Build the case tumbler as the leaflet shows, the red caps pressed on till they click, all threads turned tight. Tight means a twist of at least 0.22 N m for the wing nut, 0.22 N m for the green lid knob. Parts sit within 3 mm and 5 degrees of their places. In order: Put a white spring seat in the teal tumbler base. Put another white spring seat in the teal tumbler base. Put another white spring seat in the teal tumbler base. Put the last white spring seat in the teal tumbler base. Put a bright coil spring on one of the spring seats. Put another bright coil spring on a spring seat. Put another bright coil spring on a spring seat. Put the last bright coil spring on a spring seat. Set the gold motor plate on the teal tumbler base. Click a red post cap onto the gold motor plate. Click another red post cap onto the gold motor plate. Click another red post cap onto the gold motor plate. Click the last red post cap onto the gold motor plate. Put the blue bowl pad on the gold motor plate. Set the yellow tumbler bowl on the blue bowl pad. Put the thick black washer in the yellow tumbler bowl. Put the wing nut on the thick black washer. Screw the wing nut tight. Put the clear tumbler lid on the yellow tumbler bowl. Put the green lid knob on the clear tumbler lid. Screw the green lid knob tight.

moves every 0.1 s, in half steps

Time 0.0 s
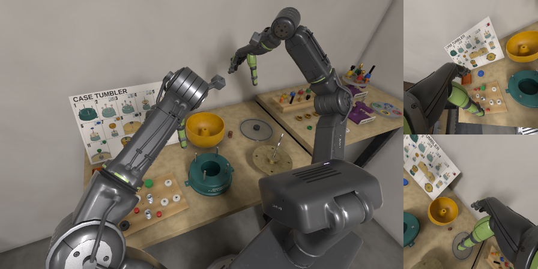C543 R539588426500600499436501577096t515488623i521606624m504606625r487607622l472604602e608590389 L480598359500600500564500423096t515512623i521394624m504394625r487393622l472396602e460579278

R500498497 L500498497
R500494497 L500494497
R500486497e500488500 L500486497e500488500
R499474496e500476500 L499474496e499474499
R499462496e501464501 L499464496e499464499
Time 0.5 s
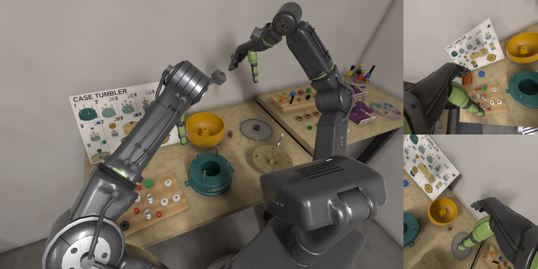C543 R539584426500600499436501577096t515488623i521606624m504606625r487607622l472604602e608587389 L480594359500600500564500423096t515512623i521394624m504394625r487393622l472396602e460576279

R499454496e499458499 L499456496e500460500
R499444496e493452495 L500446497e504456502
R500448497e494454497 L500448497e504458502
R500454497e500458500 L500456497e500460500
R500458497e503460500 L500460497e499460499
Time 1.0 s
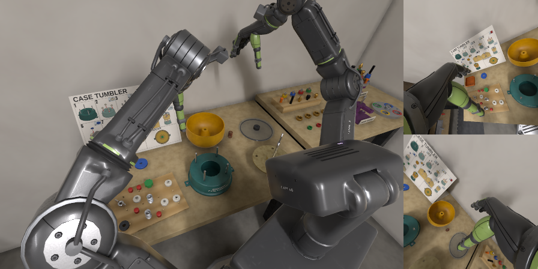C543 R539571426500600499436501577096t515488623i521606624m504606625r487607622l472604602e607575388 L480581359500600500564500423096t515512623i521394624m504394625r487393622l472396602e461565279

R500458497e501460501 L500458497e500458500
R502456496e501460501 L502456496e500458500
R500454494e500458500 L502456496e500458500
R499454496e500458500 L499456496e500458500
R499456496e500458500 L499456496e499458499
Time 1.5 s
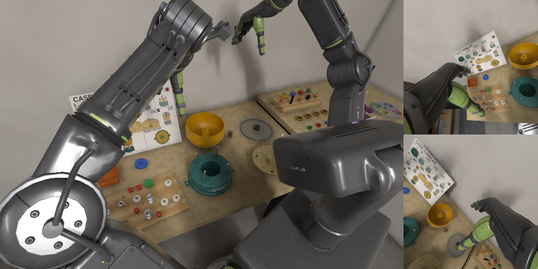C543 R539560426500600499436501577096t515488623i521606624m504606625r487607622l472604602e607563388 L480569359500600500564500423096t515512623i521394624m504394625r487393622l472396602e461553279

R500458497e501460501 L499458496e497460500
R500458497e501460501 L500458497e499460501
R500456497e500458500 L500458497e500458500
R499454496e500458500 L500456497e500458500
R500454494e500458500 L500456494e500458500
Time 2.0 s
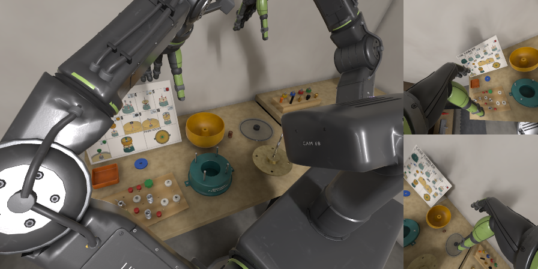C543 R539549426500600499436501577096t515488623i521606624m504606625r487607622l472604602e607552389 L480559359500600500564500423096t515512623i521394624m504394625r487393622l472396602e461542279

R500460494e504462502 L500460494e497460500
R500472497e507468505 L499470496e494464497
R500484497e506482503 L500484497e496478498
hold
hold
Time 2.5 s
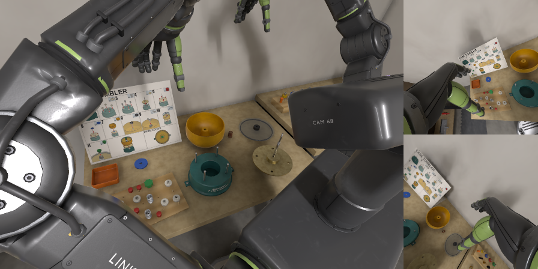C543 R539544426500600499436501577096t515488623i521606624m504606625r487607622l472604602e609545389 L480553359500600500564500423096t515512623i521394624m504394625r487393622l472396602e460534278

L499496496
hold
hold
B498499496
B492494483
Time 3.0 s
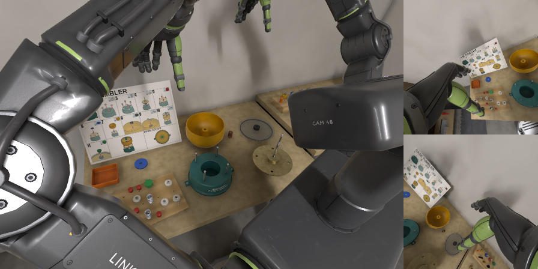C543 R540543426501600499437501577096t515488623i521606624m504606625r487607622l472604602e609545389 L480553359500600500563500423096t515512623i521394624m504394625r487393622l472396602e460535279

B483489465
B475484450
B470482440
B468480436
B469481439
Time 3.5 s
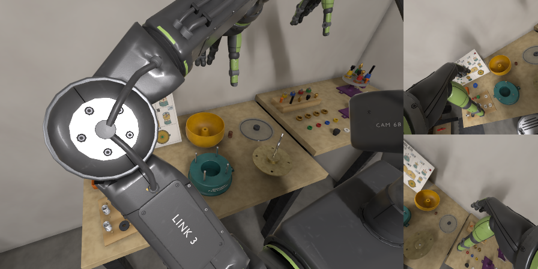C543 R588543420500600499454500589096t515488623i521606624m504606625r487607622l472604602e643545371 L515553367500600500546500411096t515512623i521394624m504394625r487393622l472396602e475534291

B474484448
B481489461
B490494478
hold
hold
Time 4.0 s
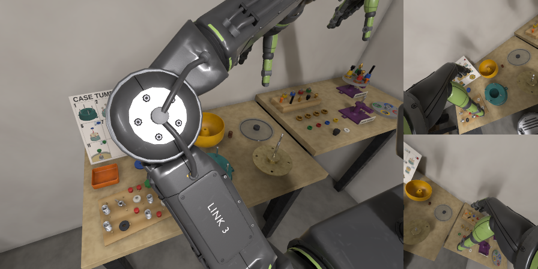C543 R607543413500600499463501593096t515488623i521606624m504606625r487607622l472604602e661545357 L530553368500600500537500407096t515512623i521394624m504394625r487393622l472396602e485535297

hold
hold
hold
hold
hold
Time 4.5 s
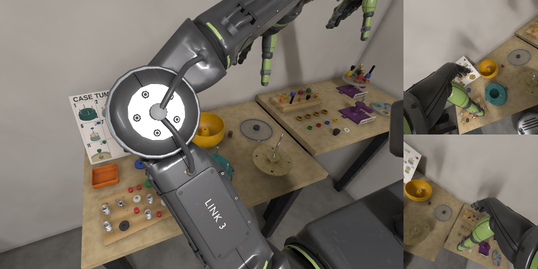C543 R607543414500600499463501593096t515488623i521606624m504606625r487607622l472604602e661545357 L530553368500600500537500407096t515512623i521394624m504394625r487393622l472396602e486534298

hold
hold
hold
hold
Li501500500r500508501l500501501
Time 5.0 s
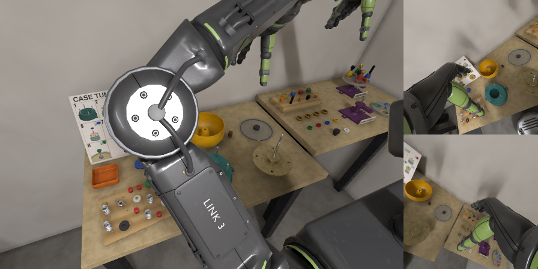C543 R607543414500600499463501593096t515488623i521606624m504606625r487607622l472604602e661545357 L529553369500600500537500407096t515512623i521394624m504394625r487393622l472396602e486535298

Li502500500m501500500r500538496l502520507
Li502500500m502500500r502563471l505552498
L499498496r502552451l507562471
Lr502525452l505540452
Lr501504474l502512464
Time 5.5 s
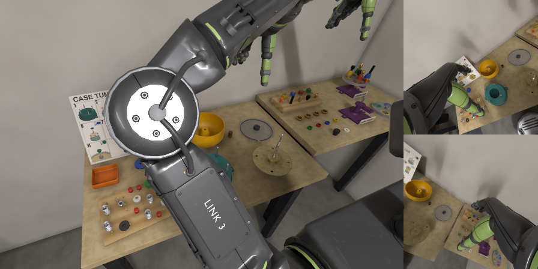C543 R607543414500600499463501593096t515488623i521606624m504606625r487607622l472604602e661545357 L530553368500600500537500407096t515512623i523394624m506394625r490460571l479463569e486534298

Ll500499483
hold
Lr500500498
R502498496501502499500 Ll500500499
R507498499503506500500 Lr500500499
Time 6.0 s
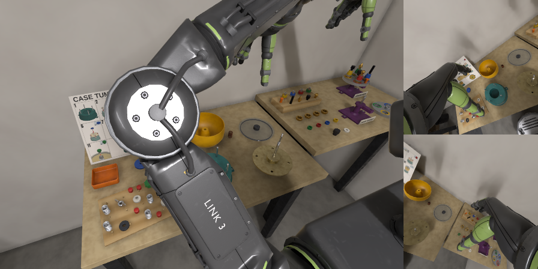C543 R607543414501600500464501593096t515488623i521606624m504606625r487607622l472604602e661545357 L530553368500600500537500407096t515512623i523394624m506394625r490460566l478461560e486534298

R514500501506510500500
R518502502507514499500e518496484
R524502503510518499500e522494480
R530504503511522501500e527498479
R535512506511524501500e531502477
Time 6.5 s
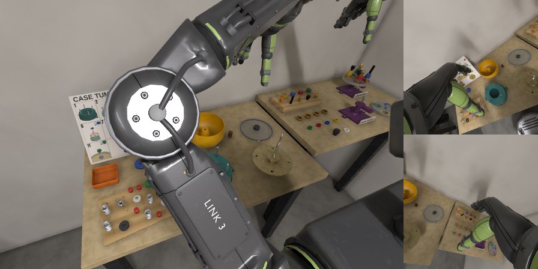C543 R613545416501600507478494597096t515488623i521606624m504606625r487607622l472604602e667545353 L530553368500600500537500407096t515512623i523394624m506394625r490460566l478461560e486534298

R539516508513526502500e535502473
R543522509513526502500e538506471
R548530508514526504500e541508468
R549538507513526505500e546514467
R547546504512526508500e546518467
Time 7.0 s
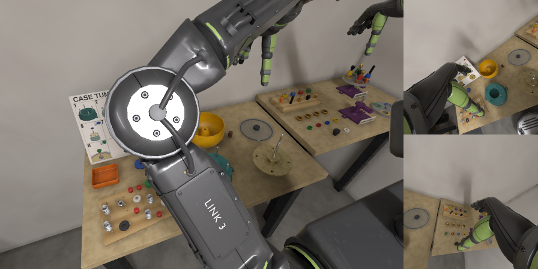C543 R627554420501598519505481598096t515488623i521606624m504606625r487607622l472604602e678547345 L530553368500600500537500407096t515512623i523394624m506394625r490460566l478461560e486534298

R545556502511524512500e546524467
R540568499509520513500e547530465
R530578494508516515500e546534467
R520586490505512517500e544540471
R513594485500508521500e542548475
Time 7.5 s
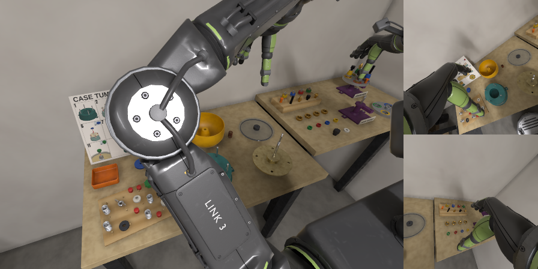C543 R636575419491596527524476594096t515488623i521606624m504606625r487607622l472604602e690556336 L530553368500600500537500407096t515512623i523394624m506394625r490460566l478461560e486535298

R507600481496504522500e541556479
R500602479493500522500e538566485
R492604480491496519500e534580496
R485606481488488519500e527588503
R474604483485482516500e521592508
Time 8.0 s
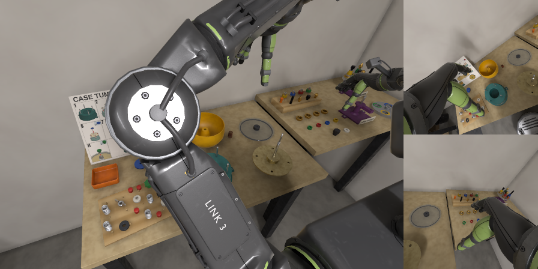C543 R634604414471594518523489597096t515488623i521606624m504606625r487607622l472604602e700576333 L530553368500600500537500407096t515512623i523394624m506394625r490460566l478461560e486535298

R460600485485478513500e507598523
R446596485485472511500e497600530
R431586484488468508500e486594535 L497498497e501498499
R422576482491466505500e477586540 Le501500501
R412562477494464505500e470578541
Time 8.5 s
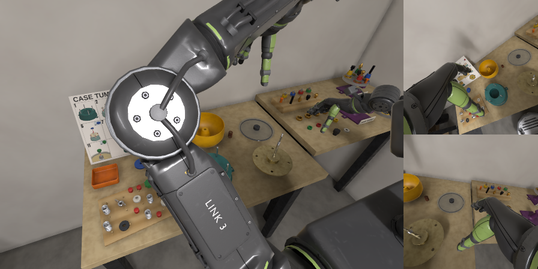C543 R617628409460592497496501600096t515488623i521606624m504606625r487607622l472604602e698601342 L530553368500600500537500407096t515512623i523394624m506394625r490460566l478461560e486535298

R411556473496464504500e466566539
R412544472498466504500e464552538
R419532471500468503500e464542535
R426524469501470501500e466534531
R435518473501474501500e469526528
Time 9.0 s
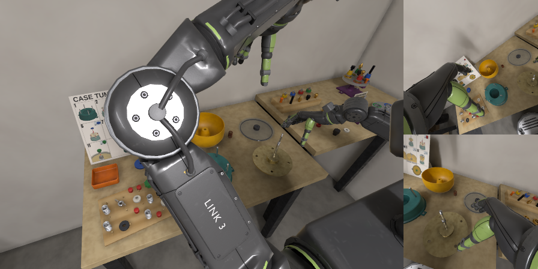C543 R595639402461591484465502594096t515488623i521606624m504606625r487607622l472604602e688615352 L530553368500600500537500407096t515512623i523394624m506394625r490460566l478461560e486534298

R446514476501480501500e471522524
R460508480501484501500e479516516
R471504483503488500500e488508511
R485500489e493504507
R495498494
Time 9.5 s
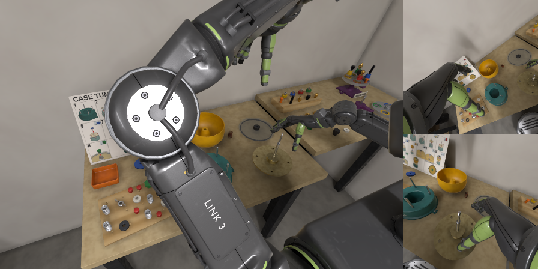C543 R586641398463591481455500590096t515488623i521606624m504606625r487607622l472604602e683619356 L530553368500600500537500407096t515512623i523394624m506394625r490460566l478461560e486535298

hold
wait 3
R499496496
hold
hold
L496502496t500499500i501501500m500501500
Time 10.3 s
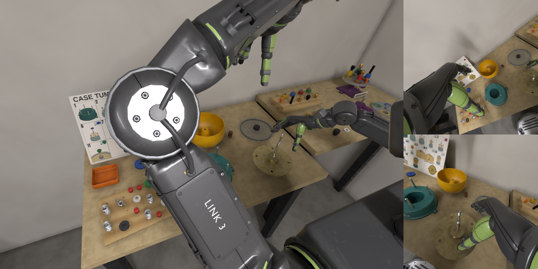C543 R586641398462591481456500590096t515488623i521606624m504606625r487607622l472604602e683619356 L530553368500600500537500407096t515512623i523395624m506394625r490460566l478461560e486535298

L489518494500504500500t500488501i500515501m500512500
L478536490500510500500i500515501
L467554487500514500500t500486501i500513500m500512500
L460570485500516500500t500489500i500511500m500512500
L455580484501518499500t500488500i500512500m500512500e435550476
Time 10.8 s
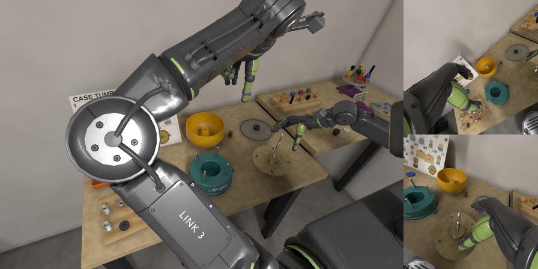C543 R586641398462591481456500590096t515488623i521606624m504606625r487607622l472604602e683619356 L522567366500600500526500403065t515494624i523415625m506412625r490460566l478461560e475542295

L454584482501520499500t500487500i500512500m500512500e435554470
L454586482500520500500t500488500i500510500m500512500e441560470
L453588484500520500500t500491500i500505500m500507500e445564469
L454588485500520500500t500498500i500503500m500505500e449564465
L453588484500520500500t500497500m500503500
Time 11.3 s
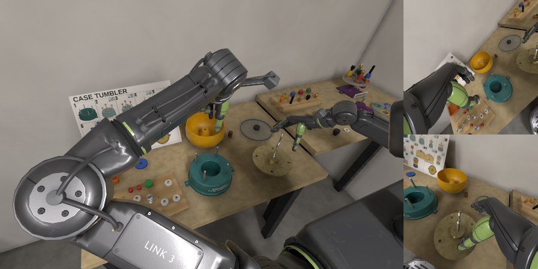C543 R586641398462591481456500590096t515488623i521606624m504606625r487607622l472604602e683619356 L510592363500600500507500400039t515481625i523427625m506426625r490460566l478461560e459558286

L453588484500520500500t500497499i500503499m500503499l501500499
L453586484500520500500t500498500i500501500m501501500l501500500
L453586484500520500500
L454586485500520500500
L455588484500520500500i500499500
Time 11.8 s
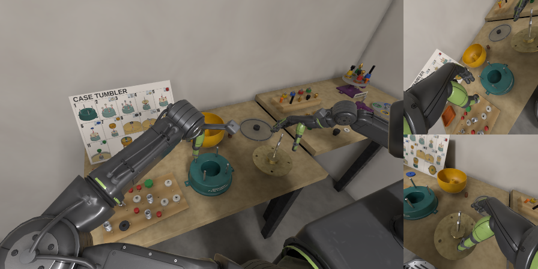C543 R586641398462591481456500590096t515488623i521606624m504606625r487607622l472604602e683619356 L497616359500600500488500401036t515479624i523428625m507427625r490460566l479461560e450576275

L455588484500520500500e488546457
L457588485500520500500e491538457
L457588485500520500500
L457590485500520500500
L458590487500518500500
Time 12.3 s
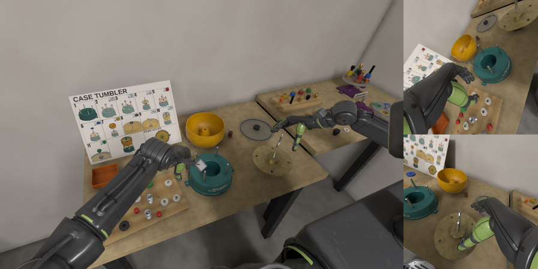C543 R586641398462591481456500590096t515488623i521606624m504606625r487607622l472604602e683619356 L485641355500600500470500405036t515479625i523427625m507427625r490460566l479461560e447588264

L462588488500516500500
L469586490500514500500
L478578490500510500500
L486564494501506501500
L493548495501504501500e497506506
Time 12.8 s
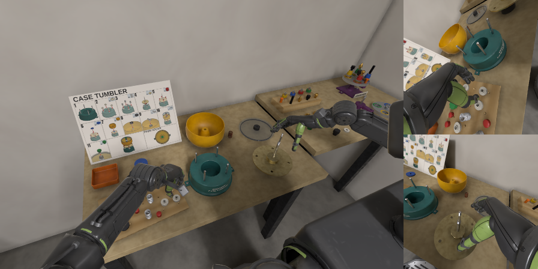C543 R586641398463591481456500590096t515488623i521606624m504606625r487607622l472604602e683619356 L478661354500600499461500408036t515479625i523427625m507427625r490460566l479461560e447594262

L497532497e500502508
L500514500
hold
hold
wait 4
L502496496
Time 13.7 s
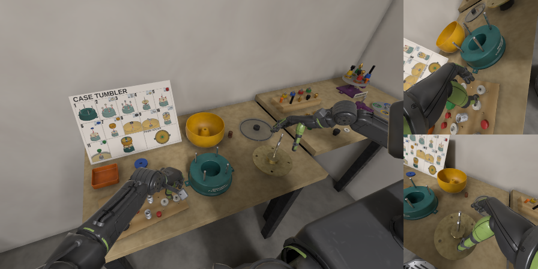C543 R586641398463591481456500590096t515488623i521606624m504606625r487607622l472604602e683619356 L478665354500600500460500408036t515479625i523427625m507427625r490460566l479461560e447595263

hold
L503496497
hold
hold
L504514499
L506532500
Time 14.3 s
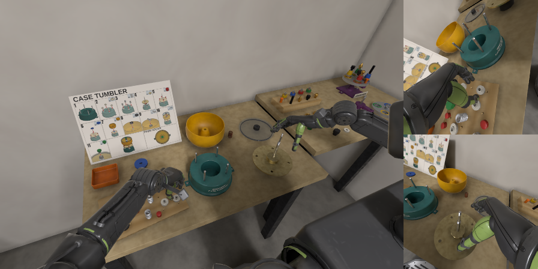C543 R586641398463591481456500590096t515488623i521606624m504606625r487607622l472604602e683619356 L478666353500600500460500408036t515479625i523427625m507427625r490460566l479461560e447595264

L506538500
L504534499
L501528499
L501520499
L501510499
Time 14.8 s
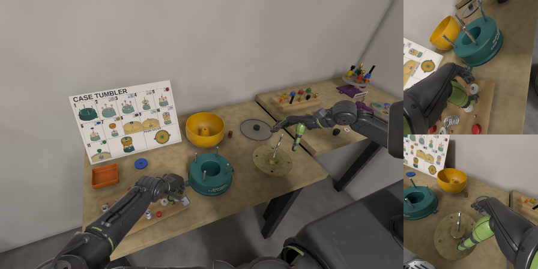C543 R586641398463591481456500590096t515488623i521606624m504606625r487607622l472604602e683619356 L479675354500600500460500408036t515479625i523427625m507427625r490460566l479461560e447598266

hold
L500502497t500494500i500505500m500505500
hold
Li500505500m500505500
Lt500493499i500505500m500505500
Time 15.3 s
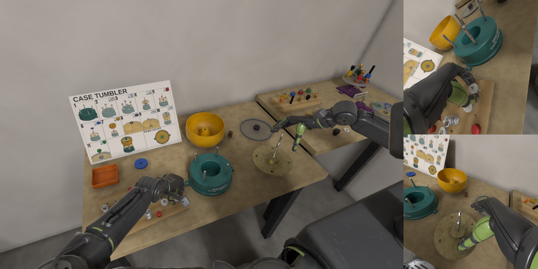C543 R586641398462591481456500590096t515488623i521606624m504606625r487607622l472604602e683619356 L479675354500600500460499408029t515477625i523432625m507433625r490460566l479461560e447598267

Lt500493499i500505500m500505500
L501504499501500499500i500505500m500505500
Lt500499500i500501500m500501500
Lt500494499i500501499m499501499l500500499
Lt501490498i499503499m499503499r500500497l500500498
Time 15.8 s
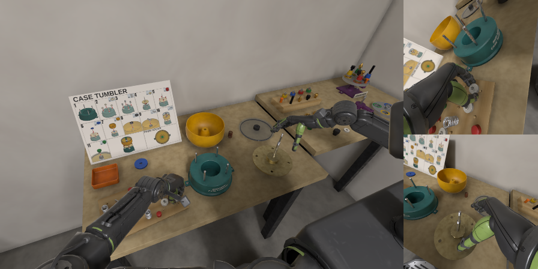C543 R586641398462591481456500590096t515488623i521606624m504606625r487607622l472604602e683619356 L479675354500600500460500408023t515474625i524436625m507436625r490460566l479461560e447598267

Lt501487497i499505499m500505498l501500497
Li499505499r500500497
Lt501487497i499506498m500505498r500500497l501500497
Lr500500497
Lr500500497l500500498
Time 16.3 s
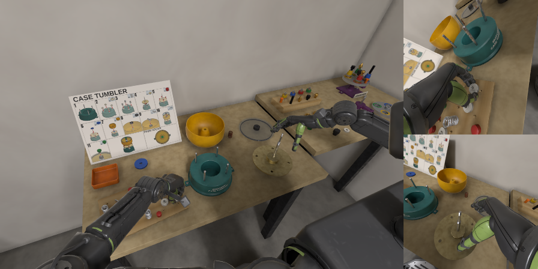C543 R586641398462591481456500590096t515488623i521606624m504606625r487607622l472604602e683619356 L479675354500600500460500408021t515473624i523436625m506438625r490460562l479461556e447598267

Lr500500497l500500498
L500500497
L500486497r500499498l500499498
L503468500
L509448513t501491498i500505499m500503499r500499498
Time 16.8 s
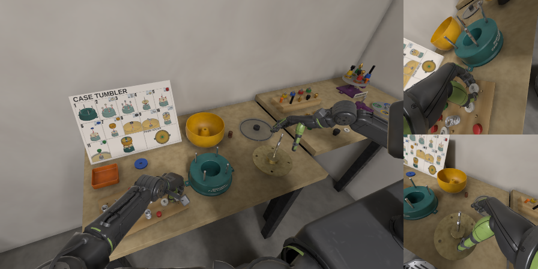C543 R586641398463591481456500590096t515488623i521606624m504606625r487607622l472604602e683619356 L479672354500600500460500408021t515473624i523436625m506437625r490460558l479460553e447597266

L516434529r499499499l500499499
Re500498500 L526430547e502474544
L535430565r500498499l500499499
L537432574
L540432574
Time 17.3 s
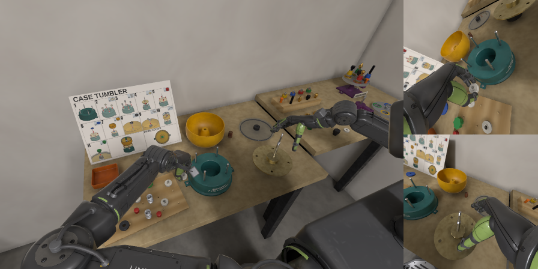C543 R586641398463591481456500590096t515488623i521606624m504606625r487607622l472604602e683619356 L486655368500600500460500408021t515473624i524436625m506437625r490458556l478459551e448591278

L540434574
L540442574
L535460565e528476572
L529480552
L516504529
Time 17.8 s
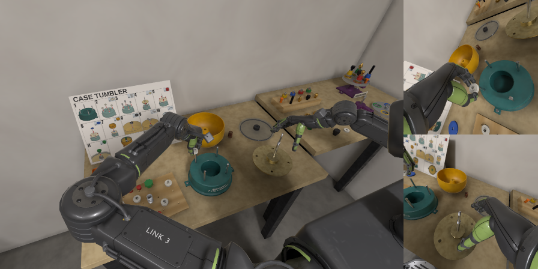C543 R586641398463591481456500590096t515488623i521606624m504606625r487607622l472604602e683619356 L495643386500600500460500408021t515473624i524436625m506437625r490457556l478459551e454585297

L505518509
L500516497
hold
hold
hold
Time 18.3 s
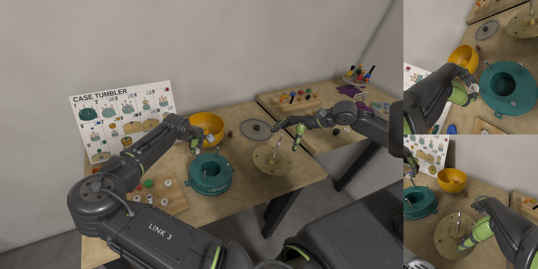C543 R586641398462591481456500590096t515488623i521606624m504606625r487607622l472604602e683618356 L497645388500600500460500408021t515473624i524436625m506437625r490457556l478459551e455586298

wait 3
L497498497
hold
hold
L500498497
Lt502491498
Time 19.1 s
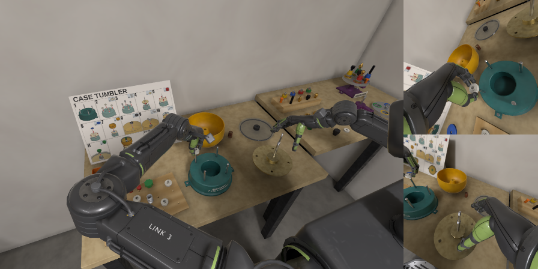C543 R586641398462591481456500590096t515488623i521606624m504606625r487607622l472604602e683619356 L497646388500600500460500408021t515473624i524436625m506437625r490457556l478459551e455587298

hold
L502502496
L503506497
L503510497
L501514499
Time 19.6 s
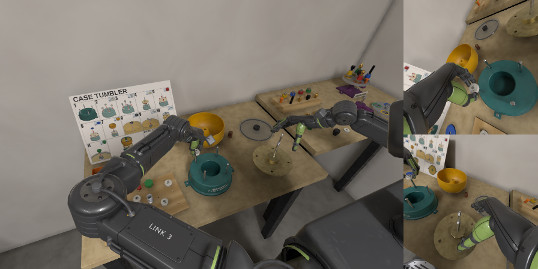C543 R586641398462591481456500590096t515488623i521606624m504606625r487607622l472604602e683619356 L497647388500600500460500408021t515473624i524436625m506437625r490457556l478459551e455587298

L500530497
L500546497
L500554497
L500552497
L500538497
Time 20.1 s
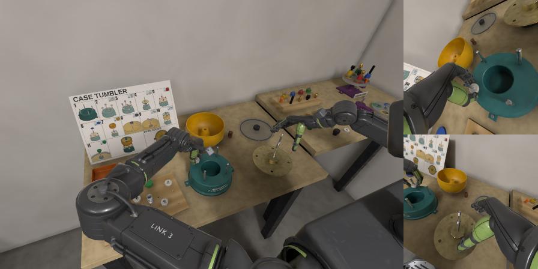C543 R586641398462591481456500590096t515488623i521606624m504606625r487607622l472604602e683619356 L497660388500600500460500408021t515473624i524436625m506437625r490457556l478459551e455593300

L500524497
Le501500504
hold
L500500500i498506498
hold
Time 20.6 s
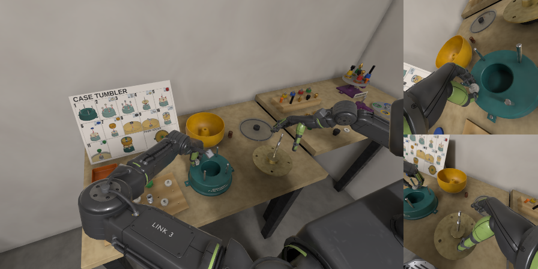C543 R586641398462591481456500590096t515488623i521606624m504606625r487607622l472604602e683618356 L497662388500600500460500408021t515473624i524436625m506437625r490457556l478459551e456594300

L500500497t501490498
Lt501492498i499505499m500503499
Lt500497500i500502500m500501500
Lt500501500i500499500m500499500
Lt500503500i500497500m500497500
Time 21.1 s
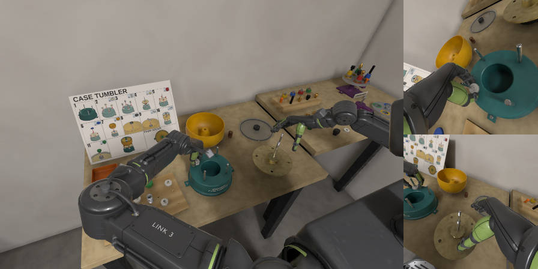C543 R586641398462591481456500590096t515488623i521606624m504606625r487607622l472604602e683618356 L497662388500600500460500408023t515474624i523435626m506436625r490457556l478459551e456594300

Lt500505500i500495500m500495500
Lt500512500i500489500m500487500r500500503l500500503
Lt500512500i500488500m500490500r500501504l500501503
Lt500511500i501489500m500492500r500502507l501502506
Li501493499
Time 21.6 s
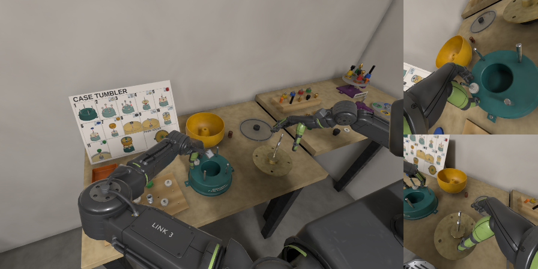C543 R586641398462591481456500590096t515488623i521606624m504606625r487607622l472604602e683618356 L497662388500600500460500408049t515487624i524421625m506424625r491459562l479461556e456594300

Lt500499500r499500503l500500503
L501496499t500496500i500501500r500500503l500500503
L501478499t500492500m500501500l500500502
L507456496500502500500t500489499i499505500m500504499r500500499l501500499
L524444481500508500500t501488498i499506500m500506499r500500497
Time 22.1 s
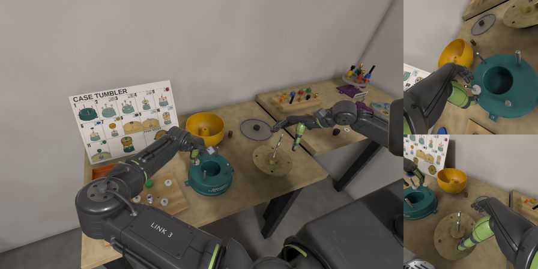C543 R586641398463591481456500590096t515488623i521606624m504606625r487607622l472604602e683618356 L498658388500600500460500408042t515480624i524422625m506425625r490459565l479461559e455592300

L536446462500512500500t500499500i500504500m500503500r500500501l500500501
L514464436500516500500i500504501
L483484416500518500500t500500501i500501500r500500502l500500501e474492429
L450500413500518500500t500502500i500502500
L432508419499516499500t500501500
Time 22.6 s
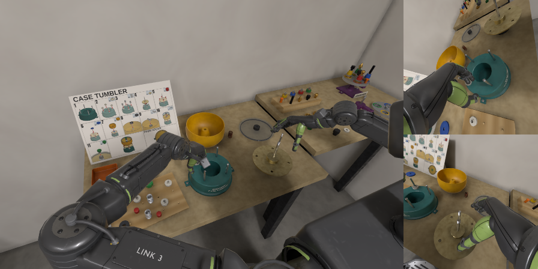C543 R586641398462591481456500590096t515488623i521606624m504606625r487607622l472604602e683619356 L495651369500600501446500416035t515477624i523427625m506428625r490459566l479461559e450589285

L421516428499514499500
L420520435500516500500
L419524441500516500500
L422526447500516500500
L434530454499514501500
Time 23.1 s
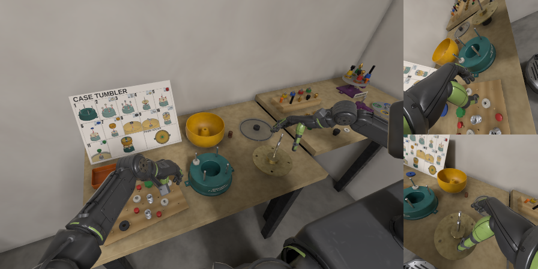C543 R586641398462591481456500590096t515488623i521606624m504606625r487607622l472604602e683619356 L474658353500600500434501425035t515478624i523428625m506428625r490459566l479461559e447595265

L451532464499512501500
L471532477e499500490
L488528489500502500500
L499514499
L501504499
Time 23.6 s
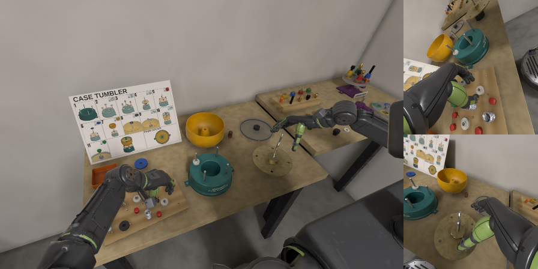C543 R586641398463591481456500590096t515488623i521606624m504606625r487607622l472604602e683619356 L468665349500600500431500427035t515478624i523428625m506428625r490459566l479461559e447596262

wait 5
L503498500
hold
L503498500
hold
hold
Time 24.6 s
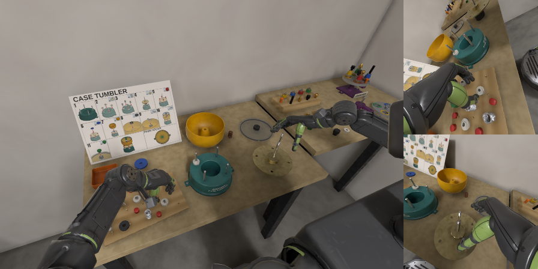C543 R586641398463591481456500590096t515488623i521606624m504606625r487607622l472604602e683619356 L468665349500600500431500427035t515478624i523428625m506428625r490459566l479461559e447596262

L503514500
L504532502
L503540500
L501538499
L501530499
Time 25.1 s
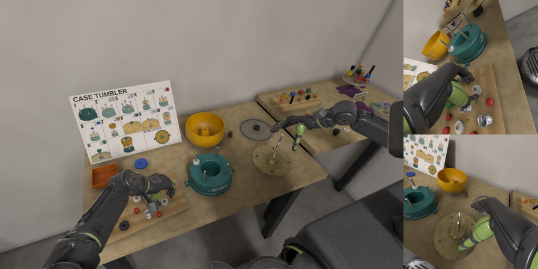C543 R586641398463591481456500590096t515488623i521606624m504606625r487607622l472604602e683619356 L469673350500600500431500427035t515478624i523428625m506428625r490459566l479461559e447599264

L501522499
hold
L500502497
hold
Lt500496500i500504500m500504500
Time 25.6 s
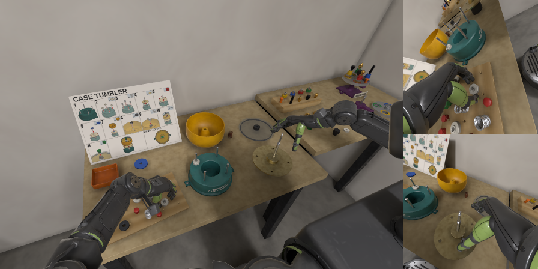C543 R586641398462591481456500590096t515488623i521606624m504606625r487607622l472604602e683619356 L469675350500600500431500427035t515479624i523428625m506428625r490459566l479461559e447599265

hold
Li500505500m500504500
Lt500495500i500505500m500504500
Li500505500m500504500
Lt500495500i500505500m500504500
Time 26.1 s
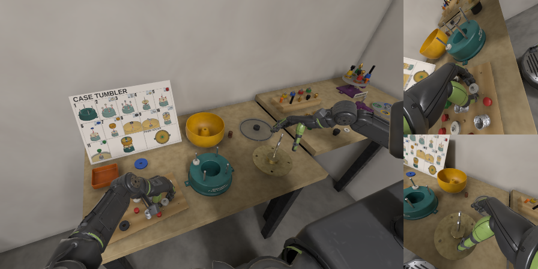C543 R586641398463591481456500590096t515488623i521606624m504606625r487607622l472604602e683619356 L469675350500600500431500427027t515476624i523435625m506434625r490459566l479461559e447599265

Lt500495500i500505500m500504501
Lt500494500i500505500m500504501
Lt500499500i500501500m500505500
Lt500495499i500502499m500501499
Lt500490497i499504498m500502498r500500499l500500499
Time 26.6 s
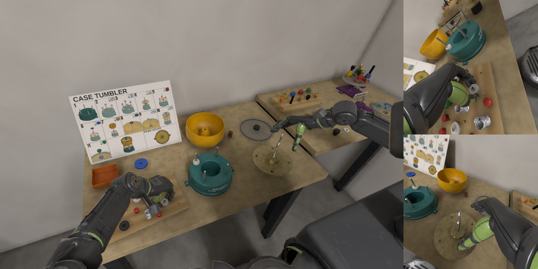C543 R586641398462591481456500590096t515488623i521606624m504606625r487607622l472604602e683619356 L469675350500600500431500427023t516476625i524438626m506439626r490459566l479461559e447599265

L500504497t500485497i499506498m500504498r500500497l500500497
Ll501500497
Lr500500497
Lr500500497l501499498
Ll500500498
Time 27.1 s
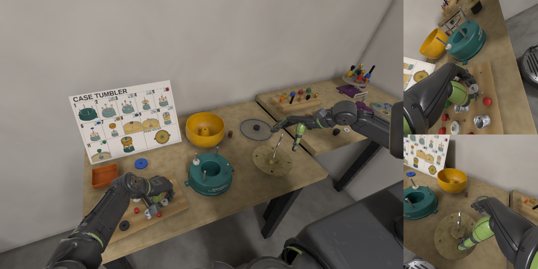C543 R586641398463591481456500590096t515488623i521606624m504606625r487607622l472604602e683619356 L468675349500600500431500427021t515475625i524438625m507439625r491459561l479460555e447599265

Lr500500497l500500498
L501496499l500500498
L501484499r499499497l500499498
L507464502t501489497l500499498
L515446505t501491498i499505499m499503499
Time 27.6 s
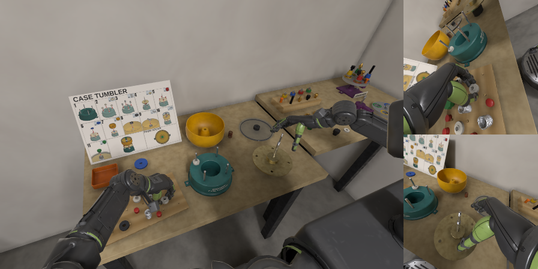C543 R586641398463591481456500590096t515488623i521606624m504606625r487607622l472604602e683619356 L469672350500600500431500427021t515474625i524438625m507438625r490459558l479459552e447599264

L531438510r500499499l500499499
L547436519
L561436528m500504498r500499499e499478528
L568436530e504474537
L571438530
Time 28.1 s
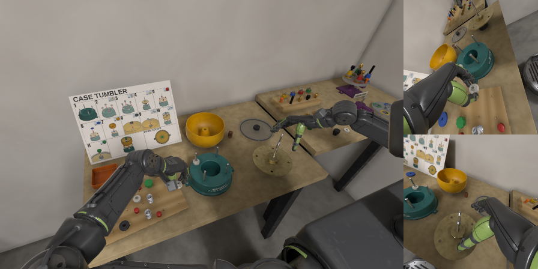C543 R586641398463591481456500590096t515488623i521606624m504606625r487607622l472604602e683618356 L484654357500600500431500427021t515474625i524437626m506438625r490458556l478458551e447593269

L572442529
R500496497 L574444531
L572450529
L562466527e512476552
L553488522
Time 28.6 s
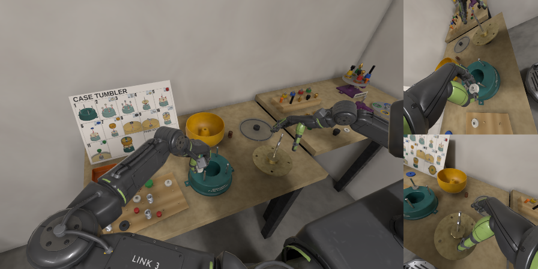C543 R586641398463591481456500590096t515488623i521606624m504606625r487607622l472604602e683619356 L501642364500600500431500427021t515474625i524437626m506438625r490458556l478458551e449587282

L536504513
L515516505
L501516499
L499508496
hold
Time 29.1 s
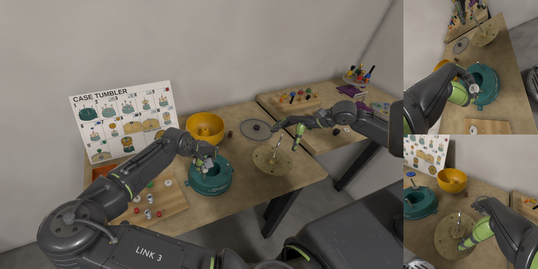C543 R586641398462591481456500590096t515488623i521606624m504606625r487607622l472604602e683618356 L505645366500600500431500427021t515474625i524437626m506438625r490458556l478458551e450588286

hold
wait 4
L497498497
hold
hold
hold
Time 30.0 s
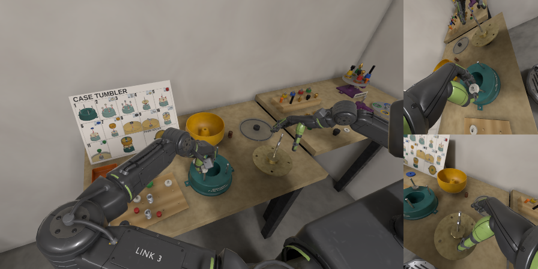C543 R586641398462591481456500590096t515488623i521606624m504606625r487607622l472604602e683618356 L505645366500600500431500427021t515474625i524437626m506438625r490458556l478458551e450588285

L503504500497500497500
L504508502493500495500
L503512500
L501516499
L502530496i499506498m500503499r500499500
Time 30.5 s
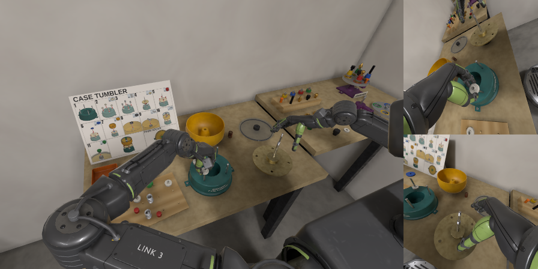C543 R586641398462591481456500590096t515488623i521606624m504606625r487607622l472604602e683618356 L506649366502600497431499427021t515474625i524437626m506439625r490458556l478458551e450589287

L500546497
L500554497
L500554497e502520509
L500540497e501512507
L500522497e501506504
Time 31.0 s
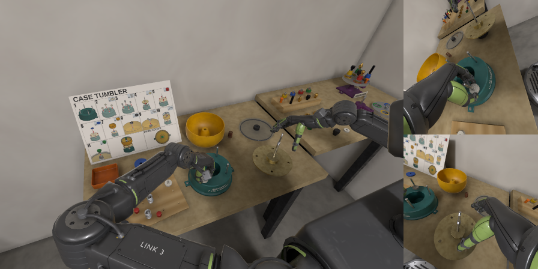C543 R586641398462591481456500590096t515488623i521606624m504606625r487607622l472604602e683618356 L505662366502600497431499427021t515474625i524437626m506439625r490457557l478458551e451594289

L500508497
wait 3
Lt501495499i500503499m500501500
Lt500499500i500500501m500500501
Lt500502500i500498500m500498500
Lt500504500i500496500m500495500
Lt500510499i500488499m500487499r500501502l500501501
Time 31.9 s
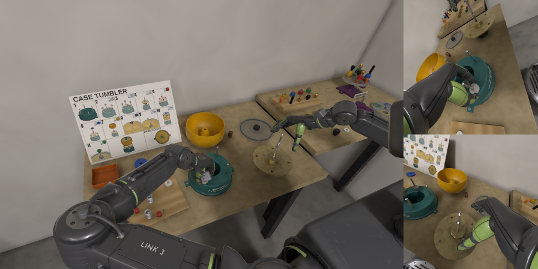C543 R586641398462591481456500590096t515488623i521606624m504606625r487607622l472604602e683619356 L505662366502600497431499427025t515476625i524435626m506437625r490457557l478458551e451594289

Lt500508500i500485499m500484500r500502503l500502504
Lt500504500i500486499m500486500r500501503l500501503
Li500495500m500493500r500501506l501501506
L500486500t500499500i500502500m500501500
L499466501m500504501r500501505
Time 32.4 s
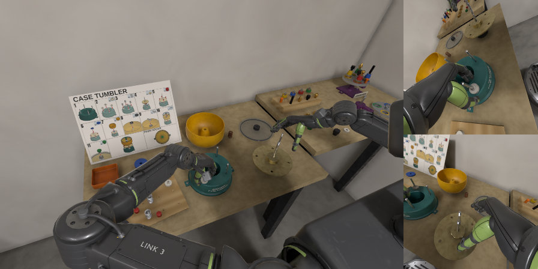C543 R586641398462591481456500590096t515488623i521606624m504606625r487607622l472604602e683619356 L505662366502600497431499427048t515483625i524420625m506420625r490459562l479461557e451594289

L482452510500504500500t500496500i500505500m500504500l500500502
L459452523501510501500i500504500m500505500
L432468524503514500500t500499500i500500501m500501500
L412494507503518500500t500495499i500501500m500503499r500500499l500500499
L400514494501520501500t500500499i499500500m501500500r500500501l501500500e495516486
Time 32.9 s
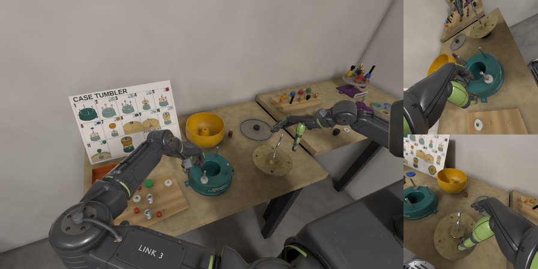C543 R586641398462591481456500590096t515488623i521606624m504606625r487607622l472604602e683618356 L492653371502600498425500434039t515479624i524425626m506426625r490460566l478461560e450594287

L398524492503522503500t500496500i500503500m500502500r500500499e499514496
L411528494504520502500t501493499i500504499m500504499r500500498l500500498
L428532498503516500500t501490498i500506499m500505499r500500497l500500497
L452532500501510501500t500503500i500500501m500500501r500500501l500500501
L476532500t499507501i500498501m500498501l500500502
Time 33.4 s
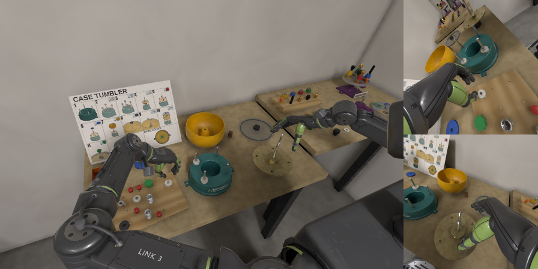C543 R586641398463591481456500590096t515488623i521606624m504606625r487607622l472604602e683619356 L470661370501600500415501447026t516471623i523430625m506430625r490460564l479461558e450599287

L492522500500502503500
L499508499
hold
hold
hold
hold
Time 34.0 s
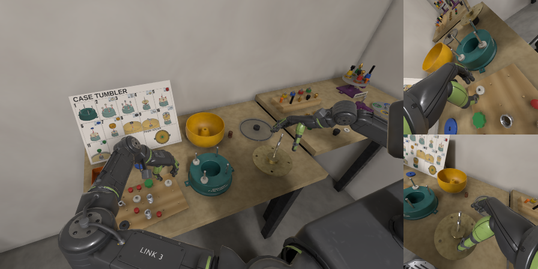C543 R586641398463591481456500590096t515488623i521606624m504606625r487607622l472604602e683619356 L469664370500600500415500448036t515479624i524428626m506428625r490460566l478461559e451601288

L503516500
L506534500
L506540500
L503536500
L501530499
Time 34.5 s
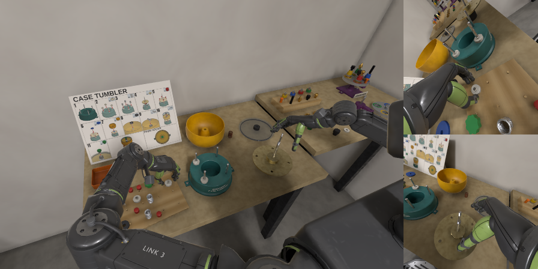C543 R586641398463591481456500590096t515488623i521606624m504606625r487607622l472604602e683619356 L469674371500600499415500448036t515479624i524428626m506428625r490460566l478461560e452604290

L500522497
L501508499
hold
Lt500495500i500505500m500505500
L500504497
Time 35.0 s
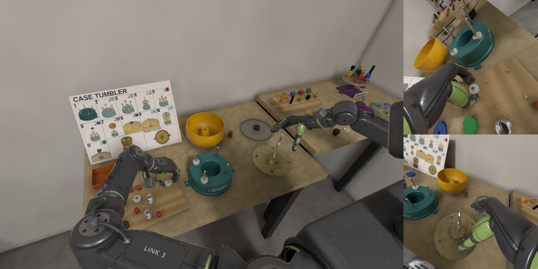C543 R586641398462591481456500590096t515488623i521606624m504606625r487607622l472604602e683619356 L470675371500600500415500448034t515478624i524429625m506429625r490460566l478461560e452606290

Li500505500m500505500
Lt500496500i500506500m500505500
Li500506499m500505500
Lt500497500i500507499m500505500
Lt500499500i500507499m500505500
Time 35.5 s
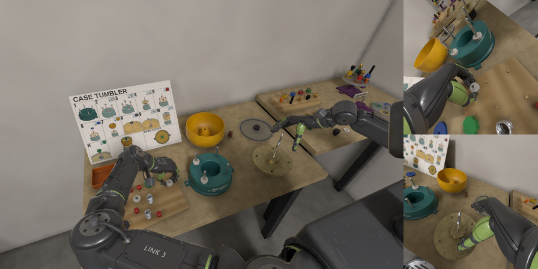C543 R586641398462591481456500590096t515488623i521606624m504606625r487607622l472604602e683619356 L470675371500600500415500447021t515472624i524435626m506437625r490460566l478461560e452606290

Lt500499500i499501500m500501500
Lt501494499i499503499m500502499r500500499l500500499
Lt501489497i499504498m500503498r500500497l501500497
L499504496t501489497i499505498m500504498
Lt501489497i499506498m500505498r500500497l501499497
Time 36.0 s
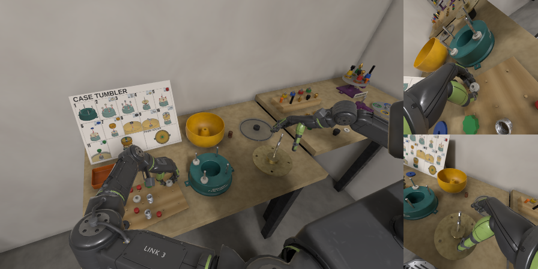C543 R586641398462591481456500590096t515488623i521606624m504606625r487607622l472604602e683619356 L469675371500600500415500447020t515471624i524435625m506438625r490460563l479461557e452606290

Li499507499r500500497l501500498
Lr500500497l500500498
Lr500500497l500500498
L502500496
L499488496t501489497r500499497l500499498e499488501
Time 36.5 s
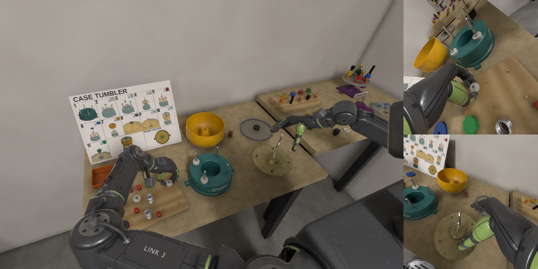C543 R586641398462591481456500590096t515488623i521606624m504606625r487607622l472604602e683619356 L470675371500600500415500448019t515471624i524435626m506438625r490460559l479460554e452606290

L503472497
L514452501t501492499i499504499m500503499l500499498
L530440500r499499499
L552436504l500499499
L570438506t501492498r499498499
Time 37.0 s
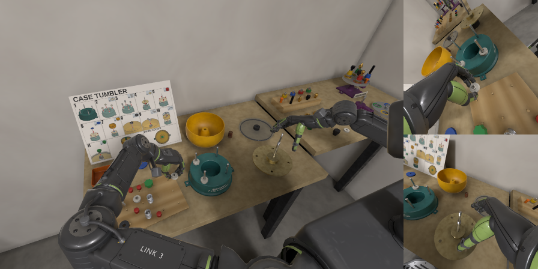C543 R586641398463591481456500590096t515488623i521606624m504606625r487607622l472604602e683619356 L478662371500600500415500448020t515472625i524435626m507438625r490458557l478458551e451600289

L583442508e503472516
L587444510e505466520
L589448509e509470524
L592452506e510476526
L593452505e513474529
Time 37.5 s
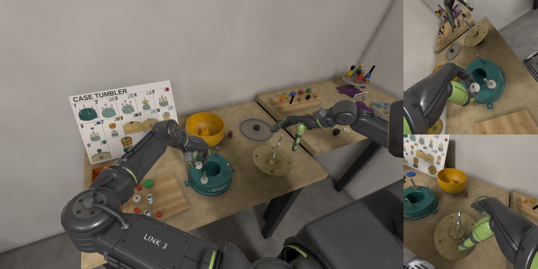C543 R586641398462591481456500590096t515488623i521606624m504606625r487607622l472604602e683619356 L502648374500600500415500448020t515472624i524435626m507438625r490457556l478458551e453592294

L592454503e515468532
L589460500
L586464500
L574486498
L557504497501500499500
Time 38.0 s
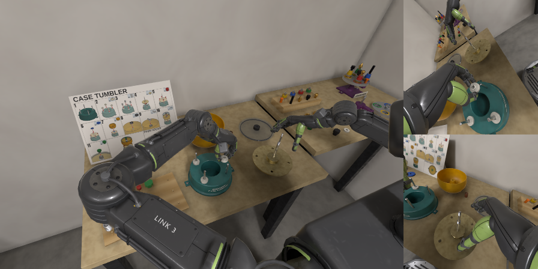C543 R586641398462591481456500590096t515488623i521606624m504606625r487607622l472604602e683619356 L524641375500600500415499448020t515472624i524435626m507438625r490457556l478458551e458585304

L530518497
L509522498
L499514499
hold
hold
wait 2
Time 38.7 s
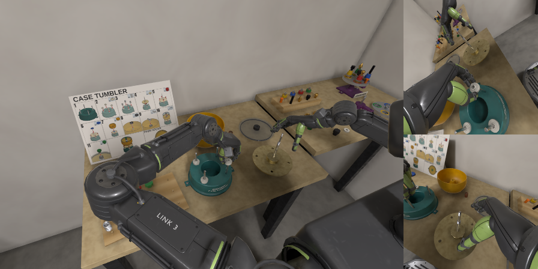C543 R586641398462591481456500590096t515488623i521606624m504606625r487607622l472604602e683619356 L527644375500600500415500448020t515472624i524435626m507438625r490457556l478458551e459587306

L500508500496500501500
L501516501493500501500e512502519
L503518500494500500500e508500512
L500518500e505508509
L499530496e503514506
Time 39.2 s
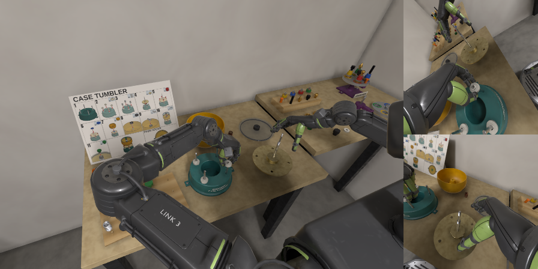C543 R586641398462591481456500590096t515488623i521606624m504606625r487607622l472604602e683619356 L527649375500600496415498447020t515472624i524435626m507438625r490457556l478458551e460588308

L499542496e501518504
L500554497e503526506
L500554497e502532509
L500540497
L499522499
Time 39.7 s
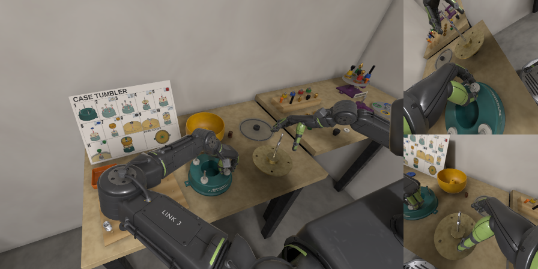C543 R586640398462591481456500590096t515488623i521606624m504606625r487607622l472604602e683618356 L527661375500600496415498448020t515472624i524435626m507438625r490457556l478458551e461594309

hold
L500502497
Lt501490497m499503499
Lt501489497i500505499
Lt501491498i500504499
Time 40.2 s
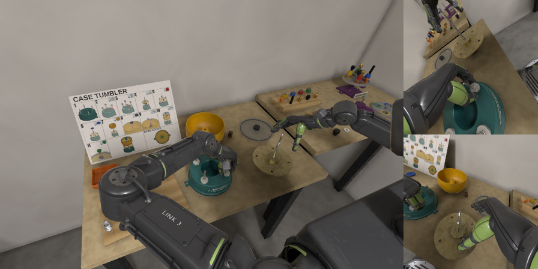C543 R586641398462591481456500590096t515488623i521606624m504606625r487607622l472604602e683618356 L527662375500600497415498447019t515472624i524436625m506439625r490457556l478458551e461595309

Lt500497500i500501500m501501500
Lt500502500i500499500m501499500
Lt500503500i499496500m501496500
Lt500505500i500494500m500494500
Lt501511500i500487500m500484500r500501502l501502502
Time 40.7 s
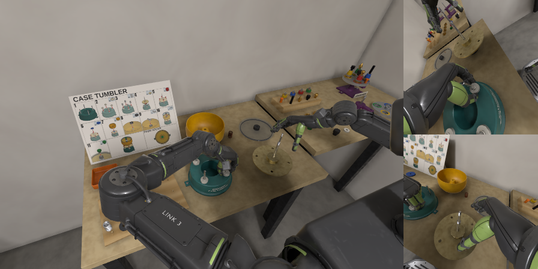C543 R586641398462591481456500590096t515488623i521606624m504606625r487607622l472604602e683618356 L527662375500600496415498447025t514476624i523434625m507436624r490457556l478458551e461595309

Lt501511499i500486500m500484500r500502506l500501503
Lt501507499i500487500m499485500r500501504l501502506
Lt500499500i500495500
Li500502501m499493502r500500502l500500503
Li500505501m500496502l500500502
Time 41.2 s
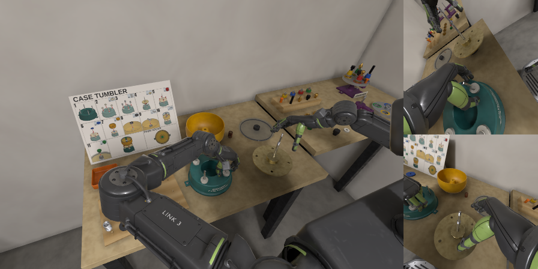C543 R586641398462591481456500590096t515488623i521606624m504606625r487607622l472604602e683618356 L527663375500600497415498447049t515484624i524420625m506421624r490459561l479461557e461595309

Li500504500r500500502l500500502
Lm501498502r500500502
Lr500500502
L500496497m501499502r500500502
L499478499499500501500
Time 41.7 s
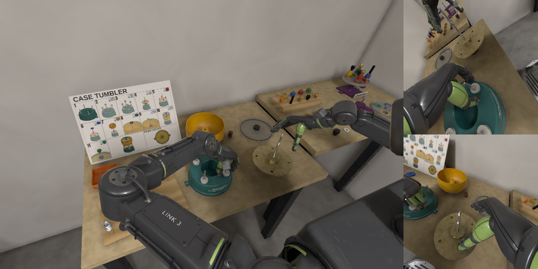C543 R586641398462591481456500590096t515488623i521606624m504606625r487607622l472604602e683618356 L527662375500600497415498447045t515482624i524424625m506421625r490459565l478460559e461595309

L496456504499498501500t500496500i500503500m500503501r500501501
L484436518500488500500m500506499
L465428527500478500500m500507499e495460488
L439438513501470501500t500497500i500502500m500503499e482460465
L414454489501466501500t500501500i500499500e470474443
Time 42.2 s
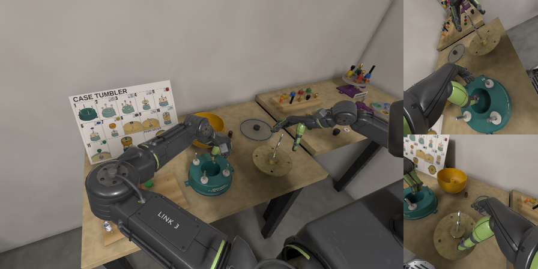C543 R586641398462591481456500590096t515488623i521606624m504606625r487607622l472604602e683619356 L517646379500600497426498433036t515478624i523428625m507427625r490460566l478460559e459587306

L402472470501464499500t500496500i500502500m500502500e461486422
L400490458501466499500t500501500i501500500m500501500e463496415
L402504454501468501500i500501500e469504415
L405512454501468501500i500499500e476508420
L404516457500468500500
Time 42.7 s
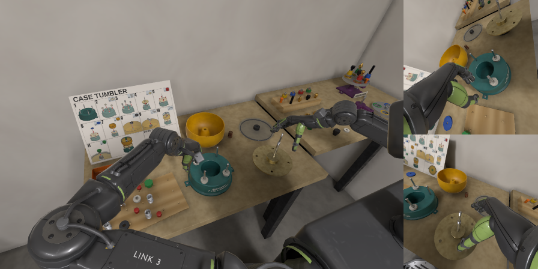C543 R586641398462591481456500590096t515488623i521606624m504606625r487607622l472604602e683619356 L491646369501600498450499413036t515479624i524428625m507428625r490460566l478460559e450586283

L404520457500468500500
L403522458500468503500
L403520461500470503500
L401520463501470501500
L401522465501468501500
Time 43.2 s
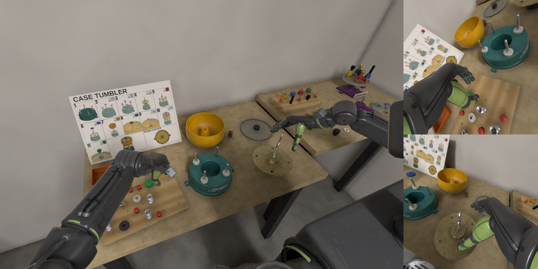C543 R586641398462591481456500590096t515488623i521606624m504606625r487607622l472604602e683619356 L464652358501600499478499402036t515479624i524427625m507428625r490460566l478460559e447591263

L404524468501468501500e503504462
L409526471501470501500
L423532475501474501500
L443538479499480501500
L468536489499490501500
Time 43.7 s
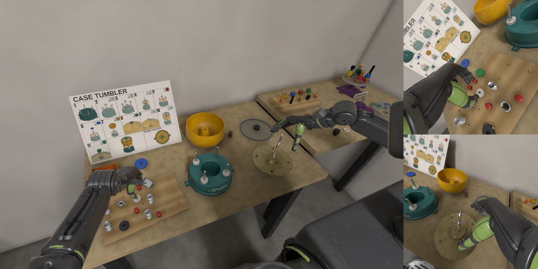C543 R586641398463591481456500590096t515488623i521606624m504606625r487607622l472604602e683619356 L443661352501600499502499400036t515479624i524427625m507428625r490460566l478460559e447593256

L486528496501496501500
L497514500501498501500
L501504499
hold
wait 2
L501496499
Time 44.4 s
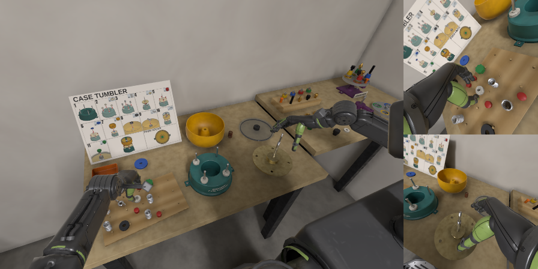C543 R586641398463591481456500590096t515488623i521606624m504606625r487607622l472604602e683619356 L442665352500600500503500400036t515479624i524427625m507428625r490460566l478460559e447594256

hold
L503496500
L504496499
hold
L501496499
hold
L501498499500502500500
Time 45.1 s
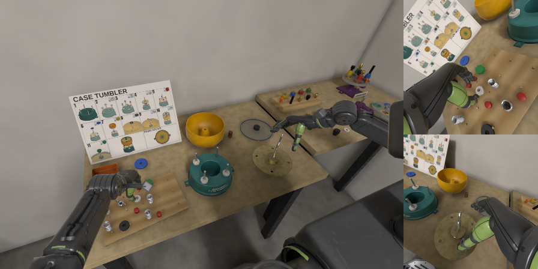C543 R586641398463591481456500590096t515488623i521606624m504606625r487607622l472604602e683619356 L442664352500600500503500400036t515479624i524427625m507428625r490460566l478460559e447594256

L501498499500514500500
L499498499500526500500
L500496500500532500500
L500498500500532500500
L500496500500532500500
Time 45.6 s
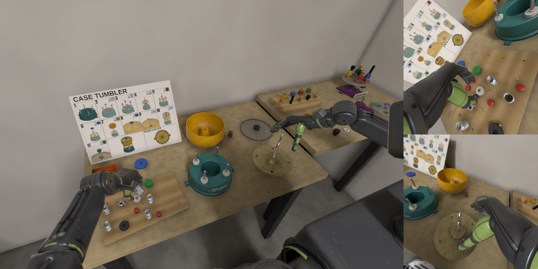C543 R586641398463591481456500590096t515488623i521606624m504606625r487607622l472604602e683619356 L442664352500600500481500402036t515479624i524427625m507428625r490460566l478460559e447594259

L499496499500532500500
L500496500500532500500
L500498500500534500500
L500498500501534501500
L500498500501530501500
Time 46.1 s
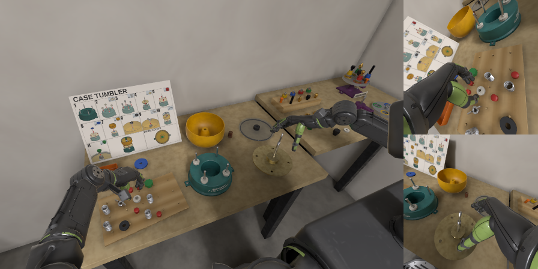C543 R586641398463591481456500590096t515488623i521606624m504606625r487607622l472604602e683619356 L441664352500600500452500412036t515479624i524427625m507428625r490460566l478460559e447596264

L500496500500518500500
hold
hold
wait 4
L501500499
hold
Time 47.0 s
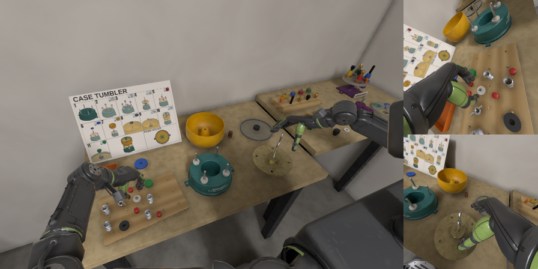C543 R586641398463591481456500590096t515488623i521606624m504606625r487607622l472604602e683619356 L441664353500600500445500416036t515479624i524427625m507428625r490460566l478460559e447596266

hold
hold
L504514499500514500500e501500518
L504530499500526500500
L503538500500528500500
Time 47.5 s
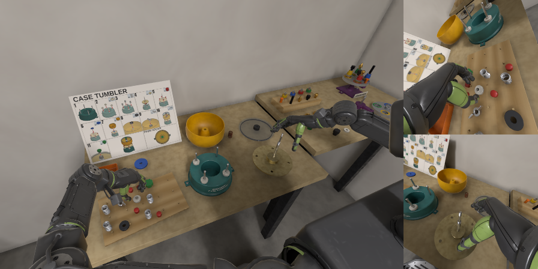C543 R586641398463591481456500590096t515488623i521606624m504606625r487607622l472604602e683618356 L441669353500600500435500424036t515479624i524427625m507428625r490460566l478460559e447597269

L504538499500524500500
L503532497500514500500
L503524497
L501512499
hold
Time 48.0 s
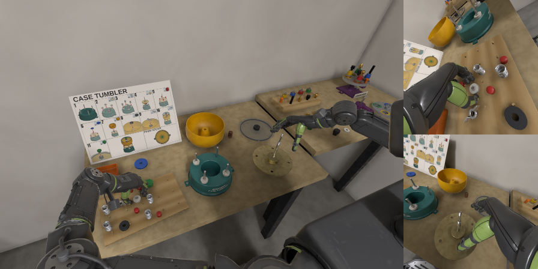C543 R586641398462591481456500590096t515488623i521606624m504606625r487607622l472604602e683618356 L442675353500600500429500430037t515479624i524427625m507428625r490460566l478460559e448601274

hold
Lt500495500i500505500m500505500
hold
Li500505500m500505500
Lt499494500i500505500m500505500
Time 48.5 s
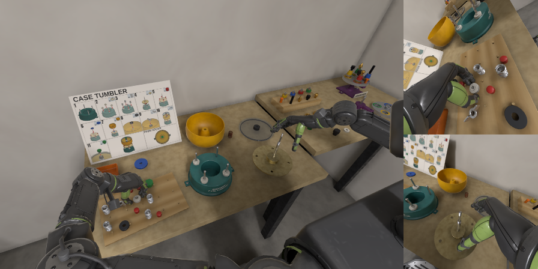C543 R586641398463591481456500590096t515488623i521606624m504606625r487607622l472604602e683618356 L441675353500600500429500430030t516478625i524433625m507433625r490460566l478460559e448601274

L503504497i500505500m500505500
Lt499493500i500505500m500505500
Lt499492499i500505500m500505500
Lt499491499i500505500m500505500
Lt500495499i500501500m500501500
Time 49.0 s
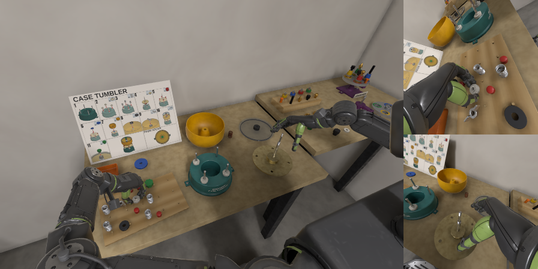C543 R586641398463591481456500590096t515488623i521606624m504606625r487607622l472604602e683618356 L441675353500600499429499430023t515477625i524439626m507439626r490460566l478460559e448601274

Lt500490498i499502499m500502499
Lt500486497i499503499m499503498r500500497l501500498
Lt501483496i499505498m499505497
Lr500500497l501499497
Li499506498m500506498r500500497
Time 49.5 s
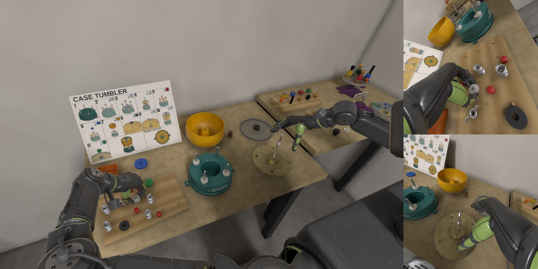C543 R586641398463591481456500590096t515488623i521606624m504606625r487607622l472604602e683618356 L441675353500600500429500430021t515475625i524438625m506439625r490460563l479460556e448601274

Ll501500498
Lr500500497l500500498
hold
L503502497r500499497l500500498
L503490497
L501472499r500499498l500499498
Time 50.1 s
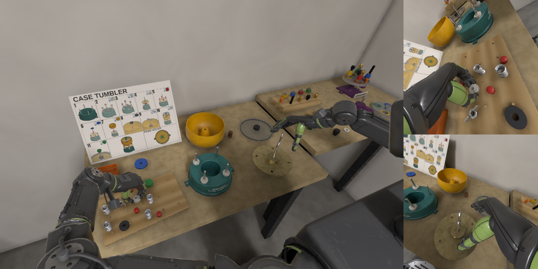C543 R586641398463591481456500590096t515488623i521606624m504606625r487607622l472604602e683618356 L442675353500600499429499430021t515475625i524438625m506439625r490459558l479460553e448601274

L500448503t501488497r500499498l500499498
L504434507t500489498i499505499m500505498
L529432520r500499499e499472501
L556438533r500498500e497470508
L576448542e502476517
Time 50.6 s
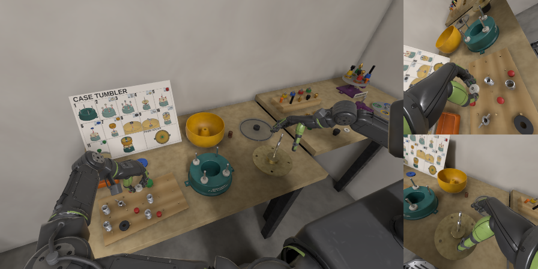C543 R586641398463591481456500590096t515488623i521606624m504606625r487607622l472604602e683618356 L447659357500600500429500430021t515475625i524438626m506438625r490458556l478459551e447594273

L586460544e503484524
L587466545e506482530
L587470545501498499500
L588470547
L588470547
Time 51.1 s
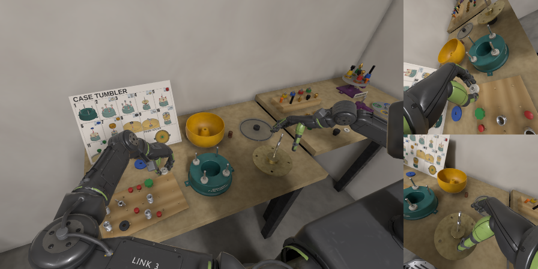C543 R586641398463591481456500590096t515488623i521606624m504606625r487607622l472604602e683619356 L470651370501600500430500429021t515475625i524438626m506438625r490457557l478459551e449590281

L587470545500498500500e516476556
L587470545
L587470545
L587472545
L587470545e532472562
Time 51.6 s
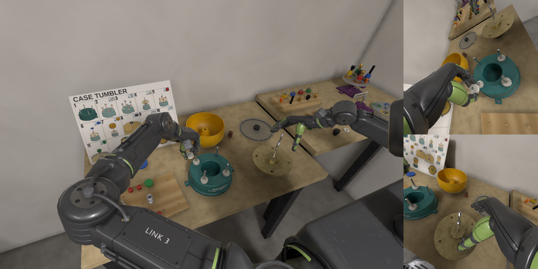C543 R586641398463591481456500590096t515488623i521606624m504606625r487607622l472604602e683618356 L494643383500600500430500428021t515475625i524438626m506438625r490457557l478459551e454584296

L586472547501498501500
L584478545
L580486541
L565502533
L547518522e529502538
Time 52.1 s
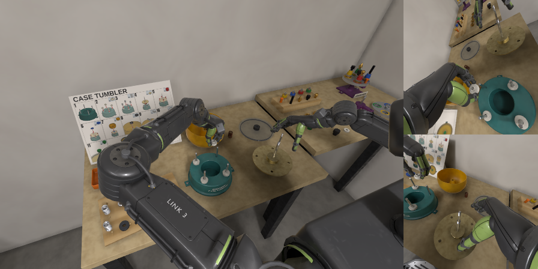C543 R586641398462591481456500590096t515488623i521606624m504606625r487607622l472604602e683618356 L516639395500600500431499428021t515475625i524438626m506438625r490457557l478459551e465579312

L525526510e517506522
L506524500501498499500t502489498m500506498e505510509
L497514497
hold
hold
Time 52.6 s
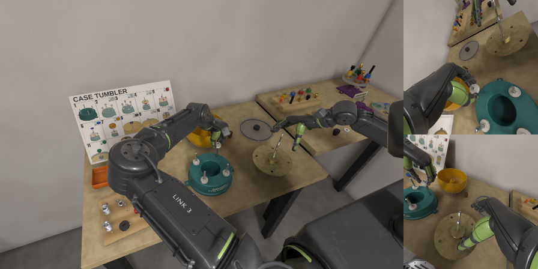C543 R586641398462591481456500590096t515488623i521606624m504606625r487607622l472604602e683619356 L519644396500600500431500427021t516475625i524438626m507439626r490457557l478459551e467581315

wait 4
L499498496
Lt500489497
L497498497
hold
hold
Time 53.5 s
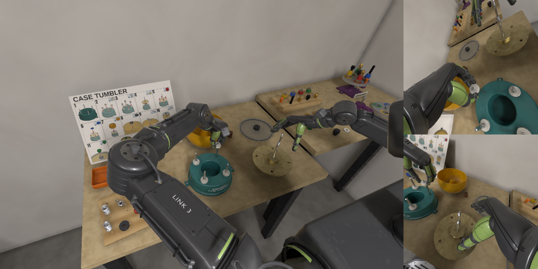C543 R586641398462591481456500590096t515488623i521606624m504606625r487607622l472604602e683619356 L519644396500600500431500427021t516475625i524438626m507439626r490457557l478459551e467581315

L501504499
L501510501
L501514501
L501516499
L500530497
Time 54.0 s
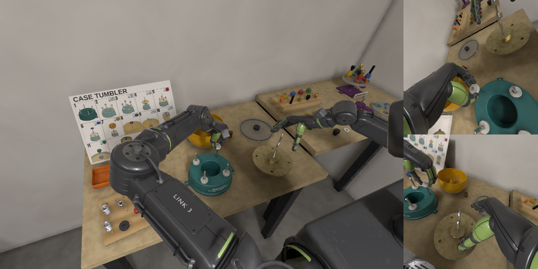C543 R586641398462591481456500590096t515488623i521606624m504606625r487607622l472604602e683619356 L519648397500600500431500427021t516475625i524438626m507439626r490457557l478459551e467583316

L500546497
L500554497
L499554496t499490498e504524507
L497540497
L499522499
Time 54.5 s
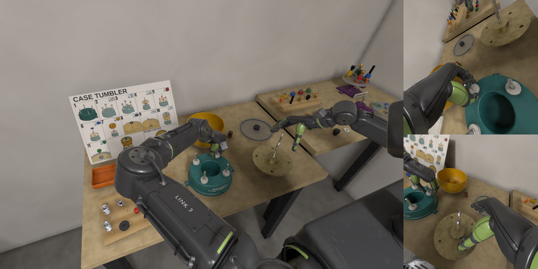C543 R586641398462591481456500590096t515488623i521606624m504606625r487607622l472604602e683619356 L519661397500600500431500427021t515475625i524438626m507439626r490457557l478459551e468589318

L500508497
hold
hold
Lt501492499i500504499m499504498
Lt500497500i500501500m500502500
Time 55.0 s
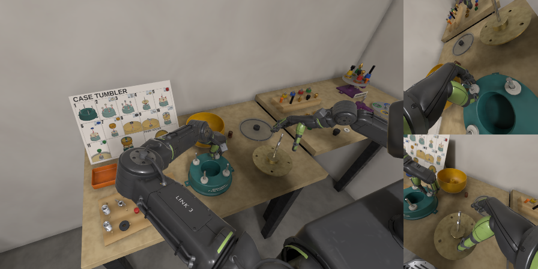C543 R586641398462591481456500590096t515488623i521606624m504606625r487607622l472604602e683619356 L519662397500600500431500427022t515475625i524439626m506439626r490457557l478459551e468590318

Lt500501500i500499500m500499500
Lt500503500i499497500m500497500
Lt500505500i500495500m500495500
Lt500511499i500486499m500485499r500502504l500500503
Lt500511499i500488500m500488500r500501504l500501503
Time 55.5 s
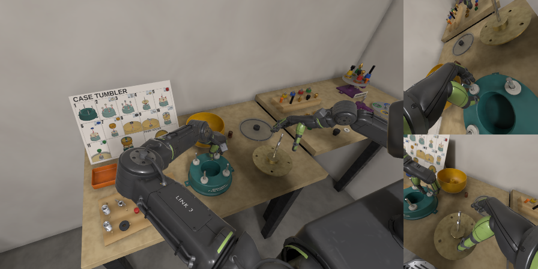C543 R586641398462591481456500590096t515488623i521606624m504606625r487607622l472604602e683619356 L519662397500600500431500427041t515484625i524428625m506428625r490458559l478459553e468590318

Lt500503500r500502506l501502506
Lt500497500i500498500m500499500r500500504
Lt500495500r500500502l500500503
L500494497r500500502l500500502
L500476497
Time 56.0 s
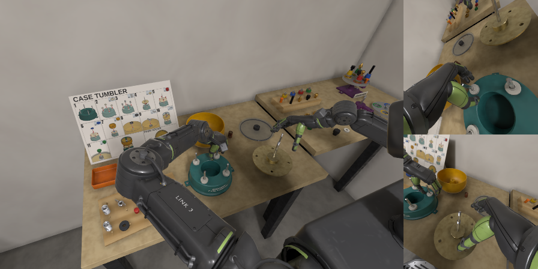C543 R586641398462591481456500590096t515488623i521606624m504606625r487607622l472604602e683619356 L519662397500600500431500427044t515483624i524424625m506424625r490459564l478461558e468589318

L502454493t500495500i500505500m500505500r500501503
L515438478500498500500l500500501
L523432460500492500500t500495500i500505500m500505500e492440480
L503440443500486500500t500499500i500501500m500501500e481434458
L469452433500482500500t500495499i500503499m500503499r500500499l501500499
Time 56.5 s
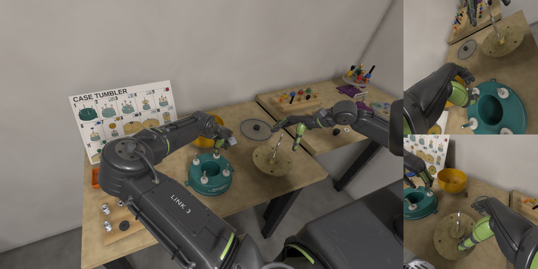C543 R587641398462591481456500590096t515488623i521606624m504606625r487607622l472604602e683618356 L521646388500600501437500422033t515478624i524429625m506430625r490460566l478461560e465577312

L437472433499480499500t500498500i500501500m500501500l501500500
L418486442499478499500t500497500i500502500m500502500
L408502449499476501500t500494499i500504500m500504499r500500498l500500498e464496425
L407510454499474501500t500501500i500500501m500499500r499500500l500500501e467506425
L409516456500474500500t500502500i500499500m500498500l500500501e466530423
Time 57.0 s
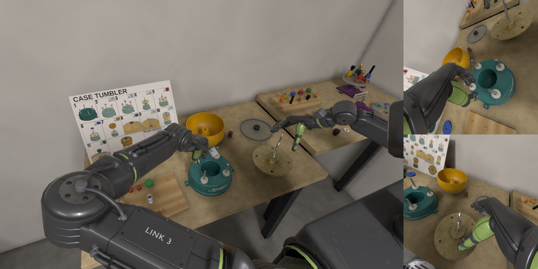C543 R586641398462591481456500590096t515488623i521606624m504606625r487607622l472604602e683619356 L498645374500600500456500410026t515473624i524432626m506432625r490460565l479461559e454574290

L407520454500474500500i500498500r500500501
L407520454499472501500
L409520453499472501500e482536427
L412520453500472500500
L413522452500470500500
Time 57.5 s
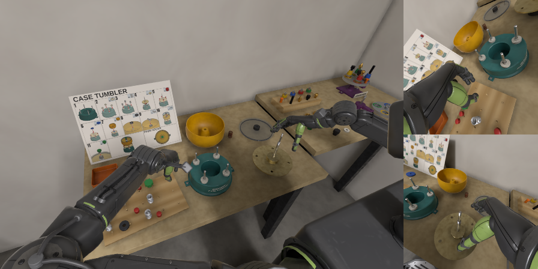C543 R586641398462591481456500590096t515488623i521606624m504606625r487607622l472604602e683619356 L473651361501600500481500402030t515475624i524431625m506430625r490460566l479461560e448584269

L413526452499470501500
L420530454499472501500
L435534461500478500500
L453538472501484501500
L472536484
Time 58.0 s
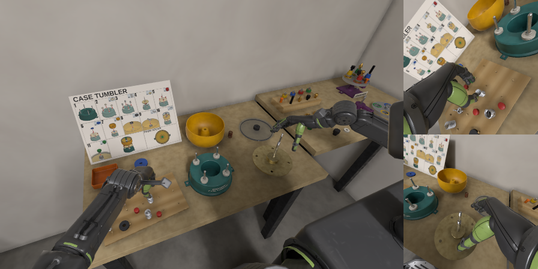C543 R586641398463591481456500590096t515488623i521606624m504606625r487607622l472604602e683619356 L456660352500600500501500400030t515475624i524431625m506430625r490460566l479461560e447590256

L490528492500496500500
L497514497
hold
hold
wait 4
L503496500
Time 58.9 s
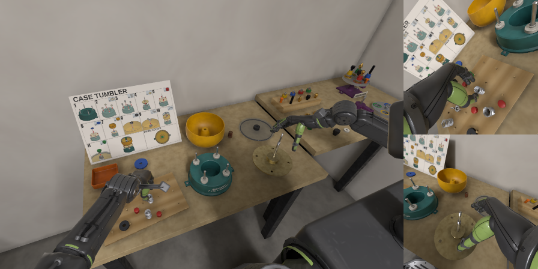C543 R586641398463591481456500590096t515488623i521606624m504606625r487607622l472604602e683619356 L454664351501600500503500400030t515475624i524431625m506430625r490460566l479461560e447591256

hold
L504498499
hold
L501498499
L501502499
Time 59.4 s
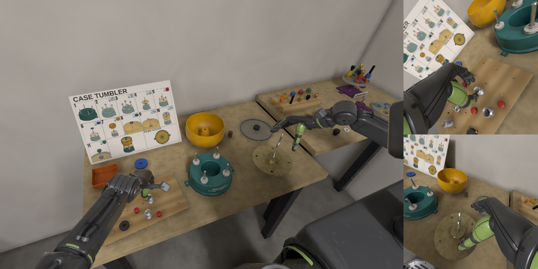C543 R586641398463591481456500590096t515488623i521606624m504606625r487607622l472604602e683619356 L455664351500600500503500400030t515475624i524431625m506430625r490460566l479461560e447591256

L501522499
L503542497
L503546497
L501536499
L501518499
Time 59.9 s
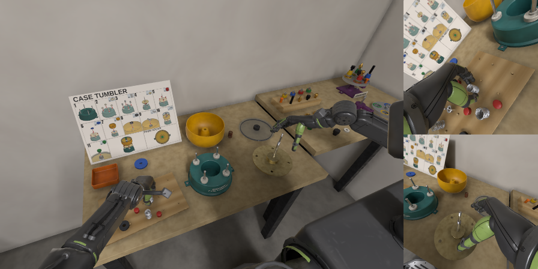C543 R586641398463591481456500590096t515488623i521606624m504606625r487607622l472604602e683619356 L455673351501600500503500400030t515475624i524431625m506430625r490460566l479461560e447593259

hold
hold
Lt500496500i500505500m500504500
hold
Lt500496500i500505500m500504500
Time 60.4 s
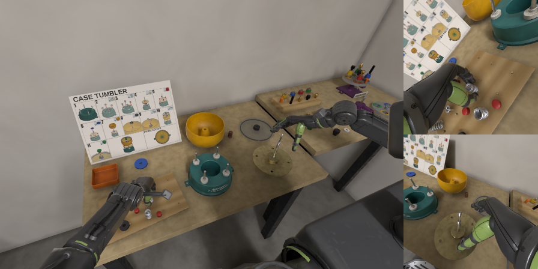C543 R586641398463591481456500590096t515488623i521606624m504606625r487607622l472604602e683619356 L455674351500600500503500400024t515473624i524435625m506433625r490460566l479461560e447593259

Lt500497500i500505500m500504500
Lt500497500i500505500m500504500
Lt500497500i500505500m500504500
Lt500501500i500501500m500504500
Lm500505500
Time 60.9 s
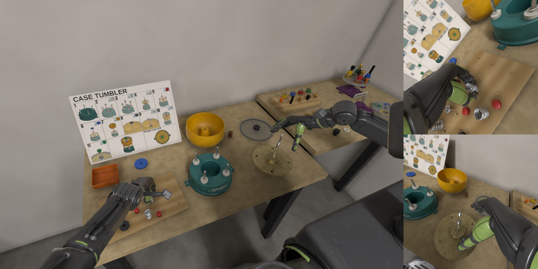C543 R586641398463591481456500590096t515488623i521606624m504606625r487607622l472604602e683619356 L455674351500600500503500400017t515471624i524439626m506438625r490460566l479461560e447593259

Lt500498500i500503499m500500499
Lt500492499i499505499m500500499r500500499l500500499
Lt501491498r500500497l500500497
Lt501492498m500503499
Lt501492498i499505498r500500497l501500497
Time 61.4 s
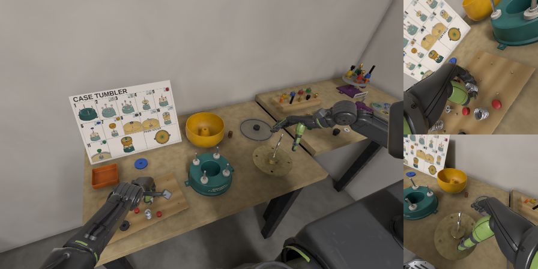C543 R586641398463591481456500590096t515488623i521606624m504606625r487607622l472604602e683619356 L455674351500600500503500400015t515469624i524440626m506439625r490460563l479461557e447593259

Lt501493498i499506498r500500497l501499498
Ll501499498
L501496499t501492498r500500497l500500498
L501484499l500500498
L503468500r500499497l500500498
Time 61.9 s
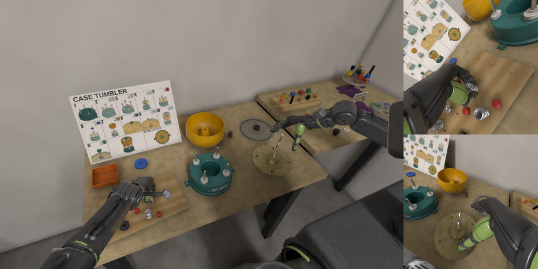C543 R586641398463591481456500590096t515488623i521606624m504606625r487607622l472604602e683619356 L455674351500600500503500400014t515470624i524440626m506440625r490460560l479460554e447593259

L510452508t501491498l500499498
L520442517m500503499
L540440532i499506498r499499499l500499499
L556442547r499499499l500499499
L564446556t502490497
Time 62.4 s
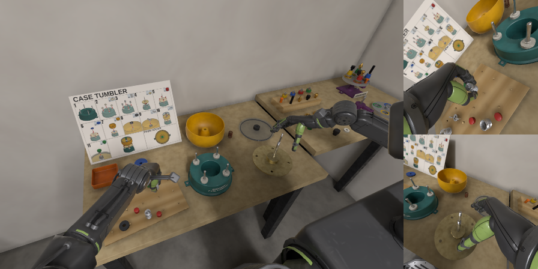C543 R586641398463591481456500590096t515488623i521606624m504606625r487607622l472604602e683619356 L463659358500600500503500400014t515469624i524440626m507440625r490458557l478459552e447590263

L568448557r500499499
L569450556m499504498e508470571
L569450556i498507498r500499499e513464574
L568452557
L568454557
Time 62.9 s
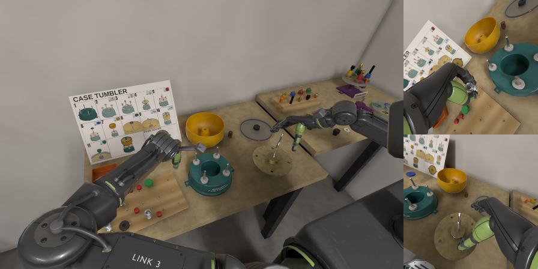C543 R586641398463591481456500590096t515488623i521606624m504606625r487607622l472604602e683619356 L481646374500600500503500400013t516469624i524441626m506440624r490457556l478458551e450582282

L568458557t500490497
L564466553
L553486544e530480562
L541504533e523494549
L523516517e513504529
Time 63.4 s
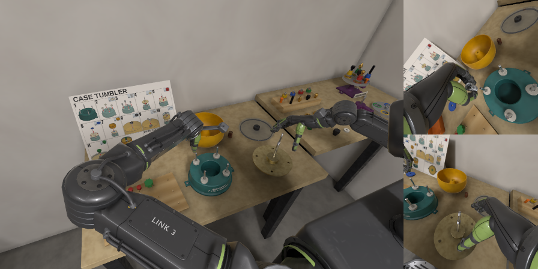C543 R586641398462591481456500590096t515488623i521606624m504606625r487607622l472604602e683619356 L496640387500600500503500400013t515469624i524441626m506440624r490457556l478458551e457577299

L506520503
L499512496
hold
hold
hold
hold
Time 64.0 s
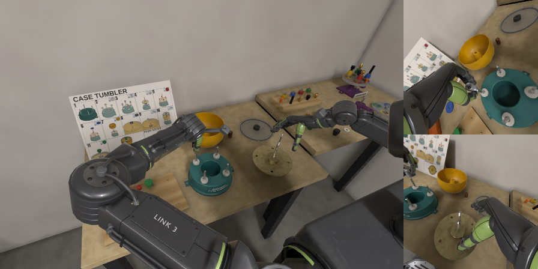C543 R586641398462591481456500590096t515488623i521606624m504606625r487607622l472604602e683619356 L497643388500600500503500400013t515469624i524441626m506440624r490457556l478458551e457578300

L499498499
L499500499
L500506497
L499516496
L499534496
L500548497
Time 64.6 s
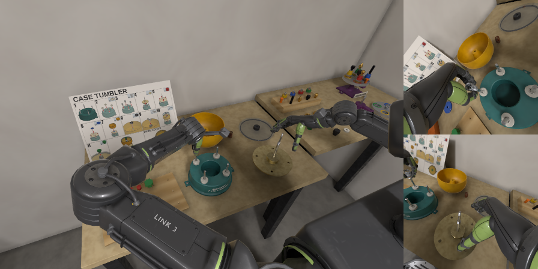C543 R586641398462591481456500590096t515488623i521606624m504606625r487607622l472604602e683619356 L497648388500600500503500400013t515469624i524441626m506440624r490457556l478458551e457580301

L500548497
L500538497
L500524497t499490497m501503499
L500512497
L500506497
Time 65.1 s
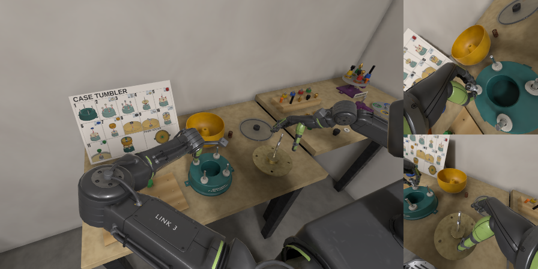C543 R586641398462591481456500590096t515488623i521606624m504606625r487607622l472604602e683619356 L497657388500600500503500400013t514469624i524441626m506440625r490457556l478458551e457585302

L500504497
L501504499
L501504499
L500504497
Lt502490498m500505499
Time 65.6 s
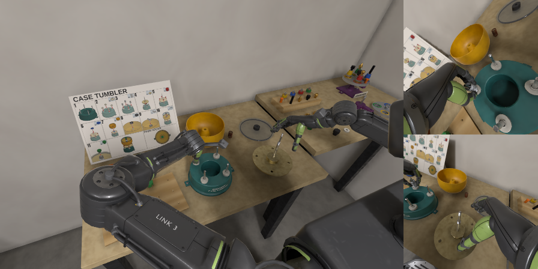C543 R586641398462591481456500590096t515488623i521606624m504606625r487607622l472604602e683619356 L497659388500600500503500400013t514469624i524441626m507440625r490457556l478458551e457586303

L499498499
hold
hold
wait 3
L499498496
hold
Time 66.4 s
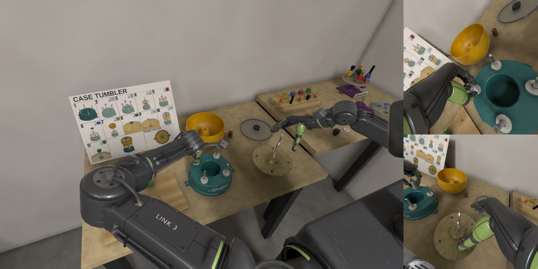C543 R586641398462591481456500590096t515488623i521606624m504606625r487607622l472604602e683619356 L497659388500600500503500400014t515469624i524441626m507440625r490457556l478458551e457586303

hold
hold
Lt501495499i500503499m500502499
Lt500499500i500501500m500501500
Lt500502500i500498500m500498500
Lt500504500i500496500m500495500
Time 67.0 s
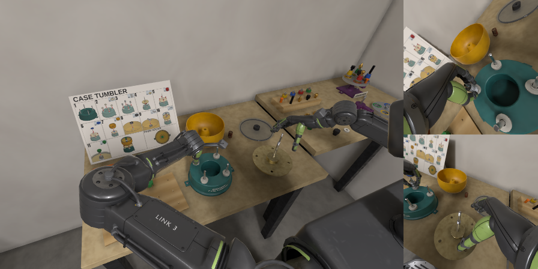C543 R586641398462591481456500590096t515488623i521606624m504606625r487607622l472604602e683619356 L497659388500600500503500400015t515470625i524440626m507440625r490457556l478458551e457586302

Lt500509500i499488500m500489500r500501502l500501501
Lt500507500m500491500r500503503l500500503
Lt500503500i500494500m500495500r500502506l500501503
Lt500499500r500501504l501502506
Lr500500503
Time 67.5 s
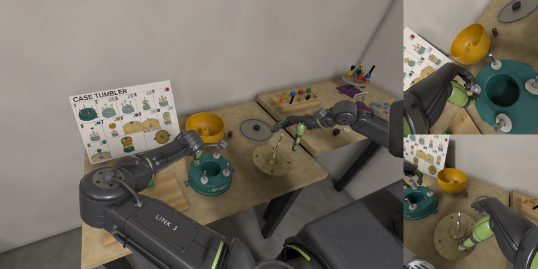C543 R586641398462591481456500590096t515488623i521606624m504606625r487607622l472604602e683619356 L497659388500600500503500400033t515478625i524429626m507429625r490460561l478460555e457586302

Lr500500502l500500503
L499486499r500500502l500500502
L496466498r500500502e500478494
L479452498t500499500i500501500m500501500r500500502
L452450498r500500502
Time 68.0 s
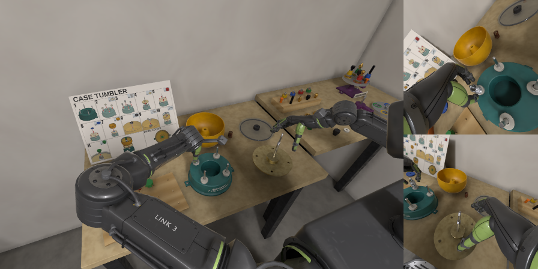C543 R586641398462591481456500590096t515488623i521606624m504606625r487607622l472604602e683619356 L495653388500600500503500400032t515477625i524429626m507430625r490460564l478461559e457583301

L432460481
L427478450500498500500
L436494423e470502416
L448504410
L455512406500502500500
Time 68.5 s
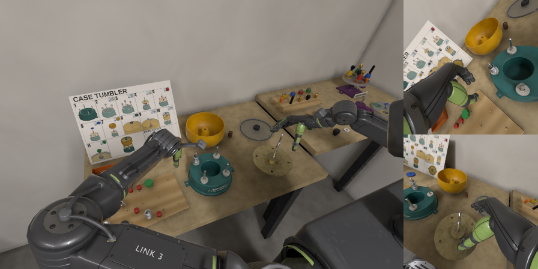C543 R586640398462591481456500590096t515488623i521606624m504606625r487607622l472604602e683618356 L478648374500600500504500400031t515476625i524430626m507430625r490460566l478461559e449583281

L456516407
L452516408
L451518410
L448520412
L447522418
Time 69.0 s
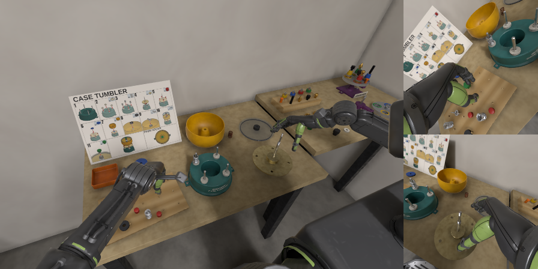C543 R586641398462591481456500590096t515488623i521606624m504606625r487607622l472604602e683619356 L466653352500600501503501400031t515476625i524430626m507430625r490460566l478461559e448591252

L453526427
L462532443
L475534463
L487532480
L498522491
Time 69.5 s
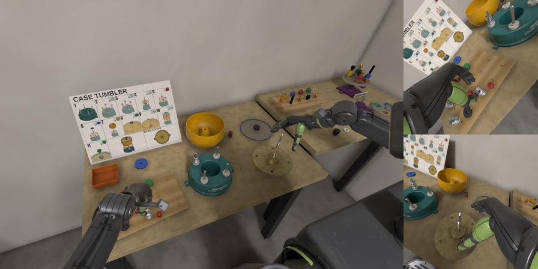C543 R586641398463591481456500590096t515488623i521606624m504606625r487607622l472604602e683619356 L456661336501600500503500400031t515476625i524430626m507430625r490460566l478461559e451596239

L500508497
hold
hold
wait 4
L503498500
hold
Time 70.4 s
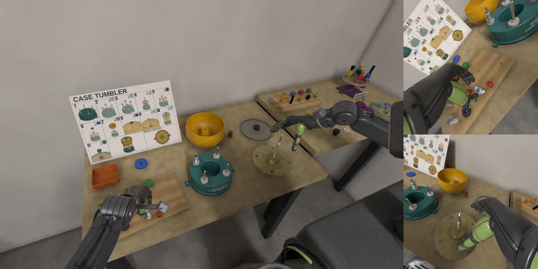C543 R586641398463591481456500590096t515488623i521606624m504606625r487607622l472604602e683619356 L455664336500600500503500400031t515476625i524430626m507430625r490460566l478461559e451596239

hold
hold
L503524500
L504546502
L503548500
L501536499
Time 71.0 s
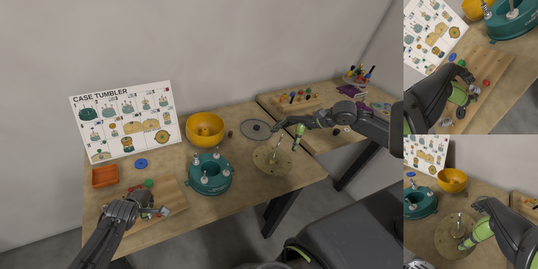C543 R586641398463591481456500590096t515488623i521606624m504606625r487607622l472604602e683619356 L456671336500600500503500400031t515476625i524430626m507430625r490460566l478461559e450595242

L501520499
hold
hold
Lt500494500i500507500m500505500
L501498499
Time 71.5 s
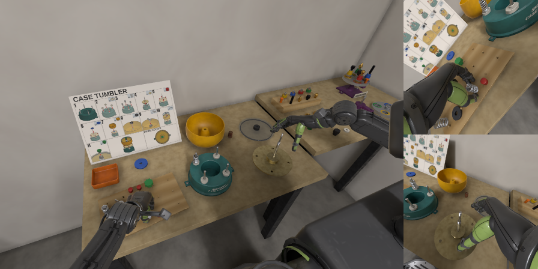C543 R586641398463591481456500590096t515488623i521606624m504606625r487607622l472604602e683619356 L456674336500600500503500400028t515475625i524432626m507431625r490460566l478461559e450596243

Lt500494500i500507500m500505500
Lt500495500i500507500m500505500
Lt500499500i500507500m500505500
Li500507499m500505500
Lt500497499i499503499m500501499
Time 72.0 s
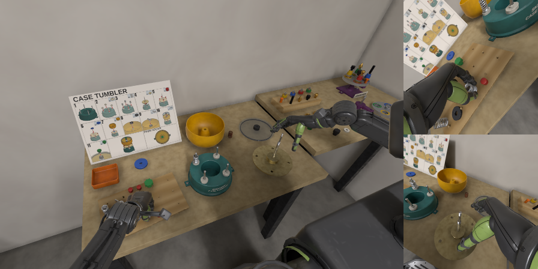C543 R586641398463591481456500590096t515488623i521606624m504606625r487607622l472604602e683619356 L456674336500600500503500400015t515471625i524443626m507439626r490460566l478461559e450596243

Lt501491498i499503499m500502499
Lt502486496i499503498m499503498r500500497l501500498
Lt502485496i499506498m499505498
Lr500500497l501500497
Lt501488497m500506498r500500497
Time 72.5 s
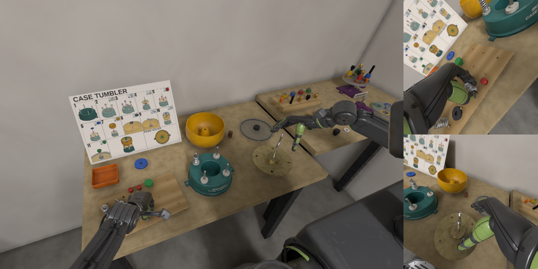C543 R586641398463591481456500590096t515488623i521606624m504606625r487607622l472604602e683619356 L456674336500600500503500400012t515468624i524442626m506438625r490460563l479461557e450596243

Ll501500498
Lr500500497l500500498
hold
L501494499m500507497r500499497l500500498
L501482499
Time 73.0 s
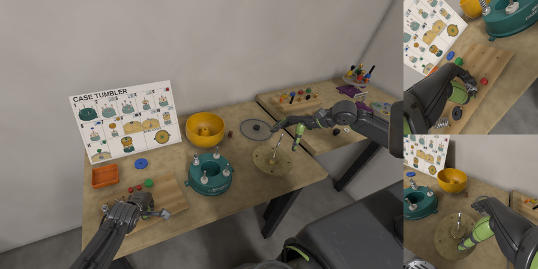C543 R586641398463591481456500590096t515488623i521606624m504606625r487607622l472604602e683619356 L456674336500600500503500400012t515468625i524443626m506438626r490460559l479461554e450596243

L503468500r500499498l500499498
L514452504
L528442513
L550440525r499499499l500499499
L568444536
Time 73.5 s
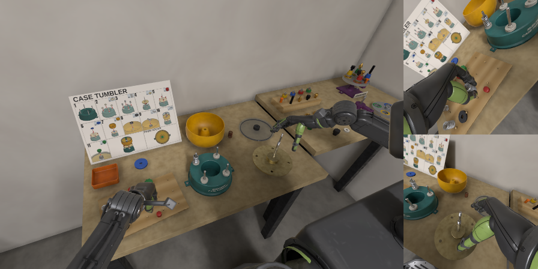C543 R586641398463591481456500590096t515488623i521606624m504606625r487607622l472604602e683619356 L462662339500600500503500400011t515468625i524444625m506438625r490459557l478459552e450595243

L579450542
L583456544i499504498r500498499l500499499
L584458545e492470580
L587460545
L586462544
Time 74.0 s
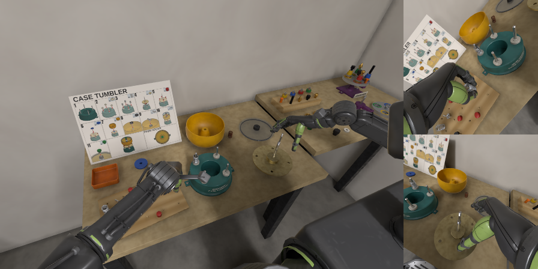C543 R586641398463591481456500590096t515488623i521606624m504606625r487607622l472604602e683619356 L484650352500600500503500400011t515468625i524445625m506438625r490457556l478458551e447588262

L586464544
L587464545
L587466545
L587468545e529468601
L586470544e536466597
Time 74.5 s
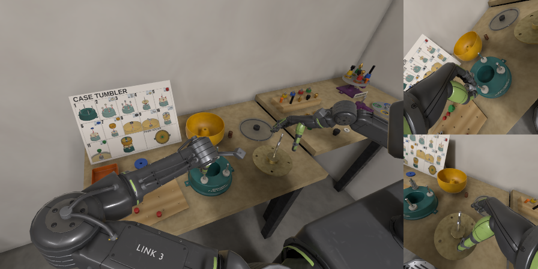C543 R586641398463591481456500590096t515488623i521606624m504606625r487607622l472604602e683619356 L507641364500600500503500400011t515467625i524445625m506438625r490457556l478458551e452580288

L586474544t500488496i499503499e545470594
L582484539e550480587
L566500532e542494570
L548518524e531506553
L524526511
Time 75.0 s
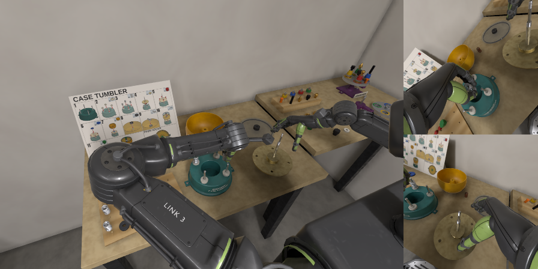C543 R586641398462591481456500590096t515488623i521606624m504606625r487607622l472604602e683619356 L527640375500600500503500400011t515467624i524444625m506438626r490457556l478458551e463576309

L506524500
L499514496
hold
hold
hold
hold
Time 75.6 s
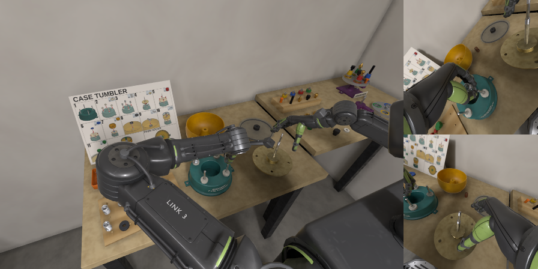C543 R586641398462591481456500590096t515488623i521606624m504606625r487607622l472604602e683619356 L528644375500600500503500400011t515467624i524444625m506438626r490457556l478458551e464578311

L497498497
hold
hold
Li499503499m500508496
hold
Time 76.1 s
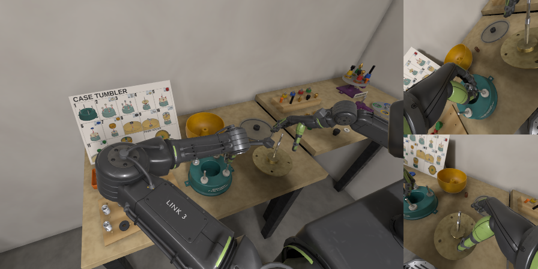C543 R586641398462591481456500590096t515488623i521606624m504606625r487607622l472604602e683619356 L527644375500600500503500400011t515467624i524444625m507438625r490457556l478458551e464578311

L497498497
hold
L497498497
hold
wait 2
L504508496507500502500
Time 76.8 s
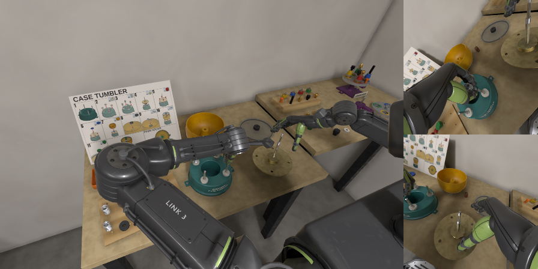C543 R586641398462591481456500590096t515488623i521606624m504606625r487607622l472604602e683619356 L527644375500600501503501400011t515467624i524444625m507438625r490457556l478458551e464578310

L509520492513500505500
L509536492
L504548496504500502500
L500548497e500528508
L499540499e501520507
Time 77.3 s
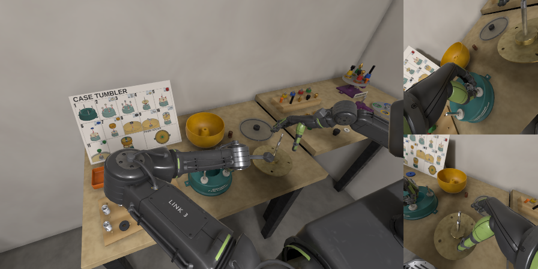C543 R586641398462591481456500590096t515488623i521606624m504606625r487607622l472604602e683619356 L528655374498600506503506400011t515467624i524444625m507438625r490457556l478458551e464585313

L499524499
L500512497t499489497i500502500
L499506496
L497504497
L499504499
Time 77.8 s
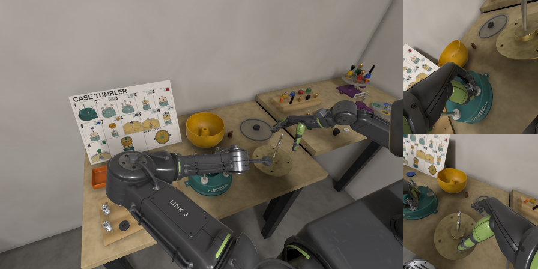C543 R586641398462591481456500590096t515488623i521606624m504606625r487607622l472604602e683618356 L528658375498600506503506400011t514467624i524444626m507438625r490457556l478458551e465588314

L499506499
L500506497
hold
L499504496
hold
hold
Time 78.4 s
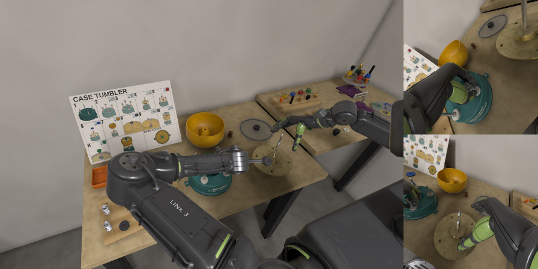C543 R586641398462591481456500590096t515488623i521606624m504606625r487607622l472604602e683618356 L528659375498600506503507400011t514467624i524445625m507437625r490457556l478458551e465588314

hold
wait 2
L499498496t501489497i499502499m499509497
L499492496
L499492496
L500492494
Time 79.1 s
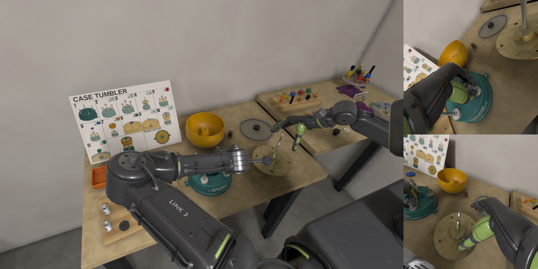C543 R586641398462591481456500590096t515488623i521606624m504606625r487607622l472604602e683618356 L528658374498600506503506400011t515467624i524444625m506437625r490457556l478458551e464588314

hold
L500498497
L499502499
L499506499
L499508499
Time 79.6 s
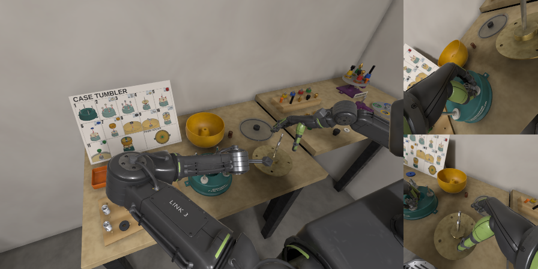C543 R586641398462591481456500590096t515488623i521606624m504606625r487607622l472604602e683618356 L528659374498600506503506400011t515467624i524444625m506437625r490457556l478458551e464588314

L500510497
hold
hold
Lm500510496
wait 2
Lt500495498i500501499m500505498
Lt499500500i500500501m499500500
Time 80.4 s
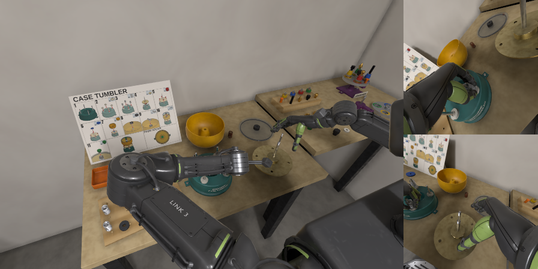C543 R586641398462591481456500590096t515488623i521606624m504606625r487607622l472604602e683618356 L529660374498600506503506400011t515467624i524444625m507437625r490457556l478458551e465589314

Lt500502500i500498500m500498500
Lt500504500i500496500m500496500
Lt500510500i500487500m500490500r500501502l500501501
Lt500508500i500486500r500504504l501503503
Li500491500m500497500r500501505l500501504
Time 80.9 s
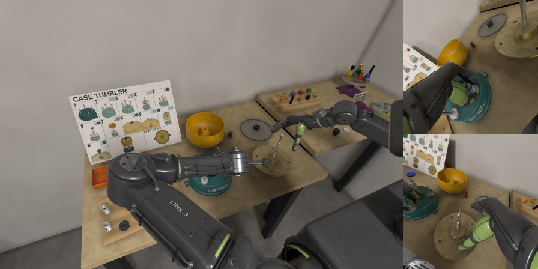C543 R586641398462591481456500590096t515488623i521606624m504606625r487607622l472604602e683618356 L529660374498600506503506400030t514476624i524433626m506428625r490458558l478459552e465589314

Lt501501500m500502500r500501503l501501503
Lr500499504l501501505
Lr500500504
L499486499l500500504
L499464499r500500502l500500502
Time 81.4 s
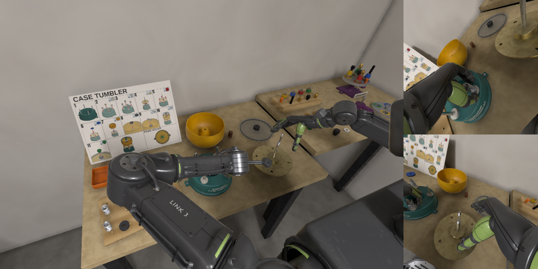C543 R586641398462591481456500590096t515488623i521606624m504606625r487607622l472604602e683618356 L529660374498600506503506400032t515477624i524430625m506430625r490459564l479461558e465589314

L497442497t500499500i500501500m500501500e495458488
L496426498499502499500r500501501
L473426494r500501501
L437442484499504499500
L412466472
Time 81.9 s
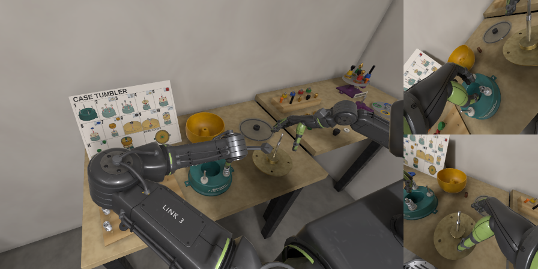C543 R587641398462591481456500590096t515488623i521606624m504606625r487607622l472604602e683619356 L522642373498600505501505400030t515476624i524431625m506431625r490460566l478461559e460579305

L404488463500504500500e452502403
L404504457499504501500e458508400
L408512452e465516396
L412520448497502500500
L418528442
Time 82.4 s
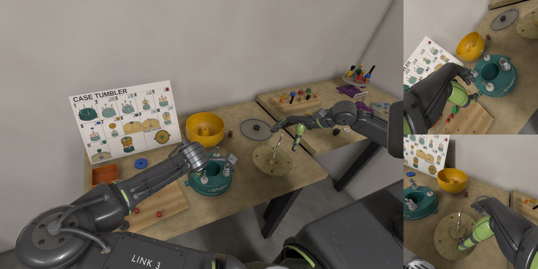C543 R586641398462591481456500590096t515488623i521606624m504606625r487607622l472604602e683619356 L497644362499600504498504400030t515476624i524431625m506431625r490460566l478461559e449583277

L421530439
L422532435
L422530435497500500500
L422526435
L418520439
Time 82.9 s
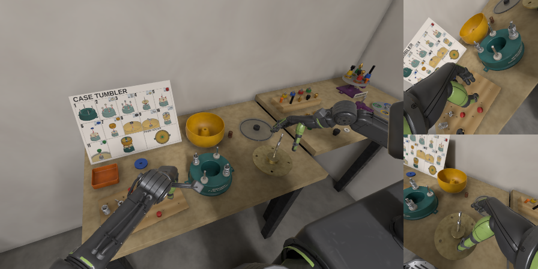C543 R586641398462591481456500590096t515488623i521606624m504606625r487607622l472604602e683619356 L475652345499600503498503400030t515476624i524431625m506431625r490460566l478461559e448592249

L415514442497498500500
L410510449
L407506454499498501500
L404502460499498501500
L403500464497498500500
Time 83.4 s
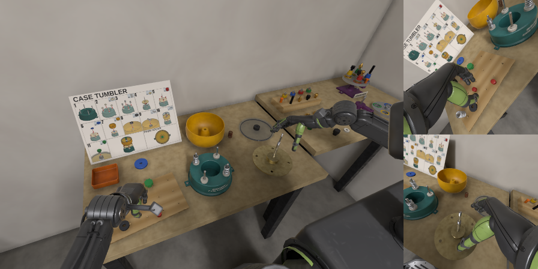C543 R586641398463591481456500590096t515488623i521606624m504606625r487607622l472604602e683619356 L451655331500600502500502400030t515476624i524431625m506431625r490460566l478461559e454597232

L404502471497498500500
L402508475499498501500
L413516482499498501500
L431524487
L457530491
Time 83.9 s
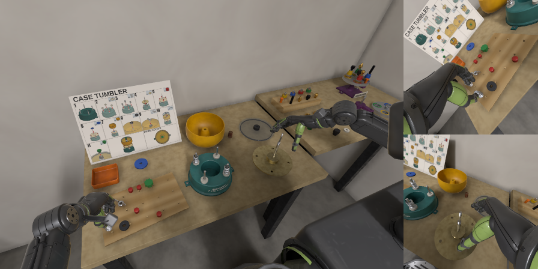C543 R586641398463591481456500590096t515488623i521606624m504606625r487607622l472604602e683619356 L426659326501600500502500400030t515476624i524431625m506431625r490460566l478461559e453597234

L476528495
L492520497
hold
L503500497500498500500
hold
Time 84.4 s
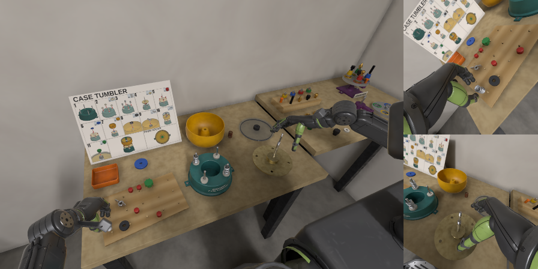C543 R586641398463591481456500590096t515488623i521606624m504606625r487607622l472604602e683619356 L423664325500600500503500400030t515476624i524431625m506431625r490460566l478461559e452596236

hold
L503496500
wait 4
L506498500
hold
hold
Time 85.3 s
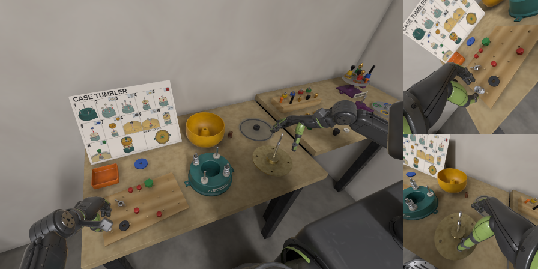C543 R586641398463591481456500590096t515488623i521606624m504606625r487607622l472604602e683619356 L423664325500600500503500400030t515476624i524431625m506431625r490460566l478461559e452596236

L503496500
hold
L501500499
L503520500
L503542500
L503546500
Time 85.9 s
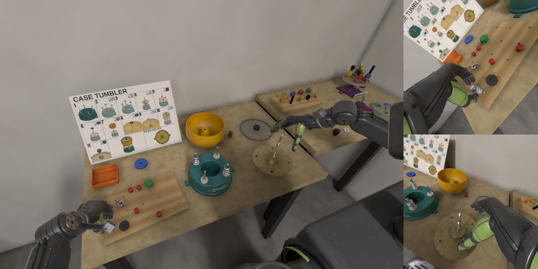C543 R586641398463591481456500590096t515488623i521606624m504606625r487607622l472604602e683619356 L423670325500600500503500400030t515476624i524431625m506431625r490460566l478461559e452596237

L501536501
L501520499
hold
hold
Lt500495500i500505500m500505500
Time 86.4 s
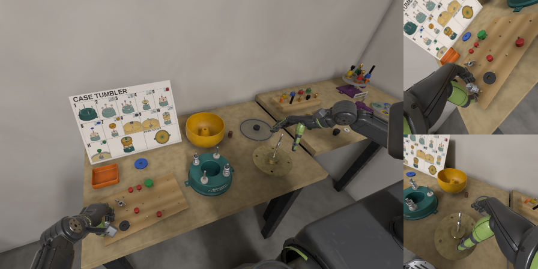C543 R586641398463591481456500590096t515488623i521606624m504606625r487607622l472604602e683619356 L423674326500600500503500400030t515476624i524431625m506431625r490460566l478461559e451596239

hold
Lt500495500i500506500m500505500
Lt500496500i500506500m500505500
Lt500496500i500506500m500505500
Lt500498500m500505500
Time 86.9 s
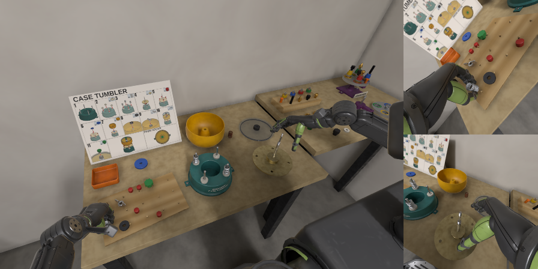C543 R586641398463591481456500590096t515488623i521606624m504606625r487607622l472604602e683619356 L423674326500600500503500400016t515470625i525439626m506440626r490460566l478461559e451596239

Lt500501500i499500500m500505500
Lm500506500
Lt500494499i499504499m500501499
Lt501488497i499507498m500501498r500500498l500499498
Lt501488497r500500497l501500497
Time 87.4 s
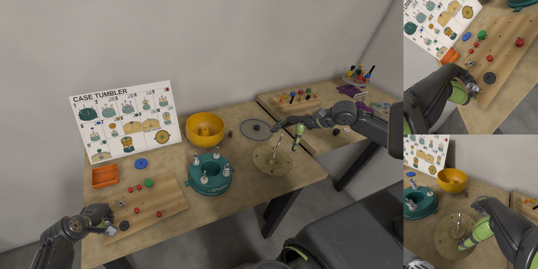C543 R586641398463591481456500590096t515488623i521606624m504606625r487607622l472604602e683619356 L423674326500600500503500400013t514469624i524440626m506442625r490460565l478461558e451596239

Lm500503498r500500497l501499497
Li499507498m500503499r500500497l501499497
Lr500500497
Lr500500497l500500498
L503496500r500500497l500500498
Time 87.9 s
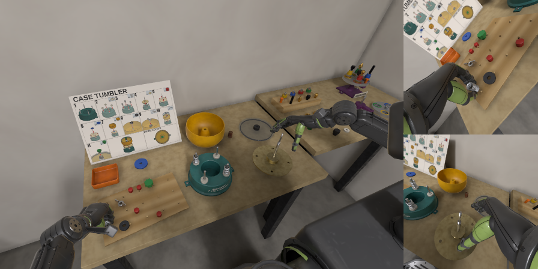C543 R586641398463591481456500590096t515488623i521606624m504606625r487607622l472604602e683619356 L423674326500600500503500400013t514469624i524440626m506442625r490460560l479460554e451596239

L503484500l500500498
L503466500t502490498i499508498r500499498l500499498
L511448506r500499498l500499498
L525438515t503489497
L545438532i498508497m500503499r500499499l500499499
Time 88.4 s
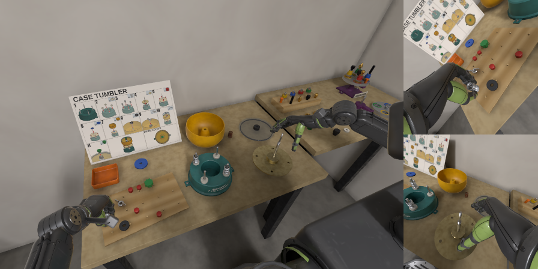C543 R586641398463591481456500590096t515488623i521606624m504606625r487607622l472604602e683619356 L427663328500600500503500400012t515469625i525440626m506443625r490459557l478459551e452596237

L563442546
L575450556t503489497r499499499
L581458559i498509497r499499499
L583464559t502488497
L583466559
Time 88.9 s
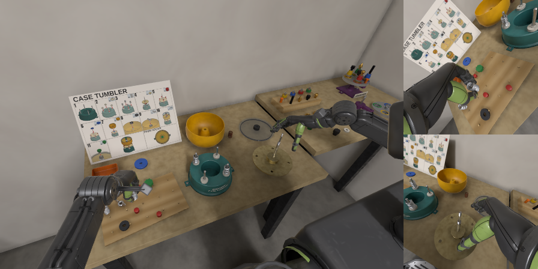C543 R586641398463591481456500590096t515488623i521606624m504606625r487607622l472604602e683619356 L445652342500600500503500400012t515469624i525440626m506443625r490458556l478458551e450594243

L583470559r500499500e489482559
L583472559e491474568
L583470559e491478570
L583470559t503487497e495480575
L585472561e499478582
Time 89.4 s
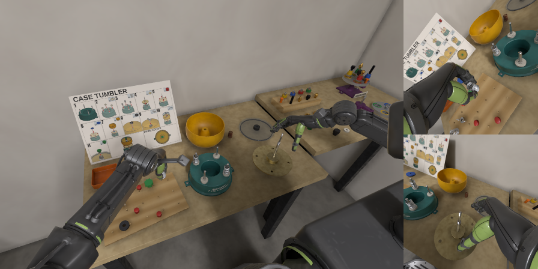C543 R586641398463591481456500590096t515488623i521606624m504606625r487607622l472604602e683619356 L470644360500600500503500400012t515468625i525440626m506443625r490457556l478458551e447589262

L583474559e504474585
L583474559
L582474561
L582476561
L583476559e531472591
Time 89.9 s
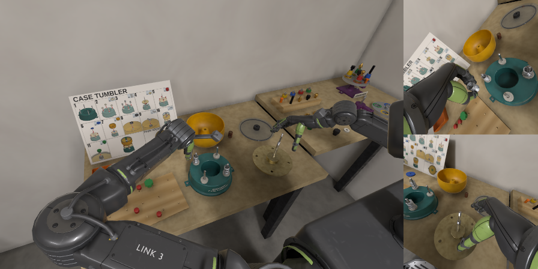C543 R586641398463591481456500590096t515488623i521606624m504606625r487607622l472604602e683619356 L492638377500600500503500400012t515468625i525440626m506443625r490457556l478458551e451583286

L583478559t504488496i497510497
L583480559
L582490558
L578500556
L562516544e545502565
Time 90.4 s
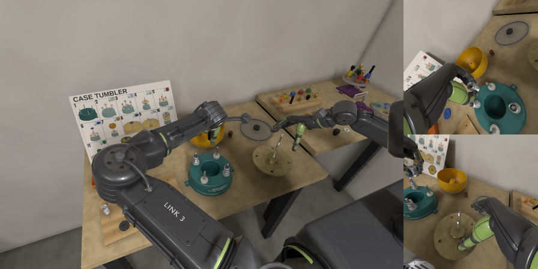C543 R586641398463591481456500590096t515488623i521606624m504606625r487607622l472604602e683619356 L514636394500600500503500400012t517468624i524439626m506443625r490457556l478458551e463578310

L544530530e535508547
L522532515t501488496
L506528503
L499516496
hold
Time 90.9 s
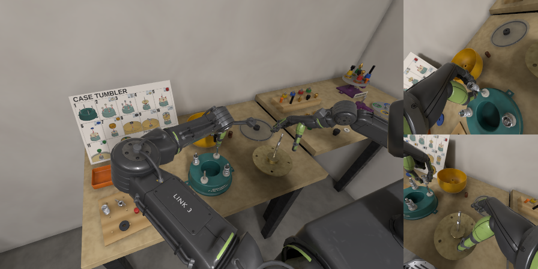C543 R586641398462591481456500590096t515488623i521606624m504606625r487607622l472604602e683619356 L518643397500600500503500400012t516468624i524439626m506443625r490457556l478458551e468581316

L499498496
hold
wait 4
L497498497
L494498497
hold
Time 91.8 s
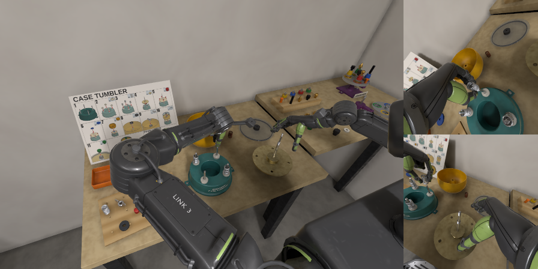C543 R586641398462591481456500590096t515488623i521606624m504606625r487607622l472604602e683619356 L518643397500600500503500400012t516468624i524439626m506443625r490457556l478458551e467581316

hold
L499500496
L499508493506500500500t501488497i498511496m500502499
L498518491510500499500
L498536491509500498500
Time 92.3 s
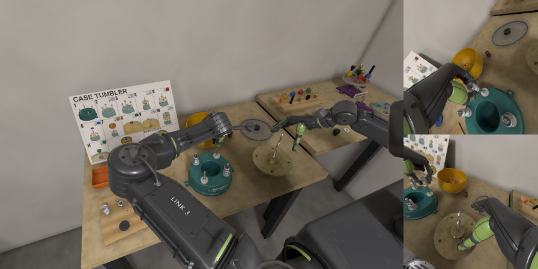C543 R586641398462591481456500590096t515488623i521606624m504606625r487607622l472604602e683619356 L518646396500600504503504400012t515469624i523440626m506443625r490457556l478458551e466583315

L497548494
L500548497
L501540499e504520507
L500526497e505506506
L500512497e504502504
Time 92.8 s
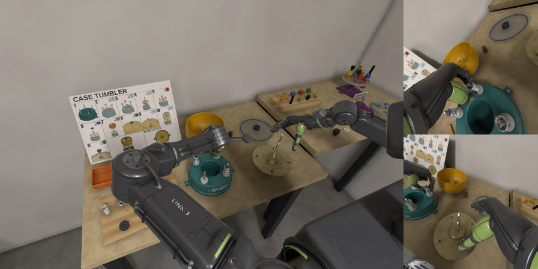C543 R586641398462591481456500590096t515488623i521606624m504606625r487607622l472604602e683619356 L518657396501600505503505400012t515469624i523440626m506443625r490457556l478458551e466589316

L499504496e503504503
L499500499e503504503
Re501496499 L497506497e501508501
L499504499
L497506497i499510497m500501500
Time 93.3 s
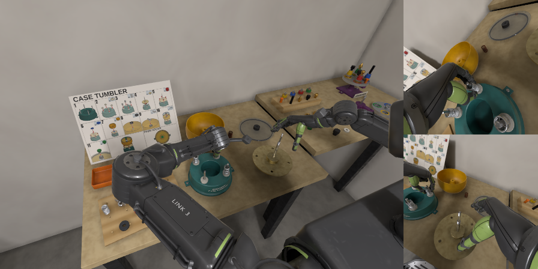C543 R586641398462591481456500590096t515488623i521606624m504606625r487607622l472604602e683618356 L518658396501600505503505400012t515469624i523440626m506443625r490457556l478458551e466590316

hold
hold
L500496497
L500492497
L501492499
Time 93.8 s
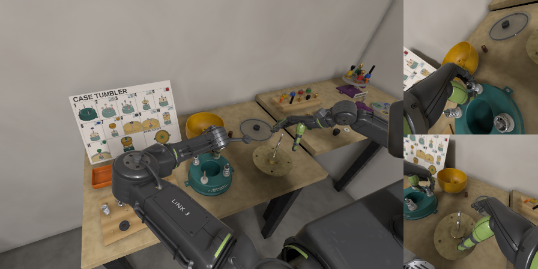C543 R586641398462591481456500590096t515488623i521606624m504606625r487607622l472604602e683619356 L518658396501600505503505400012t514469624i524440626m506442625r490457556l478458551e466590316

L501492499
hold
L500498497
L500502497
L499506499
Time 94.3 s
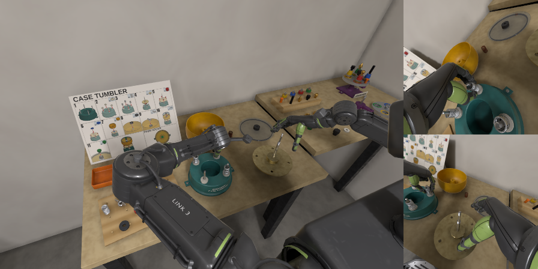C543 R586641398462591481456500590096t515488623i521606624m504606625r487607622l472604602e683618356 L518658396501600505503505400012t514469624i524440626m506442625r490457556l478458551e466590316

L499506499t504488496
L500504497
L499502496
hold
hold
hold
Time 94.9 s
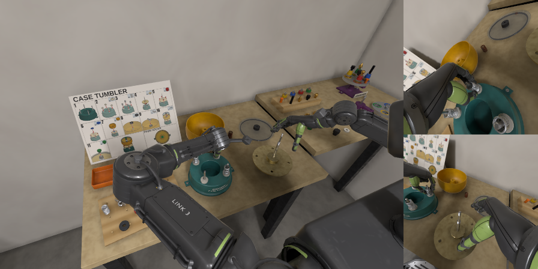C543 R586641398462591481456500590096t515488623i521606624m504606625r487607622l472604602e683618356 L518659396501600505503505400012t515469624i525440626m506442625r490457556l478458551e466591316

Lt502494499i499506499m500501500
Lt499500500i500501500m500501500
Lt500502500i500498500m500498500
Lt500504500i500496500m500495500
Lt500509499i501488499m500486499r500501502l500501501
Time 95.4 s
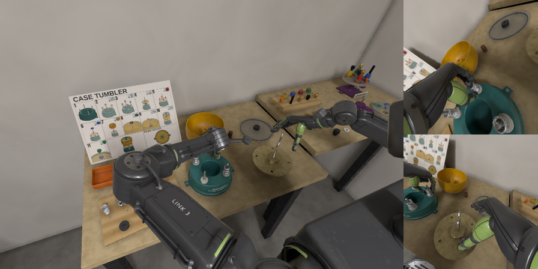C543 R586641398462591481456500590096t515488623i521606624m504606625r487607622l472604602e683618356 L518659396501600505503505400019t515472624i525436627m506439626r490457556l478458551e466591316

Lt500508500i499490499m500489500r500500504l501502505
Lt500503500i499495499r500501504l500501503
Lr500503504l501502503
L499486499r500502504l501502503
L496464498r500501505
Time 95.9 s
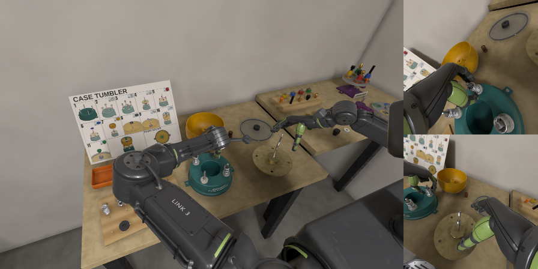C543 R586641398462591481456500590096t515488623i521606624m504606625r487607622l472604602e683618356 L518658396501600505503505400033t515477624i524429625m507430626r490460562l479461556e466590316

L480448499500502500500t500497500i499502500m500502500l500500503
L453440499500504500500t501492499i499504499m500504499r500499500l500499501
L428444489499506501500t500498500i500502500m500502500r500500501l500499502e471470456
L414454470499508501500t500502500m500499500e461474436
L409472456499510499500i500499500e456486421
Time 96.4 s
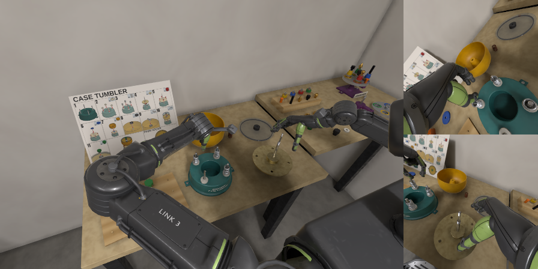C543 R586641398462591481456500590096t515488623i521606624m504606625r487607622l472604602e683618356 L502644393500600504498504400028t515474624i524431625m507431625r490460566l478461560e460583306

L408488446499512499500
L408498443499514501500
L411506443499516501500
L411510440499516501500
L411514440499516501500
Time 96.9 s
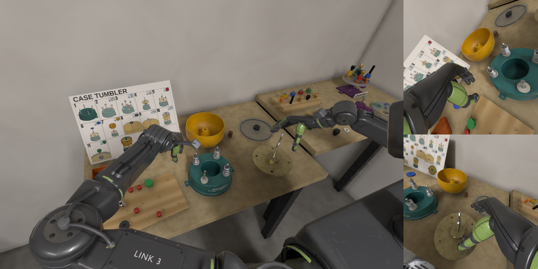C543 R586641398462591481456500590096t515488623i521606624m504606625r487607622l472604602e683618356 L479644379501600503486503401030t515476624i523431625m507430625r490460566l479461560e450586283

L411514440497516500500
L412512442497516500500e492514440
L414512441499516501500e494512443
L414512441499516501500e497514449
L412512442499516501500
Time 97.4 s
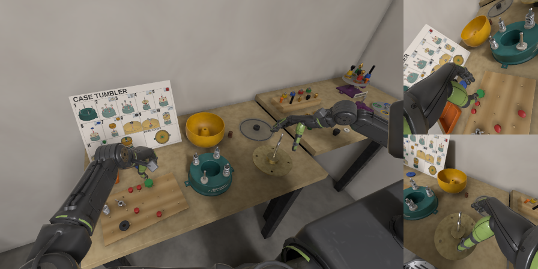C543 R586640398462591481456500590096t515488623i521606624m504606625r487607622l472604602e683618356 L455648363501600502472502404030t515476624i523431625m507430625r490460566l479461560e447591266

L411512443499514501500
L411510443499514501500
L411512443499514501500
L412516445499514501500
L416520446499514501500
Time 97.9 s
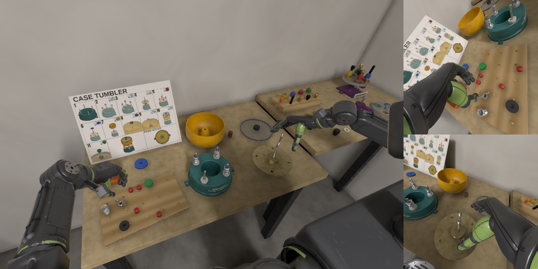C543 R586641398463591481456500590096t515488623i521606624m504606625r487607622l472604602e683618356 L428653347501600500459501409030t515476624i523431625m507430625r490460566l479461560e447594260

L426528454500514503500
L444538465500510503500e496506522
L464538476499506501500
L482532486
L495524494
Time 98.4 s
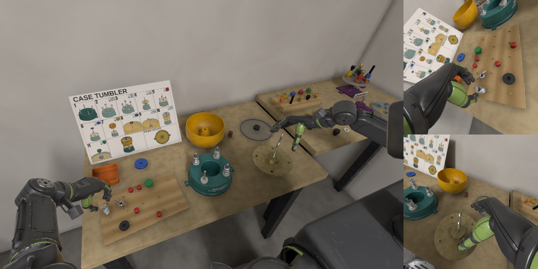C543 R586641398463591481456500590096t515488623i521606624m504606625r487607622l472604602e683619356 L417662340501600500453500412030t515476624i523431625m507430625r490460566l479461560e447597264

hold
hold
hold
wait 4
L506496500
hold
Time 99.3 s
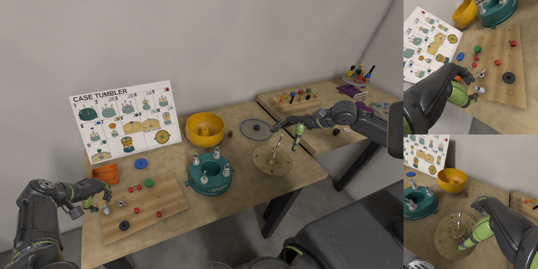C543 R586641398463591481456500590096t515488623i521606624m504606625r487607622l472604602e683618356 L417663340500600500453500412030t515476624i523431625m507430625r490460566l479461560e447597264

hold
hold
L506522500
L508546500
L508548500
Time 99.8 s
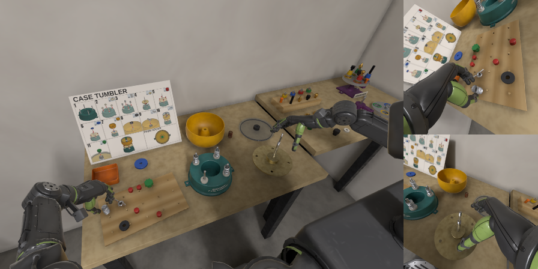C543 R586641398463591481456500590096t515488623i521606624m504606625r487607622l472604602e683618356 L417668340500600500453500412030t515476624i523431625m507430625r490460566l479461560e447599265

L504536499
L503518497
L501504499
hold
Lt500496500i500504500m500505500
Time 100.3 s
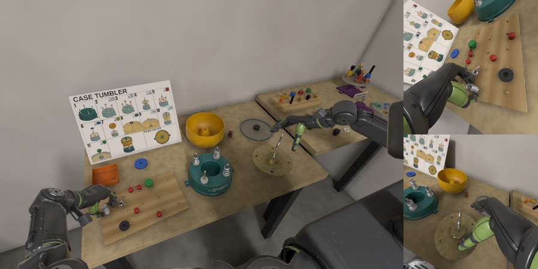C543 R586641398463591481456500590096t515488623i521606624m504606625r487607622l472604602e683618356 L418674340500600500453500412030t515476624i523431625m507430625r490460566l479461560e447601266

hold
Lt500496500i500504500m500505500
Lt500497500i500504500m500505500
Lt500497500i500504500m500505500
Lt500497500i500504500m500505500
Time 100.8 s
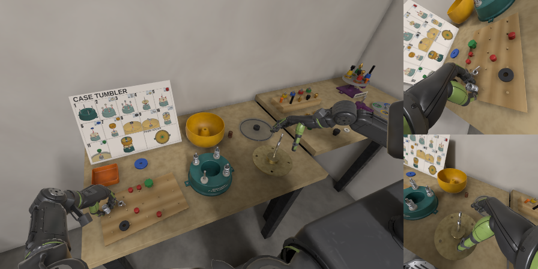C543 R586641398463591481456500590096t515488623i521606624m504606625r487607622l472604602e683618356 L418674340500600500453500412017t515471624i523438625m507439626r490460566l479461560e447601266

Lt500501500i500504500m500501499
Li500504500m500500499
Li500504500
Lt500495500i500500499m500502500
Lt501490498i500501499m500504499r500500498l500500498
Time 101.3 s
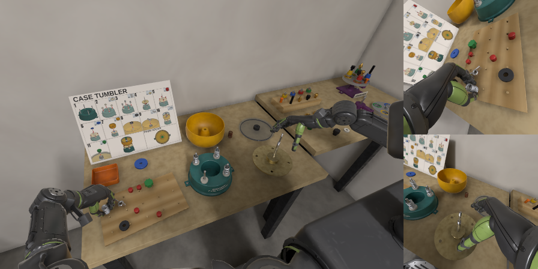C543 R586641398463591481456500590096t515488623i521606624m504606625r487607622l472604602e683618356 L418674340500600500453500412016t515471624i524441625m507439625r490460566l478461560e447601266

Lt500493499i500499500r500500497
Li499502500r500500497l501500497
Lt500494498i499503499m499505498r500500497
Lt500493498r500500497l501499498
Lr500500497l501500498
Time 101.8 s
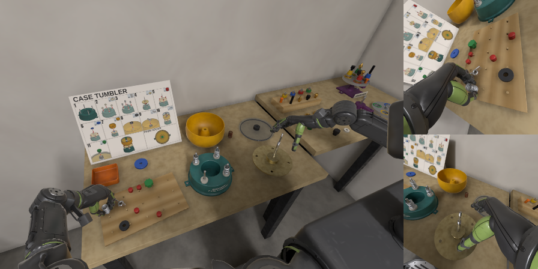C543 R586641398463591481456500590096t515488623i521606624m504606625r487607622l472604602e683618356 L418674340500600500453500412014t515470624i523441625m506440625r490460561l479460556e447601266

Lr500500497l500500498
L503494500
L503482500r500499498l500500498
L504468499
L514452501
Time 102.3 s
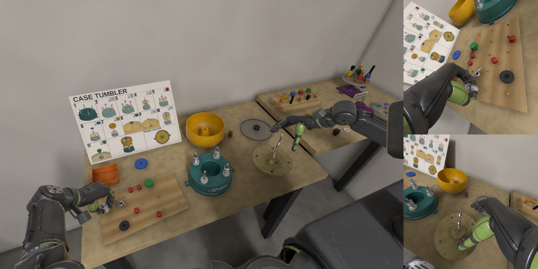C543 R586641398463591481456500590096t515488623i521606624m504606625r487607622l472604602e683618356 L418670340500600500453500412014t515470624i523441625m506440625r490459558l479460553e447600265

L528440507r500499499l500499499
L550438514
L573444521
L587452524r499499499l500499499
Re499500501 L591458526e501482486
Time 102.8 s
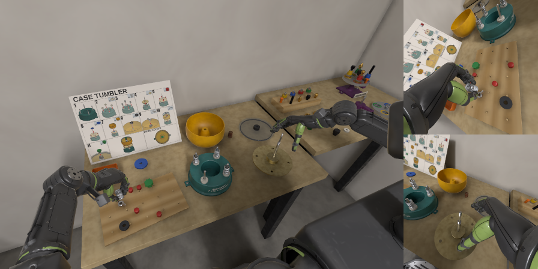C543 R586641398463591481456500590096t515488623i521606624m504606625r487607622l472604602e683618356 L435655345500600500453500412014t515470624i523441625m506440625r490458557l478459552e447595258

L592462524
L594462526
L595466527
L595468527
L593468529
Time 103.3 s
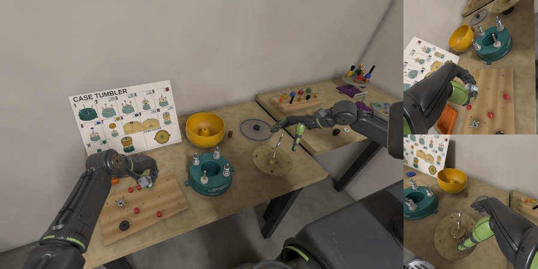C543 R586641398463591481456500590096t515488623i521606624m504606625r487607622l472604602e683618356 L460647353500600500453500412014t515470624i523441625m506440625r490458557l478458551e447592258

L595466527
L594468526e500482535
L594470526e501478543
L595472527e503476551
L595476524
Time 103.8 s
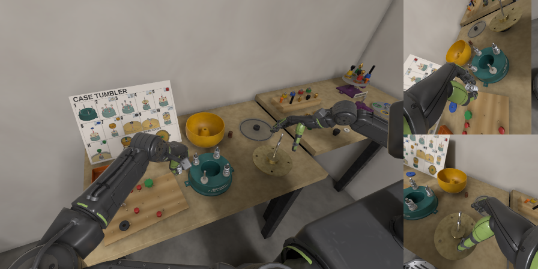C543 R586641398463591481456500590096t515488623i521606624m504606625r487607622l472604602e683618356 L486639361500600500453500412014t515470624i523441625m506440625r490458557l478458551e447588268

L594480526
L588490526
L571508519501502499500
L549522512
L525528504
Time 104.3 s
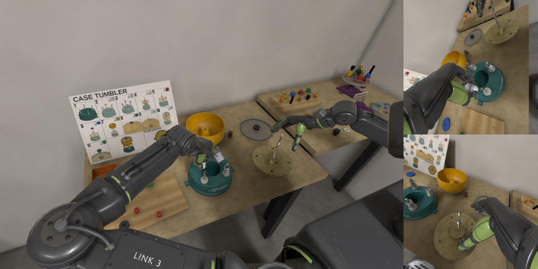C543 R586641398462591481456500590096t515488623i521606624m504606625r487607622l472604602e683618356 L504641366500600500452500412014t515470624i523441625m506440625r490458557l478458551e450585283

L507524499
L500514497
hold
hold
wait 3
Lt499493498r500499500
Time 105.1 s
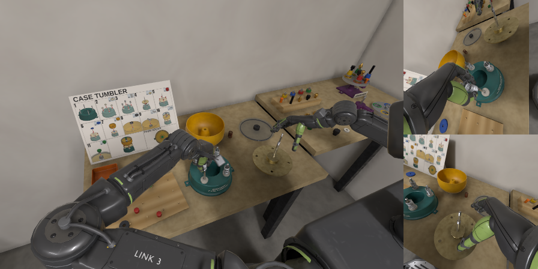C543 R586641398462591481456500590096t515488623i521606624m504606625r487607622l472604602e683618356 L505644366500600500452500412014t515470624i523441625m506440625r490458557l478458551e450586284

L497500497
hold
hold
L500498497
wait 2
L506504497503498503500
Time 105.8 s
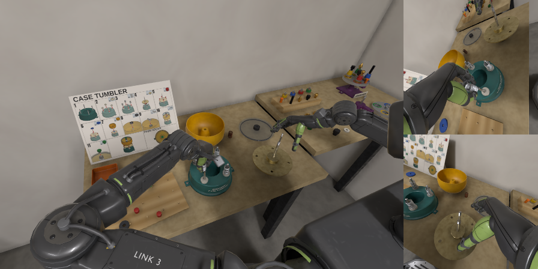C543 R586641398462591481456500590096t515488623i521606624m504606625r487607622l472604602e683618356 L504644366500600500452500412014t514470624i523441625m506440625r490457557l478458551e450587283

L513514496505498506500e504494510
L510532496504500504500
L504546499
L500548497
L500540497
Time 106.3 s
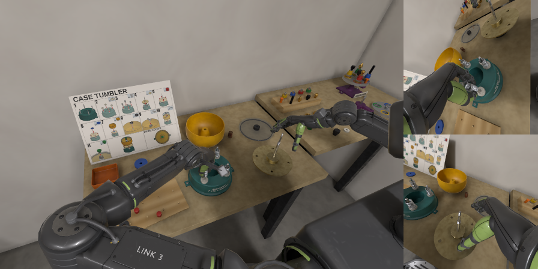C543 R586641398462591481456500590096t515488623i521606624m504606625r487607622l472604602e683618356 L506653366498600502453501412014t514470624i523441625m506440625r490457557l478458551e450589285

L500524497
L500510497
L500504497
L501504499
L500506500
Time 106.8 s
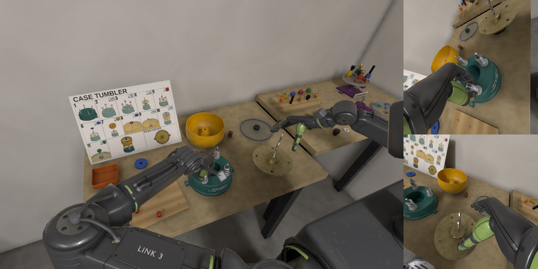C543 R586641398462591481456500590096t515488623i521606624m504606625r487607622l472604602e683618356 L506657366498600502453501412014t514470624i523441625m506440625r490457557l478458551e450591286

L499506499
L500502497
hold
hold
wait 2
Ri499500500m500493500r500499500
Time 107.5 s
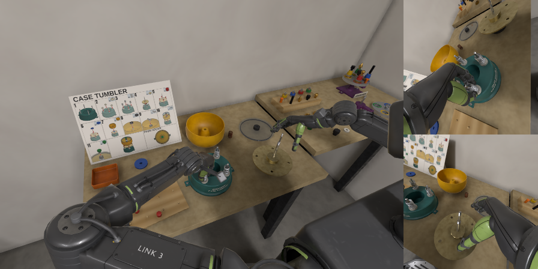C543 R586641398462591481456500590096t515488623i521606624m504606625r487607622l472604602e683618356 L506659366498600502453501412014t514470624i523441625m506440625r490457557l478458551e450592286

Ri497500500m500467494r500480501l501492504
Ri495500500m501445473r501448487l503463506
Ri495500500m502450457r502438457l507439486
Rm502473461r502460447l506448460
Rl504475456
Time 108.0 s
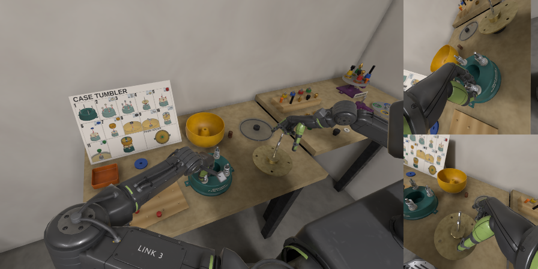C543 R586641398462591481456500590072t515488623i515605624m506545585r489541582l478542589e683618356 L506659366498600502453501412014t514470624i523441625m506440625r490457557l478458551e450591286

Rm500498493r501499488l501496474
Rm500500495r500500498 Lt501494499m500505498
Rr500500498
Rr500500498l500500498
Rr500500498
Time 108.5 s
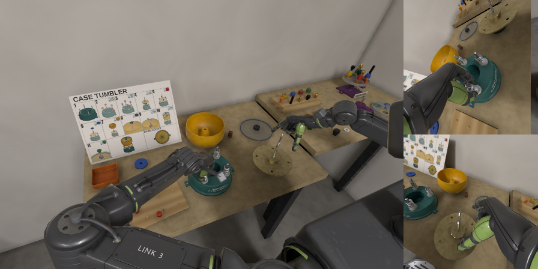C543 R586641398462591481456500590072t515488623i515605624m506544575r490540567l479538561e683618356 L506659366498600502453501412015t515470624i523441625m506440625r490457557l478458551e450591286

Rr500500498l500500498
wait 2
Rl500501499
Rt500511502i500483502 Lt500496499i500501500m500502499
Lt500500499i500501500m500501500
Rt500514501i500486501 Lt500502500i500498500m500498500
Rt500510500i500497500 Lt500504500i500496500m500496500
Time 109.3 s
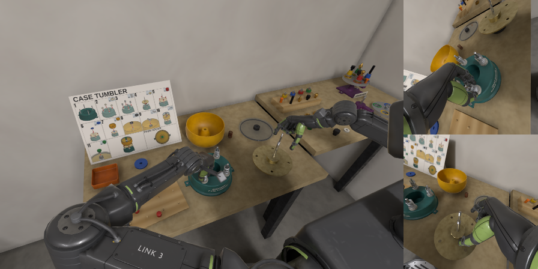C543 R586641398462591481456500590054t515498625i515590626m506544575r490540566l478539560e683618356 L506659366498600502453501412016t515471624i524441625m506440625r490457557l478458551e450591286

Rt500509500i500497500 Lt500507500i500490500m500490500r500500502l500501501
Rt500504500i501491500m500500499r500500499 Lt500505500r500502503l500501504
Ri500498500m500500499r500501500 Lt500502500r500501503l500501503
Rt500506500i500495500r500500499 Li500498500r500503504l501501505
Rt501519498i501484498m500500497r500500498l501500498 Lr500502504l501501504
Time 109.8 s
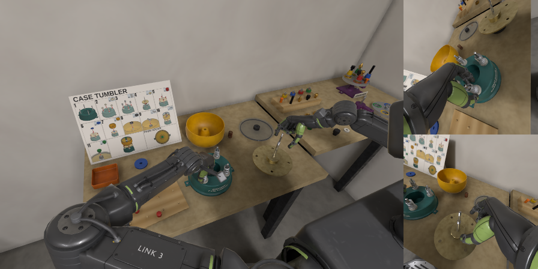C543 R586641398462591481456500590040t515508625i515583626m506544574r490541566l478539560e683618356 L506659366498600502453501412032t515477624i524431625m506430625r490459561l478460555e450591286

Rt500500499i500499500m500500501r500500501l501500500 Ll501501504
R496510496i499508500r500500501 Lr500500502
R491532490i499512500m500500502 Lr500500502
R485550487
R481560485501500501500 Lr500499502
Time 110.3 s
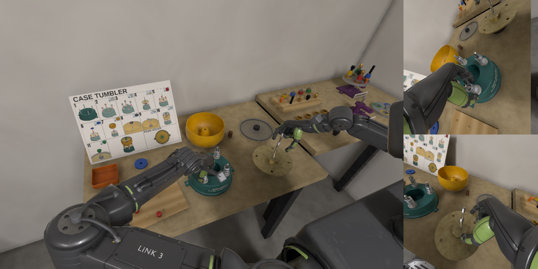C543 R584647397463591481456500590041t515509624i515585625m506544574r490540566l479539560e683621356 L506659366498600502453501412032t515477624i524430625m506429625r490461565l479461559e450591286

R482562486
R489560488
R495550494 L500486497
R497540497 L499464499
R501524499500500500500t500507500i500494500 L491440505
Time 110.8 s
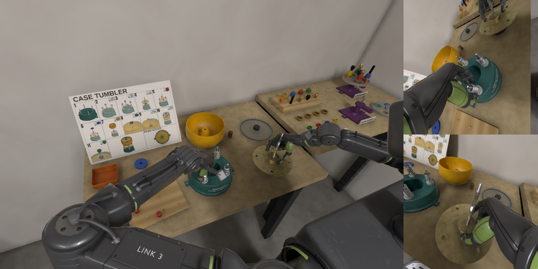C543 R581662395462591481455500590041t515509624i515585625m506544574r490540566l479539560e681628353 L506655366498600503453501412032t515477624i524430625m506429625r490460566l479461559e450590285

R501508499 L477422513500496500500
Ri500495500 L457418506500492500500e498466477
Rt500499500i500495500 L436428486499488499500
Ri500495500 L419440468499486499500
Rt499499500i500495500 L413446458499486499500
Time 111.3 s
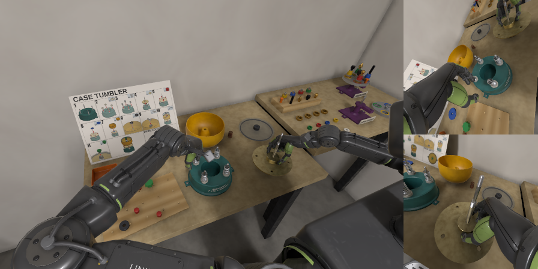C543 R582664395462591481455500589034t516512624i515577625m506544574r490540566l479539560e681628353 L495638366498600502459501409032t515477624i524430625m506429625r490460566l479461559e448584275

Ri500495500 L413448458499488499500
Rt500501500i501500500 L413448460499488501500
Rt501514499i502488498m500500499r500500499l500500499 L413446463499486501500
Rt502528495i503475493m500500497r500500497l500500497 L410446466499486499500
Rt503537491i504466488 L408450467499486499500
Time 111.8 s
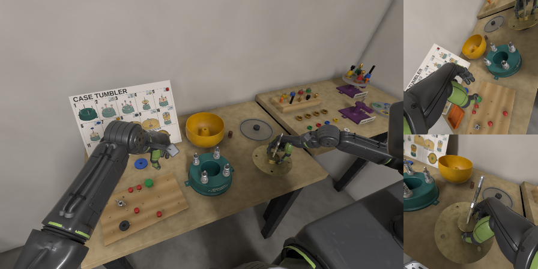C543 R582664395462591481455500590030t515514624i516574625m506544573r490540565l479539558e681628353 L468622354499600501472501404032t515477624i524430625m506429625r490460566l479461559e448586258

Rt503535491m500500497r500500497l501500497 L410454469497486500500e503498473
Rt503537490i505465487m500500497r500500497 L414460470497486500500e502496482
Ri506465488m500500497l501500498 L423470475500486500500e502498487
Rt503536490m500500497r500500497l500500498 L439478480500490500500e502498490
L457484485499494501500
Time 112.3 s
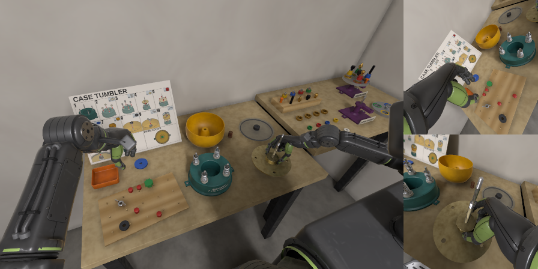C543 R581664394462591481455500589028t513515624i525573626m506544569r490540561l479540555e681628353 L447614348500600501483501402032t515477624i524430625m506429625r490460566l479461559e448586253

Rt507535491i497464486m500500497r500501497l500500498 L476490492499496501500
L493494495
Rt508535490m500500497l500501498
hold
Rt508535490m500501498r499501499
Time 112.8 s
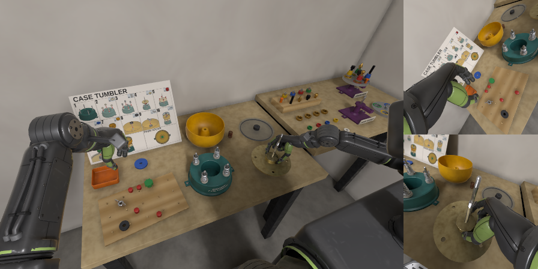C543 R581664395462591481456500590028t515516624i524574626m506544564r490541557l479540552e681628353 L442612346500600500485500401032t515477624i524430625m506429625r490460566l479461559e448586253

hold
Rt508535490r500501499l500501499
L506498500
hold
Rt508536490i497463485r500501499
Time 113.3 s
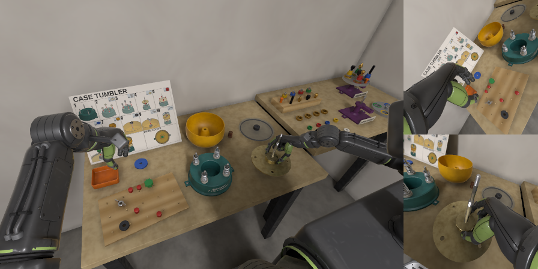C543 R582664395462591481455500590029t517515624i524574626m506545563r490542556l478542551e681628353 L443612347500600500485500401032t515477624i524430625m506429625r490460566l479461559e448586253

hold
hold
R503488497i506467488
R503474497t502537490i506467489
R497458497
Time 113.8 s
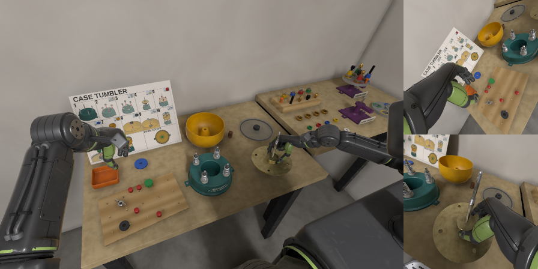C543 R581663394462591481455500589029t523515625i514573625m506545563r490543556l478542551e681628353 L443612347500600500485500401032t515477624i524430625m506429625r490460566l479461559e448586253

R489446499t499536490i505466488
R473440497i502464486
R459440494500502500500
R444444492499504501500
R431448490500504503500i506465488
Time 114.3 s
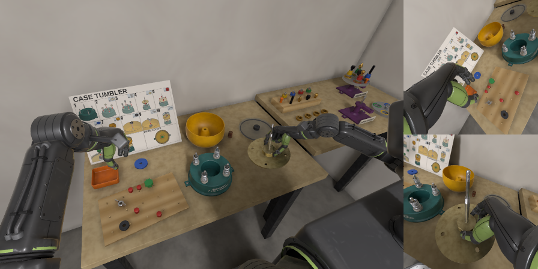C543 R572649394462591482457500590029t519515625i514574625m506545563r490543556l478542551e672629361 L443612347500600500485500401032t515477624i524430625m506429625r490460566l479461559e448586253

R418446488501504501500
R411444486500506500500
R409444486500506500500
R409446486501506501500t502535490i504464487
R409448483
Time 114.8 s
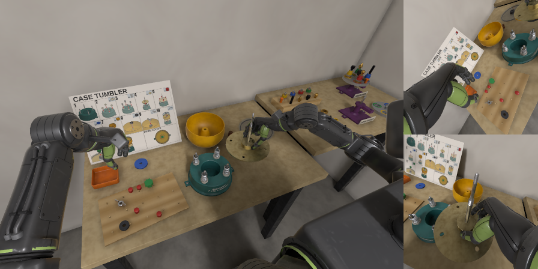C543 R548637391461591484461500592029t519515625i514574625m506545563r490543556l478542551e644629374 L442612347500600500485500401032t515477624i524430625m506429625r490460566l479461559e448586253

R407450481499504501500
R409460477499506501500t501536489
R413470476501506501500
R422490476501504501500t500535490
R433506477501504501500e435494491
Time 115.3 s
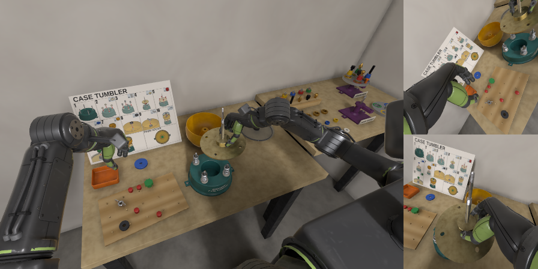C543 R522629386460591485465500594029t518515625i514574625m506545563r490543556l478542551e616624377 L442612347500600500485500401032t515477624i524430625m506429625r490460566l479461559e448586253

R449524479e455504489
R465530483499502501500e469514487
R481534488499502501500t500535490e484518488
R492530491e495516491
R499522496e499514493
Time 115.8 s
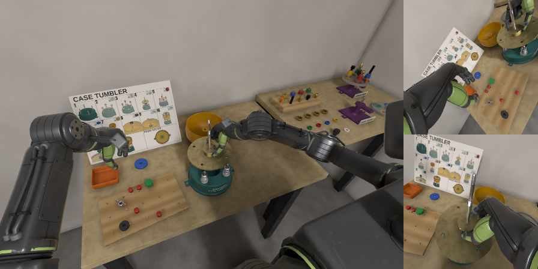C543 R512639382460591486467500594029t515516624i514574625m506545563r490543556l478542551e610628374 L443612347500600500485500401032t515477624i524430625m506429625r490460566l479461559e448586253

R503512497e502510496
R504502499e501502499
Re500498500
hold
hold
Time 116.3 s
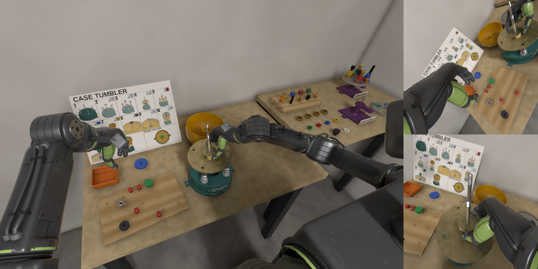C543 R512642382460591486467500594029t514516624i514574625m506545563r490543556l478542551e610629373 L443612347500600500485500401032t515477624i524430625m506429625r490460566l479461559e448586253

hold
hold
hold
R507492499
hold
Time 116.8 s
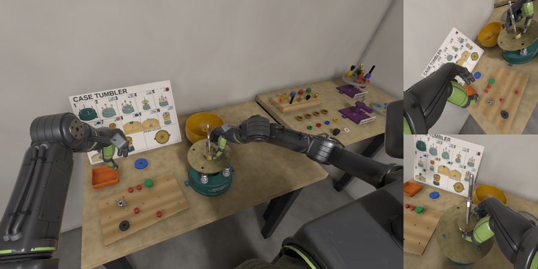C543 R513642382460591486467500594029t514516624i514574625m506545563r490543556l478542551e610629373 L443612347500600500485500401032t515477624i524430625m506429625r490460566l479461559e448586253

hold
R504492499
hold
R504492499500500503500
R511496498497500511500
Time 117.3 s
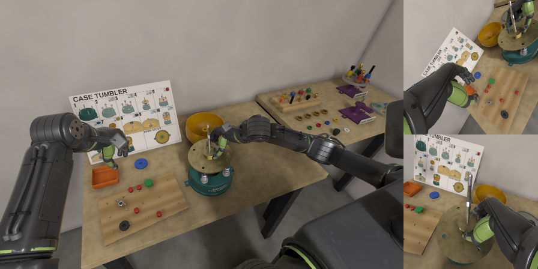C543 R513642382459590486467500594029t514516624i514574625m506545563r490543556l478542551e611629373 L443612347500600500485500401032t515477624i524430625m506429625r490460566l479461559e448586253

R517500495496500520500
R516502497496500514500
hold
R501494499
hold
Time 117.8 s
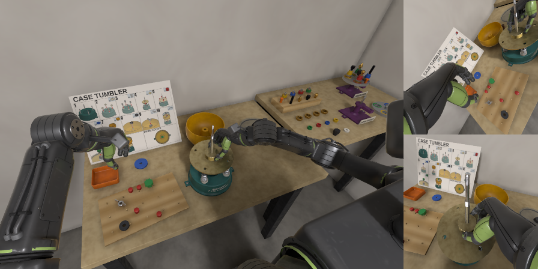C543 R514643381452586484467499594029t513516624i514574625m506545563r490543556l478542551e616634372 L443612347500600500485500401032t515477624i524430625m506429625r490460566l479461559e448586253

hold
hold
hold
R506502500495504507500
R503512500491508511500
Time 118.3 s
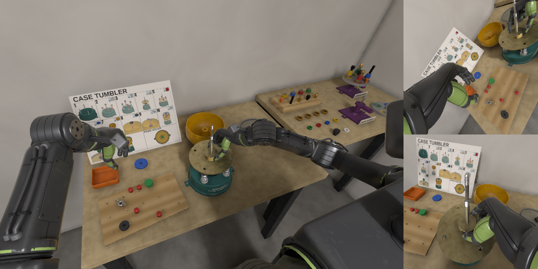C543 R514643381451586484467499594029t513516624i514574625m506545563r490543556l478542551e616635371 L443612347500600500485500401032t515477624i524430625m506429625r490460566l479461559e448586253

R503510500494506508500
R503500500
R503498500
R503500497
R503502497
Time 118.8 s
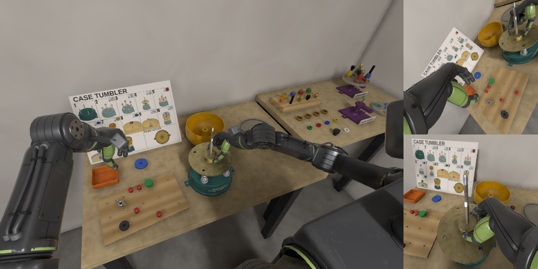C543 R514647382447583483471501596029t513516624i514574625m506545563r490543556l478542551e617638370 L443612347500600500485500401032t515477624i524430625m506429625r490460566l479461559e448586253

R504504499
R504506499
R504510499
R504512499
R504514499
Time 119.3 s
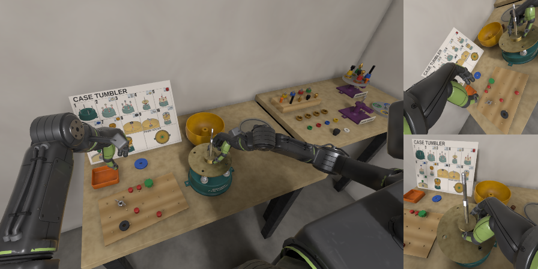C543 R514648382446582483470500595029t515515624i515574625m506545563r490543556l478542551e618639369 L443612346500600500485500401032t515477624i524430625m506429625r490460566l479461559e448586253

hold
hold
hold
R504502499497500500500
R506494500496500501500
R510490502496500501500e505494506
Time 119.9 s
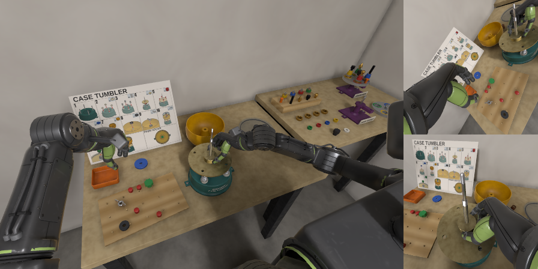C543 R514648382446582482470501595029t514515624i515574625m506545563r490543556l478542551e618639369 L442612347500600500485500401032t515477624i524430625m506429625r490460566l479461559e448586253

R513488502e507492507
R510492502e506496503
R506496500
R503496497
R503496497
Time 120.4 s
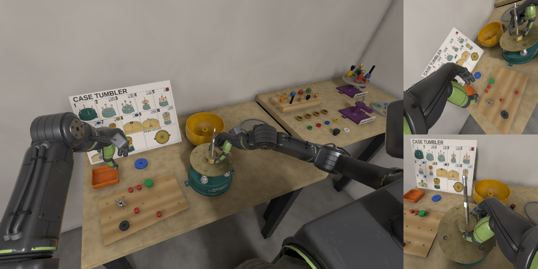C543 R515648382446582481470502595029t512516624i514574625m506545563r490543556l478542551e620638369 L443612347500600500485500401032t515477624i524430625m506429625r490460566l479461559e448586253

R503498497
R504500499
R504502499
R503504500
R503506500
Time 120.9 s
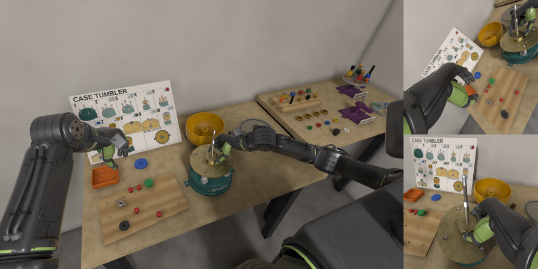C543 R515650382445582481470502595029t512516624i514574625m506545563r490543556l478542551e620640369 L443612347500600500485500401032t515477624i524430625m506429625r490460566l479461559e448586253

R504506499t507535490
R503504497
R503504497
hold
hold
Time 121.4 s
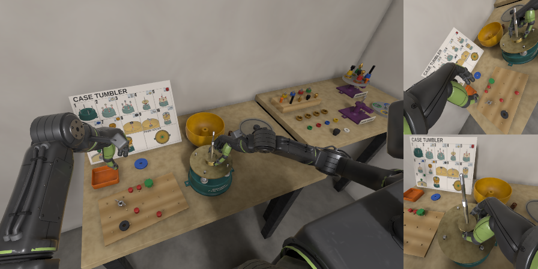C543 R515652382445581481470502595029t514515624i515574625m506545563r490543556l478542551e621640368 L443612346500600500485500401032t515477624i524430625m506429625r490460566l479461559e448586253

hold
R501506499t503519497i503481496 L500518506500496500500t500497500m500502500r500500499
Rt499500500i500499500 L495540513500492500500t501493499i500502500m500504499r500500498l500500499
Rt500498500i500502500 L489560518500490500500t500498500i500501500m500501500r500500499l501500500
Rt499496500i499504500 L488574522500488500500t500501500r500500501l500500501
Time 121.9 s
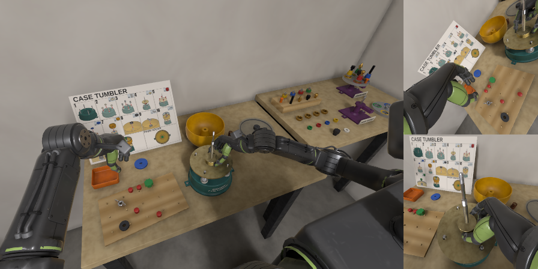C543 R515652382445581481470502595033t514513624i515576626m506545563r490543556l478542551e621641368 L441623350500600500491500400026t515473624i523431625m506432625r490460565l479461559e448587253

Rt500492500i500510500m500499503r500499502l500499501 L486584526500486500500r500500501l500500501
Rt501491500i500512500m500500506r500498506l501497503 L486590529501486501500
Ri500511499m500500506r500499504l501498505 L486592529501486501500
R504500499t501498500i500508499m500500506r500499503 L486592529501486501500
R511482501t501502500m500499505r500499505l500500502 L487592528501486501500e498510534
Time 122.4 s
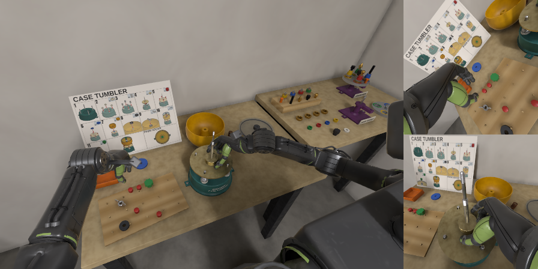C543 R515652382445582481470502595048t515505624i515590625m506544571r490541561l479539555e621641368 L436648358500600500504500400029t515475624i524431625m506431625r490460566l478461560e447591259

R520462504t500504500i500497500m500499504r500499506l500500504 L487588525500486500500e498510537
R534444507503498494500t500511500i500486500m500500501r500500502l500500502 L492576518500490500500e500512533
R546436512505494487500t501518499i501479499m500500497r500501498l500501499 L495564513501494501500e500514527
R563436516506490483500t500499500i500501500m500500501r500500501l500500502 L498546504501496501500e499512517
R575444521507488481500m500500502l500500502 L500530500e498508510
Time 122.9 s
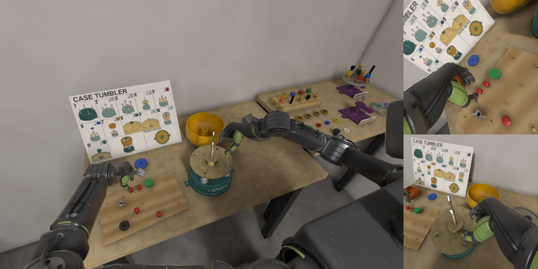C543 R525639385452586482467502594027t516518624i516575625m506543572r491540564l478539557e625632374 L434665362500600499511499401029t515475624i524431625m506431625r490460566l478461560e447594267

R584452524508486479500 L503514500
R587458524511484479500
R587460524511484479500
R585460525509484481500e560456510
R587462524511484482500e562454506
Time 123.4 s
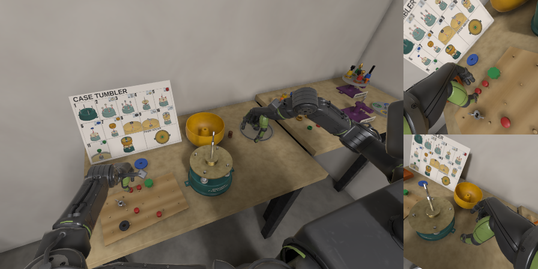C543 R551626393473595485453501588041t515508624i515585625m506543574r491540566l478539559e640620378 L434668362500600500511500401029t515475624i524431625m506431625r490460566l478461560e447595268

R588462526512484481500
R588464526512484481500
R587462524514484482500
R585464523512484484500
R582466522512484484500
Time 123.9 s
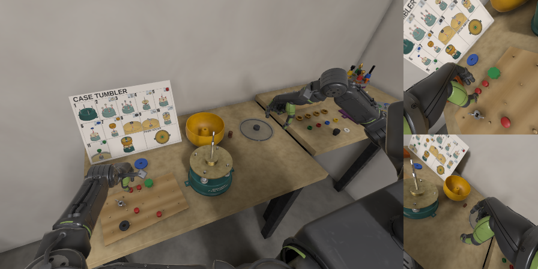C543 R574617400491599493440500580041t515508624i515585625m506543574r491540566l478539559e656610377 L434667362500600500511500401029t515475624i524431625m506431625r490460566l478461560e447595268

R573470521512486486500
R560474516509490489500
R545482511506494492500
R531486507506496495500
R517492504503496497500
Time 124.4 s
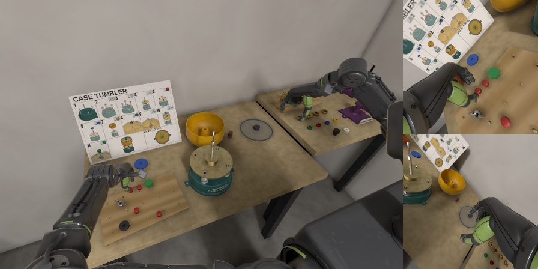C543 R587612403499600500434499575041t515508624i515585625m506543574r491540566l478539559e666606373 L434667362500600500511500401029t515475624i524431625m506431625r490460566l478461560e447595268

hold
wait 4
R501500499
hold
hold
hold
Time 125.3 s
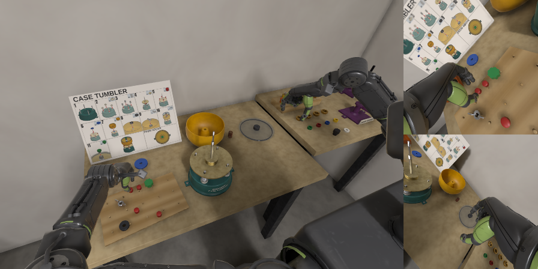C543 R587612404499600500433500574041t515508624i515585625m506543574r491540566l478539559e666606373 L434667362500600500511500401029t515475624i524431625m506431625r490460566l478461560e447595268

L500516497
L497532497
L497534497
L500524500
L501514499
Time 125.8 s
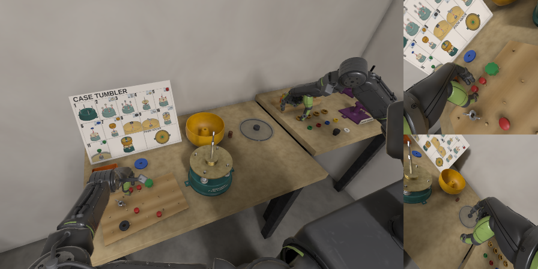C543 R587612404499600500433500574041t515508624i515585625m506543574r491540566l478539559e666606373 L433674362500600499511499401029t515475624i524431625m506431625r490460566l478461560e447597270

hold
hold
Lt500496500i500504500m500505500
hold
Lt500496500i500504500m500505500
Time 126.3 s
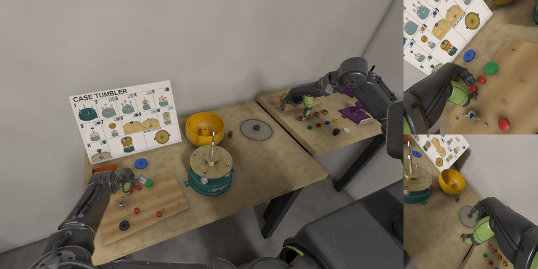C543 R587612404499600500433500574041t515508624i515585625m506543574r491540566l478539559e666606373 L433675362500600500511500401022t515472624i524434625m506435625r490460566l478461560e447597270

Lt500497500i500499500m500505500
Lt500497500m500505500
Lt500497500m500505500
Lt500497500m500505500
Lt500497500m500505500
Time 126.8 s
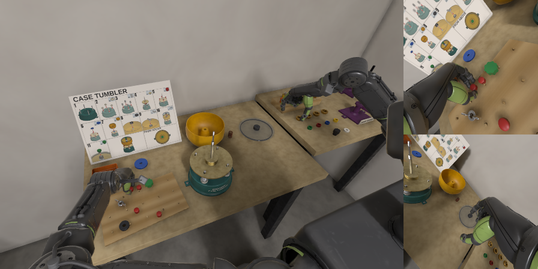C543 R587612404499600500433500574041t515508624i515585625m506543574r491540566l478539559e666606373 L433675362500600500511500401015t516468624i524433625m506442626r490460566l478461560e447597270

Lt499499500m500503500
Lt500497499i500502500m500501499
Lt500492497i500504499m500503497r500500497l501500498
Lt501489497i499505499m500505497
Lt500493498i500503499m500505498r500500497l501500497
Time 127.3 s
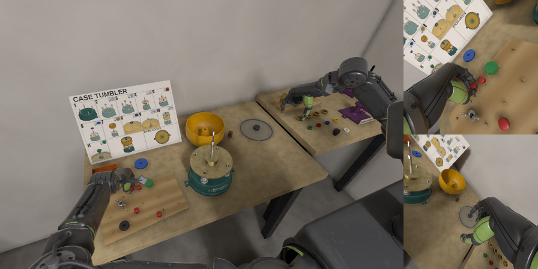C543 R587612404499600500433500574041t515508624i515585625m506543574r491540566l478539559e666606373 L433675362500600499511500401007t516463623i523435625m506446624r490460564l479461558e447597270

Lt500497499m500501500r500500497l501500497
Li500504499r500500497
Lt500497499i499504499r500500497l500500498
Lt500496499m500501500r500500497l500500498
L501494499l500499498
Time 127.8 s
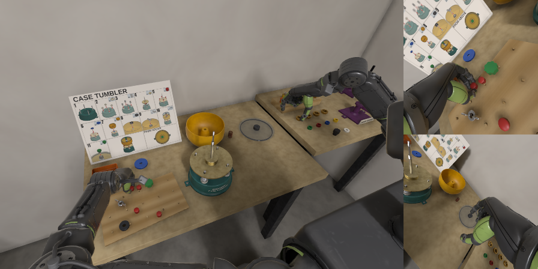C543 R587612404499600500433500574041t515508624i515585625m506543574r491540566l478539559e666606373 L433675362500600499511499401008t515463623i524435625m506446624r490460559l479461554e447597270

L501482499t501495499r500499497l500499498
L504466499l500499498
L515452505i499504499
L529442511500502500500t501494498i499505499m500502499r500499499l500499499
L552438518500504500500e501476504
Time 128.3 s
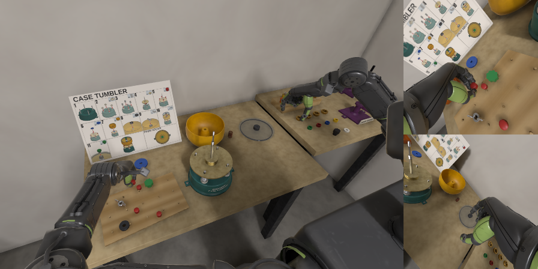C543 R587612403499600500433500574041t515508624i515585625m506543574r491540566l478539559e666606373 L437664364500600500510500401007t516463623i523435625m506447624r490459557l478459551e447595268

L570440526500506500500m500501500r499499499l500499499e501476513
L583446532500506500500r499499499e502480523
L588452534500506500500i499506499m500501500r499498499e503480527
L588454534500506500500t501493498m500502499e505478538
L588456534500508500500r500499500e507480540
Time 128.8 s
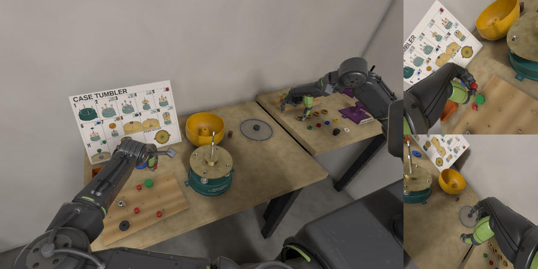C543 R587612404500600500433500574041t515508624i515585625m506543574r491540566l478539559e666606373 L459651373500600500505500400006t516463623i523435625m506447624r489457556l478458551e448589274

L589456533500508500500i499507498e509480546
L589456533500506500500e510480547
R500498497 L589458536501506499500e516474556
L589460536501508499500
L586466533500508500500
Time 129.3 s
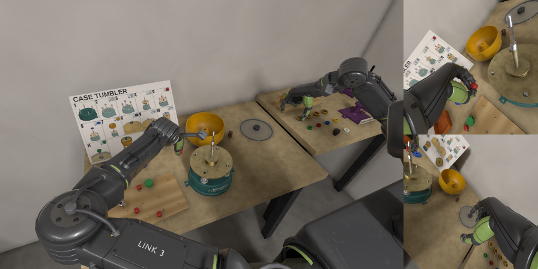C543 R587612404499600500433500574041t515508624i515585625m506543574r491540566l478539559e666606373 L481641381500600500498500400006t516463623i523436625m506447624r490457556l478458551e451582287

L584472530500506500500
L571492525500506500500
L554510518
L528522510
L508522500
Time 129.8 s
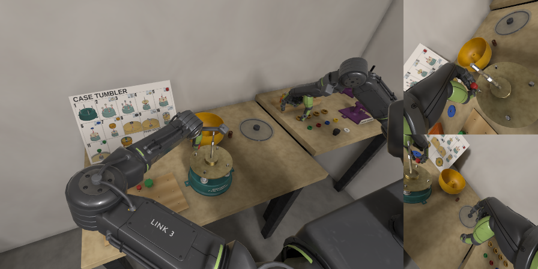C543 R588612404499600500433500574041t515508624i515585625m506543574r491540566l478539559e666606373 L497642388500600500494500400006t516463623i523436625m506447624r490457556l478458551e456581299

L499514496
hold
hold
hold
R501498499
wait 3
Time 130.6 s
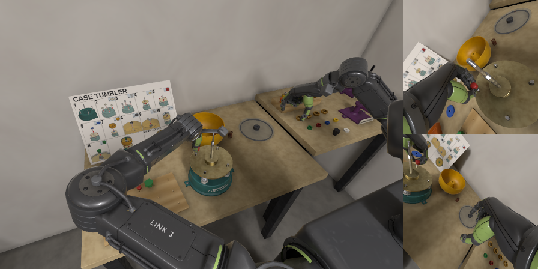C543 R588612404499600500433500574041t515508624i515585625m506543574r491540566l478539559e666606373 L497643388500600500494500400006t516463623i523436625m506447624r490457556l478458551e456582299

Lt501492498m500500501
hold
L499498499
Li500508498m500502499
hold
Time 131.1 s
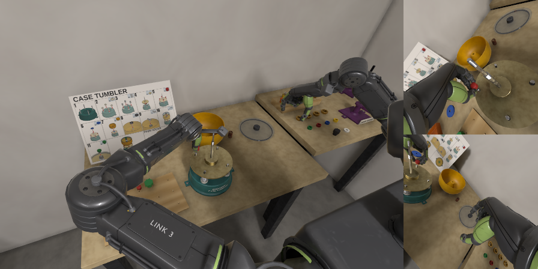C543 R588612404499600500433500574041t515508624i515585625m506543574r491540566l478539559e666606373 L497643388500600500494500400006t515463623i524436625m506447625r490457556l478458551e456582299

hold
L496508493t502491497i498508498e500500500
L492516491e497500494
L493514493
L497508497
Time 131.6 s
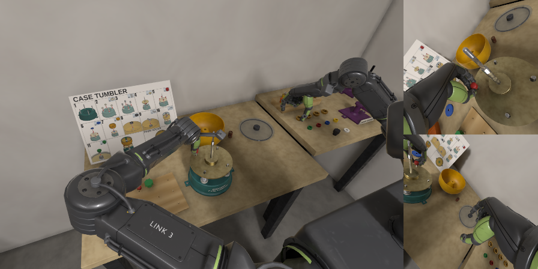C543 R588612404499600500433500574041t515508624i515585625m506543574r491540566l478539559e666606373 L496646387500600500494500400005t515462623i524436625m506448624r490457556l478458551e455582298

L500504497
L501504499
L501504499
L500506497
L500506497
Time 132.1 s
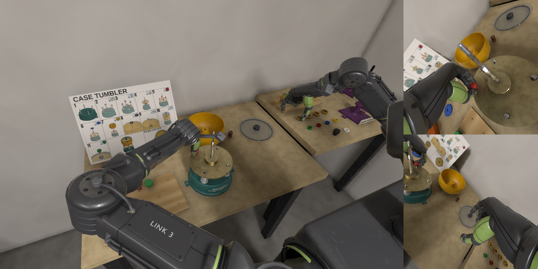C543 R588612404499600500433500574041t515508624i515585625m506543574r491540566l478539559e666606373 L496648387500600500494500400005t515462623i524436625m506448624r490457556l478458551e455583298

L500506497
L500504497
hold
hold
hold
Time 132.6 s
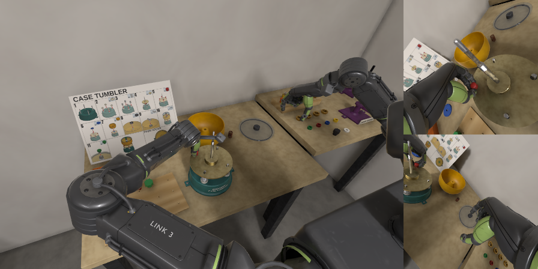C543 R588612404499600500433500574041t515508624i515585625m506543574r491540566l478539559e666606373 L496649387500600500494500400005t515462623i524436625m506448624r490457556l478458551e455584298

Lt502496499i499505499
Lt500501500i500501500m500501500
Lt500502500i500498500m500498500
Lt499504500i500496500m500495500
Lt500508500i500493499m500486500r500501502l500501501
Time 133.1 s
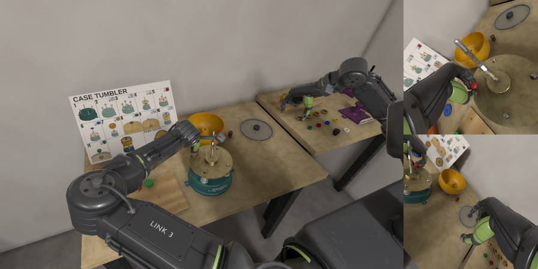C543 R588612404499600500433500574041t515508624i515585625m506543574r491540566l478539559e666606373 L496649387500600500494500400012t515466624i524432626m506444624r490457556l478458551e455584298

Li500496500r500504504l501503503
Lt500505501i500501500m500492501r500501505l501502505
Lt500503501i500504500m500497501r500501503
L503488503r500500502l500500502
L505470509r500500502l500499503
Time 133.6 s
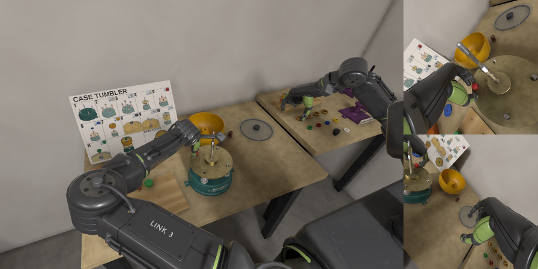C543 R587612404499600500433500574041t515508624i515585625m506543574r491540566l478539559e666606373 L496647387500600500494500400025t515473625i524433625m506433625r490459561l478461556e456584298

L508466509t500494500i500505500m500505500r500501505l501500504
L506480503t500494500
Lt500495500i500505500m500505500r500500503
Lt500495500i500505500m500505500
Lt500495500i500505500m500505500
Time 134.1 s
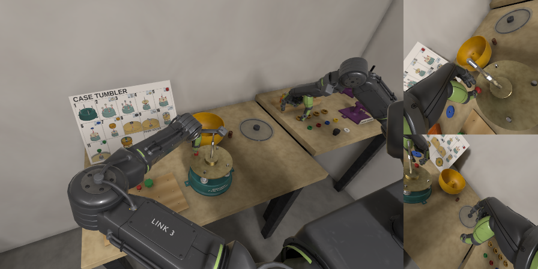C543 R588612404499600500433500574041t515508624i515585625m506543574r491540566l478539559e666606373 L497644388500600500494500400010t515466625i524440626m506441626r490460566l479461560e456582299

Lt500495500i500505500m500505500
Lt500495500i500506500m500505500
Lt500495500i500506500m500505500
Lt500495500i500506500m500505500
Lt500491497i499505498m500505498r500500499l500500499
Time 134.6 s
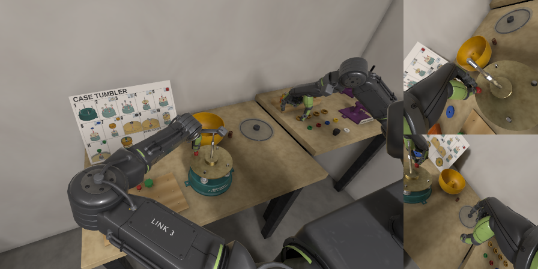C543 R588612404499600500433500574041t515508624i515585625m506543574r491540566l478539559e666606373 L497644388500600500494500400000t515459625i524447626m506448626r490460566l479461560e456582299

L500502497t502480492i497510496m499510495r500500497l500500498
L500512497t502476490i497511495m499511494l501500497
L500518497t501487495i498507498m499507497r500500497
L501516499t500497499i499503499m500502499r500500497l501500497
L500520497t500500499i499501500m499501500r500500497
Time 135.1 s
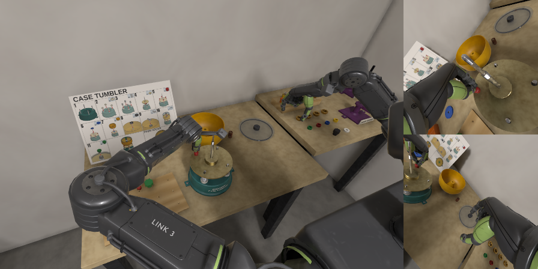C543 R588612403499600500433500574041t515508624i515585625m506543574r491540566l478539559e666606373 L497645388500600501494501400000t515455624i524449626m506450625r490460562l479461556e456583300

L500526497t502489495i498506497m499505497l500500498
L497528497t504474487i496513494m499512493r500499498l500499499
Lt505469482i496516492m498515491r500499498l500499498
Lm499513492r500499498
Lt504472484r500499498l500499498
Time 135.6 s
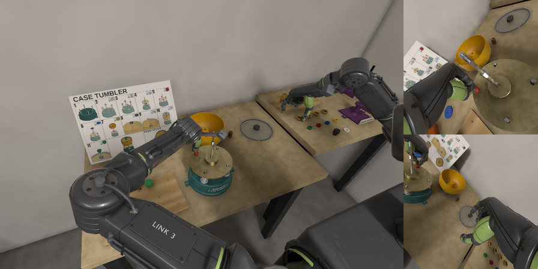C543 R588612403499600500433499574041t515508624i515585625m506543574r491540566l478539559e666606373 L497646388500600501494501400000t515455622i518447626m507452624r490459558l479460553e456584300

hold
L499514499t504470484r499499498
L499494499i501518492l500499499
L489474491499498501500r500499499
L474456475500494500500r500499499e488476465
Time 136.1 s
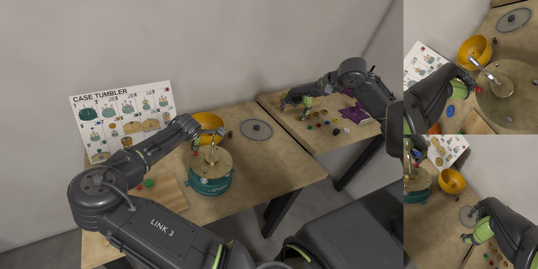C543 R587612404499600500433500575041t515508624i515585625m506543574r491540566l478539559e666606373 L495643388500600500495500400000t517453622i524449626m508452624r490458556l478458551e456583299

L457464453500488500500t502475487i496515493m497511494r500499500
L441490438500482500500t500493496i498503497m498500497r500502502l500501501
L431514433500480500500t499515501i500487501m500486501r500502507l501501504
L428526436500480500500t498522502i500486500m500484501r500502508l501502505
L429530437500480500500t498522503i500488501m500486502
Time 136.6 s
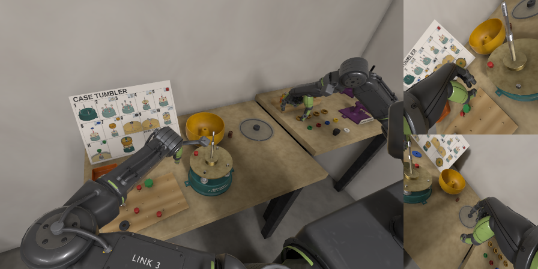C543 R587612403499600500433500574041t515508624i515585625m506543574r491540566l478539559e666606373 L478644372500600500512500401015t515468624i524437626m507438625r490460563l479460556e449584281

L431530436500480500500i499492500m499491501r500499503e488516427
L432528434500480500500t500504500r500500502l500500502
L434528436500480500500
L432532434499482501500l500500502
L431534436499482501500
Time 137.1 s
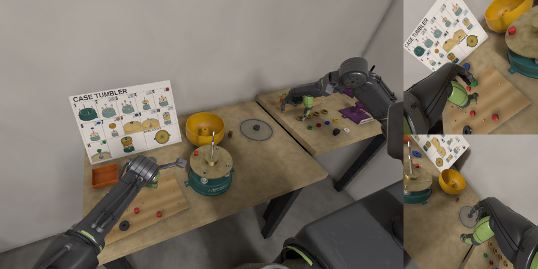C543 R587612403499600500433500574041t515508624i515585625m506543574r491540566l478539559e666606373 L461652356500600500529500404028t515475624i524431626m506431626r490460566l479460558e447590260

L434534439500480500500
L438538440500482500500l500501501
L449540449500484500500
L461542460499488501500
L474540475499492501500
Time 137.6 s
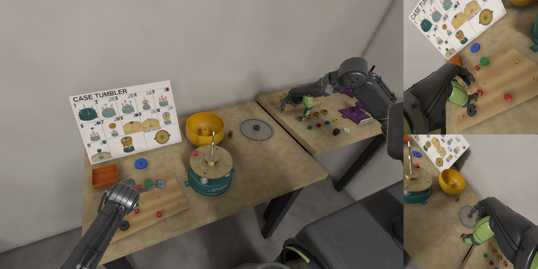C543 R587612403499600500433500574041t515508624i515585625m506543574r491540566l478539559e666606373 L445663342500600500543500410029t515475624i524431626m506431626r490460566l478461560e449595246

L489532488
L499520496
L501508499
hold
hold
hold
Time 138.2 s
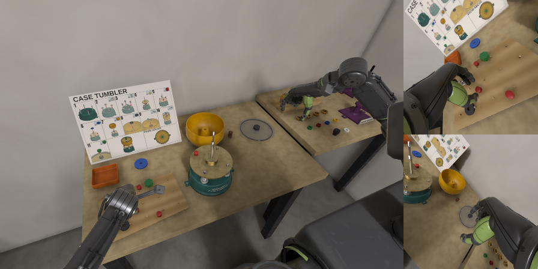C543 R587612403499600500433500574041t515508624i515585625m506543574r491540566l478539559e666606373 L443668340500600499545499410029t515475624i524431626m506431626r490460566l478461560e449595246

hold
hold
hold
L504496502
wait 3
L503514500
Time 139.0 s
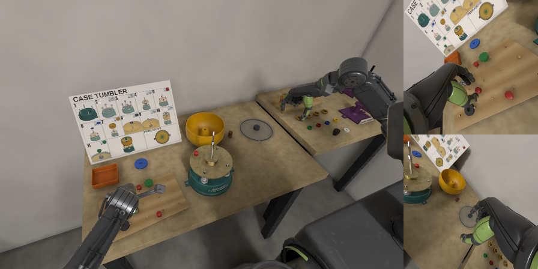C543 R587612403499600500433500574041t515508624i515585625m506543574r491540566l478539559e666606373 L444668341500600499544500410029t515475624i524431626m506431626r490460566l478461560e449595247

L501530501
L501530501
L501522499
L501510499
hold
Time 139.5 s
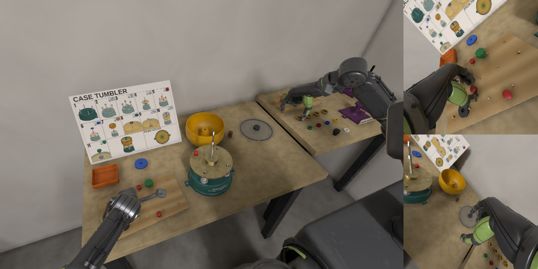C543 R587612404499600500433500574041t515508624i515585625m506543574r491540566l478539559e666606373 L444675341500600499544499410028t515475624i524431626m506431626r490460566l478461560e448596249

hold
Lt500496501i500506500m500505500
L501498499
Lt500495500i500507500m500506500
Lt500494500i500507500m500506500
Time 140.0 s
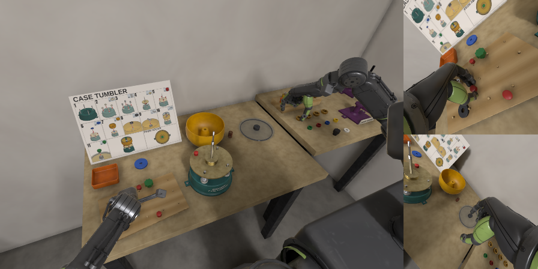C543 R587612403499600500433500574041t515508624i515585625m506543574r491540566l478539559e666606373 L444675341500600499544500410018t515470625i524438626m506437626r490460566l478461560e448596249

Lt500494500i500507500m500506500
Lt500495500i500507500m500506500
Lt500497499i500503499m500501499
Lt501493497i499504498m500502498r500500499
Lt501488496i499505497m500504497r500500497l501499498
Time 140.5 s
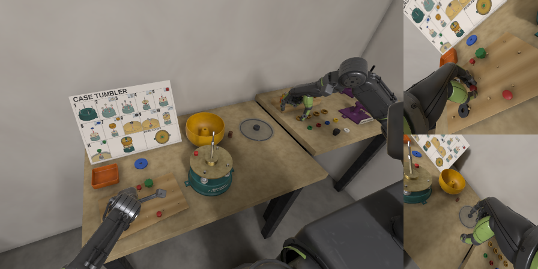C543 R587612403499600500433500574041t515508624i515585625m506543574r491540566l478539559e666606373 L444675341500600499544500410011t515468625i524442626m506441625r490460566l478461560e448596249

Lt501486496i499507498m500506498
Lr500500497l501500497
Li498507498r500500497l500500498
Lr500500497l500500498
Lr500500497l500500498
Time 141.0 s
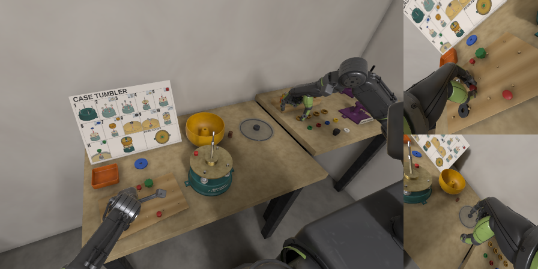C543 R587612403499600500433500574041t515508624i515585625m506543574r491540566l478539559e666606373 L444675341500600499544500410010t515467624i524443626m507441625r490460560l479460555e448596249

hold
L501494499t502488496r500499497l500499498
L501482499
L503468500l500499498
L514452504
L529442509r499499499l500499498
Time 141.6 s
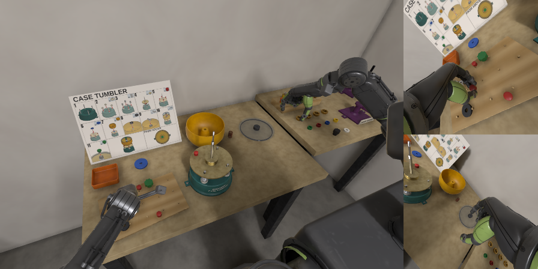C543 R587612403499600500433500574041t515508624i515585625m506543574r491540566l478539559e666606373 L445669342500600500544500410010t515467624i524443626m507442625r490459557l478459552e449596248

L552440518e498486513
L570446526e493482531
L582452534r500499499e493482546
L588458534e494480559
L590460534
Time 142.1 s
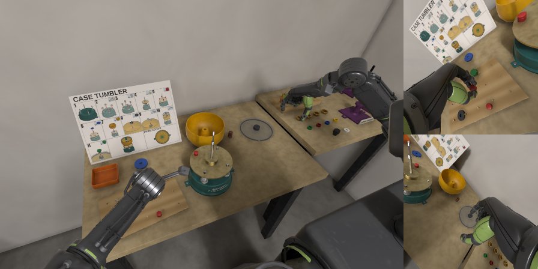C543 R587612404500600500433500574041t515508624i515585625m506543574r491540566l478539559e666606373 L463656349500600500544500410010t515467624i524443626m507442625r490458556l478458551e447591257

L592462533
L592466533
L592468533
L593466531e514468590
L593466529e522466593
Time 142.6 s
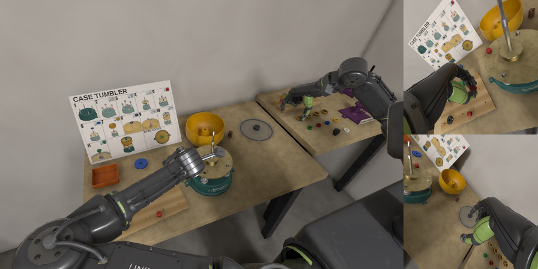C543 R587612404500600500433500574041t515508624i515585625m506543574r491540566l478539559e666606373 L488646358500600499544500410010t515467624i524443626m507442625r490458556l478458551e449585279

L594466526e529468592
L595470524e535472592
L595472524e544474593
L594472526e554474592
L589478533501500499500e555480585
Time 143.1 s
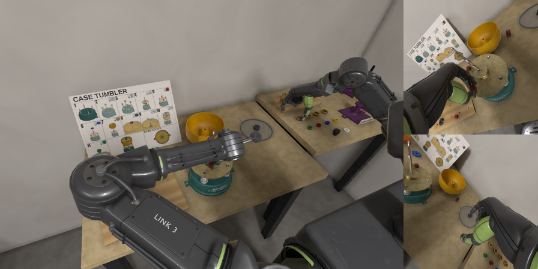C543 R588612404499600500433500574041t515508624i515585625m506543574r491540566l478539559e666606373 L511639365500600499545500410010t515467624i524443626m507442625r490458556l478458551e460577304

L579488539e560486578
L559508538
L538522533
L516528518
L503524503
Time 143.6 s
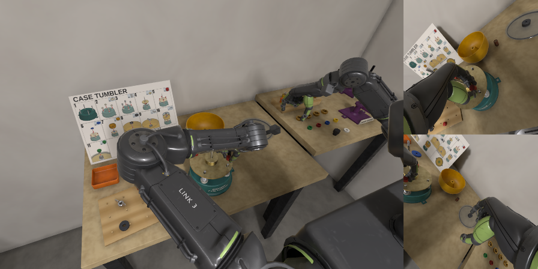C543 R588612404499600500433500574041t515508624i515585625m506543574r491540566l478539559e666606373 L527641375500600500545500410010t515467624i524443626m507442625r490458556l478458551e471577319

L499514496
hold
hold
hold
hold
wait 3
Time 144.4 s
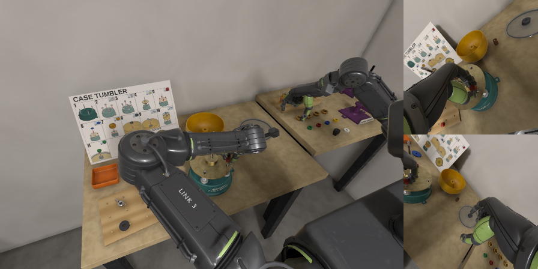C543 R588612404499600500433500574041t515508624i515585625m506543574r491540566l478539559e666606373 L528643375500600500544500410010t515467624i524443626m507442625r490458556l478458551e471578319

L496498496
hold
L496498496
hold
hold
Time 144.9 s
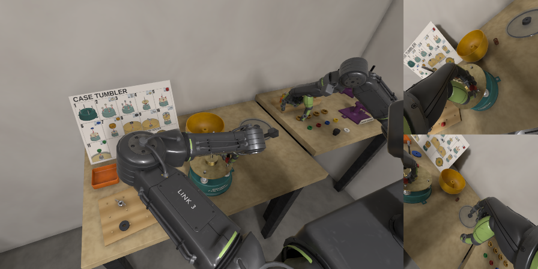C543 R588612404499600500433500574041t515508624i515585625m506543574r491540566l478539559e666606373 L527643374500600500544500410010t515467624i524443626m507442625r490458556l478458551e471578318

hold
L502508496499500496500
L502518496499500490500
L500514497
L500506497
L500504497
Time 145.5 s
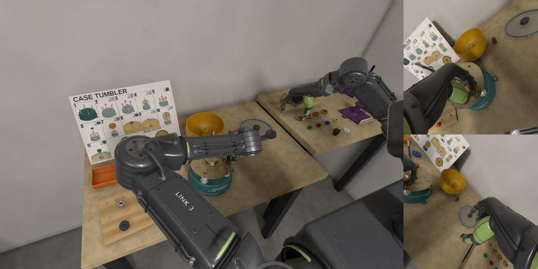C543 R588612404499600500433500574041t515508624i515585625m506543574r491540566l478539559e666606373 L527646374505600499544497410010t515467624i524443626m507442625r490458556l478458551e469581318

L500506497
L500506497
L500506497
L497504497
hold
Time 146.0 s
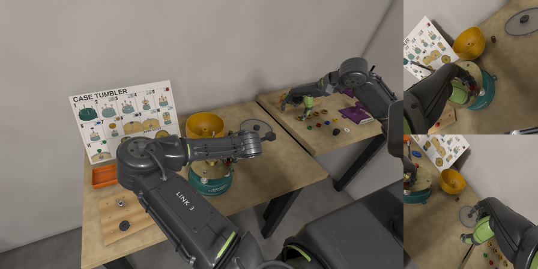C543 R588612404499600500433500574041t515508624i515585625m506543574r491540566l478539559e666606373 L528648374504600499544497410010t515467624i524443626m507442625r490458556l478458551e469582318

hold
L500498497
hold
hold
Lt502491498i499505498m499505498r500499500
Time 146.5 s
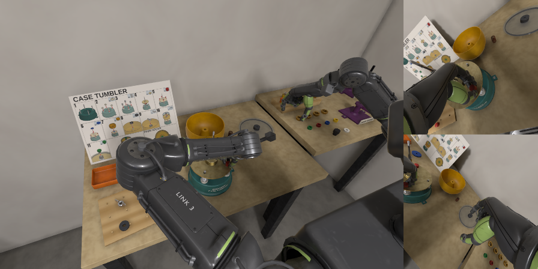C543 R588612404499600500433500574041t515508624i515585625m506543574r491540566l478539559e666606373 L527649374504600499544497410010t515467624i524443626m507442625r490458556l478458551e469582318

Lt501497499i500502499m500502499r500499500
Lt500501500i500499500m500499500r500501500
Lt499503500i500497500m501496500r500501500
Lt500505500i500495500m500494500
Lt500507500i500490500m500491500r500501504l500502504
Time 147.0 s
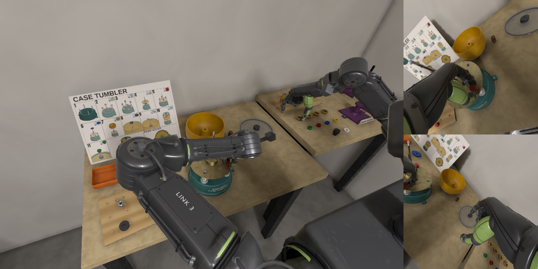C543 R588612404499600500433500574041t515508624i515585625m506543574r491540566l478539559e666606373 L528648374504600499544498410017t515470625i524439626m507438625r490458556l478458551e469582318

Lt500503500i499493500m500495500l500501503
Lm500498500r500501507l501502506
L499494499i500500499
L497480500501500504500r500500504l500500503
L493466501501500510500r500500502l500500502
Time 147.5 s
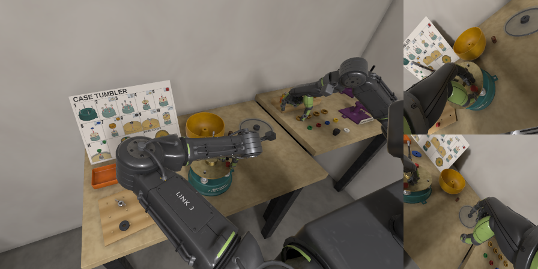C543 R588612404499600500433500574041t515508624i515585625m506543574r491540566l478539559e666606373 L527647374503600500544498410025t515474625i524433625m507433625r490460564l479461558e470581318

L496474498r500500502l500500502
L499488499
Le504492502
Lt500494500i500503501m500505500
hold
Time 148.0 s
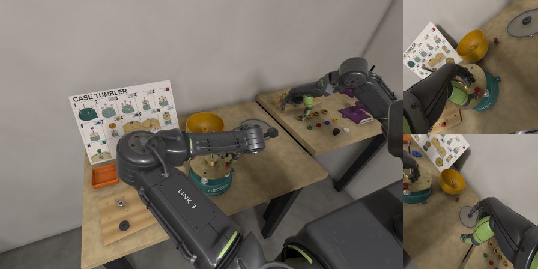C543 R588612404499600500433500574041t515508624i515585625m506543574r491540566l478539559e666606373 L527644375500600500544500410023t515472625i524433625m507434625r490460566l478461560e471578319

Lt500495500i500505500m500505500
Lt500495500i500507500m500505500
Lt500495500i500506500m500505500
Lt500495500i500506500m500506500
Lt500495500i500507500m500506500
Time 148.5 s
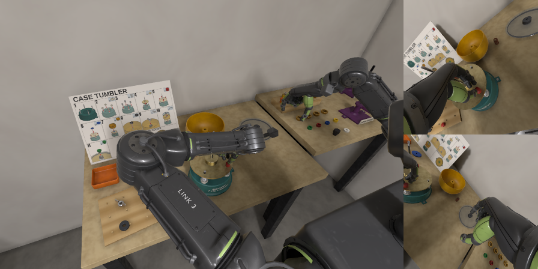C543 R588612404499600500433500574041t515508624i515585625m506543574r491540566l478539559e666606373 L527644375500600500544500410006t516464625i524442626m507443626r490460566l478461560e471578319

Lt499495500i500506500m500506500
L500500497t499495500i499506500m500505500
L500508497t500495499i499505499m499503499
L499514496t502484494i498509497m499508496r500500498l501500498
L497516497r500500497
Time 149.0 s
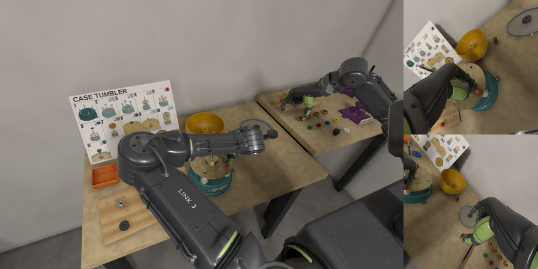C543 R588612404499600500433500574041t515508624i515585625m506543574r491540566l478539559e666606373 L527645375500600500544500410000t515457624i524450626m506449625r490460566l479461559e471579319

L499516499t501491497i498505498m500505498r500500497l501499497
L497522500t501494498i499503499m500503499r500500497
L496526498r500500497l500500498
L496526498r500499498l500500499
Lr500499500
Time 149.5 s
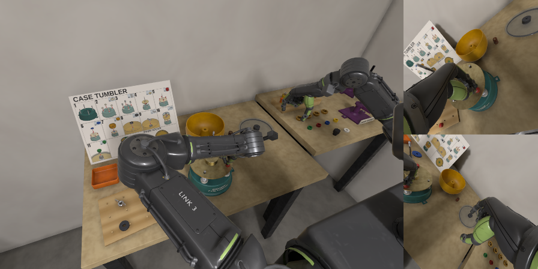C543 R588612403499600500433499574041t515508624i515585625m506543574r491540566l478539559e666606373 L527646374500600501544501410000t515458624i524451625m506451625r490460561l479460556e471580319

Lr500500501l500500501
hold
L496522498
L496502498
L495480494499498501500
L486460475501488501500
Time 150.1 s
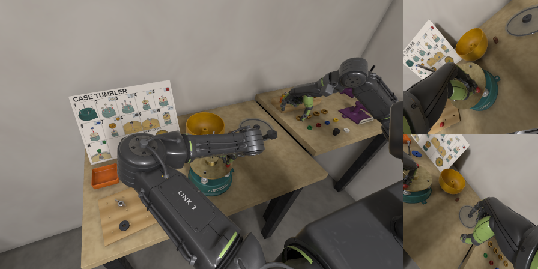C543 R588612404499600500433500574041t515508624i515585625m506543574r491540566l478539559e666606373 L526645374500600499545499411000t515458624i524451625m507450625r490459562l479460556e470579319

L471452450501478501500t500495499i499501499m500501499r500500501e482468471
L449472438500470500500t500501500i500497500m500496500l500500501e472478460
L429496443500464500500t500510500i501489500m500487500r500500502l500500502e464498454
L416514452500462500500t500517500i500485500m501482501r500500502e460512450
L411522459500462500500m500486500r500500502l500500502e460516447
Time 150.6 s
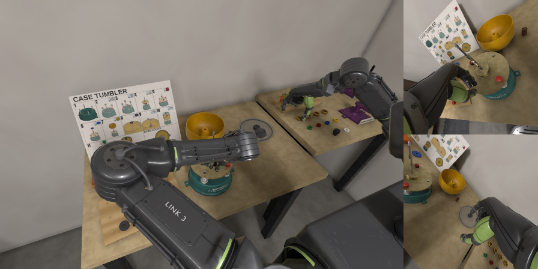C543 R588612403499600500433499574041t515508624i515585625m506543574r491540566l478539559e666606373 L512640361500600500568500427012t515466625i524441625m507438626r490459564l478460558e462576308

L413524460500462500500i499490500r500500502
L414528462499462501500
L418530461499462501500l501501501
L419532458499462501500
L421536455500462500500e477520448
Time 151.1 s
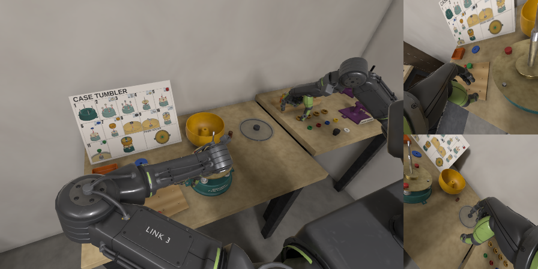C543 R588612404499600500433500574041t515508624i515585625m506543574r491540566l478539559e666606373 L488648351500600500590500456029t515475625i523431625m507431625r490459566l479461560e453583293

L421538455501462501500
L421540455501462501500
L424544455499464501500
L438546462499470501500
L455548471500478500500
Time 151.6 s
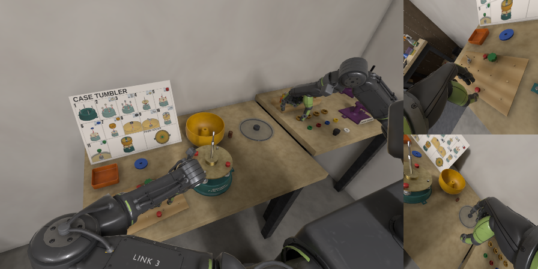C543 R587612403499600500433500574041t515508624i515585625m506543574r491540566l478539559e666606373 L468660340500600500599500487029t515475625i523431625m507431625r490459566l479461560e448590279

L474542483500486500500e498514491
L489532491e500506503
L499516496
L501504499
hold
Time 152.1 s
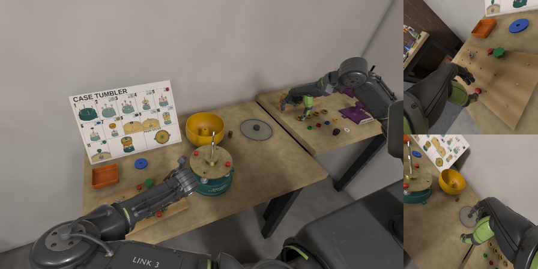C543 R587612404499600500433500574041t515508624i515585625m506543574r491540566l478539559e666606373 L464668337500600500600500494029t515475625i523431625m507431625r490459566l479461560e448592278

hold
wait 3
L503496500
hold
L503498500
hold
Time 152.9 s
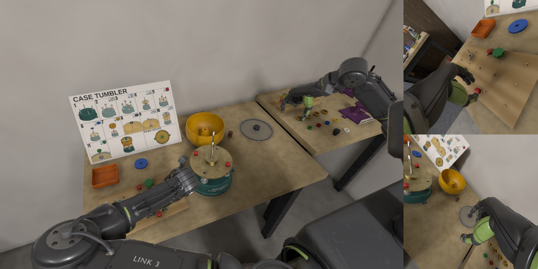C543 R587612404499600500433500574041t515508624i515585625m506543574r491540566l478539559e666606373 L465668338500600500600500493029t515475625i523431625m507431625r490459566l479461560e448592279

hold
L500516494
L499532490
L499532493
L500524497
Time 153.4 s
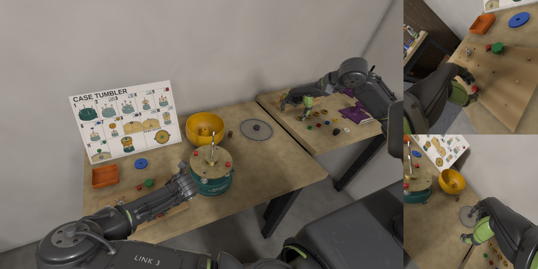C543 R587612403499600500433500574041t515508624i515585625m506543574r491540566l478539559e666606373 L464674337500600500600500493029t515475625i523431625m507431625r490459566l479461560e448594279

hold
L501502499
hold
Lt500494500i500505500m500505500
hold
Lt500494500i500505500m500505500
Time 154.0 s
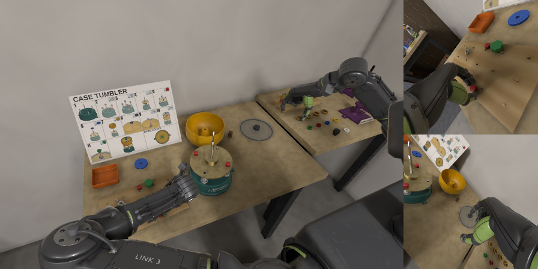C543 R587612403499600500433500574041t515508624i515585625m506543574r491540566l478539559e666606373 L464675337500600500600500493021t515471625i523435625m507435625r490459566l479461560e448595280

Lt500495500i500505500m500505500
Lt500495500i500505500m500505500
Lt500495500i500505500m500505500
Lt500499500i500501500m500505500
Lt500496498i500502499m500501499
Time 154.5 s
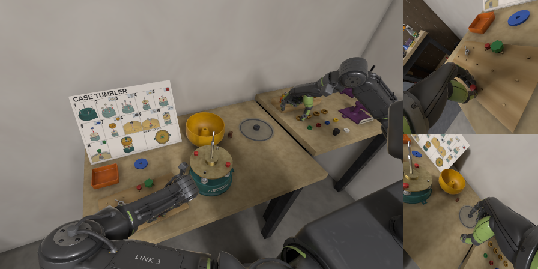C543 R587612404499600500433500574041t515508624i515585625m506543574r491540566l478539559e666606373 L464675337500600500600500493012t515468625i524439626m507441626r490459566l479461560e448595280

Lt500491497i499504498m499502498r500500498l500499498
Lt501486496i499506498m499504498r500500497l500500497
Lm499505498
Lr500500497l501500497
Lt501489497i499507498r500500497
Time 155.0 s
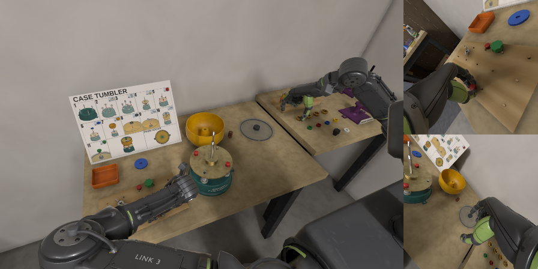C543 R587612404499600500433500574041t515508624i515585625m506543574r491540566l478539559e666606373 L464675337500600500600500493010t515465624i524439625m506441625r491460562l479461556e448595280

Lm500506498l501499498
Lr499500497l500500498
L501490499
L501474499r500499497l500500498
L506456503
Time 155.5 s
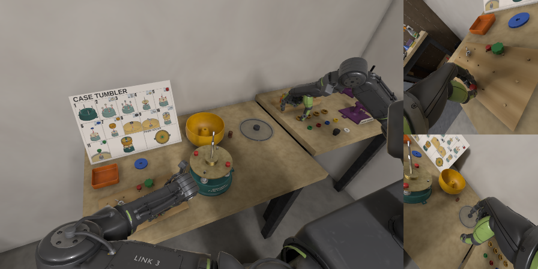C543 R587612404499600500433500574041t515508624i515585625m506543574r491540566l478539559e666606373 L464672337500600500600500493010t515465625i524440625m506441625r490459558l479460553e448594279

L519442512500504500500
L538436525500512500500r499499498l500499499e506472524
L556436538500518500500e513466547
L568438549500520500500e520466563
L575440550500522500500m500505497r500498499l500499499
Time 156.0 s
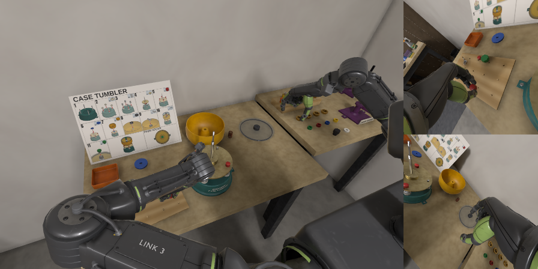C543 R587612403499600500433500574041t515508624i515585625m506543574r491540566l478539559e666606373 L476657345500600500598500482010t515466625i524440625m506441625r490458556l478459552e451587288

L575442550500524500500
L575444550500524500500
L575444550500522500500e537466564
L575448550500522500500e539466561
L569462546501522499500e541474554
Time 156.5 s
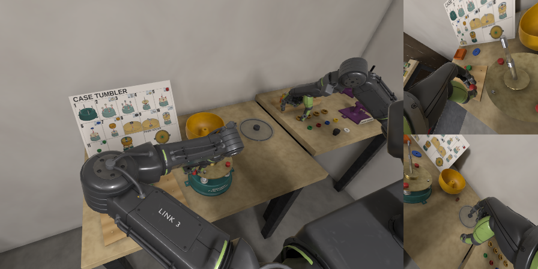C543 R588612404499600500433500574041t515508624i515585625m506543574r491540566l478539559e666606373 L498641361500600500591500459010t515466625i524440625m506441625r490457556l478459551e460579305

L558482540501518499500
L538502527501512499500
L517518509500506500500
L501518499
L499508496501500499500
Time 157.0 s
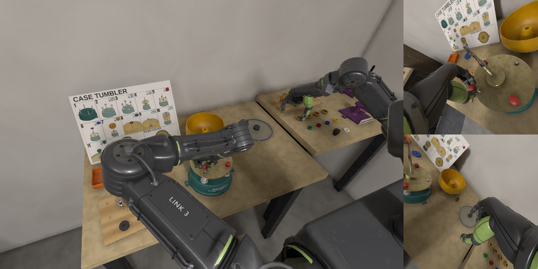C543 R588612404499600500433500574041t515508624i515585625m506543574r491540566l478539559e666606373 L505643366499600500588500452010t515466625i524440625m506441625r490457556l478459551e466578313

hold
hold
hold
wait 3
L497500497
hold
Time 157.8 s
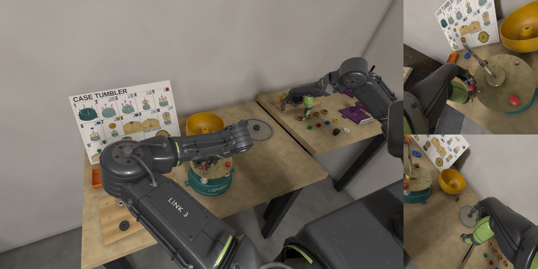C543 R588612404499600500433500574041t515508624i515585625m506543574r491540566l478539559e666606373 L505643366500600500588500452010t515466625i524440625m506441625r490457556l478459551e465579312

hold
hold
L500510497503500494500
L502520496505500487500i498507498m500504499
L500516494505500490500
L500508494
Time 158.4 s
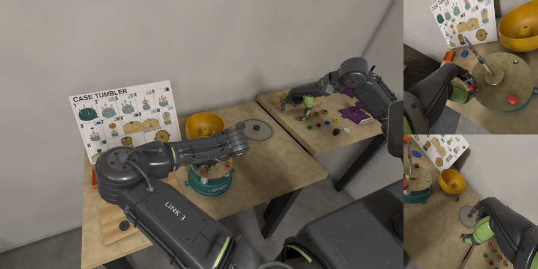C543 R588612404499600500433500574041t515508624i515585625m506543574r491540566l478539559e666606373 L505646365506600502588496452010t515466625i524440626m506441625r490457556l478459551e463581310

L500504497
L501504499
L501506499
L499508499
hold
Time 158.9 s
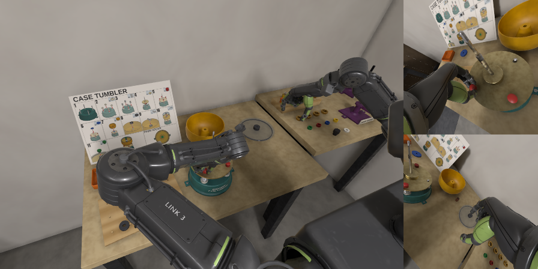C543 R588612404499600500433500574041t515508624i515585625m506543574r491540566l478539559e666606373 L506648365506600503588496452010t515466625i523440626m506441625r490457556l478459551e463582311

hold
hold
Lt501494498i499503499m500502499
Lt500499500i500501500m500501500
Lt500502500i500498500m500498500
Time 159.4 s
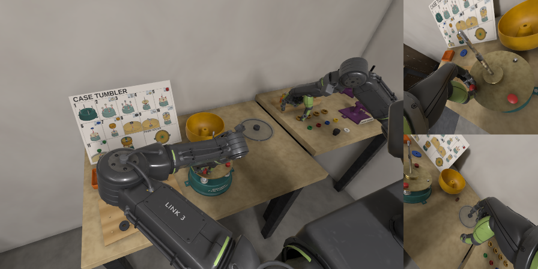C543 R588612404499600500433500574041t515508624i515585625m506543574r491540566l478539559e666606373 L505648365506600503588496452011t515467625i523440626m506441625r490457556l478459551e463583311

L500500497t500504500i500496500m500495500
Lt500507500i500492500m500492500r500501502l500501501
Lt500506499i500494500r500504504l501503503
Lt500503500i500497500m500497500r500501505l501502505
Lr500501503
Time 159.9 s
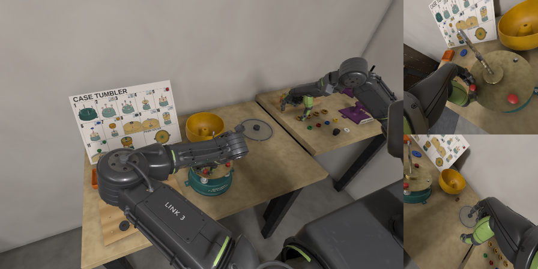C543 R588612404499600500433500574041t515508624i515585625m506543574r491540566l478539559e666606373 L505649365506600503588496452026t515474624i523433626m506433625r490459559l478461553e463583311

L499488499497500503500t500499500r500499504l500500502
L494470500495500510500l500500502
L493466501497500511500t500493500i500506500m501505500r500501505l500500504
Lt500494500
L499494499499500501500t500495500i500506500m500505500r500501502
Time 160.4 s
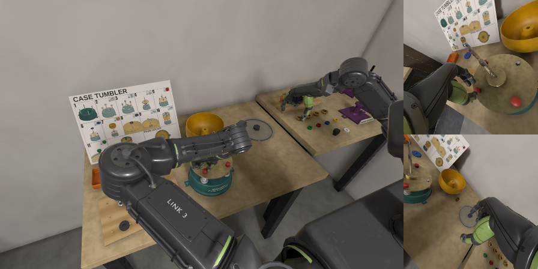C543 R588612404499600500433500574041t515508624i515585625m506543574r491540566l478539559e666606373 L504644366500600500588500452017t515469625i524437626m507437625r490460566l478461559e465580312

Lt500495500i500506500m500506500
Lt500495500i500506500m500505500
Lt500495500i500507500m500506500
Lt500495500i500507500m500506500
Lt500495500m500506500
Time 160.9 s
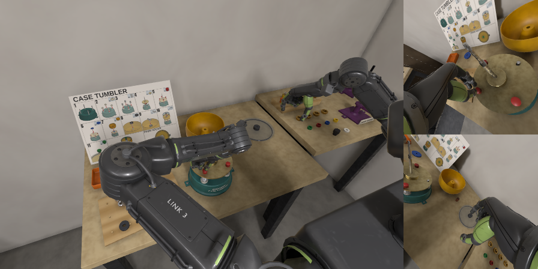C543 R588612404499600500433500574041t515508624i515585625m506543574r491540566l478539559e666606373 L504644366500600500588500452001t515462625i524446626m507445626r490460566l478461560e465580312

L500504497i500503499m500502500
L500512497t501490497i499506498m499505498r500500499l501500499
L500518497t502482493i498509496m499509495r500500497l501500497
L500518497t503479491i498509496m499510495e501506504
L499522496t504475488i497510494m499512493r500500497l501500497e501506504
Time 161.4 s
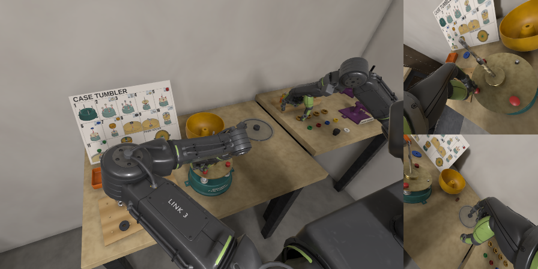C543 R588612403499600500433499574041t515508624i515585625m506543574r491540566l478539559e666606373 L505646366500600500588500452000t514457624i524453625m506450625r490460564l479461557e465581313

L497526497t503481492i497506497m499509496r500500497l501500498
L494528497t503482492i497506497r500500497l500500498
Lt505470483i495514493m499515491r500500497l500500498
Lr500500497l500499498
Ll500499498
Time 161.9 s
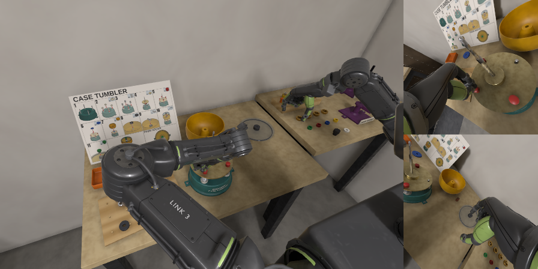C543 R588612403499600500433499574041t515508624i515585625m506543574r491540566l478539559e666606373 L505646366500600501588500452000t514454623i522450625m506450625r490460559l479461554e465581313

Lt505473486i496517492m498514492r500499498l500499498
L494516500t504478490i497515494m498511494
L494494500t503483493i498512495m499509495r499498499l500499499
L482476501t500499500i498499500m498501500r499499501l500500501
L459460499t499500500i498497501m498500500r500500504l500501503
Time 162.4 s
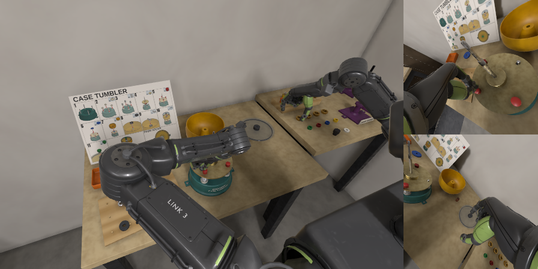C543 R587612404499600500433500574041t515508624i515585625m506543574r491540566l478539559e666606373 L503644366500600500588499452000t516456624i525453625m508450625r490459558l478459552e464580311

L435470491t499501500i498496501m499499500
L416496490t500508501i500492501m500492500r500501504l501501504e462502437
L403520491t500516501i500486501m500488500r500501505l501501504e463514436
L400530494t500517500i500485499m500487500l500500504e468524440
L401534495t500512500i499488499m500489500l500500502e470522440
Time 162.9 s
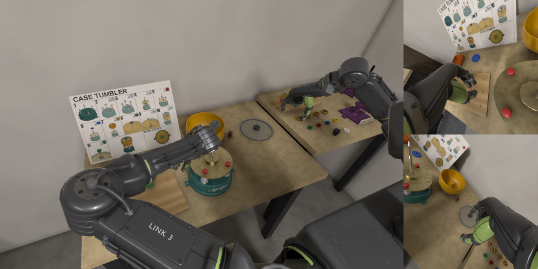C543 R588612403499600500433499574041t515508624i515585625m506543574r491540566l478539559e666606373 L483644365500600500588499452012t515467625i524440626m507440625r490460564l479461558e454581295

L404534495l500500501e477524448
L403534494i500497500e480522448
L404536492e485520457
L407538493e488522463
L411538494e491520473
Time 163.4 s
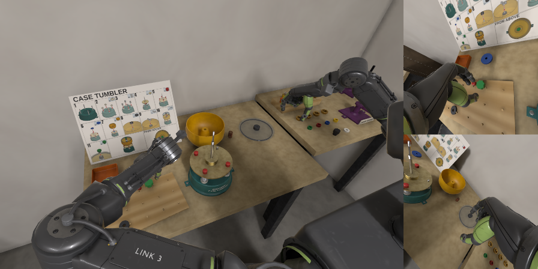C543 R587612403499600500433500574041t515508624i515585625m506543574r491540566l478539559e666606373 L457654364501600499588499452029t515475625i524431625m507432625r490460566l479461559e449587282

L421542496e495516483
L441546497
L462540497
L482532498
L496522498
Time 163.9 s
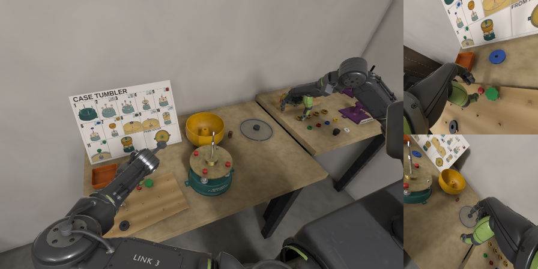C543 R587612404499600500433500574041t515508624i515585625m506543574r491540566l478539559e666606373 L439667363501600500588499452029t515475625i524431625m507431625r490460566l479461559e449592280

L501508499
hold
hold
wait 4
L504498499
hold
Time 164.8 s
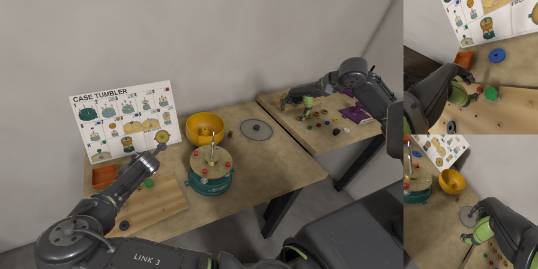C543 R587612404499600500433500574041t515508624i515585625m506543574r491540566l478539559e666606373 L440668363500600500588500452029t515475625i524431625m507431625r490460566l479461559e449592280

hold
hold
L504514502500496500500
L507532505500494500500
L506534503
L503526500501498501500
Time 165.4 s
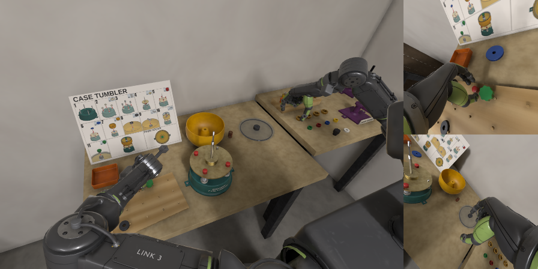C543 R587612404499600500433500574041t515508624i515585625m506543574r491540566l478539559e666606373 L440673364500600500589499455029t515475625i524431625m507431625r490460566l479461559e449595283

L501512499
L500502497
Lt500494500i500505500m500505500
hold
Lt500494500i500505500m500505500
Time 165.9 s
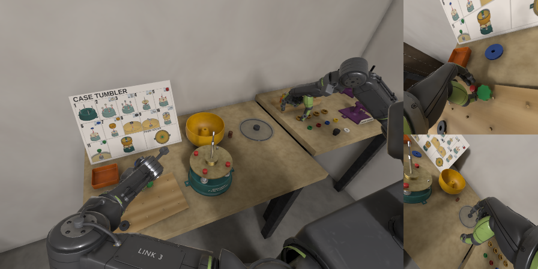C543 R588612403499600500433500574041t515508624i515585625m506543574r491540566l478539559e666606373 L441675364500600500589500455025t515474625i524434625m507434625r490460566l479461559e449595284

Lt500494500i500505500m500505500
Lt500494500i500505500m500505500
Lt500493499i500505500m500505500
Lt500492499i500505500m500505500
Lt500497499i500506500m500501500
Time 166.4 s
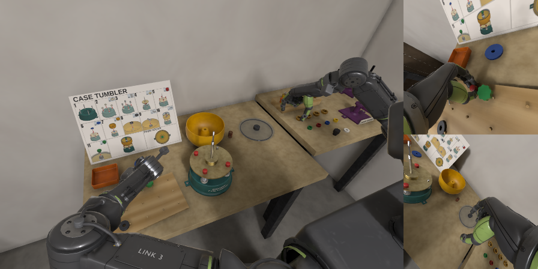C543 R588612404499600500433500574041t515508624i515585625m506543574r491540566l478539559e666606373 L441675364500600500589500455012t515469625i524441626m507441626r490460566l479461559e449595284

L500502497t500495498i499502499m500502499
Lt501490497i499503498m499504498r500500499l500500499
Lt501485496i499504498m499506497r500500497l501500497
Lt502485496i499505498
Lr500500497l501499497
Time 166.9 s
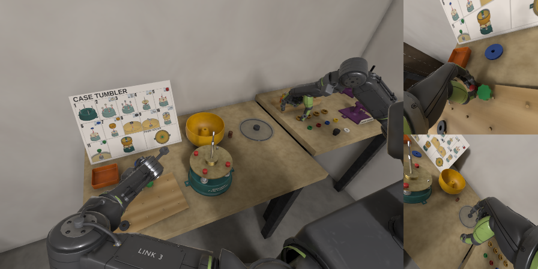C543 R587612403499600500433500574041t515508624i515585625m506543574r491540566l478539559e666606373 L441675364500600500589500455010t515467625i524442625m506442625r490460564l479461557e449595284

Lt501487496r500500497l501499498
Ll500499498
Li499506498r500500497l500500498
hold
L499498499r500499497l500499498
L499486499
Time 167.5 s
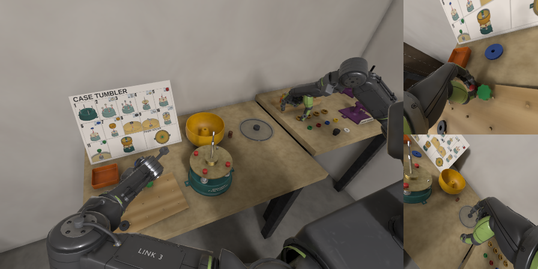C543 R588612404499600500433500574041t515508624i515585625m506543574r491540566l478539559e666606373 L441675364500600500589500455010t515467624i524442625m506442625r490460559l479460553e449595284

L500468500
L511448503500496500500r499499499l500499499e501476501
L524438511500492500500
L543434523500486500500
L562438536500480500500r500499499l500500499
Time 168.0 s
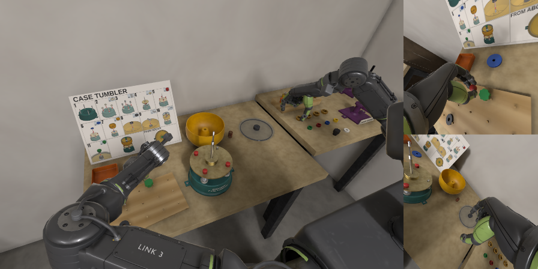C543 R587612403499600500433500574041t515508624i515585625m506543574r491540566l478539559e666606373 L447661368500600500593500463010t515467624i524442625m506442625r490459557l478458551e450590286

L576444545500476500500
L578450548500476500500e537476585
L581456548500476500500e544476587
L581458548500474500500e551480586
L583460547500474500500
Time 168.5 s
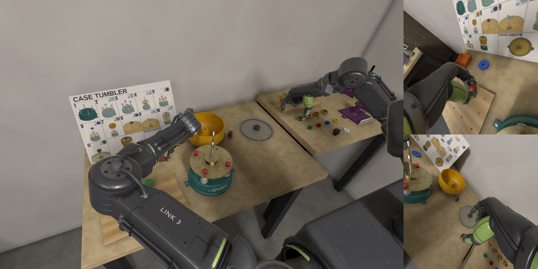C543 R587612404499600500433500574041t515508624i515585625m506543574r491540566l478539559e666606373 L466650380500600501599500483010t515467624i524442625m506442625r490458556l478458551e460584307

L583462547500476500500
L584464548499476499500
L586466547499474499500
L587470545500474500500e587492572
L589474541500476500500e597476566
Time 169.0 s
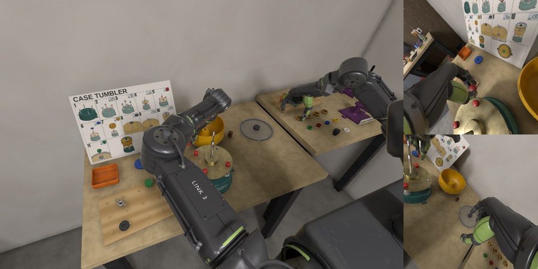C543 R588612404499600500433500574041t515508624i515585625m506543574r491540566l478539559e666606373 L492640394500600500600500509010t515467624i524442625m506442625r490458556l478458551e480582328

L590476537500476500500e603484560
L592478533501474501500e605504553
L591488520500474500500
L583498503500476500500
L556514482501480499500t500488497i498507498r500499500
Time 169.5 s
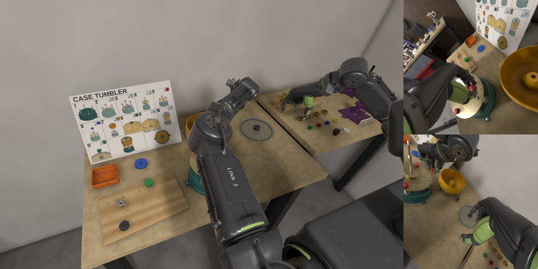C543 R588612404499600500433500574041t515508624i515585625m506543574r491540566l478539559e666606373 L516637400500600500595500532010t515467624i524442625m506442625r490458556l478458551e506582340

L530526467501486499500
L508530474
L499526487500498500500
L499514496
hold
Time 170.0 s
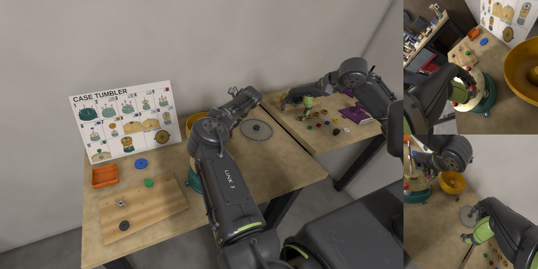C543 R588612404499600500433500574041t515508624i515585625m506543574r491540566l478539559e666606373 L518644396500600500593500537010t514467625i524442626m506442625r490457556l478458551e505586340

hold
hold
hold
hold
hold
L497498497
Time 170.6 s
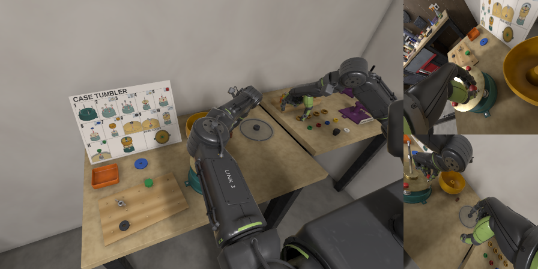C543 R588612404499600500433500574041t515508624i515585625m506543574r491540566l478539559e666606373 L518643396500600500593500537010t514467625i524442626m506442625r490457556l478458551e505586340

L496498496
hold
L497498497
hold
hold
L503508494504500499500
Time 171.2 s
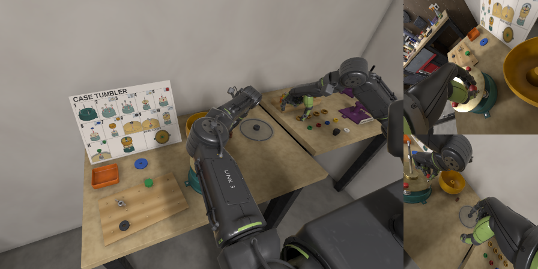C543 R588612404499600500433500574041t515508624i515585625m506543574r491540566l478539559e666606373 L518643396500600500593500537010t514467625i524442626m506442625r490457556l478458551e505586340

L507516493507500499500e497502500
L503514494506500500500
L500506497
L497502497
L500504497
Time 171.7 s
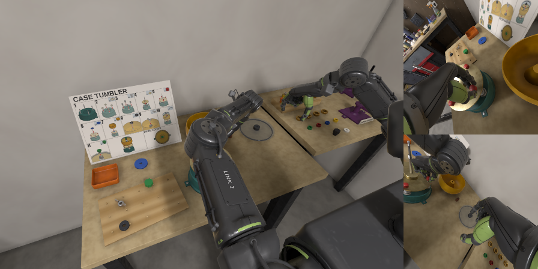C543 R588612404499600500433500574041t515508624i515585625m506543574r491540566l478539559e666606373 L519647396500600503593499536010t514467625i524442626m506442625r490457556l478458551e504587340

L499506496
L499508496
hold
hold
hold
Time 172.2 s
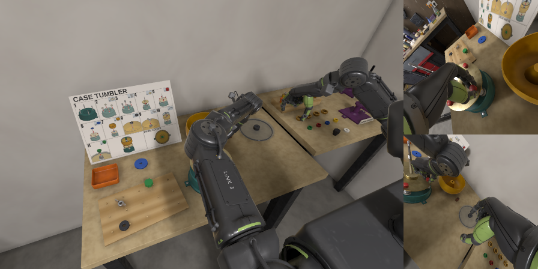C543 R588612404499600500433500574041t515508624i515585625m506543574r491540566l478539559e666606373 L519648396500600503593499536010t514467625i524442625m506442625r490457556l478458551e504588340

Lt500494498i499503499m500502499
Lt501500500i500501500m500501500
Lt500502500i500498500m500498500
Lt500504500i500496500m500496500
Lt500507500i500491500m500491500r500501502l500501501
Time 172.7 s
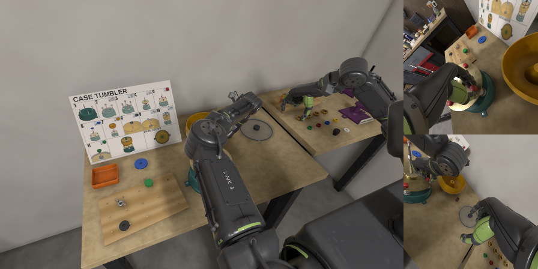C543 R588612404499600500433500574041t515508624i515585625m506543574r491540566l478539559e666606373 L519648396500600503593499536015t514470625i523440626m506440625r490457556l478458551e504588340

Lt500505500r500502504l501502505
Lt501502500i500496500m500496500r500501503l500501504
Lr500501506l501502504
Lt501499500l501501504
Lr500501505l501501504
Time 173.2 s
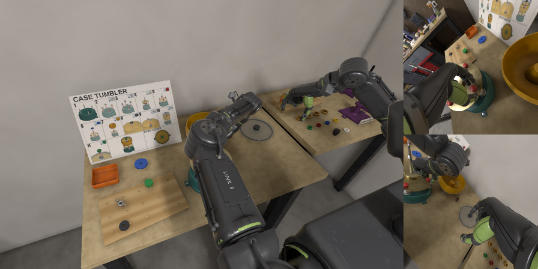C543 R588612404499600500433500574041t515508624i515585625m506543574r491540566l478539559e666606373 L519648396500600503593499536026t515474625i524433626m506433625r490459563l479461557e504588340

L497488497497500500500r500500502
L495472494494500500500r500500502
L495468494494500500500t500493500i500506500m500505500
L496480496
L499494496t500493500i500506500m500505500
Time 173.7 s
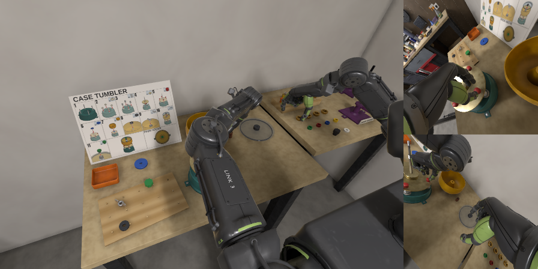C543 R588612404499600500433500574041t515508624i515585625m506543574r491540566l478539559e666606373 L518644396500600500593500537017t515469625i524438626m506437626r490460566l479461559e504586340

Lt500494500i500506500m500505500
Lt500494500i500506500m500505500
Lt500494500i500507500m500505500
Lt500493499i500507499m500505499
Lm500505499
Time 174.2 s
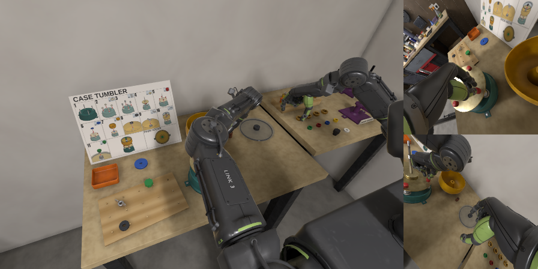C543 R588612404499600500433500574041t515508624i515585625m506543574r491540566l478539559e666606373 L518644395500600500593500537001t515461625i524446626m506443626r490460566l479461559e504586340

L499502496m500505500
L497510497t500496498i499502499m500500499
L497516497t501485494i498507497m500504497r500500498l500499499
L500516497t502482493i498509497m500506496r500500497l501500497
L500520497i498509497r500500497l501499497
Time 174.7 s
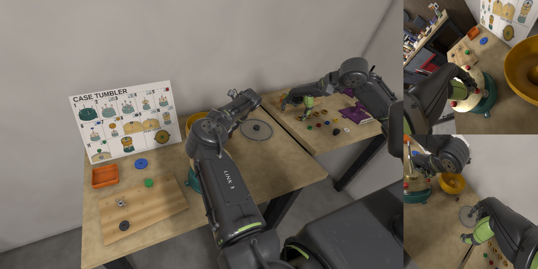C543 R588612403499600500433499574041t515508624i515585625m506543574r491540566l478539559e666606373 L518646396500600500593500537000t515454623i524449625m506447624r490459564l479461558e504587340

L499524496t504475487i495515493m499512494r500500497
L497526494t504471483i494517491m498514492r500500497l500500498
Lt504473483i497518491r500500497l500500498
Lt504473484i499520491r500500497l500500498
Lt503472485m496513493r500500497l500499498
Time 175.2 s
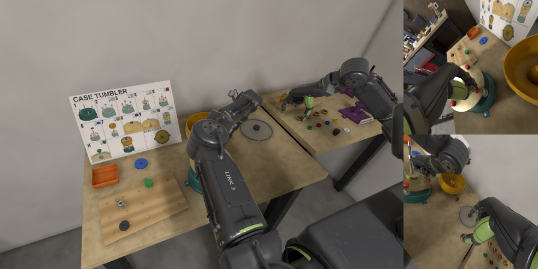C543 R588612403499600500433499574041t515508624i515585625m506543574r491540566l478539559e665606373 L518646396500600501593500537000t516452622i524448625m509448624r490460560l479460554e504588340

Ll500499498
L497516497r500499498l500499498
L497500497t503472484
L496484496m496514493l500499499
L496464496i495519491r499499499l500499499
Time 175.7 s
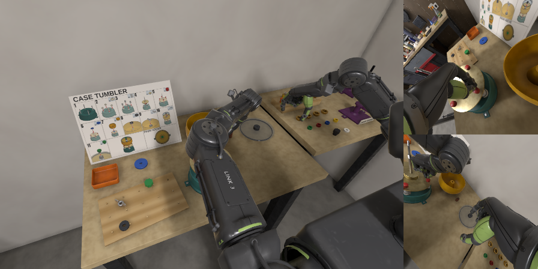C543 R587612404499600500433500574041t515508624i515585625m506543574r491540566l478539559e665606373 L518645396500600500593500537000t516452622i524448626m508448624r490459557l478459551e504587340

L500454494
L503460494r500499499
L500476494t502473485i494517492m496512493r500499499
Lt502474486
Li494516493r500499500
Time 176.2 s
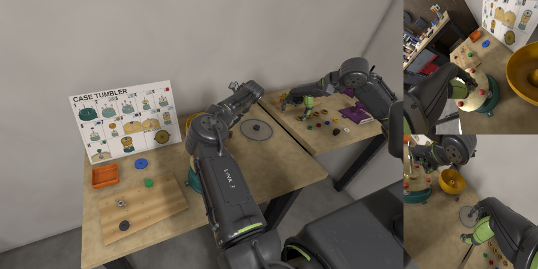C543 R588612404499600500433499574041t515508624i515585625m506543574r491540566l478539559e666606373 L518637395500600500593500537000t517452623i526449625m509449624r490457556l478458551e504583339

Lt501481490i495512495m496508495r500499498l500499499
Lt500489495i497508497m497504498l500499498
Lt500496497i498505498m498501499
Lt500503500i499502499m500498501r499499499
Lr500500502l501501502
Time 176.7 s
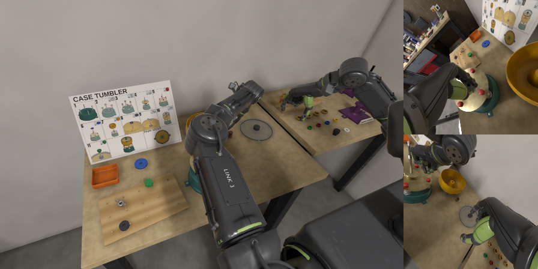C543 R588612404499600500433500574041t515508624i515585625m506543574r491540566l478539559e666606373 L518638395500600500593500537000t515454622i525449626m505448624r490456554l478457549e504583339

Lr500501504l501502504
L498488504501500501500r500502504l501502504
L495472515504500502500r500501503l501501503
L479468524507502502500r500501502
L452476530511504503500l500500501
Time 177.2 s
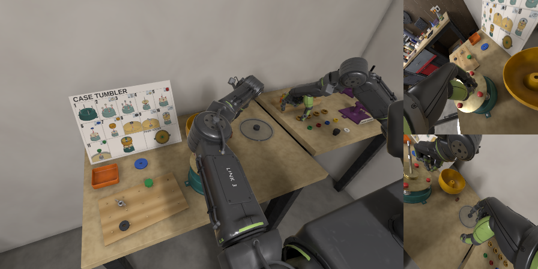C543 R588612404499600500433500574041t515508624i515585625m506543574r491540566l478539559e666606373 L516633399499600502593500536000t515455623i525449626m505447625r490458559l479459554e505581340

L424490520513506505500r500500501l500500501e465490488
L406502501513506505500m501500500r500500501e437488476
L397510488511506503500e422492465
L399516481511508503500
L402520478511508503500
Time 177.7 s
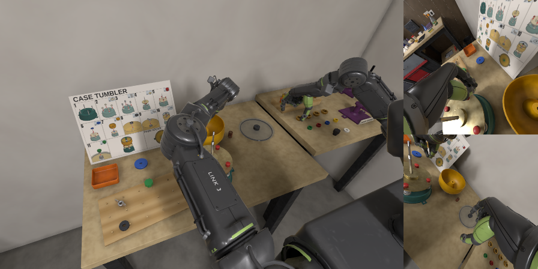C543 R587612404499600500433500574041t515508624i515585625m506543574r491540566l478539559e666606373 L492635401496599513595500530000t515455623i525449626m506447625r490458560l478460554e488579332

L403528480511506503500m500501500
L405534484510504502500
L406540485508504503500e451514461
L409544488511506503500
L411546491511506503500
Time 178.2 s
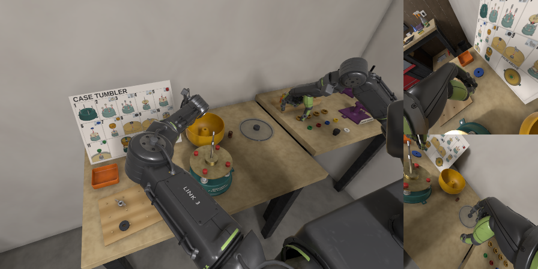C543 R588612404499600500433500574041t515508624i515585625m506543574r491540566l478539559e666606373 L466645398494597523597500525000t515455623i525449626m506448625r490458560l478460555e472583321

L411550491511504503500
L411552494511504503500
L415556496511504503500
L421558496511504503500e485534487
L434558498513502502500i500501500
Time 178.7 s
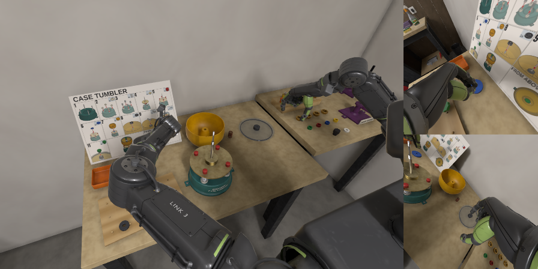C543 R587612404499600500433500574041t515508624i515585625m506543574r491540566l478539559e666606373 L443660397493594532598500521000t515455623i525449626m506448625r490458560l478460555e464593314

L450554499511502501500
L470548497507502502500i499502500
L487536498504500502500
L496522498
L501508499503500500500
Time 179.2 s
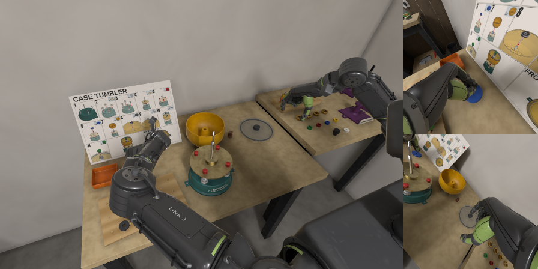C543 R587612404499600500433500574041t515508624i515585625m506543574r491540566l478539559e666606373 L435672398493592538598500520000t515456623i525449626m506448625r490458560l478460555e464600313

hold
hold
hold
L500498497
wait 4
L501496499
hold
Lt500498499
hold
hold
Lt500499500i500499500m500501499
Lt500509502i502488502m499506493
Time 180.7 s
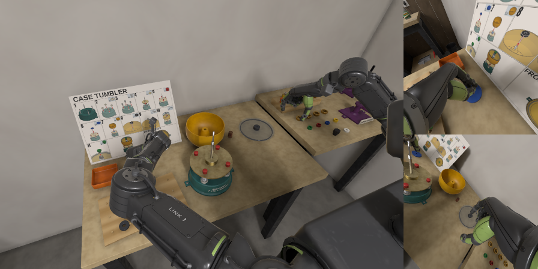C543 R587612404499600500433500574041t515508624i515585625m506543574r491540566l478539559e666606373 L435672398493592538598500520000t515456623i525449626m506448625r490458560l478460555e464600313

Lt499530504i498464503m499513475r500501502l501501501
Lt497549501i496455501m499510461r500502503l501501502
Lt500543499i493462497m501501461r500501505l501502503
Lt501527497i495477495
Lt502513497i495488496l500500502
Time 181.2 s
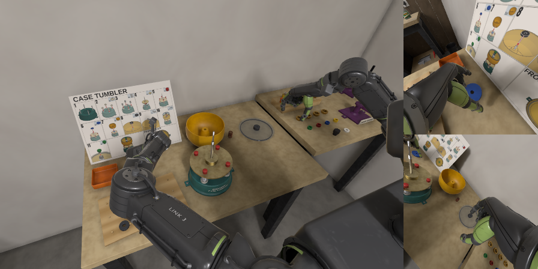C543 R587612404499600500433500574041t515508624i515585625m506543574r491540566l478539559e666606373 L435672398493592538598500520059t514504625i520402627m505458580r490460565l479461557e464600313

Lm500499497
Lt500502499i497498499l500500501
Lt499489501i498512501m500500499l500500501
Lt500485501
Lt500485498i500512499
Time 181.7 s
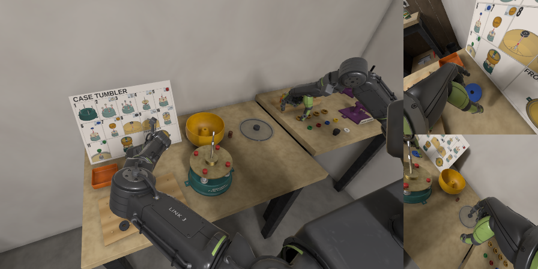C543 R587612404499600500433500574041t515508624i515585625m506543574r491540566l478539559e666606373 L435672398493592538598500520060t515506624i515403626m506457574r490460566l479461559e464600313

Lt500491496i500506496
Lt500494501i500507501m500500499r500500499l500499499
Lt500501501i500501498m501500500r499500500l500500501
Lt500499498i500501498r500500501l500500501
Lt500497501i500503499m500500499r500500499l501500500
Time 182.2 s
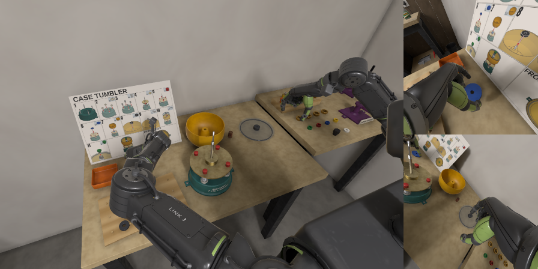C543 R587612404499600500433500574041t515508624i515585625m506543574r491540566l478539559e666606373 L435672398493592538598500520043t515494623i515414623m507457574r490460566l478461560e464600313

Lt500501500i500500497m499500500r501500500l501500500
Lt500500498i500499500
Lt500496497i500502500m500500499r500500499l500500499
Lt500500497i500499498m500500501r499500500l499500500
L502508493t500500501i500502498m500500501l500499500
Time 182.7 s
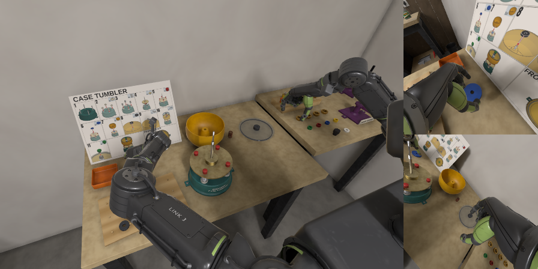C543 R587612404499600500433500574041t515508624i515585625m506543574r491540566l478539559e666606373 L435672398493592538598500520039t515490620i515416621m506457573r490460565l479461559e464600313

L502524487t500497501i500504498m500500499r500500499l500500499
L501534486t498501498i500498499m500499500r500500501l501500500
L500530492r500500501e507512507
L500520497t500499491i500501492m500500501r500500501l500500501
L501512501t501497492
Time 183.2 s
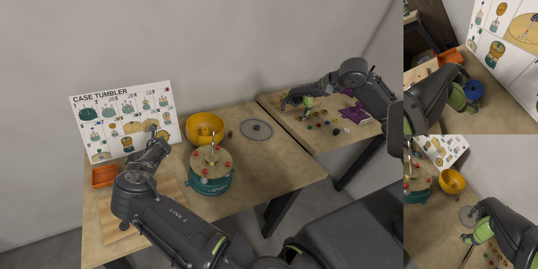C543 R588612403499600500433500574041t515508624i515585625m506543574r491540566l478539559e666606373 L435679396493592539598499520040t515491617i515416617m506456574r490460566l479461559e464603313

L500512500t501495492i500504492
L500506500t501495494i501505495
Lt500495495i501505496
Lt499499502i500502501
Lt499497502i500505501m500500497r500500497l501500498
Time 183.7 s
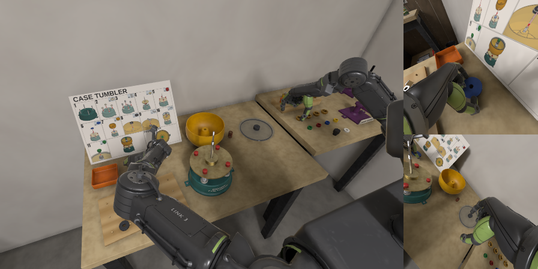C543 R587612404499600500433500574041t515508624i515585625m506543574r491540566l478539559e666606373 L435681396493592538598500520033t516486608i515420609m506456574r490460566l478461560e465604314

Lt499496502i500506501
Lt500495500i501506499m500500497r500500497l501500497
Lm500500497r500500497
Lm500500497r500500497l501500497
Lm500500497r500500497
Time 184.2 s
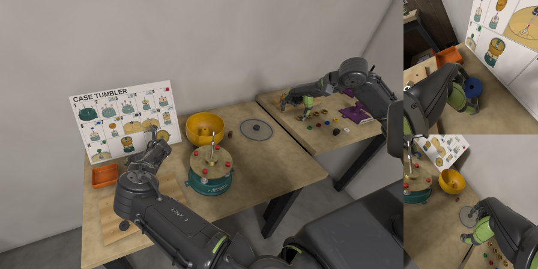C543 R588612404499600500433500574041t515508624i515585625m506543574r491540566l478539559e666606373 L435680396493592538598500520032t516486610i516421610m506456569r490460561l479461555e465604313

hold
L501494499m500500497r500499497l500500498
L501482499
L501466499m501500497l500499498
L504456496500502500500
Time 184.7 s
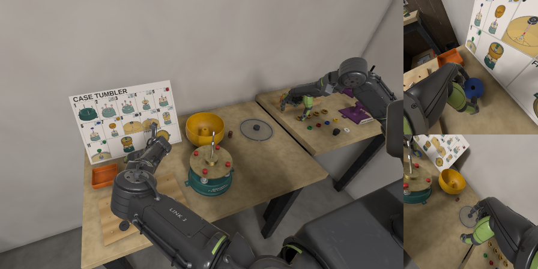C543 R587612404499600500433500574041t515508624i515585625m506543574r491540566l478539559e666606373 L435676396493592538598500520031t515485611i516423610m507456565r490459558l479460552e464602313

L515448492500504500500m500499498r499499498l500499499
L524440491500508500500l500499499
Re500500500 L533436486500512500500m500499499r500499499e484460479
L546434482500514500500i500503499r500498499l500499499e483456472
L558430480500518500500e483458469
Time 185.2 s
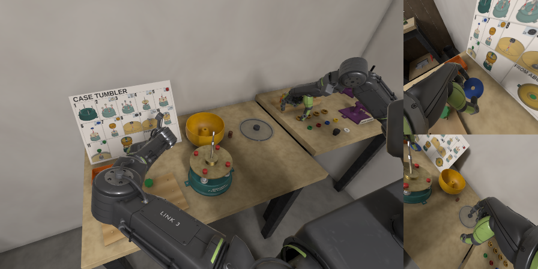C543 R587612404499600500433500574041t515508624i515585625m506543574r491540566l478539559e666606373 L444660393496592539600500510031t515485611i516423609m507455563r490458556l478459551e459592306

L566428478500520500500e485460468
L572426475500522500500t501495499e486460467
L575426473500524500500e490462471
L578426473500526500500
L579426474499526499500
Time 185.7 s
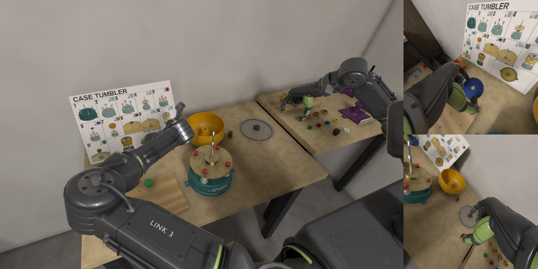C543 R587612404499600500433500574041t515508624i515585625m506543574r491540566l478539559e666606373 L465640386505592539599500488031t516485610i516423609m507455563r490457556l478458551e455582298

L578426475499524499500
L578428475500524500500
L579428477500524500500e507462493
L580428478500524500500
L580430481500524500500
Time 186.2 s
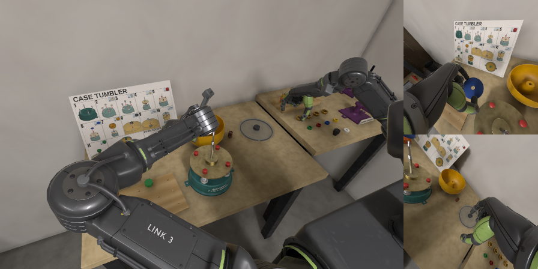C543 R587612404499600500433500574041t515508624i515585625m506543574r491540566l478539559e666606373 L486621380513592537594501466031t516485610i516423609m507455563r490457556l478458551e456572294

L577434484499522499500
L574438489499520499500
L568446495500520500500e522464515
L562458500500518500500
L558468504500516500500
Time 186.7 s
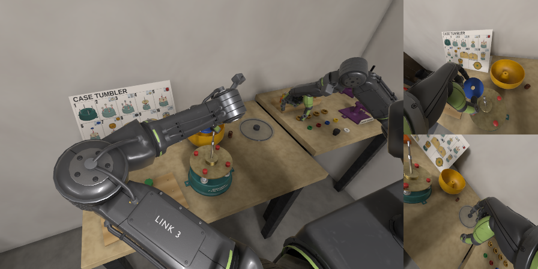C543 R588612404499600500433500574041t515508624i515585625m506543574r491540566l478539559e666606373 L505607379519592534586500450031t516485610i516423609m507455563r490457556l478458551e461563297

L548486505499512499500
L534508502500508500500
L518520499501504499500
L507520499
L500514497
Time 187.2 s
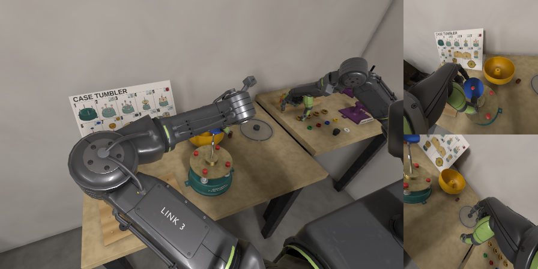C543 R588612404499600500433500574041t515508624i515585625m506543574r491540566l478539559e666606373 L512610380522592533584500445031t516485610i516423609m507455563r490457556l478458551e464563302

hold
hold
L500498497
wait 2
L497504500496500493500
L496508501491500484500
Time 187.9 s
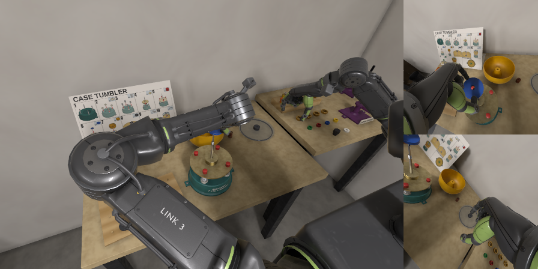C543 R588612404499600500433500574041t515508624i515585625m506543574r491540566l478539559e666606373 L512611380523592532584498445031t516485610i516423609m507455563r490457556l478458551e463564302

L493510501488500481500
L494510500490502482500t502495498i500502500
L496510498495500488500
L499510499499500496500
L500514497t500496499
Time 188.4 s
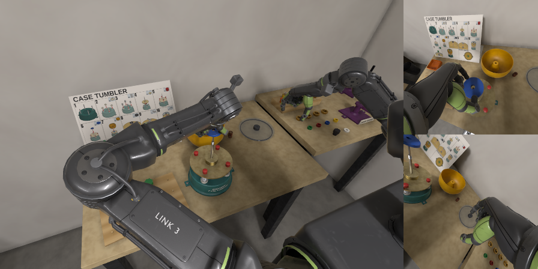C543 R587612404499600500433500574041t515508624i515585625m506543574r491540566l478539559e666606373 L511614380535590525582483446031t517484610i515421610m507455563r490457556l478458551e461568301

L500518497e501500501
L500520497e501500501
L500518497e500510506
L500512497e498510504
hold
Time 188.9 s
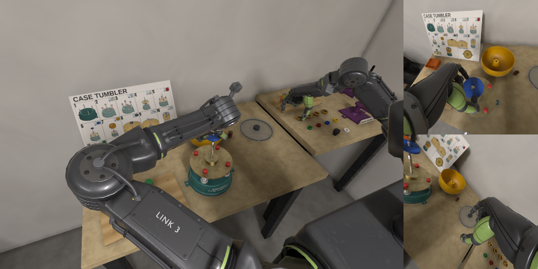C543 R588612404499600500433500574041t515508624i515585625m506543574r491540566l478539559e666606373 L511620380535590525582484445031t517484610i515421610m507455563r490457556l478458551e460570301

hold
hold
hold
L502512496503500506500
L503526494505500512500t499497499i501504499
L503526494505500509500
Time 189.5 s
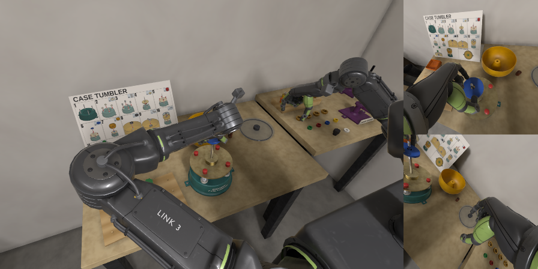C543 R588612404499600500433500574041t515508624i515585625m506543574r491540566l478539559e666606373 L511623380531591527583488445031t517484609i516421610m507455563r490457556l478458551e461570302

L502516496
L499510499
L499510499
L500510497
L500512497
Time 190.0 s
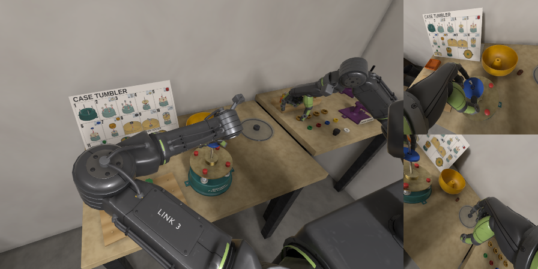C543 R588612404499600500433500574041t515508624i515585625m506543574r491540566l478539559e666606373 L512627380530591528583490445031t516485609i516422609m507455563r490457556l478458551e461572303

L500522497
L500536497
L500548497e501520510
L500556497e502520511
L500554497e499528511
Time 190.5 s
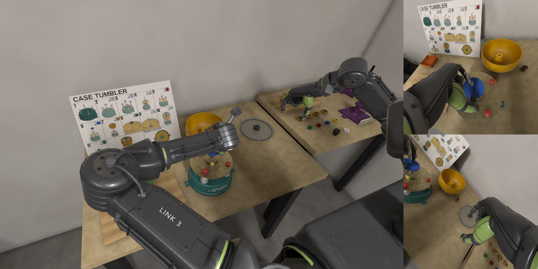C543 R588612404499600500433500574041t515508624i515585625m506543574r491540566l478539559e666606373 L511639380530591528583490445028t516482609i516423609m507455563r490457556l478458551e461577305

L502548496t499498499i500503498e498530510
L502538496e500522508
L503528497e502514509
L503518497t501496497i501506498
L503512497
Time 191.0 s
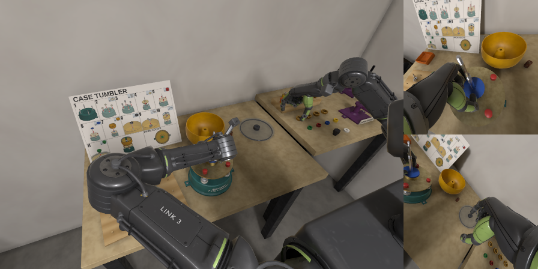C543 R587612404499600500433500574041t515508624i515585625m506543574r491540566l478539559e666606373 L511648380529591528583490445023t516478606i516425607m507455563r490457556l478458551e460582307

hold
Lt500499500
L503498497
Lt500499500i501506499
hold
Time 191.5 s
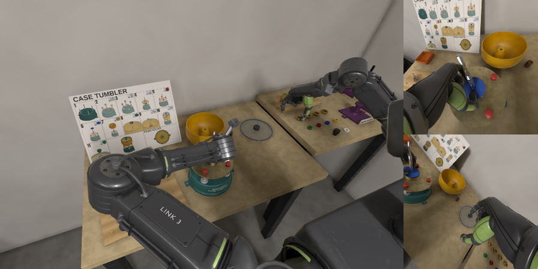C543 R587612404499600500433500574041t515508624i515585625m506543574r491540566l478539559e666606373 L511648380529591528583490445020t517476605i517427607m507455563r490457556l478458551e460583307

hold
Lt500499500
hold
hold
R483506502501500501500 Lt500500502i500504501
R461516508504498502500 Lt500505509i499499508m500501504r500500503l501501503
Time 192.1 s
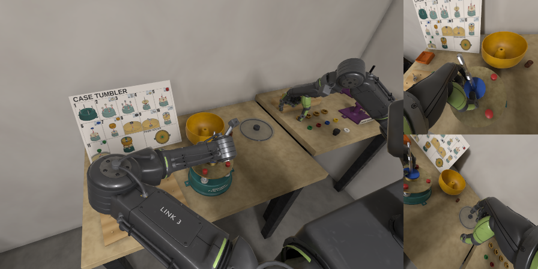C543 R585613404499600501433499574041t515508624i515585625m506543574r491540566l478539559e665606374 L511648380529591528583490445019t517475606i516427608m507455563r490457556l478458551e460583307

R443524514506496503500 Lt500515516i499489515m500502507r500503505
R430530518504494504500 Lt499521516i499488513m500501507r500501506l501502507
R420536522505494506500 Lt496522512i499487508m499500506r500501504l500501504
R412538525505494506500 Lt495525507i500494503m499500505
R412538525507492507500 Lt494527503r500500502l500500502
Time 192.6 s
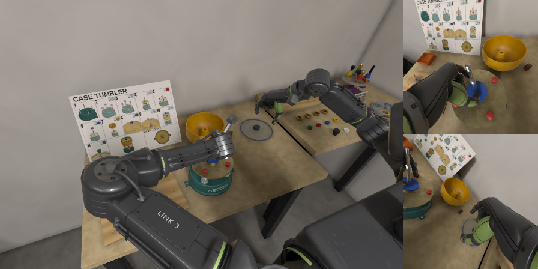C543 R566622409496600504430494571041t515508624i515585625m506543574r491540566l478539559e651612378 L510645380530591529583490445029t519478622i515411624m506457573r490459562l478460557e460581305

R414538524507492507500 L513524494t494528501m500500502r500500502
R417540524507494507500 L509510481t491529499r500500502
R417538524507494507500 L500494465t492529498r500500502l500500501
R415538523507494507500 L474474456500502506500t496513498r500501501
R413538520507494507500 L452460447500508506500t503492499i500503495r500501501
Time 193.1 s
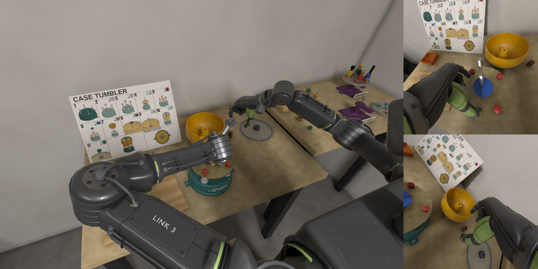C543 R540634418489599510425485565041t515508624i515585625m506543574r491540566l478539559e633618380 L506642373529592527582490444058t512507621i515411624m506457574r490459565l478461559e457581300

R414540518507494507500 L431476441500514506500t505481494i501512483e461498400
R421544517507494507500 L418496442500520506500t504480485e463512385
R440548514505494509500 L413512446497524506500t502486488i501505493e469526380
R460548512505496509500 L415520448497524506500t499495496i500500502m500500499r500500499l501500499e479536381
R481538509 L418522448500524506500t499498497i500501499m501500500r500500501l501500500e490536385
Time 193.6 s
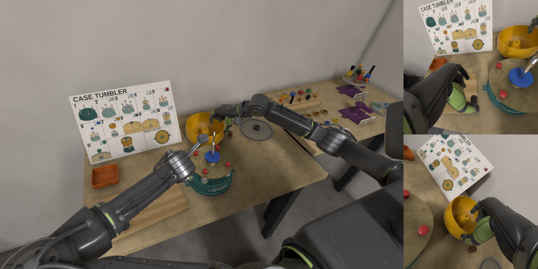C543 R522647422483598513423478560041t515508624i515585625m506543574r491540566l478539559e620623378 L484644358530593519570492429029t516484610i516422611m506457574r490460565l479461559e448585269

R496528504 L419524446500524506500t499501500i500501498m500500499r500499500
R501514499501500501500 L421524445500524506500t500498500i500503498m500500497r500499498l500500498
L419526444500526506500t501499498i500500499m500500501r499500500l500500501
L419526444501526507500t501497497i500501498m500500501r500501500l500500501
R503498500 L421528445501524507500t500500498i500499499r500501501
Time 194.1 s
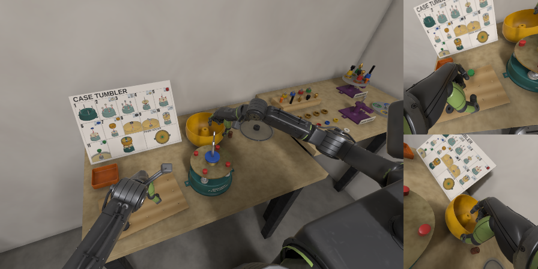C543 R522650422482597514423477560041t515508624i515585625m506543574r491540566l478539559e620625377 L463651345529595514554496416026t516482607i516425608m506457574r490460565l479461559e450594242

L422530447500524506500
L422532447500524506500
L425534447501524507500e514514471
L430538450501524507500e511514482
L447542459501518507500
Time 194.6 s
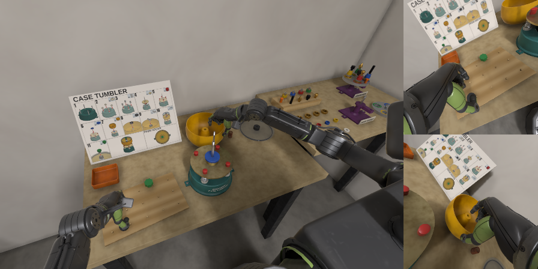C543 R522650422482597514423477560041t515508624i515585625m506543574r491540566l478539559e620626377 L440662329527596508533499406027t516482607i516424607m506457574r490460566l479461560e454598232

L463544471503514506500
L480540483
L492528494500504503500
L500516497
hold
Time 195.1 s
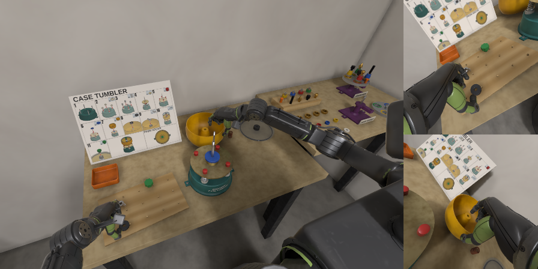C543 R522651422482597514423477560041t515508624i515585625m506543574r491540566l478539559e620625377 L436671326525597507528500404027t516482607i516424607m506457574r490460566l479461560e453598233

hold
L504496499
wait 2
L504496499
L506496500
hold
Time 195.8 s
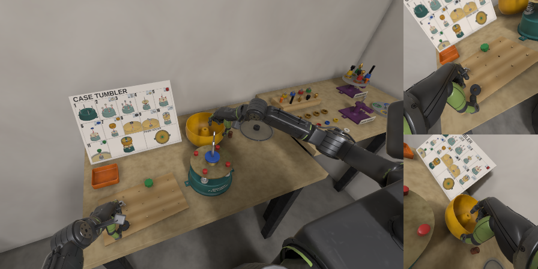C543 R522650422482597514423477560041t515508624i515585625m506543574r491540566l478539559e620625377 L436670327525597507528500404027t516482607i516424607m506457574r490460566l479461560e453598233

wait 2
Rt500499500i500501501m500500501
Rt500495500i501506501m499501511r499499505l501499501
Rt500488500i503512500m498511532r499502526l502497515
Rt500483499i505517499m498539546r496528550l499510539
Rt500485498i505511499m499559536r497558548l494543546
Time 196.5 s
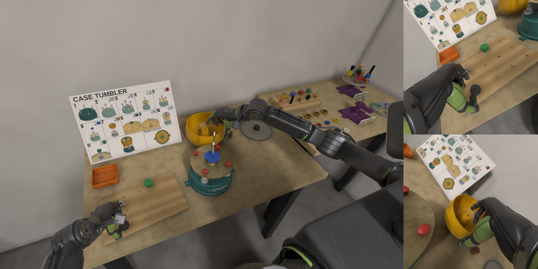C543 R522650422482597514423477560076t515493624i519602625m504567618r488553609l479541590e620625377 L436670327525597507528500404027t516482607i516424607m506457574r490460566l479461560e453598233

Ri503507499m500550517r498557527l491562527
Ri501503499m500523501r501539504l495549504
Rm500509500r501518498l499523494
Rm500503500l500509495
Rm500503500r500503499l500506497
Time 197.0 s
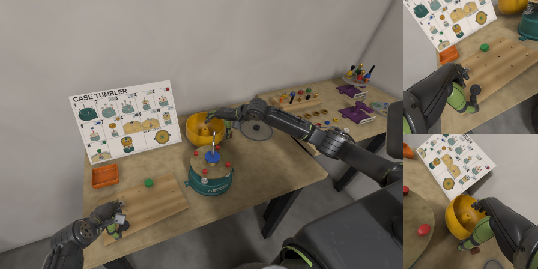C543 R522650422482597514423477560096t515488623i521606624m504606626r488606622l473597606e620625377 L436670327525597507528500404027t516482607i516424607m506457574r490460566l479461560e453598233

Rl499506497
Rl499505497
hold
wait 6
Rt500517501i500485501m500489500r500489500l500490505
Rt500518501i500483501m500488500r500488500l500489505
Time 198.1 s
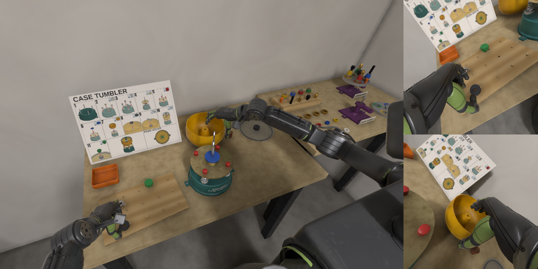C543 R522650422482597514423477560086t515497624i521596625m504600625r488600622l472595607e620625377 L436670327525597507528500404027t516482607i516424607m506457574r490460566l479461560e453598233

Rt500515501i500486501m500488500r500488500l500489504
Rt500514500i500487500m500488500r500488500l500488501
Rt500515500i500487500m500488500r500488500l500490500
Rt500514500i500489500m500488500r500488500l500492499
Rt500510500i500488500m500488500r500488500l500491499
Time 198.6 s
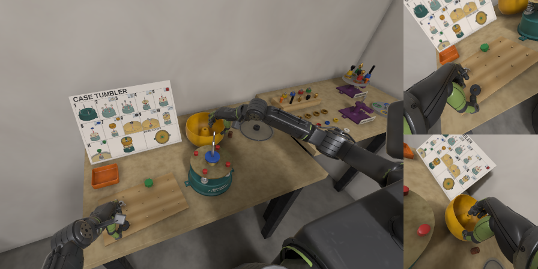C543 R522650422482597514423477560045t515520624i521576625m504581625r488581622l473578609e620625377 L436670327525597507528500404027t516482607i516424607m506457574r490460566l479461560e453598233

Rt500508500i500490500m500488500r500488500l500495500
Rt500501500i500494500m500488500r500489500l500495500
Rt500502500i500497500m500495500r500495500l500496500
Rt500499500i500499500m500501500r500496500
Rt500506499i500496499m500500499
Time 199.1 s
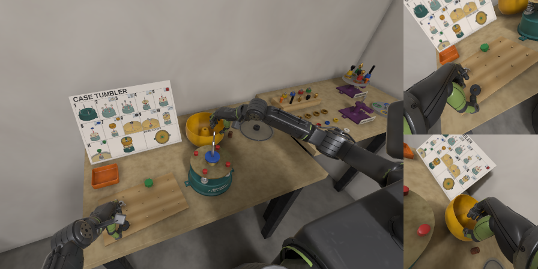C543 R522650422482597514423477560031t515524624i521567625m504571625r488569622l473570609e620625377 L436670327525597507528500404027t516482607i516424607m506457574r490460566l479461560e453598233

Rt500502500i500499500m500497500
Rt500505499i500497499m500498500
Rt500499500i500502500m500498500
Rm500499500
R506508500
R513526502
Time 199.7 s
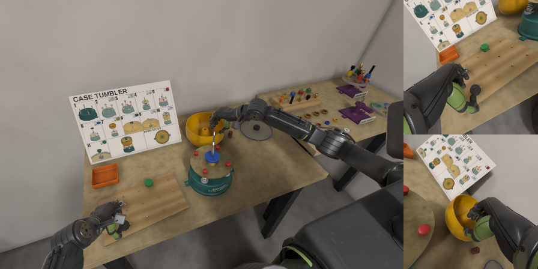C543 R522651422482597514423477560026t515526624i521567625m504568625r488568622l473570609e620626376 L436670327525597507528500404027t516482607i516424607m506457574r490460566l479461560e453598233

R517544504
R514552504
R511550503e507518493
R506540500e503512494
R501524499
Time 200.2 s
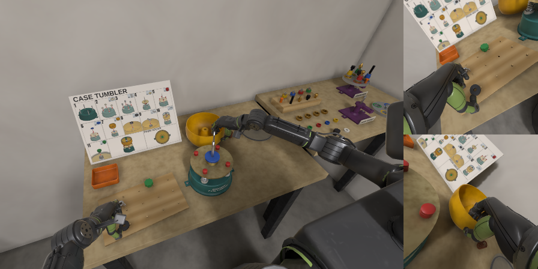C543 R525664423483597514423478560027t515526624i521567625m504567625r488568622l473570609e623631374 L436671327525597507528500404027t516482607i516424607m506457574r490460566l479461560e453598233

hold
hold
Rt500503500i500497500m500496500r500495500l500495500
hold
Rt500503500i500496500m500495500r500495500l500495500
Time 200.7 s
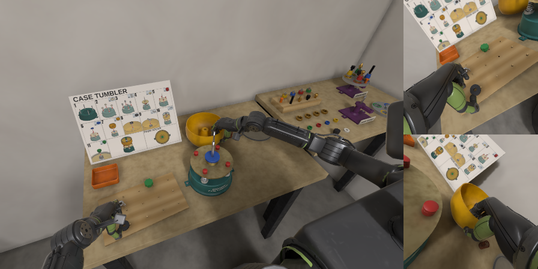C543 R525665423482597514423477560022t515528624i521565625m504565625r488564622l472566609e622632374 L436670327525597507528500404027t516482607i516424607m506457574r490460566l479461560e453598233

R503498500t500503500i500496500m500495500r500495500l500495500
Rm500495500r500495500l500495500
Rt500503500i500496500m500495500r500495500l500495500
Rt500503500i500496500m500495500r500495500l500495500
Rt500503500i500496500m500495500r500495500l500495500
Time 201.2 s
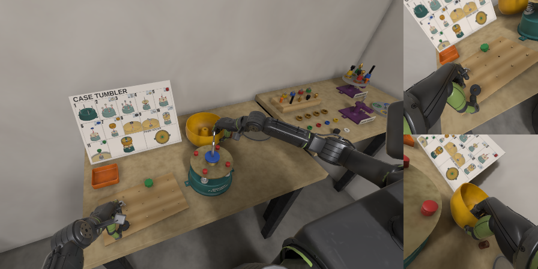C543 R525665423482597514423477560012t515532624i521560625m504557625r488556622l472558609e622631374 L436671327525597507528500404027t516482607i516424607m506457574r490460566l479461560e453598233

Rt500503500i500496500m500495500r500495500
Rt500499500i500496500m500495500r500496500l500501500
R504498499i500496500
Ri500496500
Ri500496500
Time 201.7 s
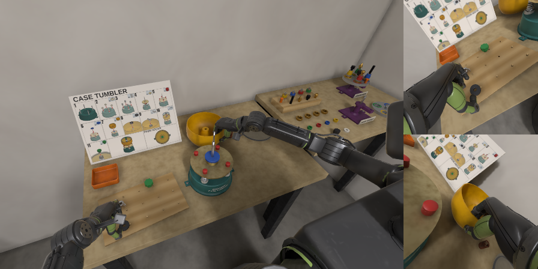C543 R525665423482597514423477560006t515532624i521554625m504551625r488551622l472558609e622631374 L436670327525597507528500404027t516482607i516424607m506457574r490460566l479461560e453598233

Rt501512497i500495498m500497498r500498500l500499500
Rt502525491i499489494m500494496r500496500l501498500
Rt503527490i499489494m501493497
Rt502522492r501495498l500498499
Rt502524490i499486494m501493497r501494497l500498499
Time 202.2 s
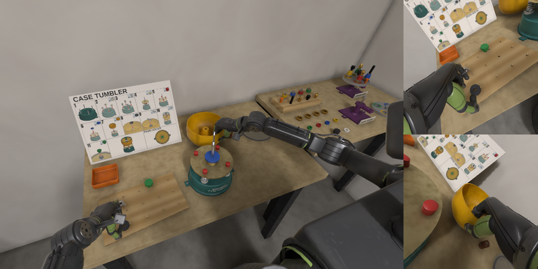C543 R525665423482597514423478560000t516537623i520552624m505549625r487549623l473557609e622632374 L436671327525597507528500404027t516482607i516424607m506457574r490460566l479461560e453598233

Rt502525488i499485493m500492495r501494497
Rt502529486i500484492m500491495
Ri502484492r501494497
hold
Rt499529486i498484492
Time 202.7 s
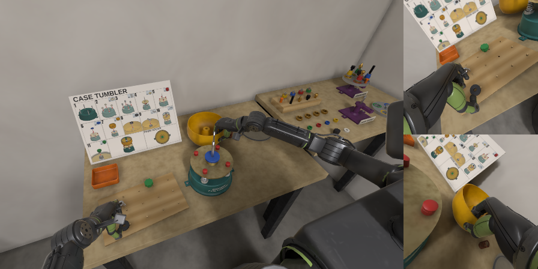C543 R525666423483597514423478560000t520537623i523551624m506548624r487547621l473555609e622632374 L436670327525597507528500404027t516482607i516424607m506457574r490460566l479461560e453598233

hold
R501494499
Rt497530485
hold
hold
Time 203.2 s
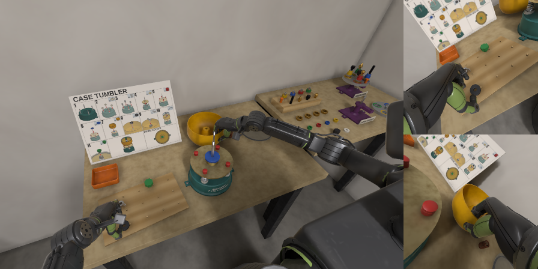C543 R525665423483598514423478560000t519537623i522551624m506548624r487547621l473555609e622631374 L436671327525597507528500404027t516482607i516424607m506457574r490460566l479461560e453598233

R504484499t496529485
R503470497
R503458494
R503450492
R505440485501502501500t495529486i497485493r502494497
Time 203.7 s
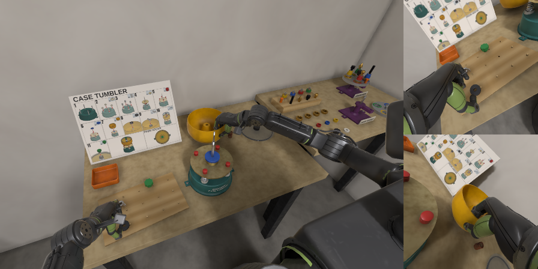C543 R525656422483598514424478561000t519537623i523551624m506548624r487547621l472555609e623629375 L436671327525597507528500404027t516482607i516424607m506457574r490460566l479461560e453598233

R506434473
R506426462501504501500
R508420455501504501500t494532485i494488494m499493496
R508418447501506501500
R509412441500506500500e492464512
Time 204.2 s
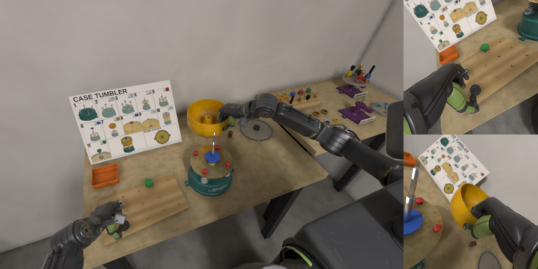C543 R526636411483597515426477564000t519535624i525550624m504547624r487547622l473556609e623623378 L436670327525597507528500404027t516482607i516424607m506457574r490460566l479461560e453598233

R509410435500506500500e485458513
R509410432500506500500t494532485l501499500e481458512
R509412430500506500500e474456510
R508410428503506500500
R506414427501506501500
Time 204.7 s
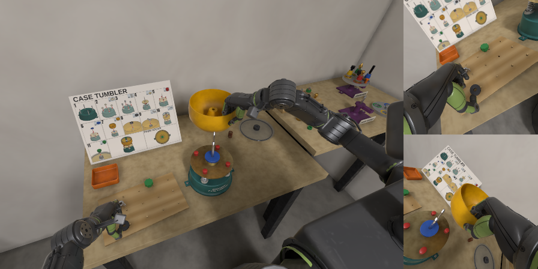C543 R527612393484597516430477568000t519535624i524550624m504547624r487547622l473556609e618611381 L436671327525597507528500404027t516482607i516424607m506457574r490460566l479461560e453598233

R505416425500506500500t493532485i495487493r502493496l500499500
R505424425e471420504
R504432424500504500500e484396503 Le499498501
R502442425500506500500t494529486i501484493m501492495r501495497l500499500e487398498
R499454428e482408489
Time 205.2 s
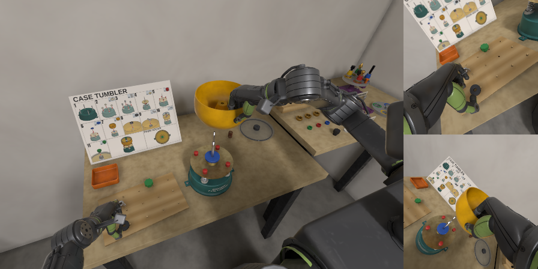C543 R527594373484597516434477571000t516538623i517553624m503547624r488545620l473555609e611590381 L436671327525597507528500404027t516482607i516424607m506457574r490460566l479461560e453598233

R498468435501502499500i503483492r501497499e484418485
R499482442503504500500e488428484
R501502456501502501500e496448487
R503518473e503468492
R503522489e506486497
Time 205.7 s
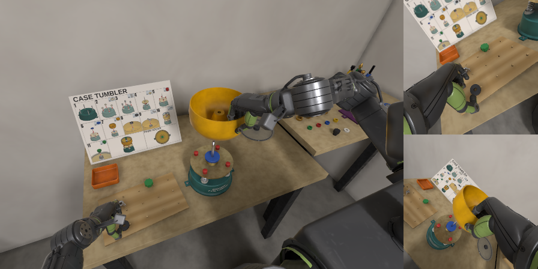C543 R526593362485597517435477572000t516537623i520552624m502548624r488547622l473554609e610573378 L436671326525597507528500404027t516482607i516424607m506457574r490460566l479461560e453598233

R504516496t494529485m503491494l500499500e506488497
R503508500
R501500499
hold
R503496497i499484493l500499500
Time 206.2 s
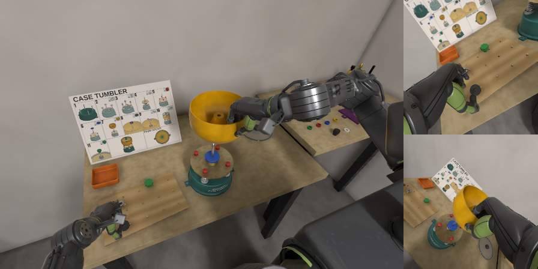C543 R526596361485597517435477572000t515537623i521552624m502548624r488547622l473554609e611572378 L436671327525597507528500404027t516482607i516424607m506457574r490460566l479461560e453598233

hold
hold
hold
Rt495531485i497486493l499498499
R504498499
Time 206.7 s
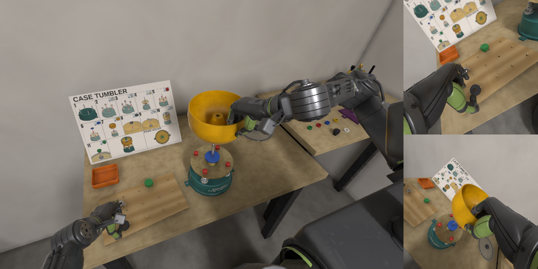C543 R526596361485597517435477572000t515535624i523551625m502547624r488547622l473554609e611572378 L436670327525597507528500404027t516482607i516424607m506457574r490460566l479461560e453598233

hold
hold
hold
R497496503499502501500
R491496505496502501500
R494500503496500501500
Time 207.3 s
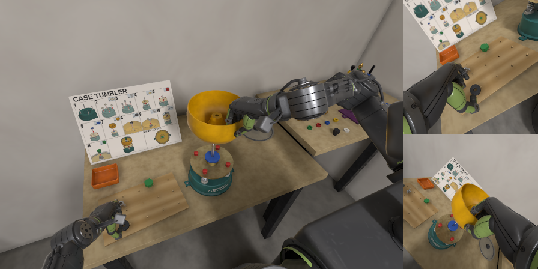C543 R525596362485598515436479573000t516535624i524550624m503547623r488547622l474554609e610573378 L436670327525597507528500404027t516482607i516424607m506457574r490460566l479461560e453598233

R500504500
R504512499
R504520499
R504532499
R503540497
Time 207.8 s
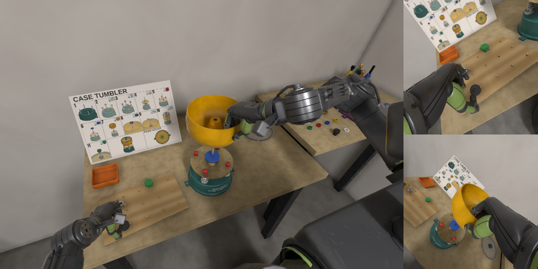C543 R524602362485598514435479573000t516535624i524550624m503547623r488547622l474554609e610576379 L436670327525597507528500404027t516482607i516424607m506457574r490460566l479461560e453598233

R501542499
R503538500i495485492m503491494
R504536499
R504534499
R503530500i497486493r500495497l500498500
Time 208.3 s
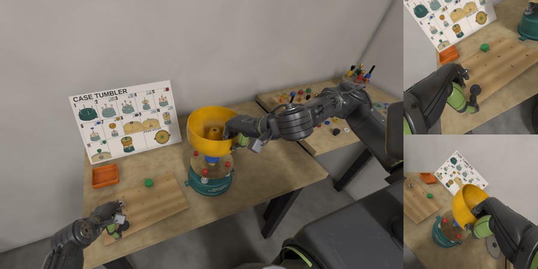C543 R524612362485598514435479573000t515535624i522551624m502547623r488547622l473553609e610583381 L436671327525597507528500404027t516482607i516424607m506457574r490460566l479461560e453598233

R504526499
R504514499
hold
hold
Ri496485492m503490494r502494497l500498499
hold
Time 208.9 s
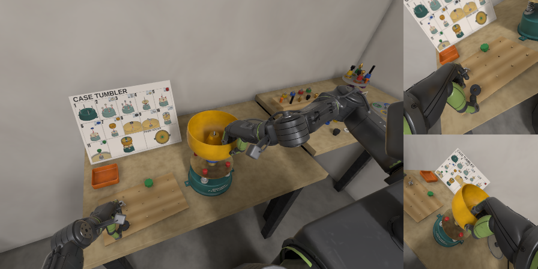C543 R524617362485598514435479573000t515535624i524550624m503547623r488546621l473553609e611585381 L436671327525597507528500404027t516482607i516424607m506457574r490460566l479461560e453598233

hold
R501502499500500500500t495532484m502492495r501495497
R500510497
R501518499501500499500i495485492m501493496
R501524499m500495497e499506501
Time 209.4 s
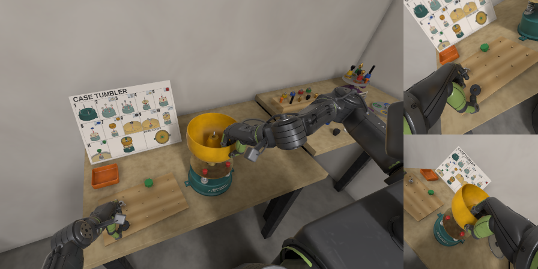C543 R524620362486598514435480574000t516535624i524550624m504547623r488546621l474553609e610587381 L436671327525597507528500404027t516482607i516424607m506457574r490460566l479461560e453598233

R503528497500500500500m501494496
R504526499t496532484m502491494
R503524500m501493496
R503522497m500496498
R503518497
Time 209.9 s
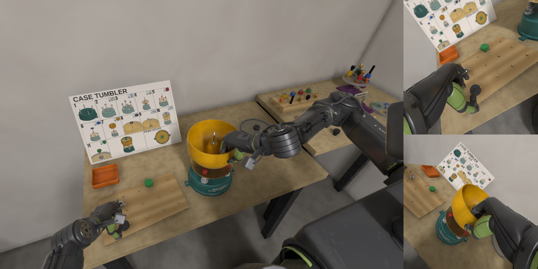C543 R524628362486598513435481574000t516535623i523551624m505547624r488546621l474553609e610591381 L436670327525597507528500404027t516482607i516424607m506457574r490460566l479461560e453598233

R503512497i496484492m500494497
R503504500
hold
Ri499486494m501492496l501498499
hold
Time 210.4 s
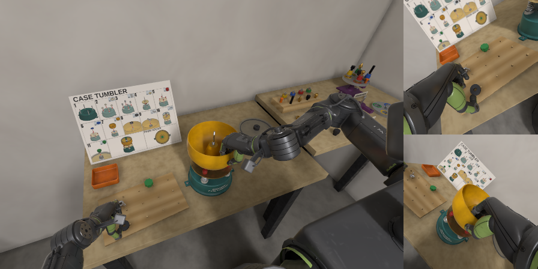C543 R524630362486598513435481574000t516535623i524551625m505547624r487546621l474553609e610592381 L436670326525597507528500404027t516482607i516424607m506457574r490460566l479461560e453598233

Ri497485492m501493496
Ri494482490m500496497l500499500
Rm499498498
R502496496t496533484i495484491m499498499
Ri498487493m500495497
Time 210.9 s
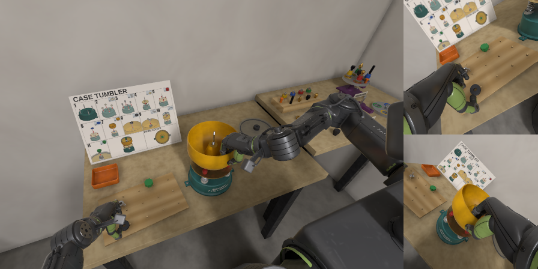C543 R524630362486598513435481574000t514535623i520551624m505548624r487547621l474553609e610592381 L436671326525597507528500404027t516482607i516424607m506457574r490460566l479461560e453598233

Rt498532485i499488494m500493496r502494497
Ri501489495
R506498503i503492497l500498499
Ri502490496m501491494r501494497
Ri501488494m502490494
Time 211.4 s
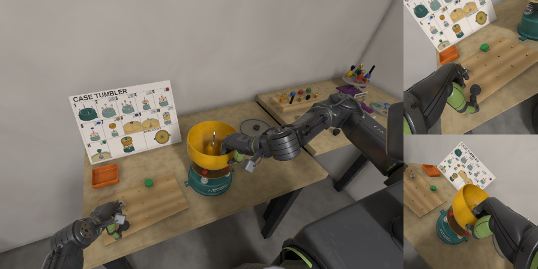C543 R524630362486598513435481573000t514536623i520551624m503548624r488548621l474553609e611592381 L436670327525597507528500404027t516482607i516424607m506457574r490460566l479461560e453598233

hold
Rt500531485i499487494m503489493l499498500
R503498500i498485493
Ri499487494l498498499
Ri501490496m502490494l499497499
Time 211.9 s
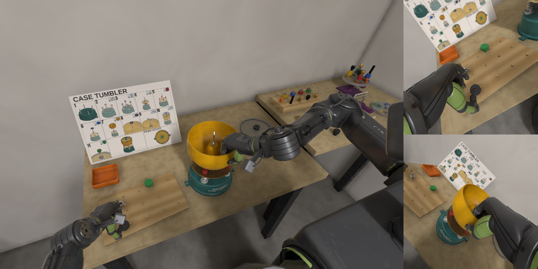C543 R524630362486598513435481573000t514536623i519551624m503547624r488547621l473553609e611592381 L436671327525597507528500404027t516482607i516424607m506457574r490460566l479461560e453598233

hold
Ri501488495m501491495
Rm500493496
Ri500487494m499496498
R503498500t499526489i498488494m498498499r501496498 L503498500
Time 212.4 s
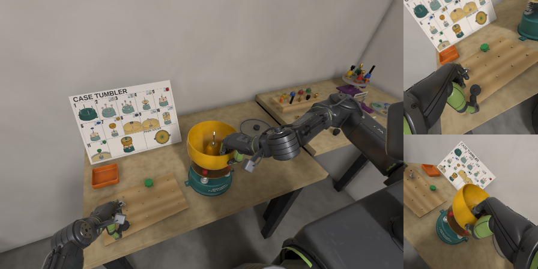C543 R524630362486598513435481573000t515535623i523551625m505548624r488547621l474553609e611592381 L436671327525597507528500404027t516482607i516424607m506457574r490460566l479461560e453598233

Rt499510497i498495498m501499500r500498499l499499500 L504516504
Rt500499500i499501500m502500500r500501500l500501500 L505538509
Rt500497500i500503500m502502500r500503500l499502500 L505544506
Rt499496500i501505500m502505500r500503499l499504500 L504534502
Rt499490500i500512500m501516500r500515500l499514500 L504518499
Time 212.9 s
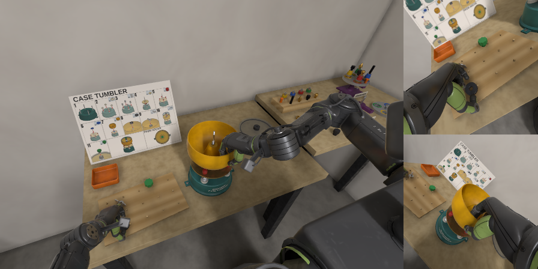C543 R524630363486598514435480574008t515531624i522555624m507552625r488550621l473556609e611592381 L437680328525597507528500404027t516482607i516424607m506457574r490460566l479461560e451597239

Rt500489500i500513501m499514501r500518500l499511500
Rt500496501l500508500
Rt500501500m498506500l499505500 Lt501496500i501505500
Rt500503500m498503500 Lt501495500
Rm498502500 Li501505500
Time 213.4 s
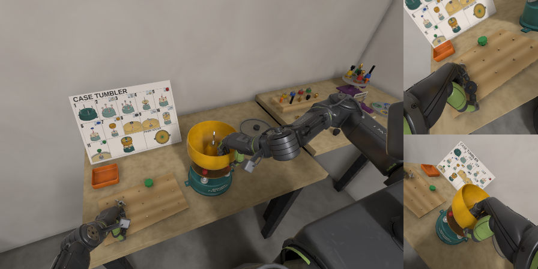C543 R524630362486598514435480574027t515525624i521567625m505566625r488567621l472569609e610592381 L437680328525597507528500404022t517480606i517428607m506457574r490460566l479461560e451597239

Rm499501500l500501500 L503498500i500505500
Rt500501500 Li500505500
Li500505500
Lt499501500i500501500
Lt499498499i500502499m500500498r500499498l500500498
Lt500495499i501504498m500500497r500500497
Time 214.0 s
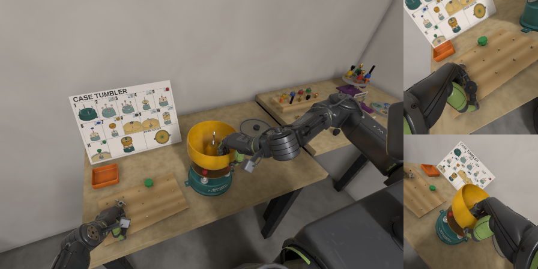C543 R524630362486598514435480574026t515526624i521567625m504567625r488568621l473570609e610592381 L436680328525597507528500404019t517479606i517432608m506457574r490460566l479461560e451597239

Lm500500497r500500497l501500497
R503496497 Lt500494499i501507498m500500497r500500497
R507478496 Lm500500497r500500497l501499498
R510454493 Lm500500497r500500497l500500498
R518430499499500499500e506460497 Lm500500497r500500497l500500498
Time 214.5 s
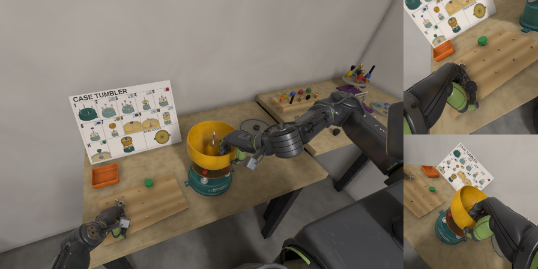C543 R525625362486598514435480574026t515526624i521567625m504567625r488568621l473570609e611590381 L436680328525597507528500404017t517476607i517432608m506456568r490460561l479460555e451597239

R526420508497502497500e518452499
R539438540497506497500e541466503 Lm500500497r500499497l500499498
R550466570497510497500e565490509
R555492590494512497500e573510509
R553508595494512497500e570518506 Li501508497m500499498r500499499l500499498
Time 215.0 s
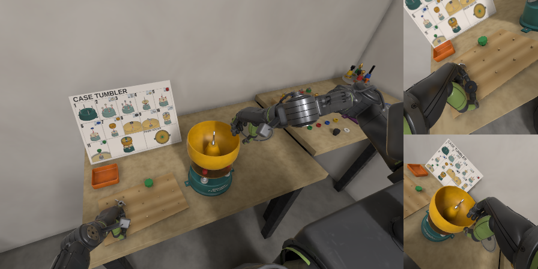C543 R536613375489599511440484578026t515526624i521567625m504567625r488568621l473570609e624584383 L437680328525597507528500404017t517476607i517432608m506456565r490459557l478459553e451597239

R549520593497512497500e565520503 Lt500496498i501507497
R548528592499512499500 Li501506498r499499499
R547534590497510497500 Li501507498r499498499
R545536589497510497500 Lt499495498
R545540589497512497500 Li501508497
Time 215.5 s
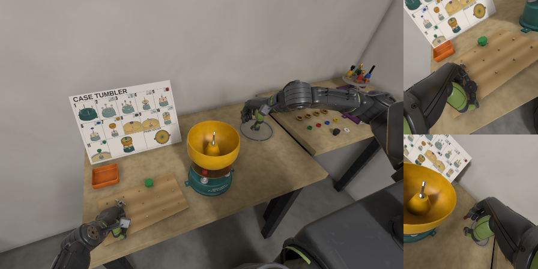C543 R549621400493599509448489584026t515526624i521567625m504567625r488568621l473570609e640591383 L437680328525597507528500404017t518476607i517432608m506455563r490457556l478458551e451597239

R545542589499512499500
R545544586499510499500
R545546586497510497500e527518494
R543546586496512498500e517516495
R543544586497512500500e509516498
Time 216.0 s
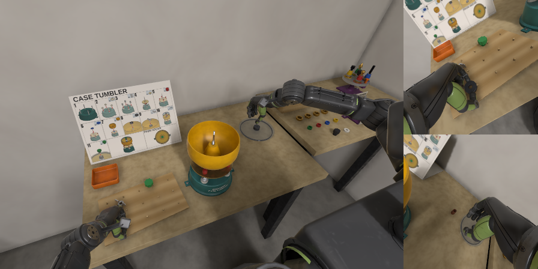C543 R561634424496600506456493590026t515526624i521567625m504567625r488568621l473570609e648597381 L437680328525597507528500404017t517476607i517432608m506455563r490457556l478458551e451597239

R543546586499510499500 Lt499496498i501507497
R544550584499510499500 Lt499497499i501506498
R541550584497510500500 Lt499496499i501507498
R541554581496510498500 Lt499498499i501505498
R539558578497510500500 Li501506498m500500501r500500501l501500501
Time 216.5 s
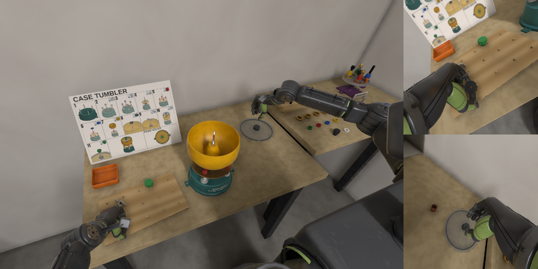C543 R573649447498600503465497594026t515526624i521567625m504567625r488568621l473570609e647603381 L437680328525597507528500404017t517476607i517432608m506455563r490457556l478458551e451597239

R536562573497510500500 Lt499497499
R528562558499508499500 Lt499496498i501507497m500499500
R521558541499506499500 Li501508497r500500499
R512548522 Lt499495498m500500499l500500499
R504534510500502500500
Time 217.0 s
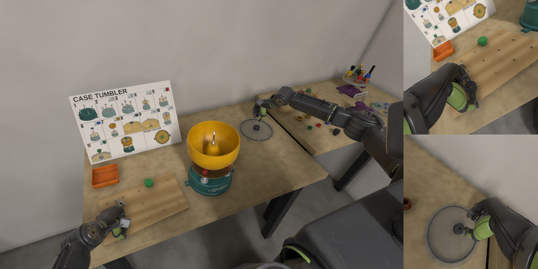C543 R580665460500600500471500596026t515526624i521567625m504567625r488568621l473570609e639609381 L437680328525597507528500404018t517476607i517432608m506455563r490457556l478458551e451597239

R503518503
hold
hold
R501498499
L501496499
L501484499
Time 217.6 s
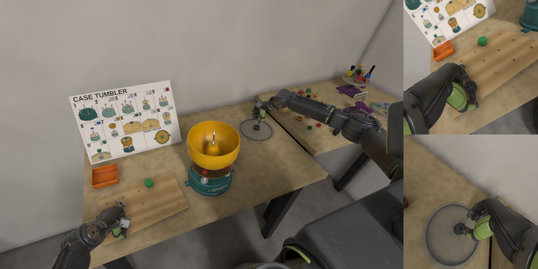C543 R580668461500600500471500596026t515526624i521567625m504567625r488568621l473570609e638611381 L437680328525597507528500404017t517476607i517432608m506455563r490457556l478458551e451597239

L503468500t499496498i501507497
L511448503t500498499i501505499
L521432511t500499499m500500502r500500501l501501501
L537422523r500501502l501501502
L552420534m500501503r500501503
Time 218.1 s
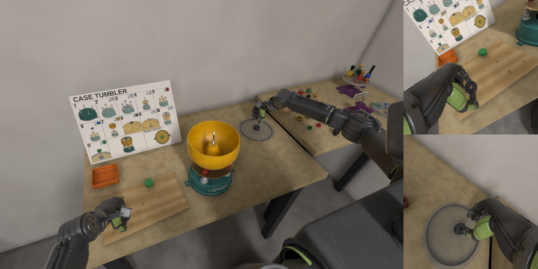C543 R580668461500600500471500596026t515526624i521567625m504567625r488568621l473570609e638611381 L439668330525597507528500404017t517476607i517432608m506455564r490457556l478459551e453598234

L562422541i501505498l500500502
L566426546t500497499l500500501
L569430546i501506497m500500499r500499499
L570430547t500496498i501507497m500499498r500499498l500499499
L573432547t500495498l500499498
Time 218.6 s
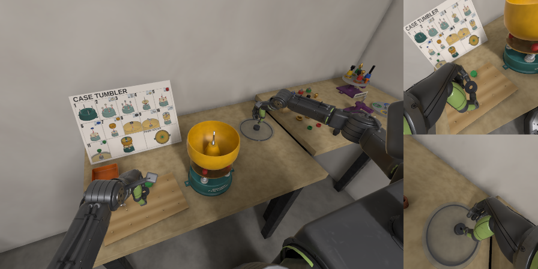C543 R580668461500600500471500596026t515526624i521567625m504567625r488568621l473570609e638611381 L458646343525597507528500404017t517476607i518432608m506456565r490458558l478459553e451595240

L573434547i501508497m500499498r500499498
L574434549i501507498
L574436549t500496498i501506498
L574436549t500497498i501505498
L574436549t499499499i500504498m500500501r500501501e498454575
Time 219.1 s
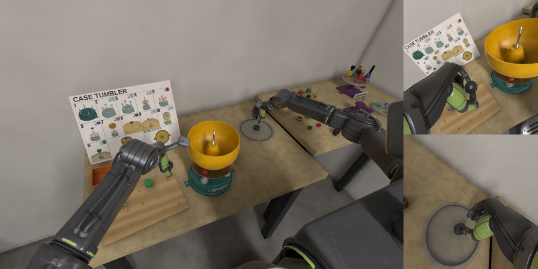C543 R580668461500600500471500596026t515526624i521567625m504567625r488568621l473570609e638611381 L477629356525597507528500404017t517476607i517432608m506455563r490457556l478458551e448587257

L574438549m500501502l501501501
L574438549m500501503r500501502l501501502
L576440548
L576442548
L577448549e529452582
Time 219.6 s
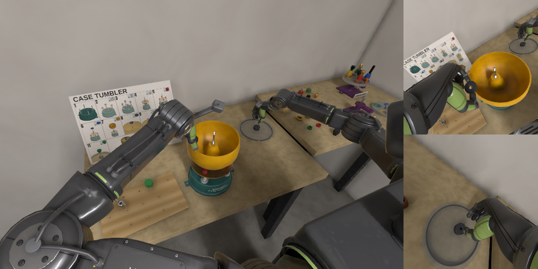C543 R580668461500600500471500596026t515526624i521567625m504567625r488568621l473570609e639611381 L495615369525597507528500404017t517477607i517432608m506456566r490458558l479459553e451574278

L577456549e534452580
L565480541e531470567
L551506532e524486554
L529522517
L511524503501500499500
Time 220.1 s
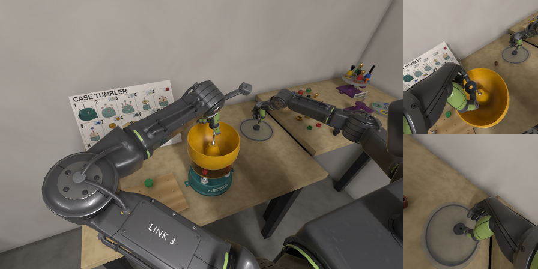C543 R580668461500600500471500596026t515526624i521567625m504567625r488568621l473570609e639610381 L512610380525597507528499404017t517477607i517432608m506456566r490458559l479459553e458567294

L500516497
hold
hold
L500498497
hold
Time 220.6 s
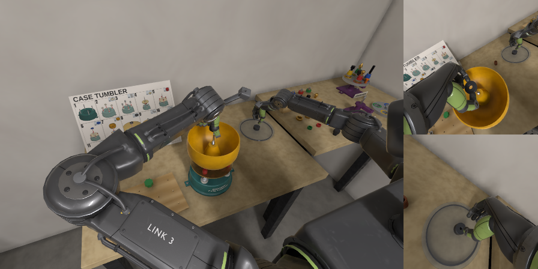C543 R580668461500600500471500596026t515526624i521567625m504567625r488568621l473570609e639610381 L512613380525597507528500404017t517477607i517432608m506456566r490458559l479459553e457568294

hold
hold
hold
L500498497
L497498497
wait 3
L503506500
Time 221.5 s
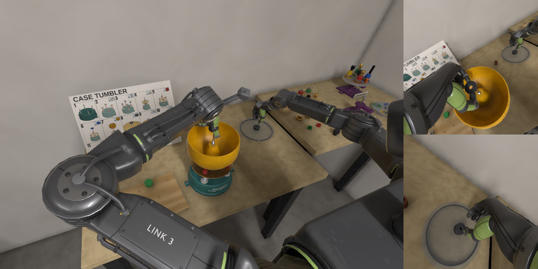C543 R580668461500600500471500596026t515526624i521567625m504567625r488568621l473570609e639610381 L512613380525597507528500404017t517477607i517432608m506456566r490458559l479459553e457568294

L504512504
L504512504
L503510500
L500508497
L500510497
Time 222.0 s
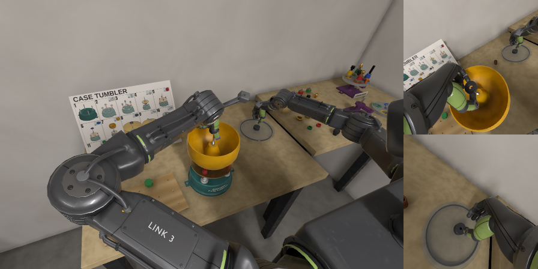C543 R580668461500600500471500596026t515526624i521567625m504567625r488568621l473570609e639610381 L512616381525597507528500404017t517477607i517432608m506456566r490458559l479459553e457570295

L500518497
L502526496
L500530497
L501530499
L501528499e500504503
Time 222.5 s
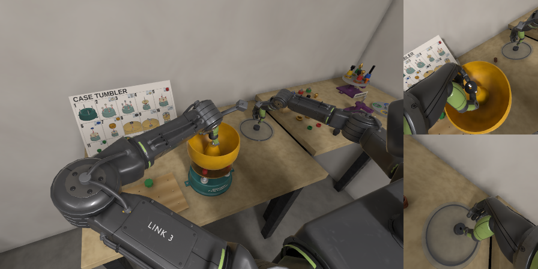C543 R580668461500600500471500596026t515526624i521567625m504567625r488568621l473570609e639610381 L512623381525597507528500404017t517477607i517432608m506456566r490458559l479459553e457573296

L502522496e501504504
L502512496
L500506497
L499508499
L500510497
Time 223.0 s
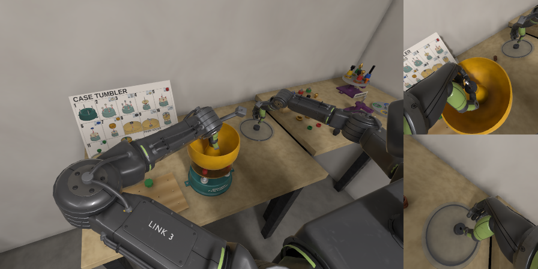C543 R580668461500600500471500596026t515526624i521567625m504567625r488568621l473570609e639610381 L512628381525597507528500404017t517477607i517432608m506456566r490458559l479459553e456574296

L501512499
L501516499t500498499m500500501r500500501l500500501
L501516499
L502512496
L502508496
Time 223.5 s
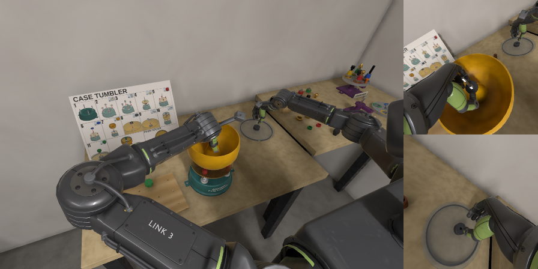C543 R580668461500600500471500596026t515526624i521567625m504567625r488568621l473570609e639610381 L512632381525597507528500404017t517476607i517432608m506456567r490458559l478459554e456576297

L500506497
Lt500498499i501506499m500500499r500500499l500500499
L501502499t500497499m500500498
Li501507498m500500497r500499498l500499498
Lt499496499r500499498
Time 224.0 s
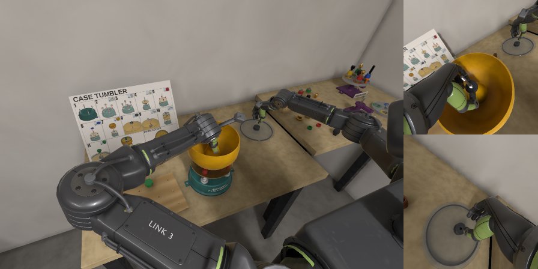C543 R580668461500600500471500596026t515526624i521567625m504567625r488568621l473570609e639610381 L512632381525597507528500404016t518475606i517433608m506456565r490458558l478459553e456576297

Lt499495498i501508497m500499498r499499498l500499498
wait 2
Lt500498499i501504499
Lt500501500i500501500m500501501r501500500l500500501
Lt500502500i500498500
Lt499505500i499496500
Lt498508501i499491499m500500502r500501502l501501502
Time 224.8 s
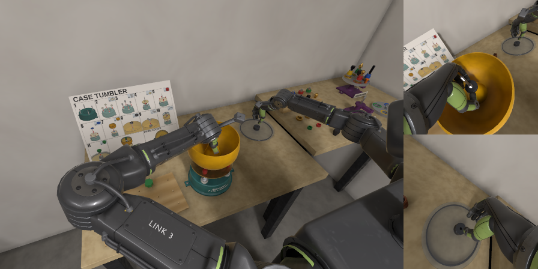C543 R580668461500600500471500596026t515526624i521567625m504567625r488568621l473570609e638610381 L512633381525597507528500404019t517478606i517430608m506456564r490457557l478458552e456577297

Lt498506500m500501506r499500504l500501503
Lt500503500m500500506r500502506l501502505
Li500499500m500500506r500500504l500501503
L497484497m500500505r500500502
L493464495r500500502l500500502
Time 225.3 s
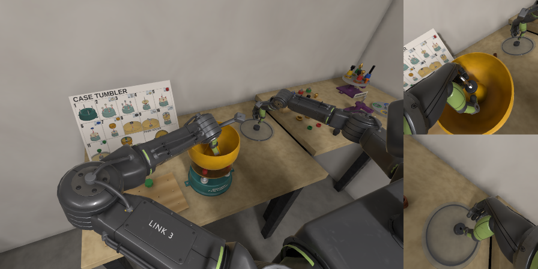C543 R580668461500600500471500596026t515526624i521567625m504567625r488568621l473570609e639610381 L512632381525597507528500404028t516483607i516423607m506456572r490458563l478460557e456576297

L482444492501502501500
L468430489500504503500
L447436480497512506500r500501501l501500501e489480456
L424460469498520507500r500501501
L408484462498526507500r500501501
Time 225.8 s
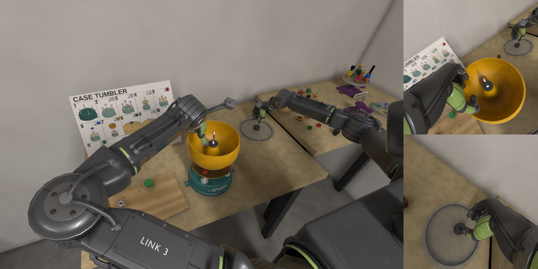C543 R580668461500600500471500596026t515526624i521567625m504567625r488568621l473570609e639611381 L501618377522597504520500402028t517483607i516423607m506457574r490459565l479460559e453573286

L403504458500530508500r500501501l500501501
L403520458500532508500
L410532460500532508500
L414542462500532508500e491530457
L415548463501530507500
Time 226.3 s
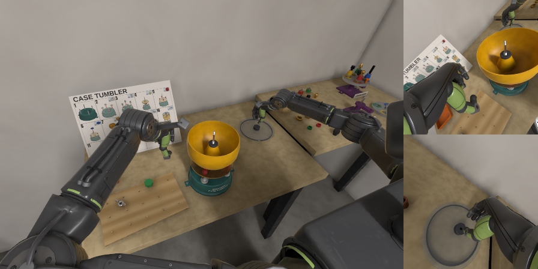C543 R580668461500600500471500596026t515526624i521567625m504567625r488568621l473570609e639611381 L475624366516599499492500400028t517483607i516423607m506457574r490460566l478461560e448583269

L417550465501530507500
L417552465501532507500
L420554465502532509500
L420554465502530509500
L421556466502530509500
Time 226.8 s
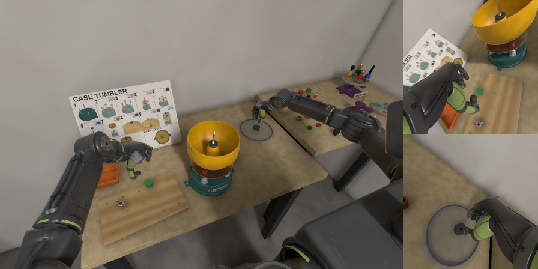C543 R580668461500600500471500596026t515526624i521567625m504567625r488568621l473570609e639611381 L451639357509600497464500407028t517483607i516423607m506457574r490460566l478461560e447590263

L422558465504530507500
L425562468504528507500e502514517
L429564470504528507500e500514527
L440562473504524507500
L456562478504518507500
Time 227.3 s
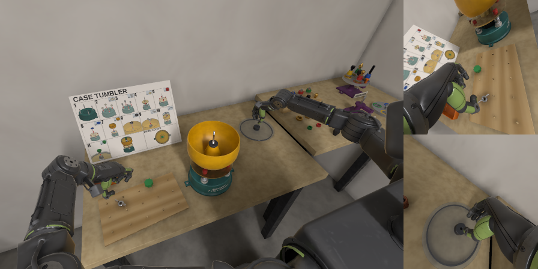C543 R580668461500600500471500596026t515526624i521567625m504567625r488568621l473570609e639611381 L431657349503600499442501418028t517483607i516423607m506457574r490460566l478461560e447595267

L475552487503512506500
L489540494
L497522497501502501500
L500508497
hold
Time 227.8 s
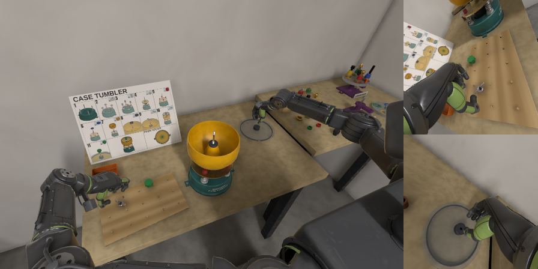C543 R580668461500600500471500596026t515526624i521567625m504567625r488568621l473570609e639611381 L426666348501600500438501422028t517483607i516423607m506457574r490460566l478461560e447599270

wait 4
L504496499
L506494500
hold
hold
hold
Lt500500501i500499502m500500501
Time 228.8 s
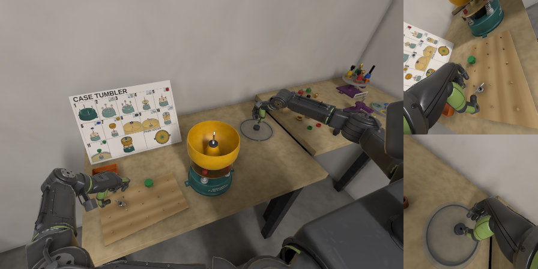C543 R580668461500600500471500596026t515526624i521567625m504567625r488568621l473570609e639611381 L427666348500600500438500422028t517483607i516423607m506457574r490460566l478461560e447599270

Lt501504508i500493510m499499512
L504498499t502513515i502482516m499490532
Lt498523515i505476513m499461546
Lt498523508i507482506m501441536
Li503492501m501457517
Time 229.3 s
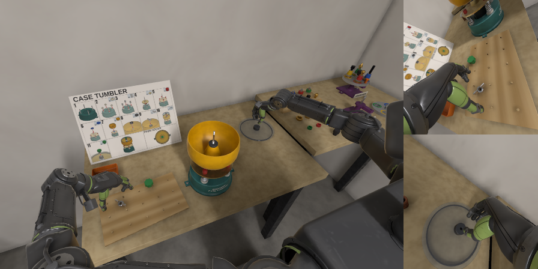C543 R580668461500600500471500596026t515526624i521567625m504567625r488568621l473570609e639611381 L427666348501600500438500422082t516506624i521397625m505421623r490460566l478461560e447599270

Lt499506499i503497500m501475502
Lt499502499m501489499
hold
Lt500489501i501512501m500512500
Lt500484501m500512500
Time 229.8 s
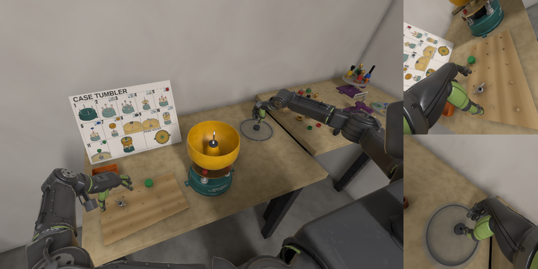C543 R580668461500600500471500596026t515526624i521567625m504567625r488568621l473570609e639611381 L427666348501600500438500422096t515509624i524399626m507397625r490460566l478461560e447599270

Lt500485501i500511500m500512500
Lt500488500i500509499m500512500
Lt500486500i500510500m500512500
Lt500486500i500511500m500512500
Lt500489500i500512500m500512500
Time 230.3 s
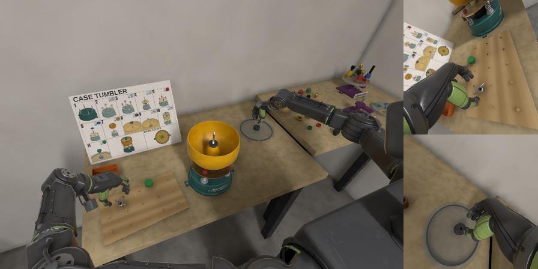C543 R580668461500600500471500596026t515526624i521567625m504567625r488568621l473570609e639611381 L427666348501600500438500422051t515485624i524418626m506419625r490460566l478461560e447599270

Lt500497500i500508500m500507500
Lt500497499i500502499m500502499l501500499
Lt500498500i500504500m500503500l501500500
Lt500499500i500502500m500502500
Lt501494499i499506499m500505499r500499498l500500499
Lt500498500i500501500m500501500r500499500l500499500
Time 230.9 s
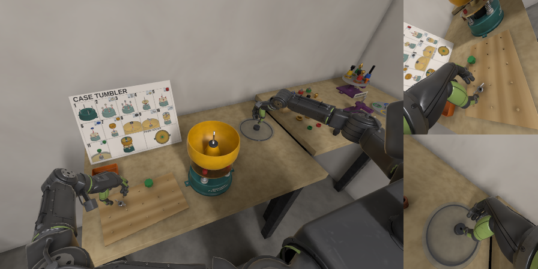C543 R580668461500600500471500596026t515526624i521567625m504567625r488568621l473570609e639611381 L427666348501600500438500422034t515478624i524428625m506428625r490460565l479461559e447599270

Lt500492499i500504500m500503500r500500499l500500498
L506506497500498500500t499500500i500500501m500500501r500500501l500500501
L510526496500494500500t500503500i500499500m500499500
L510538496t500505501l500500501
L507534499500496500500m500499500
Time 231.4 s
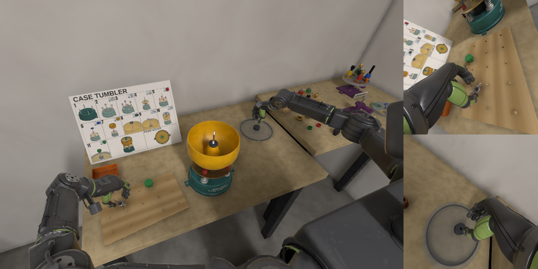C543 R580668461500600500471500596026t515526624i521567625m504567625r488568621l473570609e639611381 L428671347501600500440500420033t515477624i524429625m506429625r490460566l479461560e447601269

L504520499
L504508499
hold
hold
L501496499t500494500i500504500m500505500
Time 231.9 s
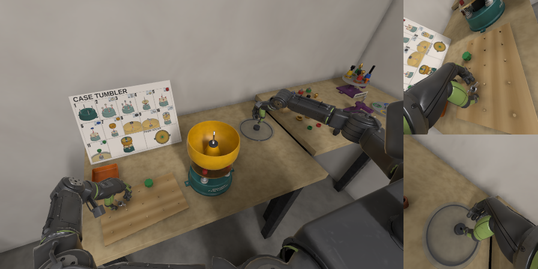C543 R580668461500600500471500596026t515526624i521567625m504567625r488568621l473570609e639611381 L428675347501600500441500419034t515478624i524429625m506429625r490460566l479461560e447602270

hold
Lt500495500i500504500m500505500
Lt500495500i500504500m500505500
Lt500496500i500504500m500505500
Lt500496500i500504500m500505500
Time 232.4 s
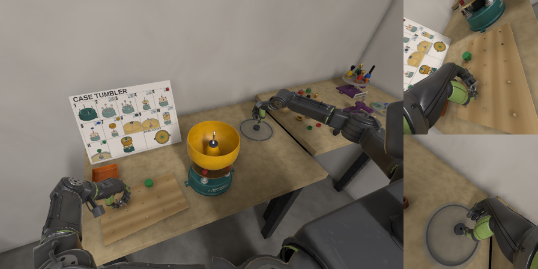C543 R580668461500600500471500596026t515526624i521567625m504567625r488568621l473570609e639611381 L428675347501600500441500419019t515470625i524435625m506436625r490460566l479461560e447602270

Lt500495500i500505500m500505500
Li500505500m500505500
Lt500499500i500501500m500501500
Lt501492497i499502499m500503498r500500499l500500499
Lt501485495i499505498m499505497r500500497l500500497
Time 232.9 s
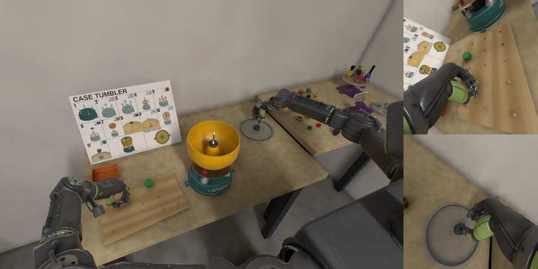C543 R580668461500600500471500596026t515526624i521567625m504567625r488568621l473570609e639611381 L428675347501600500441500419013t515467624i524438626m507440625r490460565l479461559e447602270

Lt502482493i499508497m499508496l501500497
Lt501484494r500500497
Lt501484495i498509497r500500497l501499498
Lt501485495l500500498
Lm500508497r500500497l500500498
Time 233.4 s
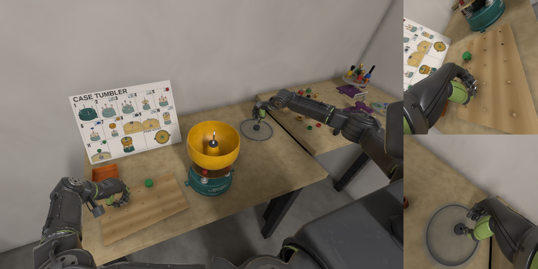C543 R580668461500600500471500596026t515526624i521567625m504567625r488568621l473570609e639611381 L428675347501600500441500419011t516466624i523438625m506440625r491460561l479461555e447602270

Ll500500498
L501488499r499500497l500499498
L501472499
L508454500501498501500e496476493
L518438505500492503500t500485495r500499499l500499498
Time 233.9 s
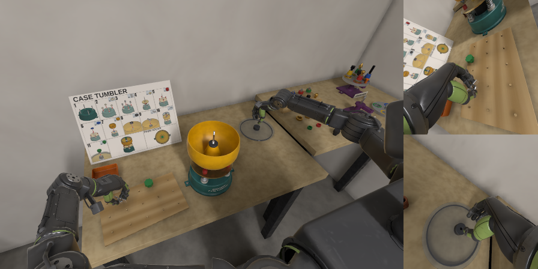C543 R580668461500600500471500596026t515526624i521567625m504567625r488568621l473570609e639611381 L428670347500600500441500419011t516466624i523438625m506441625r490460558l478460553e447600268

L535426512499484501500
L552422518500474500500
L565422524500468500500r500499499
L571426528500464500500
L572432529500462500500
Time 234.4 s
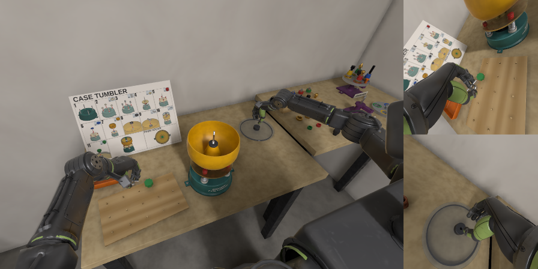C543 R580668461500600500471500596026t515526624i521567625m504567625r488568621l473570609e639611381 L444649354499600500466500406011t515466624i523438625m506441625r490458556l478459551e447593259

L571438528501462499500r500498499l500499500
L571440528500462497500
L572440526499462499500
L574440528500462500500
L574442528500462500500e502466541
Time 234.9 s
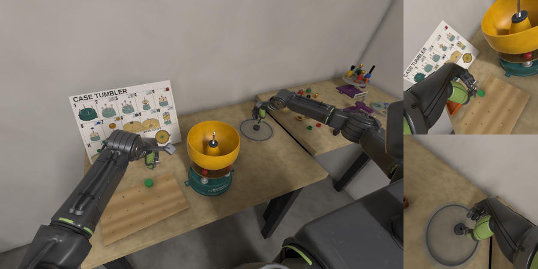C543 R580668461500600500471500596026t515526624i521567625m504567625r488568621l473570609e638611381 L463633361500600500500500400011t515466624i523438625m506441625r490457556l478458551e447588262

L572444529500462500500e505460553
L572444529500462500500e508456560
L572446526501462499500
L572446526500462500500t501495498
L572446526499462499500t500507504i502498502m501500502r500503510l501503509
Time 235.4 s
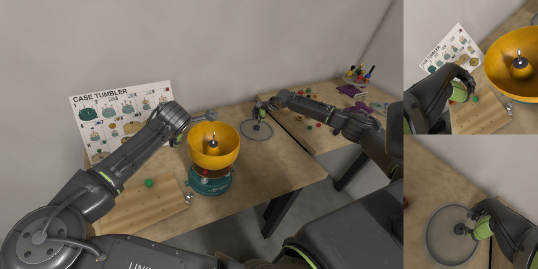C543 R580668461500600500471500596026t515526624i521567625m504567625r488568621l473570609e639611381 L482618369500600500534500406000t515455621i522444623m506447623r490457556l478458551e450576278

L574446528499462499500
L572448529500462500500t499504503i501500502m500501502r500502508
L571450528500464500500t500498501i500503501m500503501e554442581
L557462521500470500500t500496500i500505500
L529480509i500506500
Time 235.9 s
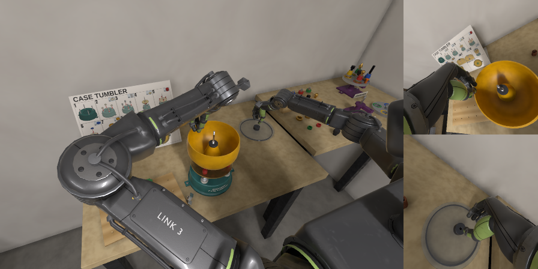C543 R580668461500600500471500596026t515526624i521567625m504567625r488568621l473570609e639610381 L498607376500600500560500420000t515459625i524445626m506448626r490460566l479461560e462562298

Lt500493498i499504499m499504498l500500499
L496498496501500499500t501487495i498506497m499507496r500500497l500500497
Lt501490497i499504498m499505498l501500497
Lt500496499i500501499m500502499r500500497
Lr500500497l501499498
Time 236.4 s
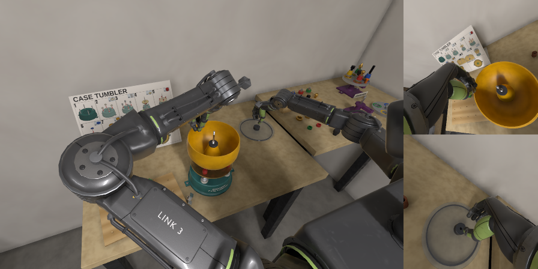C543 R580668461500600500471500596026t515526624i521567625m504567625r488568621l473570609e639611381 L499607376500600500562500421000t515457624i524448625m506449625r490460563l479461557e463562299

Lt500497499i499500500l500500498
Lt500505501i500491502m499506495l500500498
Lt500524503i499473504m499513480r500500501l501500500
Lt499535503i498459502m499512463r500500502l500500502
Lt499539500i492459497m500503461l500500504
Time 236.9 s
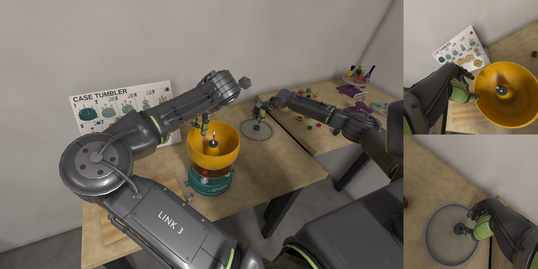C543 R580668461500600500471500596026t515526624i521567625m504567625r488568621l473570609e639611381 L499607376500600500561500421032t514484628i522413629m505463595r490460562l479461556e463562299

Lt501531497m501495472r500500502
Lt501522495i495487496r500500502
Li498494498m501497495r500500502l500500501
Lr500500502
hold
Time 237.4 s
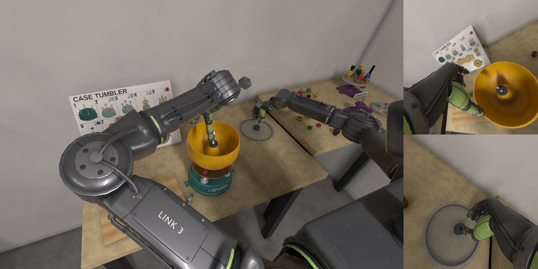C543 R580668461500600500471500596026t515526624i521567625m504567625r488568621l473570609e639611381 L499607376500600500561500421071t515512623i515394624m506456575r491460565l479461559e463562299

hold
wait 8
L485510487499504496500t500496502i500502501
L469524477499510490500t500482502i500511502
L455538468499514487500t500483501i500511501
L449546462498518486500t500489500i500514500
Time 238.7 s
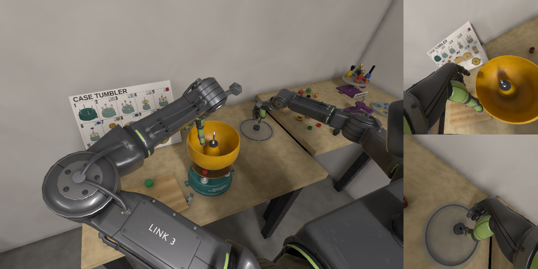C543 R580668461500600500471500596026t515526624i521567625m504567625r488568621l473570609e639611381 L494612373506600499556496417055t515500624i515404626m506456575r491460566l479461559e457567292

L458556460497520484500t500495500i499511500
L471564462494520484500t500498498i500513500
L482568462495520486500t500499498i500513500
L489570464495520486500t500492499i500512500e484540455
L496572466494520487500t500489500i500505500e489532464
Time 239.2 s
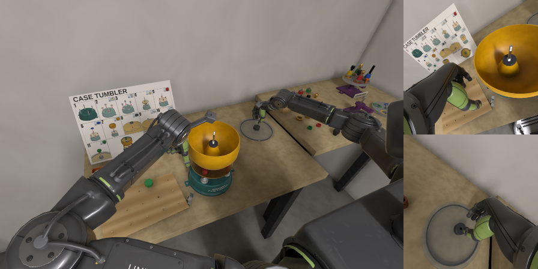C543 R580668461500600500471500596026t515526624i521567625m504567625r488568621l473570609e639611381 L486630362519598492538485409037t515492624i515424625m506456575r491460566l479461559e449581276

L500572467494520487500t500489500i500505500e493532474
L502574469494520487500t500490500i500503500e494532478
L506576473494520487500t500498499i500506499m500500499
L512576481491518487500t500498500i500501500m500500499
L518576490491516490500t500497500i500504500
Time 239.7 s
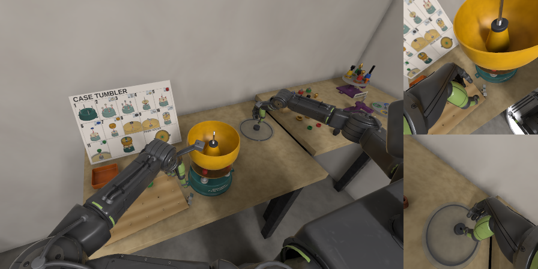C543 R580668461500600500471500596026t515526624i521567625m504567625r488568621l473570609e638610381 L487650355528594480518475405022t515481624i515430625m506456574r491460566l479461559e447589271

L519572497492512491500t501490499i501509499m500500498r500499498l500500498
L515564502495508491500t500498500i500501500m500500501r499500500l500500501
L510548502497504494500i500496500
L504532499e501506516
L501514499r500500501
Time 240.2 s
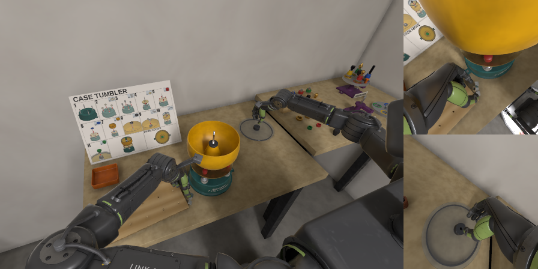C543 R580668461500600500471500596026t515526624i521567625m504567625r488568621l473570609e638610381 L490666355533591474510469405019t515477624i516430625m506456574r490460566l479461560e448594276

Li499499500
hold
L501498499
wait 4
L500498497
hold
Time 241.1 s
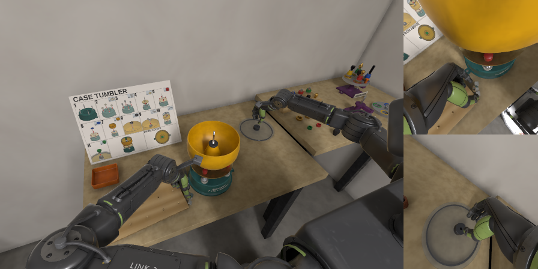C543 R580668461500600500471500596026t515526624i521567625m504567625r488568621l473570609e638610381 L490667355532591474510469405020t515477624i515429625m506456574r490460566l479461560e448594276

hold
L501498499
hold
L501500499i500499500
L499510499t500495499i500504499m500500499r500500499l500500499
L497520497501500501500t500498500i500502500m499500500r501500500
L499528499504500502500t500495499i500505499m500500499r500500499
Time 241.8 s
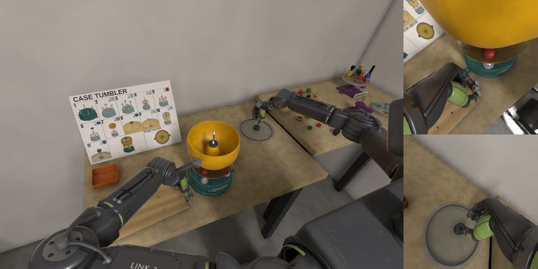C543 R580668461500600500471500596026t515526624i521567625m504567625r488568621l473570609e638610381 L490670355532591475510470405016t515475624i515431625m506456574r490460566l478461559e448595277

L501530499t501490498i502510498m500500497r500500497l501500498
L504526499503500500500t500499500i500501500m501500500r499500500l501500500
L504516499t499504501i499496501m500500502r500500501
Lt499507502m500500502
L501500499
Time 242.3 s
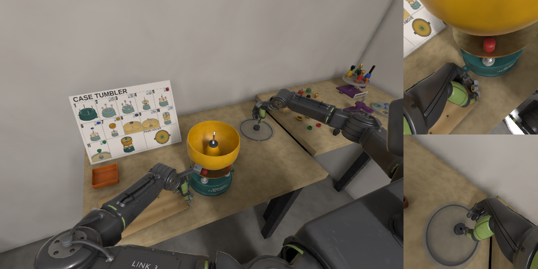C543 R580668461500600500471500596026t515526624i521567625m504567625r488568621l473570609e638610381 L490675355532592476510472405017t515476625i515431625m506456574r490460566l479461559e448597277

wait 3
L503498500t500493500i500503501
hold
L504498499t500493500i500505500
Lt500494500i500507500
Lt500494500i500507500
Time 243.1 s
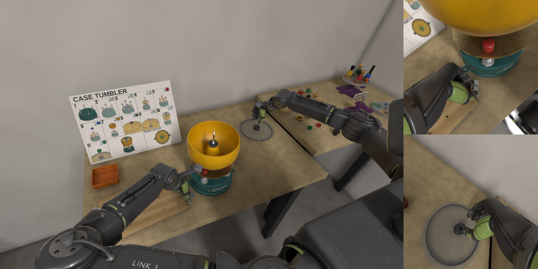C543 R580668461500600500471500596026t515526624i521567625m504567625r488568621l473570609e638610381 L490675355532592476510472405007t515469625i515436626m506457574r490460566l479461559e448597278

Lt500498499i500503499
Lt501493497i501506497m500500499r500500499l500500499
Lt501491497i502508497m500500497r500500497l500500497
hold
Li501507498m500500497r500500497
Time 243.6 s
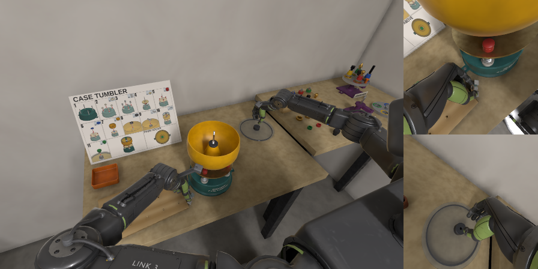C543 R580668461500600500471500596026t515526624i521567625m504567625r488568621l473570609e638610381 L490675355532592476510472405006t515468624i516437625m507456572r490460563l479461557e448597278

L501496499m500500497r500500497l501499498
L500486497m500500497l501499498
L497474497m500500497r500500497l500499498
L492462494t500494499i500505499m500500497r500499498l500500498
L483458491500498500500t500495499l500500499
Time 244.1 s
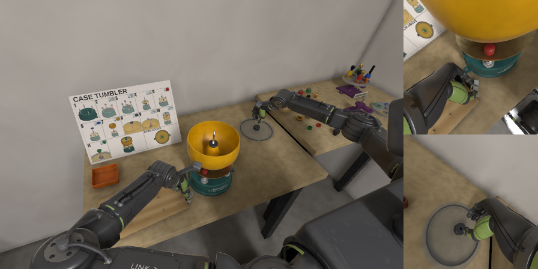C543 R580668461500600500471500596026t515526624i521567625m504567625r488568621l473570609e638610381 L489671355532592476510472405006t515468625i515437625m507456567r490460559l479459554e448596276

L464466484500486500500m499500500r500499500
L447482478501474499500m500500501l500500501
L438494473500466497500r500499501
L435498473499464499500
L435498476499464499500
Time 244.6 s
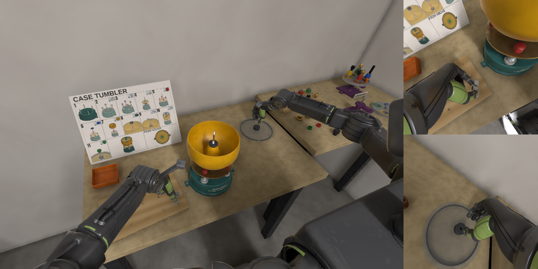C543 R580668461500600500471500596026t515526624i521567625m504567625r488568621l473570609e638610381 L475667349538591485532471410006t515468625i515437626m507456567r490459560l478460554e447595263

L436498474499464499500
L436498474499464499500
L437496476499464499500
L437496476499466499500
L438498473500466500500
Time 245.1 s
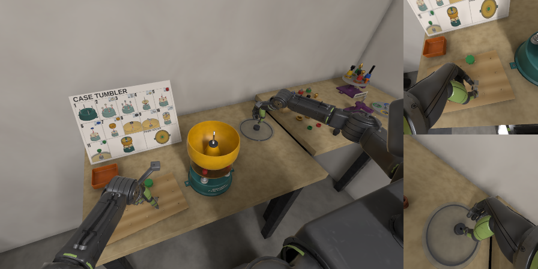C543 R580668461500600500471500596026t515526624i521567625m504567625r488568621l473570609e638610381 L458666343543590497560470426006t515468625i515437626m507456567r490458560l478460554e448595252

L438498473500468500500
L440500476499472499500
L453510481499482499500
L465520486499494501500
L482522492
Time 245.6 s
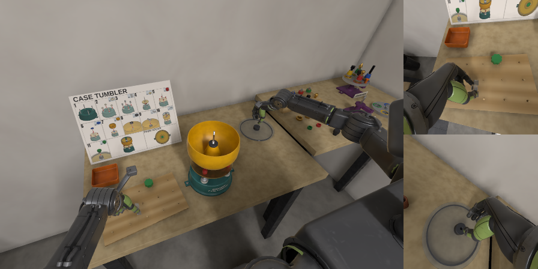C543 R580668461500600500471500596026t515526624i521567625m504567625r488568621l473570609e638610381 L444668338544590506573468440006t515468625i515437626m507456567r490458560l478460554e449596247

L496520496
L503510497
L503500500
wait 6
L503496500
hold
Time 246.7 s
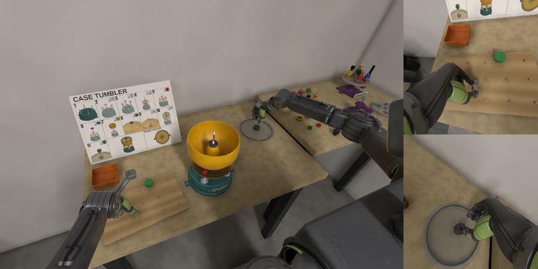C543 R580668461500600500471500596026t515526624i521567625m504567625r488568621l473570609e638610381 L442672338543590505573469439006t515468625i515437626m507456567r490458560l478460554e449596248

hold
hold
L504502499
L504506499t501496499i501504499
Lt500499500i500501500
L501500499t500501500i500499500
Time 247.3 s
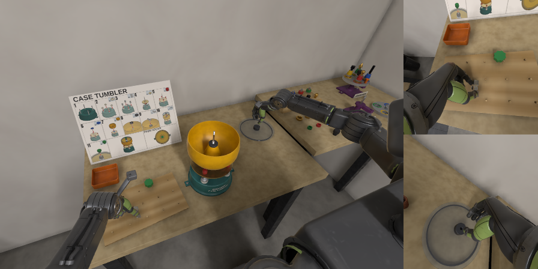C543 R580668461500600500471500596026t515526624i521567625m504567625r488568621l473570609e638610381 L442673338543590505573469439007t515468625i515436626m507456567r490458560l478460554e449596248

Lt500503500i500497500
Lt500505500i500495500
Lt500508500i500493500m500500502r500500502l500500502
Lt500505500i500497500m500499503r500500503l500501504
Lm499499503r499500503
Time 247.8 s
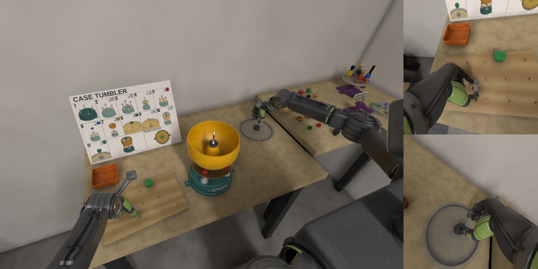C543 R580668461500600500471500596026t515526624i521567625m504567625r488568621l473570609e638610381 L442673338543590505573469439018t515476625i515430626m507456569r490459562l478460556e449596248

Lm500501504l501501503
Lm500501504r500500502
hold
hold
L501496499t500505500i499496500r500501501
L500490497t500516500i499485500
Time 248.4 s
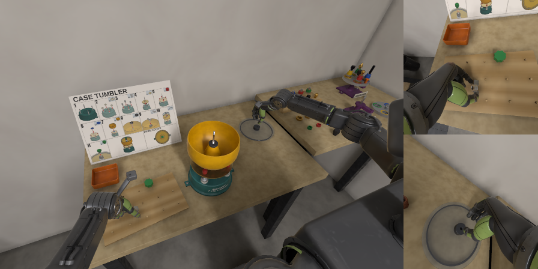C543 R580668461500600500471500596026t515526624i521567625m504567625r488568621l473570609e638610381 L442673338543590505573469439019t515477625i515430626m507457574r490459565l479461559e448596248

L499484493i500485500r500501501
L499478493
L500474494
L504478499495506513500
L507484502489512524500
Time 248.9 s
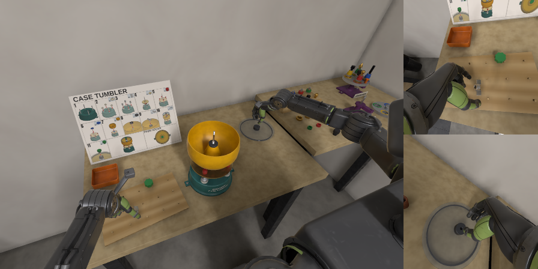C543 R580668461500600500471500596026t515526624i521567625m504567625r488568621l473570609e638610381 L442669337540592503573471439041t515492625i515415626m507456574r490460566l479461559e449596246

L507488505486514529500
L508490503484514530500
L508490503484514530500
L510492505486514529500
L513496505486514529500
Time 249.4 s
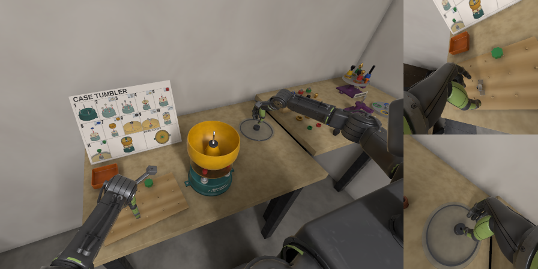C543 R580668461500600500471500596026t515526624i521567625m504567625r488568621l473570609e638610381 L442667337513598487571482432041t515492625i515415626m507456574r490460566l479461559e448596252

L513498505486514529500
L513500505486514529500
L513502505486514529500
L511504503486514529500
L511504503486514529500e499500547
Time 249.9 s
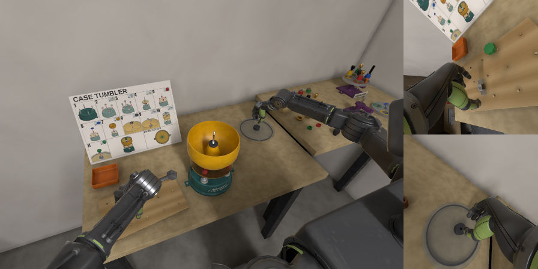C543 R580668461500600500471500596026t515526624i521567625m504567625r488568621l473570609e638610381 L444667338483595474566491425041t515492625i515415626m507456574r490460566l479461559e447597261

L511504503484514530500
L511502503484514530500
L511506501486514529500
L510506502486514529500
L510506502486514529500
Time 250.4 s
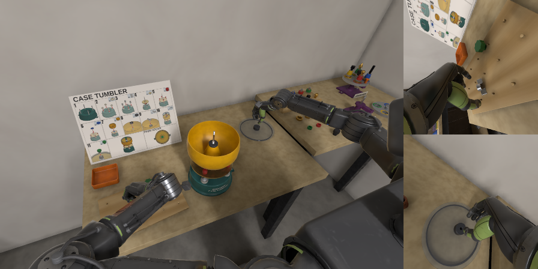C543 R580668461500600500471500596026t515526624i521567625m504567625r488568621l473570609e638610381 L445669339454582466557497418041t515492625i515415626m507456574r490460566l479461559e447598273

L510506502486514529500
L508508500486514529500
L508508500486512529500
L506508500489510524500e509508540
L504510499491508517500
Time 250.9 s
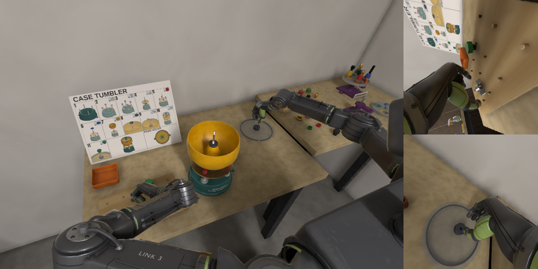C543 R580668461500600500471500596026t515526624i521567625m504567625r488568621l473570609e638610381 L446671340431563464547500412041t515492625i515415626m507456574r490460566l479461559e450601283

L503504497495504510500
L501500499498502504500
hold
L501498499
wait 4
L500498497
hold
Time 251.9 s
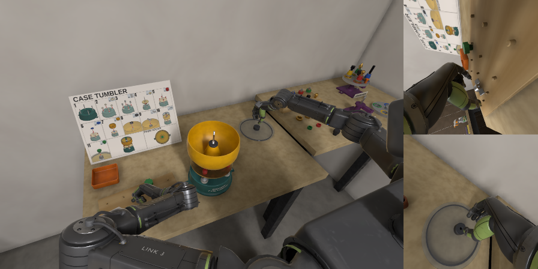C543 R580668461500600500471500596026t515526624i521567625m504567625r488568621l473570609e638610381 L446671340428559464545500411041t515492625i515415626m507456574r490460566l479461559e450602285

hold
hold
L501508499t501499500i500501500
L503518497499500501500t501495500i500505500m500500498r500500498l500500499
L503522497t500500499i500500499m499500500r499500500l500500501
L501516499500498503500t500495500i500505500m500500499r500500499l500500499
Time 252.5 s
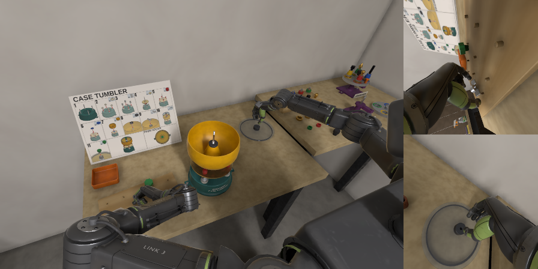C543 R580668461500600500471500596026t515526624i521567625m504567625r488568621l473570609e638610381 L446675340427558463545500411037t515489625i515418626m506456573r490460565l479461559e451604286

L501508499t500499500i500502500m500500501r500500501l500500501
Lt500494500i500507500m500500499r500500499l500500499
Lt501501500i500498500m500500501r500500501l500500501
hold
Li500496500
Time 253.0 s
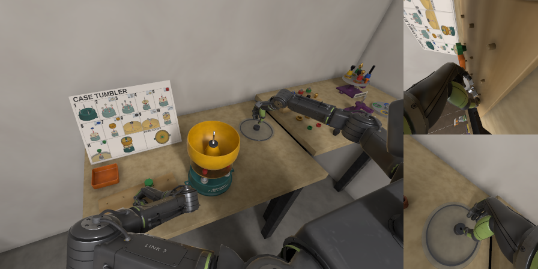C543 R580668461500600500471500596026t515526624i521567625m504567625r488568621l473570609e638610381 L446676340427557463546500411035t515487625i515419626m506457574r490460566l478461560e451605287

Lt501502500i500499500
hold
hold
hold
hold
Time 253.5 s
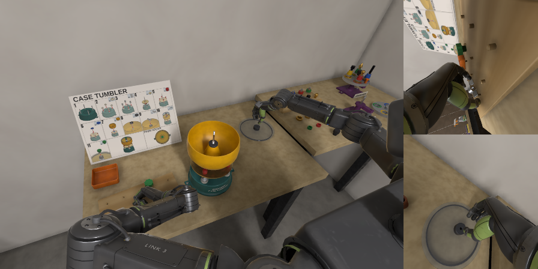C543 R580668461500600500471500596026t515526624i521567625m504567625r488568621l473570609e638610381 L446676340427557463546500411037t515489624i515418626m506456574r490460566l478461560e451605287

hold
hold
hold
hold
hold
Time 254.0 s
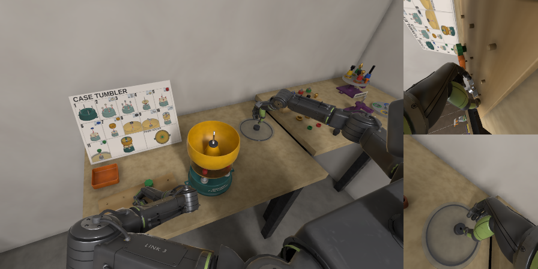C543 R580668461500600500471500596026t515526624i521567625m504567625r488568621l473570609e638610381 L446676340427557463546500411037t515489624i515418626m506456574r490460566l478461560e451605287

hold
Lt502500500
hold
hold
hold
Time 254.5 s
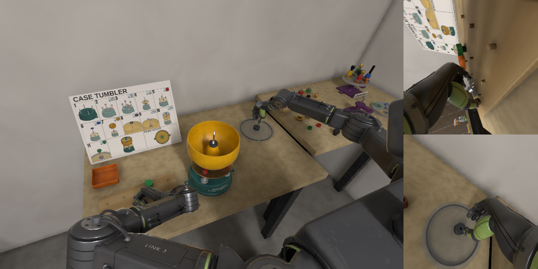C543 R580668461500600500471500596026t515526624i521567625m504567625r488568621l473570609e638610381 L446676340427557463546500411037t515489624i515418626m506456574r490460566l478461560e451605287

hold
hold
hold
hold
hold
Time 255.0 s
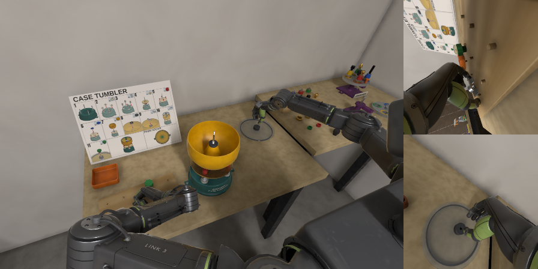C543 R580668461500600500471500596026t515526624i521567625m504567625r488568621l473570609e638610381 L446676340427557463546500411037t515489624i515418626m506456574r490460566l478461560e451605287

hold
hold
hold
Lt502499500
hold
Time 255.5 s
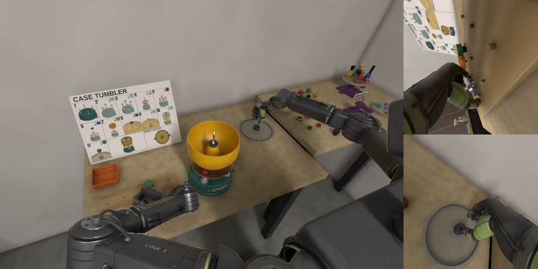C543 R580668461500600500471500596026t515526624i521567625m504567625r488568621l473570609e638610381 L446676340427557463546500411037t515489624i515418626m506456574r490460566l478461560e451605287

hold
hold
hold
hold
hold
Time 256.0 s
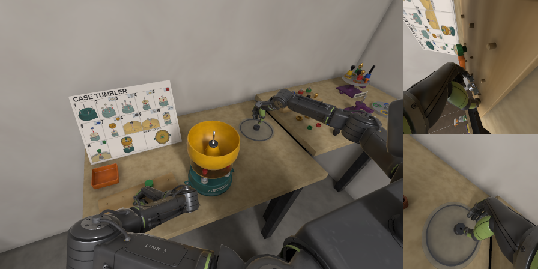C543 R580668461500600500471500596026t515526624i521567625m504567625r488568621l473570609e638610381 L446676340427557463546500411036t515489624i515418626m506456574r490460566l478461560e451605287

hold
hold
hold
hold
hold
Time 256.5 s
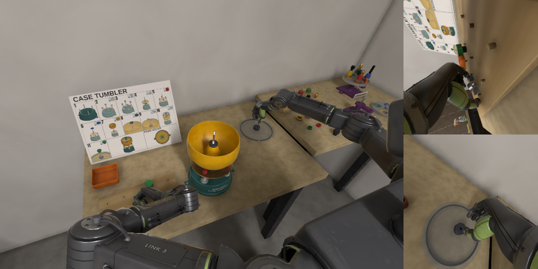C543 R580668461500600500471500596026t515526624i521567625m504567625r488568621l473570609e638610381 L446676340427557463546500411036t515488624i515418626m506456574r490460566l478461560e451605287

hold
hold
hold
hold
Lt501500500
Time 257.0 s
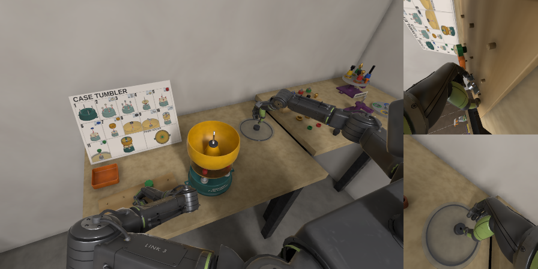C543 R580668461500600500471500596026t515526624i521567625m504567625r488568621l473570609e638610381 L446676340427557463546500411036t515488624i515418626m506456574r490460566l478461560e451605287

hold
hold
hold
hold
hold
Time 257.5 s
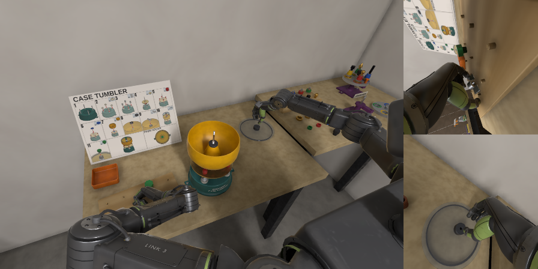C543 R580668461500600500471500596026t515526624i521567625m504567625r488568621l473570609e638610381 L446676340427557463546500411036t515488624i515418626m506456574r490460566l478461560e451605287

hold
hold
Lt502501500
hold
hold
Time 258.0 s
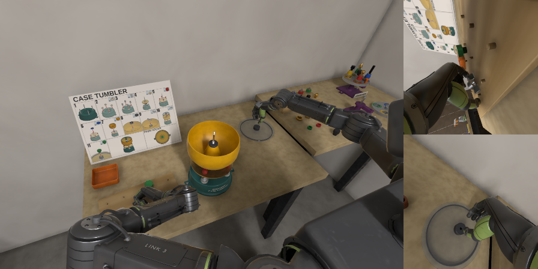C543 R580668461500600500471500596026t515526624i521567625m504567625r488568621l473570609e638610381 L446676340427557463546500411037t515489624i515418626m506456574r490460566l478461560e451605287

hold
hold
hold
hold
Lt501500500
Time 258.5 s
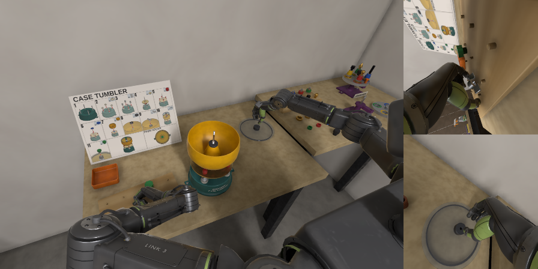C543 R580668461500600500471500596026t515526624i521567625m504567625r488568621l473570609e638610381 L446676340427557463546500411037t515489624i515418626m506456574r490460566l478461560e451605287

hold
hold
Lt501499500
hold
hold
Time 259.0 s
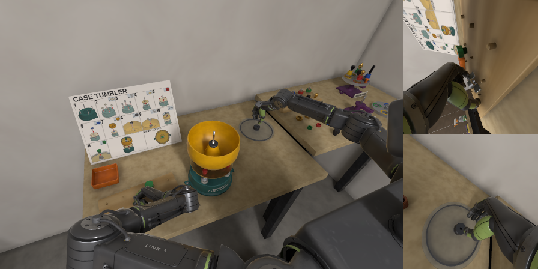C543 R580668461500600500471500596026t515526624i521567625m504567625r488568621l473570609e638610381 L446676340427557463546500411037t515489624i515418626m506456574r490460566l478461560e451605287

hold
hold
hold
hold
hold
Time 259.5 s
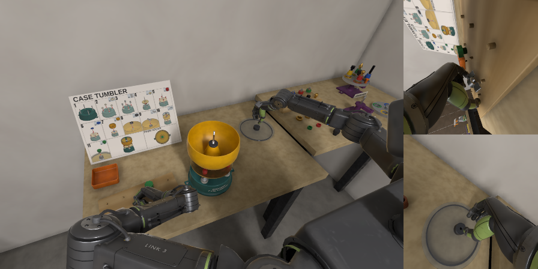C543 R580668461500600500471500596026t515526624i521567625m504567625r488568621l473570609e638610381 L446676340427557463546500411036t515489624i515418626m506456574r490460566l478461560e451605287

Lt502499501
hold
hold
Lt502500500
hold
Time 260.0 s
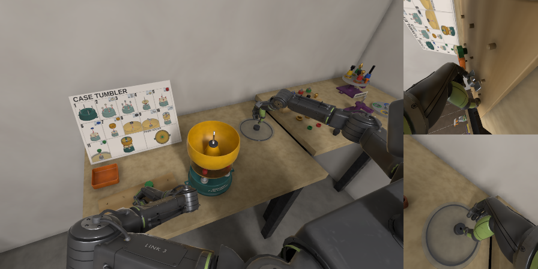C543 R580668461500600500471500596026t515526624i521567625m504567625r488568621l473570609e638610381 L446676340427557463546500411036t515488625i515418626m506456574r490460566l478461560e451605287

hold
hold
hold
hold
hold
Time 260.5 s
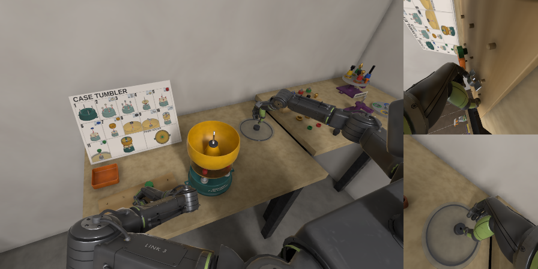C543 R580668461500600500471500596026t515526624i521567625m504567625r488568621l473570609e638610381 L446676340427557463546500411036t515488625i515418626m506456574r490460566l478461560e451605287

hold
Lt502501499
hold
hold
hold
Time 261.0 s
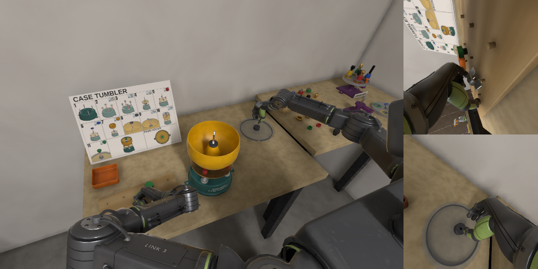C543 R580668461500600500471500596026t515526624i521567625m504567625r488568621l473570609e638610381 L446676340427557463546500411037t515489624i515418626m506456574r490460566l478461560e451605287

hold
hold
Lt502500501
hold
Lt501499501
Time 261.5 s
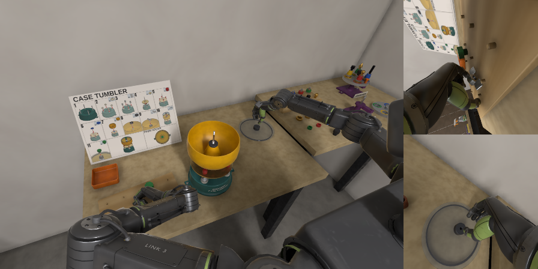C543 R580668461500600500471500596026t515526624i521567625m504567625r488568621l473570609e638610381 L446676340427557463546500411037t515489624i515418626m506456574r490460566l478461560e451605287

hold
hold
hold
hold
hold
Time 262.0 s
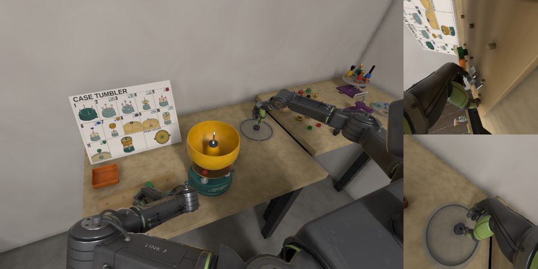C543 R580668461500600500471500596026t515526624i521567625m504567625r488568621l473570609e638610381 L446676340427557463546500411036t515489625i515418626m506456574r490460566l478461560e451605287

hold
hold
hold
hold
hold
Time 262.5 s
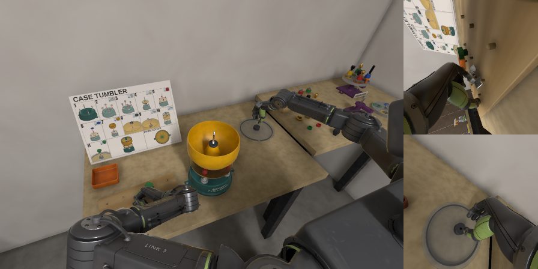C543 R580668461500600500471500596026t515526624i521567625m504567625r488568621l473570609e638610381 L446676340427557463546500411036t515488625i515418626m506456574r490460566l478461560e451605287

Lt502500499
hold
hold
L500478497501500499500t502501500i500499500
L503462497502500496500
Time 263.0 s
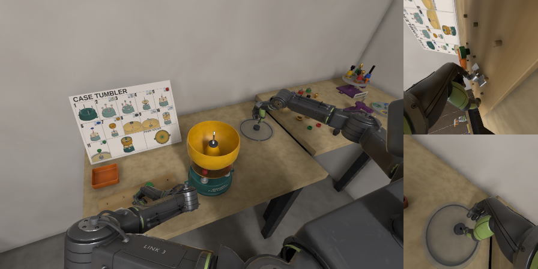C543 R580668461500600500471500596026t515526624i521567625m504567625r488568621l473570609e638610381 L446673340428558463546500411037t517489624i515417626m506456574r490460566l478461560e451604286

L529464509505498493500t499501501
L560478521506496489500e512494540
L574490528506494489500e517506552
L568496527505496490500t499500500e520514549
L550506517505498493500e517514536
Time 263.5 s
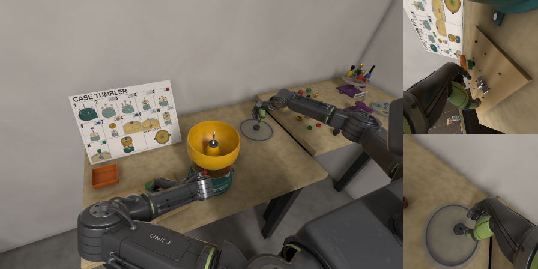C543 R580668461500600500471500596026t515526624i521567625m504567625r488568621l473570609e638610381 L461670346434566464548500412038t515490625i515417625m506456574r490460566l478461560e453604294

L529512509e513512526
L513510502
hold
hold
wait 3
L499504496
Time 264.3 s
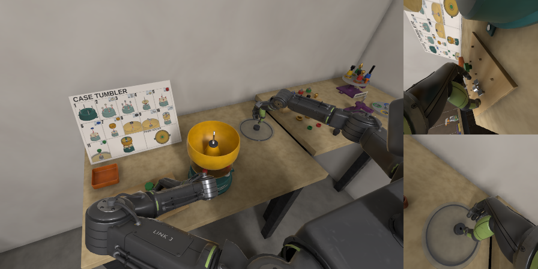C543 R580668461500600500471500596026t515526624i521567625m504567625r488568621l473570609e638610381 L464672346435567464549500413038t515490625i515417625m506456574r490460566l478461560e455605297

L499512496t500496500i500505500m500500499r500500499l500500499
L500516497t500498500i500501500m500500501r499500500
L503514500t500496500i500504500m500500499r500500499
Lt500501500i500499500m500500501r500500501l501500500
Lt500501500
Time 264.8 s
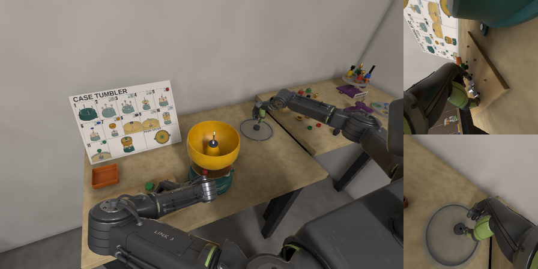C543 R580668461500600500471500596026t515526624i521567625m504567625r488568621l473570609e638610381 L463676346435567464549500413033t515487625i515420626m506456574r490460565l478461559e456607298

Li500498500
hold
L500498497
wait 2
Lt500495500i500505500
hold
Lt500495500i500505500
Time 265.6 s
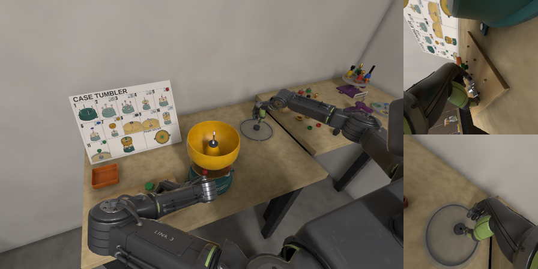C543 R580668461500600500471500596026t515526624i521567625m504567625r488568621l473570609e638610381 L463676346435567464549500413029t515484625i515423626m506457575r490460566l479461559e455607297

Lt500496500i500505500
Lt500500499i500502500
Lt501495499i501505499m500500498r500500498l500500499
Li501506499m500500497r500500497l500500497
Lt500493499m500500497r500500497
Lm500500497r500500497l501500497
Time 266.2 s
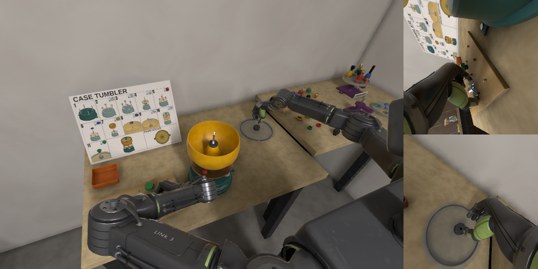C543 R580668461500600500471500596026t515526624i521567625m504567625r488568621l473570609e638610381 L463676346435567464549500413028t515484624i515424625m506456572r490460563l479461557e455607297

Lt500494500m500500497r500500497
Lm500500497l500499498
Lm500500497r500499498
hold
hold
Lt501494499m500499499r500499499l500499499e499518490
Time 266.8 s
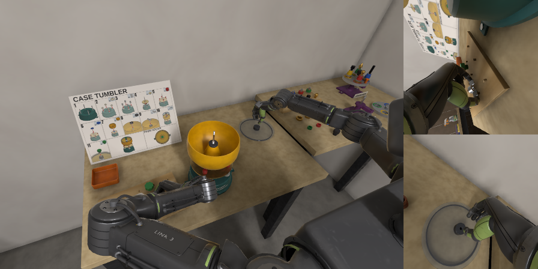C543 R580668461500600500471500596026t515526624i521567625m504567625r488568621l473570609e638610381 L463676346435567464549500413028t515484625i515424625m506456567r490459560l479460554e455607297

L501498499e500544476
Le502554469
Le503550470
L500500497500500500500e507550472
Le510552472
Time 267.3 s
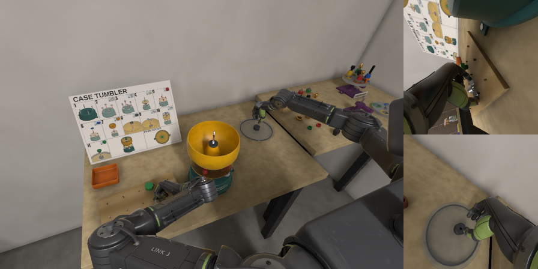C543 R580668461500600500471500596026t515526624i521567625m504567625r488568621l473570609e638610381 L463676346435567464549500413028t515483624i515424625m506455566r490459559l478459553e456620290

Le513552475
Le515552475
L501498499500500500500e518550475
Le522550477
Le525550477
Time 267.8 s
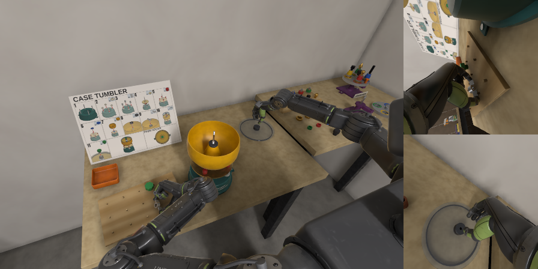C543 R580668461500600500471500596026t515526624i521567625m504567625r488568621l473570609e638610381 L463676346435567464549500413028t515483624i515424625m506455566r490459559l478459553e460633283

Le528552477
Le531550480
Le534550480
L500498497e539550481
Le543550482
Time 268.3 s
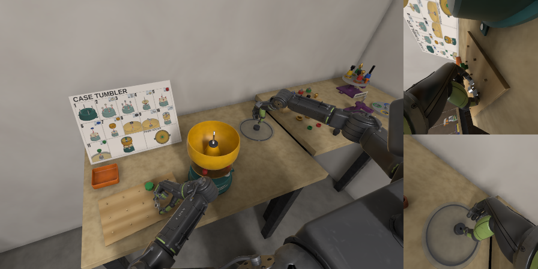C543 R580668461500600500471500596026t515526624i521567625m504567625r488568621l473570609e638610381 L463675346435567464549500413028t515483624i515424625m506455566r490459559l478459553e469647276

L500498497500498500500e543546485
L499494496e526526493
L497488497
L496480496
L495478494503500497500
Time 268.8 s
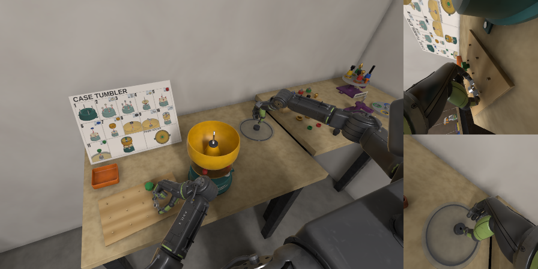C543 R580668461500600500471500596026t515526624i521567625m504567625r488568621l473570609e638610381 L463673346435567463549500413028t515483624i515424625m506455566r490459559l478459553e474652274

L492480494509500486500
L492484494515502475500
L488486492517502471500
L482488489517500468500
L478488488517500468500
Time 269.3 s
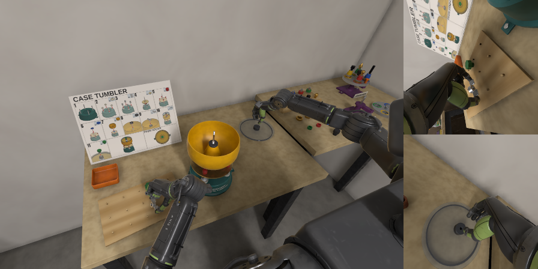C543 R580668461500600500471500596026t515526624i521567625m504567625r488568621l473570609e638610381 L460670344452583473549500413028t515483624i515424625m506455566r490459559l478459553e470650267

L474488486518500470500
L472490484518500470500
L471490483517502468500
L467492481517502468500
L464492481518500470500
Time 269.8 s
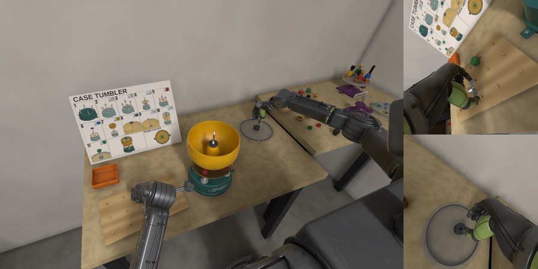C543 R580668461500600500471500596026t515526624i521567625m504567625r488568621l473570609e638610381 L453669341479597488547500412028t515483624i515424625m506455566r490459559l478459553e467645253

L463494480517500471500
L461494481516500470500
L461496481517500468500
L463496480518500470500
L464498478517500471500
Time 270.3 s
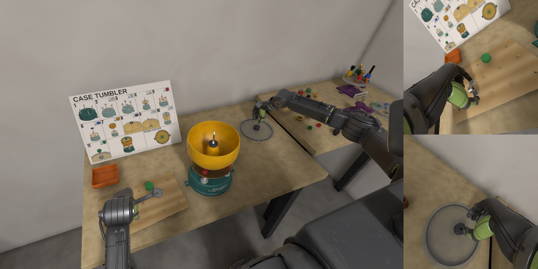C543 R580668461500600500471500596026t515526624i521567625m504567625r488568621l473570609e638610381 L444668337507600504547500412028t515483624i515424625m506455566r490459559l478459553e468643242

L464498481516500470500
L464500481517500468500
L465500483517502468500
L468502483516502470500
L470502484516500470500
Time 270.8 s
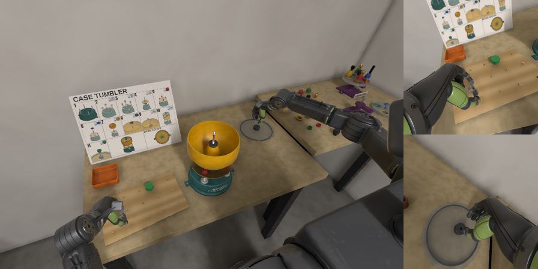C543 R580668461500600500471500596026t515526624i521567625m504567625r488568621l473570609e638610381 L434668333536591519546500411028t515483624i515424625m506455566r490459559l478459553e469644242

L475504485517500468500
L478504488518500470500
L482504489517500471500
L483504491516500470500
L488506492516502470500
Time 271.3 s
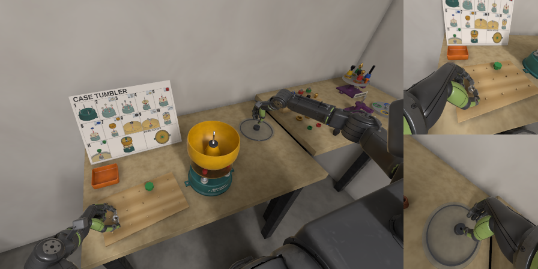C543 R580668461500600500471500596026t515526624i521567625m504567625r488568621l473570609e638610381 L429669330561573532546500411028t515483624i515424625m506455566r490459559l478459553e469646247

L493506495516502472500
L500510497509500483500
L503512497
L501508499
L501504499
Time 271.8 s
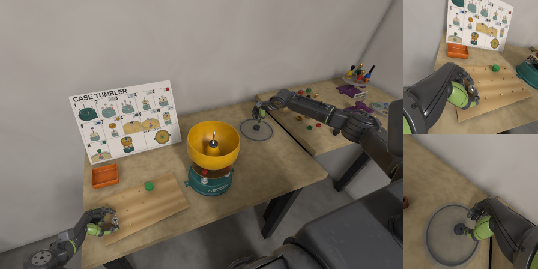C543 R580668461500600500471500596026t515526624i521567625m504567625r488568621l473570609e638610381 L428672330570562536546500411028t515483624i515424625m506455566r490459559l478459553e469647252

hold
hold
hold
L503504500
L504510499
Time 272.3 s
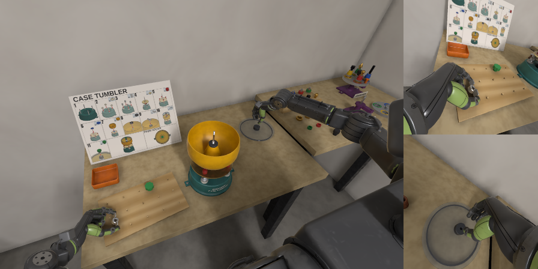C543 R580668461500600500471500596026t515526624i521567625m504567625r488568621l473570609e638610381 L428673330570562536546500411028t515483624i515424625m506455566r490459559l478459553e469647252

L503510497
L501508499
L501504499
L501502499t499496500i500505500
Lt499499500i500501500
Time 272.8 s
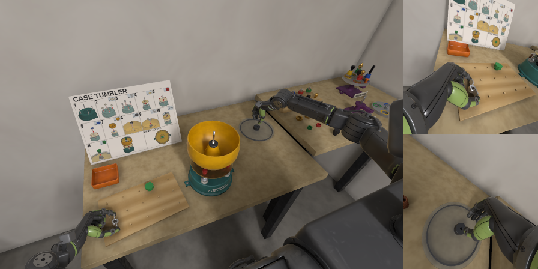C543 R580668461500600500471500596026t515526624i521567625m504567625r488568621l473570609e638610381 L428675330570562536546501411028t516483624i515424625m506455566r490459559l478459553e469647253

Lt500501500i500499500
Lt500506500i500493500m500500501r500500501l500500501
Lt500508500i500491500m500501504r500500502l501502503
Lm500501505r500500503
Lm500501505r500499503l500501504
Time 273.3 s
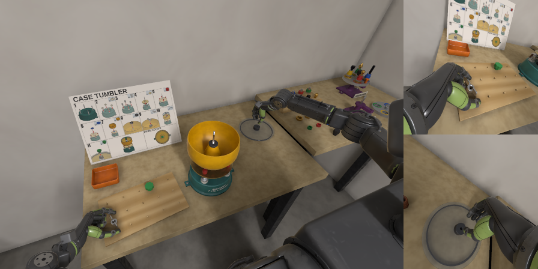C543 R580668461500600500471500596026t515526624i521567625m504567625r488568621l473570609e638610381 L428675330570562536546500411038t515490624i515417625m506457571r490459562l479461556e469647253

Lm500500504r500500502
Lr500500502l500500502
hold
Lr500500502l501500501
Lr500501501
hold
Lr500501501
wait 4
L503488497
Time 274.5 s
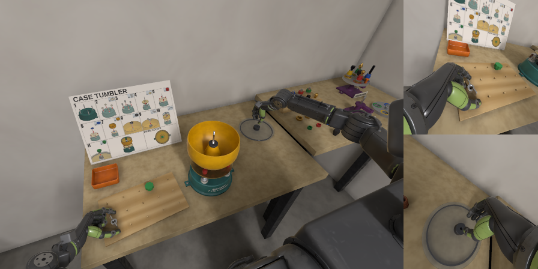C543 R580668461500600500471500596026t515526624i521567625m504567625r488568621l473570609e638610381 L428675330570562536546500411039t516491624i515416625m506456574r490460566l479461559e469647253

L501480499
L501472499500504503500
L503468500501510507500
L503474500502518514500
L503482503505526520500
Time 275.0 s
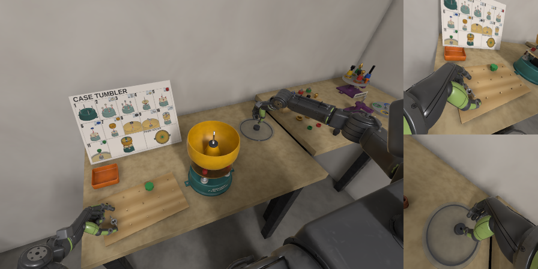C543 R580668461500600500471500596026t515526624i521567625m504567625r488568621l473570609e638610381 L428669330568567530537504407039t516491624i515416625m506456574r490460566l479461559e467645253

L503486503505528523500
L504486502505528523500
L504486502505530523500
L504488502505530523500
L504488502503528524500
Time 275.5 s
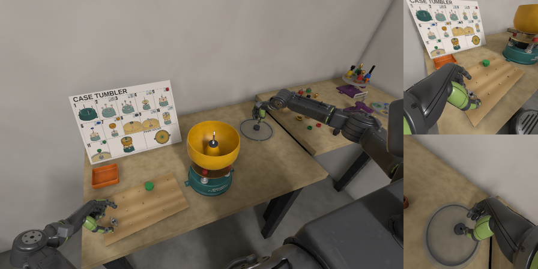C543 R580668461500600500471500596026t515526624i521567625m504567625r488568621l473570609e638610381 L427667330559580516508513401039t516491624i515416625m506456574r490460566l479461559e462640258

L506488500503528524500
L506486500505528523500
L504486499503528521500
L506488500503530521500
L506488500505530523500
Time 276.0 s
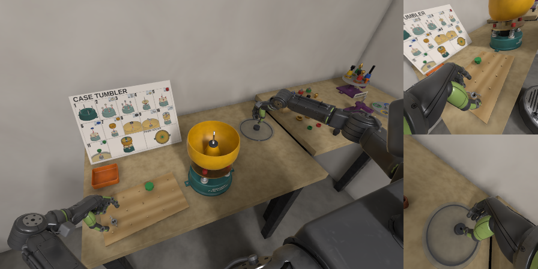C543 R580668461500600500471500596026t515526624i521567625m504567625r488568621l473570609e638610381 L428665330543590504478515404039t516491624i515416625m506456574r490460566l479461559e459636262

L506488500505528523500
L503488500505528523500
L503488500505528523500
L503488500505528523500
L504496499503528524500
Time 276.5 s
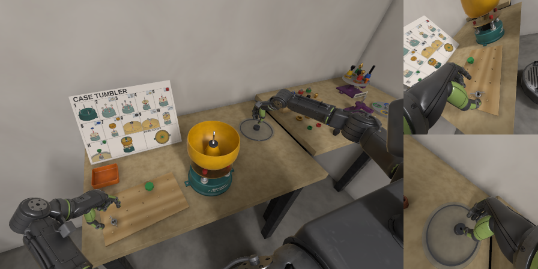C543 R580668461500600500471500596026t515526624i521567625m504567625r488568621l473570609e638610381 L427663330523597499450511414039t516491624i515416625m506456574r490460566l479461559e457633264

L503500497503528524500
L504502499505530523500
L504504499505528523500
L504506499503524519500
L504506499502520514500
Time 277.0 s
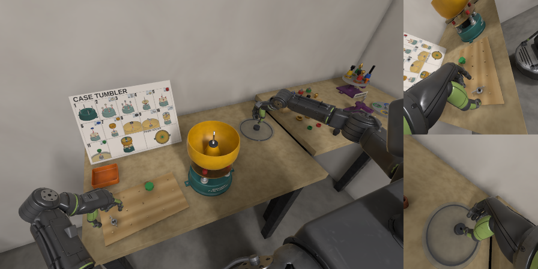C543 R580668461500600500471500596026t515526624i521567625m504567625r488568621l473570609e638610381 L427665330503600499429501429039t516491624i515416625m506456574r490460566l479461559e457632264

L504502499502512509500
hold
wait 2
Lt499501500i500498500m500500501
Lt499505501i501493501m499499512
Lt500513501i504487501m498490532
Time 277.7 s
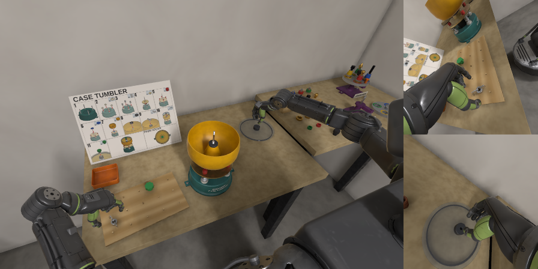C543 R580668461500600500471500596026t515526624i521567625m504567625r488568621l473570609e638610381 L427665330500600500427500432042t515493625i516414626m506457577r490460566l479461559e457632264

Lt500517499i506482499m499461546
Lt500515498i506489499m501441536
Lt500509498i505492498m502456517
Lm502476502
Lm500490499
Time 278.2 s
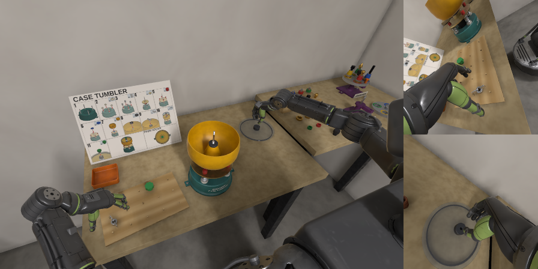C543 R580668461500600500471500596026t515526624i521567625m504567625r488568621l473570609e638610381 L427665330500600500427500432096t515512623i524395625m506400626r490460566l479461559e457632264

hold
Lt500489501i500512501m500512500
Lm500513500
Lt500486501i500512500m500512500
Lt500488500i500510500m500512500
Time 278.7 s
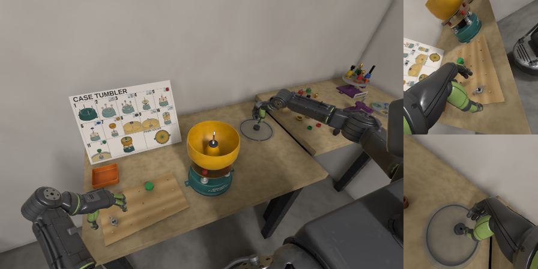C543 R580668461500600500471500596026t515526624i521567625m504567625r488568621l473570609e638610381 L427665330500600500427500432077t515500624i524407626m506408625r490460566l479461559e457632264

Lt500488500i500511500m500512500
Lt500488500i500511500m500512500
Lt500489500i500511500m500512500
Lt500490500i500511500m500505500
Lt500492500i500506500m500505500
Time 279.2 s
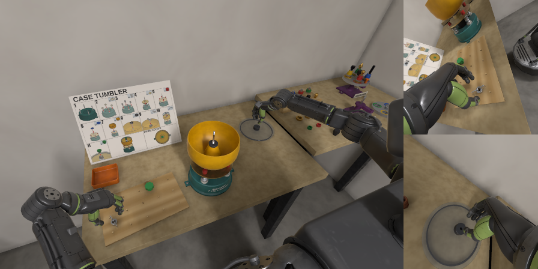C543 R580668461500600500471500596026t515526624i521567625m504567625r488568621l473570609e638610381 L427665330500600500427500432042t515482625i524425626m506426625r490460566l479461559e457632264

Lt500497500i500504500
Lt500501500m500501500
Lt500496499i500504499m500503499r500500499l500500499
L503510497500498500500t500499500i500500499m500501500r499500500l500501500
L506530497500496500500t500499500i500499500
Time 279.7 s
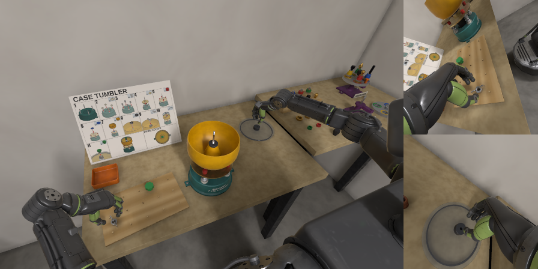C543 R580668461500600500471500596026t515526624i521567625m504567625r488568621l473570609e638610381 L427667330500600500427500431033t515477624i524430625m506429625r490460566l479461559e457632264

L507540496r500500501l500500501
L506536497
L504524499
hold
hold
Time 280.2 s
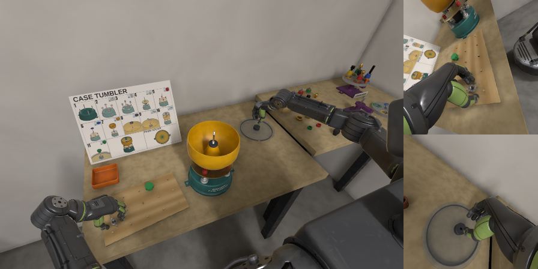C543 R580668461500600500471500596026t515526624i521567625m504567625r488568621l473570609e638610381 L427675330501600500428501431034t515478624i524429625m506429625r490460566l479461560e459635263

L501496499t500495500i500505500m500505500
hold
Lt500495500i500505500m500505500
Lt500496500i500505500m500505500
Lt500496500i500505500m500505500
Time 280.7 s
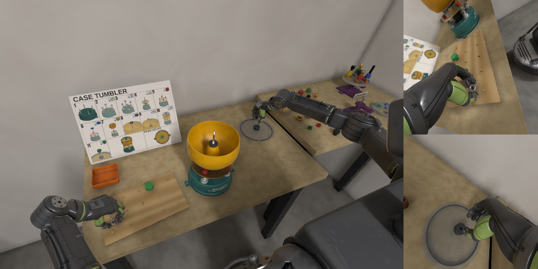C543 R580668461500600500471500596026t515526624i521567625m504567625r488568621l473570609e638610381 L427675330500600500428500431020t515471624i524436626m506436625r490460566l479461560e458635263

Lt500496500i500506500m500505500
Lt500496500i500506500m500505500
Lt499500500i500506500m500501500
Lt500496499i499502499m500502499
Lt501489497i499503498m500504498r500500498l500500498
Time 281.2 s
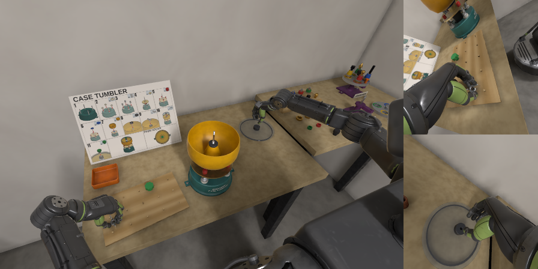C543 R580668461500600500471500596026t515526624i521567625m504567625r488568621l473570609e638610381 L427674330500600500428500431014t515470625i524441626m506439625r490460566l479461560e458635263

Lt502486496i499504498m500506497r500500497l501500497
Lr500500497
Li499505498m500507497r500500497l501499497
Lr500500497
Lr500500497l500500498
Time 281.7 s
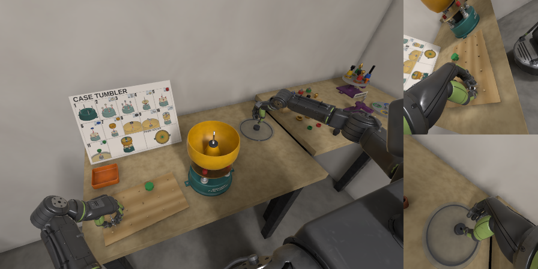C543 R580668461500600500471500596026t515526624i521567625m504567625r488568621l473570609e638610381 L427674330500600500428500431012t515468624i524441625m507439625r490460561l479460555e458635263

Li499505499r500500497l500500498
hold
L501494499r500499497l500499498
L501482499
L504464499499498501500
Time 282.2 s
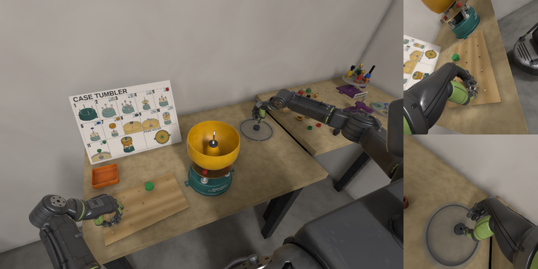C543 R580668461500600500471500596026t515526624i521567625m504567625r488568621l473570609e638610381 L427673330501600500428500431012t515468624i524441625m507439625r491459558l479460553e458635263

L513444505500494500500r499499499l500499498
L524432511500488500500
L541424522500478500500
L556424533500468500500r500499499e501498483
L565428536500464500500
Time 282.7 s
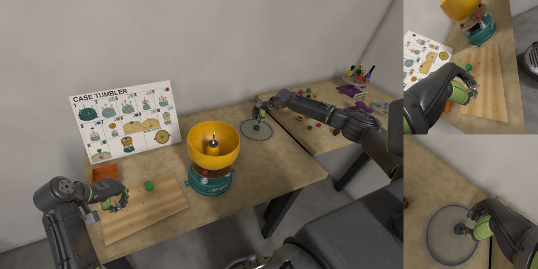C543 R580668461500600500471500596026t515526624i521567625m504567625r488568621l473570609e638610381 L437654336500600500443500418012t515468624i524441625m507439625r490458556l478459551e457633260

L566434537500462500500t501487496i499506498r500499499
L567440539501462499500t501486496m499508497
L566442540501462499500t501485496
L566444540500462500500
L567446539500462500500t501484494i498507497m500509496
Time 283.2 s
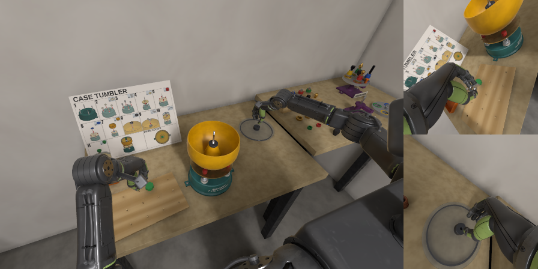C543 R580668461500600500471500596026t515526624i521567625m504567625r488568621l473570609e638610381 L452640345499600500471500404012t515467624i524441625m506439625r490457556l478459551e457633262

L567446539501462499500
L567448539501462499500e500496562
L567448539501462499500e501490572
L567448539501464499500e494468568
L567446539500464500500e486442564
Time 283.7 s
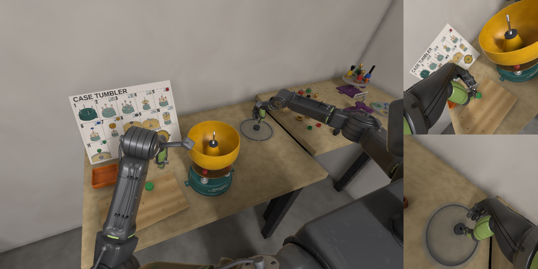C543 R580668461500600500471500596026t515526624i521567625m504567625r488568621l473570609e638610381 L472625357500600500509500400012t515467624i523442625m506439625r490457556l478459551e456629278

L567448539499462499500e487432569
L566450537500462497500e498428578
L566450537501462499500e506426581
L567450539501462499500e514424581
L567452539500464500500e524418583
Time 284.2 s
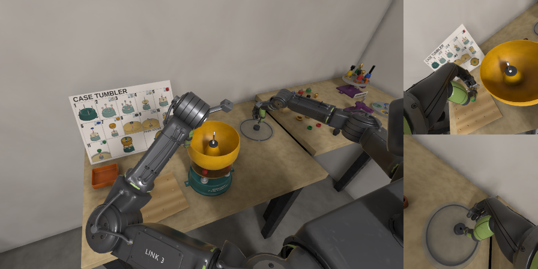C543 R580667461500600500471500596026t515526624i521567625m504567625r488568621l473570609e638610381 L490612368500600500544500410012t515467624i523442625m506439625r490457556l478459551e456609298

L566454537500464500500e530414578
L566458537500462500500e539412576
L568460536500462500500e545406565
L565470536501464499500e551402553
L556494533501468499500e549424542
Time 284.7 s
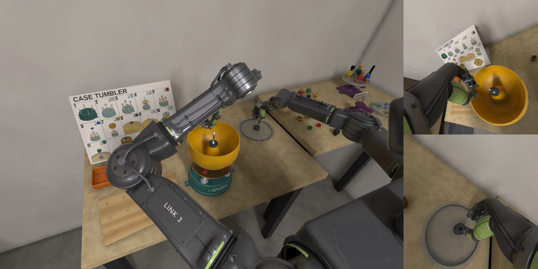C543 R580668461500600500471500596026t515526624i521567625m504567625r488568621l473570609e639610381 L508604379500600500572500430012t515467624i523442625m506439625r490457556l478459551e467584316

L545512526500472500500e546450536
L526520514500484500500e526476520
L507524502e506494503
L499514496501500499500
hold
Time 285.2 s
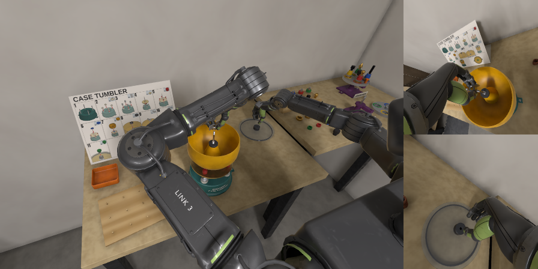C543 R580668461500600500471500596026t515526624i521567625m504567625r488568621l473570609e639610381 L512608382500600500578500438012t515467624i523442625m506439625r490457556l478459551e473577321

hold
L500498497
hold
hold
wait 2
Lt501484495i499506498m499510495
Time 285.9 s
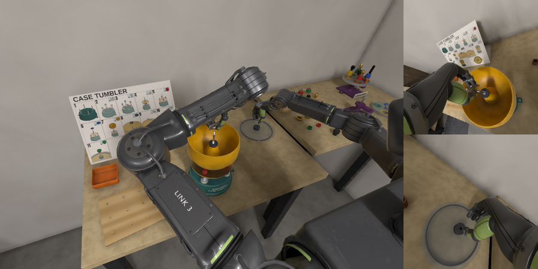C543 R580668461500600500471500596026t515526624i521567625m504567625r488568621l473570609e639610381 L512608381500600500578500438012t515467624i523442625m506439625r490457556l478459551e473577320

L499498496
L496500496
hold
hold
hold
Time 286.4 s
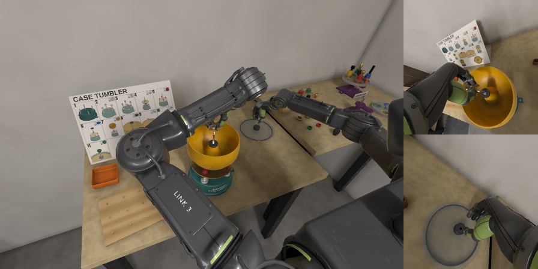C543 R580668461500600500471500596026t515526624i521567625m504567625r488568621l473570609e639610381 L512609381500600500578500438012t515468624i523442625m506440625r490457556l478459551e472578320

L504506496503500506500
L507516496507500510500e507492505
L506516497e503490500
L503512497e501490499
L499518496499500501500e500490497
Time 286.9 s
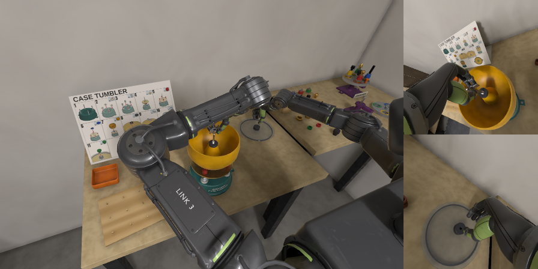C543 R580668461500600500471500596026t515526624i521567625m504567625r488568621l473570609e639610381 L513612381496600503578505438012t515468624i523442625m506440625r490457556l478459551e473576320

L497524497e500484494
L500530497e500486494
L500532497e500492497
L500526497e500498500
L500520497
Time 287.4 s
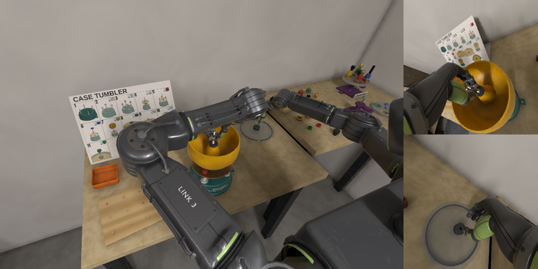C543 R580668461500600500471500596026t515526624i521567625m504567625r488568621l473570609e639610381 L513621381495600502578505438012t515468624i523442625m506440625r490457556l478459551e473573319

L500516497
L500510497
L499506496
L499506496
L499506499
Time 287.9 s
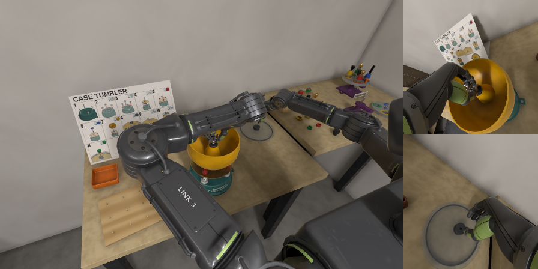C543 R580668461500600500471500596026t515526624i521567625m504567625r488568621l473570609e639610381 L513624381495600502578505438012t515468624i524442625m506440625r490457556l478459551e473575320

L499506499500502500500
L499504496500512500500t500486496i500505499m500508497
L497500494501524499500t500489497i500503499m500507497
L497500494501530499500t500488497i499505499
L497500497500532500500t499486495i499506498m500509496
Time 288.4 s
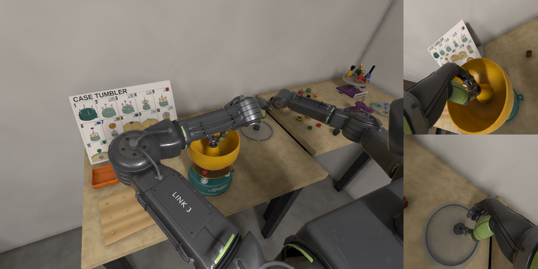C543 R580668461500600500471500596026t515526624i521567625m504567625r488568621l473570609e639610381 L513624381496600504566505425012t517467624i524441626m506440625r490457556l478459551e469576316

L497500497500532500500t498484495i498507498
L497500497500528500500
L497500497500518500500
hold
hold
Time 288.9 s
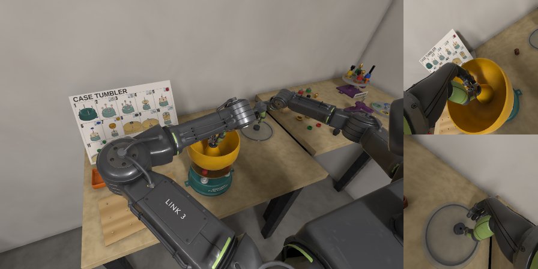C543 R580668461500600500471500596026t515526624i521567625m504567625r488568621l473570609e638610381 L513624381496600504552505415012t517468624i524441626m506440625r490457556l478459551e465577312

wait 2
Lt499492498i500504499m500505498
L496500496t500501500i500501500m500501500
L497500494501496501500t500502500i500498500m500498500
L499498496504492504500t499504500i500496500m500496500
L499496496506490503500t499510500i500488500m500489500r500501502l500501501e508490506
L502494496506492503500t498524499i499476499m500479500r500503503l500502505
L502496496506492503500t499531500i499473500m500470500r500502506l501502505
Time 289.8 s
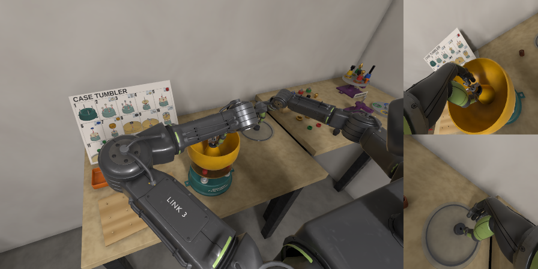C543 R580668461500600500471500596026t515526624i521567625m504567625r488568621l473570609e639610381 L513624381494600507557509418038t516480624i524427626m506427625r490459558l478460552e466576313

L502496496506490503500t499529500i499467498m500470501r500501504l501502504
L499496499504490504500t500520499m500477500r500500503l501500504
L499494501504492504500t500511498i500488498r500500502
L499494501506492503500m500495499r500500502l500500503
L499494501506492503500r500500502
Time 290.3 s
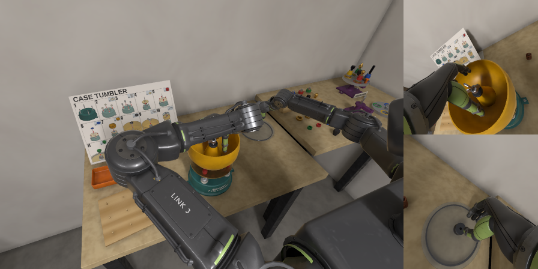C543 R580668461500600500471500596026t515526624i521567625m504567625r488568621l473570609e639610381 L512623381490599511563515424096t516512623i523395624m506394626r490460563l479461559e469575315

L496494501504492504500r500500502l500500501
L496494501506490503500r500500502
L496496501506490503500
L497496500506492503500
L496494501504492504500
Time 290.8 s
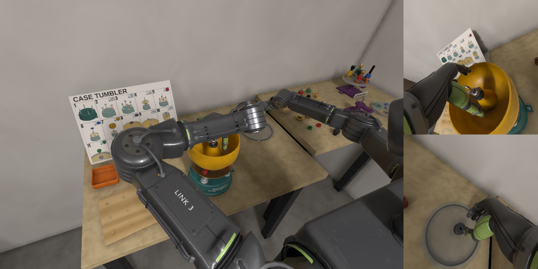C543 R580668461500600500471500596026t515526624i521567625m504567625r488568621l473570609e639610381 L511623382486598514569520430096t516513623i524394624m507394625r490460566l479461560e470575317

L496494501503492503500
L496494501501494501500
L496496501
L496496501
L494498500
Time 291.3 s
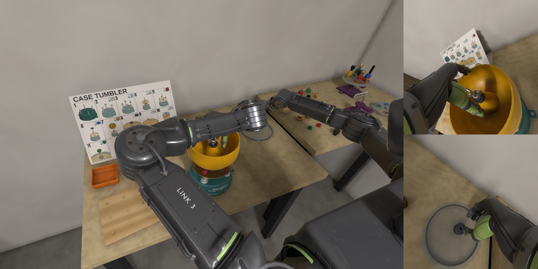C543 R580668461500600500471500596026t515526624i521567625m504567625r488568621l473570609e639610381 L510622384483598515571522433096t516513623i524394624m507394625r490460566l479461560e472574318

L494498500
L494496503
L494496503
L496496501
L496496501
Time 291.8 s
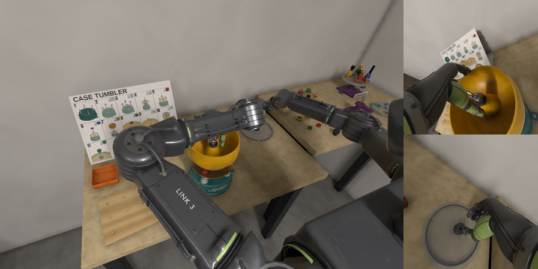C543 R580668461500600500471500596026t515526624i521567625m504567625r488568621l473570609e639610381 L509621385483598515571522433096t516513623i524394624m507394625r490460566l479461560e471575318

L496496501
L493496504
L488498505
L476498497
L464498493
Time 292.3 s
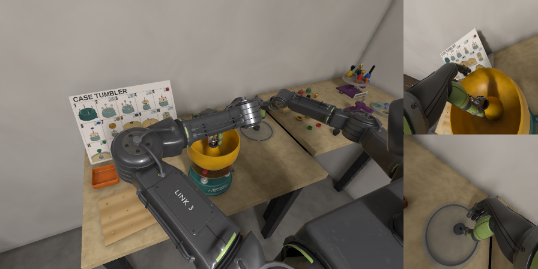C543 R580668461500600500471500596026t515526624i521567625m504567625r488568621l473570609e639610381 L506621386483598515571522433096t516513623i524394624m507394625r490460566l479461560e470575316

L459496497e477500475
L462498505e483502481
L469498517e492502491
L479500527
L493498534t499497501
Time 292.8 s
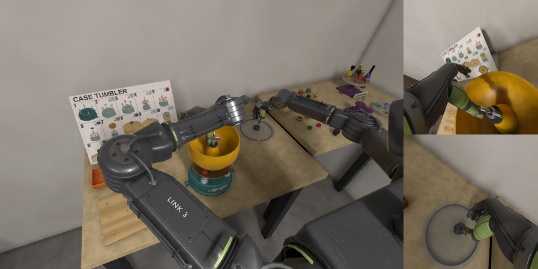C543 R580668461500600500471500596026t515526624i521567625m504567625r488568621l473570609e639610381 L497621389484598515571522433096t515515622i524394624m507394625r490460566l479461560e466575313

L504498534t500496501
L517498531503500500500t501495502
L529498523
L536498510t503498501
L538498498t504499500
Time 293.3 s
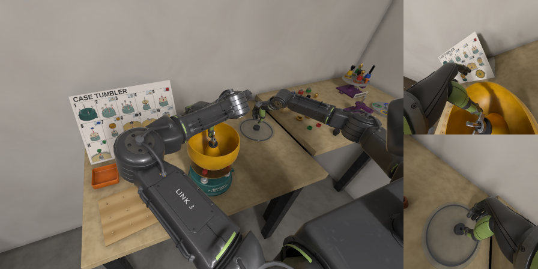C543 R580668461500600500471500596026t515526624i521567625m504567625r488568621l473570609e639610381 L500621396484597515571523433096t512510623i524394624m507394625r490460566l479461560e472576319

L536498483t505501500
L528498472t504503499e508494506
L517498463t503505499e499490496
L505498461t501506498
L489498461t499507498
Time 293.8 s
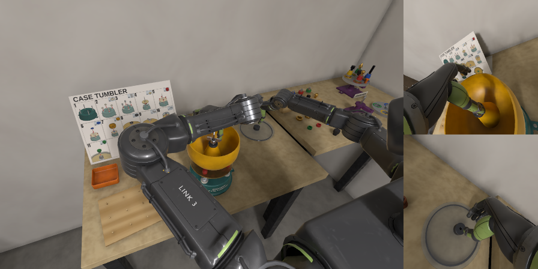C543 R580668461500600500471500596026t515526624i521567625m504567625r488568621l473570609e639610381 L508621390483597516571523433096t519509624i524394624m507394625r490460566l479461560e472574319

L476498468t497506498
L466498477t498505498
L461498490t497503498
L462498502t495500499
L465500515t494497501
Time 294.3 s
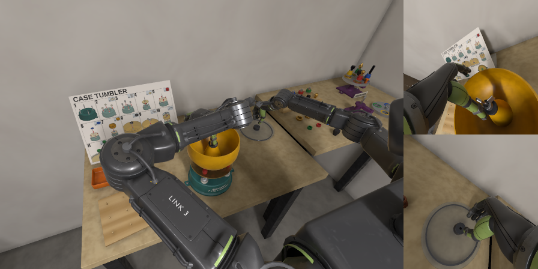C543 R580668461500600500471500596026t515526624i521567625m504567625r488568621l473570609e639610381 L500621386484597516571523434096t519519620i524394624m507394625r490460566l479461560e466575313

L475500528t495494502
L487500536t496493503
L504498537t498493503
L518498532t500494503e524496527
L530498521t502496502e528492528
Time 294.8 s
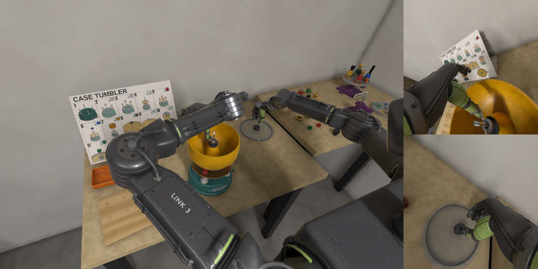C543 R580668461500600500471500596026t515526624i521567625m504567625r488568621l473570609e638610381 L498621395484597515571522433096t510512623i524394624m507394625r490460566l479461560e469576316

L536498510t504497501
L537498496t505499501
L538498485t506501500
L530498473t506503499
L519498464t505505499
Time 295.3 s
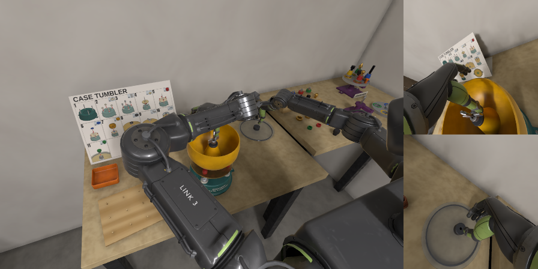C543 R580668461500600500471500596026t515526624i521567625m504567625r488568621l473570609e639610381 L506621395483597516571523433096t514506625i524394624m507394625r490460566l479461560e473575320

L503498459t503507498
L491498460t500508498
L476498468t498507497
L470498476t497506498
L478498485t495503499
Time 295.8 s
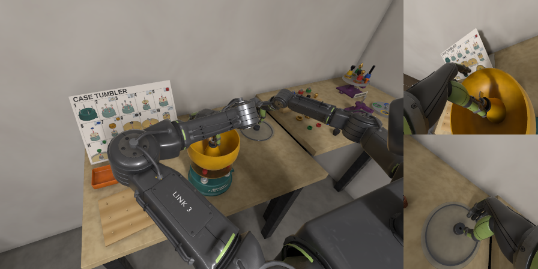C543 R580668461500600500472500596026t515526624i521567625m504567625r488568621l473570609e639610381 L504621386484597516571523434096t520515622i524394624m507394625r490460566l479461560e468576315

Lt494500499
L497498497t494499500
L499498499t494497500
Lt495496501
L493498498t496496501
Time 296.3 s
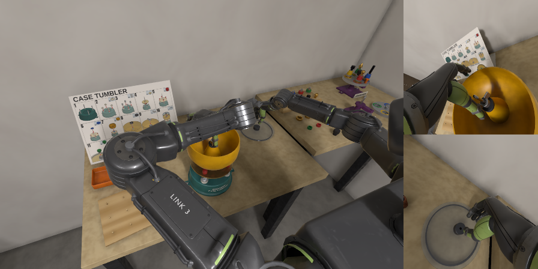C543 R580668461500600500471500596026t515526624i521567625m504567625r488568621l473570609e639610381 L503621385484597516571523434096t515516621i524394624m507394625r490460566l479461560e468576314

L480498502t497495501e493494490
L467498508t498496500e491498487
L468498518t499498500
L476500527t499499500
L491500535t499500500
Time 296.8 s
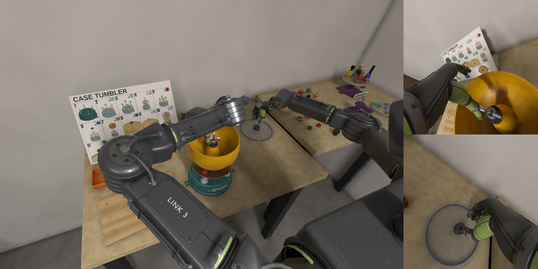C543 R580668461500600500471500596026t515526624i521567625m504567625r488568621l473570609e639610381 L497621389484597515571522434096t512515620i524394624m507394625r490460566l479461560e466576313

L505498536t501500500
L520498531t503500500
L531498523t504500501
L538498509t505500501
L540498496t507501501
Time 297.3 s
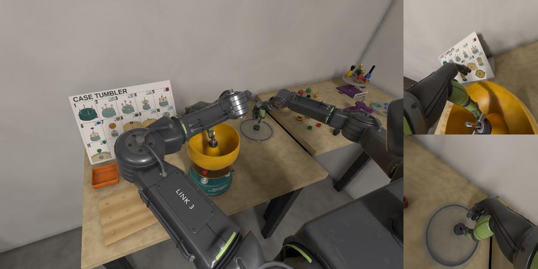C543 R580668461500600500471500596026t515526624i521567625m504567625r488568621l473570609e639610381 L501621397483597515571523433096t510513621i524394624m507394625r490460566l479461560e472576319

L538498482t508504499e515494513
L531498469t506504499e507490505
L518498460t504504498
L502498458
L486498461t499503499
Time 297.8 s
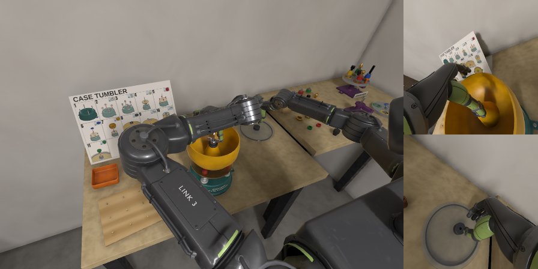C543 R580668461500600500471500596026t515526624i521567625m504567625r488568621l473570609e639610381 L508621390483597516571523433096t520514621i524394624m507394625r490460566l479461560e472575319

L473498468t496503499
L466498480t495502499
L461498492t494501499
L462500505t494500500
L467500517t494498500
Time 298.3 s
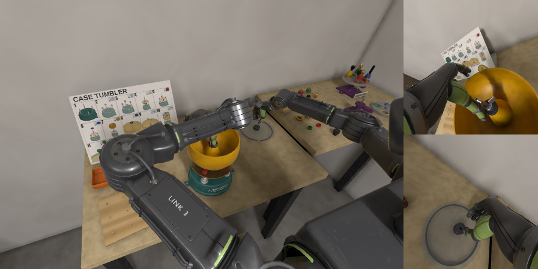C543 R580668461500600500471500596026t515526624i521567625m504567625r488568621l473570609e639610381 L500621386484597516571523434096t518519619i524394624m507394625r490460566l479461560e466576313

L477500529t495497501
L488500535e512498513
L505498536
L520498531
L530498521t503498501
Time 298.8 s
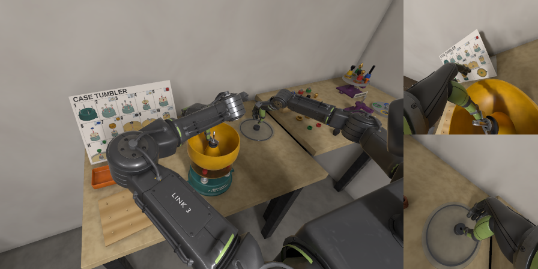C543 R580668461500600500471500596026t515526624i521567625m504567625r488568621l473570609e638610381 L498622395484597515571522433096t509517619i524394624m507394625r490460566l479461560e469576316

L536498510t505500501
L540498496t507501500
L541498482t508503499
L533498470t507505498
L520496463t505505498
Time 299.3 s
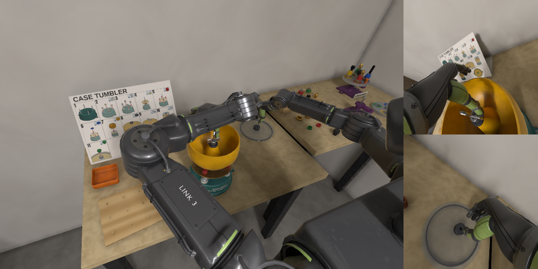C543 R580668461500600500471500596026t515526624i521567625m504567625r488568621l473570609e639610381 L507622394483597516571523433096t516512622i524394624m507394625r490460566l479461560e473576320

L502498458t502505498
L488498460e481494479
L475498469t497503499
L473498476t496487502i500512501m500508500
L489500485t495482503i500516501m500512500
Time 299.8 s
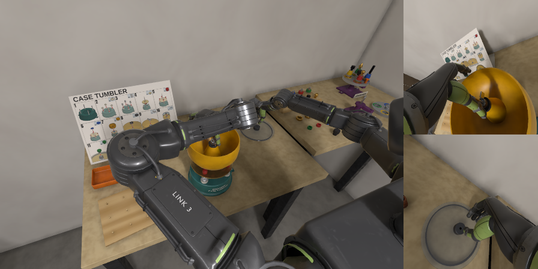C543 R580668461500600500471500596026t515526624i521567625m504567625r488568621l473570609e639610381 L504622386483597516571523434096t520516621i524395624m507394625r490460566l479461560e468575315

L506498492t495492504i500514501m500512500
L513500496t497500502i500512500m500512500
L516500499i500512500m500512500
L518500499i500511500m500512500
L519498497i500512500m500512500
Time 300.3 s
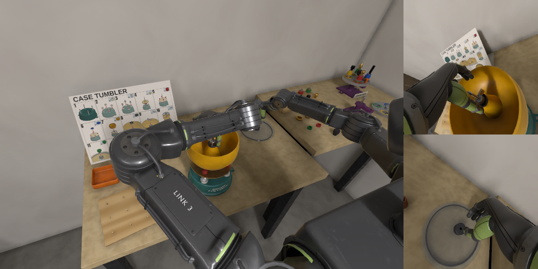C543 R580668461500600500471500596026t515526624i521567625m504567625r488568621l473570609e638610381 L507622385484597516571523433074t515507624i523421625m506416625r490460566l479461560e470575317

L514498495t500501500i500512500m500512500
L507500493i500505500m500512500
L505500493i500504500m500505500
L503500494t500498501i500501500m500502500
L505500493t500488503i500506499m500503499r500500499l500500499
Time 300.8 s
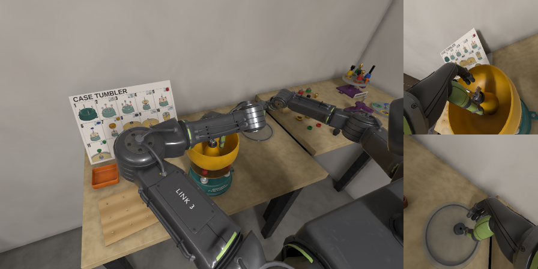C543 R580668461500600500471500596026t515526624i521567625m504567625r488568621l473570609e639610381 L510622384484597516571523433062t515508624i523432626m506430625r490460566l479461560e471575318

L505500493499500499500t500493500i500501500m500503500r500499500l501500500
L505500493497500497500t500491499
L502500493496500496500r500500501
L502502493495500494500t500493499
L502502493493500493500t500488500
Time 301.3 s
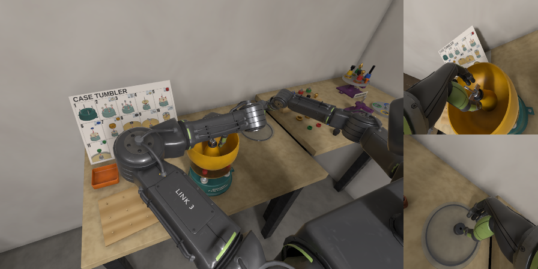C543 R580668461500600500471500596026t515526624i521567625m504567625r488568621l473570609e639610381 L511623383487598513572518433047t515495624i523433625m506433625r490460566l479461560e471576318

L500502494493500493500t500486500
L500502494495500494500t500486500
L502500493495500494500t500490500i500501500
L502500493495500494500t501486497i499507498m500507497r500500498l500500498
L502500493495500494500t500495500i501500500m500500499r499500500l499500500
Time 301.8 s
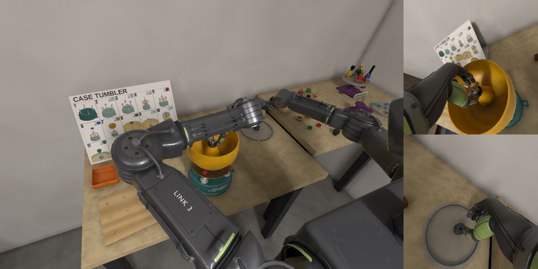C543 R580668461500600500471500596026t515526624i521567625m504567625r488568621l473570609e639610381 L511624381493599507573510432026t515476624i523435625m506435625r490460566l479461559e470577318

L500500494495500494500t500493499i500502499m500502499r500500499l500500499
L499500496495500494500t499503501i501496501m500496502r500500501l500500501
L497500497495500494500t499502501e497500497
L497500497493500493500e497500497
L497500497495500494500i500499500e497500497
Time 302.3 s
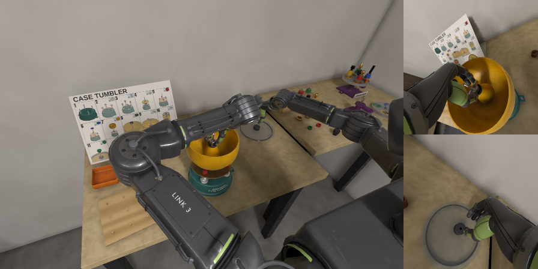C543 R580668461500600500471500596026t515526624i521567625m504567625r488568621l473570609e639610381 L511625381498600501573502432026t515474625i524433625m506433626r490460566l479461560e469577317

hold
hold
hold
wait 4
L499498499500532500500
L496498498500562500500
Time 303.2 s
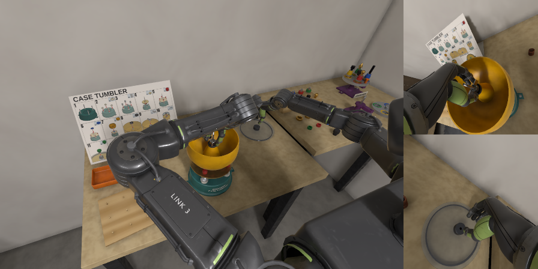C543 R580668461500600500471500596026t515526624i521567625m504567625r488568621l473570609e639610381 L512625381500600500566500425026t515474625i524433625m506433626r490460566l479461560e467577315

L494498497501572499500
L494498497501574499500e461516449
L497498500500574500500t500499500
L499498501500574500500
L499498501500574500500t498499499
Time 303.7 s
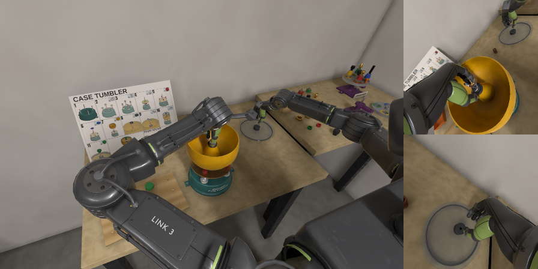C543 R580668461500600500471500596026t515526624i521567625m504567625r488568621l473570609e639610381 L511625381499600500504500400027t516475625i524432625m506433626r490460566l479461560e458582302

L500498500501574499500
L500498500500574497500
L500498500500570497500t497498499
L500498500501544499500t497498500
Li500502500
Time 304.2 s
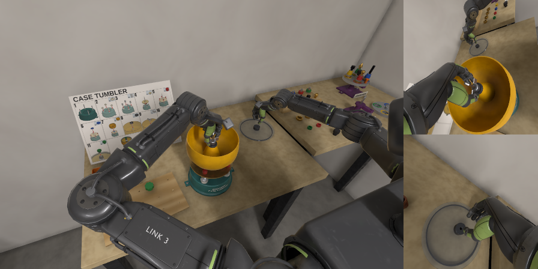C543 R580668461500600500471500596026t515526624i521567625m504567625r488568621l473570609e638610381 L511625382500600500447500415027t517474624i524432625m506433626r490460566l479461560e455588300

L499498499500502500500t496498500
L499498499
hold
Lt495498500i499502500
Lt495498499
hold
L501498499500506500500t495498499i500502499
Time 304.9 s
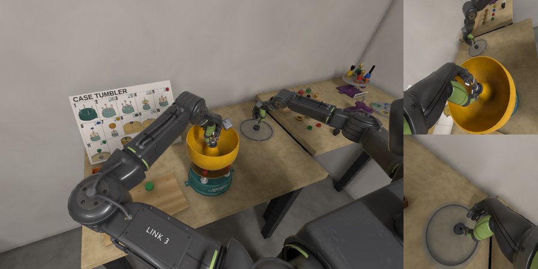C543 R580668461500600500471500596026t515526624i521567625m504567625r488568621l473570609e638610381 L511625382500600500446501416026t516474624i523433626m506433626r490460566l479461560e455588300

L501498499499530501500e506504513
L504498499499556501500t495498499
L504498499500570500500t495498499
L504498499500572500500
L504498499500572500500i501502499
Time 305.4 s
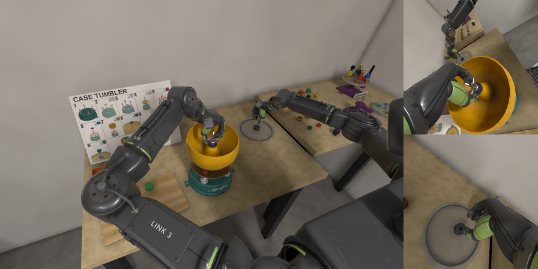C543 R580668461500600500471500596026t515526624i521567625m504567625r488568621l473570609e638610381 L511625382500600500414500450027t516474624i523432625m506433626r490460566l479461560e459591306

Re496498501 L504498499500568500500t494497499e532506547
L503498497501544499500
Li502503500
L502498496500504500500t491496499
Lt495496499i501501500m500502499
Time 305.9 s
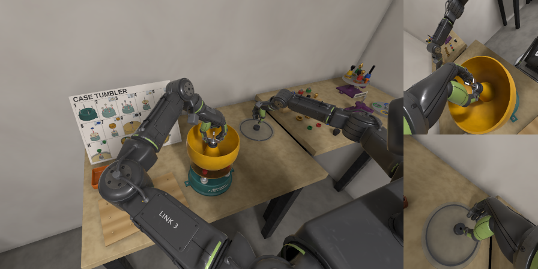C543 R580668461500600500471500596026t515526624i521567625m504567625r488568621l473570609e639610381 L512625382500600501402500479027t518475624i523432625m506433626r490460566l479461560e463592312

Lt497492498i500503499m500503498r500500497l500500498
Lt497493499i500502499m500502499l501500497
Lt497494499r500500497
Lt497494499r500500497l501499497
L502498496500498500500r500500497
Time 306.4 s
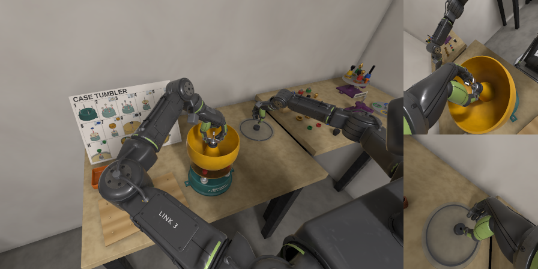C543 R580668461500600500471500596026t515526624i521567625m504567625r488568621l473570609e639610381 L512625382500600500402500479025t519474624i523431625m506435624r490460562l479461556e463592312

L500498494500486500500
L500498492500472500500t497495499r500499498l500499498
L502498493500466500500t497496499i501502500
L500498494500464500500t498498499m500501500
L499496496500470500500t499500500r500499501l500501501
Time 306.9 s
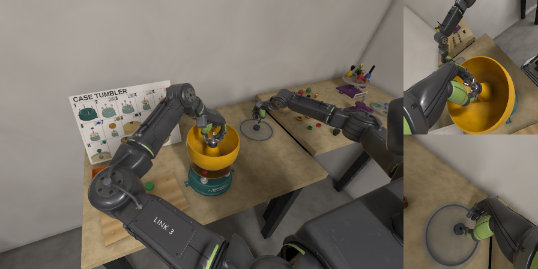C543 R580668461500600500471500596026t515526624i521567625m504567625r488568621l473570609e639610381 L512625381500600500410500456021t516470624i523432625m506435624r490459559l479459554e459592307

L500496497500480500500t500502500i500499500r500500502l500501502
L500496497500490500500t500504501i500501500m500497501r500500503l501502504
Ll501502503
Lr500500502l500501503
Lr500500502
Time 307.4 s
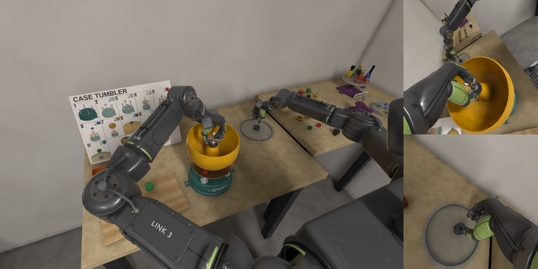C543 R580668461500600500471500596026t515526624i521567625m504567625r488568621l473570609e639610381 L512625381500600500415500448025t515473624i524433625m506433625r490459563l479462558e458591305

L501498499500506500500
L501500499500534500500r500500502l500499501e514500522
L501500499500564500500
L503500497500578500500
L504500496500578500500t499500500
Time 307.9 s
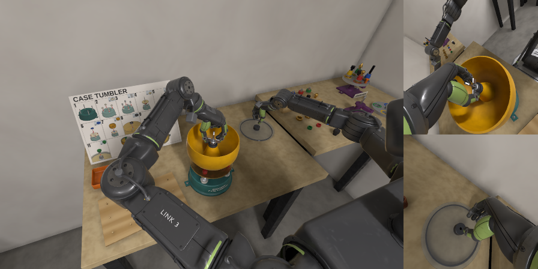C543 R580668461500600500471500596026t515526624i521567625m504567625r488568621l473570609e639610381 L512625382500600500400500491028t520475625i522431626m506433625r490459565l478461559e463592313

L503500492500550500500
L502500490500520500500t493498499
Lt490497499
Lt489496499i502503500
Lt488496499
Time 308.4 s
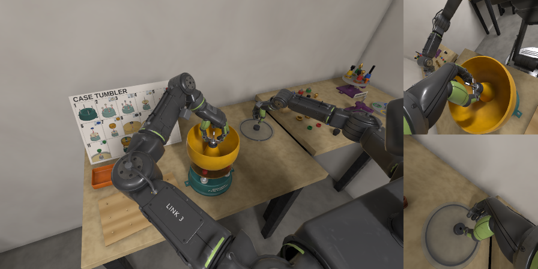C543 R580668461500600500471500596026t515526624i521567625m504567625r488568621l473570609e639610381 L512625382500600501400500505029t520476625i522431626m506433625r490459565l478461559e467592317

Lt488495499
Lt488495498i503504499
Lt487494498
Lt486494498
Lt487494498i504504499
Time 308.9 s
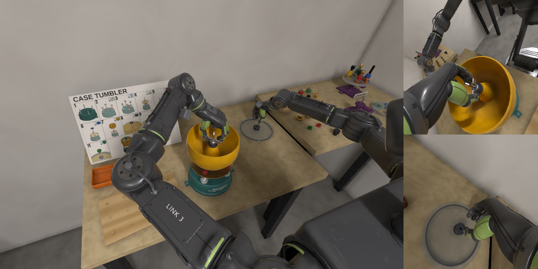C543 R580668461500600500471500596026t515526624i521567625m504567625r488568621l473570609e639610381 L512625382500600501400500505028t518476625i522432626m506433625r490459565l478461559e467592317

L500500492499500501500t486493498i504505499
L499500493499486501500t486493497
L498500491500472500500e483498481
L498500491500466500500t487492497e480498475
L499498493500468500500e484500479
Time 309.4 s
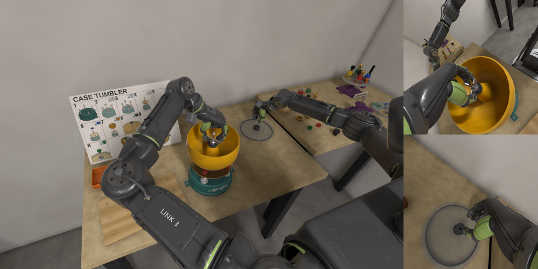C543 R580668461500600500471500596026t515526624i521567625m504567625r488568621l473570609e639609381 L512625382500600500402500482026t511473624i525433625m506433625r490459565l478461559e464592313

L500498494500474500500
L499496496500482500500t494494498
Lt496495498
Lt498496499
Lt499496499
Lt500497499i499503499
Lt500497499i498503499
L500498497500500500500t501497500
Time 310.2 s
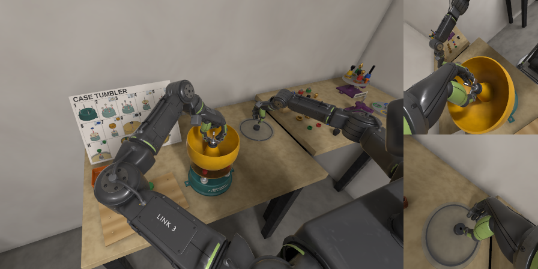C543 R580668461500600500471500596026t515526624i521567625m504567625r488568621l473570609e639610381 L512625381500600500404500472024t510472623i525433625m506433625r490459565l478461559e461592310

L503496497t502498500i499503500
Lt502498500i499503500
Lt503499500
L500496497i499502500
Lt502500500i499501500
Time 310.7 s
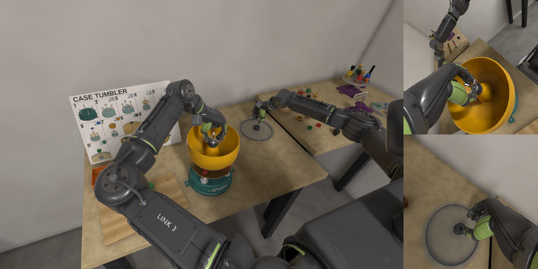C543 R580668461500600500471500596026t515526624i521567625m504567625r488568621l473570609e639610381 L512624381500600500404500471022t514471624i524435626m506433625r490459565l478461559e461592310

Lt501502500
Rt500499500i500502500 Li500500499
Rt500493502i500509502m500504501r500497499
Rt500480502i501523502m500516502r500484489l502490497 Li500499500
Rt501471501i502528501m501528502r501473470l506474483
Rt501471497i502525497m502531499r502479457l507470464
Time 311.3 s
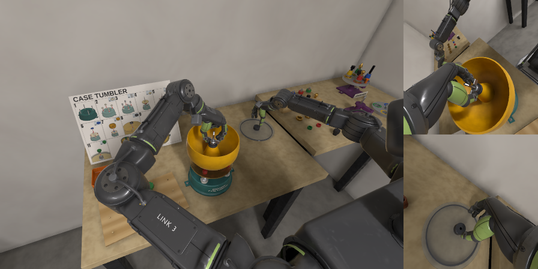C543 R580668461500600500471500596064t515508626i522589628m504584628r489549607l476556604e639610381 L512624381500600500404500472025t514473624i523434625m506433625r490459565l478461559e461592310

Rt500480497i501516497m502523498r502490463l504481459 Li500499500
Rr500499477l501495473
Ri500506498r500500491l499503489
Rr500501496l500501497
Ri500501500r500500498l500500498
Rl500500498
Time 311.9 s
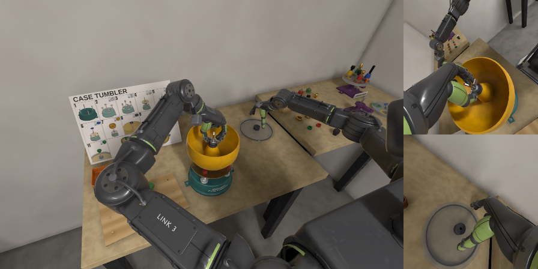C543 R580668461500600500471500596096t515488623i524606624m506606626r490540567l479539562e639610381 L512624381500600500404500472025t514473624i523433625m506433625r490459565l478461559e461592310

Rt500504501i500497501m500498500r500500499l500500497
Rt500516501i500488501m500488500 L500482497
Ri500488501 L500460497
R502510490t500512500i500490499m500489499 L496436496500498500500
R504530480t500512500i500491500m500489500 L490424492500494500500t501503500i500497500m500497500
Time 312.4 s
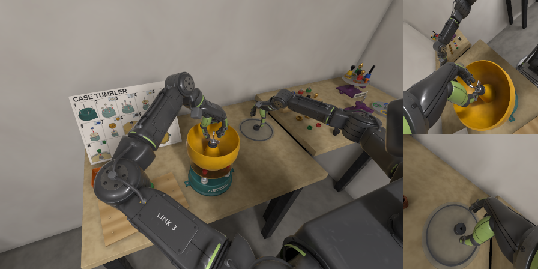C543 R580669461500600500471500596074t515504624i523592626m506594625r490540566l478539559e639610381 L512617381500600500404500471025t514473624i523433625m506433625r490459565l478461559e462589310

R505540482t500513500i500489500m500488500 L463440483500488500500t501511500i500490500m500490500
R502534490t500509500i500488500m500488500 L429472472500480500500e472484455
R500522494t500511500i500490500m500488500 L405500467500474500500
Rt500509500i500488500m500488500 L400518464500474500500
Rt500509500i500488500m500488500 L404532466500474500500
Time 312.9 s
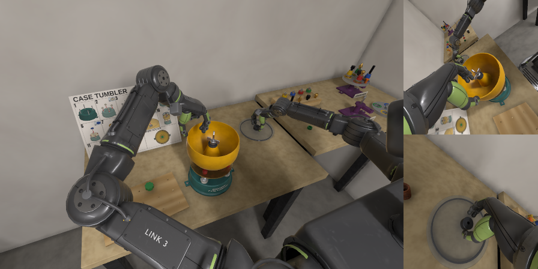C543 R581676458500600500471500596040t515520625i523575626m506575625r490540566l478539559e640614380 L493611375500600500411500454045t515484624i523423625m506423625r490459565l478461559e455587298

R501498499t500502500i500495500m500493500 L411540470500474500500
Rt501501499i500501499m500501499r500500499 L419552473499476501500
Rt501504499i500501499m500502499r500500497l501501498 L426564475501476501500
Rt501509498i500495499m500496499l501501497 L433572477501476501500e487524450
Rt501510498i500494499r500500497 L439578480500476500500e489518456
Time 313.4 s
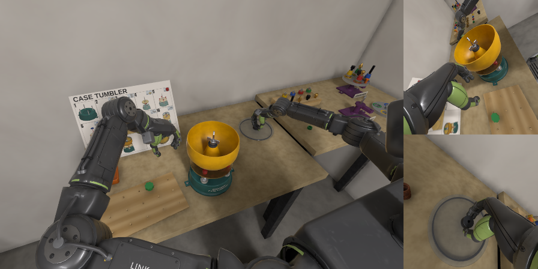C543 R581676458500600500471500596029t515526624i523570625m506569624r490540564l479540558e640614380 L471627368500600500425500434046t515484624i523423625m506423625r490459565l478461559e449594281

Rt500506499m500496500r500500497l501500498 L443582482500478500500
Rr500500497l500500498 L446584482500478500500
Rr500500497l500500498 L450584483501478501500
Rt500506499r500500497l500500498 L454586485501480501500
Rt501507499l500501498 L464578487500484500500
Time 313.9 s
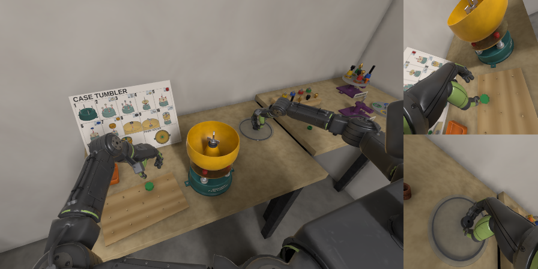C543 R581676458500600500471500596027t515526624i524569625m506567625r490540560l479540554e640614380 L456650364500600500440501420046t515484624i523423625m506423625r490459565l478461559e448601272

L474568489500488500500
Rr500501498l500501498 L486552494499492501500
L494536497
L501520499501500501500
Ri499495499m500498499r500502499
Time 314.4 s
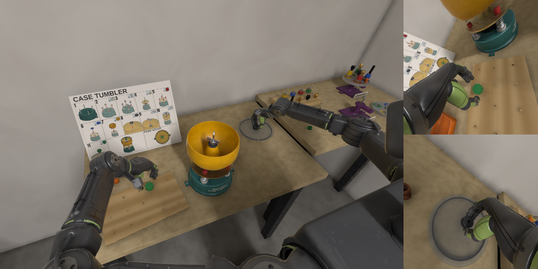C543 R581676458500600500471500596027t515526624i524569625m506567625r490541557l478541552e640614380 L451664363500600500445500417046t515484624i523423625m506423625r490459565l478461559e448605271

hold
hold
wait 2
R500498497 L504496499
L506496500
R500496497
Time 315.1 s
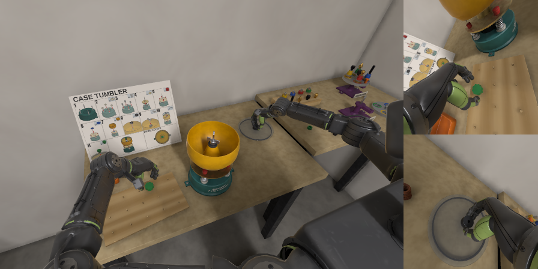C543 R580676458500600500471500596027t515526624i524569625m506567625r490543556l478541552e640614380 L452664363500600500445500417046t515484624i523423625m506423625r490459565l478461559e448605271

hold
hold
R501482499
R502462496
R498442491
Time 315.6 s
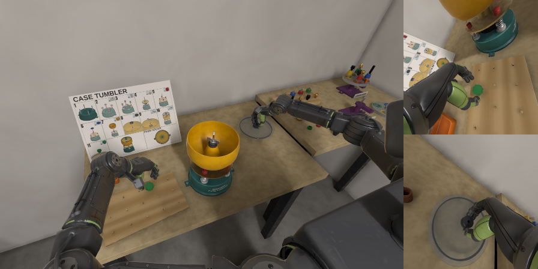C543 R580671458500600500471500596027t515526624i524569625m506567625r490543556l478541552e641613380 L452664363500600500445500417046t515484624i523423625m506423625r490459565l478461559e448605271

R490428482
R476416471500498500500t501508498i499494499l500501500e505460506
R465412459t501509498m500497499
R458412451500498500500t501511498i499493499
R456416448t501510498r499501499
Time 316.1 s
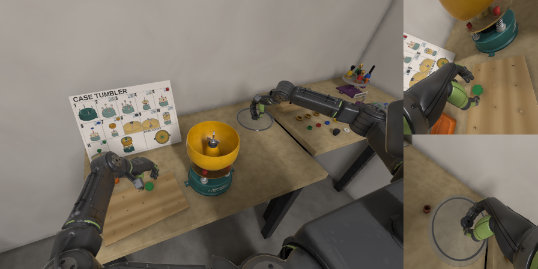C543 R571650449500600501470499595026t516527624i523569625m506567625r490543556l478542551e643604382 L452664363500600500445500417046t515484624i523423625m506423625r490459565l478461559e448605271

R453418445500498500500t501510498m500496499l500500499
R452420444
R449422441500496500500e469460507
R449424441e466458504
R449426441
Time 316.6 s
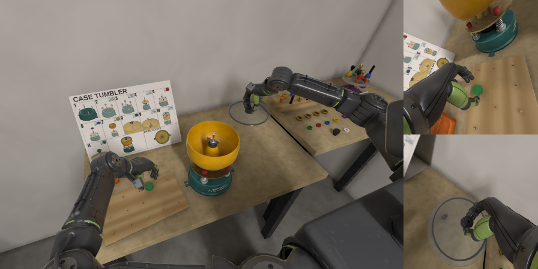C543 R556629434500600501468499595026t516526624i523568626m506566625r490543555l478542551e637594383 L452664363500600500445500417046t515484624i523423625m506423625r490459565l478461559e448605271

R448428439497498500500
R448430437
R448434434500496500500
R447440429
R444446426500498500500e444462492
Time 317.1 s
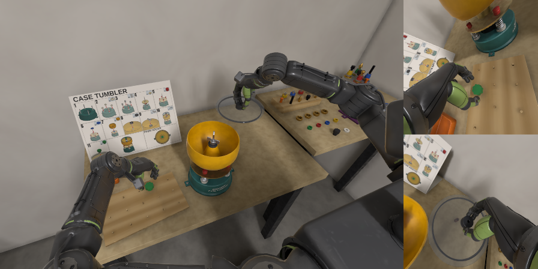C543 R542613418500600500466500594026t516526624i523568626m506566625r490543555l478542551e624585383 L452664363500600500445500417046t515484624i523423625m506423625r490459565l478461559e448605271

R443452425500498500500e441464489
R443456422e438470486
R442462418500498500500e434470481
R442466418e433470477
R442474418499498501500e433476474
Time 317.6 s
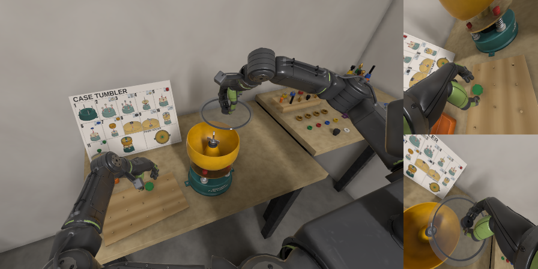C543 R523602395500600500465500593026t516526624i523568626m506566625r490543555l478542551e608576378 L452664363500600500445500417046t515484624i523423625m506423625r490459565l478461559e448604271

R444484424499498501500
R455506435500498500500
R468522453
R486530475
R499526493
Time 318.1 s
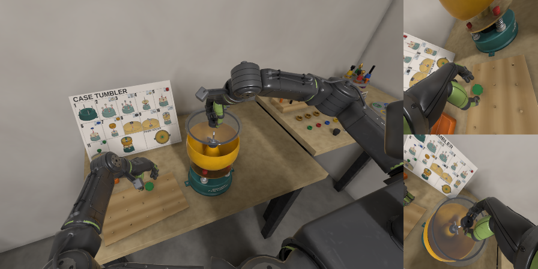C543 R513606383500600500464500593026t516526624i523568626m506566625r490543555l478542551e596575374 L452664363500600500445500417046t515484624i523423625m506423625r490459565l478461559e448605271

R504514499
R504502499
hold
hold
hold
hold
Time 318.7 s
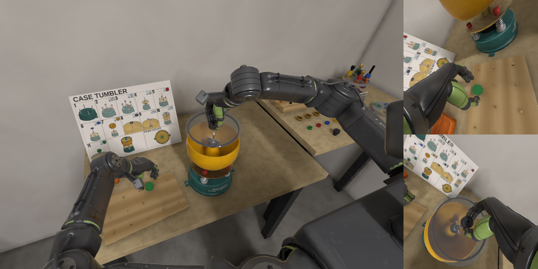C543 R513607383500600500463500593026t516526624i523568626m506566625r490543555l478542551e596577374 L452664363500600500445500417046t515484624i523423625m506423625r490459565l478461559e448605271

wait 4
R504496499
Rt500510497m500497499
hold
hold
R507506496498500504500
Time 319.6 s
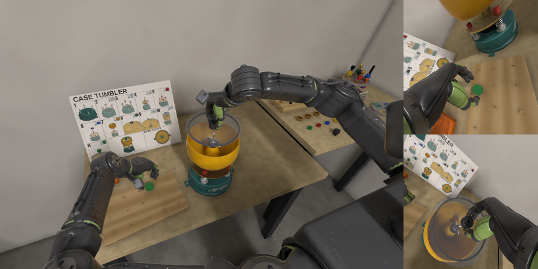C543 R514607383500600500463500593026t515526624i523568626m506566625r490543555l478542551e596577375 L452664363500600500445500417046t515484624i523423625m506423625r490459565l478461559e448605271

R510516493497500508500
R510514496
R504508499
R501504499
R503506497
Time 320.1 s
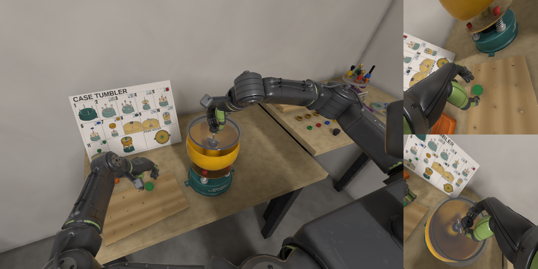C543 R514611382497600499463500593026t515526624i523568626m506566625r490543555l478542551e599580376 L452664363500600500445500417046t515484624i523423625m506423625r490459565l478461559e448605271

R503506497
R504506499
R504510499
R503512500
R501506499
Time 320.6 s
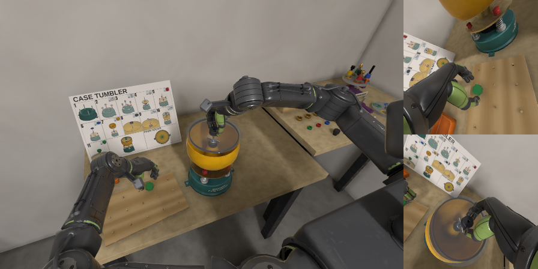C543 R514614382497600499464500593026t515526624i523568626m506566625r490543555l478542551e599582377 L452664363500600500445500417046t515484624i523423625m506423625r490459565l478461559e448605271

hold
hold
hold
R504506499
R504514499
R504516499
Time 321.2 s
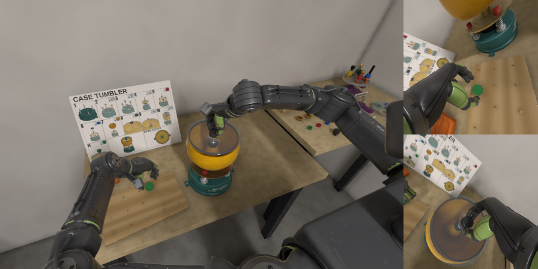C543 R514617382497600499463500593026t515526624i523568626m506566625r490543555l478542551e599583377 L452664363500600500445500417046t515484624i523423625m506423625r490459565l478461559e448605271

R503512500
R503508500
R503506497
R503504497
hold
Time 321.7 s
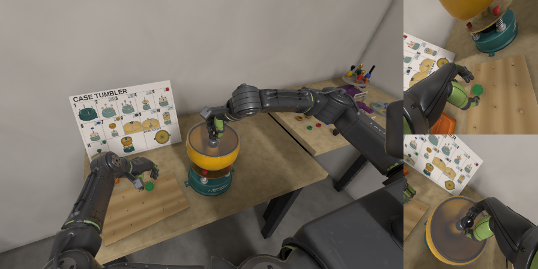C543 R514619382497600499464500593026t515526624i523568626m506566625r490543555l478542551e599585377 L452664363500600500445500417046t515484624i523423625m506423625r490459565l478461559e448605271

hold
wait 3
Rt501508499i500494499m500498500 L501518501500502500500
Rt500503500i500498500m500499500 L500536503500506500500
Rt500499500i500501500m500501500 L500538500
Rt500497500i499503500m500503500 L501528499
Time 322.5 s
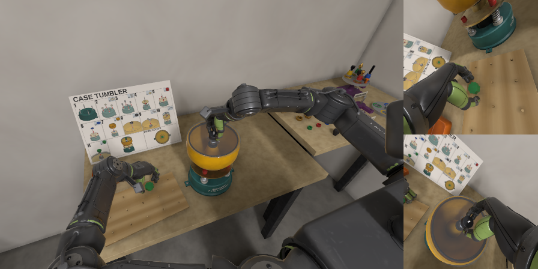C543 R514619382497600499464500593029t515525624i524569626m506567625r490543555l478542551e599585377 L451671363500600500442500418046t515484624i523423625m506423625r490459565l478461559e448607273

Rt500495500i500505500m500505500 L501514499
Rt500492500i500508500m500509500r500498504l501498504 Le500496506
Rt500494500i500506500l500499503e499492499
Rr500498507l501498506 Lt500494500i500506500m500506500
Rr500500504l501499503 Lt500488500i500512500m500512500
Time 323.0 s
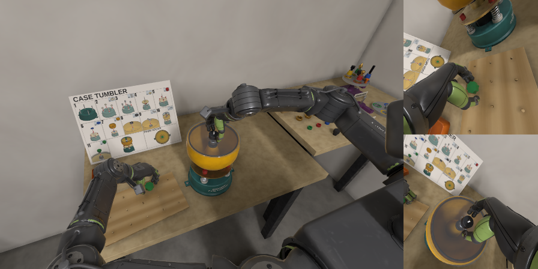C543 R514619382497600499464500593045t515517624i523577626m506576625r490541561l478540556e599584377 L451672363500600500442500418039t515481624i523426625m506426625r490459565l478461559e449607274

Rr500500504l500500503 Lt500488500i500512500m500512500
Rl500500502 Lt500498500i500501500m500502499
Rr500500502 Lt501487497i499504498m500505497r500500499l501500499
Rr500500502 Lt502474491i499510496m499511495r500500497l501500497
Rl501500501 Lt503468488i498516495m499515494
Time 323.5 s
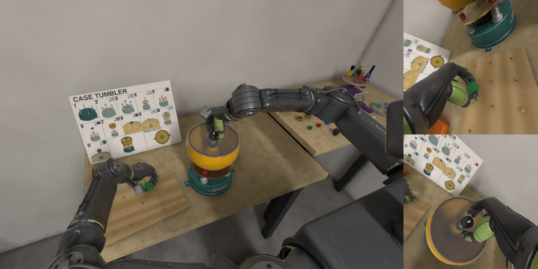C543 R514619382497600499464500593045t515517624i523577626m506577625r490541565l478539558e599584377 L451672363500600500442500418025t516473623i524432625m506432625r491459563l479461558e448607274

Rr500499501l501500501 Lr499500497l501500497
R504494499 Lt503470488i498517495m500517494r499500497l500500498
R504474499 Ll500500498
R508454500500498500500 Lr500499497l500500498
R528444504500496500500 Lt502471489i498516495m499516494l500499498
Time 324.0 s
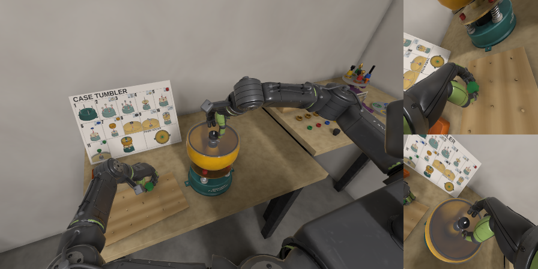C543 R515613382497600499462500593045t515517624i523577626m506577625r490540566l479539559e599581377 L451672363500600500442500418025t516473624i524433625m507433625r490459559l479461554e448607274

R553446514501494499500 Lt502473490i498515496m499515494r500499497l500499498
R582466522501490499500 Lt502475491i498514496m499514494l500499498
R599486529501486499500 Lt502477492i498513496m500513495r500499498
R606500531500486500500e605514521 Lt502478493i498512497m500512496l500499499
R603506528499486499500e606514512 Lt502479493r500499499l500499499
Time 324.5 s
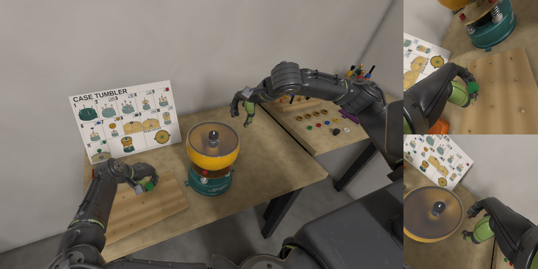C543 R539608389497600499453499588045t515517624i523577626m506577625r490540566l479539559e621581382 L452672363500600500442500418025t515473624i524433625m506433625r490458557l478459552e449607274

R605508526500486497500 Li498511497m499511496
R603506528500486497500 Lt502480494
R603508528501486499500 Lt502479494
R603508528501486499500 Lt502478493i498512496m500512495
R602508529500486497500
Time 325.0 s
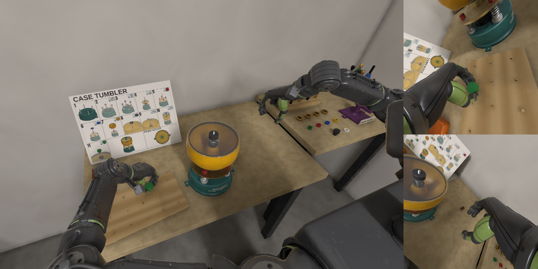C543 R567610397499600500441499581045t515517624i523577626m506577625r490540566l479539559e651587380 L451672363500600500442500418025t515473624i524433625m506433625r490457556l478458551e448607274

R598508527499486499500
R587508524500488500500 Lt502475492i498513497
R574506519501490499500e568510465 Lt502474491i498513496m500512495
R555504513e548504473
R536502510500496500500e531500480
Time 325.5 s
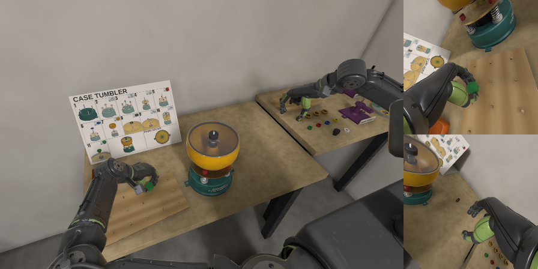C543 R586612402499600500434499575045t515517624i523577626m506577625r490540566l479539559e672591371 L452672363500600500442500418025t515473624i523433625m506433625r490457556l478458551e449607274

R518500505e513500491
Re501500499
hold
hold
hold
R503498497
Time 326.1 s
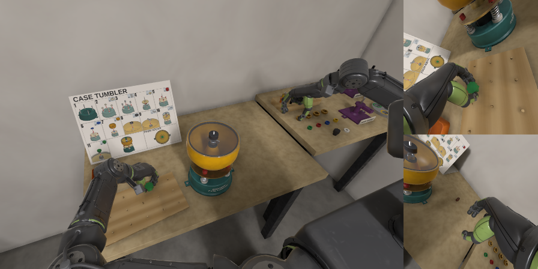C543 R588612403499600500434499575045t515517624i523577626m506577625r490540566l479539559e674592369 L451672363500600500442500418025t515473624i523433625m506433625r490457556l478458551e449607274

L501490499
L501476499
L504458499500502500500
L511440501
L520424504500504500500
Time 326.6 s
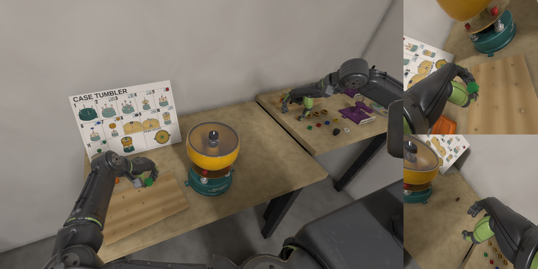C543 R588612403499600500434499575045t515517624i523577626m506577625r490540566l479539559e674592369 L453662363500600500441500419025t515473624i523433625m506433625r490457556l478458551e448605273

L529414509500506500500
L539408510500508500500
L547406514500508500500
L550408514500508500500e500468521
L550410514500508500500
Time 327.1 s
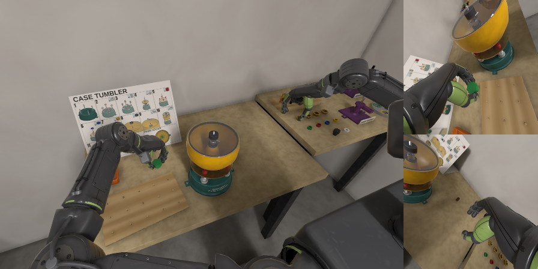C543 R588612403499600500434499575045t515517624i523577626m506577625r490540566l479539559e674592369 L464638367500600500436500423025t515473624i523433625m506433625r490457556l478458551e448598275

L550412514500510500500
L554412515500510500500
L559414517499510499500
L563418516499510499500
L567424517500510500500
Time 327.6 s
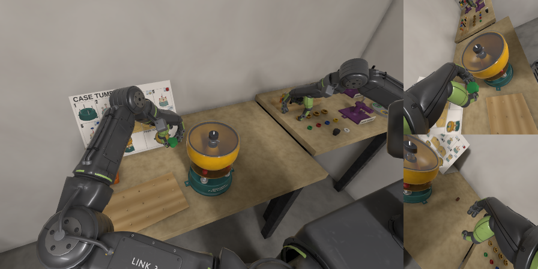C543 R588612403499600500434499575045t515517624i523577626m506577625r490540566l479539559e674592369 L479615372500600500429500430025t515473624i523433625m506433625r490457556l478458551e450590285

L574428519500510500500e518466546
L578436521500510500500e522464551
L581442521500510500500e526464552
L584448521500510500500
L585454520500510500500
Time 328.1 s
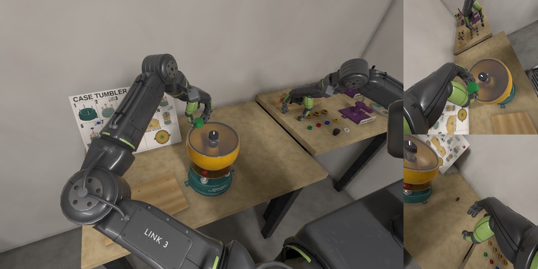C543 R588612403499600500434499575045t515517624i523577626m506577625r490540566l479539559e674592369 L501600378500600500422500437025t515473624i523433625m506433625r490457556l478458551e456581299

L578472518501508499500
L562498514501506499500t502475491m500511496
L539516508500504500500
L517524501
L503518497501502499500
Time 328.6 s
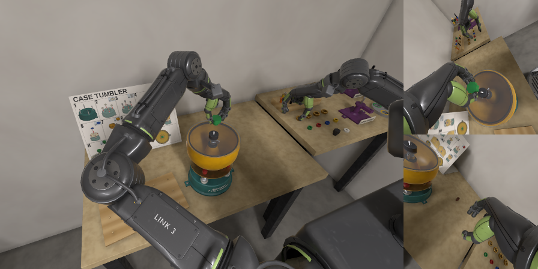C543 R588612403499600500434499575045t515517624i523577626m506577625r490540566l479539559e674592369 L513601381500600500420499440025t515473624i523433625m506433625r490457556l478458551e461580307

L497508497
hold
hold
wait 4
L496498496
hold
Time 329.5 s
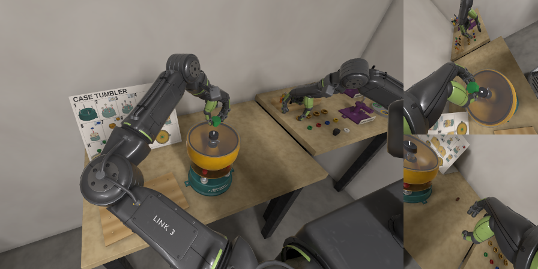C543 R588612403499600500434499575045t515517624i523577626m506577625r490540566l479539559e674592369 L513602381500600500419500441025t515473624i523433625m506433625r490457556l478458551e460581306

hold
hold
L497518497497500500500
L496534498494500500500e499512501
L496530498e497506497
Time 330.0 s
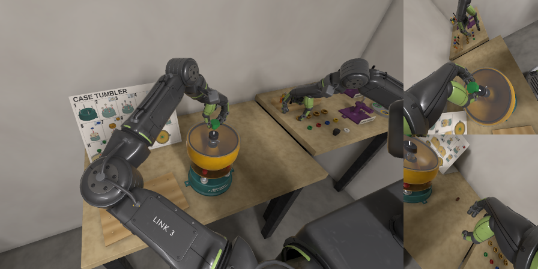C543 R588612403499600500434499575045t515517624i523577626m506577625r490540566l479539559e674592369 L512606381500600498419499441025t515473624i523433625m506433625r490457556l478458551e460582306

L499516499e497508497
L500508497e500508503
L500506497e499506499
L500506497
L500506497
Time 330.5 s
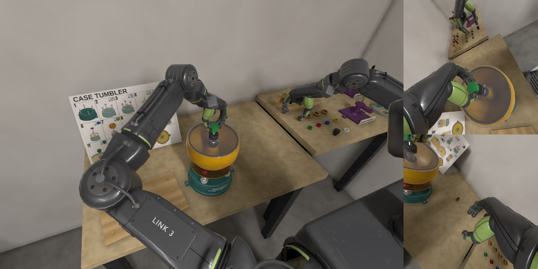C543 R588612403499600500434499575045t515517624i523577626m506577625r490540566l479539559e674592369 L512609381501600498420499441025t515473624i523433625m506433625r490457556l478458551e459584306

L500510497
L500512497500502500500
L500512497500516500500t502473491m500512496
L500512497497530500500
L501512499497536500500t502472490i498514496
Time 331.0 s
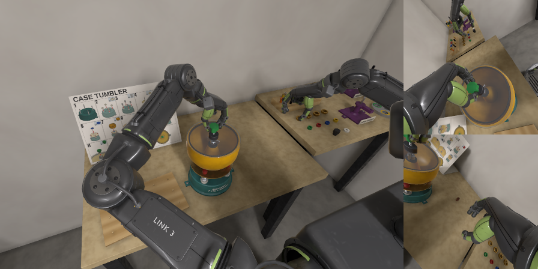C543 R588612403499600500434499575045t515517624i523577626m506577625r490540566l479539559e674592369 L512609381501600499414500450025t515474624i523433625m506433625r490457556l478458551e460585308

L500512497499538501500
L500510497499538501500
L499500496500536500500t502473491
L499500496500522500500
Lt502474491i498514496
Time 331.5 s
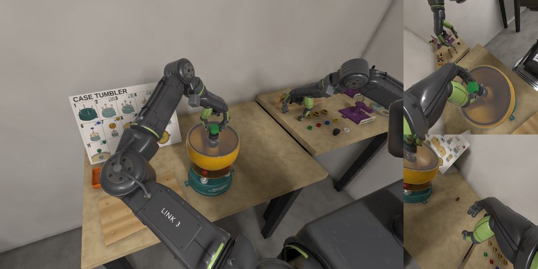C543 R588612403499600500434499575045t515517624i523577626m506577625r490540566l479539559e674592369 L512611381500600498403500478025t515473624i523433625m506433625r490457556l478458551e465587313

hold
Lt502476492i499513496m500511496
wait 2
Lt501488497i499506499m500506499
Lt500499500i499500500m499500500
Lt500502500i499498500m500498500
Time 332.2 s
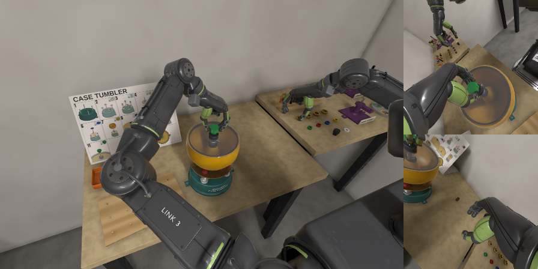C543 R588612403499600500434499575045t515517624i523577626m506577625r490540566l479539559e674592369 L512611381500600498402500478026t515474624i524433625m506432625r490457556l478458551e465587314

Lt500504500i500496500m500496500
Lt500506500i500494500m500494500r500501502l500501501
L499500499i500494500m500494500r500501504l500500503
Li500497500m500497500l500501503
Lr500501506l501502505
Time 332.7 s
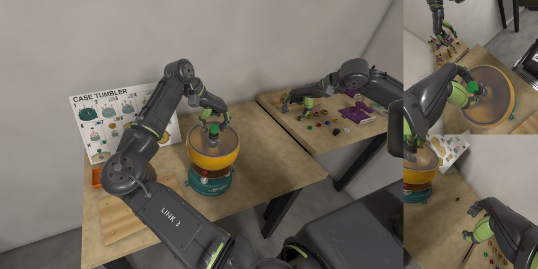C543 R588612403499600500434499575045t515517624i523577626m506577625r490540566l479539559e674592369 L512611381500600498402499478040t515480624i523425625m506425625r490458559l478459553e465587314

L500498497501478501500m500501500l501501503e487492480
L500502497504436502500r500501505l500500503
L500502494506406500500r500500502l500500502
L499498493504400499500r500500502
L500496494501404499500l501500501
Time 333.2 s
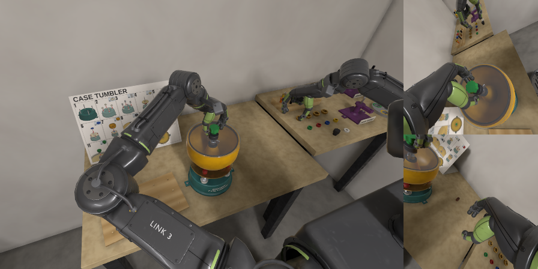C543 R588612403499600500434499575045t515517624i523577626m506577625r490540566l479539559e674592369 L512612380499600500431500427040t515481624i524425625m506426625r490460565l478461558e458584302

L501498499500404500500l501500501e497458479
L501498499500402500500
L503498497500402500500
L502498496500398500500
L500498497500396500500
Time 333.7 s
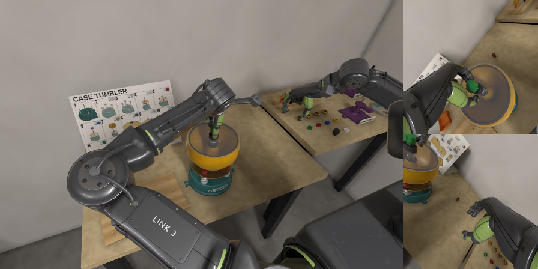C543 R588612403499600500434499575045t515517624i523577626m506577625r490540566l479539559e674592369 L512612380500600499515499401040t515481624i524425625m506426625r490460566l479461559e461573303

L500496497500394500500e557456559
L503498497500394500500
L503498497500394500500e576458563
L503500497499394501500e592434551
L502498496499400501500e597424536
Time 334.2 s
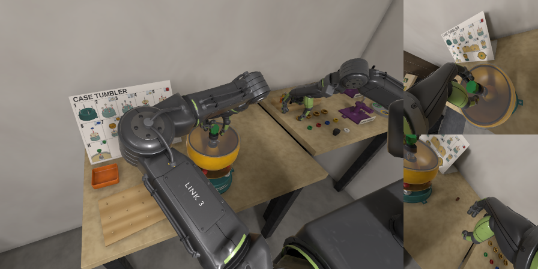C543 R588612403499600500434499575045t515517624i523577626m506577625r490540566l479539559e674592369 L512612380500600500591500458040t515481624i524425625m506426625r490460566l479461559e479560318

L500496494501436501500
L499496496e524486508
L496500496499496499500e507496502
L497498497
hold
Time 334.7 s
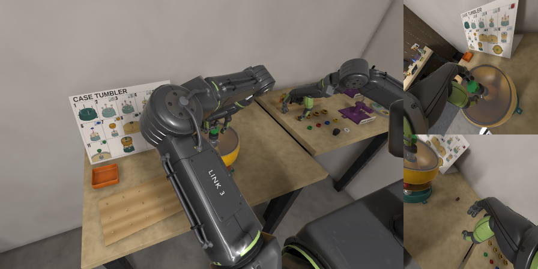C543 R588612403499600500434499575045t515517624i523577626m506577625r490540566l479539559e674592369 L512612380500600500599500486040t515481624i524425625m506426625r490460566l479461559e487553320

hold
hold
hold
L499498501t500495500i500505500m500506500
L498498504500502500500t501498500i500501500m500502500e508492500
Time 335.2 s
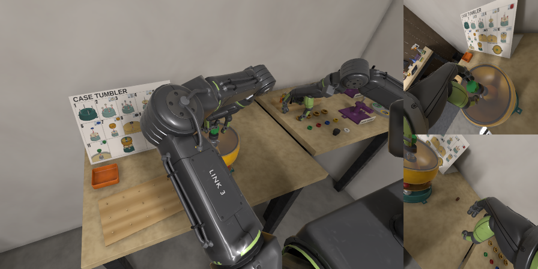C543 R588612403499600500434499575045t515517624i523577626m506577625r490540566l479539559e674592369 L513612380500600500599500486040t515481624i524425625m506426625r490460566l479461559e488553320

Lt501487498i500506499m500506498r500500498l500500499e511486498
L500498497501510501500t500497500i500505500m500505500r500501500l500500501
L499498496501548499500t500498500i500504500e472492472
L497498497500590497500t500497500i500501500m500502500l500500501
L499498496500610500500t501483495i499506498m500507496r500499498l500500498
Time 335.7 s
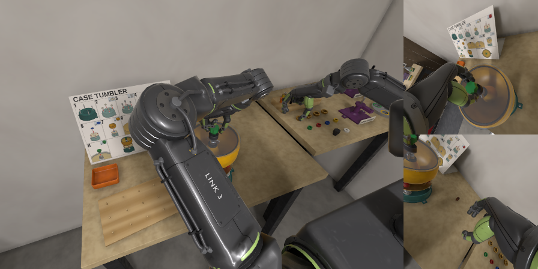C543 R588612403499600500434499575045t515517624i523577626m506577625r490540566l479539559e674592369 L513612381500600500592500461029t515475624i524431625m506431626r490460566l479461560e482551314

L499498496500614500500t503470489i498512496m500513494r500500497
L497498497500614500500t503469488i498514496m500515494r500500497l501500497
L499498499501612499500t502469488i498515496m500516494r500500497
L499496499501604499500t502469488r500500497l501499498
L499498499501594499500r500500497l500500498e462546470
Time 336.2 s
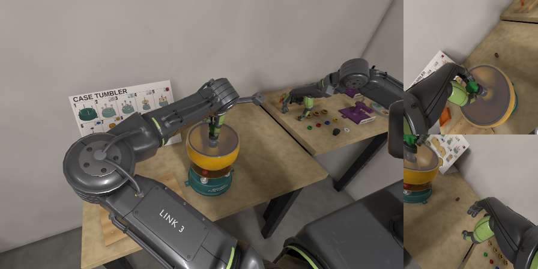C543 R588612403499600500434499575045t515517624i523577626m506577625r490540566l479539559e674592369 L513612380500600500503500400025t516472624i523432625m506432625r490460562l479460556e462564299

L499498499500590500500t501470488r500500497l500500498
L500498500500590500500t501471489i499513496m500514494r500500497l500500498e481562506
L500498500501590499500t501473490m500514495l500499498e490586531
L500498500500596500500t500474491i499511497m500513495r500499498l500499498e503586545
L500498500500602500500t500475491m499512495l500499498
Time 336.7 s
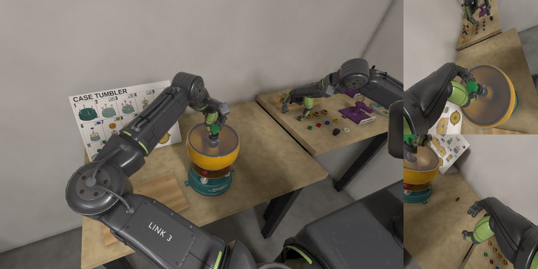C543 R588612403499600500434499575045t515517624i523577626m506577625r490540566l479539559e674592369 L512612381499600500427500432025t517473624i524433625m506432625r491460558l479459553e458581303

L501498499499608499500
L501498499499614499500t500476492i498510497r499499499l500499499
L501498499500592500500t500488497i499505499m500506498r500499500
L503498497500544500500t500501500i500501500m501500500r500500501l500500501
L503498497499486501500t499502500i500498500m501498500r500501501l500501501
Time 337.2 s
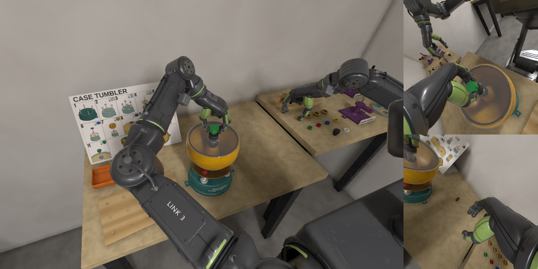C543 R588612403499600500434499575045t515517624i523577626m506577625r490540566l479539559e674592369 L512612381501600501400501504027t518474624i524432625m506432625r490459557l478458551e468587318

L502498496499430501500t499504500i500496500m500495500e461490451
L499498496499400501500i500496500
L499498493500396500500i500498500m500498500
L502498496500398500500t499502500r500500502l501500502e470462440
L503498497500402500500r500500504l501502503
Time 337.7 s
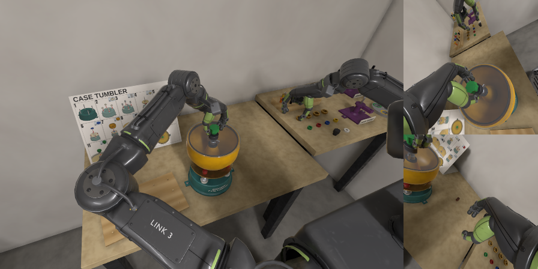C543 R588612402499600500434499575045t515517624i523577626m506577625r490540566l479539559e674592369 L512612381499600500428499430035t517478624i524428625m506428625r490460558l478459553e458581303

L503496497501406499500r500501504l501502503
L501498499501406499500m500499500r500499504l501502503
L501498499500406500500t499500500i499499500r500499504l500500502
L501498499500404500500l500500502
L501498499500398500500l500500502e545450543
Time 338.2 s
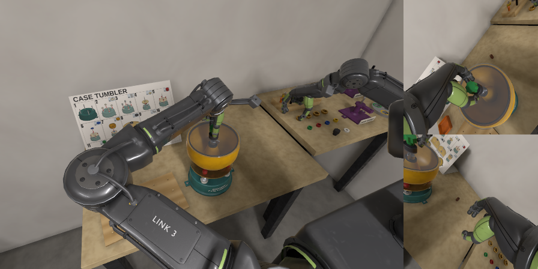C543 R588612403499600500434499575045t515517624i523577626m506577625r490540566l479539559e674592369 L512612381500600500508500400037t515479624i524427625m506427625r490459565l479461557e460571302

L501496499500390500500t500496500i500504500m500504500r500500501l500500502
L501496499500386500500i500509500
L501498499500384500500i500504500m500504500e581464572
L501500499499382501500t500502500i500499500m500504500e599444561
L500498497499392501500t500501500i500501500m500499500e607430543
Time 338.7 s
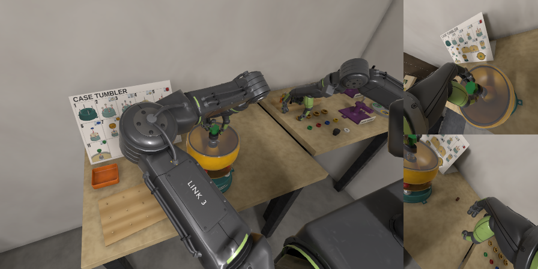C543 R588612403499600500434499575045t515517624i523577626m506577625r490540566l479539559e674592369 L513612381500600500591500458030t515476624i524431625m506431625r490459566l479461559e480558318

L502496496501436501500t501487497i499508498m500506498r500500499l500499499
L502496496501492501500t502474492i498515496m500512495r500500497l501499498e517484501
L497498494499550499500t503468488i498518494m499517493l501499497e470494473
L497498494499594499500i498518494r500500497
L497498494500614500500i498518494m499516493r500500497l500500498
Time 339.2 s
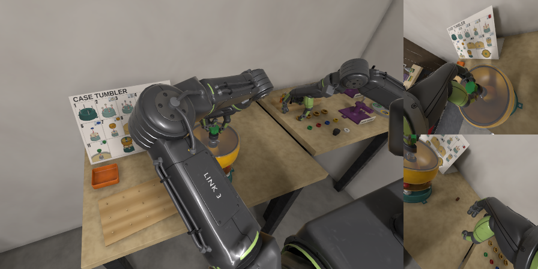C543 R588612403499600500434499575045t515517624i523577626m506577625r490540566l479539559e674592369 L513612381500600500587500451025t516473623i524434625m506432625r490459563l479460556e482552314

L497498494501618499500t502469488m500516494l500500498
L496498496501616499500t501470488m500515494r500500497l500500498
L497498497500612500500t501472490i497516495l500499498
L497498497500604500500t501473490m499514495r499499497l500499498
L497498497501596499500t501474491i497515496m500513495l500499498
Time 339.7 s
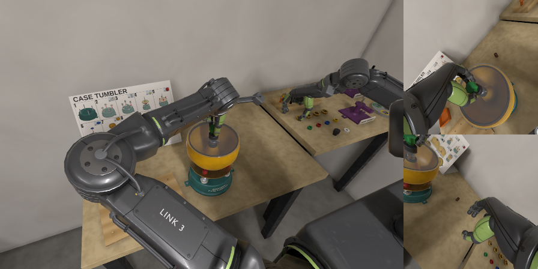C543 R588612403499600500434499575045t515517624i523577626m506577625r490540566l479539559e674592369 L513612381500600499502499400025t516473624i524434625m506432625r490459559l479459553e462564300

L496498498501592499500t500476492i498514496m500512496r500499498l500499498e474546483
L496498498501592499500r500499498e481560503
L497498500501592499500t500477493i498513496m499511496e490588531
L497498500501596499500t500478493r500499499e503588545
L497498500501602499500i498512496m500510496
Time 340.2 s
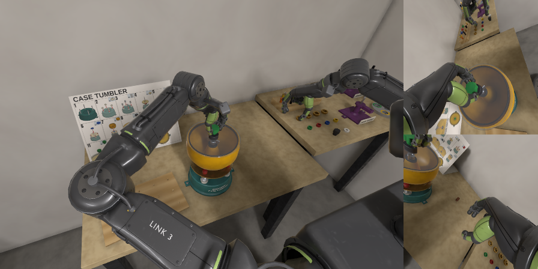C543 R588612403499600500434499575045t515517624i523577626m506577625r490540566l479539559e674592369 L513612380499600500426499433025t516473624i524434625m506432625r490458556l478458551e458582303

L497498500501610499500t500478493
L497498500500614500500t500479493
L499498501500586497500t500490498i499506499m500505499
L500498500500540497500t500501500i499500500m499500500
L499498499500480500500t499502500i500498500m499498500e488496484
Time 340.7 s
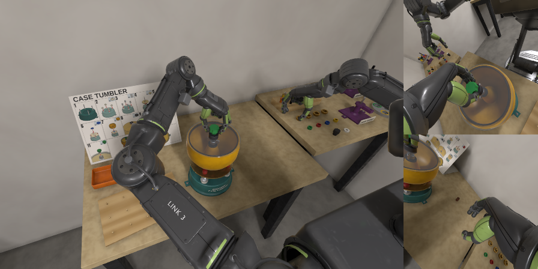C543 R588612403499600500434499575045t515517624i523577626m506577625r490540566l479539559e674592369 L512612381500600500400500505027t518475624i524433625m506432625r490457556l478458551e468587318

L499498499501424501500t499504500i500496500m500495500
L497498497501398501500t499503500i500496500
L499498496501396499500m500498500e458478433
L502498496501400499500i500498500r500501502l500501501
L502498496501404499500t499501500r500503503l500501503e485460460
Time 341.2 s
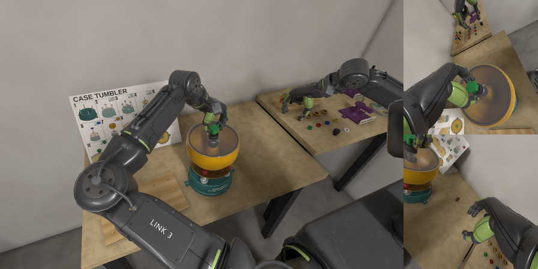C543 R588612403499600500434499575045t515517624i523577626m506577625r490540566l479539559e674592369 L512612381499600500430499429036t516479624i524428625m506427625r490458556l478459551e458582303

L501498499501406499500r500502506l500501503
L501496499501406499500r500501504l501502505
L501498499499406499500r500500503l500500503e519456512
L501498499500402500500r500500502l500500503e534442526
L501496499500396500500m501500500r500500502l500500502
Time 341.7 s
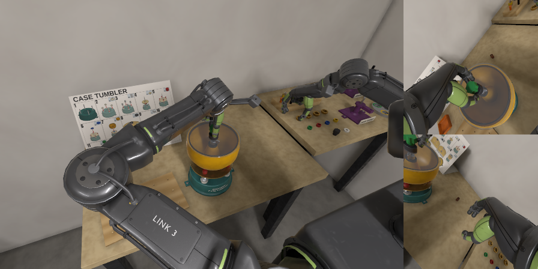C543 R588612403499600500434499575045t515517624i523577626m506577625r490540566l479539559e674592369 L512612381500600500510500400037t515479624i524427625m506428625r490460562l478460557e461569302

L501496499500390500500r500500502e561448558
L501498499500384500500r500500502l500500501
L501498499500382500500r500500502l500500501
L503500497499382501500e597456563
L503500497499398501500l501501501e601436540
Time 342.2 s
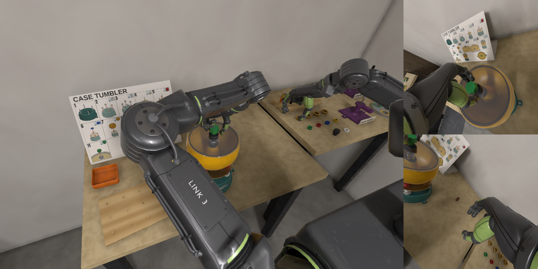C543 R588612403499600500434499575045t515517624i523577626m506577625r490540566l479539559e674592369 L513612381500600500592500460037t515479624i524427625m507428625r490460565l478460559e481558318

L500494497501440501500
hold
hold
hold
hold
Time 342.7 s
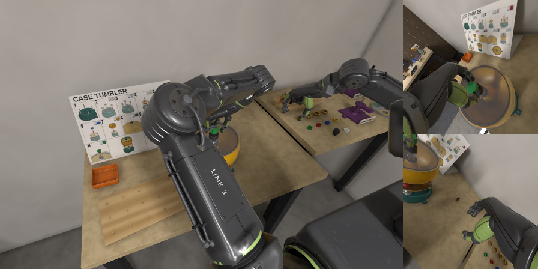C543 R588612403499600500434499575045t515517624i523577626m506577625r490540566l479539559e674592369 L512612381500600501599500485037t515479624i524427625m507428625r490460566l479461560e488553320

hold
hold
hold
Lt500496500i500505500m500505500
hold
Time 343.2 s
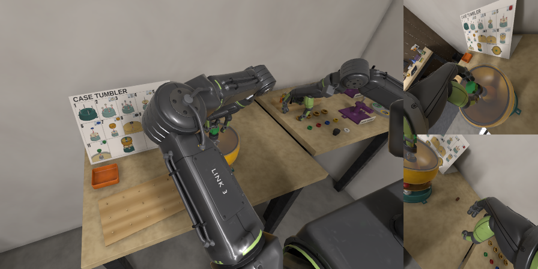C543 R588612403499600500434499575045t515517624i523577626m506577625r490540566l479539559e674592369 L513612381500600500599500485035t515479624i524429626m507429625r490460566l479461560e488553320

Lt500496500i500506500m500505500
L500498497500510500500t499497501i500501500m500499500
L500498497499550499500t500495499i499504499m499503499e470496476
L499498496499590499500t501482495i498510497m499510496r500499498l500499498
L497498494501610499500t503471489i498516495m499517493r500500497l501500497
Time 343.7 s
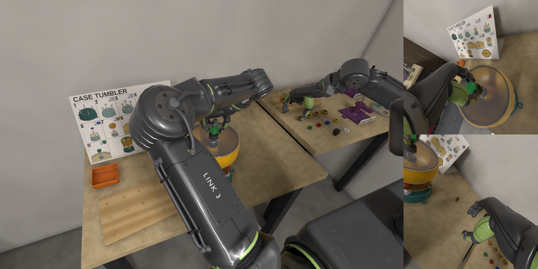C543 R588612403499600500434499575045t515517624i523577626m506577625r490540566l479539559e674592369 L513612381500600499588500452027t516474624i524433625m506431625r490460565l479461559e481552315

L497498494501616499500t502470488i498516495m500517493l501500497e417530432
L499498496500614500500t502470488i498517494m500518493r500500497l501500497
L497498497500610500500t501471489i498517495m500517494r500500497
L497498497501604499500t501472489i498516495l500500498e444550453
L497498497501596499500t500473491i497515496m500515495r499500497l500500498
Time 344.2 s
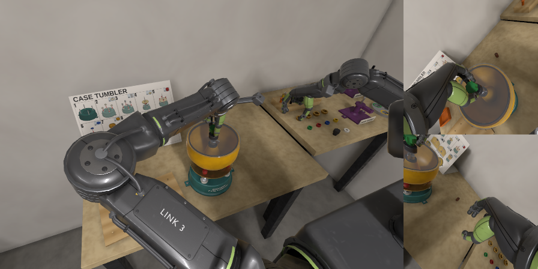C543 R588612403499600500434499575045t515517624i523577626m506577625r490540566l479539559e674592369 L513612381500600500503500400024t517473624i525434625m506432625r491460561l479461555e462563299

L499498499500590500500t500477492i497512496m500513495l500500498
L499498499499588499500t499479494i498511497m499512496r500499497l500499498e481562506
L499498499499590499500t499482494i498510497m499510496r500499498l500499498e490586531
L497498500499594499500t499483495i498509498
L497498500499598499500r500499499l500499499
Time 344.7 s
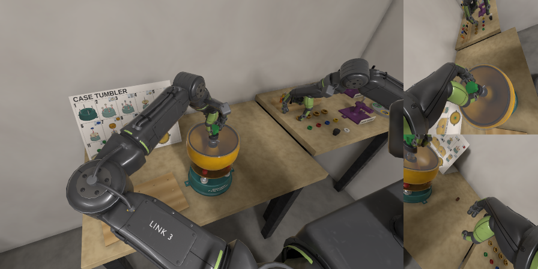C543 R588612403499600500434499575045t515517624i523577626m506577625r490540566l479539559e674592369 L513612381499600500427499432025t517474624i524434625m506433625r490459557l479460552e458580302

L499498499499604499500t499480494i499511497m500511496
L499498499499610499500t498479493r500498499l500499499
L499498499499594499500t499488497i499506498m500506498r500499500
L499498499499550499500t500499500i499500500m500501500r500501500l500501500
L500498497500492500500t500502500i499498500m500498500l500501501
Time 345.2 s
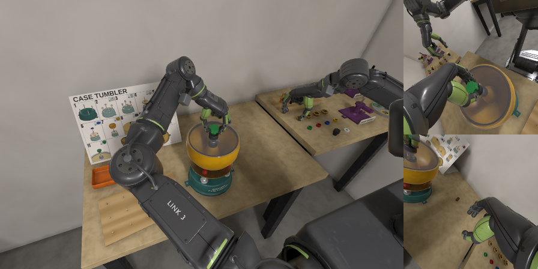C543 R588612403499600500434499575045t515517624i523577626m506577625r490540566l479539559e674592369 L512612381500600500400500505027t518474624i524433625m506432625r491458556l478459551e468585318

L500498497499434501500t499504500i499496500m500496500e464494454
L499498496499402501500t499504500i500496500m500495500
L499498496500394500500i500497500m500497500e457478431
L502498496501396499500i500497500r500500502l501500501e470462440
L503496497501402499500t499500500i500499500r500501504l500500503
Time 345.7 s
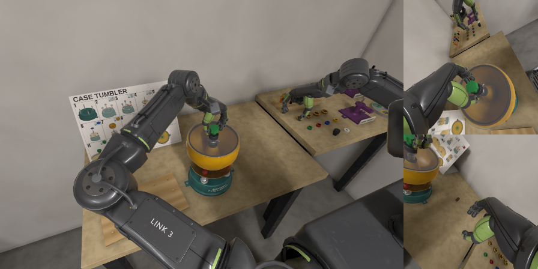C543 R588612403499600500434499575045t515517624i523577626m506577625r490540566l479539559e674592369 L512612381499600500427499431036t517479624i524427626m506428625r491459557l478459552e458580302

L503498497501406499500r500500507l500501503
L503498497500406500500l501502503e508454490
L501498499499406499500t499500500m501499500l501502503
L501496499501404499500r500500502l501501503
L501498499500398500500r499500502e543452542
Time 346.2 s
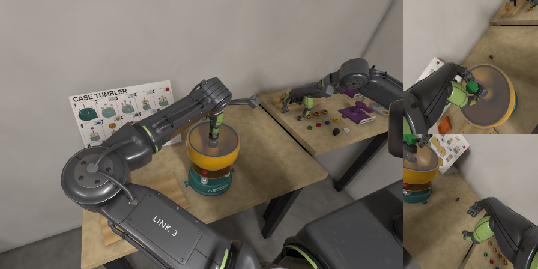C543 R588612403499600500434499575045t515517624i523577626m506577625r490540566l479539559e674592369 L512612381500600500506500400037t516479624i524427626m506427625r491460564l479462557e461569301

L501498499500392500500t499495500i500506500m500505500l500499503
L501496499500386500500r500500501e573454566
L500498500500384500500i500506500m500505500
L501498499499382501500t500501500i500501500m500505500e590468570
L503500497499390501500t502492499i499504499m500503499l500500499e599452553
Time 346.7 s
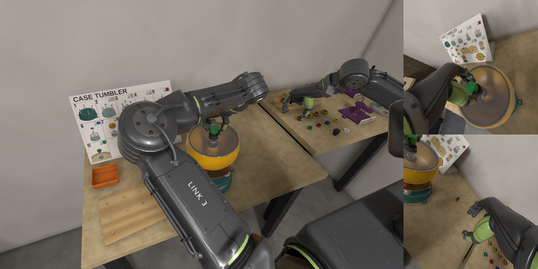C543 R588612403499600500434499575045t515517624i523577626m506577625r490540566l479539559e674592369 L513612381500600500590500456029t514476624i524433626m507431626r490460566l479461560e480558317

L502498496499432501500t503479494i499510497m499509496r500500497l500500497e571460528
L500496494500484500500t504468489i498516495m499515493
L497496494499544499500m499516493r500500497l501500497
L497496494499590499500i497517495m500516494r500500497l501499498
L499496496501612499500t502473490i497516495l501499498
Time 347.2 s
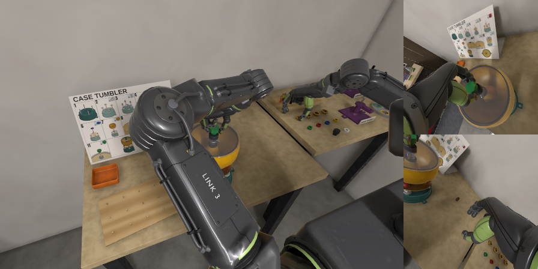C543 R588612403499600500434499575045t515517624i523577626m506577625r490540566l479539559e674592369 L513612381500600500588500452025t516473624i524433625m506433625r490460562l479460556e481553315

L499498496501616499500t501474491i498515496m500514495r500500497l500500498
L499498496500614500500t500476492i498514496m500512495r500500497l500500498
L497498497500612500500t500479493i498512496m500511496l500500498e432548440
L497498497500604500500t499480494i498512497r500499497l500499498
L497496497501596499500t499481494i498511497m500510496l500499498
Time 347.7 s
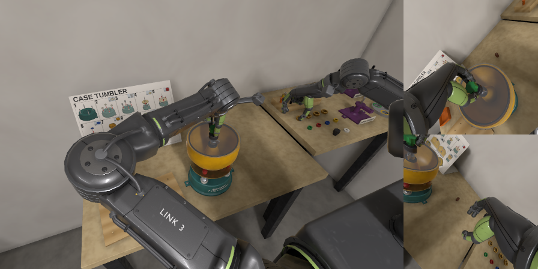C543 R588612403499600500434499575045t515517624i523577626m506577625r490540566l479539559e674592369 L513612381499600499513500401025t516473624i524433626m506432625r491460559l479460553e462564300

L497498497500592497500t499482494
L499498499501592499500t499482495i498510497m500509497r499499499l500499499e481564506
L499496499501590499500t499481494i498511497m500510496e492576526
L497498500499594499500t499478493i499512497m500511496r499498499
L497498500499598499500
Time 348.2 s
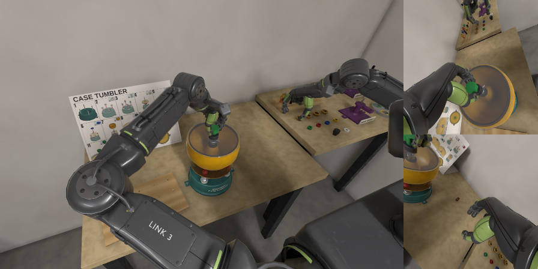C543 R588612403499600500434499575045t515517624i523577626m506577625r490540566l479539559e674592369 L512612381499600500427499431026t516474624i524434626m507432625r490458556l478458551e458581302

L499498499499604499500
L499498499499612499500m499511496
L500498500500594497500t499488497i498506498m499506498
L500498500501548499500t500499500i500501500m500501500
L500498497500492500500t500502500i500498500m501498500e497494497
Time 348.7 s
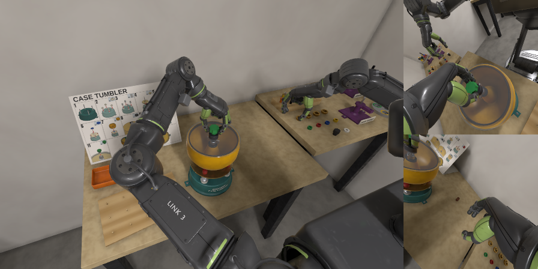C543 R588612403499600500434499575045t515517624i523577626m506577625r490540566l479539559e674592369 L512612381500600500400500504026t516474624i525433626m506432625r490457556l478458551e468586318

L500498497499434501500t499504500i500496500m501496500e464490454
L497498497499400501500t499504500i500493500m500495500r500501502l500501501
L499496496500392500500t500504500i499495500r500502504l501502503e454478426
L502496496501394499500t500501500r500501503l501503504e471444432
L503498497501404499500i499500500r500501506l501501505e490418444
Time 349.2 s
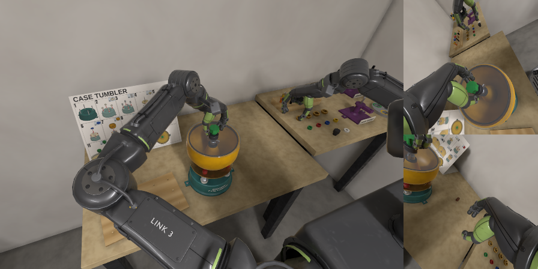C543 R588612403499600500434499575045t515517624i523577626m506577625r490540566l479539559e674592369 L512612381499600500428499431038t515480624i524426626m507427626r490459559l479460554e458578302

L503498497501410499500
L501498499500412500500m500501500r500501504l500501503e515436484
L501498499500412500500r500500502l500500502
L501496499500410500500r500500502l500500502
L501498499501402499500
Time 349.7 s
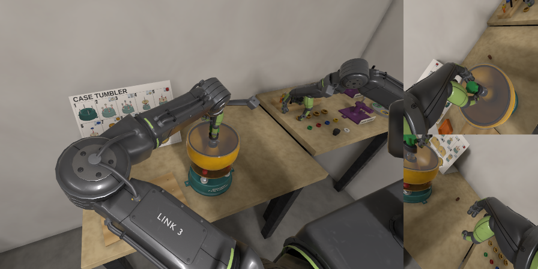C543 R588612403499600500434499575045t515517624i523577626m506577625r490540566l479539559e674592369 L512612381500600500502500400037t515479624i524427626m507427626r490460565l478461559e463561298

L501498499501396499500e560448548
L501498499500390500500
L501496499499386501500e587460569
L501498499499382501500e597466568
L501498499500384500500e596478564
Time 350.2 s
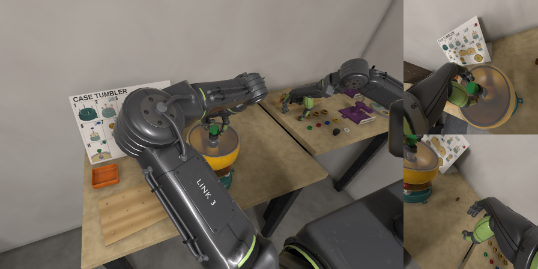C543 R588612403499600500434499575045t515517624i523577626m506577625r490540566l479539559e674592369 L513612381500600500581500441037t515479624i524427626m507427626r490460566l478461559e483549313

L503498497500418500500
L502498496500464500500
hold
hold
hold
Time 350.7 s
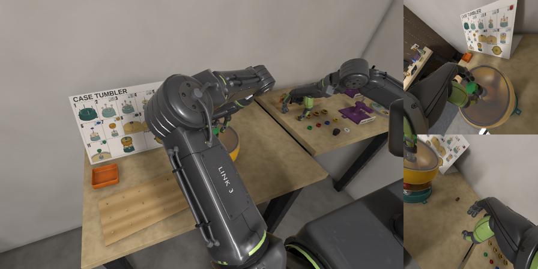C543 R588612403499600500434499575045t515517624i523577626m506577625r490540566l479539559e674592369 L513612381500600501599500486037t515479624i524427626m507427626r490460566l478461559e491548319

hold
hold
hold
Lt500495500i500507500m500506500
hold
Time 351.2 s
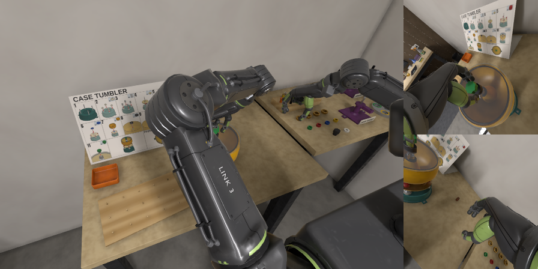C543 R588612403499600500434499575045t515517624i523577626m506577625r490540566l479539559e674592369 L513612381500600500599500485037t515479624i524427626m507428626r490460566l478461559e491548319

L499500496500502500500i500507499m500503499
L500500497500510500500t499496500i500502499m500500499
L500498497500548500500t500489497i499507498m499507497r500500499l501500499
L499498496499590499500t502478493i498513497m499513496r500500497l501500497e436502450
L497498494499612499500t502477492i498515496m499515495
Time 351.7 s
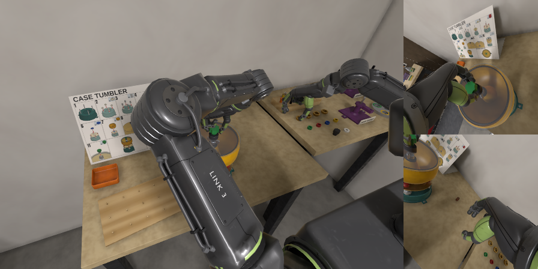C543 R588612403499600500434499575045t515517624i523577626m506577625r490540566l479539559e674592369 L513612381500600500588500452026t516473624i524433625m506432625r490460564l479461558e484549313

L497498494501614499500i498513496m500513496r500500497l501500497
L497498494501612499500t500476492i498514496r500500497l501499498e417542438
L497498494500608500500t500473490i498515495m500514495l501499498
L497498497500600500500t500474491r500500497l500500498
L497498497501592499500t500476492i498514496m499513496l500500498e456552470
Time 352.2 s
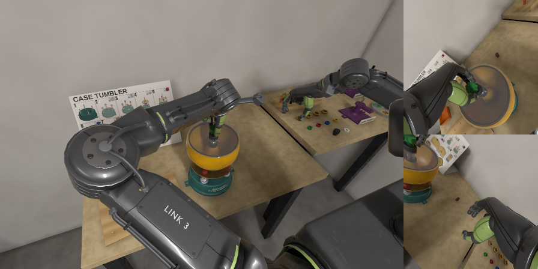C543 R588612403499600500434499575045t515517624i523577626m506577625r490540566l479539559e674592369 L513612381499600500505500400025t517473624i524434625m507432625r490460560l479460554e463560299

L497498497500586497500t499477492i498513496r500499497l500500498
L497498497499586499500t499478493i498512497m500511496l500499498e474568504
L497498500499586499500t499480494i498511497r500499498e480592526
L496498498499590499500t499482494i498510497m500510496r500499499l500499499e494596541
L496498498499598499500t499482495m499509497r500499499l500499499
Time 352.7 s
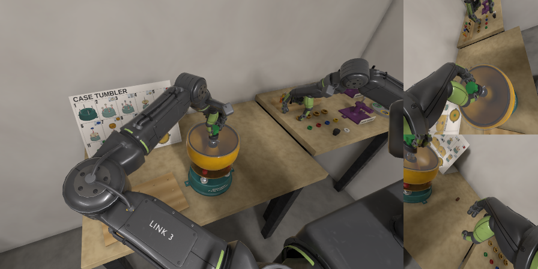C543 R588612403499600500434499575045t515517624i523577626m506577625r490540566l479539559e674592369 L513612381499600500431499428025t516474624i524434626m507432625r490459557l478459552e458579301

L497498500499604499500t498483495i499509497
L497498500499612499500t498481494i499511497r499499499
L497498500499602499500t499487497i499507498m500506498r500499500
L500498500499560499500t500497500i499502500m500502500r500500501
L500498500499504499500t500502500i499498500m500499500r500501500
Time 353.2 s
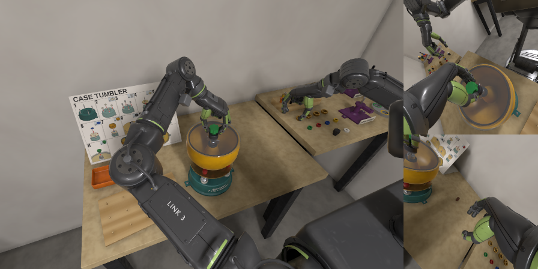C543 R588612403499600500434499575045t515517624i523577626m506577625r490540566l479539559e674592369 L512612381500600501400500505027t517475624i524434626m506432626r490457556l478458551e468585318

L500498497500444500500t499503500i500496500m500496500e468494462
L499500496499404501500t499504500i500494500m500495500r500501501l500501501
L497498494500394500500t498504500i500495500m500496500r500502503l500501504
L499498496501396499500t499502500r500501506l500501503e468466438
L502496496501400499500i500499500r500501504l501501505
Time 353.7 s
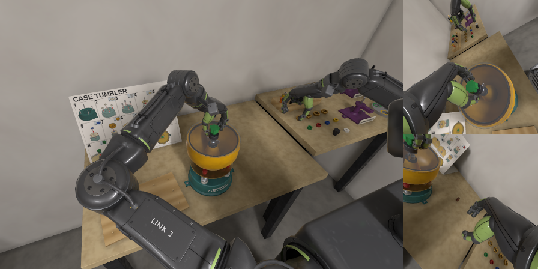C543 R588612403499600500434499575045t515517624i523577626m506577625r490540566l479539559e674592369 L512613381499600500419499442037t516479625i524427626m506427626r490460559l478460553e458581303

L503496497500406497500i500501500l501501504e496450469
L504498499499408499500t499500500r500500502l501501504
L501498499500406500500r500500502l500500502
L501498499500404500500r500500502l500500502
L501498499500400500500r500500502
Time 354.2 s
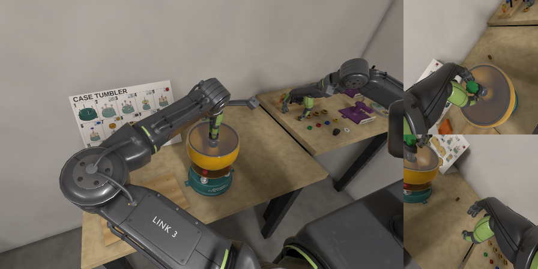C543 R588612403499600500434499575045t515517624i523577626m506577625r490540566l479539559e674592369 L512613381500600500503500400037t515480624i524427626m506427626r490460564l479461559e460569300

L501498499500392500500t500496500i500505500m500504500r500500502
L501498499500386500500t500495500i500506500m500506500e570454566
L501498499500384500500t500495500i500506500m500506500
L501498499500384500500t500495500i500501500m500506500e589468571
L501498499499386501500t501496499i499504499m500502499e601454557
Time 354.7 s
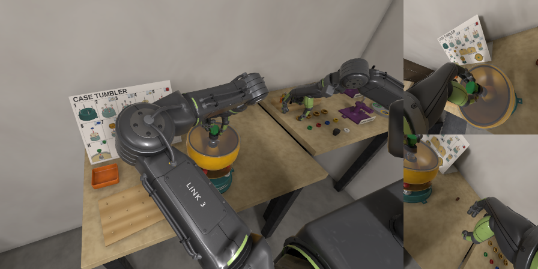C543 R588612403499600500434499575045t515517624i523577626m506577625r490540566l479539559e674592369 L513612381501600500588500452029t514476625i524432626m506432626r490460566l479461560e479558316

L502498496499422501500t502483495i499510497m500509496r500499498l500500498e578458532
L502496496501472501500t503472491i498515496m500514494r500500497l501500497
L499496496500534500500t503473490i498515495m499516493r500500497
L497498494499584499500t503474491i498515495m499517493r500500497l501499497
L497498494500610497500m499516494r500500497
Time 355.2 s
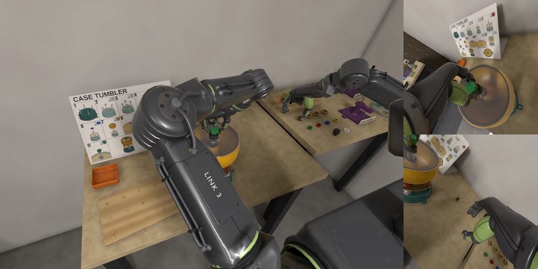C543 R588612403499600500434499575045t515517624i523577626m506577625r490540566l479539559e674592369 L513613381500600500590500456025t516473624i524434625m506432625r490460562l479460556e482553316

L497496494501616499500t502475492i498514496m500515495r500500497l500500498
L499496496500616500500t501476492i498513496m500513495r500500497l500500498
L499498496500614500500t500478493i498512497m500512495l500500498e429548440
L499498496501606499500t500480494i498511497m500511495r500499498l500499498
L499498496501598499500t500481494m499511496r500499498l500499498
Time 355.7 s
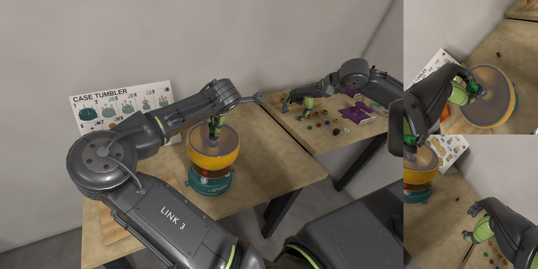C543 R588612403499600500434499575045t515517624i523577626m506577625r490540566l479539559e674592369 L513613381500600499508499400026t516473624i524433626m506432626r490460558l479460553e462564300

L497498497501594499500t500482495i498511497
L497496497501592499500r499499499l500499499
L499496499501590499500t499481495l500499499e489574521
L499498499500594497500t499480494r499498499e501592543
L496498498499600499500
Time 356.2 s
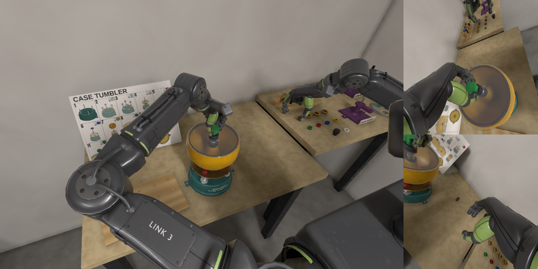C543 R588612403499600500434499575045t515517624i523577626m506577625r490540566l479539559e674592369 L513613381499600500436500423026t516474624i524434625m505433626r490458556l478458551e458582302

L496498498500606500500
L499498499500612500500
L499498499500598497500t499488497i499506499m500507498
L500498500500554497500t500498500i500501500m500501500
L500498500500498500500t500502500i500498500m500498500
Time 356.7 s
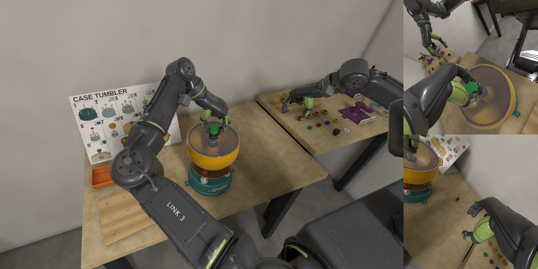C543 R588612403499600500434499575045t515517624i523577626m506577625r490540566l479539559e674592369 L512613381501600500400501505027t517475625i524433626m505432626r490457556l478458551e468587318

L499498499500438503500t499503500i500496500m500496500e467494460
L499498496499402501500t499504500i500494500m500494500r500501501l500501501
L497498494500394500500t499504500m500496500r500501502e454484431
L499498496501396499500t499502500r500502506l501502505e465464435
L503496497501402499500i500500499m501500499r500501504l501501503
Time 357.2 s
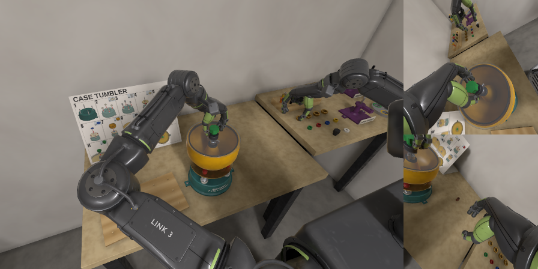C543 R588612403499600500434499575045t515517624i523577626m506577625r490540566l479539559e674592369 L512613381499600500426499433038t516480625i524427626m505427626r490459559l478459553e458583303

L503496497501406499500l501501506
L501498499501406499500t500499500r500500502
L501498499500406500500l500501504
L501498499500404500500r500500502e529446523
L501498499500398500500r500500502
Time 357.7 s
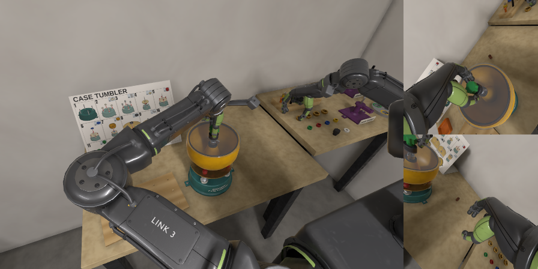C543 R588612403499600500434499575045t515517624i523577626m506577625r490540566l479539559e674592369 L512613381500600500505500400037t515479625i524427625m506427625r490459563l478461559e460571301

L501496499500392500500r500500502e557446554
L503498500500386500500r500500502
L501498499500384500500e580464573
L503500497500384500500e590460567
L503498497499388501500e601442549
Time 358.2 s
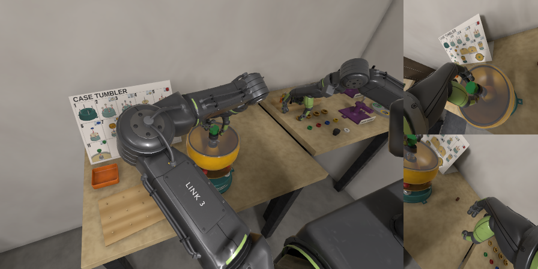C543 R588612403499600500434499575045t515517624i523577626m506577625r490540566l479539559e674592369 L513613381500600500589500454037t515479625i524427625m506427625r490460565l478461560e479559317

L500496497499426501500e577452528
L500494497500470500500
hold
hold
L497500497500502500500
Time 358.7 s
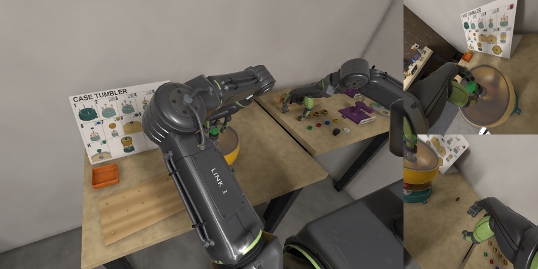C543 R588612403499600500434499575045t515517624i523577626m506577625r490540566l479539559e674592369 L513612381500600500599500486037t515479625i524427625m506427625r490460566l478461560e488553320

hold
hold
hold
Lt500495499i500503500m500504500e504496499
Li500509500
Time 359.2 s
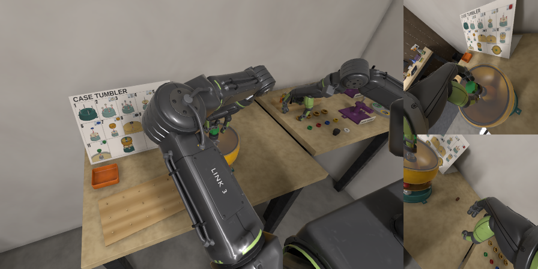C543 R588612403499600500434499575045t515517624i523577626m506577625r490540566l479539559e674592369 L513612381500600500599500485037t515479625i524427625m506427625r490460566l478461560e489553320

Lt500495500i500504500m500505500e509488495
L499498496500510500500i500499500m500499500
L499498496500548500500t500495499i499502499m500502499e472490472
L499498496501590499500t501483495i498510498m499509497r500500498l501499498
L496498496501612499500t501482495i499511498m499511497r500500497
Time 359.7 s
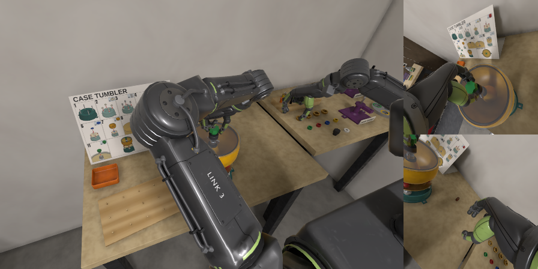C543 R588612403499600500434499575045t515517624i523577626m506577625r490540566l479539559e674592369 L513613381500600500588500452027t516473624i523432625m506430625r490459565l478461559e483550314

L496498496500616500500t501481494i499510498m500511496l501499497
L497498497500614500500t501477492i499511497m500512496r500500497
L497498497500610500500t500473490i498513496m500513495r500500497l501500498
L497498497500602500500t501470488i498515495m500515494l500500498e446550455
L499498499499594499500t500471488r500500497l500500498
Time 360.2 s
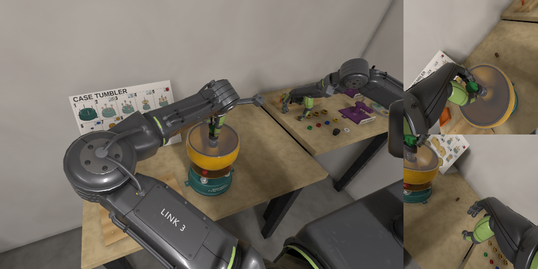C543 R588612403499600500434499575045t515517624i523577626m506577625r490540566l479539559e674592369 L513613381499600500512500401025t517472624i524433625m506432625r490459561l479460556e462563299

L499498499500590497500t500472489i498514496m500514495l500500498
L499496499500588497500t500473490i498513496m500513495r500499497l500499498e480560505
L500496500501588499500t500474490i498512496l500499498e489580526
L499496501500592500500t500476491i498511496m500512495r500499498l500499498e502588547
L500498500500600500500t499477492i498510497m500511496r500499499
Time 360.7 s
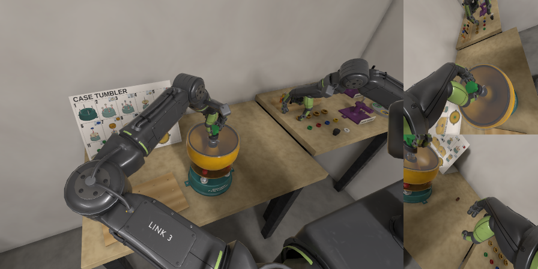C543 R588612403499600500434499575045t515517624i523577626m506577625r490540566l479539559e674592369 L512613381499600500428500430025t517473624i524433625m506432625r490459557l478459552e458581302

L500498500499606499500t499478492r500499499l500499499
L500498500499612499500r500499499
L501498499500594500500t499488497i499506499m500506498
L503498497500550500500t500499500i500501500m500501500r500501500l500501500
L503496497499494501500t500502500i500498500m500498500e499494496
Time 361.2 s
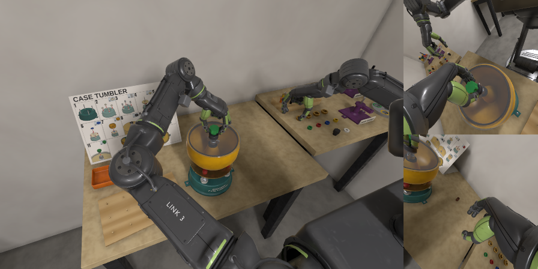C543 R588612403499600500434499575045t515517624i523577626m506577625r490540566l479539559e674592369 L512613381500600501400500503026t517473624i524433625m506432625r490458556l478458551e468587317

L500498497499436501500t499503500i500496500m500496500e465490456
L500498497499400501500t499503500i500496500m500496500
L500498494500394500500m500498500
L502496496501398499500t500503500i499500500r500500503l501500501e470462440
L501498499501404499500t499502500i499500500r500501503l501501505
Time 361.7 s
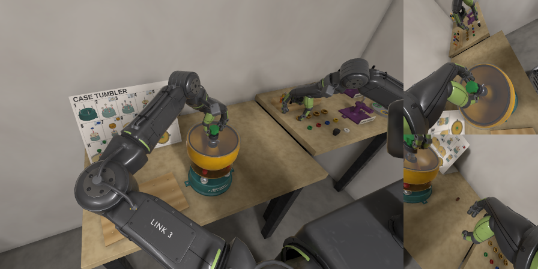C543 R588612403499600500434499575045t515517624i523577626m506577625r490540566l479539559e674592369 L512613381499600500421499438035t516478624i524428625m506428625r490459556l478459551e458581302

L501496499501406499500r500501507
L503498497499406499500i500499500l500501503
L501498499499406499500r500501503l500500502e518454508
L501498499500404500500r500500502l500500502
L501496499501398501500r500500502
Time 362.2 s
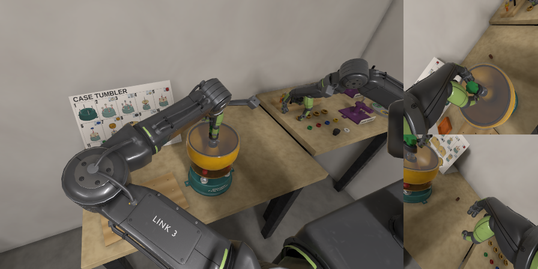C543 R588612403499600500434499575045t515517624i523577626m506577625r490540566l479539559e674592369 L512613381500600499506499400037t516479624i523428625m506428625r490460564l478460557e461569301

L501496499500390500500t499495500i500504500m500504500r500499502l501501503e558452558
L501498499500386500500l501501502
L501498499500384500500i500504500m500504500
L501500499499382501500t500501500i500504500m500504500e593460567
L501500499499390501500i500504500m500500501e605436548
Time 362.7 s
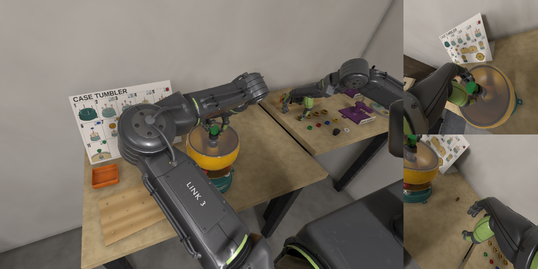C543 R588612403499600500434499575045t515517624i523577626m506577625r490540566l479539559e674592369 L513613381500600500590500456030t514476624i523432625m506431625r490460566l479461560e479558317

L502496496500432500500t501495499i500501500m500502499e577446522
L502496493500484500500t502480496i499507498m500508497r500500498l500499498
L499498493500544500500t503469490i498514496m499515494r500500497l500500497e477492475
L497498494499590499500t503468487i498517494m499518492l501500497
L496498493499612499500i498518494m499519492r500500497l501500497
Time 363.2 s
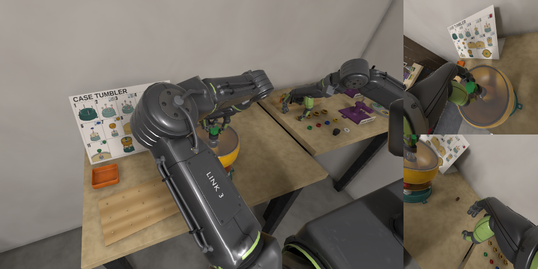C543 R588612403499600500434499575045t515517624i523577626m506577625r490540566l479539559e674592369 L513613381500600500588500453025t516472624i524433625m506432625r491460563l479461557e483551314

L496498496500618500500t501470488m500517493r500500497
L496498496500618500500t500471489i497516495m500516494l500500498
L497498497500614500500t499473491i497514496m500515495r499500497l500500498
L497498497501606499500t499475491i498513496m499514495l500500498e443552452
L496498498501598499500t499477493i498512497m500512496r500499497l500499498
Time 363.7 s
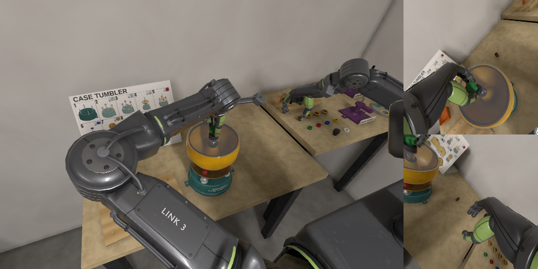C543 R588612403499600500434499575045t515517624i523577626m506577625r490540566l479539559e674592369 L513613381500600499504499400025t516473624i524434625m506432625r490460559l479461553e462563299

L496498498501592499500t499480494i498510497m500511496r500499498
L496498498501590499500t498481494l500499499e477568505
L497498500501592499500t498481495i499509498m500510497r500499499l500499499e487588528
L496498501501596499500t498481494e502588544
L494498500501602499500t498479493i499509497m500510496r500499499l500499499
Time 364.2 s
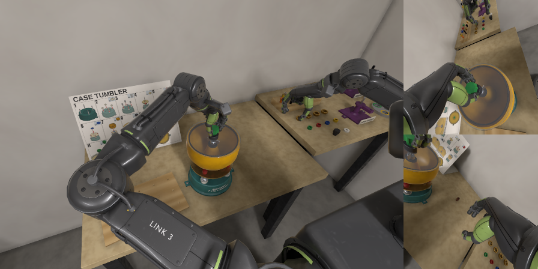C543 R588612403499600500434499575045t515517624i523577626m506577625r490540566l479539559e674592369 L513613380499600499434499425026t516474624i524434625m506433625r490459557l478459552e458581303

L497498500501608499500r499499499
L499498501501614499500
L499498501500592497500t499490497i499505499m500506498
L500498500500546497500t500500501i500500501m500500501r501501500
L500498497501488499500t500502500i500498500m500498500e491498490
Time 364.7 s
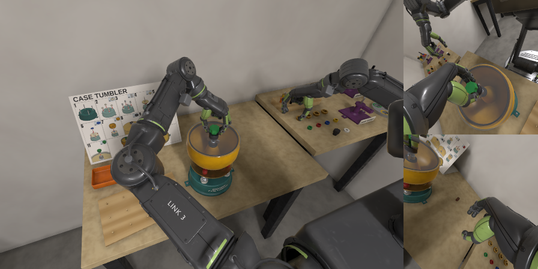C543 R588612403499600500434499575045t515517624i523577626m506577625r490540566l479539559e674592369 L512613381500600500400500504027t517475624i525433626m506432626r490458556l478458551e468586318

L497498497501430501500t499504500i500496500m500496500
L496498496500400500500t499503500i500495500m500495500
L499498496501396499500t500503500e457480431
L500498497501398499500i500498500r500500502l500501501e470462440
L500496497501402499500t500501500r500501503l501503503
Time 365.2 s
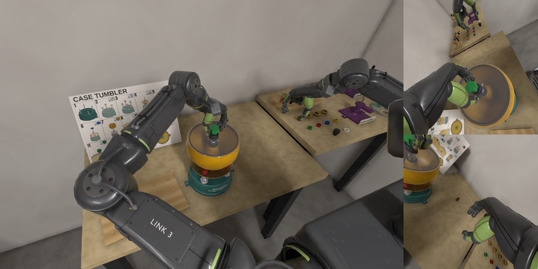C543 R588612403499600500434499575045t515517624i523577626m506577625r490540566l479539559e674592369 L512613381499600500428499430037t516479624i525428626m506426626r491459557l478458551e458581302

L501496499501406499500t499500500i499499500m500500499r499501507l500501504
L501498499500406500500l500501503e509456495
L501498499500406500500m500501500l500500505
L503496497501404499500r500500502l501501504e531444523
L501498499501398499500r500500502l501500504
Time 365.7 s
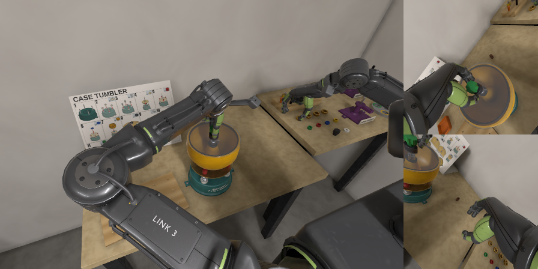C543 R588612403499600500434499575045t515517624i523577626m506577625r490540566l479539559e674592369 L512613381500600500499500400037t515479624i524427626m506427625r490460563l478461557e461569301

L501498499500390500500r500500502e562446557
L501498499500386500500l500500501
L500496500500382500500r500500501
L501500499499382501500e596458567
L503500497499394501500e605438548
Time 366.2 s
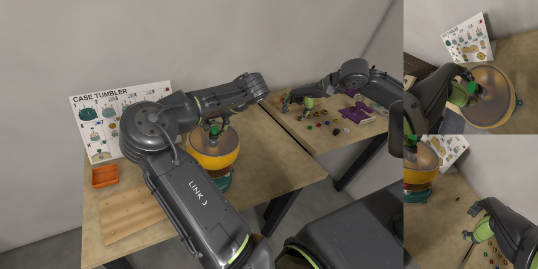C543 R588612403499600500434499575045t515517624i523577626m506577625r490540566l479539559e674592369 L513613381500600500591500458037t515479624i524427626m506427626r490460566l478461560e480557317

L502496496500436500500e571454522
L500496494500476500500
hold
hold
hold
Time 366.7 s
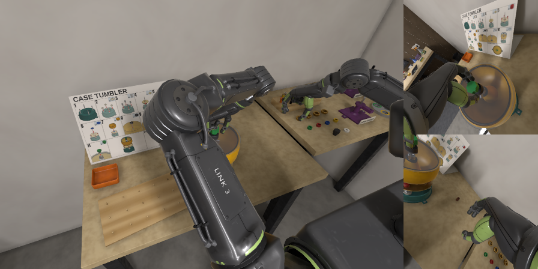C543 R588612403499600500434499575045t515517624i523577626m506577625r490540566l479539559e674592369 L513613381499600500599501486037t515479624i524427626m506427626r490460566l478461560e489551320

hold
L501498499
hold
Lt500495500i500506500m500506500
hold
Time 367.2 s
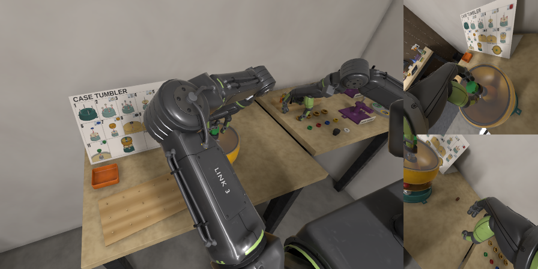C543 R588612403499600500434499575045t515517624i523577626m506577625r490540566l479539559e674592369 L513613381499600500599501486035t515478624i524428626m506429626r490460566l478461560e490551320

L497498497501502499500t500495500i500506500m500506500
L499498499t500498500i500501500m500501500
L500498497500512500500t501487497i499507498m500506497r500500499l500500499
L500500497500550500500t502475492i498513496m499512495r500500497l501500497
L500498497500590500500t503470489i498516495m499515494
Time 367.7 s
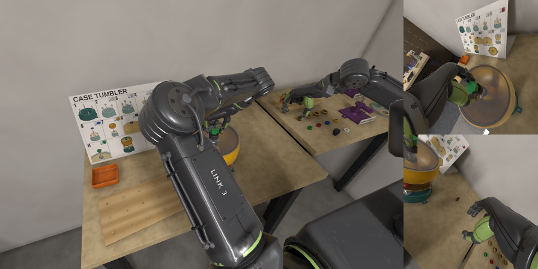C543 R588612403499600500434499575045t515517624i523577626m506577625r490540566l479539559e674592369 L513613381500600500597500477027t515474624i524432626m506433625r490460565l478461559e486551317

L499498496500608500500t503473490m500514494r500500497l501499497e424512440
L499498496500610500500r500500497l501500497
L499498496499610499500t502474491m500514495l500500498
L500498497499610499500t501475491m499513495r500500497l500500498e428550441
L500498497501600499500t500476492i498515496l500500498
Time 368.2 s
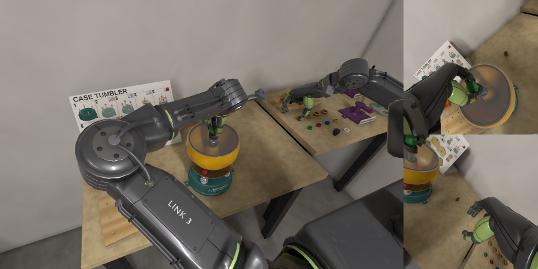C543 R588612403499600500434499575045t515517624i523577626m506577625r490540566l479539559e674592369 L512613381500600499524500403025t516473624i524432625m506434625r490460560l479460555e465559301

L502498496501592499500t500477493i498513496m500511496r500499497l500499498
L500498494500590500500t500479493l500499498
L500498497500590500500t500480494i499512497r500499498
L500498497499590499500m500511496r500499499l500499499e488572522
L500498497499594499500t500480494m500510496l500499499e499588544
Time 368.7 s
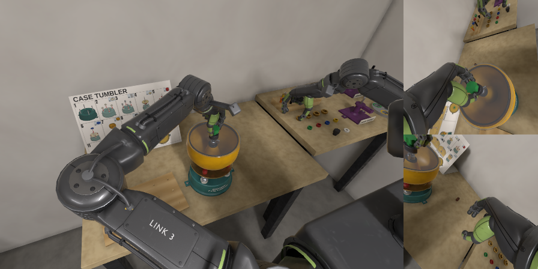C543 R588612403499600500434499575045t515517624i523577626m506577625r490540566l479539559e674592369 L512613381500600500443500418025t515474624i524433625m506433625r490459557l478459552e458575299

L499498496500600500500t500481494i498511497r500499499
L499498496500606500500r499499499
L502498496500606500500t500484496i498509498m500508497
L502498496500570500500t500494499i500503499m500503499r500500501
L500498497501522501500t500501500i501499500m500499500
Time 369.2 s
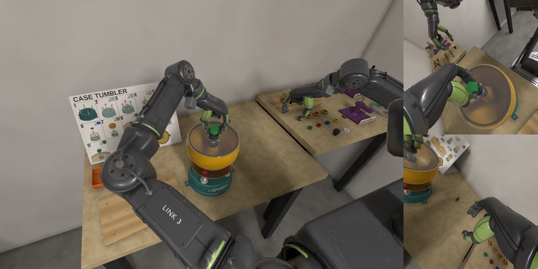C543 R588612403499600500434499575045t515517624i523577626m506577625r490540566l479539559e674592369 L513613381501600500401501490026t515475624i524433625m506433625r490458556l478458551e465586314

L499498496501462501500t500502500i500497500m500497500
L499498496501416501500t500504500i500495500m500495500
L497498494500400500500t501503500i499495500m500495500r500500502l500501501e461478436
L499498496500400500500i500497500r500501504l501502505e473458443
L501498499500404500500t500501500l500501504
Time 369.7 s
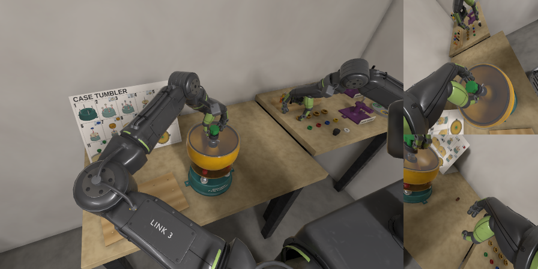C543 R588612402499600500434499575045t515517624i523577626m506577625r490540566l479539559e674592369 L512613380499600499428499430037t515479624i524427626m506427625r490459559l478460553e458581302

L503496500501406499500r500503504
L503498500501406499500i499500500r500502503l500500502e508454490
L501498499500404500500r500501503
L500496497500402500500
L501496499500398500500l500500502
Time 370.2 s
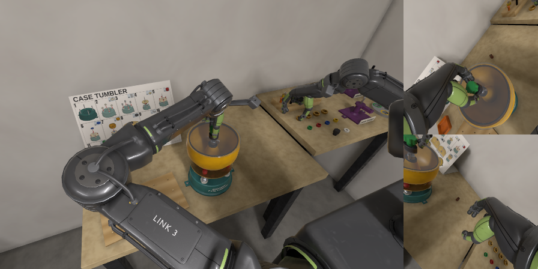C543 R588612403499600500434499575045t515517624i523577626m506577625r490540566l479539559e674592369 L512613381500600499499499400038t515479624i523427626m506427625r490461564l478460557e461569301

L501498499500392500500r500499501e559454560
L501498499500388500500r500499501e575448565
L501498499501388501500r500499501l501501502e585454566
L501498499499388501500l501501501e592462565
L500498497497392500500r500500501e599454553
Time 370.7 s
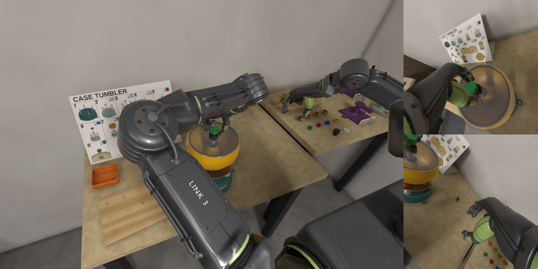C543 R588612403499600500434499575045t515517624i523577626m506577625r490540566l479539559e674592369 L513613381500600501589500455038t515479624i523427626m506427625r490460566l479461560e480557317

L500498497499428501500e572462529
hold
L499498496500496500500
hold
hold
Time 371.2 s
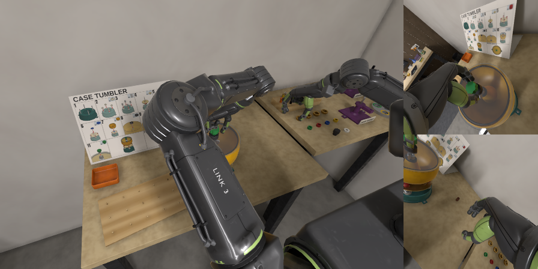C543 R588612403499600500434499575045t515517624i523577626m506577625r490540566l479539559e674592369 L513613381500600500599500486038t515479624i523427626m506427625r490460566l479461559e489552320

L500498497
hold
hold
L497498497500542500500t500499500i500501500
L496498496500576500500t500494500i500506500m500506500
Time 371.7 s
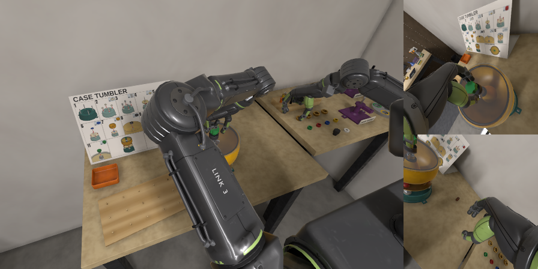C543 R588612403499600500434499575045t515517624i523577626m506577625r490540566l479539559e674592369 L513613381499600500596500473037t515479624i523427626m506427625r490460566l479461559e487552319

L497498494501556499500t500497500i500502500m500502500
L499498496501520499500t501486497i500507499m500507498r500499498l500500499
Lt499500500i500505500m500505500r499500500l500500501
Li501500500
Lt501491498i499504499m500503499r499500500l500500499
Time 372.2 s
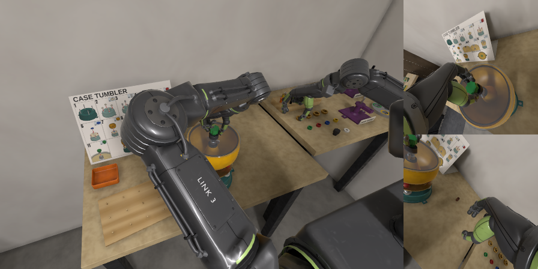C543 R588612403499600500434499575045t515517624i523577626m506577625r490540566l479539559e674592369 L513613381500600500587500450029t515476624i524432626m506433626r490460566l479461560e481553315

Lt503475493i499510497m500508496r500500497l501500497
Lt504464486i498516495m500514493
L500498497500500500500t503473491i498512497m500511496r501500497l501499497
Li498513496r500500497
L499498499500502500500t503473490i498514496m499513495l500500498
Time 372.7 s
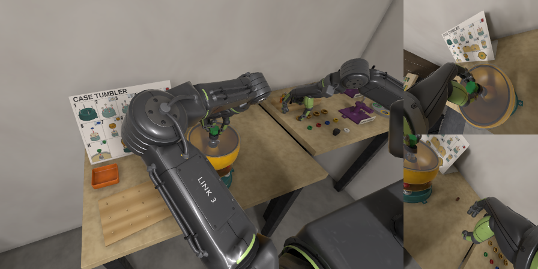C543 R588612403499600500434499575045t515517624i523577626m506577625r490540566l479539559e674592369 L513613381500600500587500450025t515473624i524433625m506432625r490460562l479460556e481553315

L499498499500510500500t504472489r500500497l500500498
L499498499500522500500t504468487i498516495m500515494l500500498e487498485
L497498497500546500500r500499497l500499498
L497498497501568499500l500499498
L499498499500578497500r500499498l500499498
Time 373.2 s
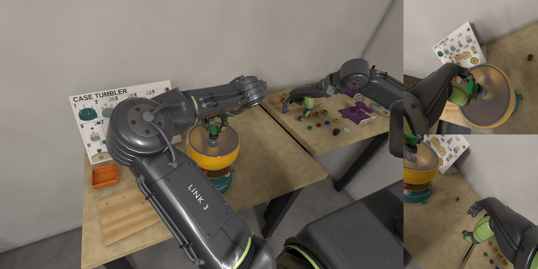C543 R588612403499600500434499575045t515517624i523577626m506577625r490540566l479539559e674592369 L513613381500600500566500425025t516473624i524433625m506433625r490459558l478460553e474554309

L499498499500580500500e446530455
L500498497500580500500
L500498497500580500500t502469488m499514494r500499499l500499499
L500498497500580500500e463538468
L500498497500580500500
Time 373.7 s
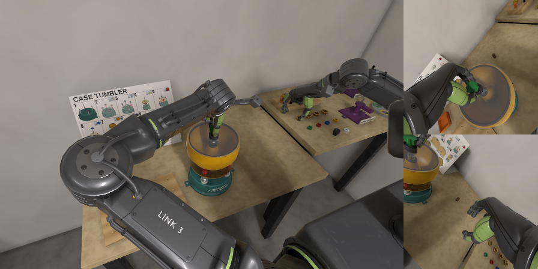C543 R588612403499600500434499575045t515517624i523577626m506577625r490540566l479539559e674592369 L512613381500600500498500400024t517473624i524433625m505433624r490458556l478458551e461564298

L500498497500580500500t501470488i497515495m500513495r499498499
L500498497501574499500
L502498496501548499500
Lt496469488i499517495m501512495
L504498496
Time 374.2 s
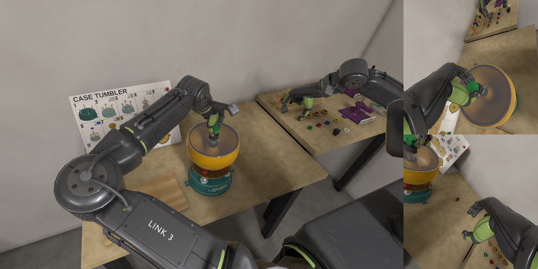C543 R588612403499600500434499575045t515517624i523577626m506577625r490540566l479539559e674592369 L512613381501600500450501413024t521472624i523432625m505434624r490457556l478458551e458572297

hold
Lt494469487
hold
Lt493470488
hold
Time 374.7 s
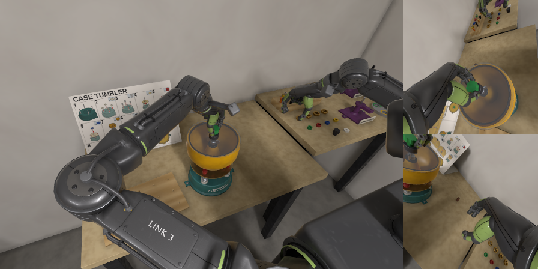C543 R588612403499600500434499575045t515517624i523577626m506577625r490540566l479539559e674592369 L512613381501600501451501413024t520472624i524432625m505434624r490457556l478458551e458572297

Lt497477492i499513496m501509496
Lt498492498i500504499m500503499
Lt500501500i500499500m500499500
Lt500503500i500497500m500497500
Lt500504500i500495500m500495500
Lt497508500i500493500m501493500r500502504l501502504
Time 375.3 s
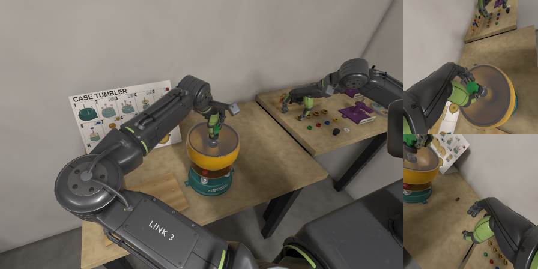C543 R588612403499600500434499575045t515517624i523577626m506577625r490540566l479539559e674592369 L513613381501600500450501413031t520476624i524429625m505430625r490457556l478458551e458572298

Lt496506500i500497500l500501503
Lt496503500m501498500r500502507l501502506
Lr500500504l500501503
Lr500500504l500500503
Lt499500500l500500502
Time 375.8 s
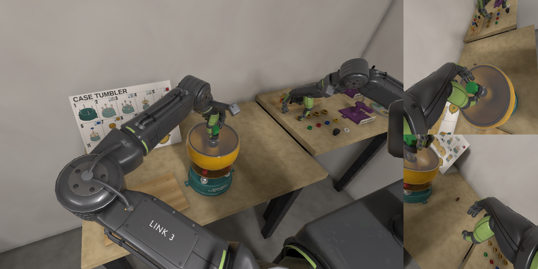C543 R588612403499600500434499575045t515517624i523577626m506577625r490540566l479539559e674592369 L513613381500600500450500413040t516481624i524425625m506426625r490459563l478460557e458572298

Lr500500502
Lr500500502
L500494497l501500501
L500474497r500501501
L496452496
L474444483500496500500e499478482
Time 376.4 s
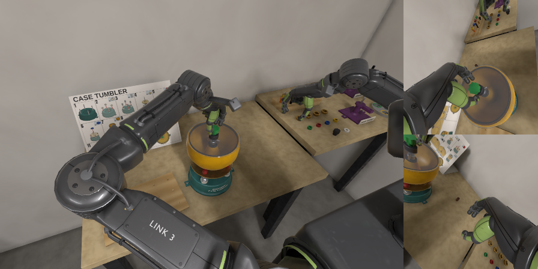C543 R588612403499600500434499575045t515517624i523577626m506577625r490540566l479539559e674592369 L512608381500600500450500413040t515481624i524425625m506426625r490460566l479461559e458570298

L446450470500492500500e488484460
L421472458500488500500
L409494450500486500500
L403510447499486501500
L402516448499486501500
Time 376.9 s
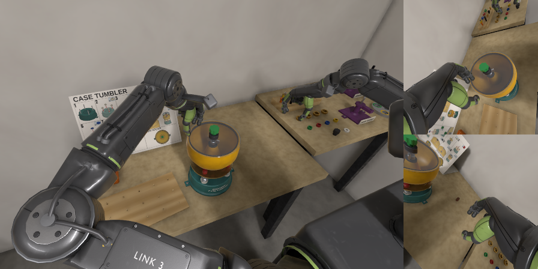C543 R588612403499600500434499575045t515517624i523577626m506577625r490540566l479539559e674592369 L492603370500600500460500408040t515481624i524425625m506426625r490460566l479460559e452573281

L403516450500484500500e481528425
L405516449500484500500e487526429
L406516447500486500500e491526433
L406516447499486501500
L406516450499484501500
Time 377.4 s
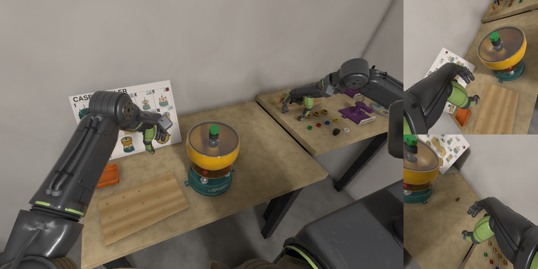C543 R588612403499600500434499575045t515517624i523577626m506577625r490540566l479539559e674592369 L465608356500600500473500404040t515481624i524425625m506426625r490460566l479460559e448580262

L409516450499486501500
L420514456501488501500
L434512463501488501500
L450508472500492500500
L467504481499494501500
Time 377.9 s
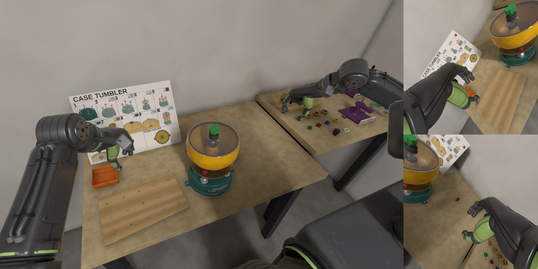C543 R588612402499600500434499575045t515517624i523577626m506577625r490540566l479539559e674592369 L445612346501600501484501401040t515481624i524425625m506426625r490460566l479460559e448587252

L486500491
L497498497
hold
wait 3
L504496499
L507496499
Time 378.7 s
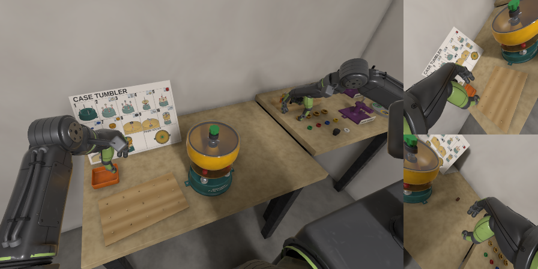C543 R588612403499600500434499575045t515517624i523577626m506577625r490540566l479539559e674592369 L443612345500600500485500401040t515481624i524425625m506426625r490460566l479460559e448587251

hold
hold
hold
hold
hold
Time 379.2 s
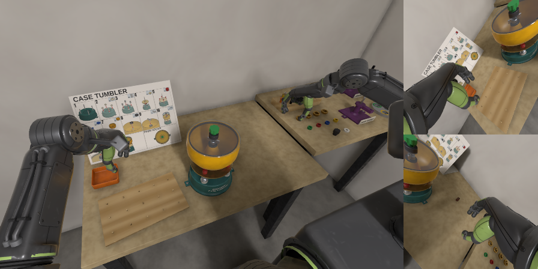C543 R588612403499600500434499575045t515517624i523577626m506577625r490540566l479539559e674592369 L443612345500600500485500401040t515481624i524425625m506426625r490460566l479460559e448587251

hold
hold
hold
hold
hold
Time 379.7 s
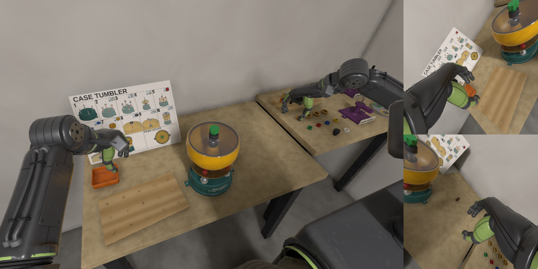C543 R588612403499600500434499575045t515517624i523577626m506577625r490540566l479539559e674592369 L443612345500600500485500401040t515481624i524425625m506426625r490460566l479460559e448587251

done
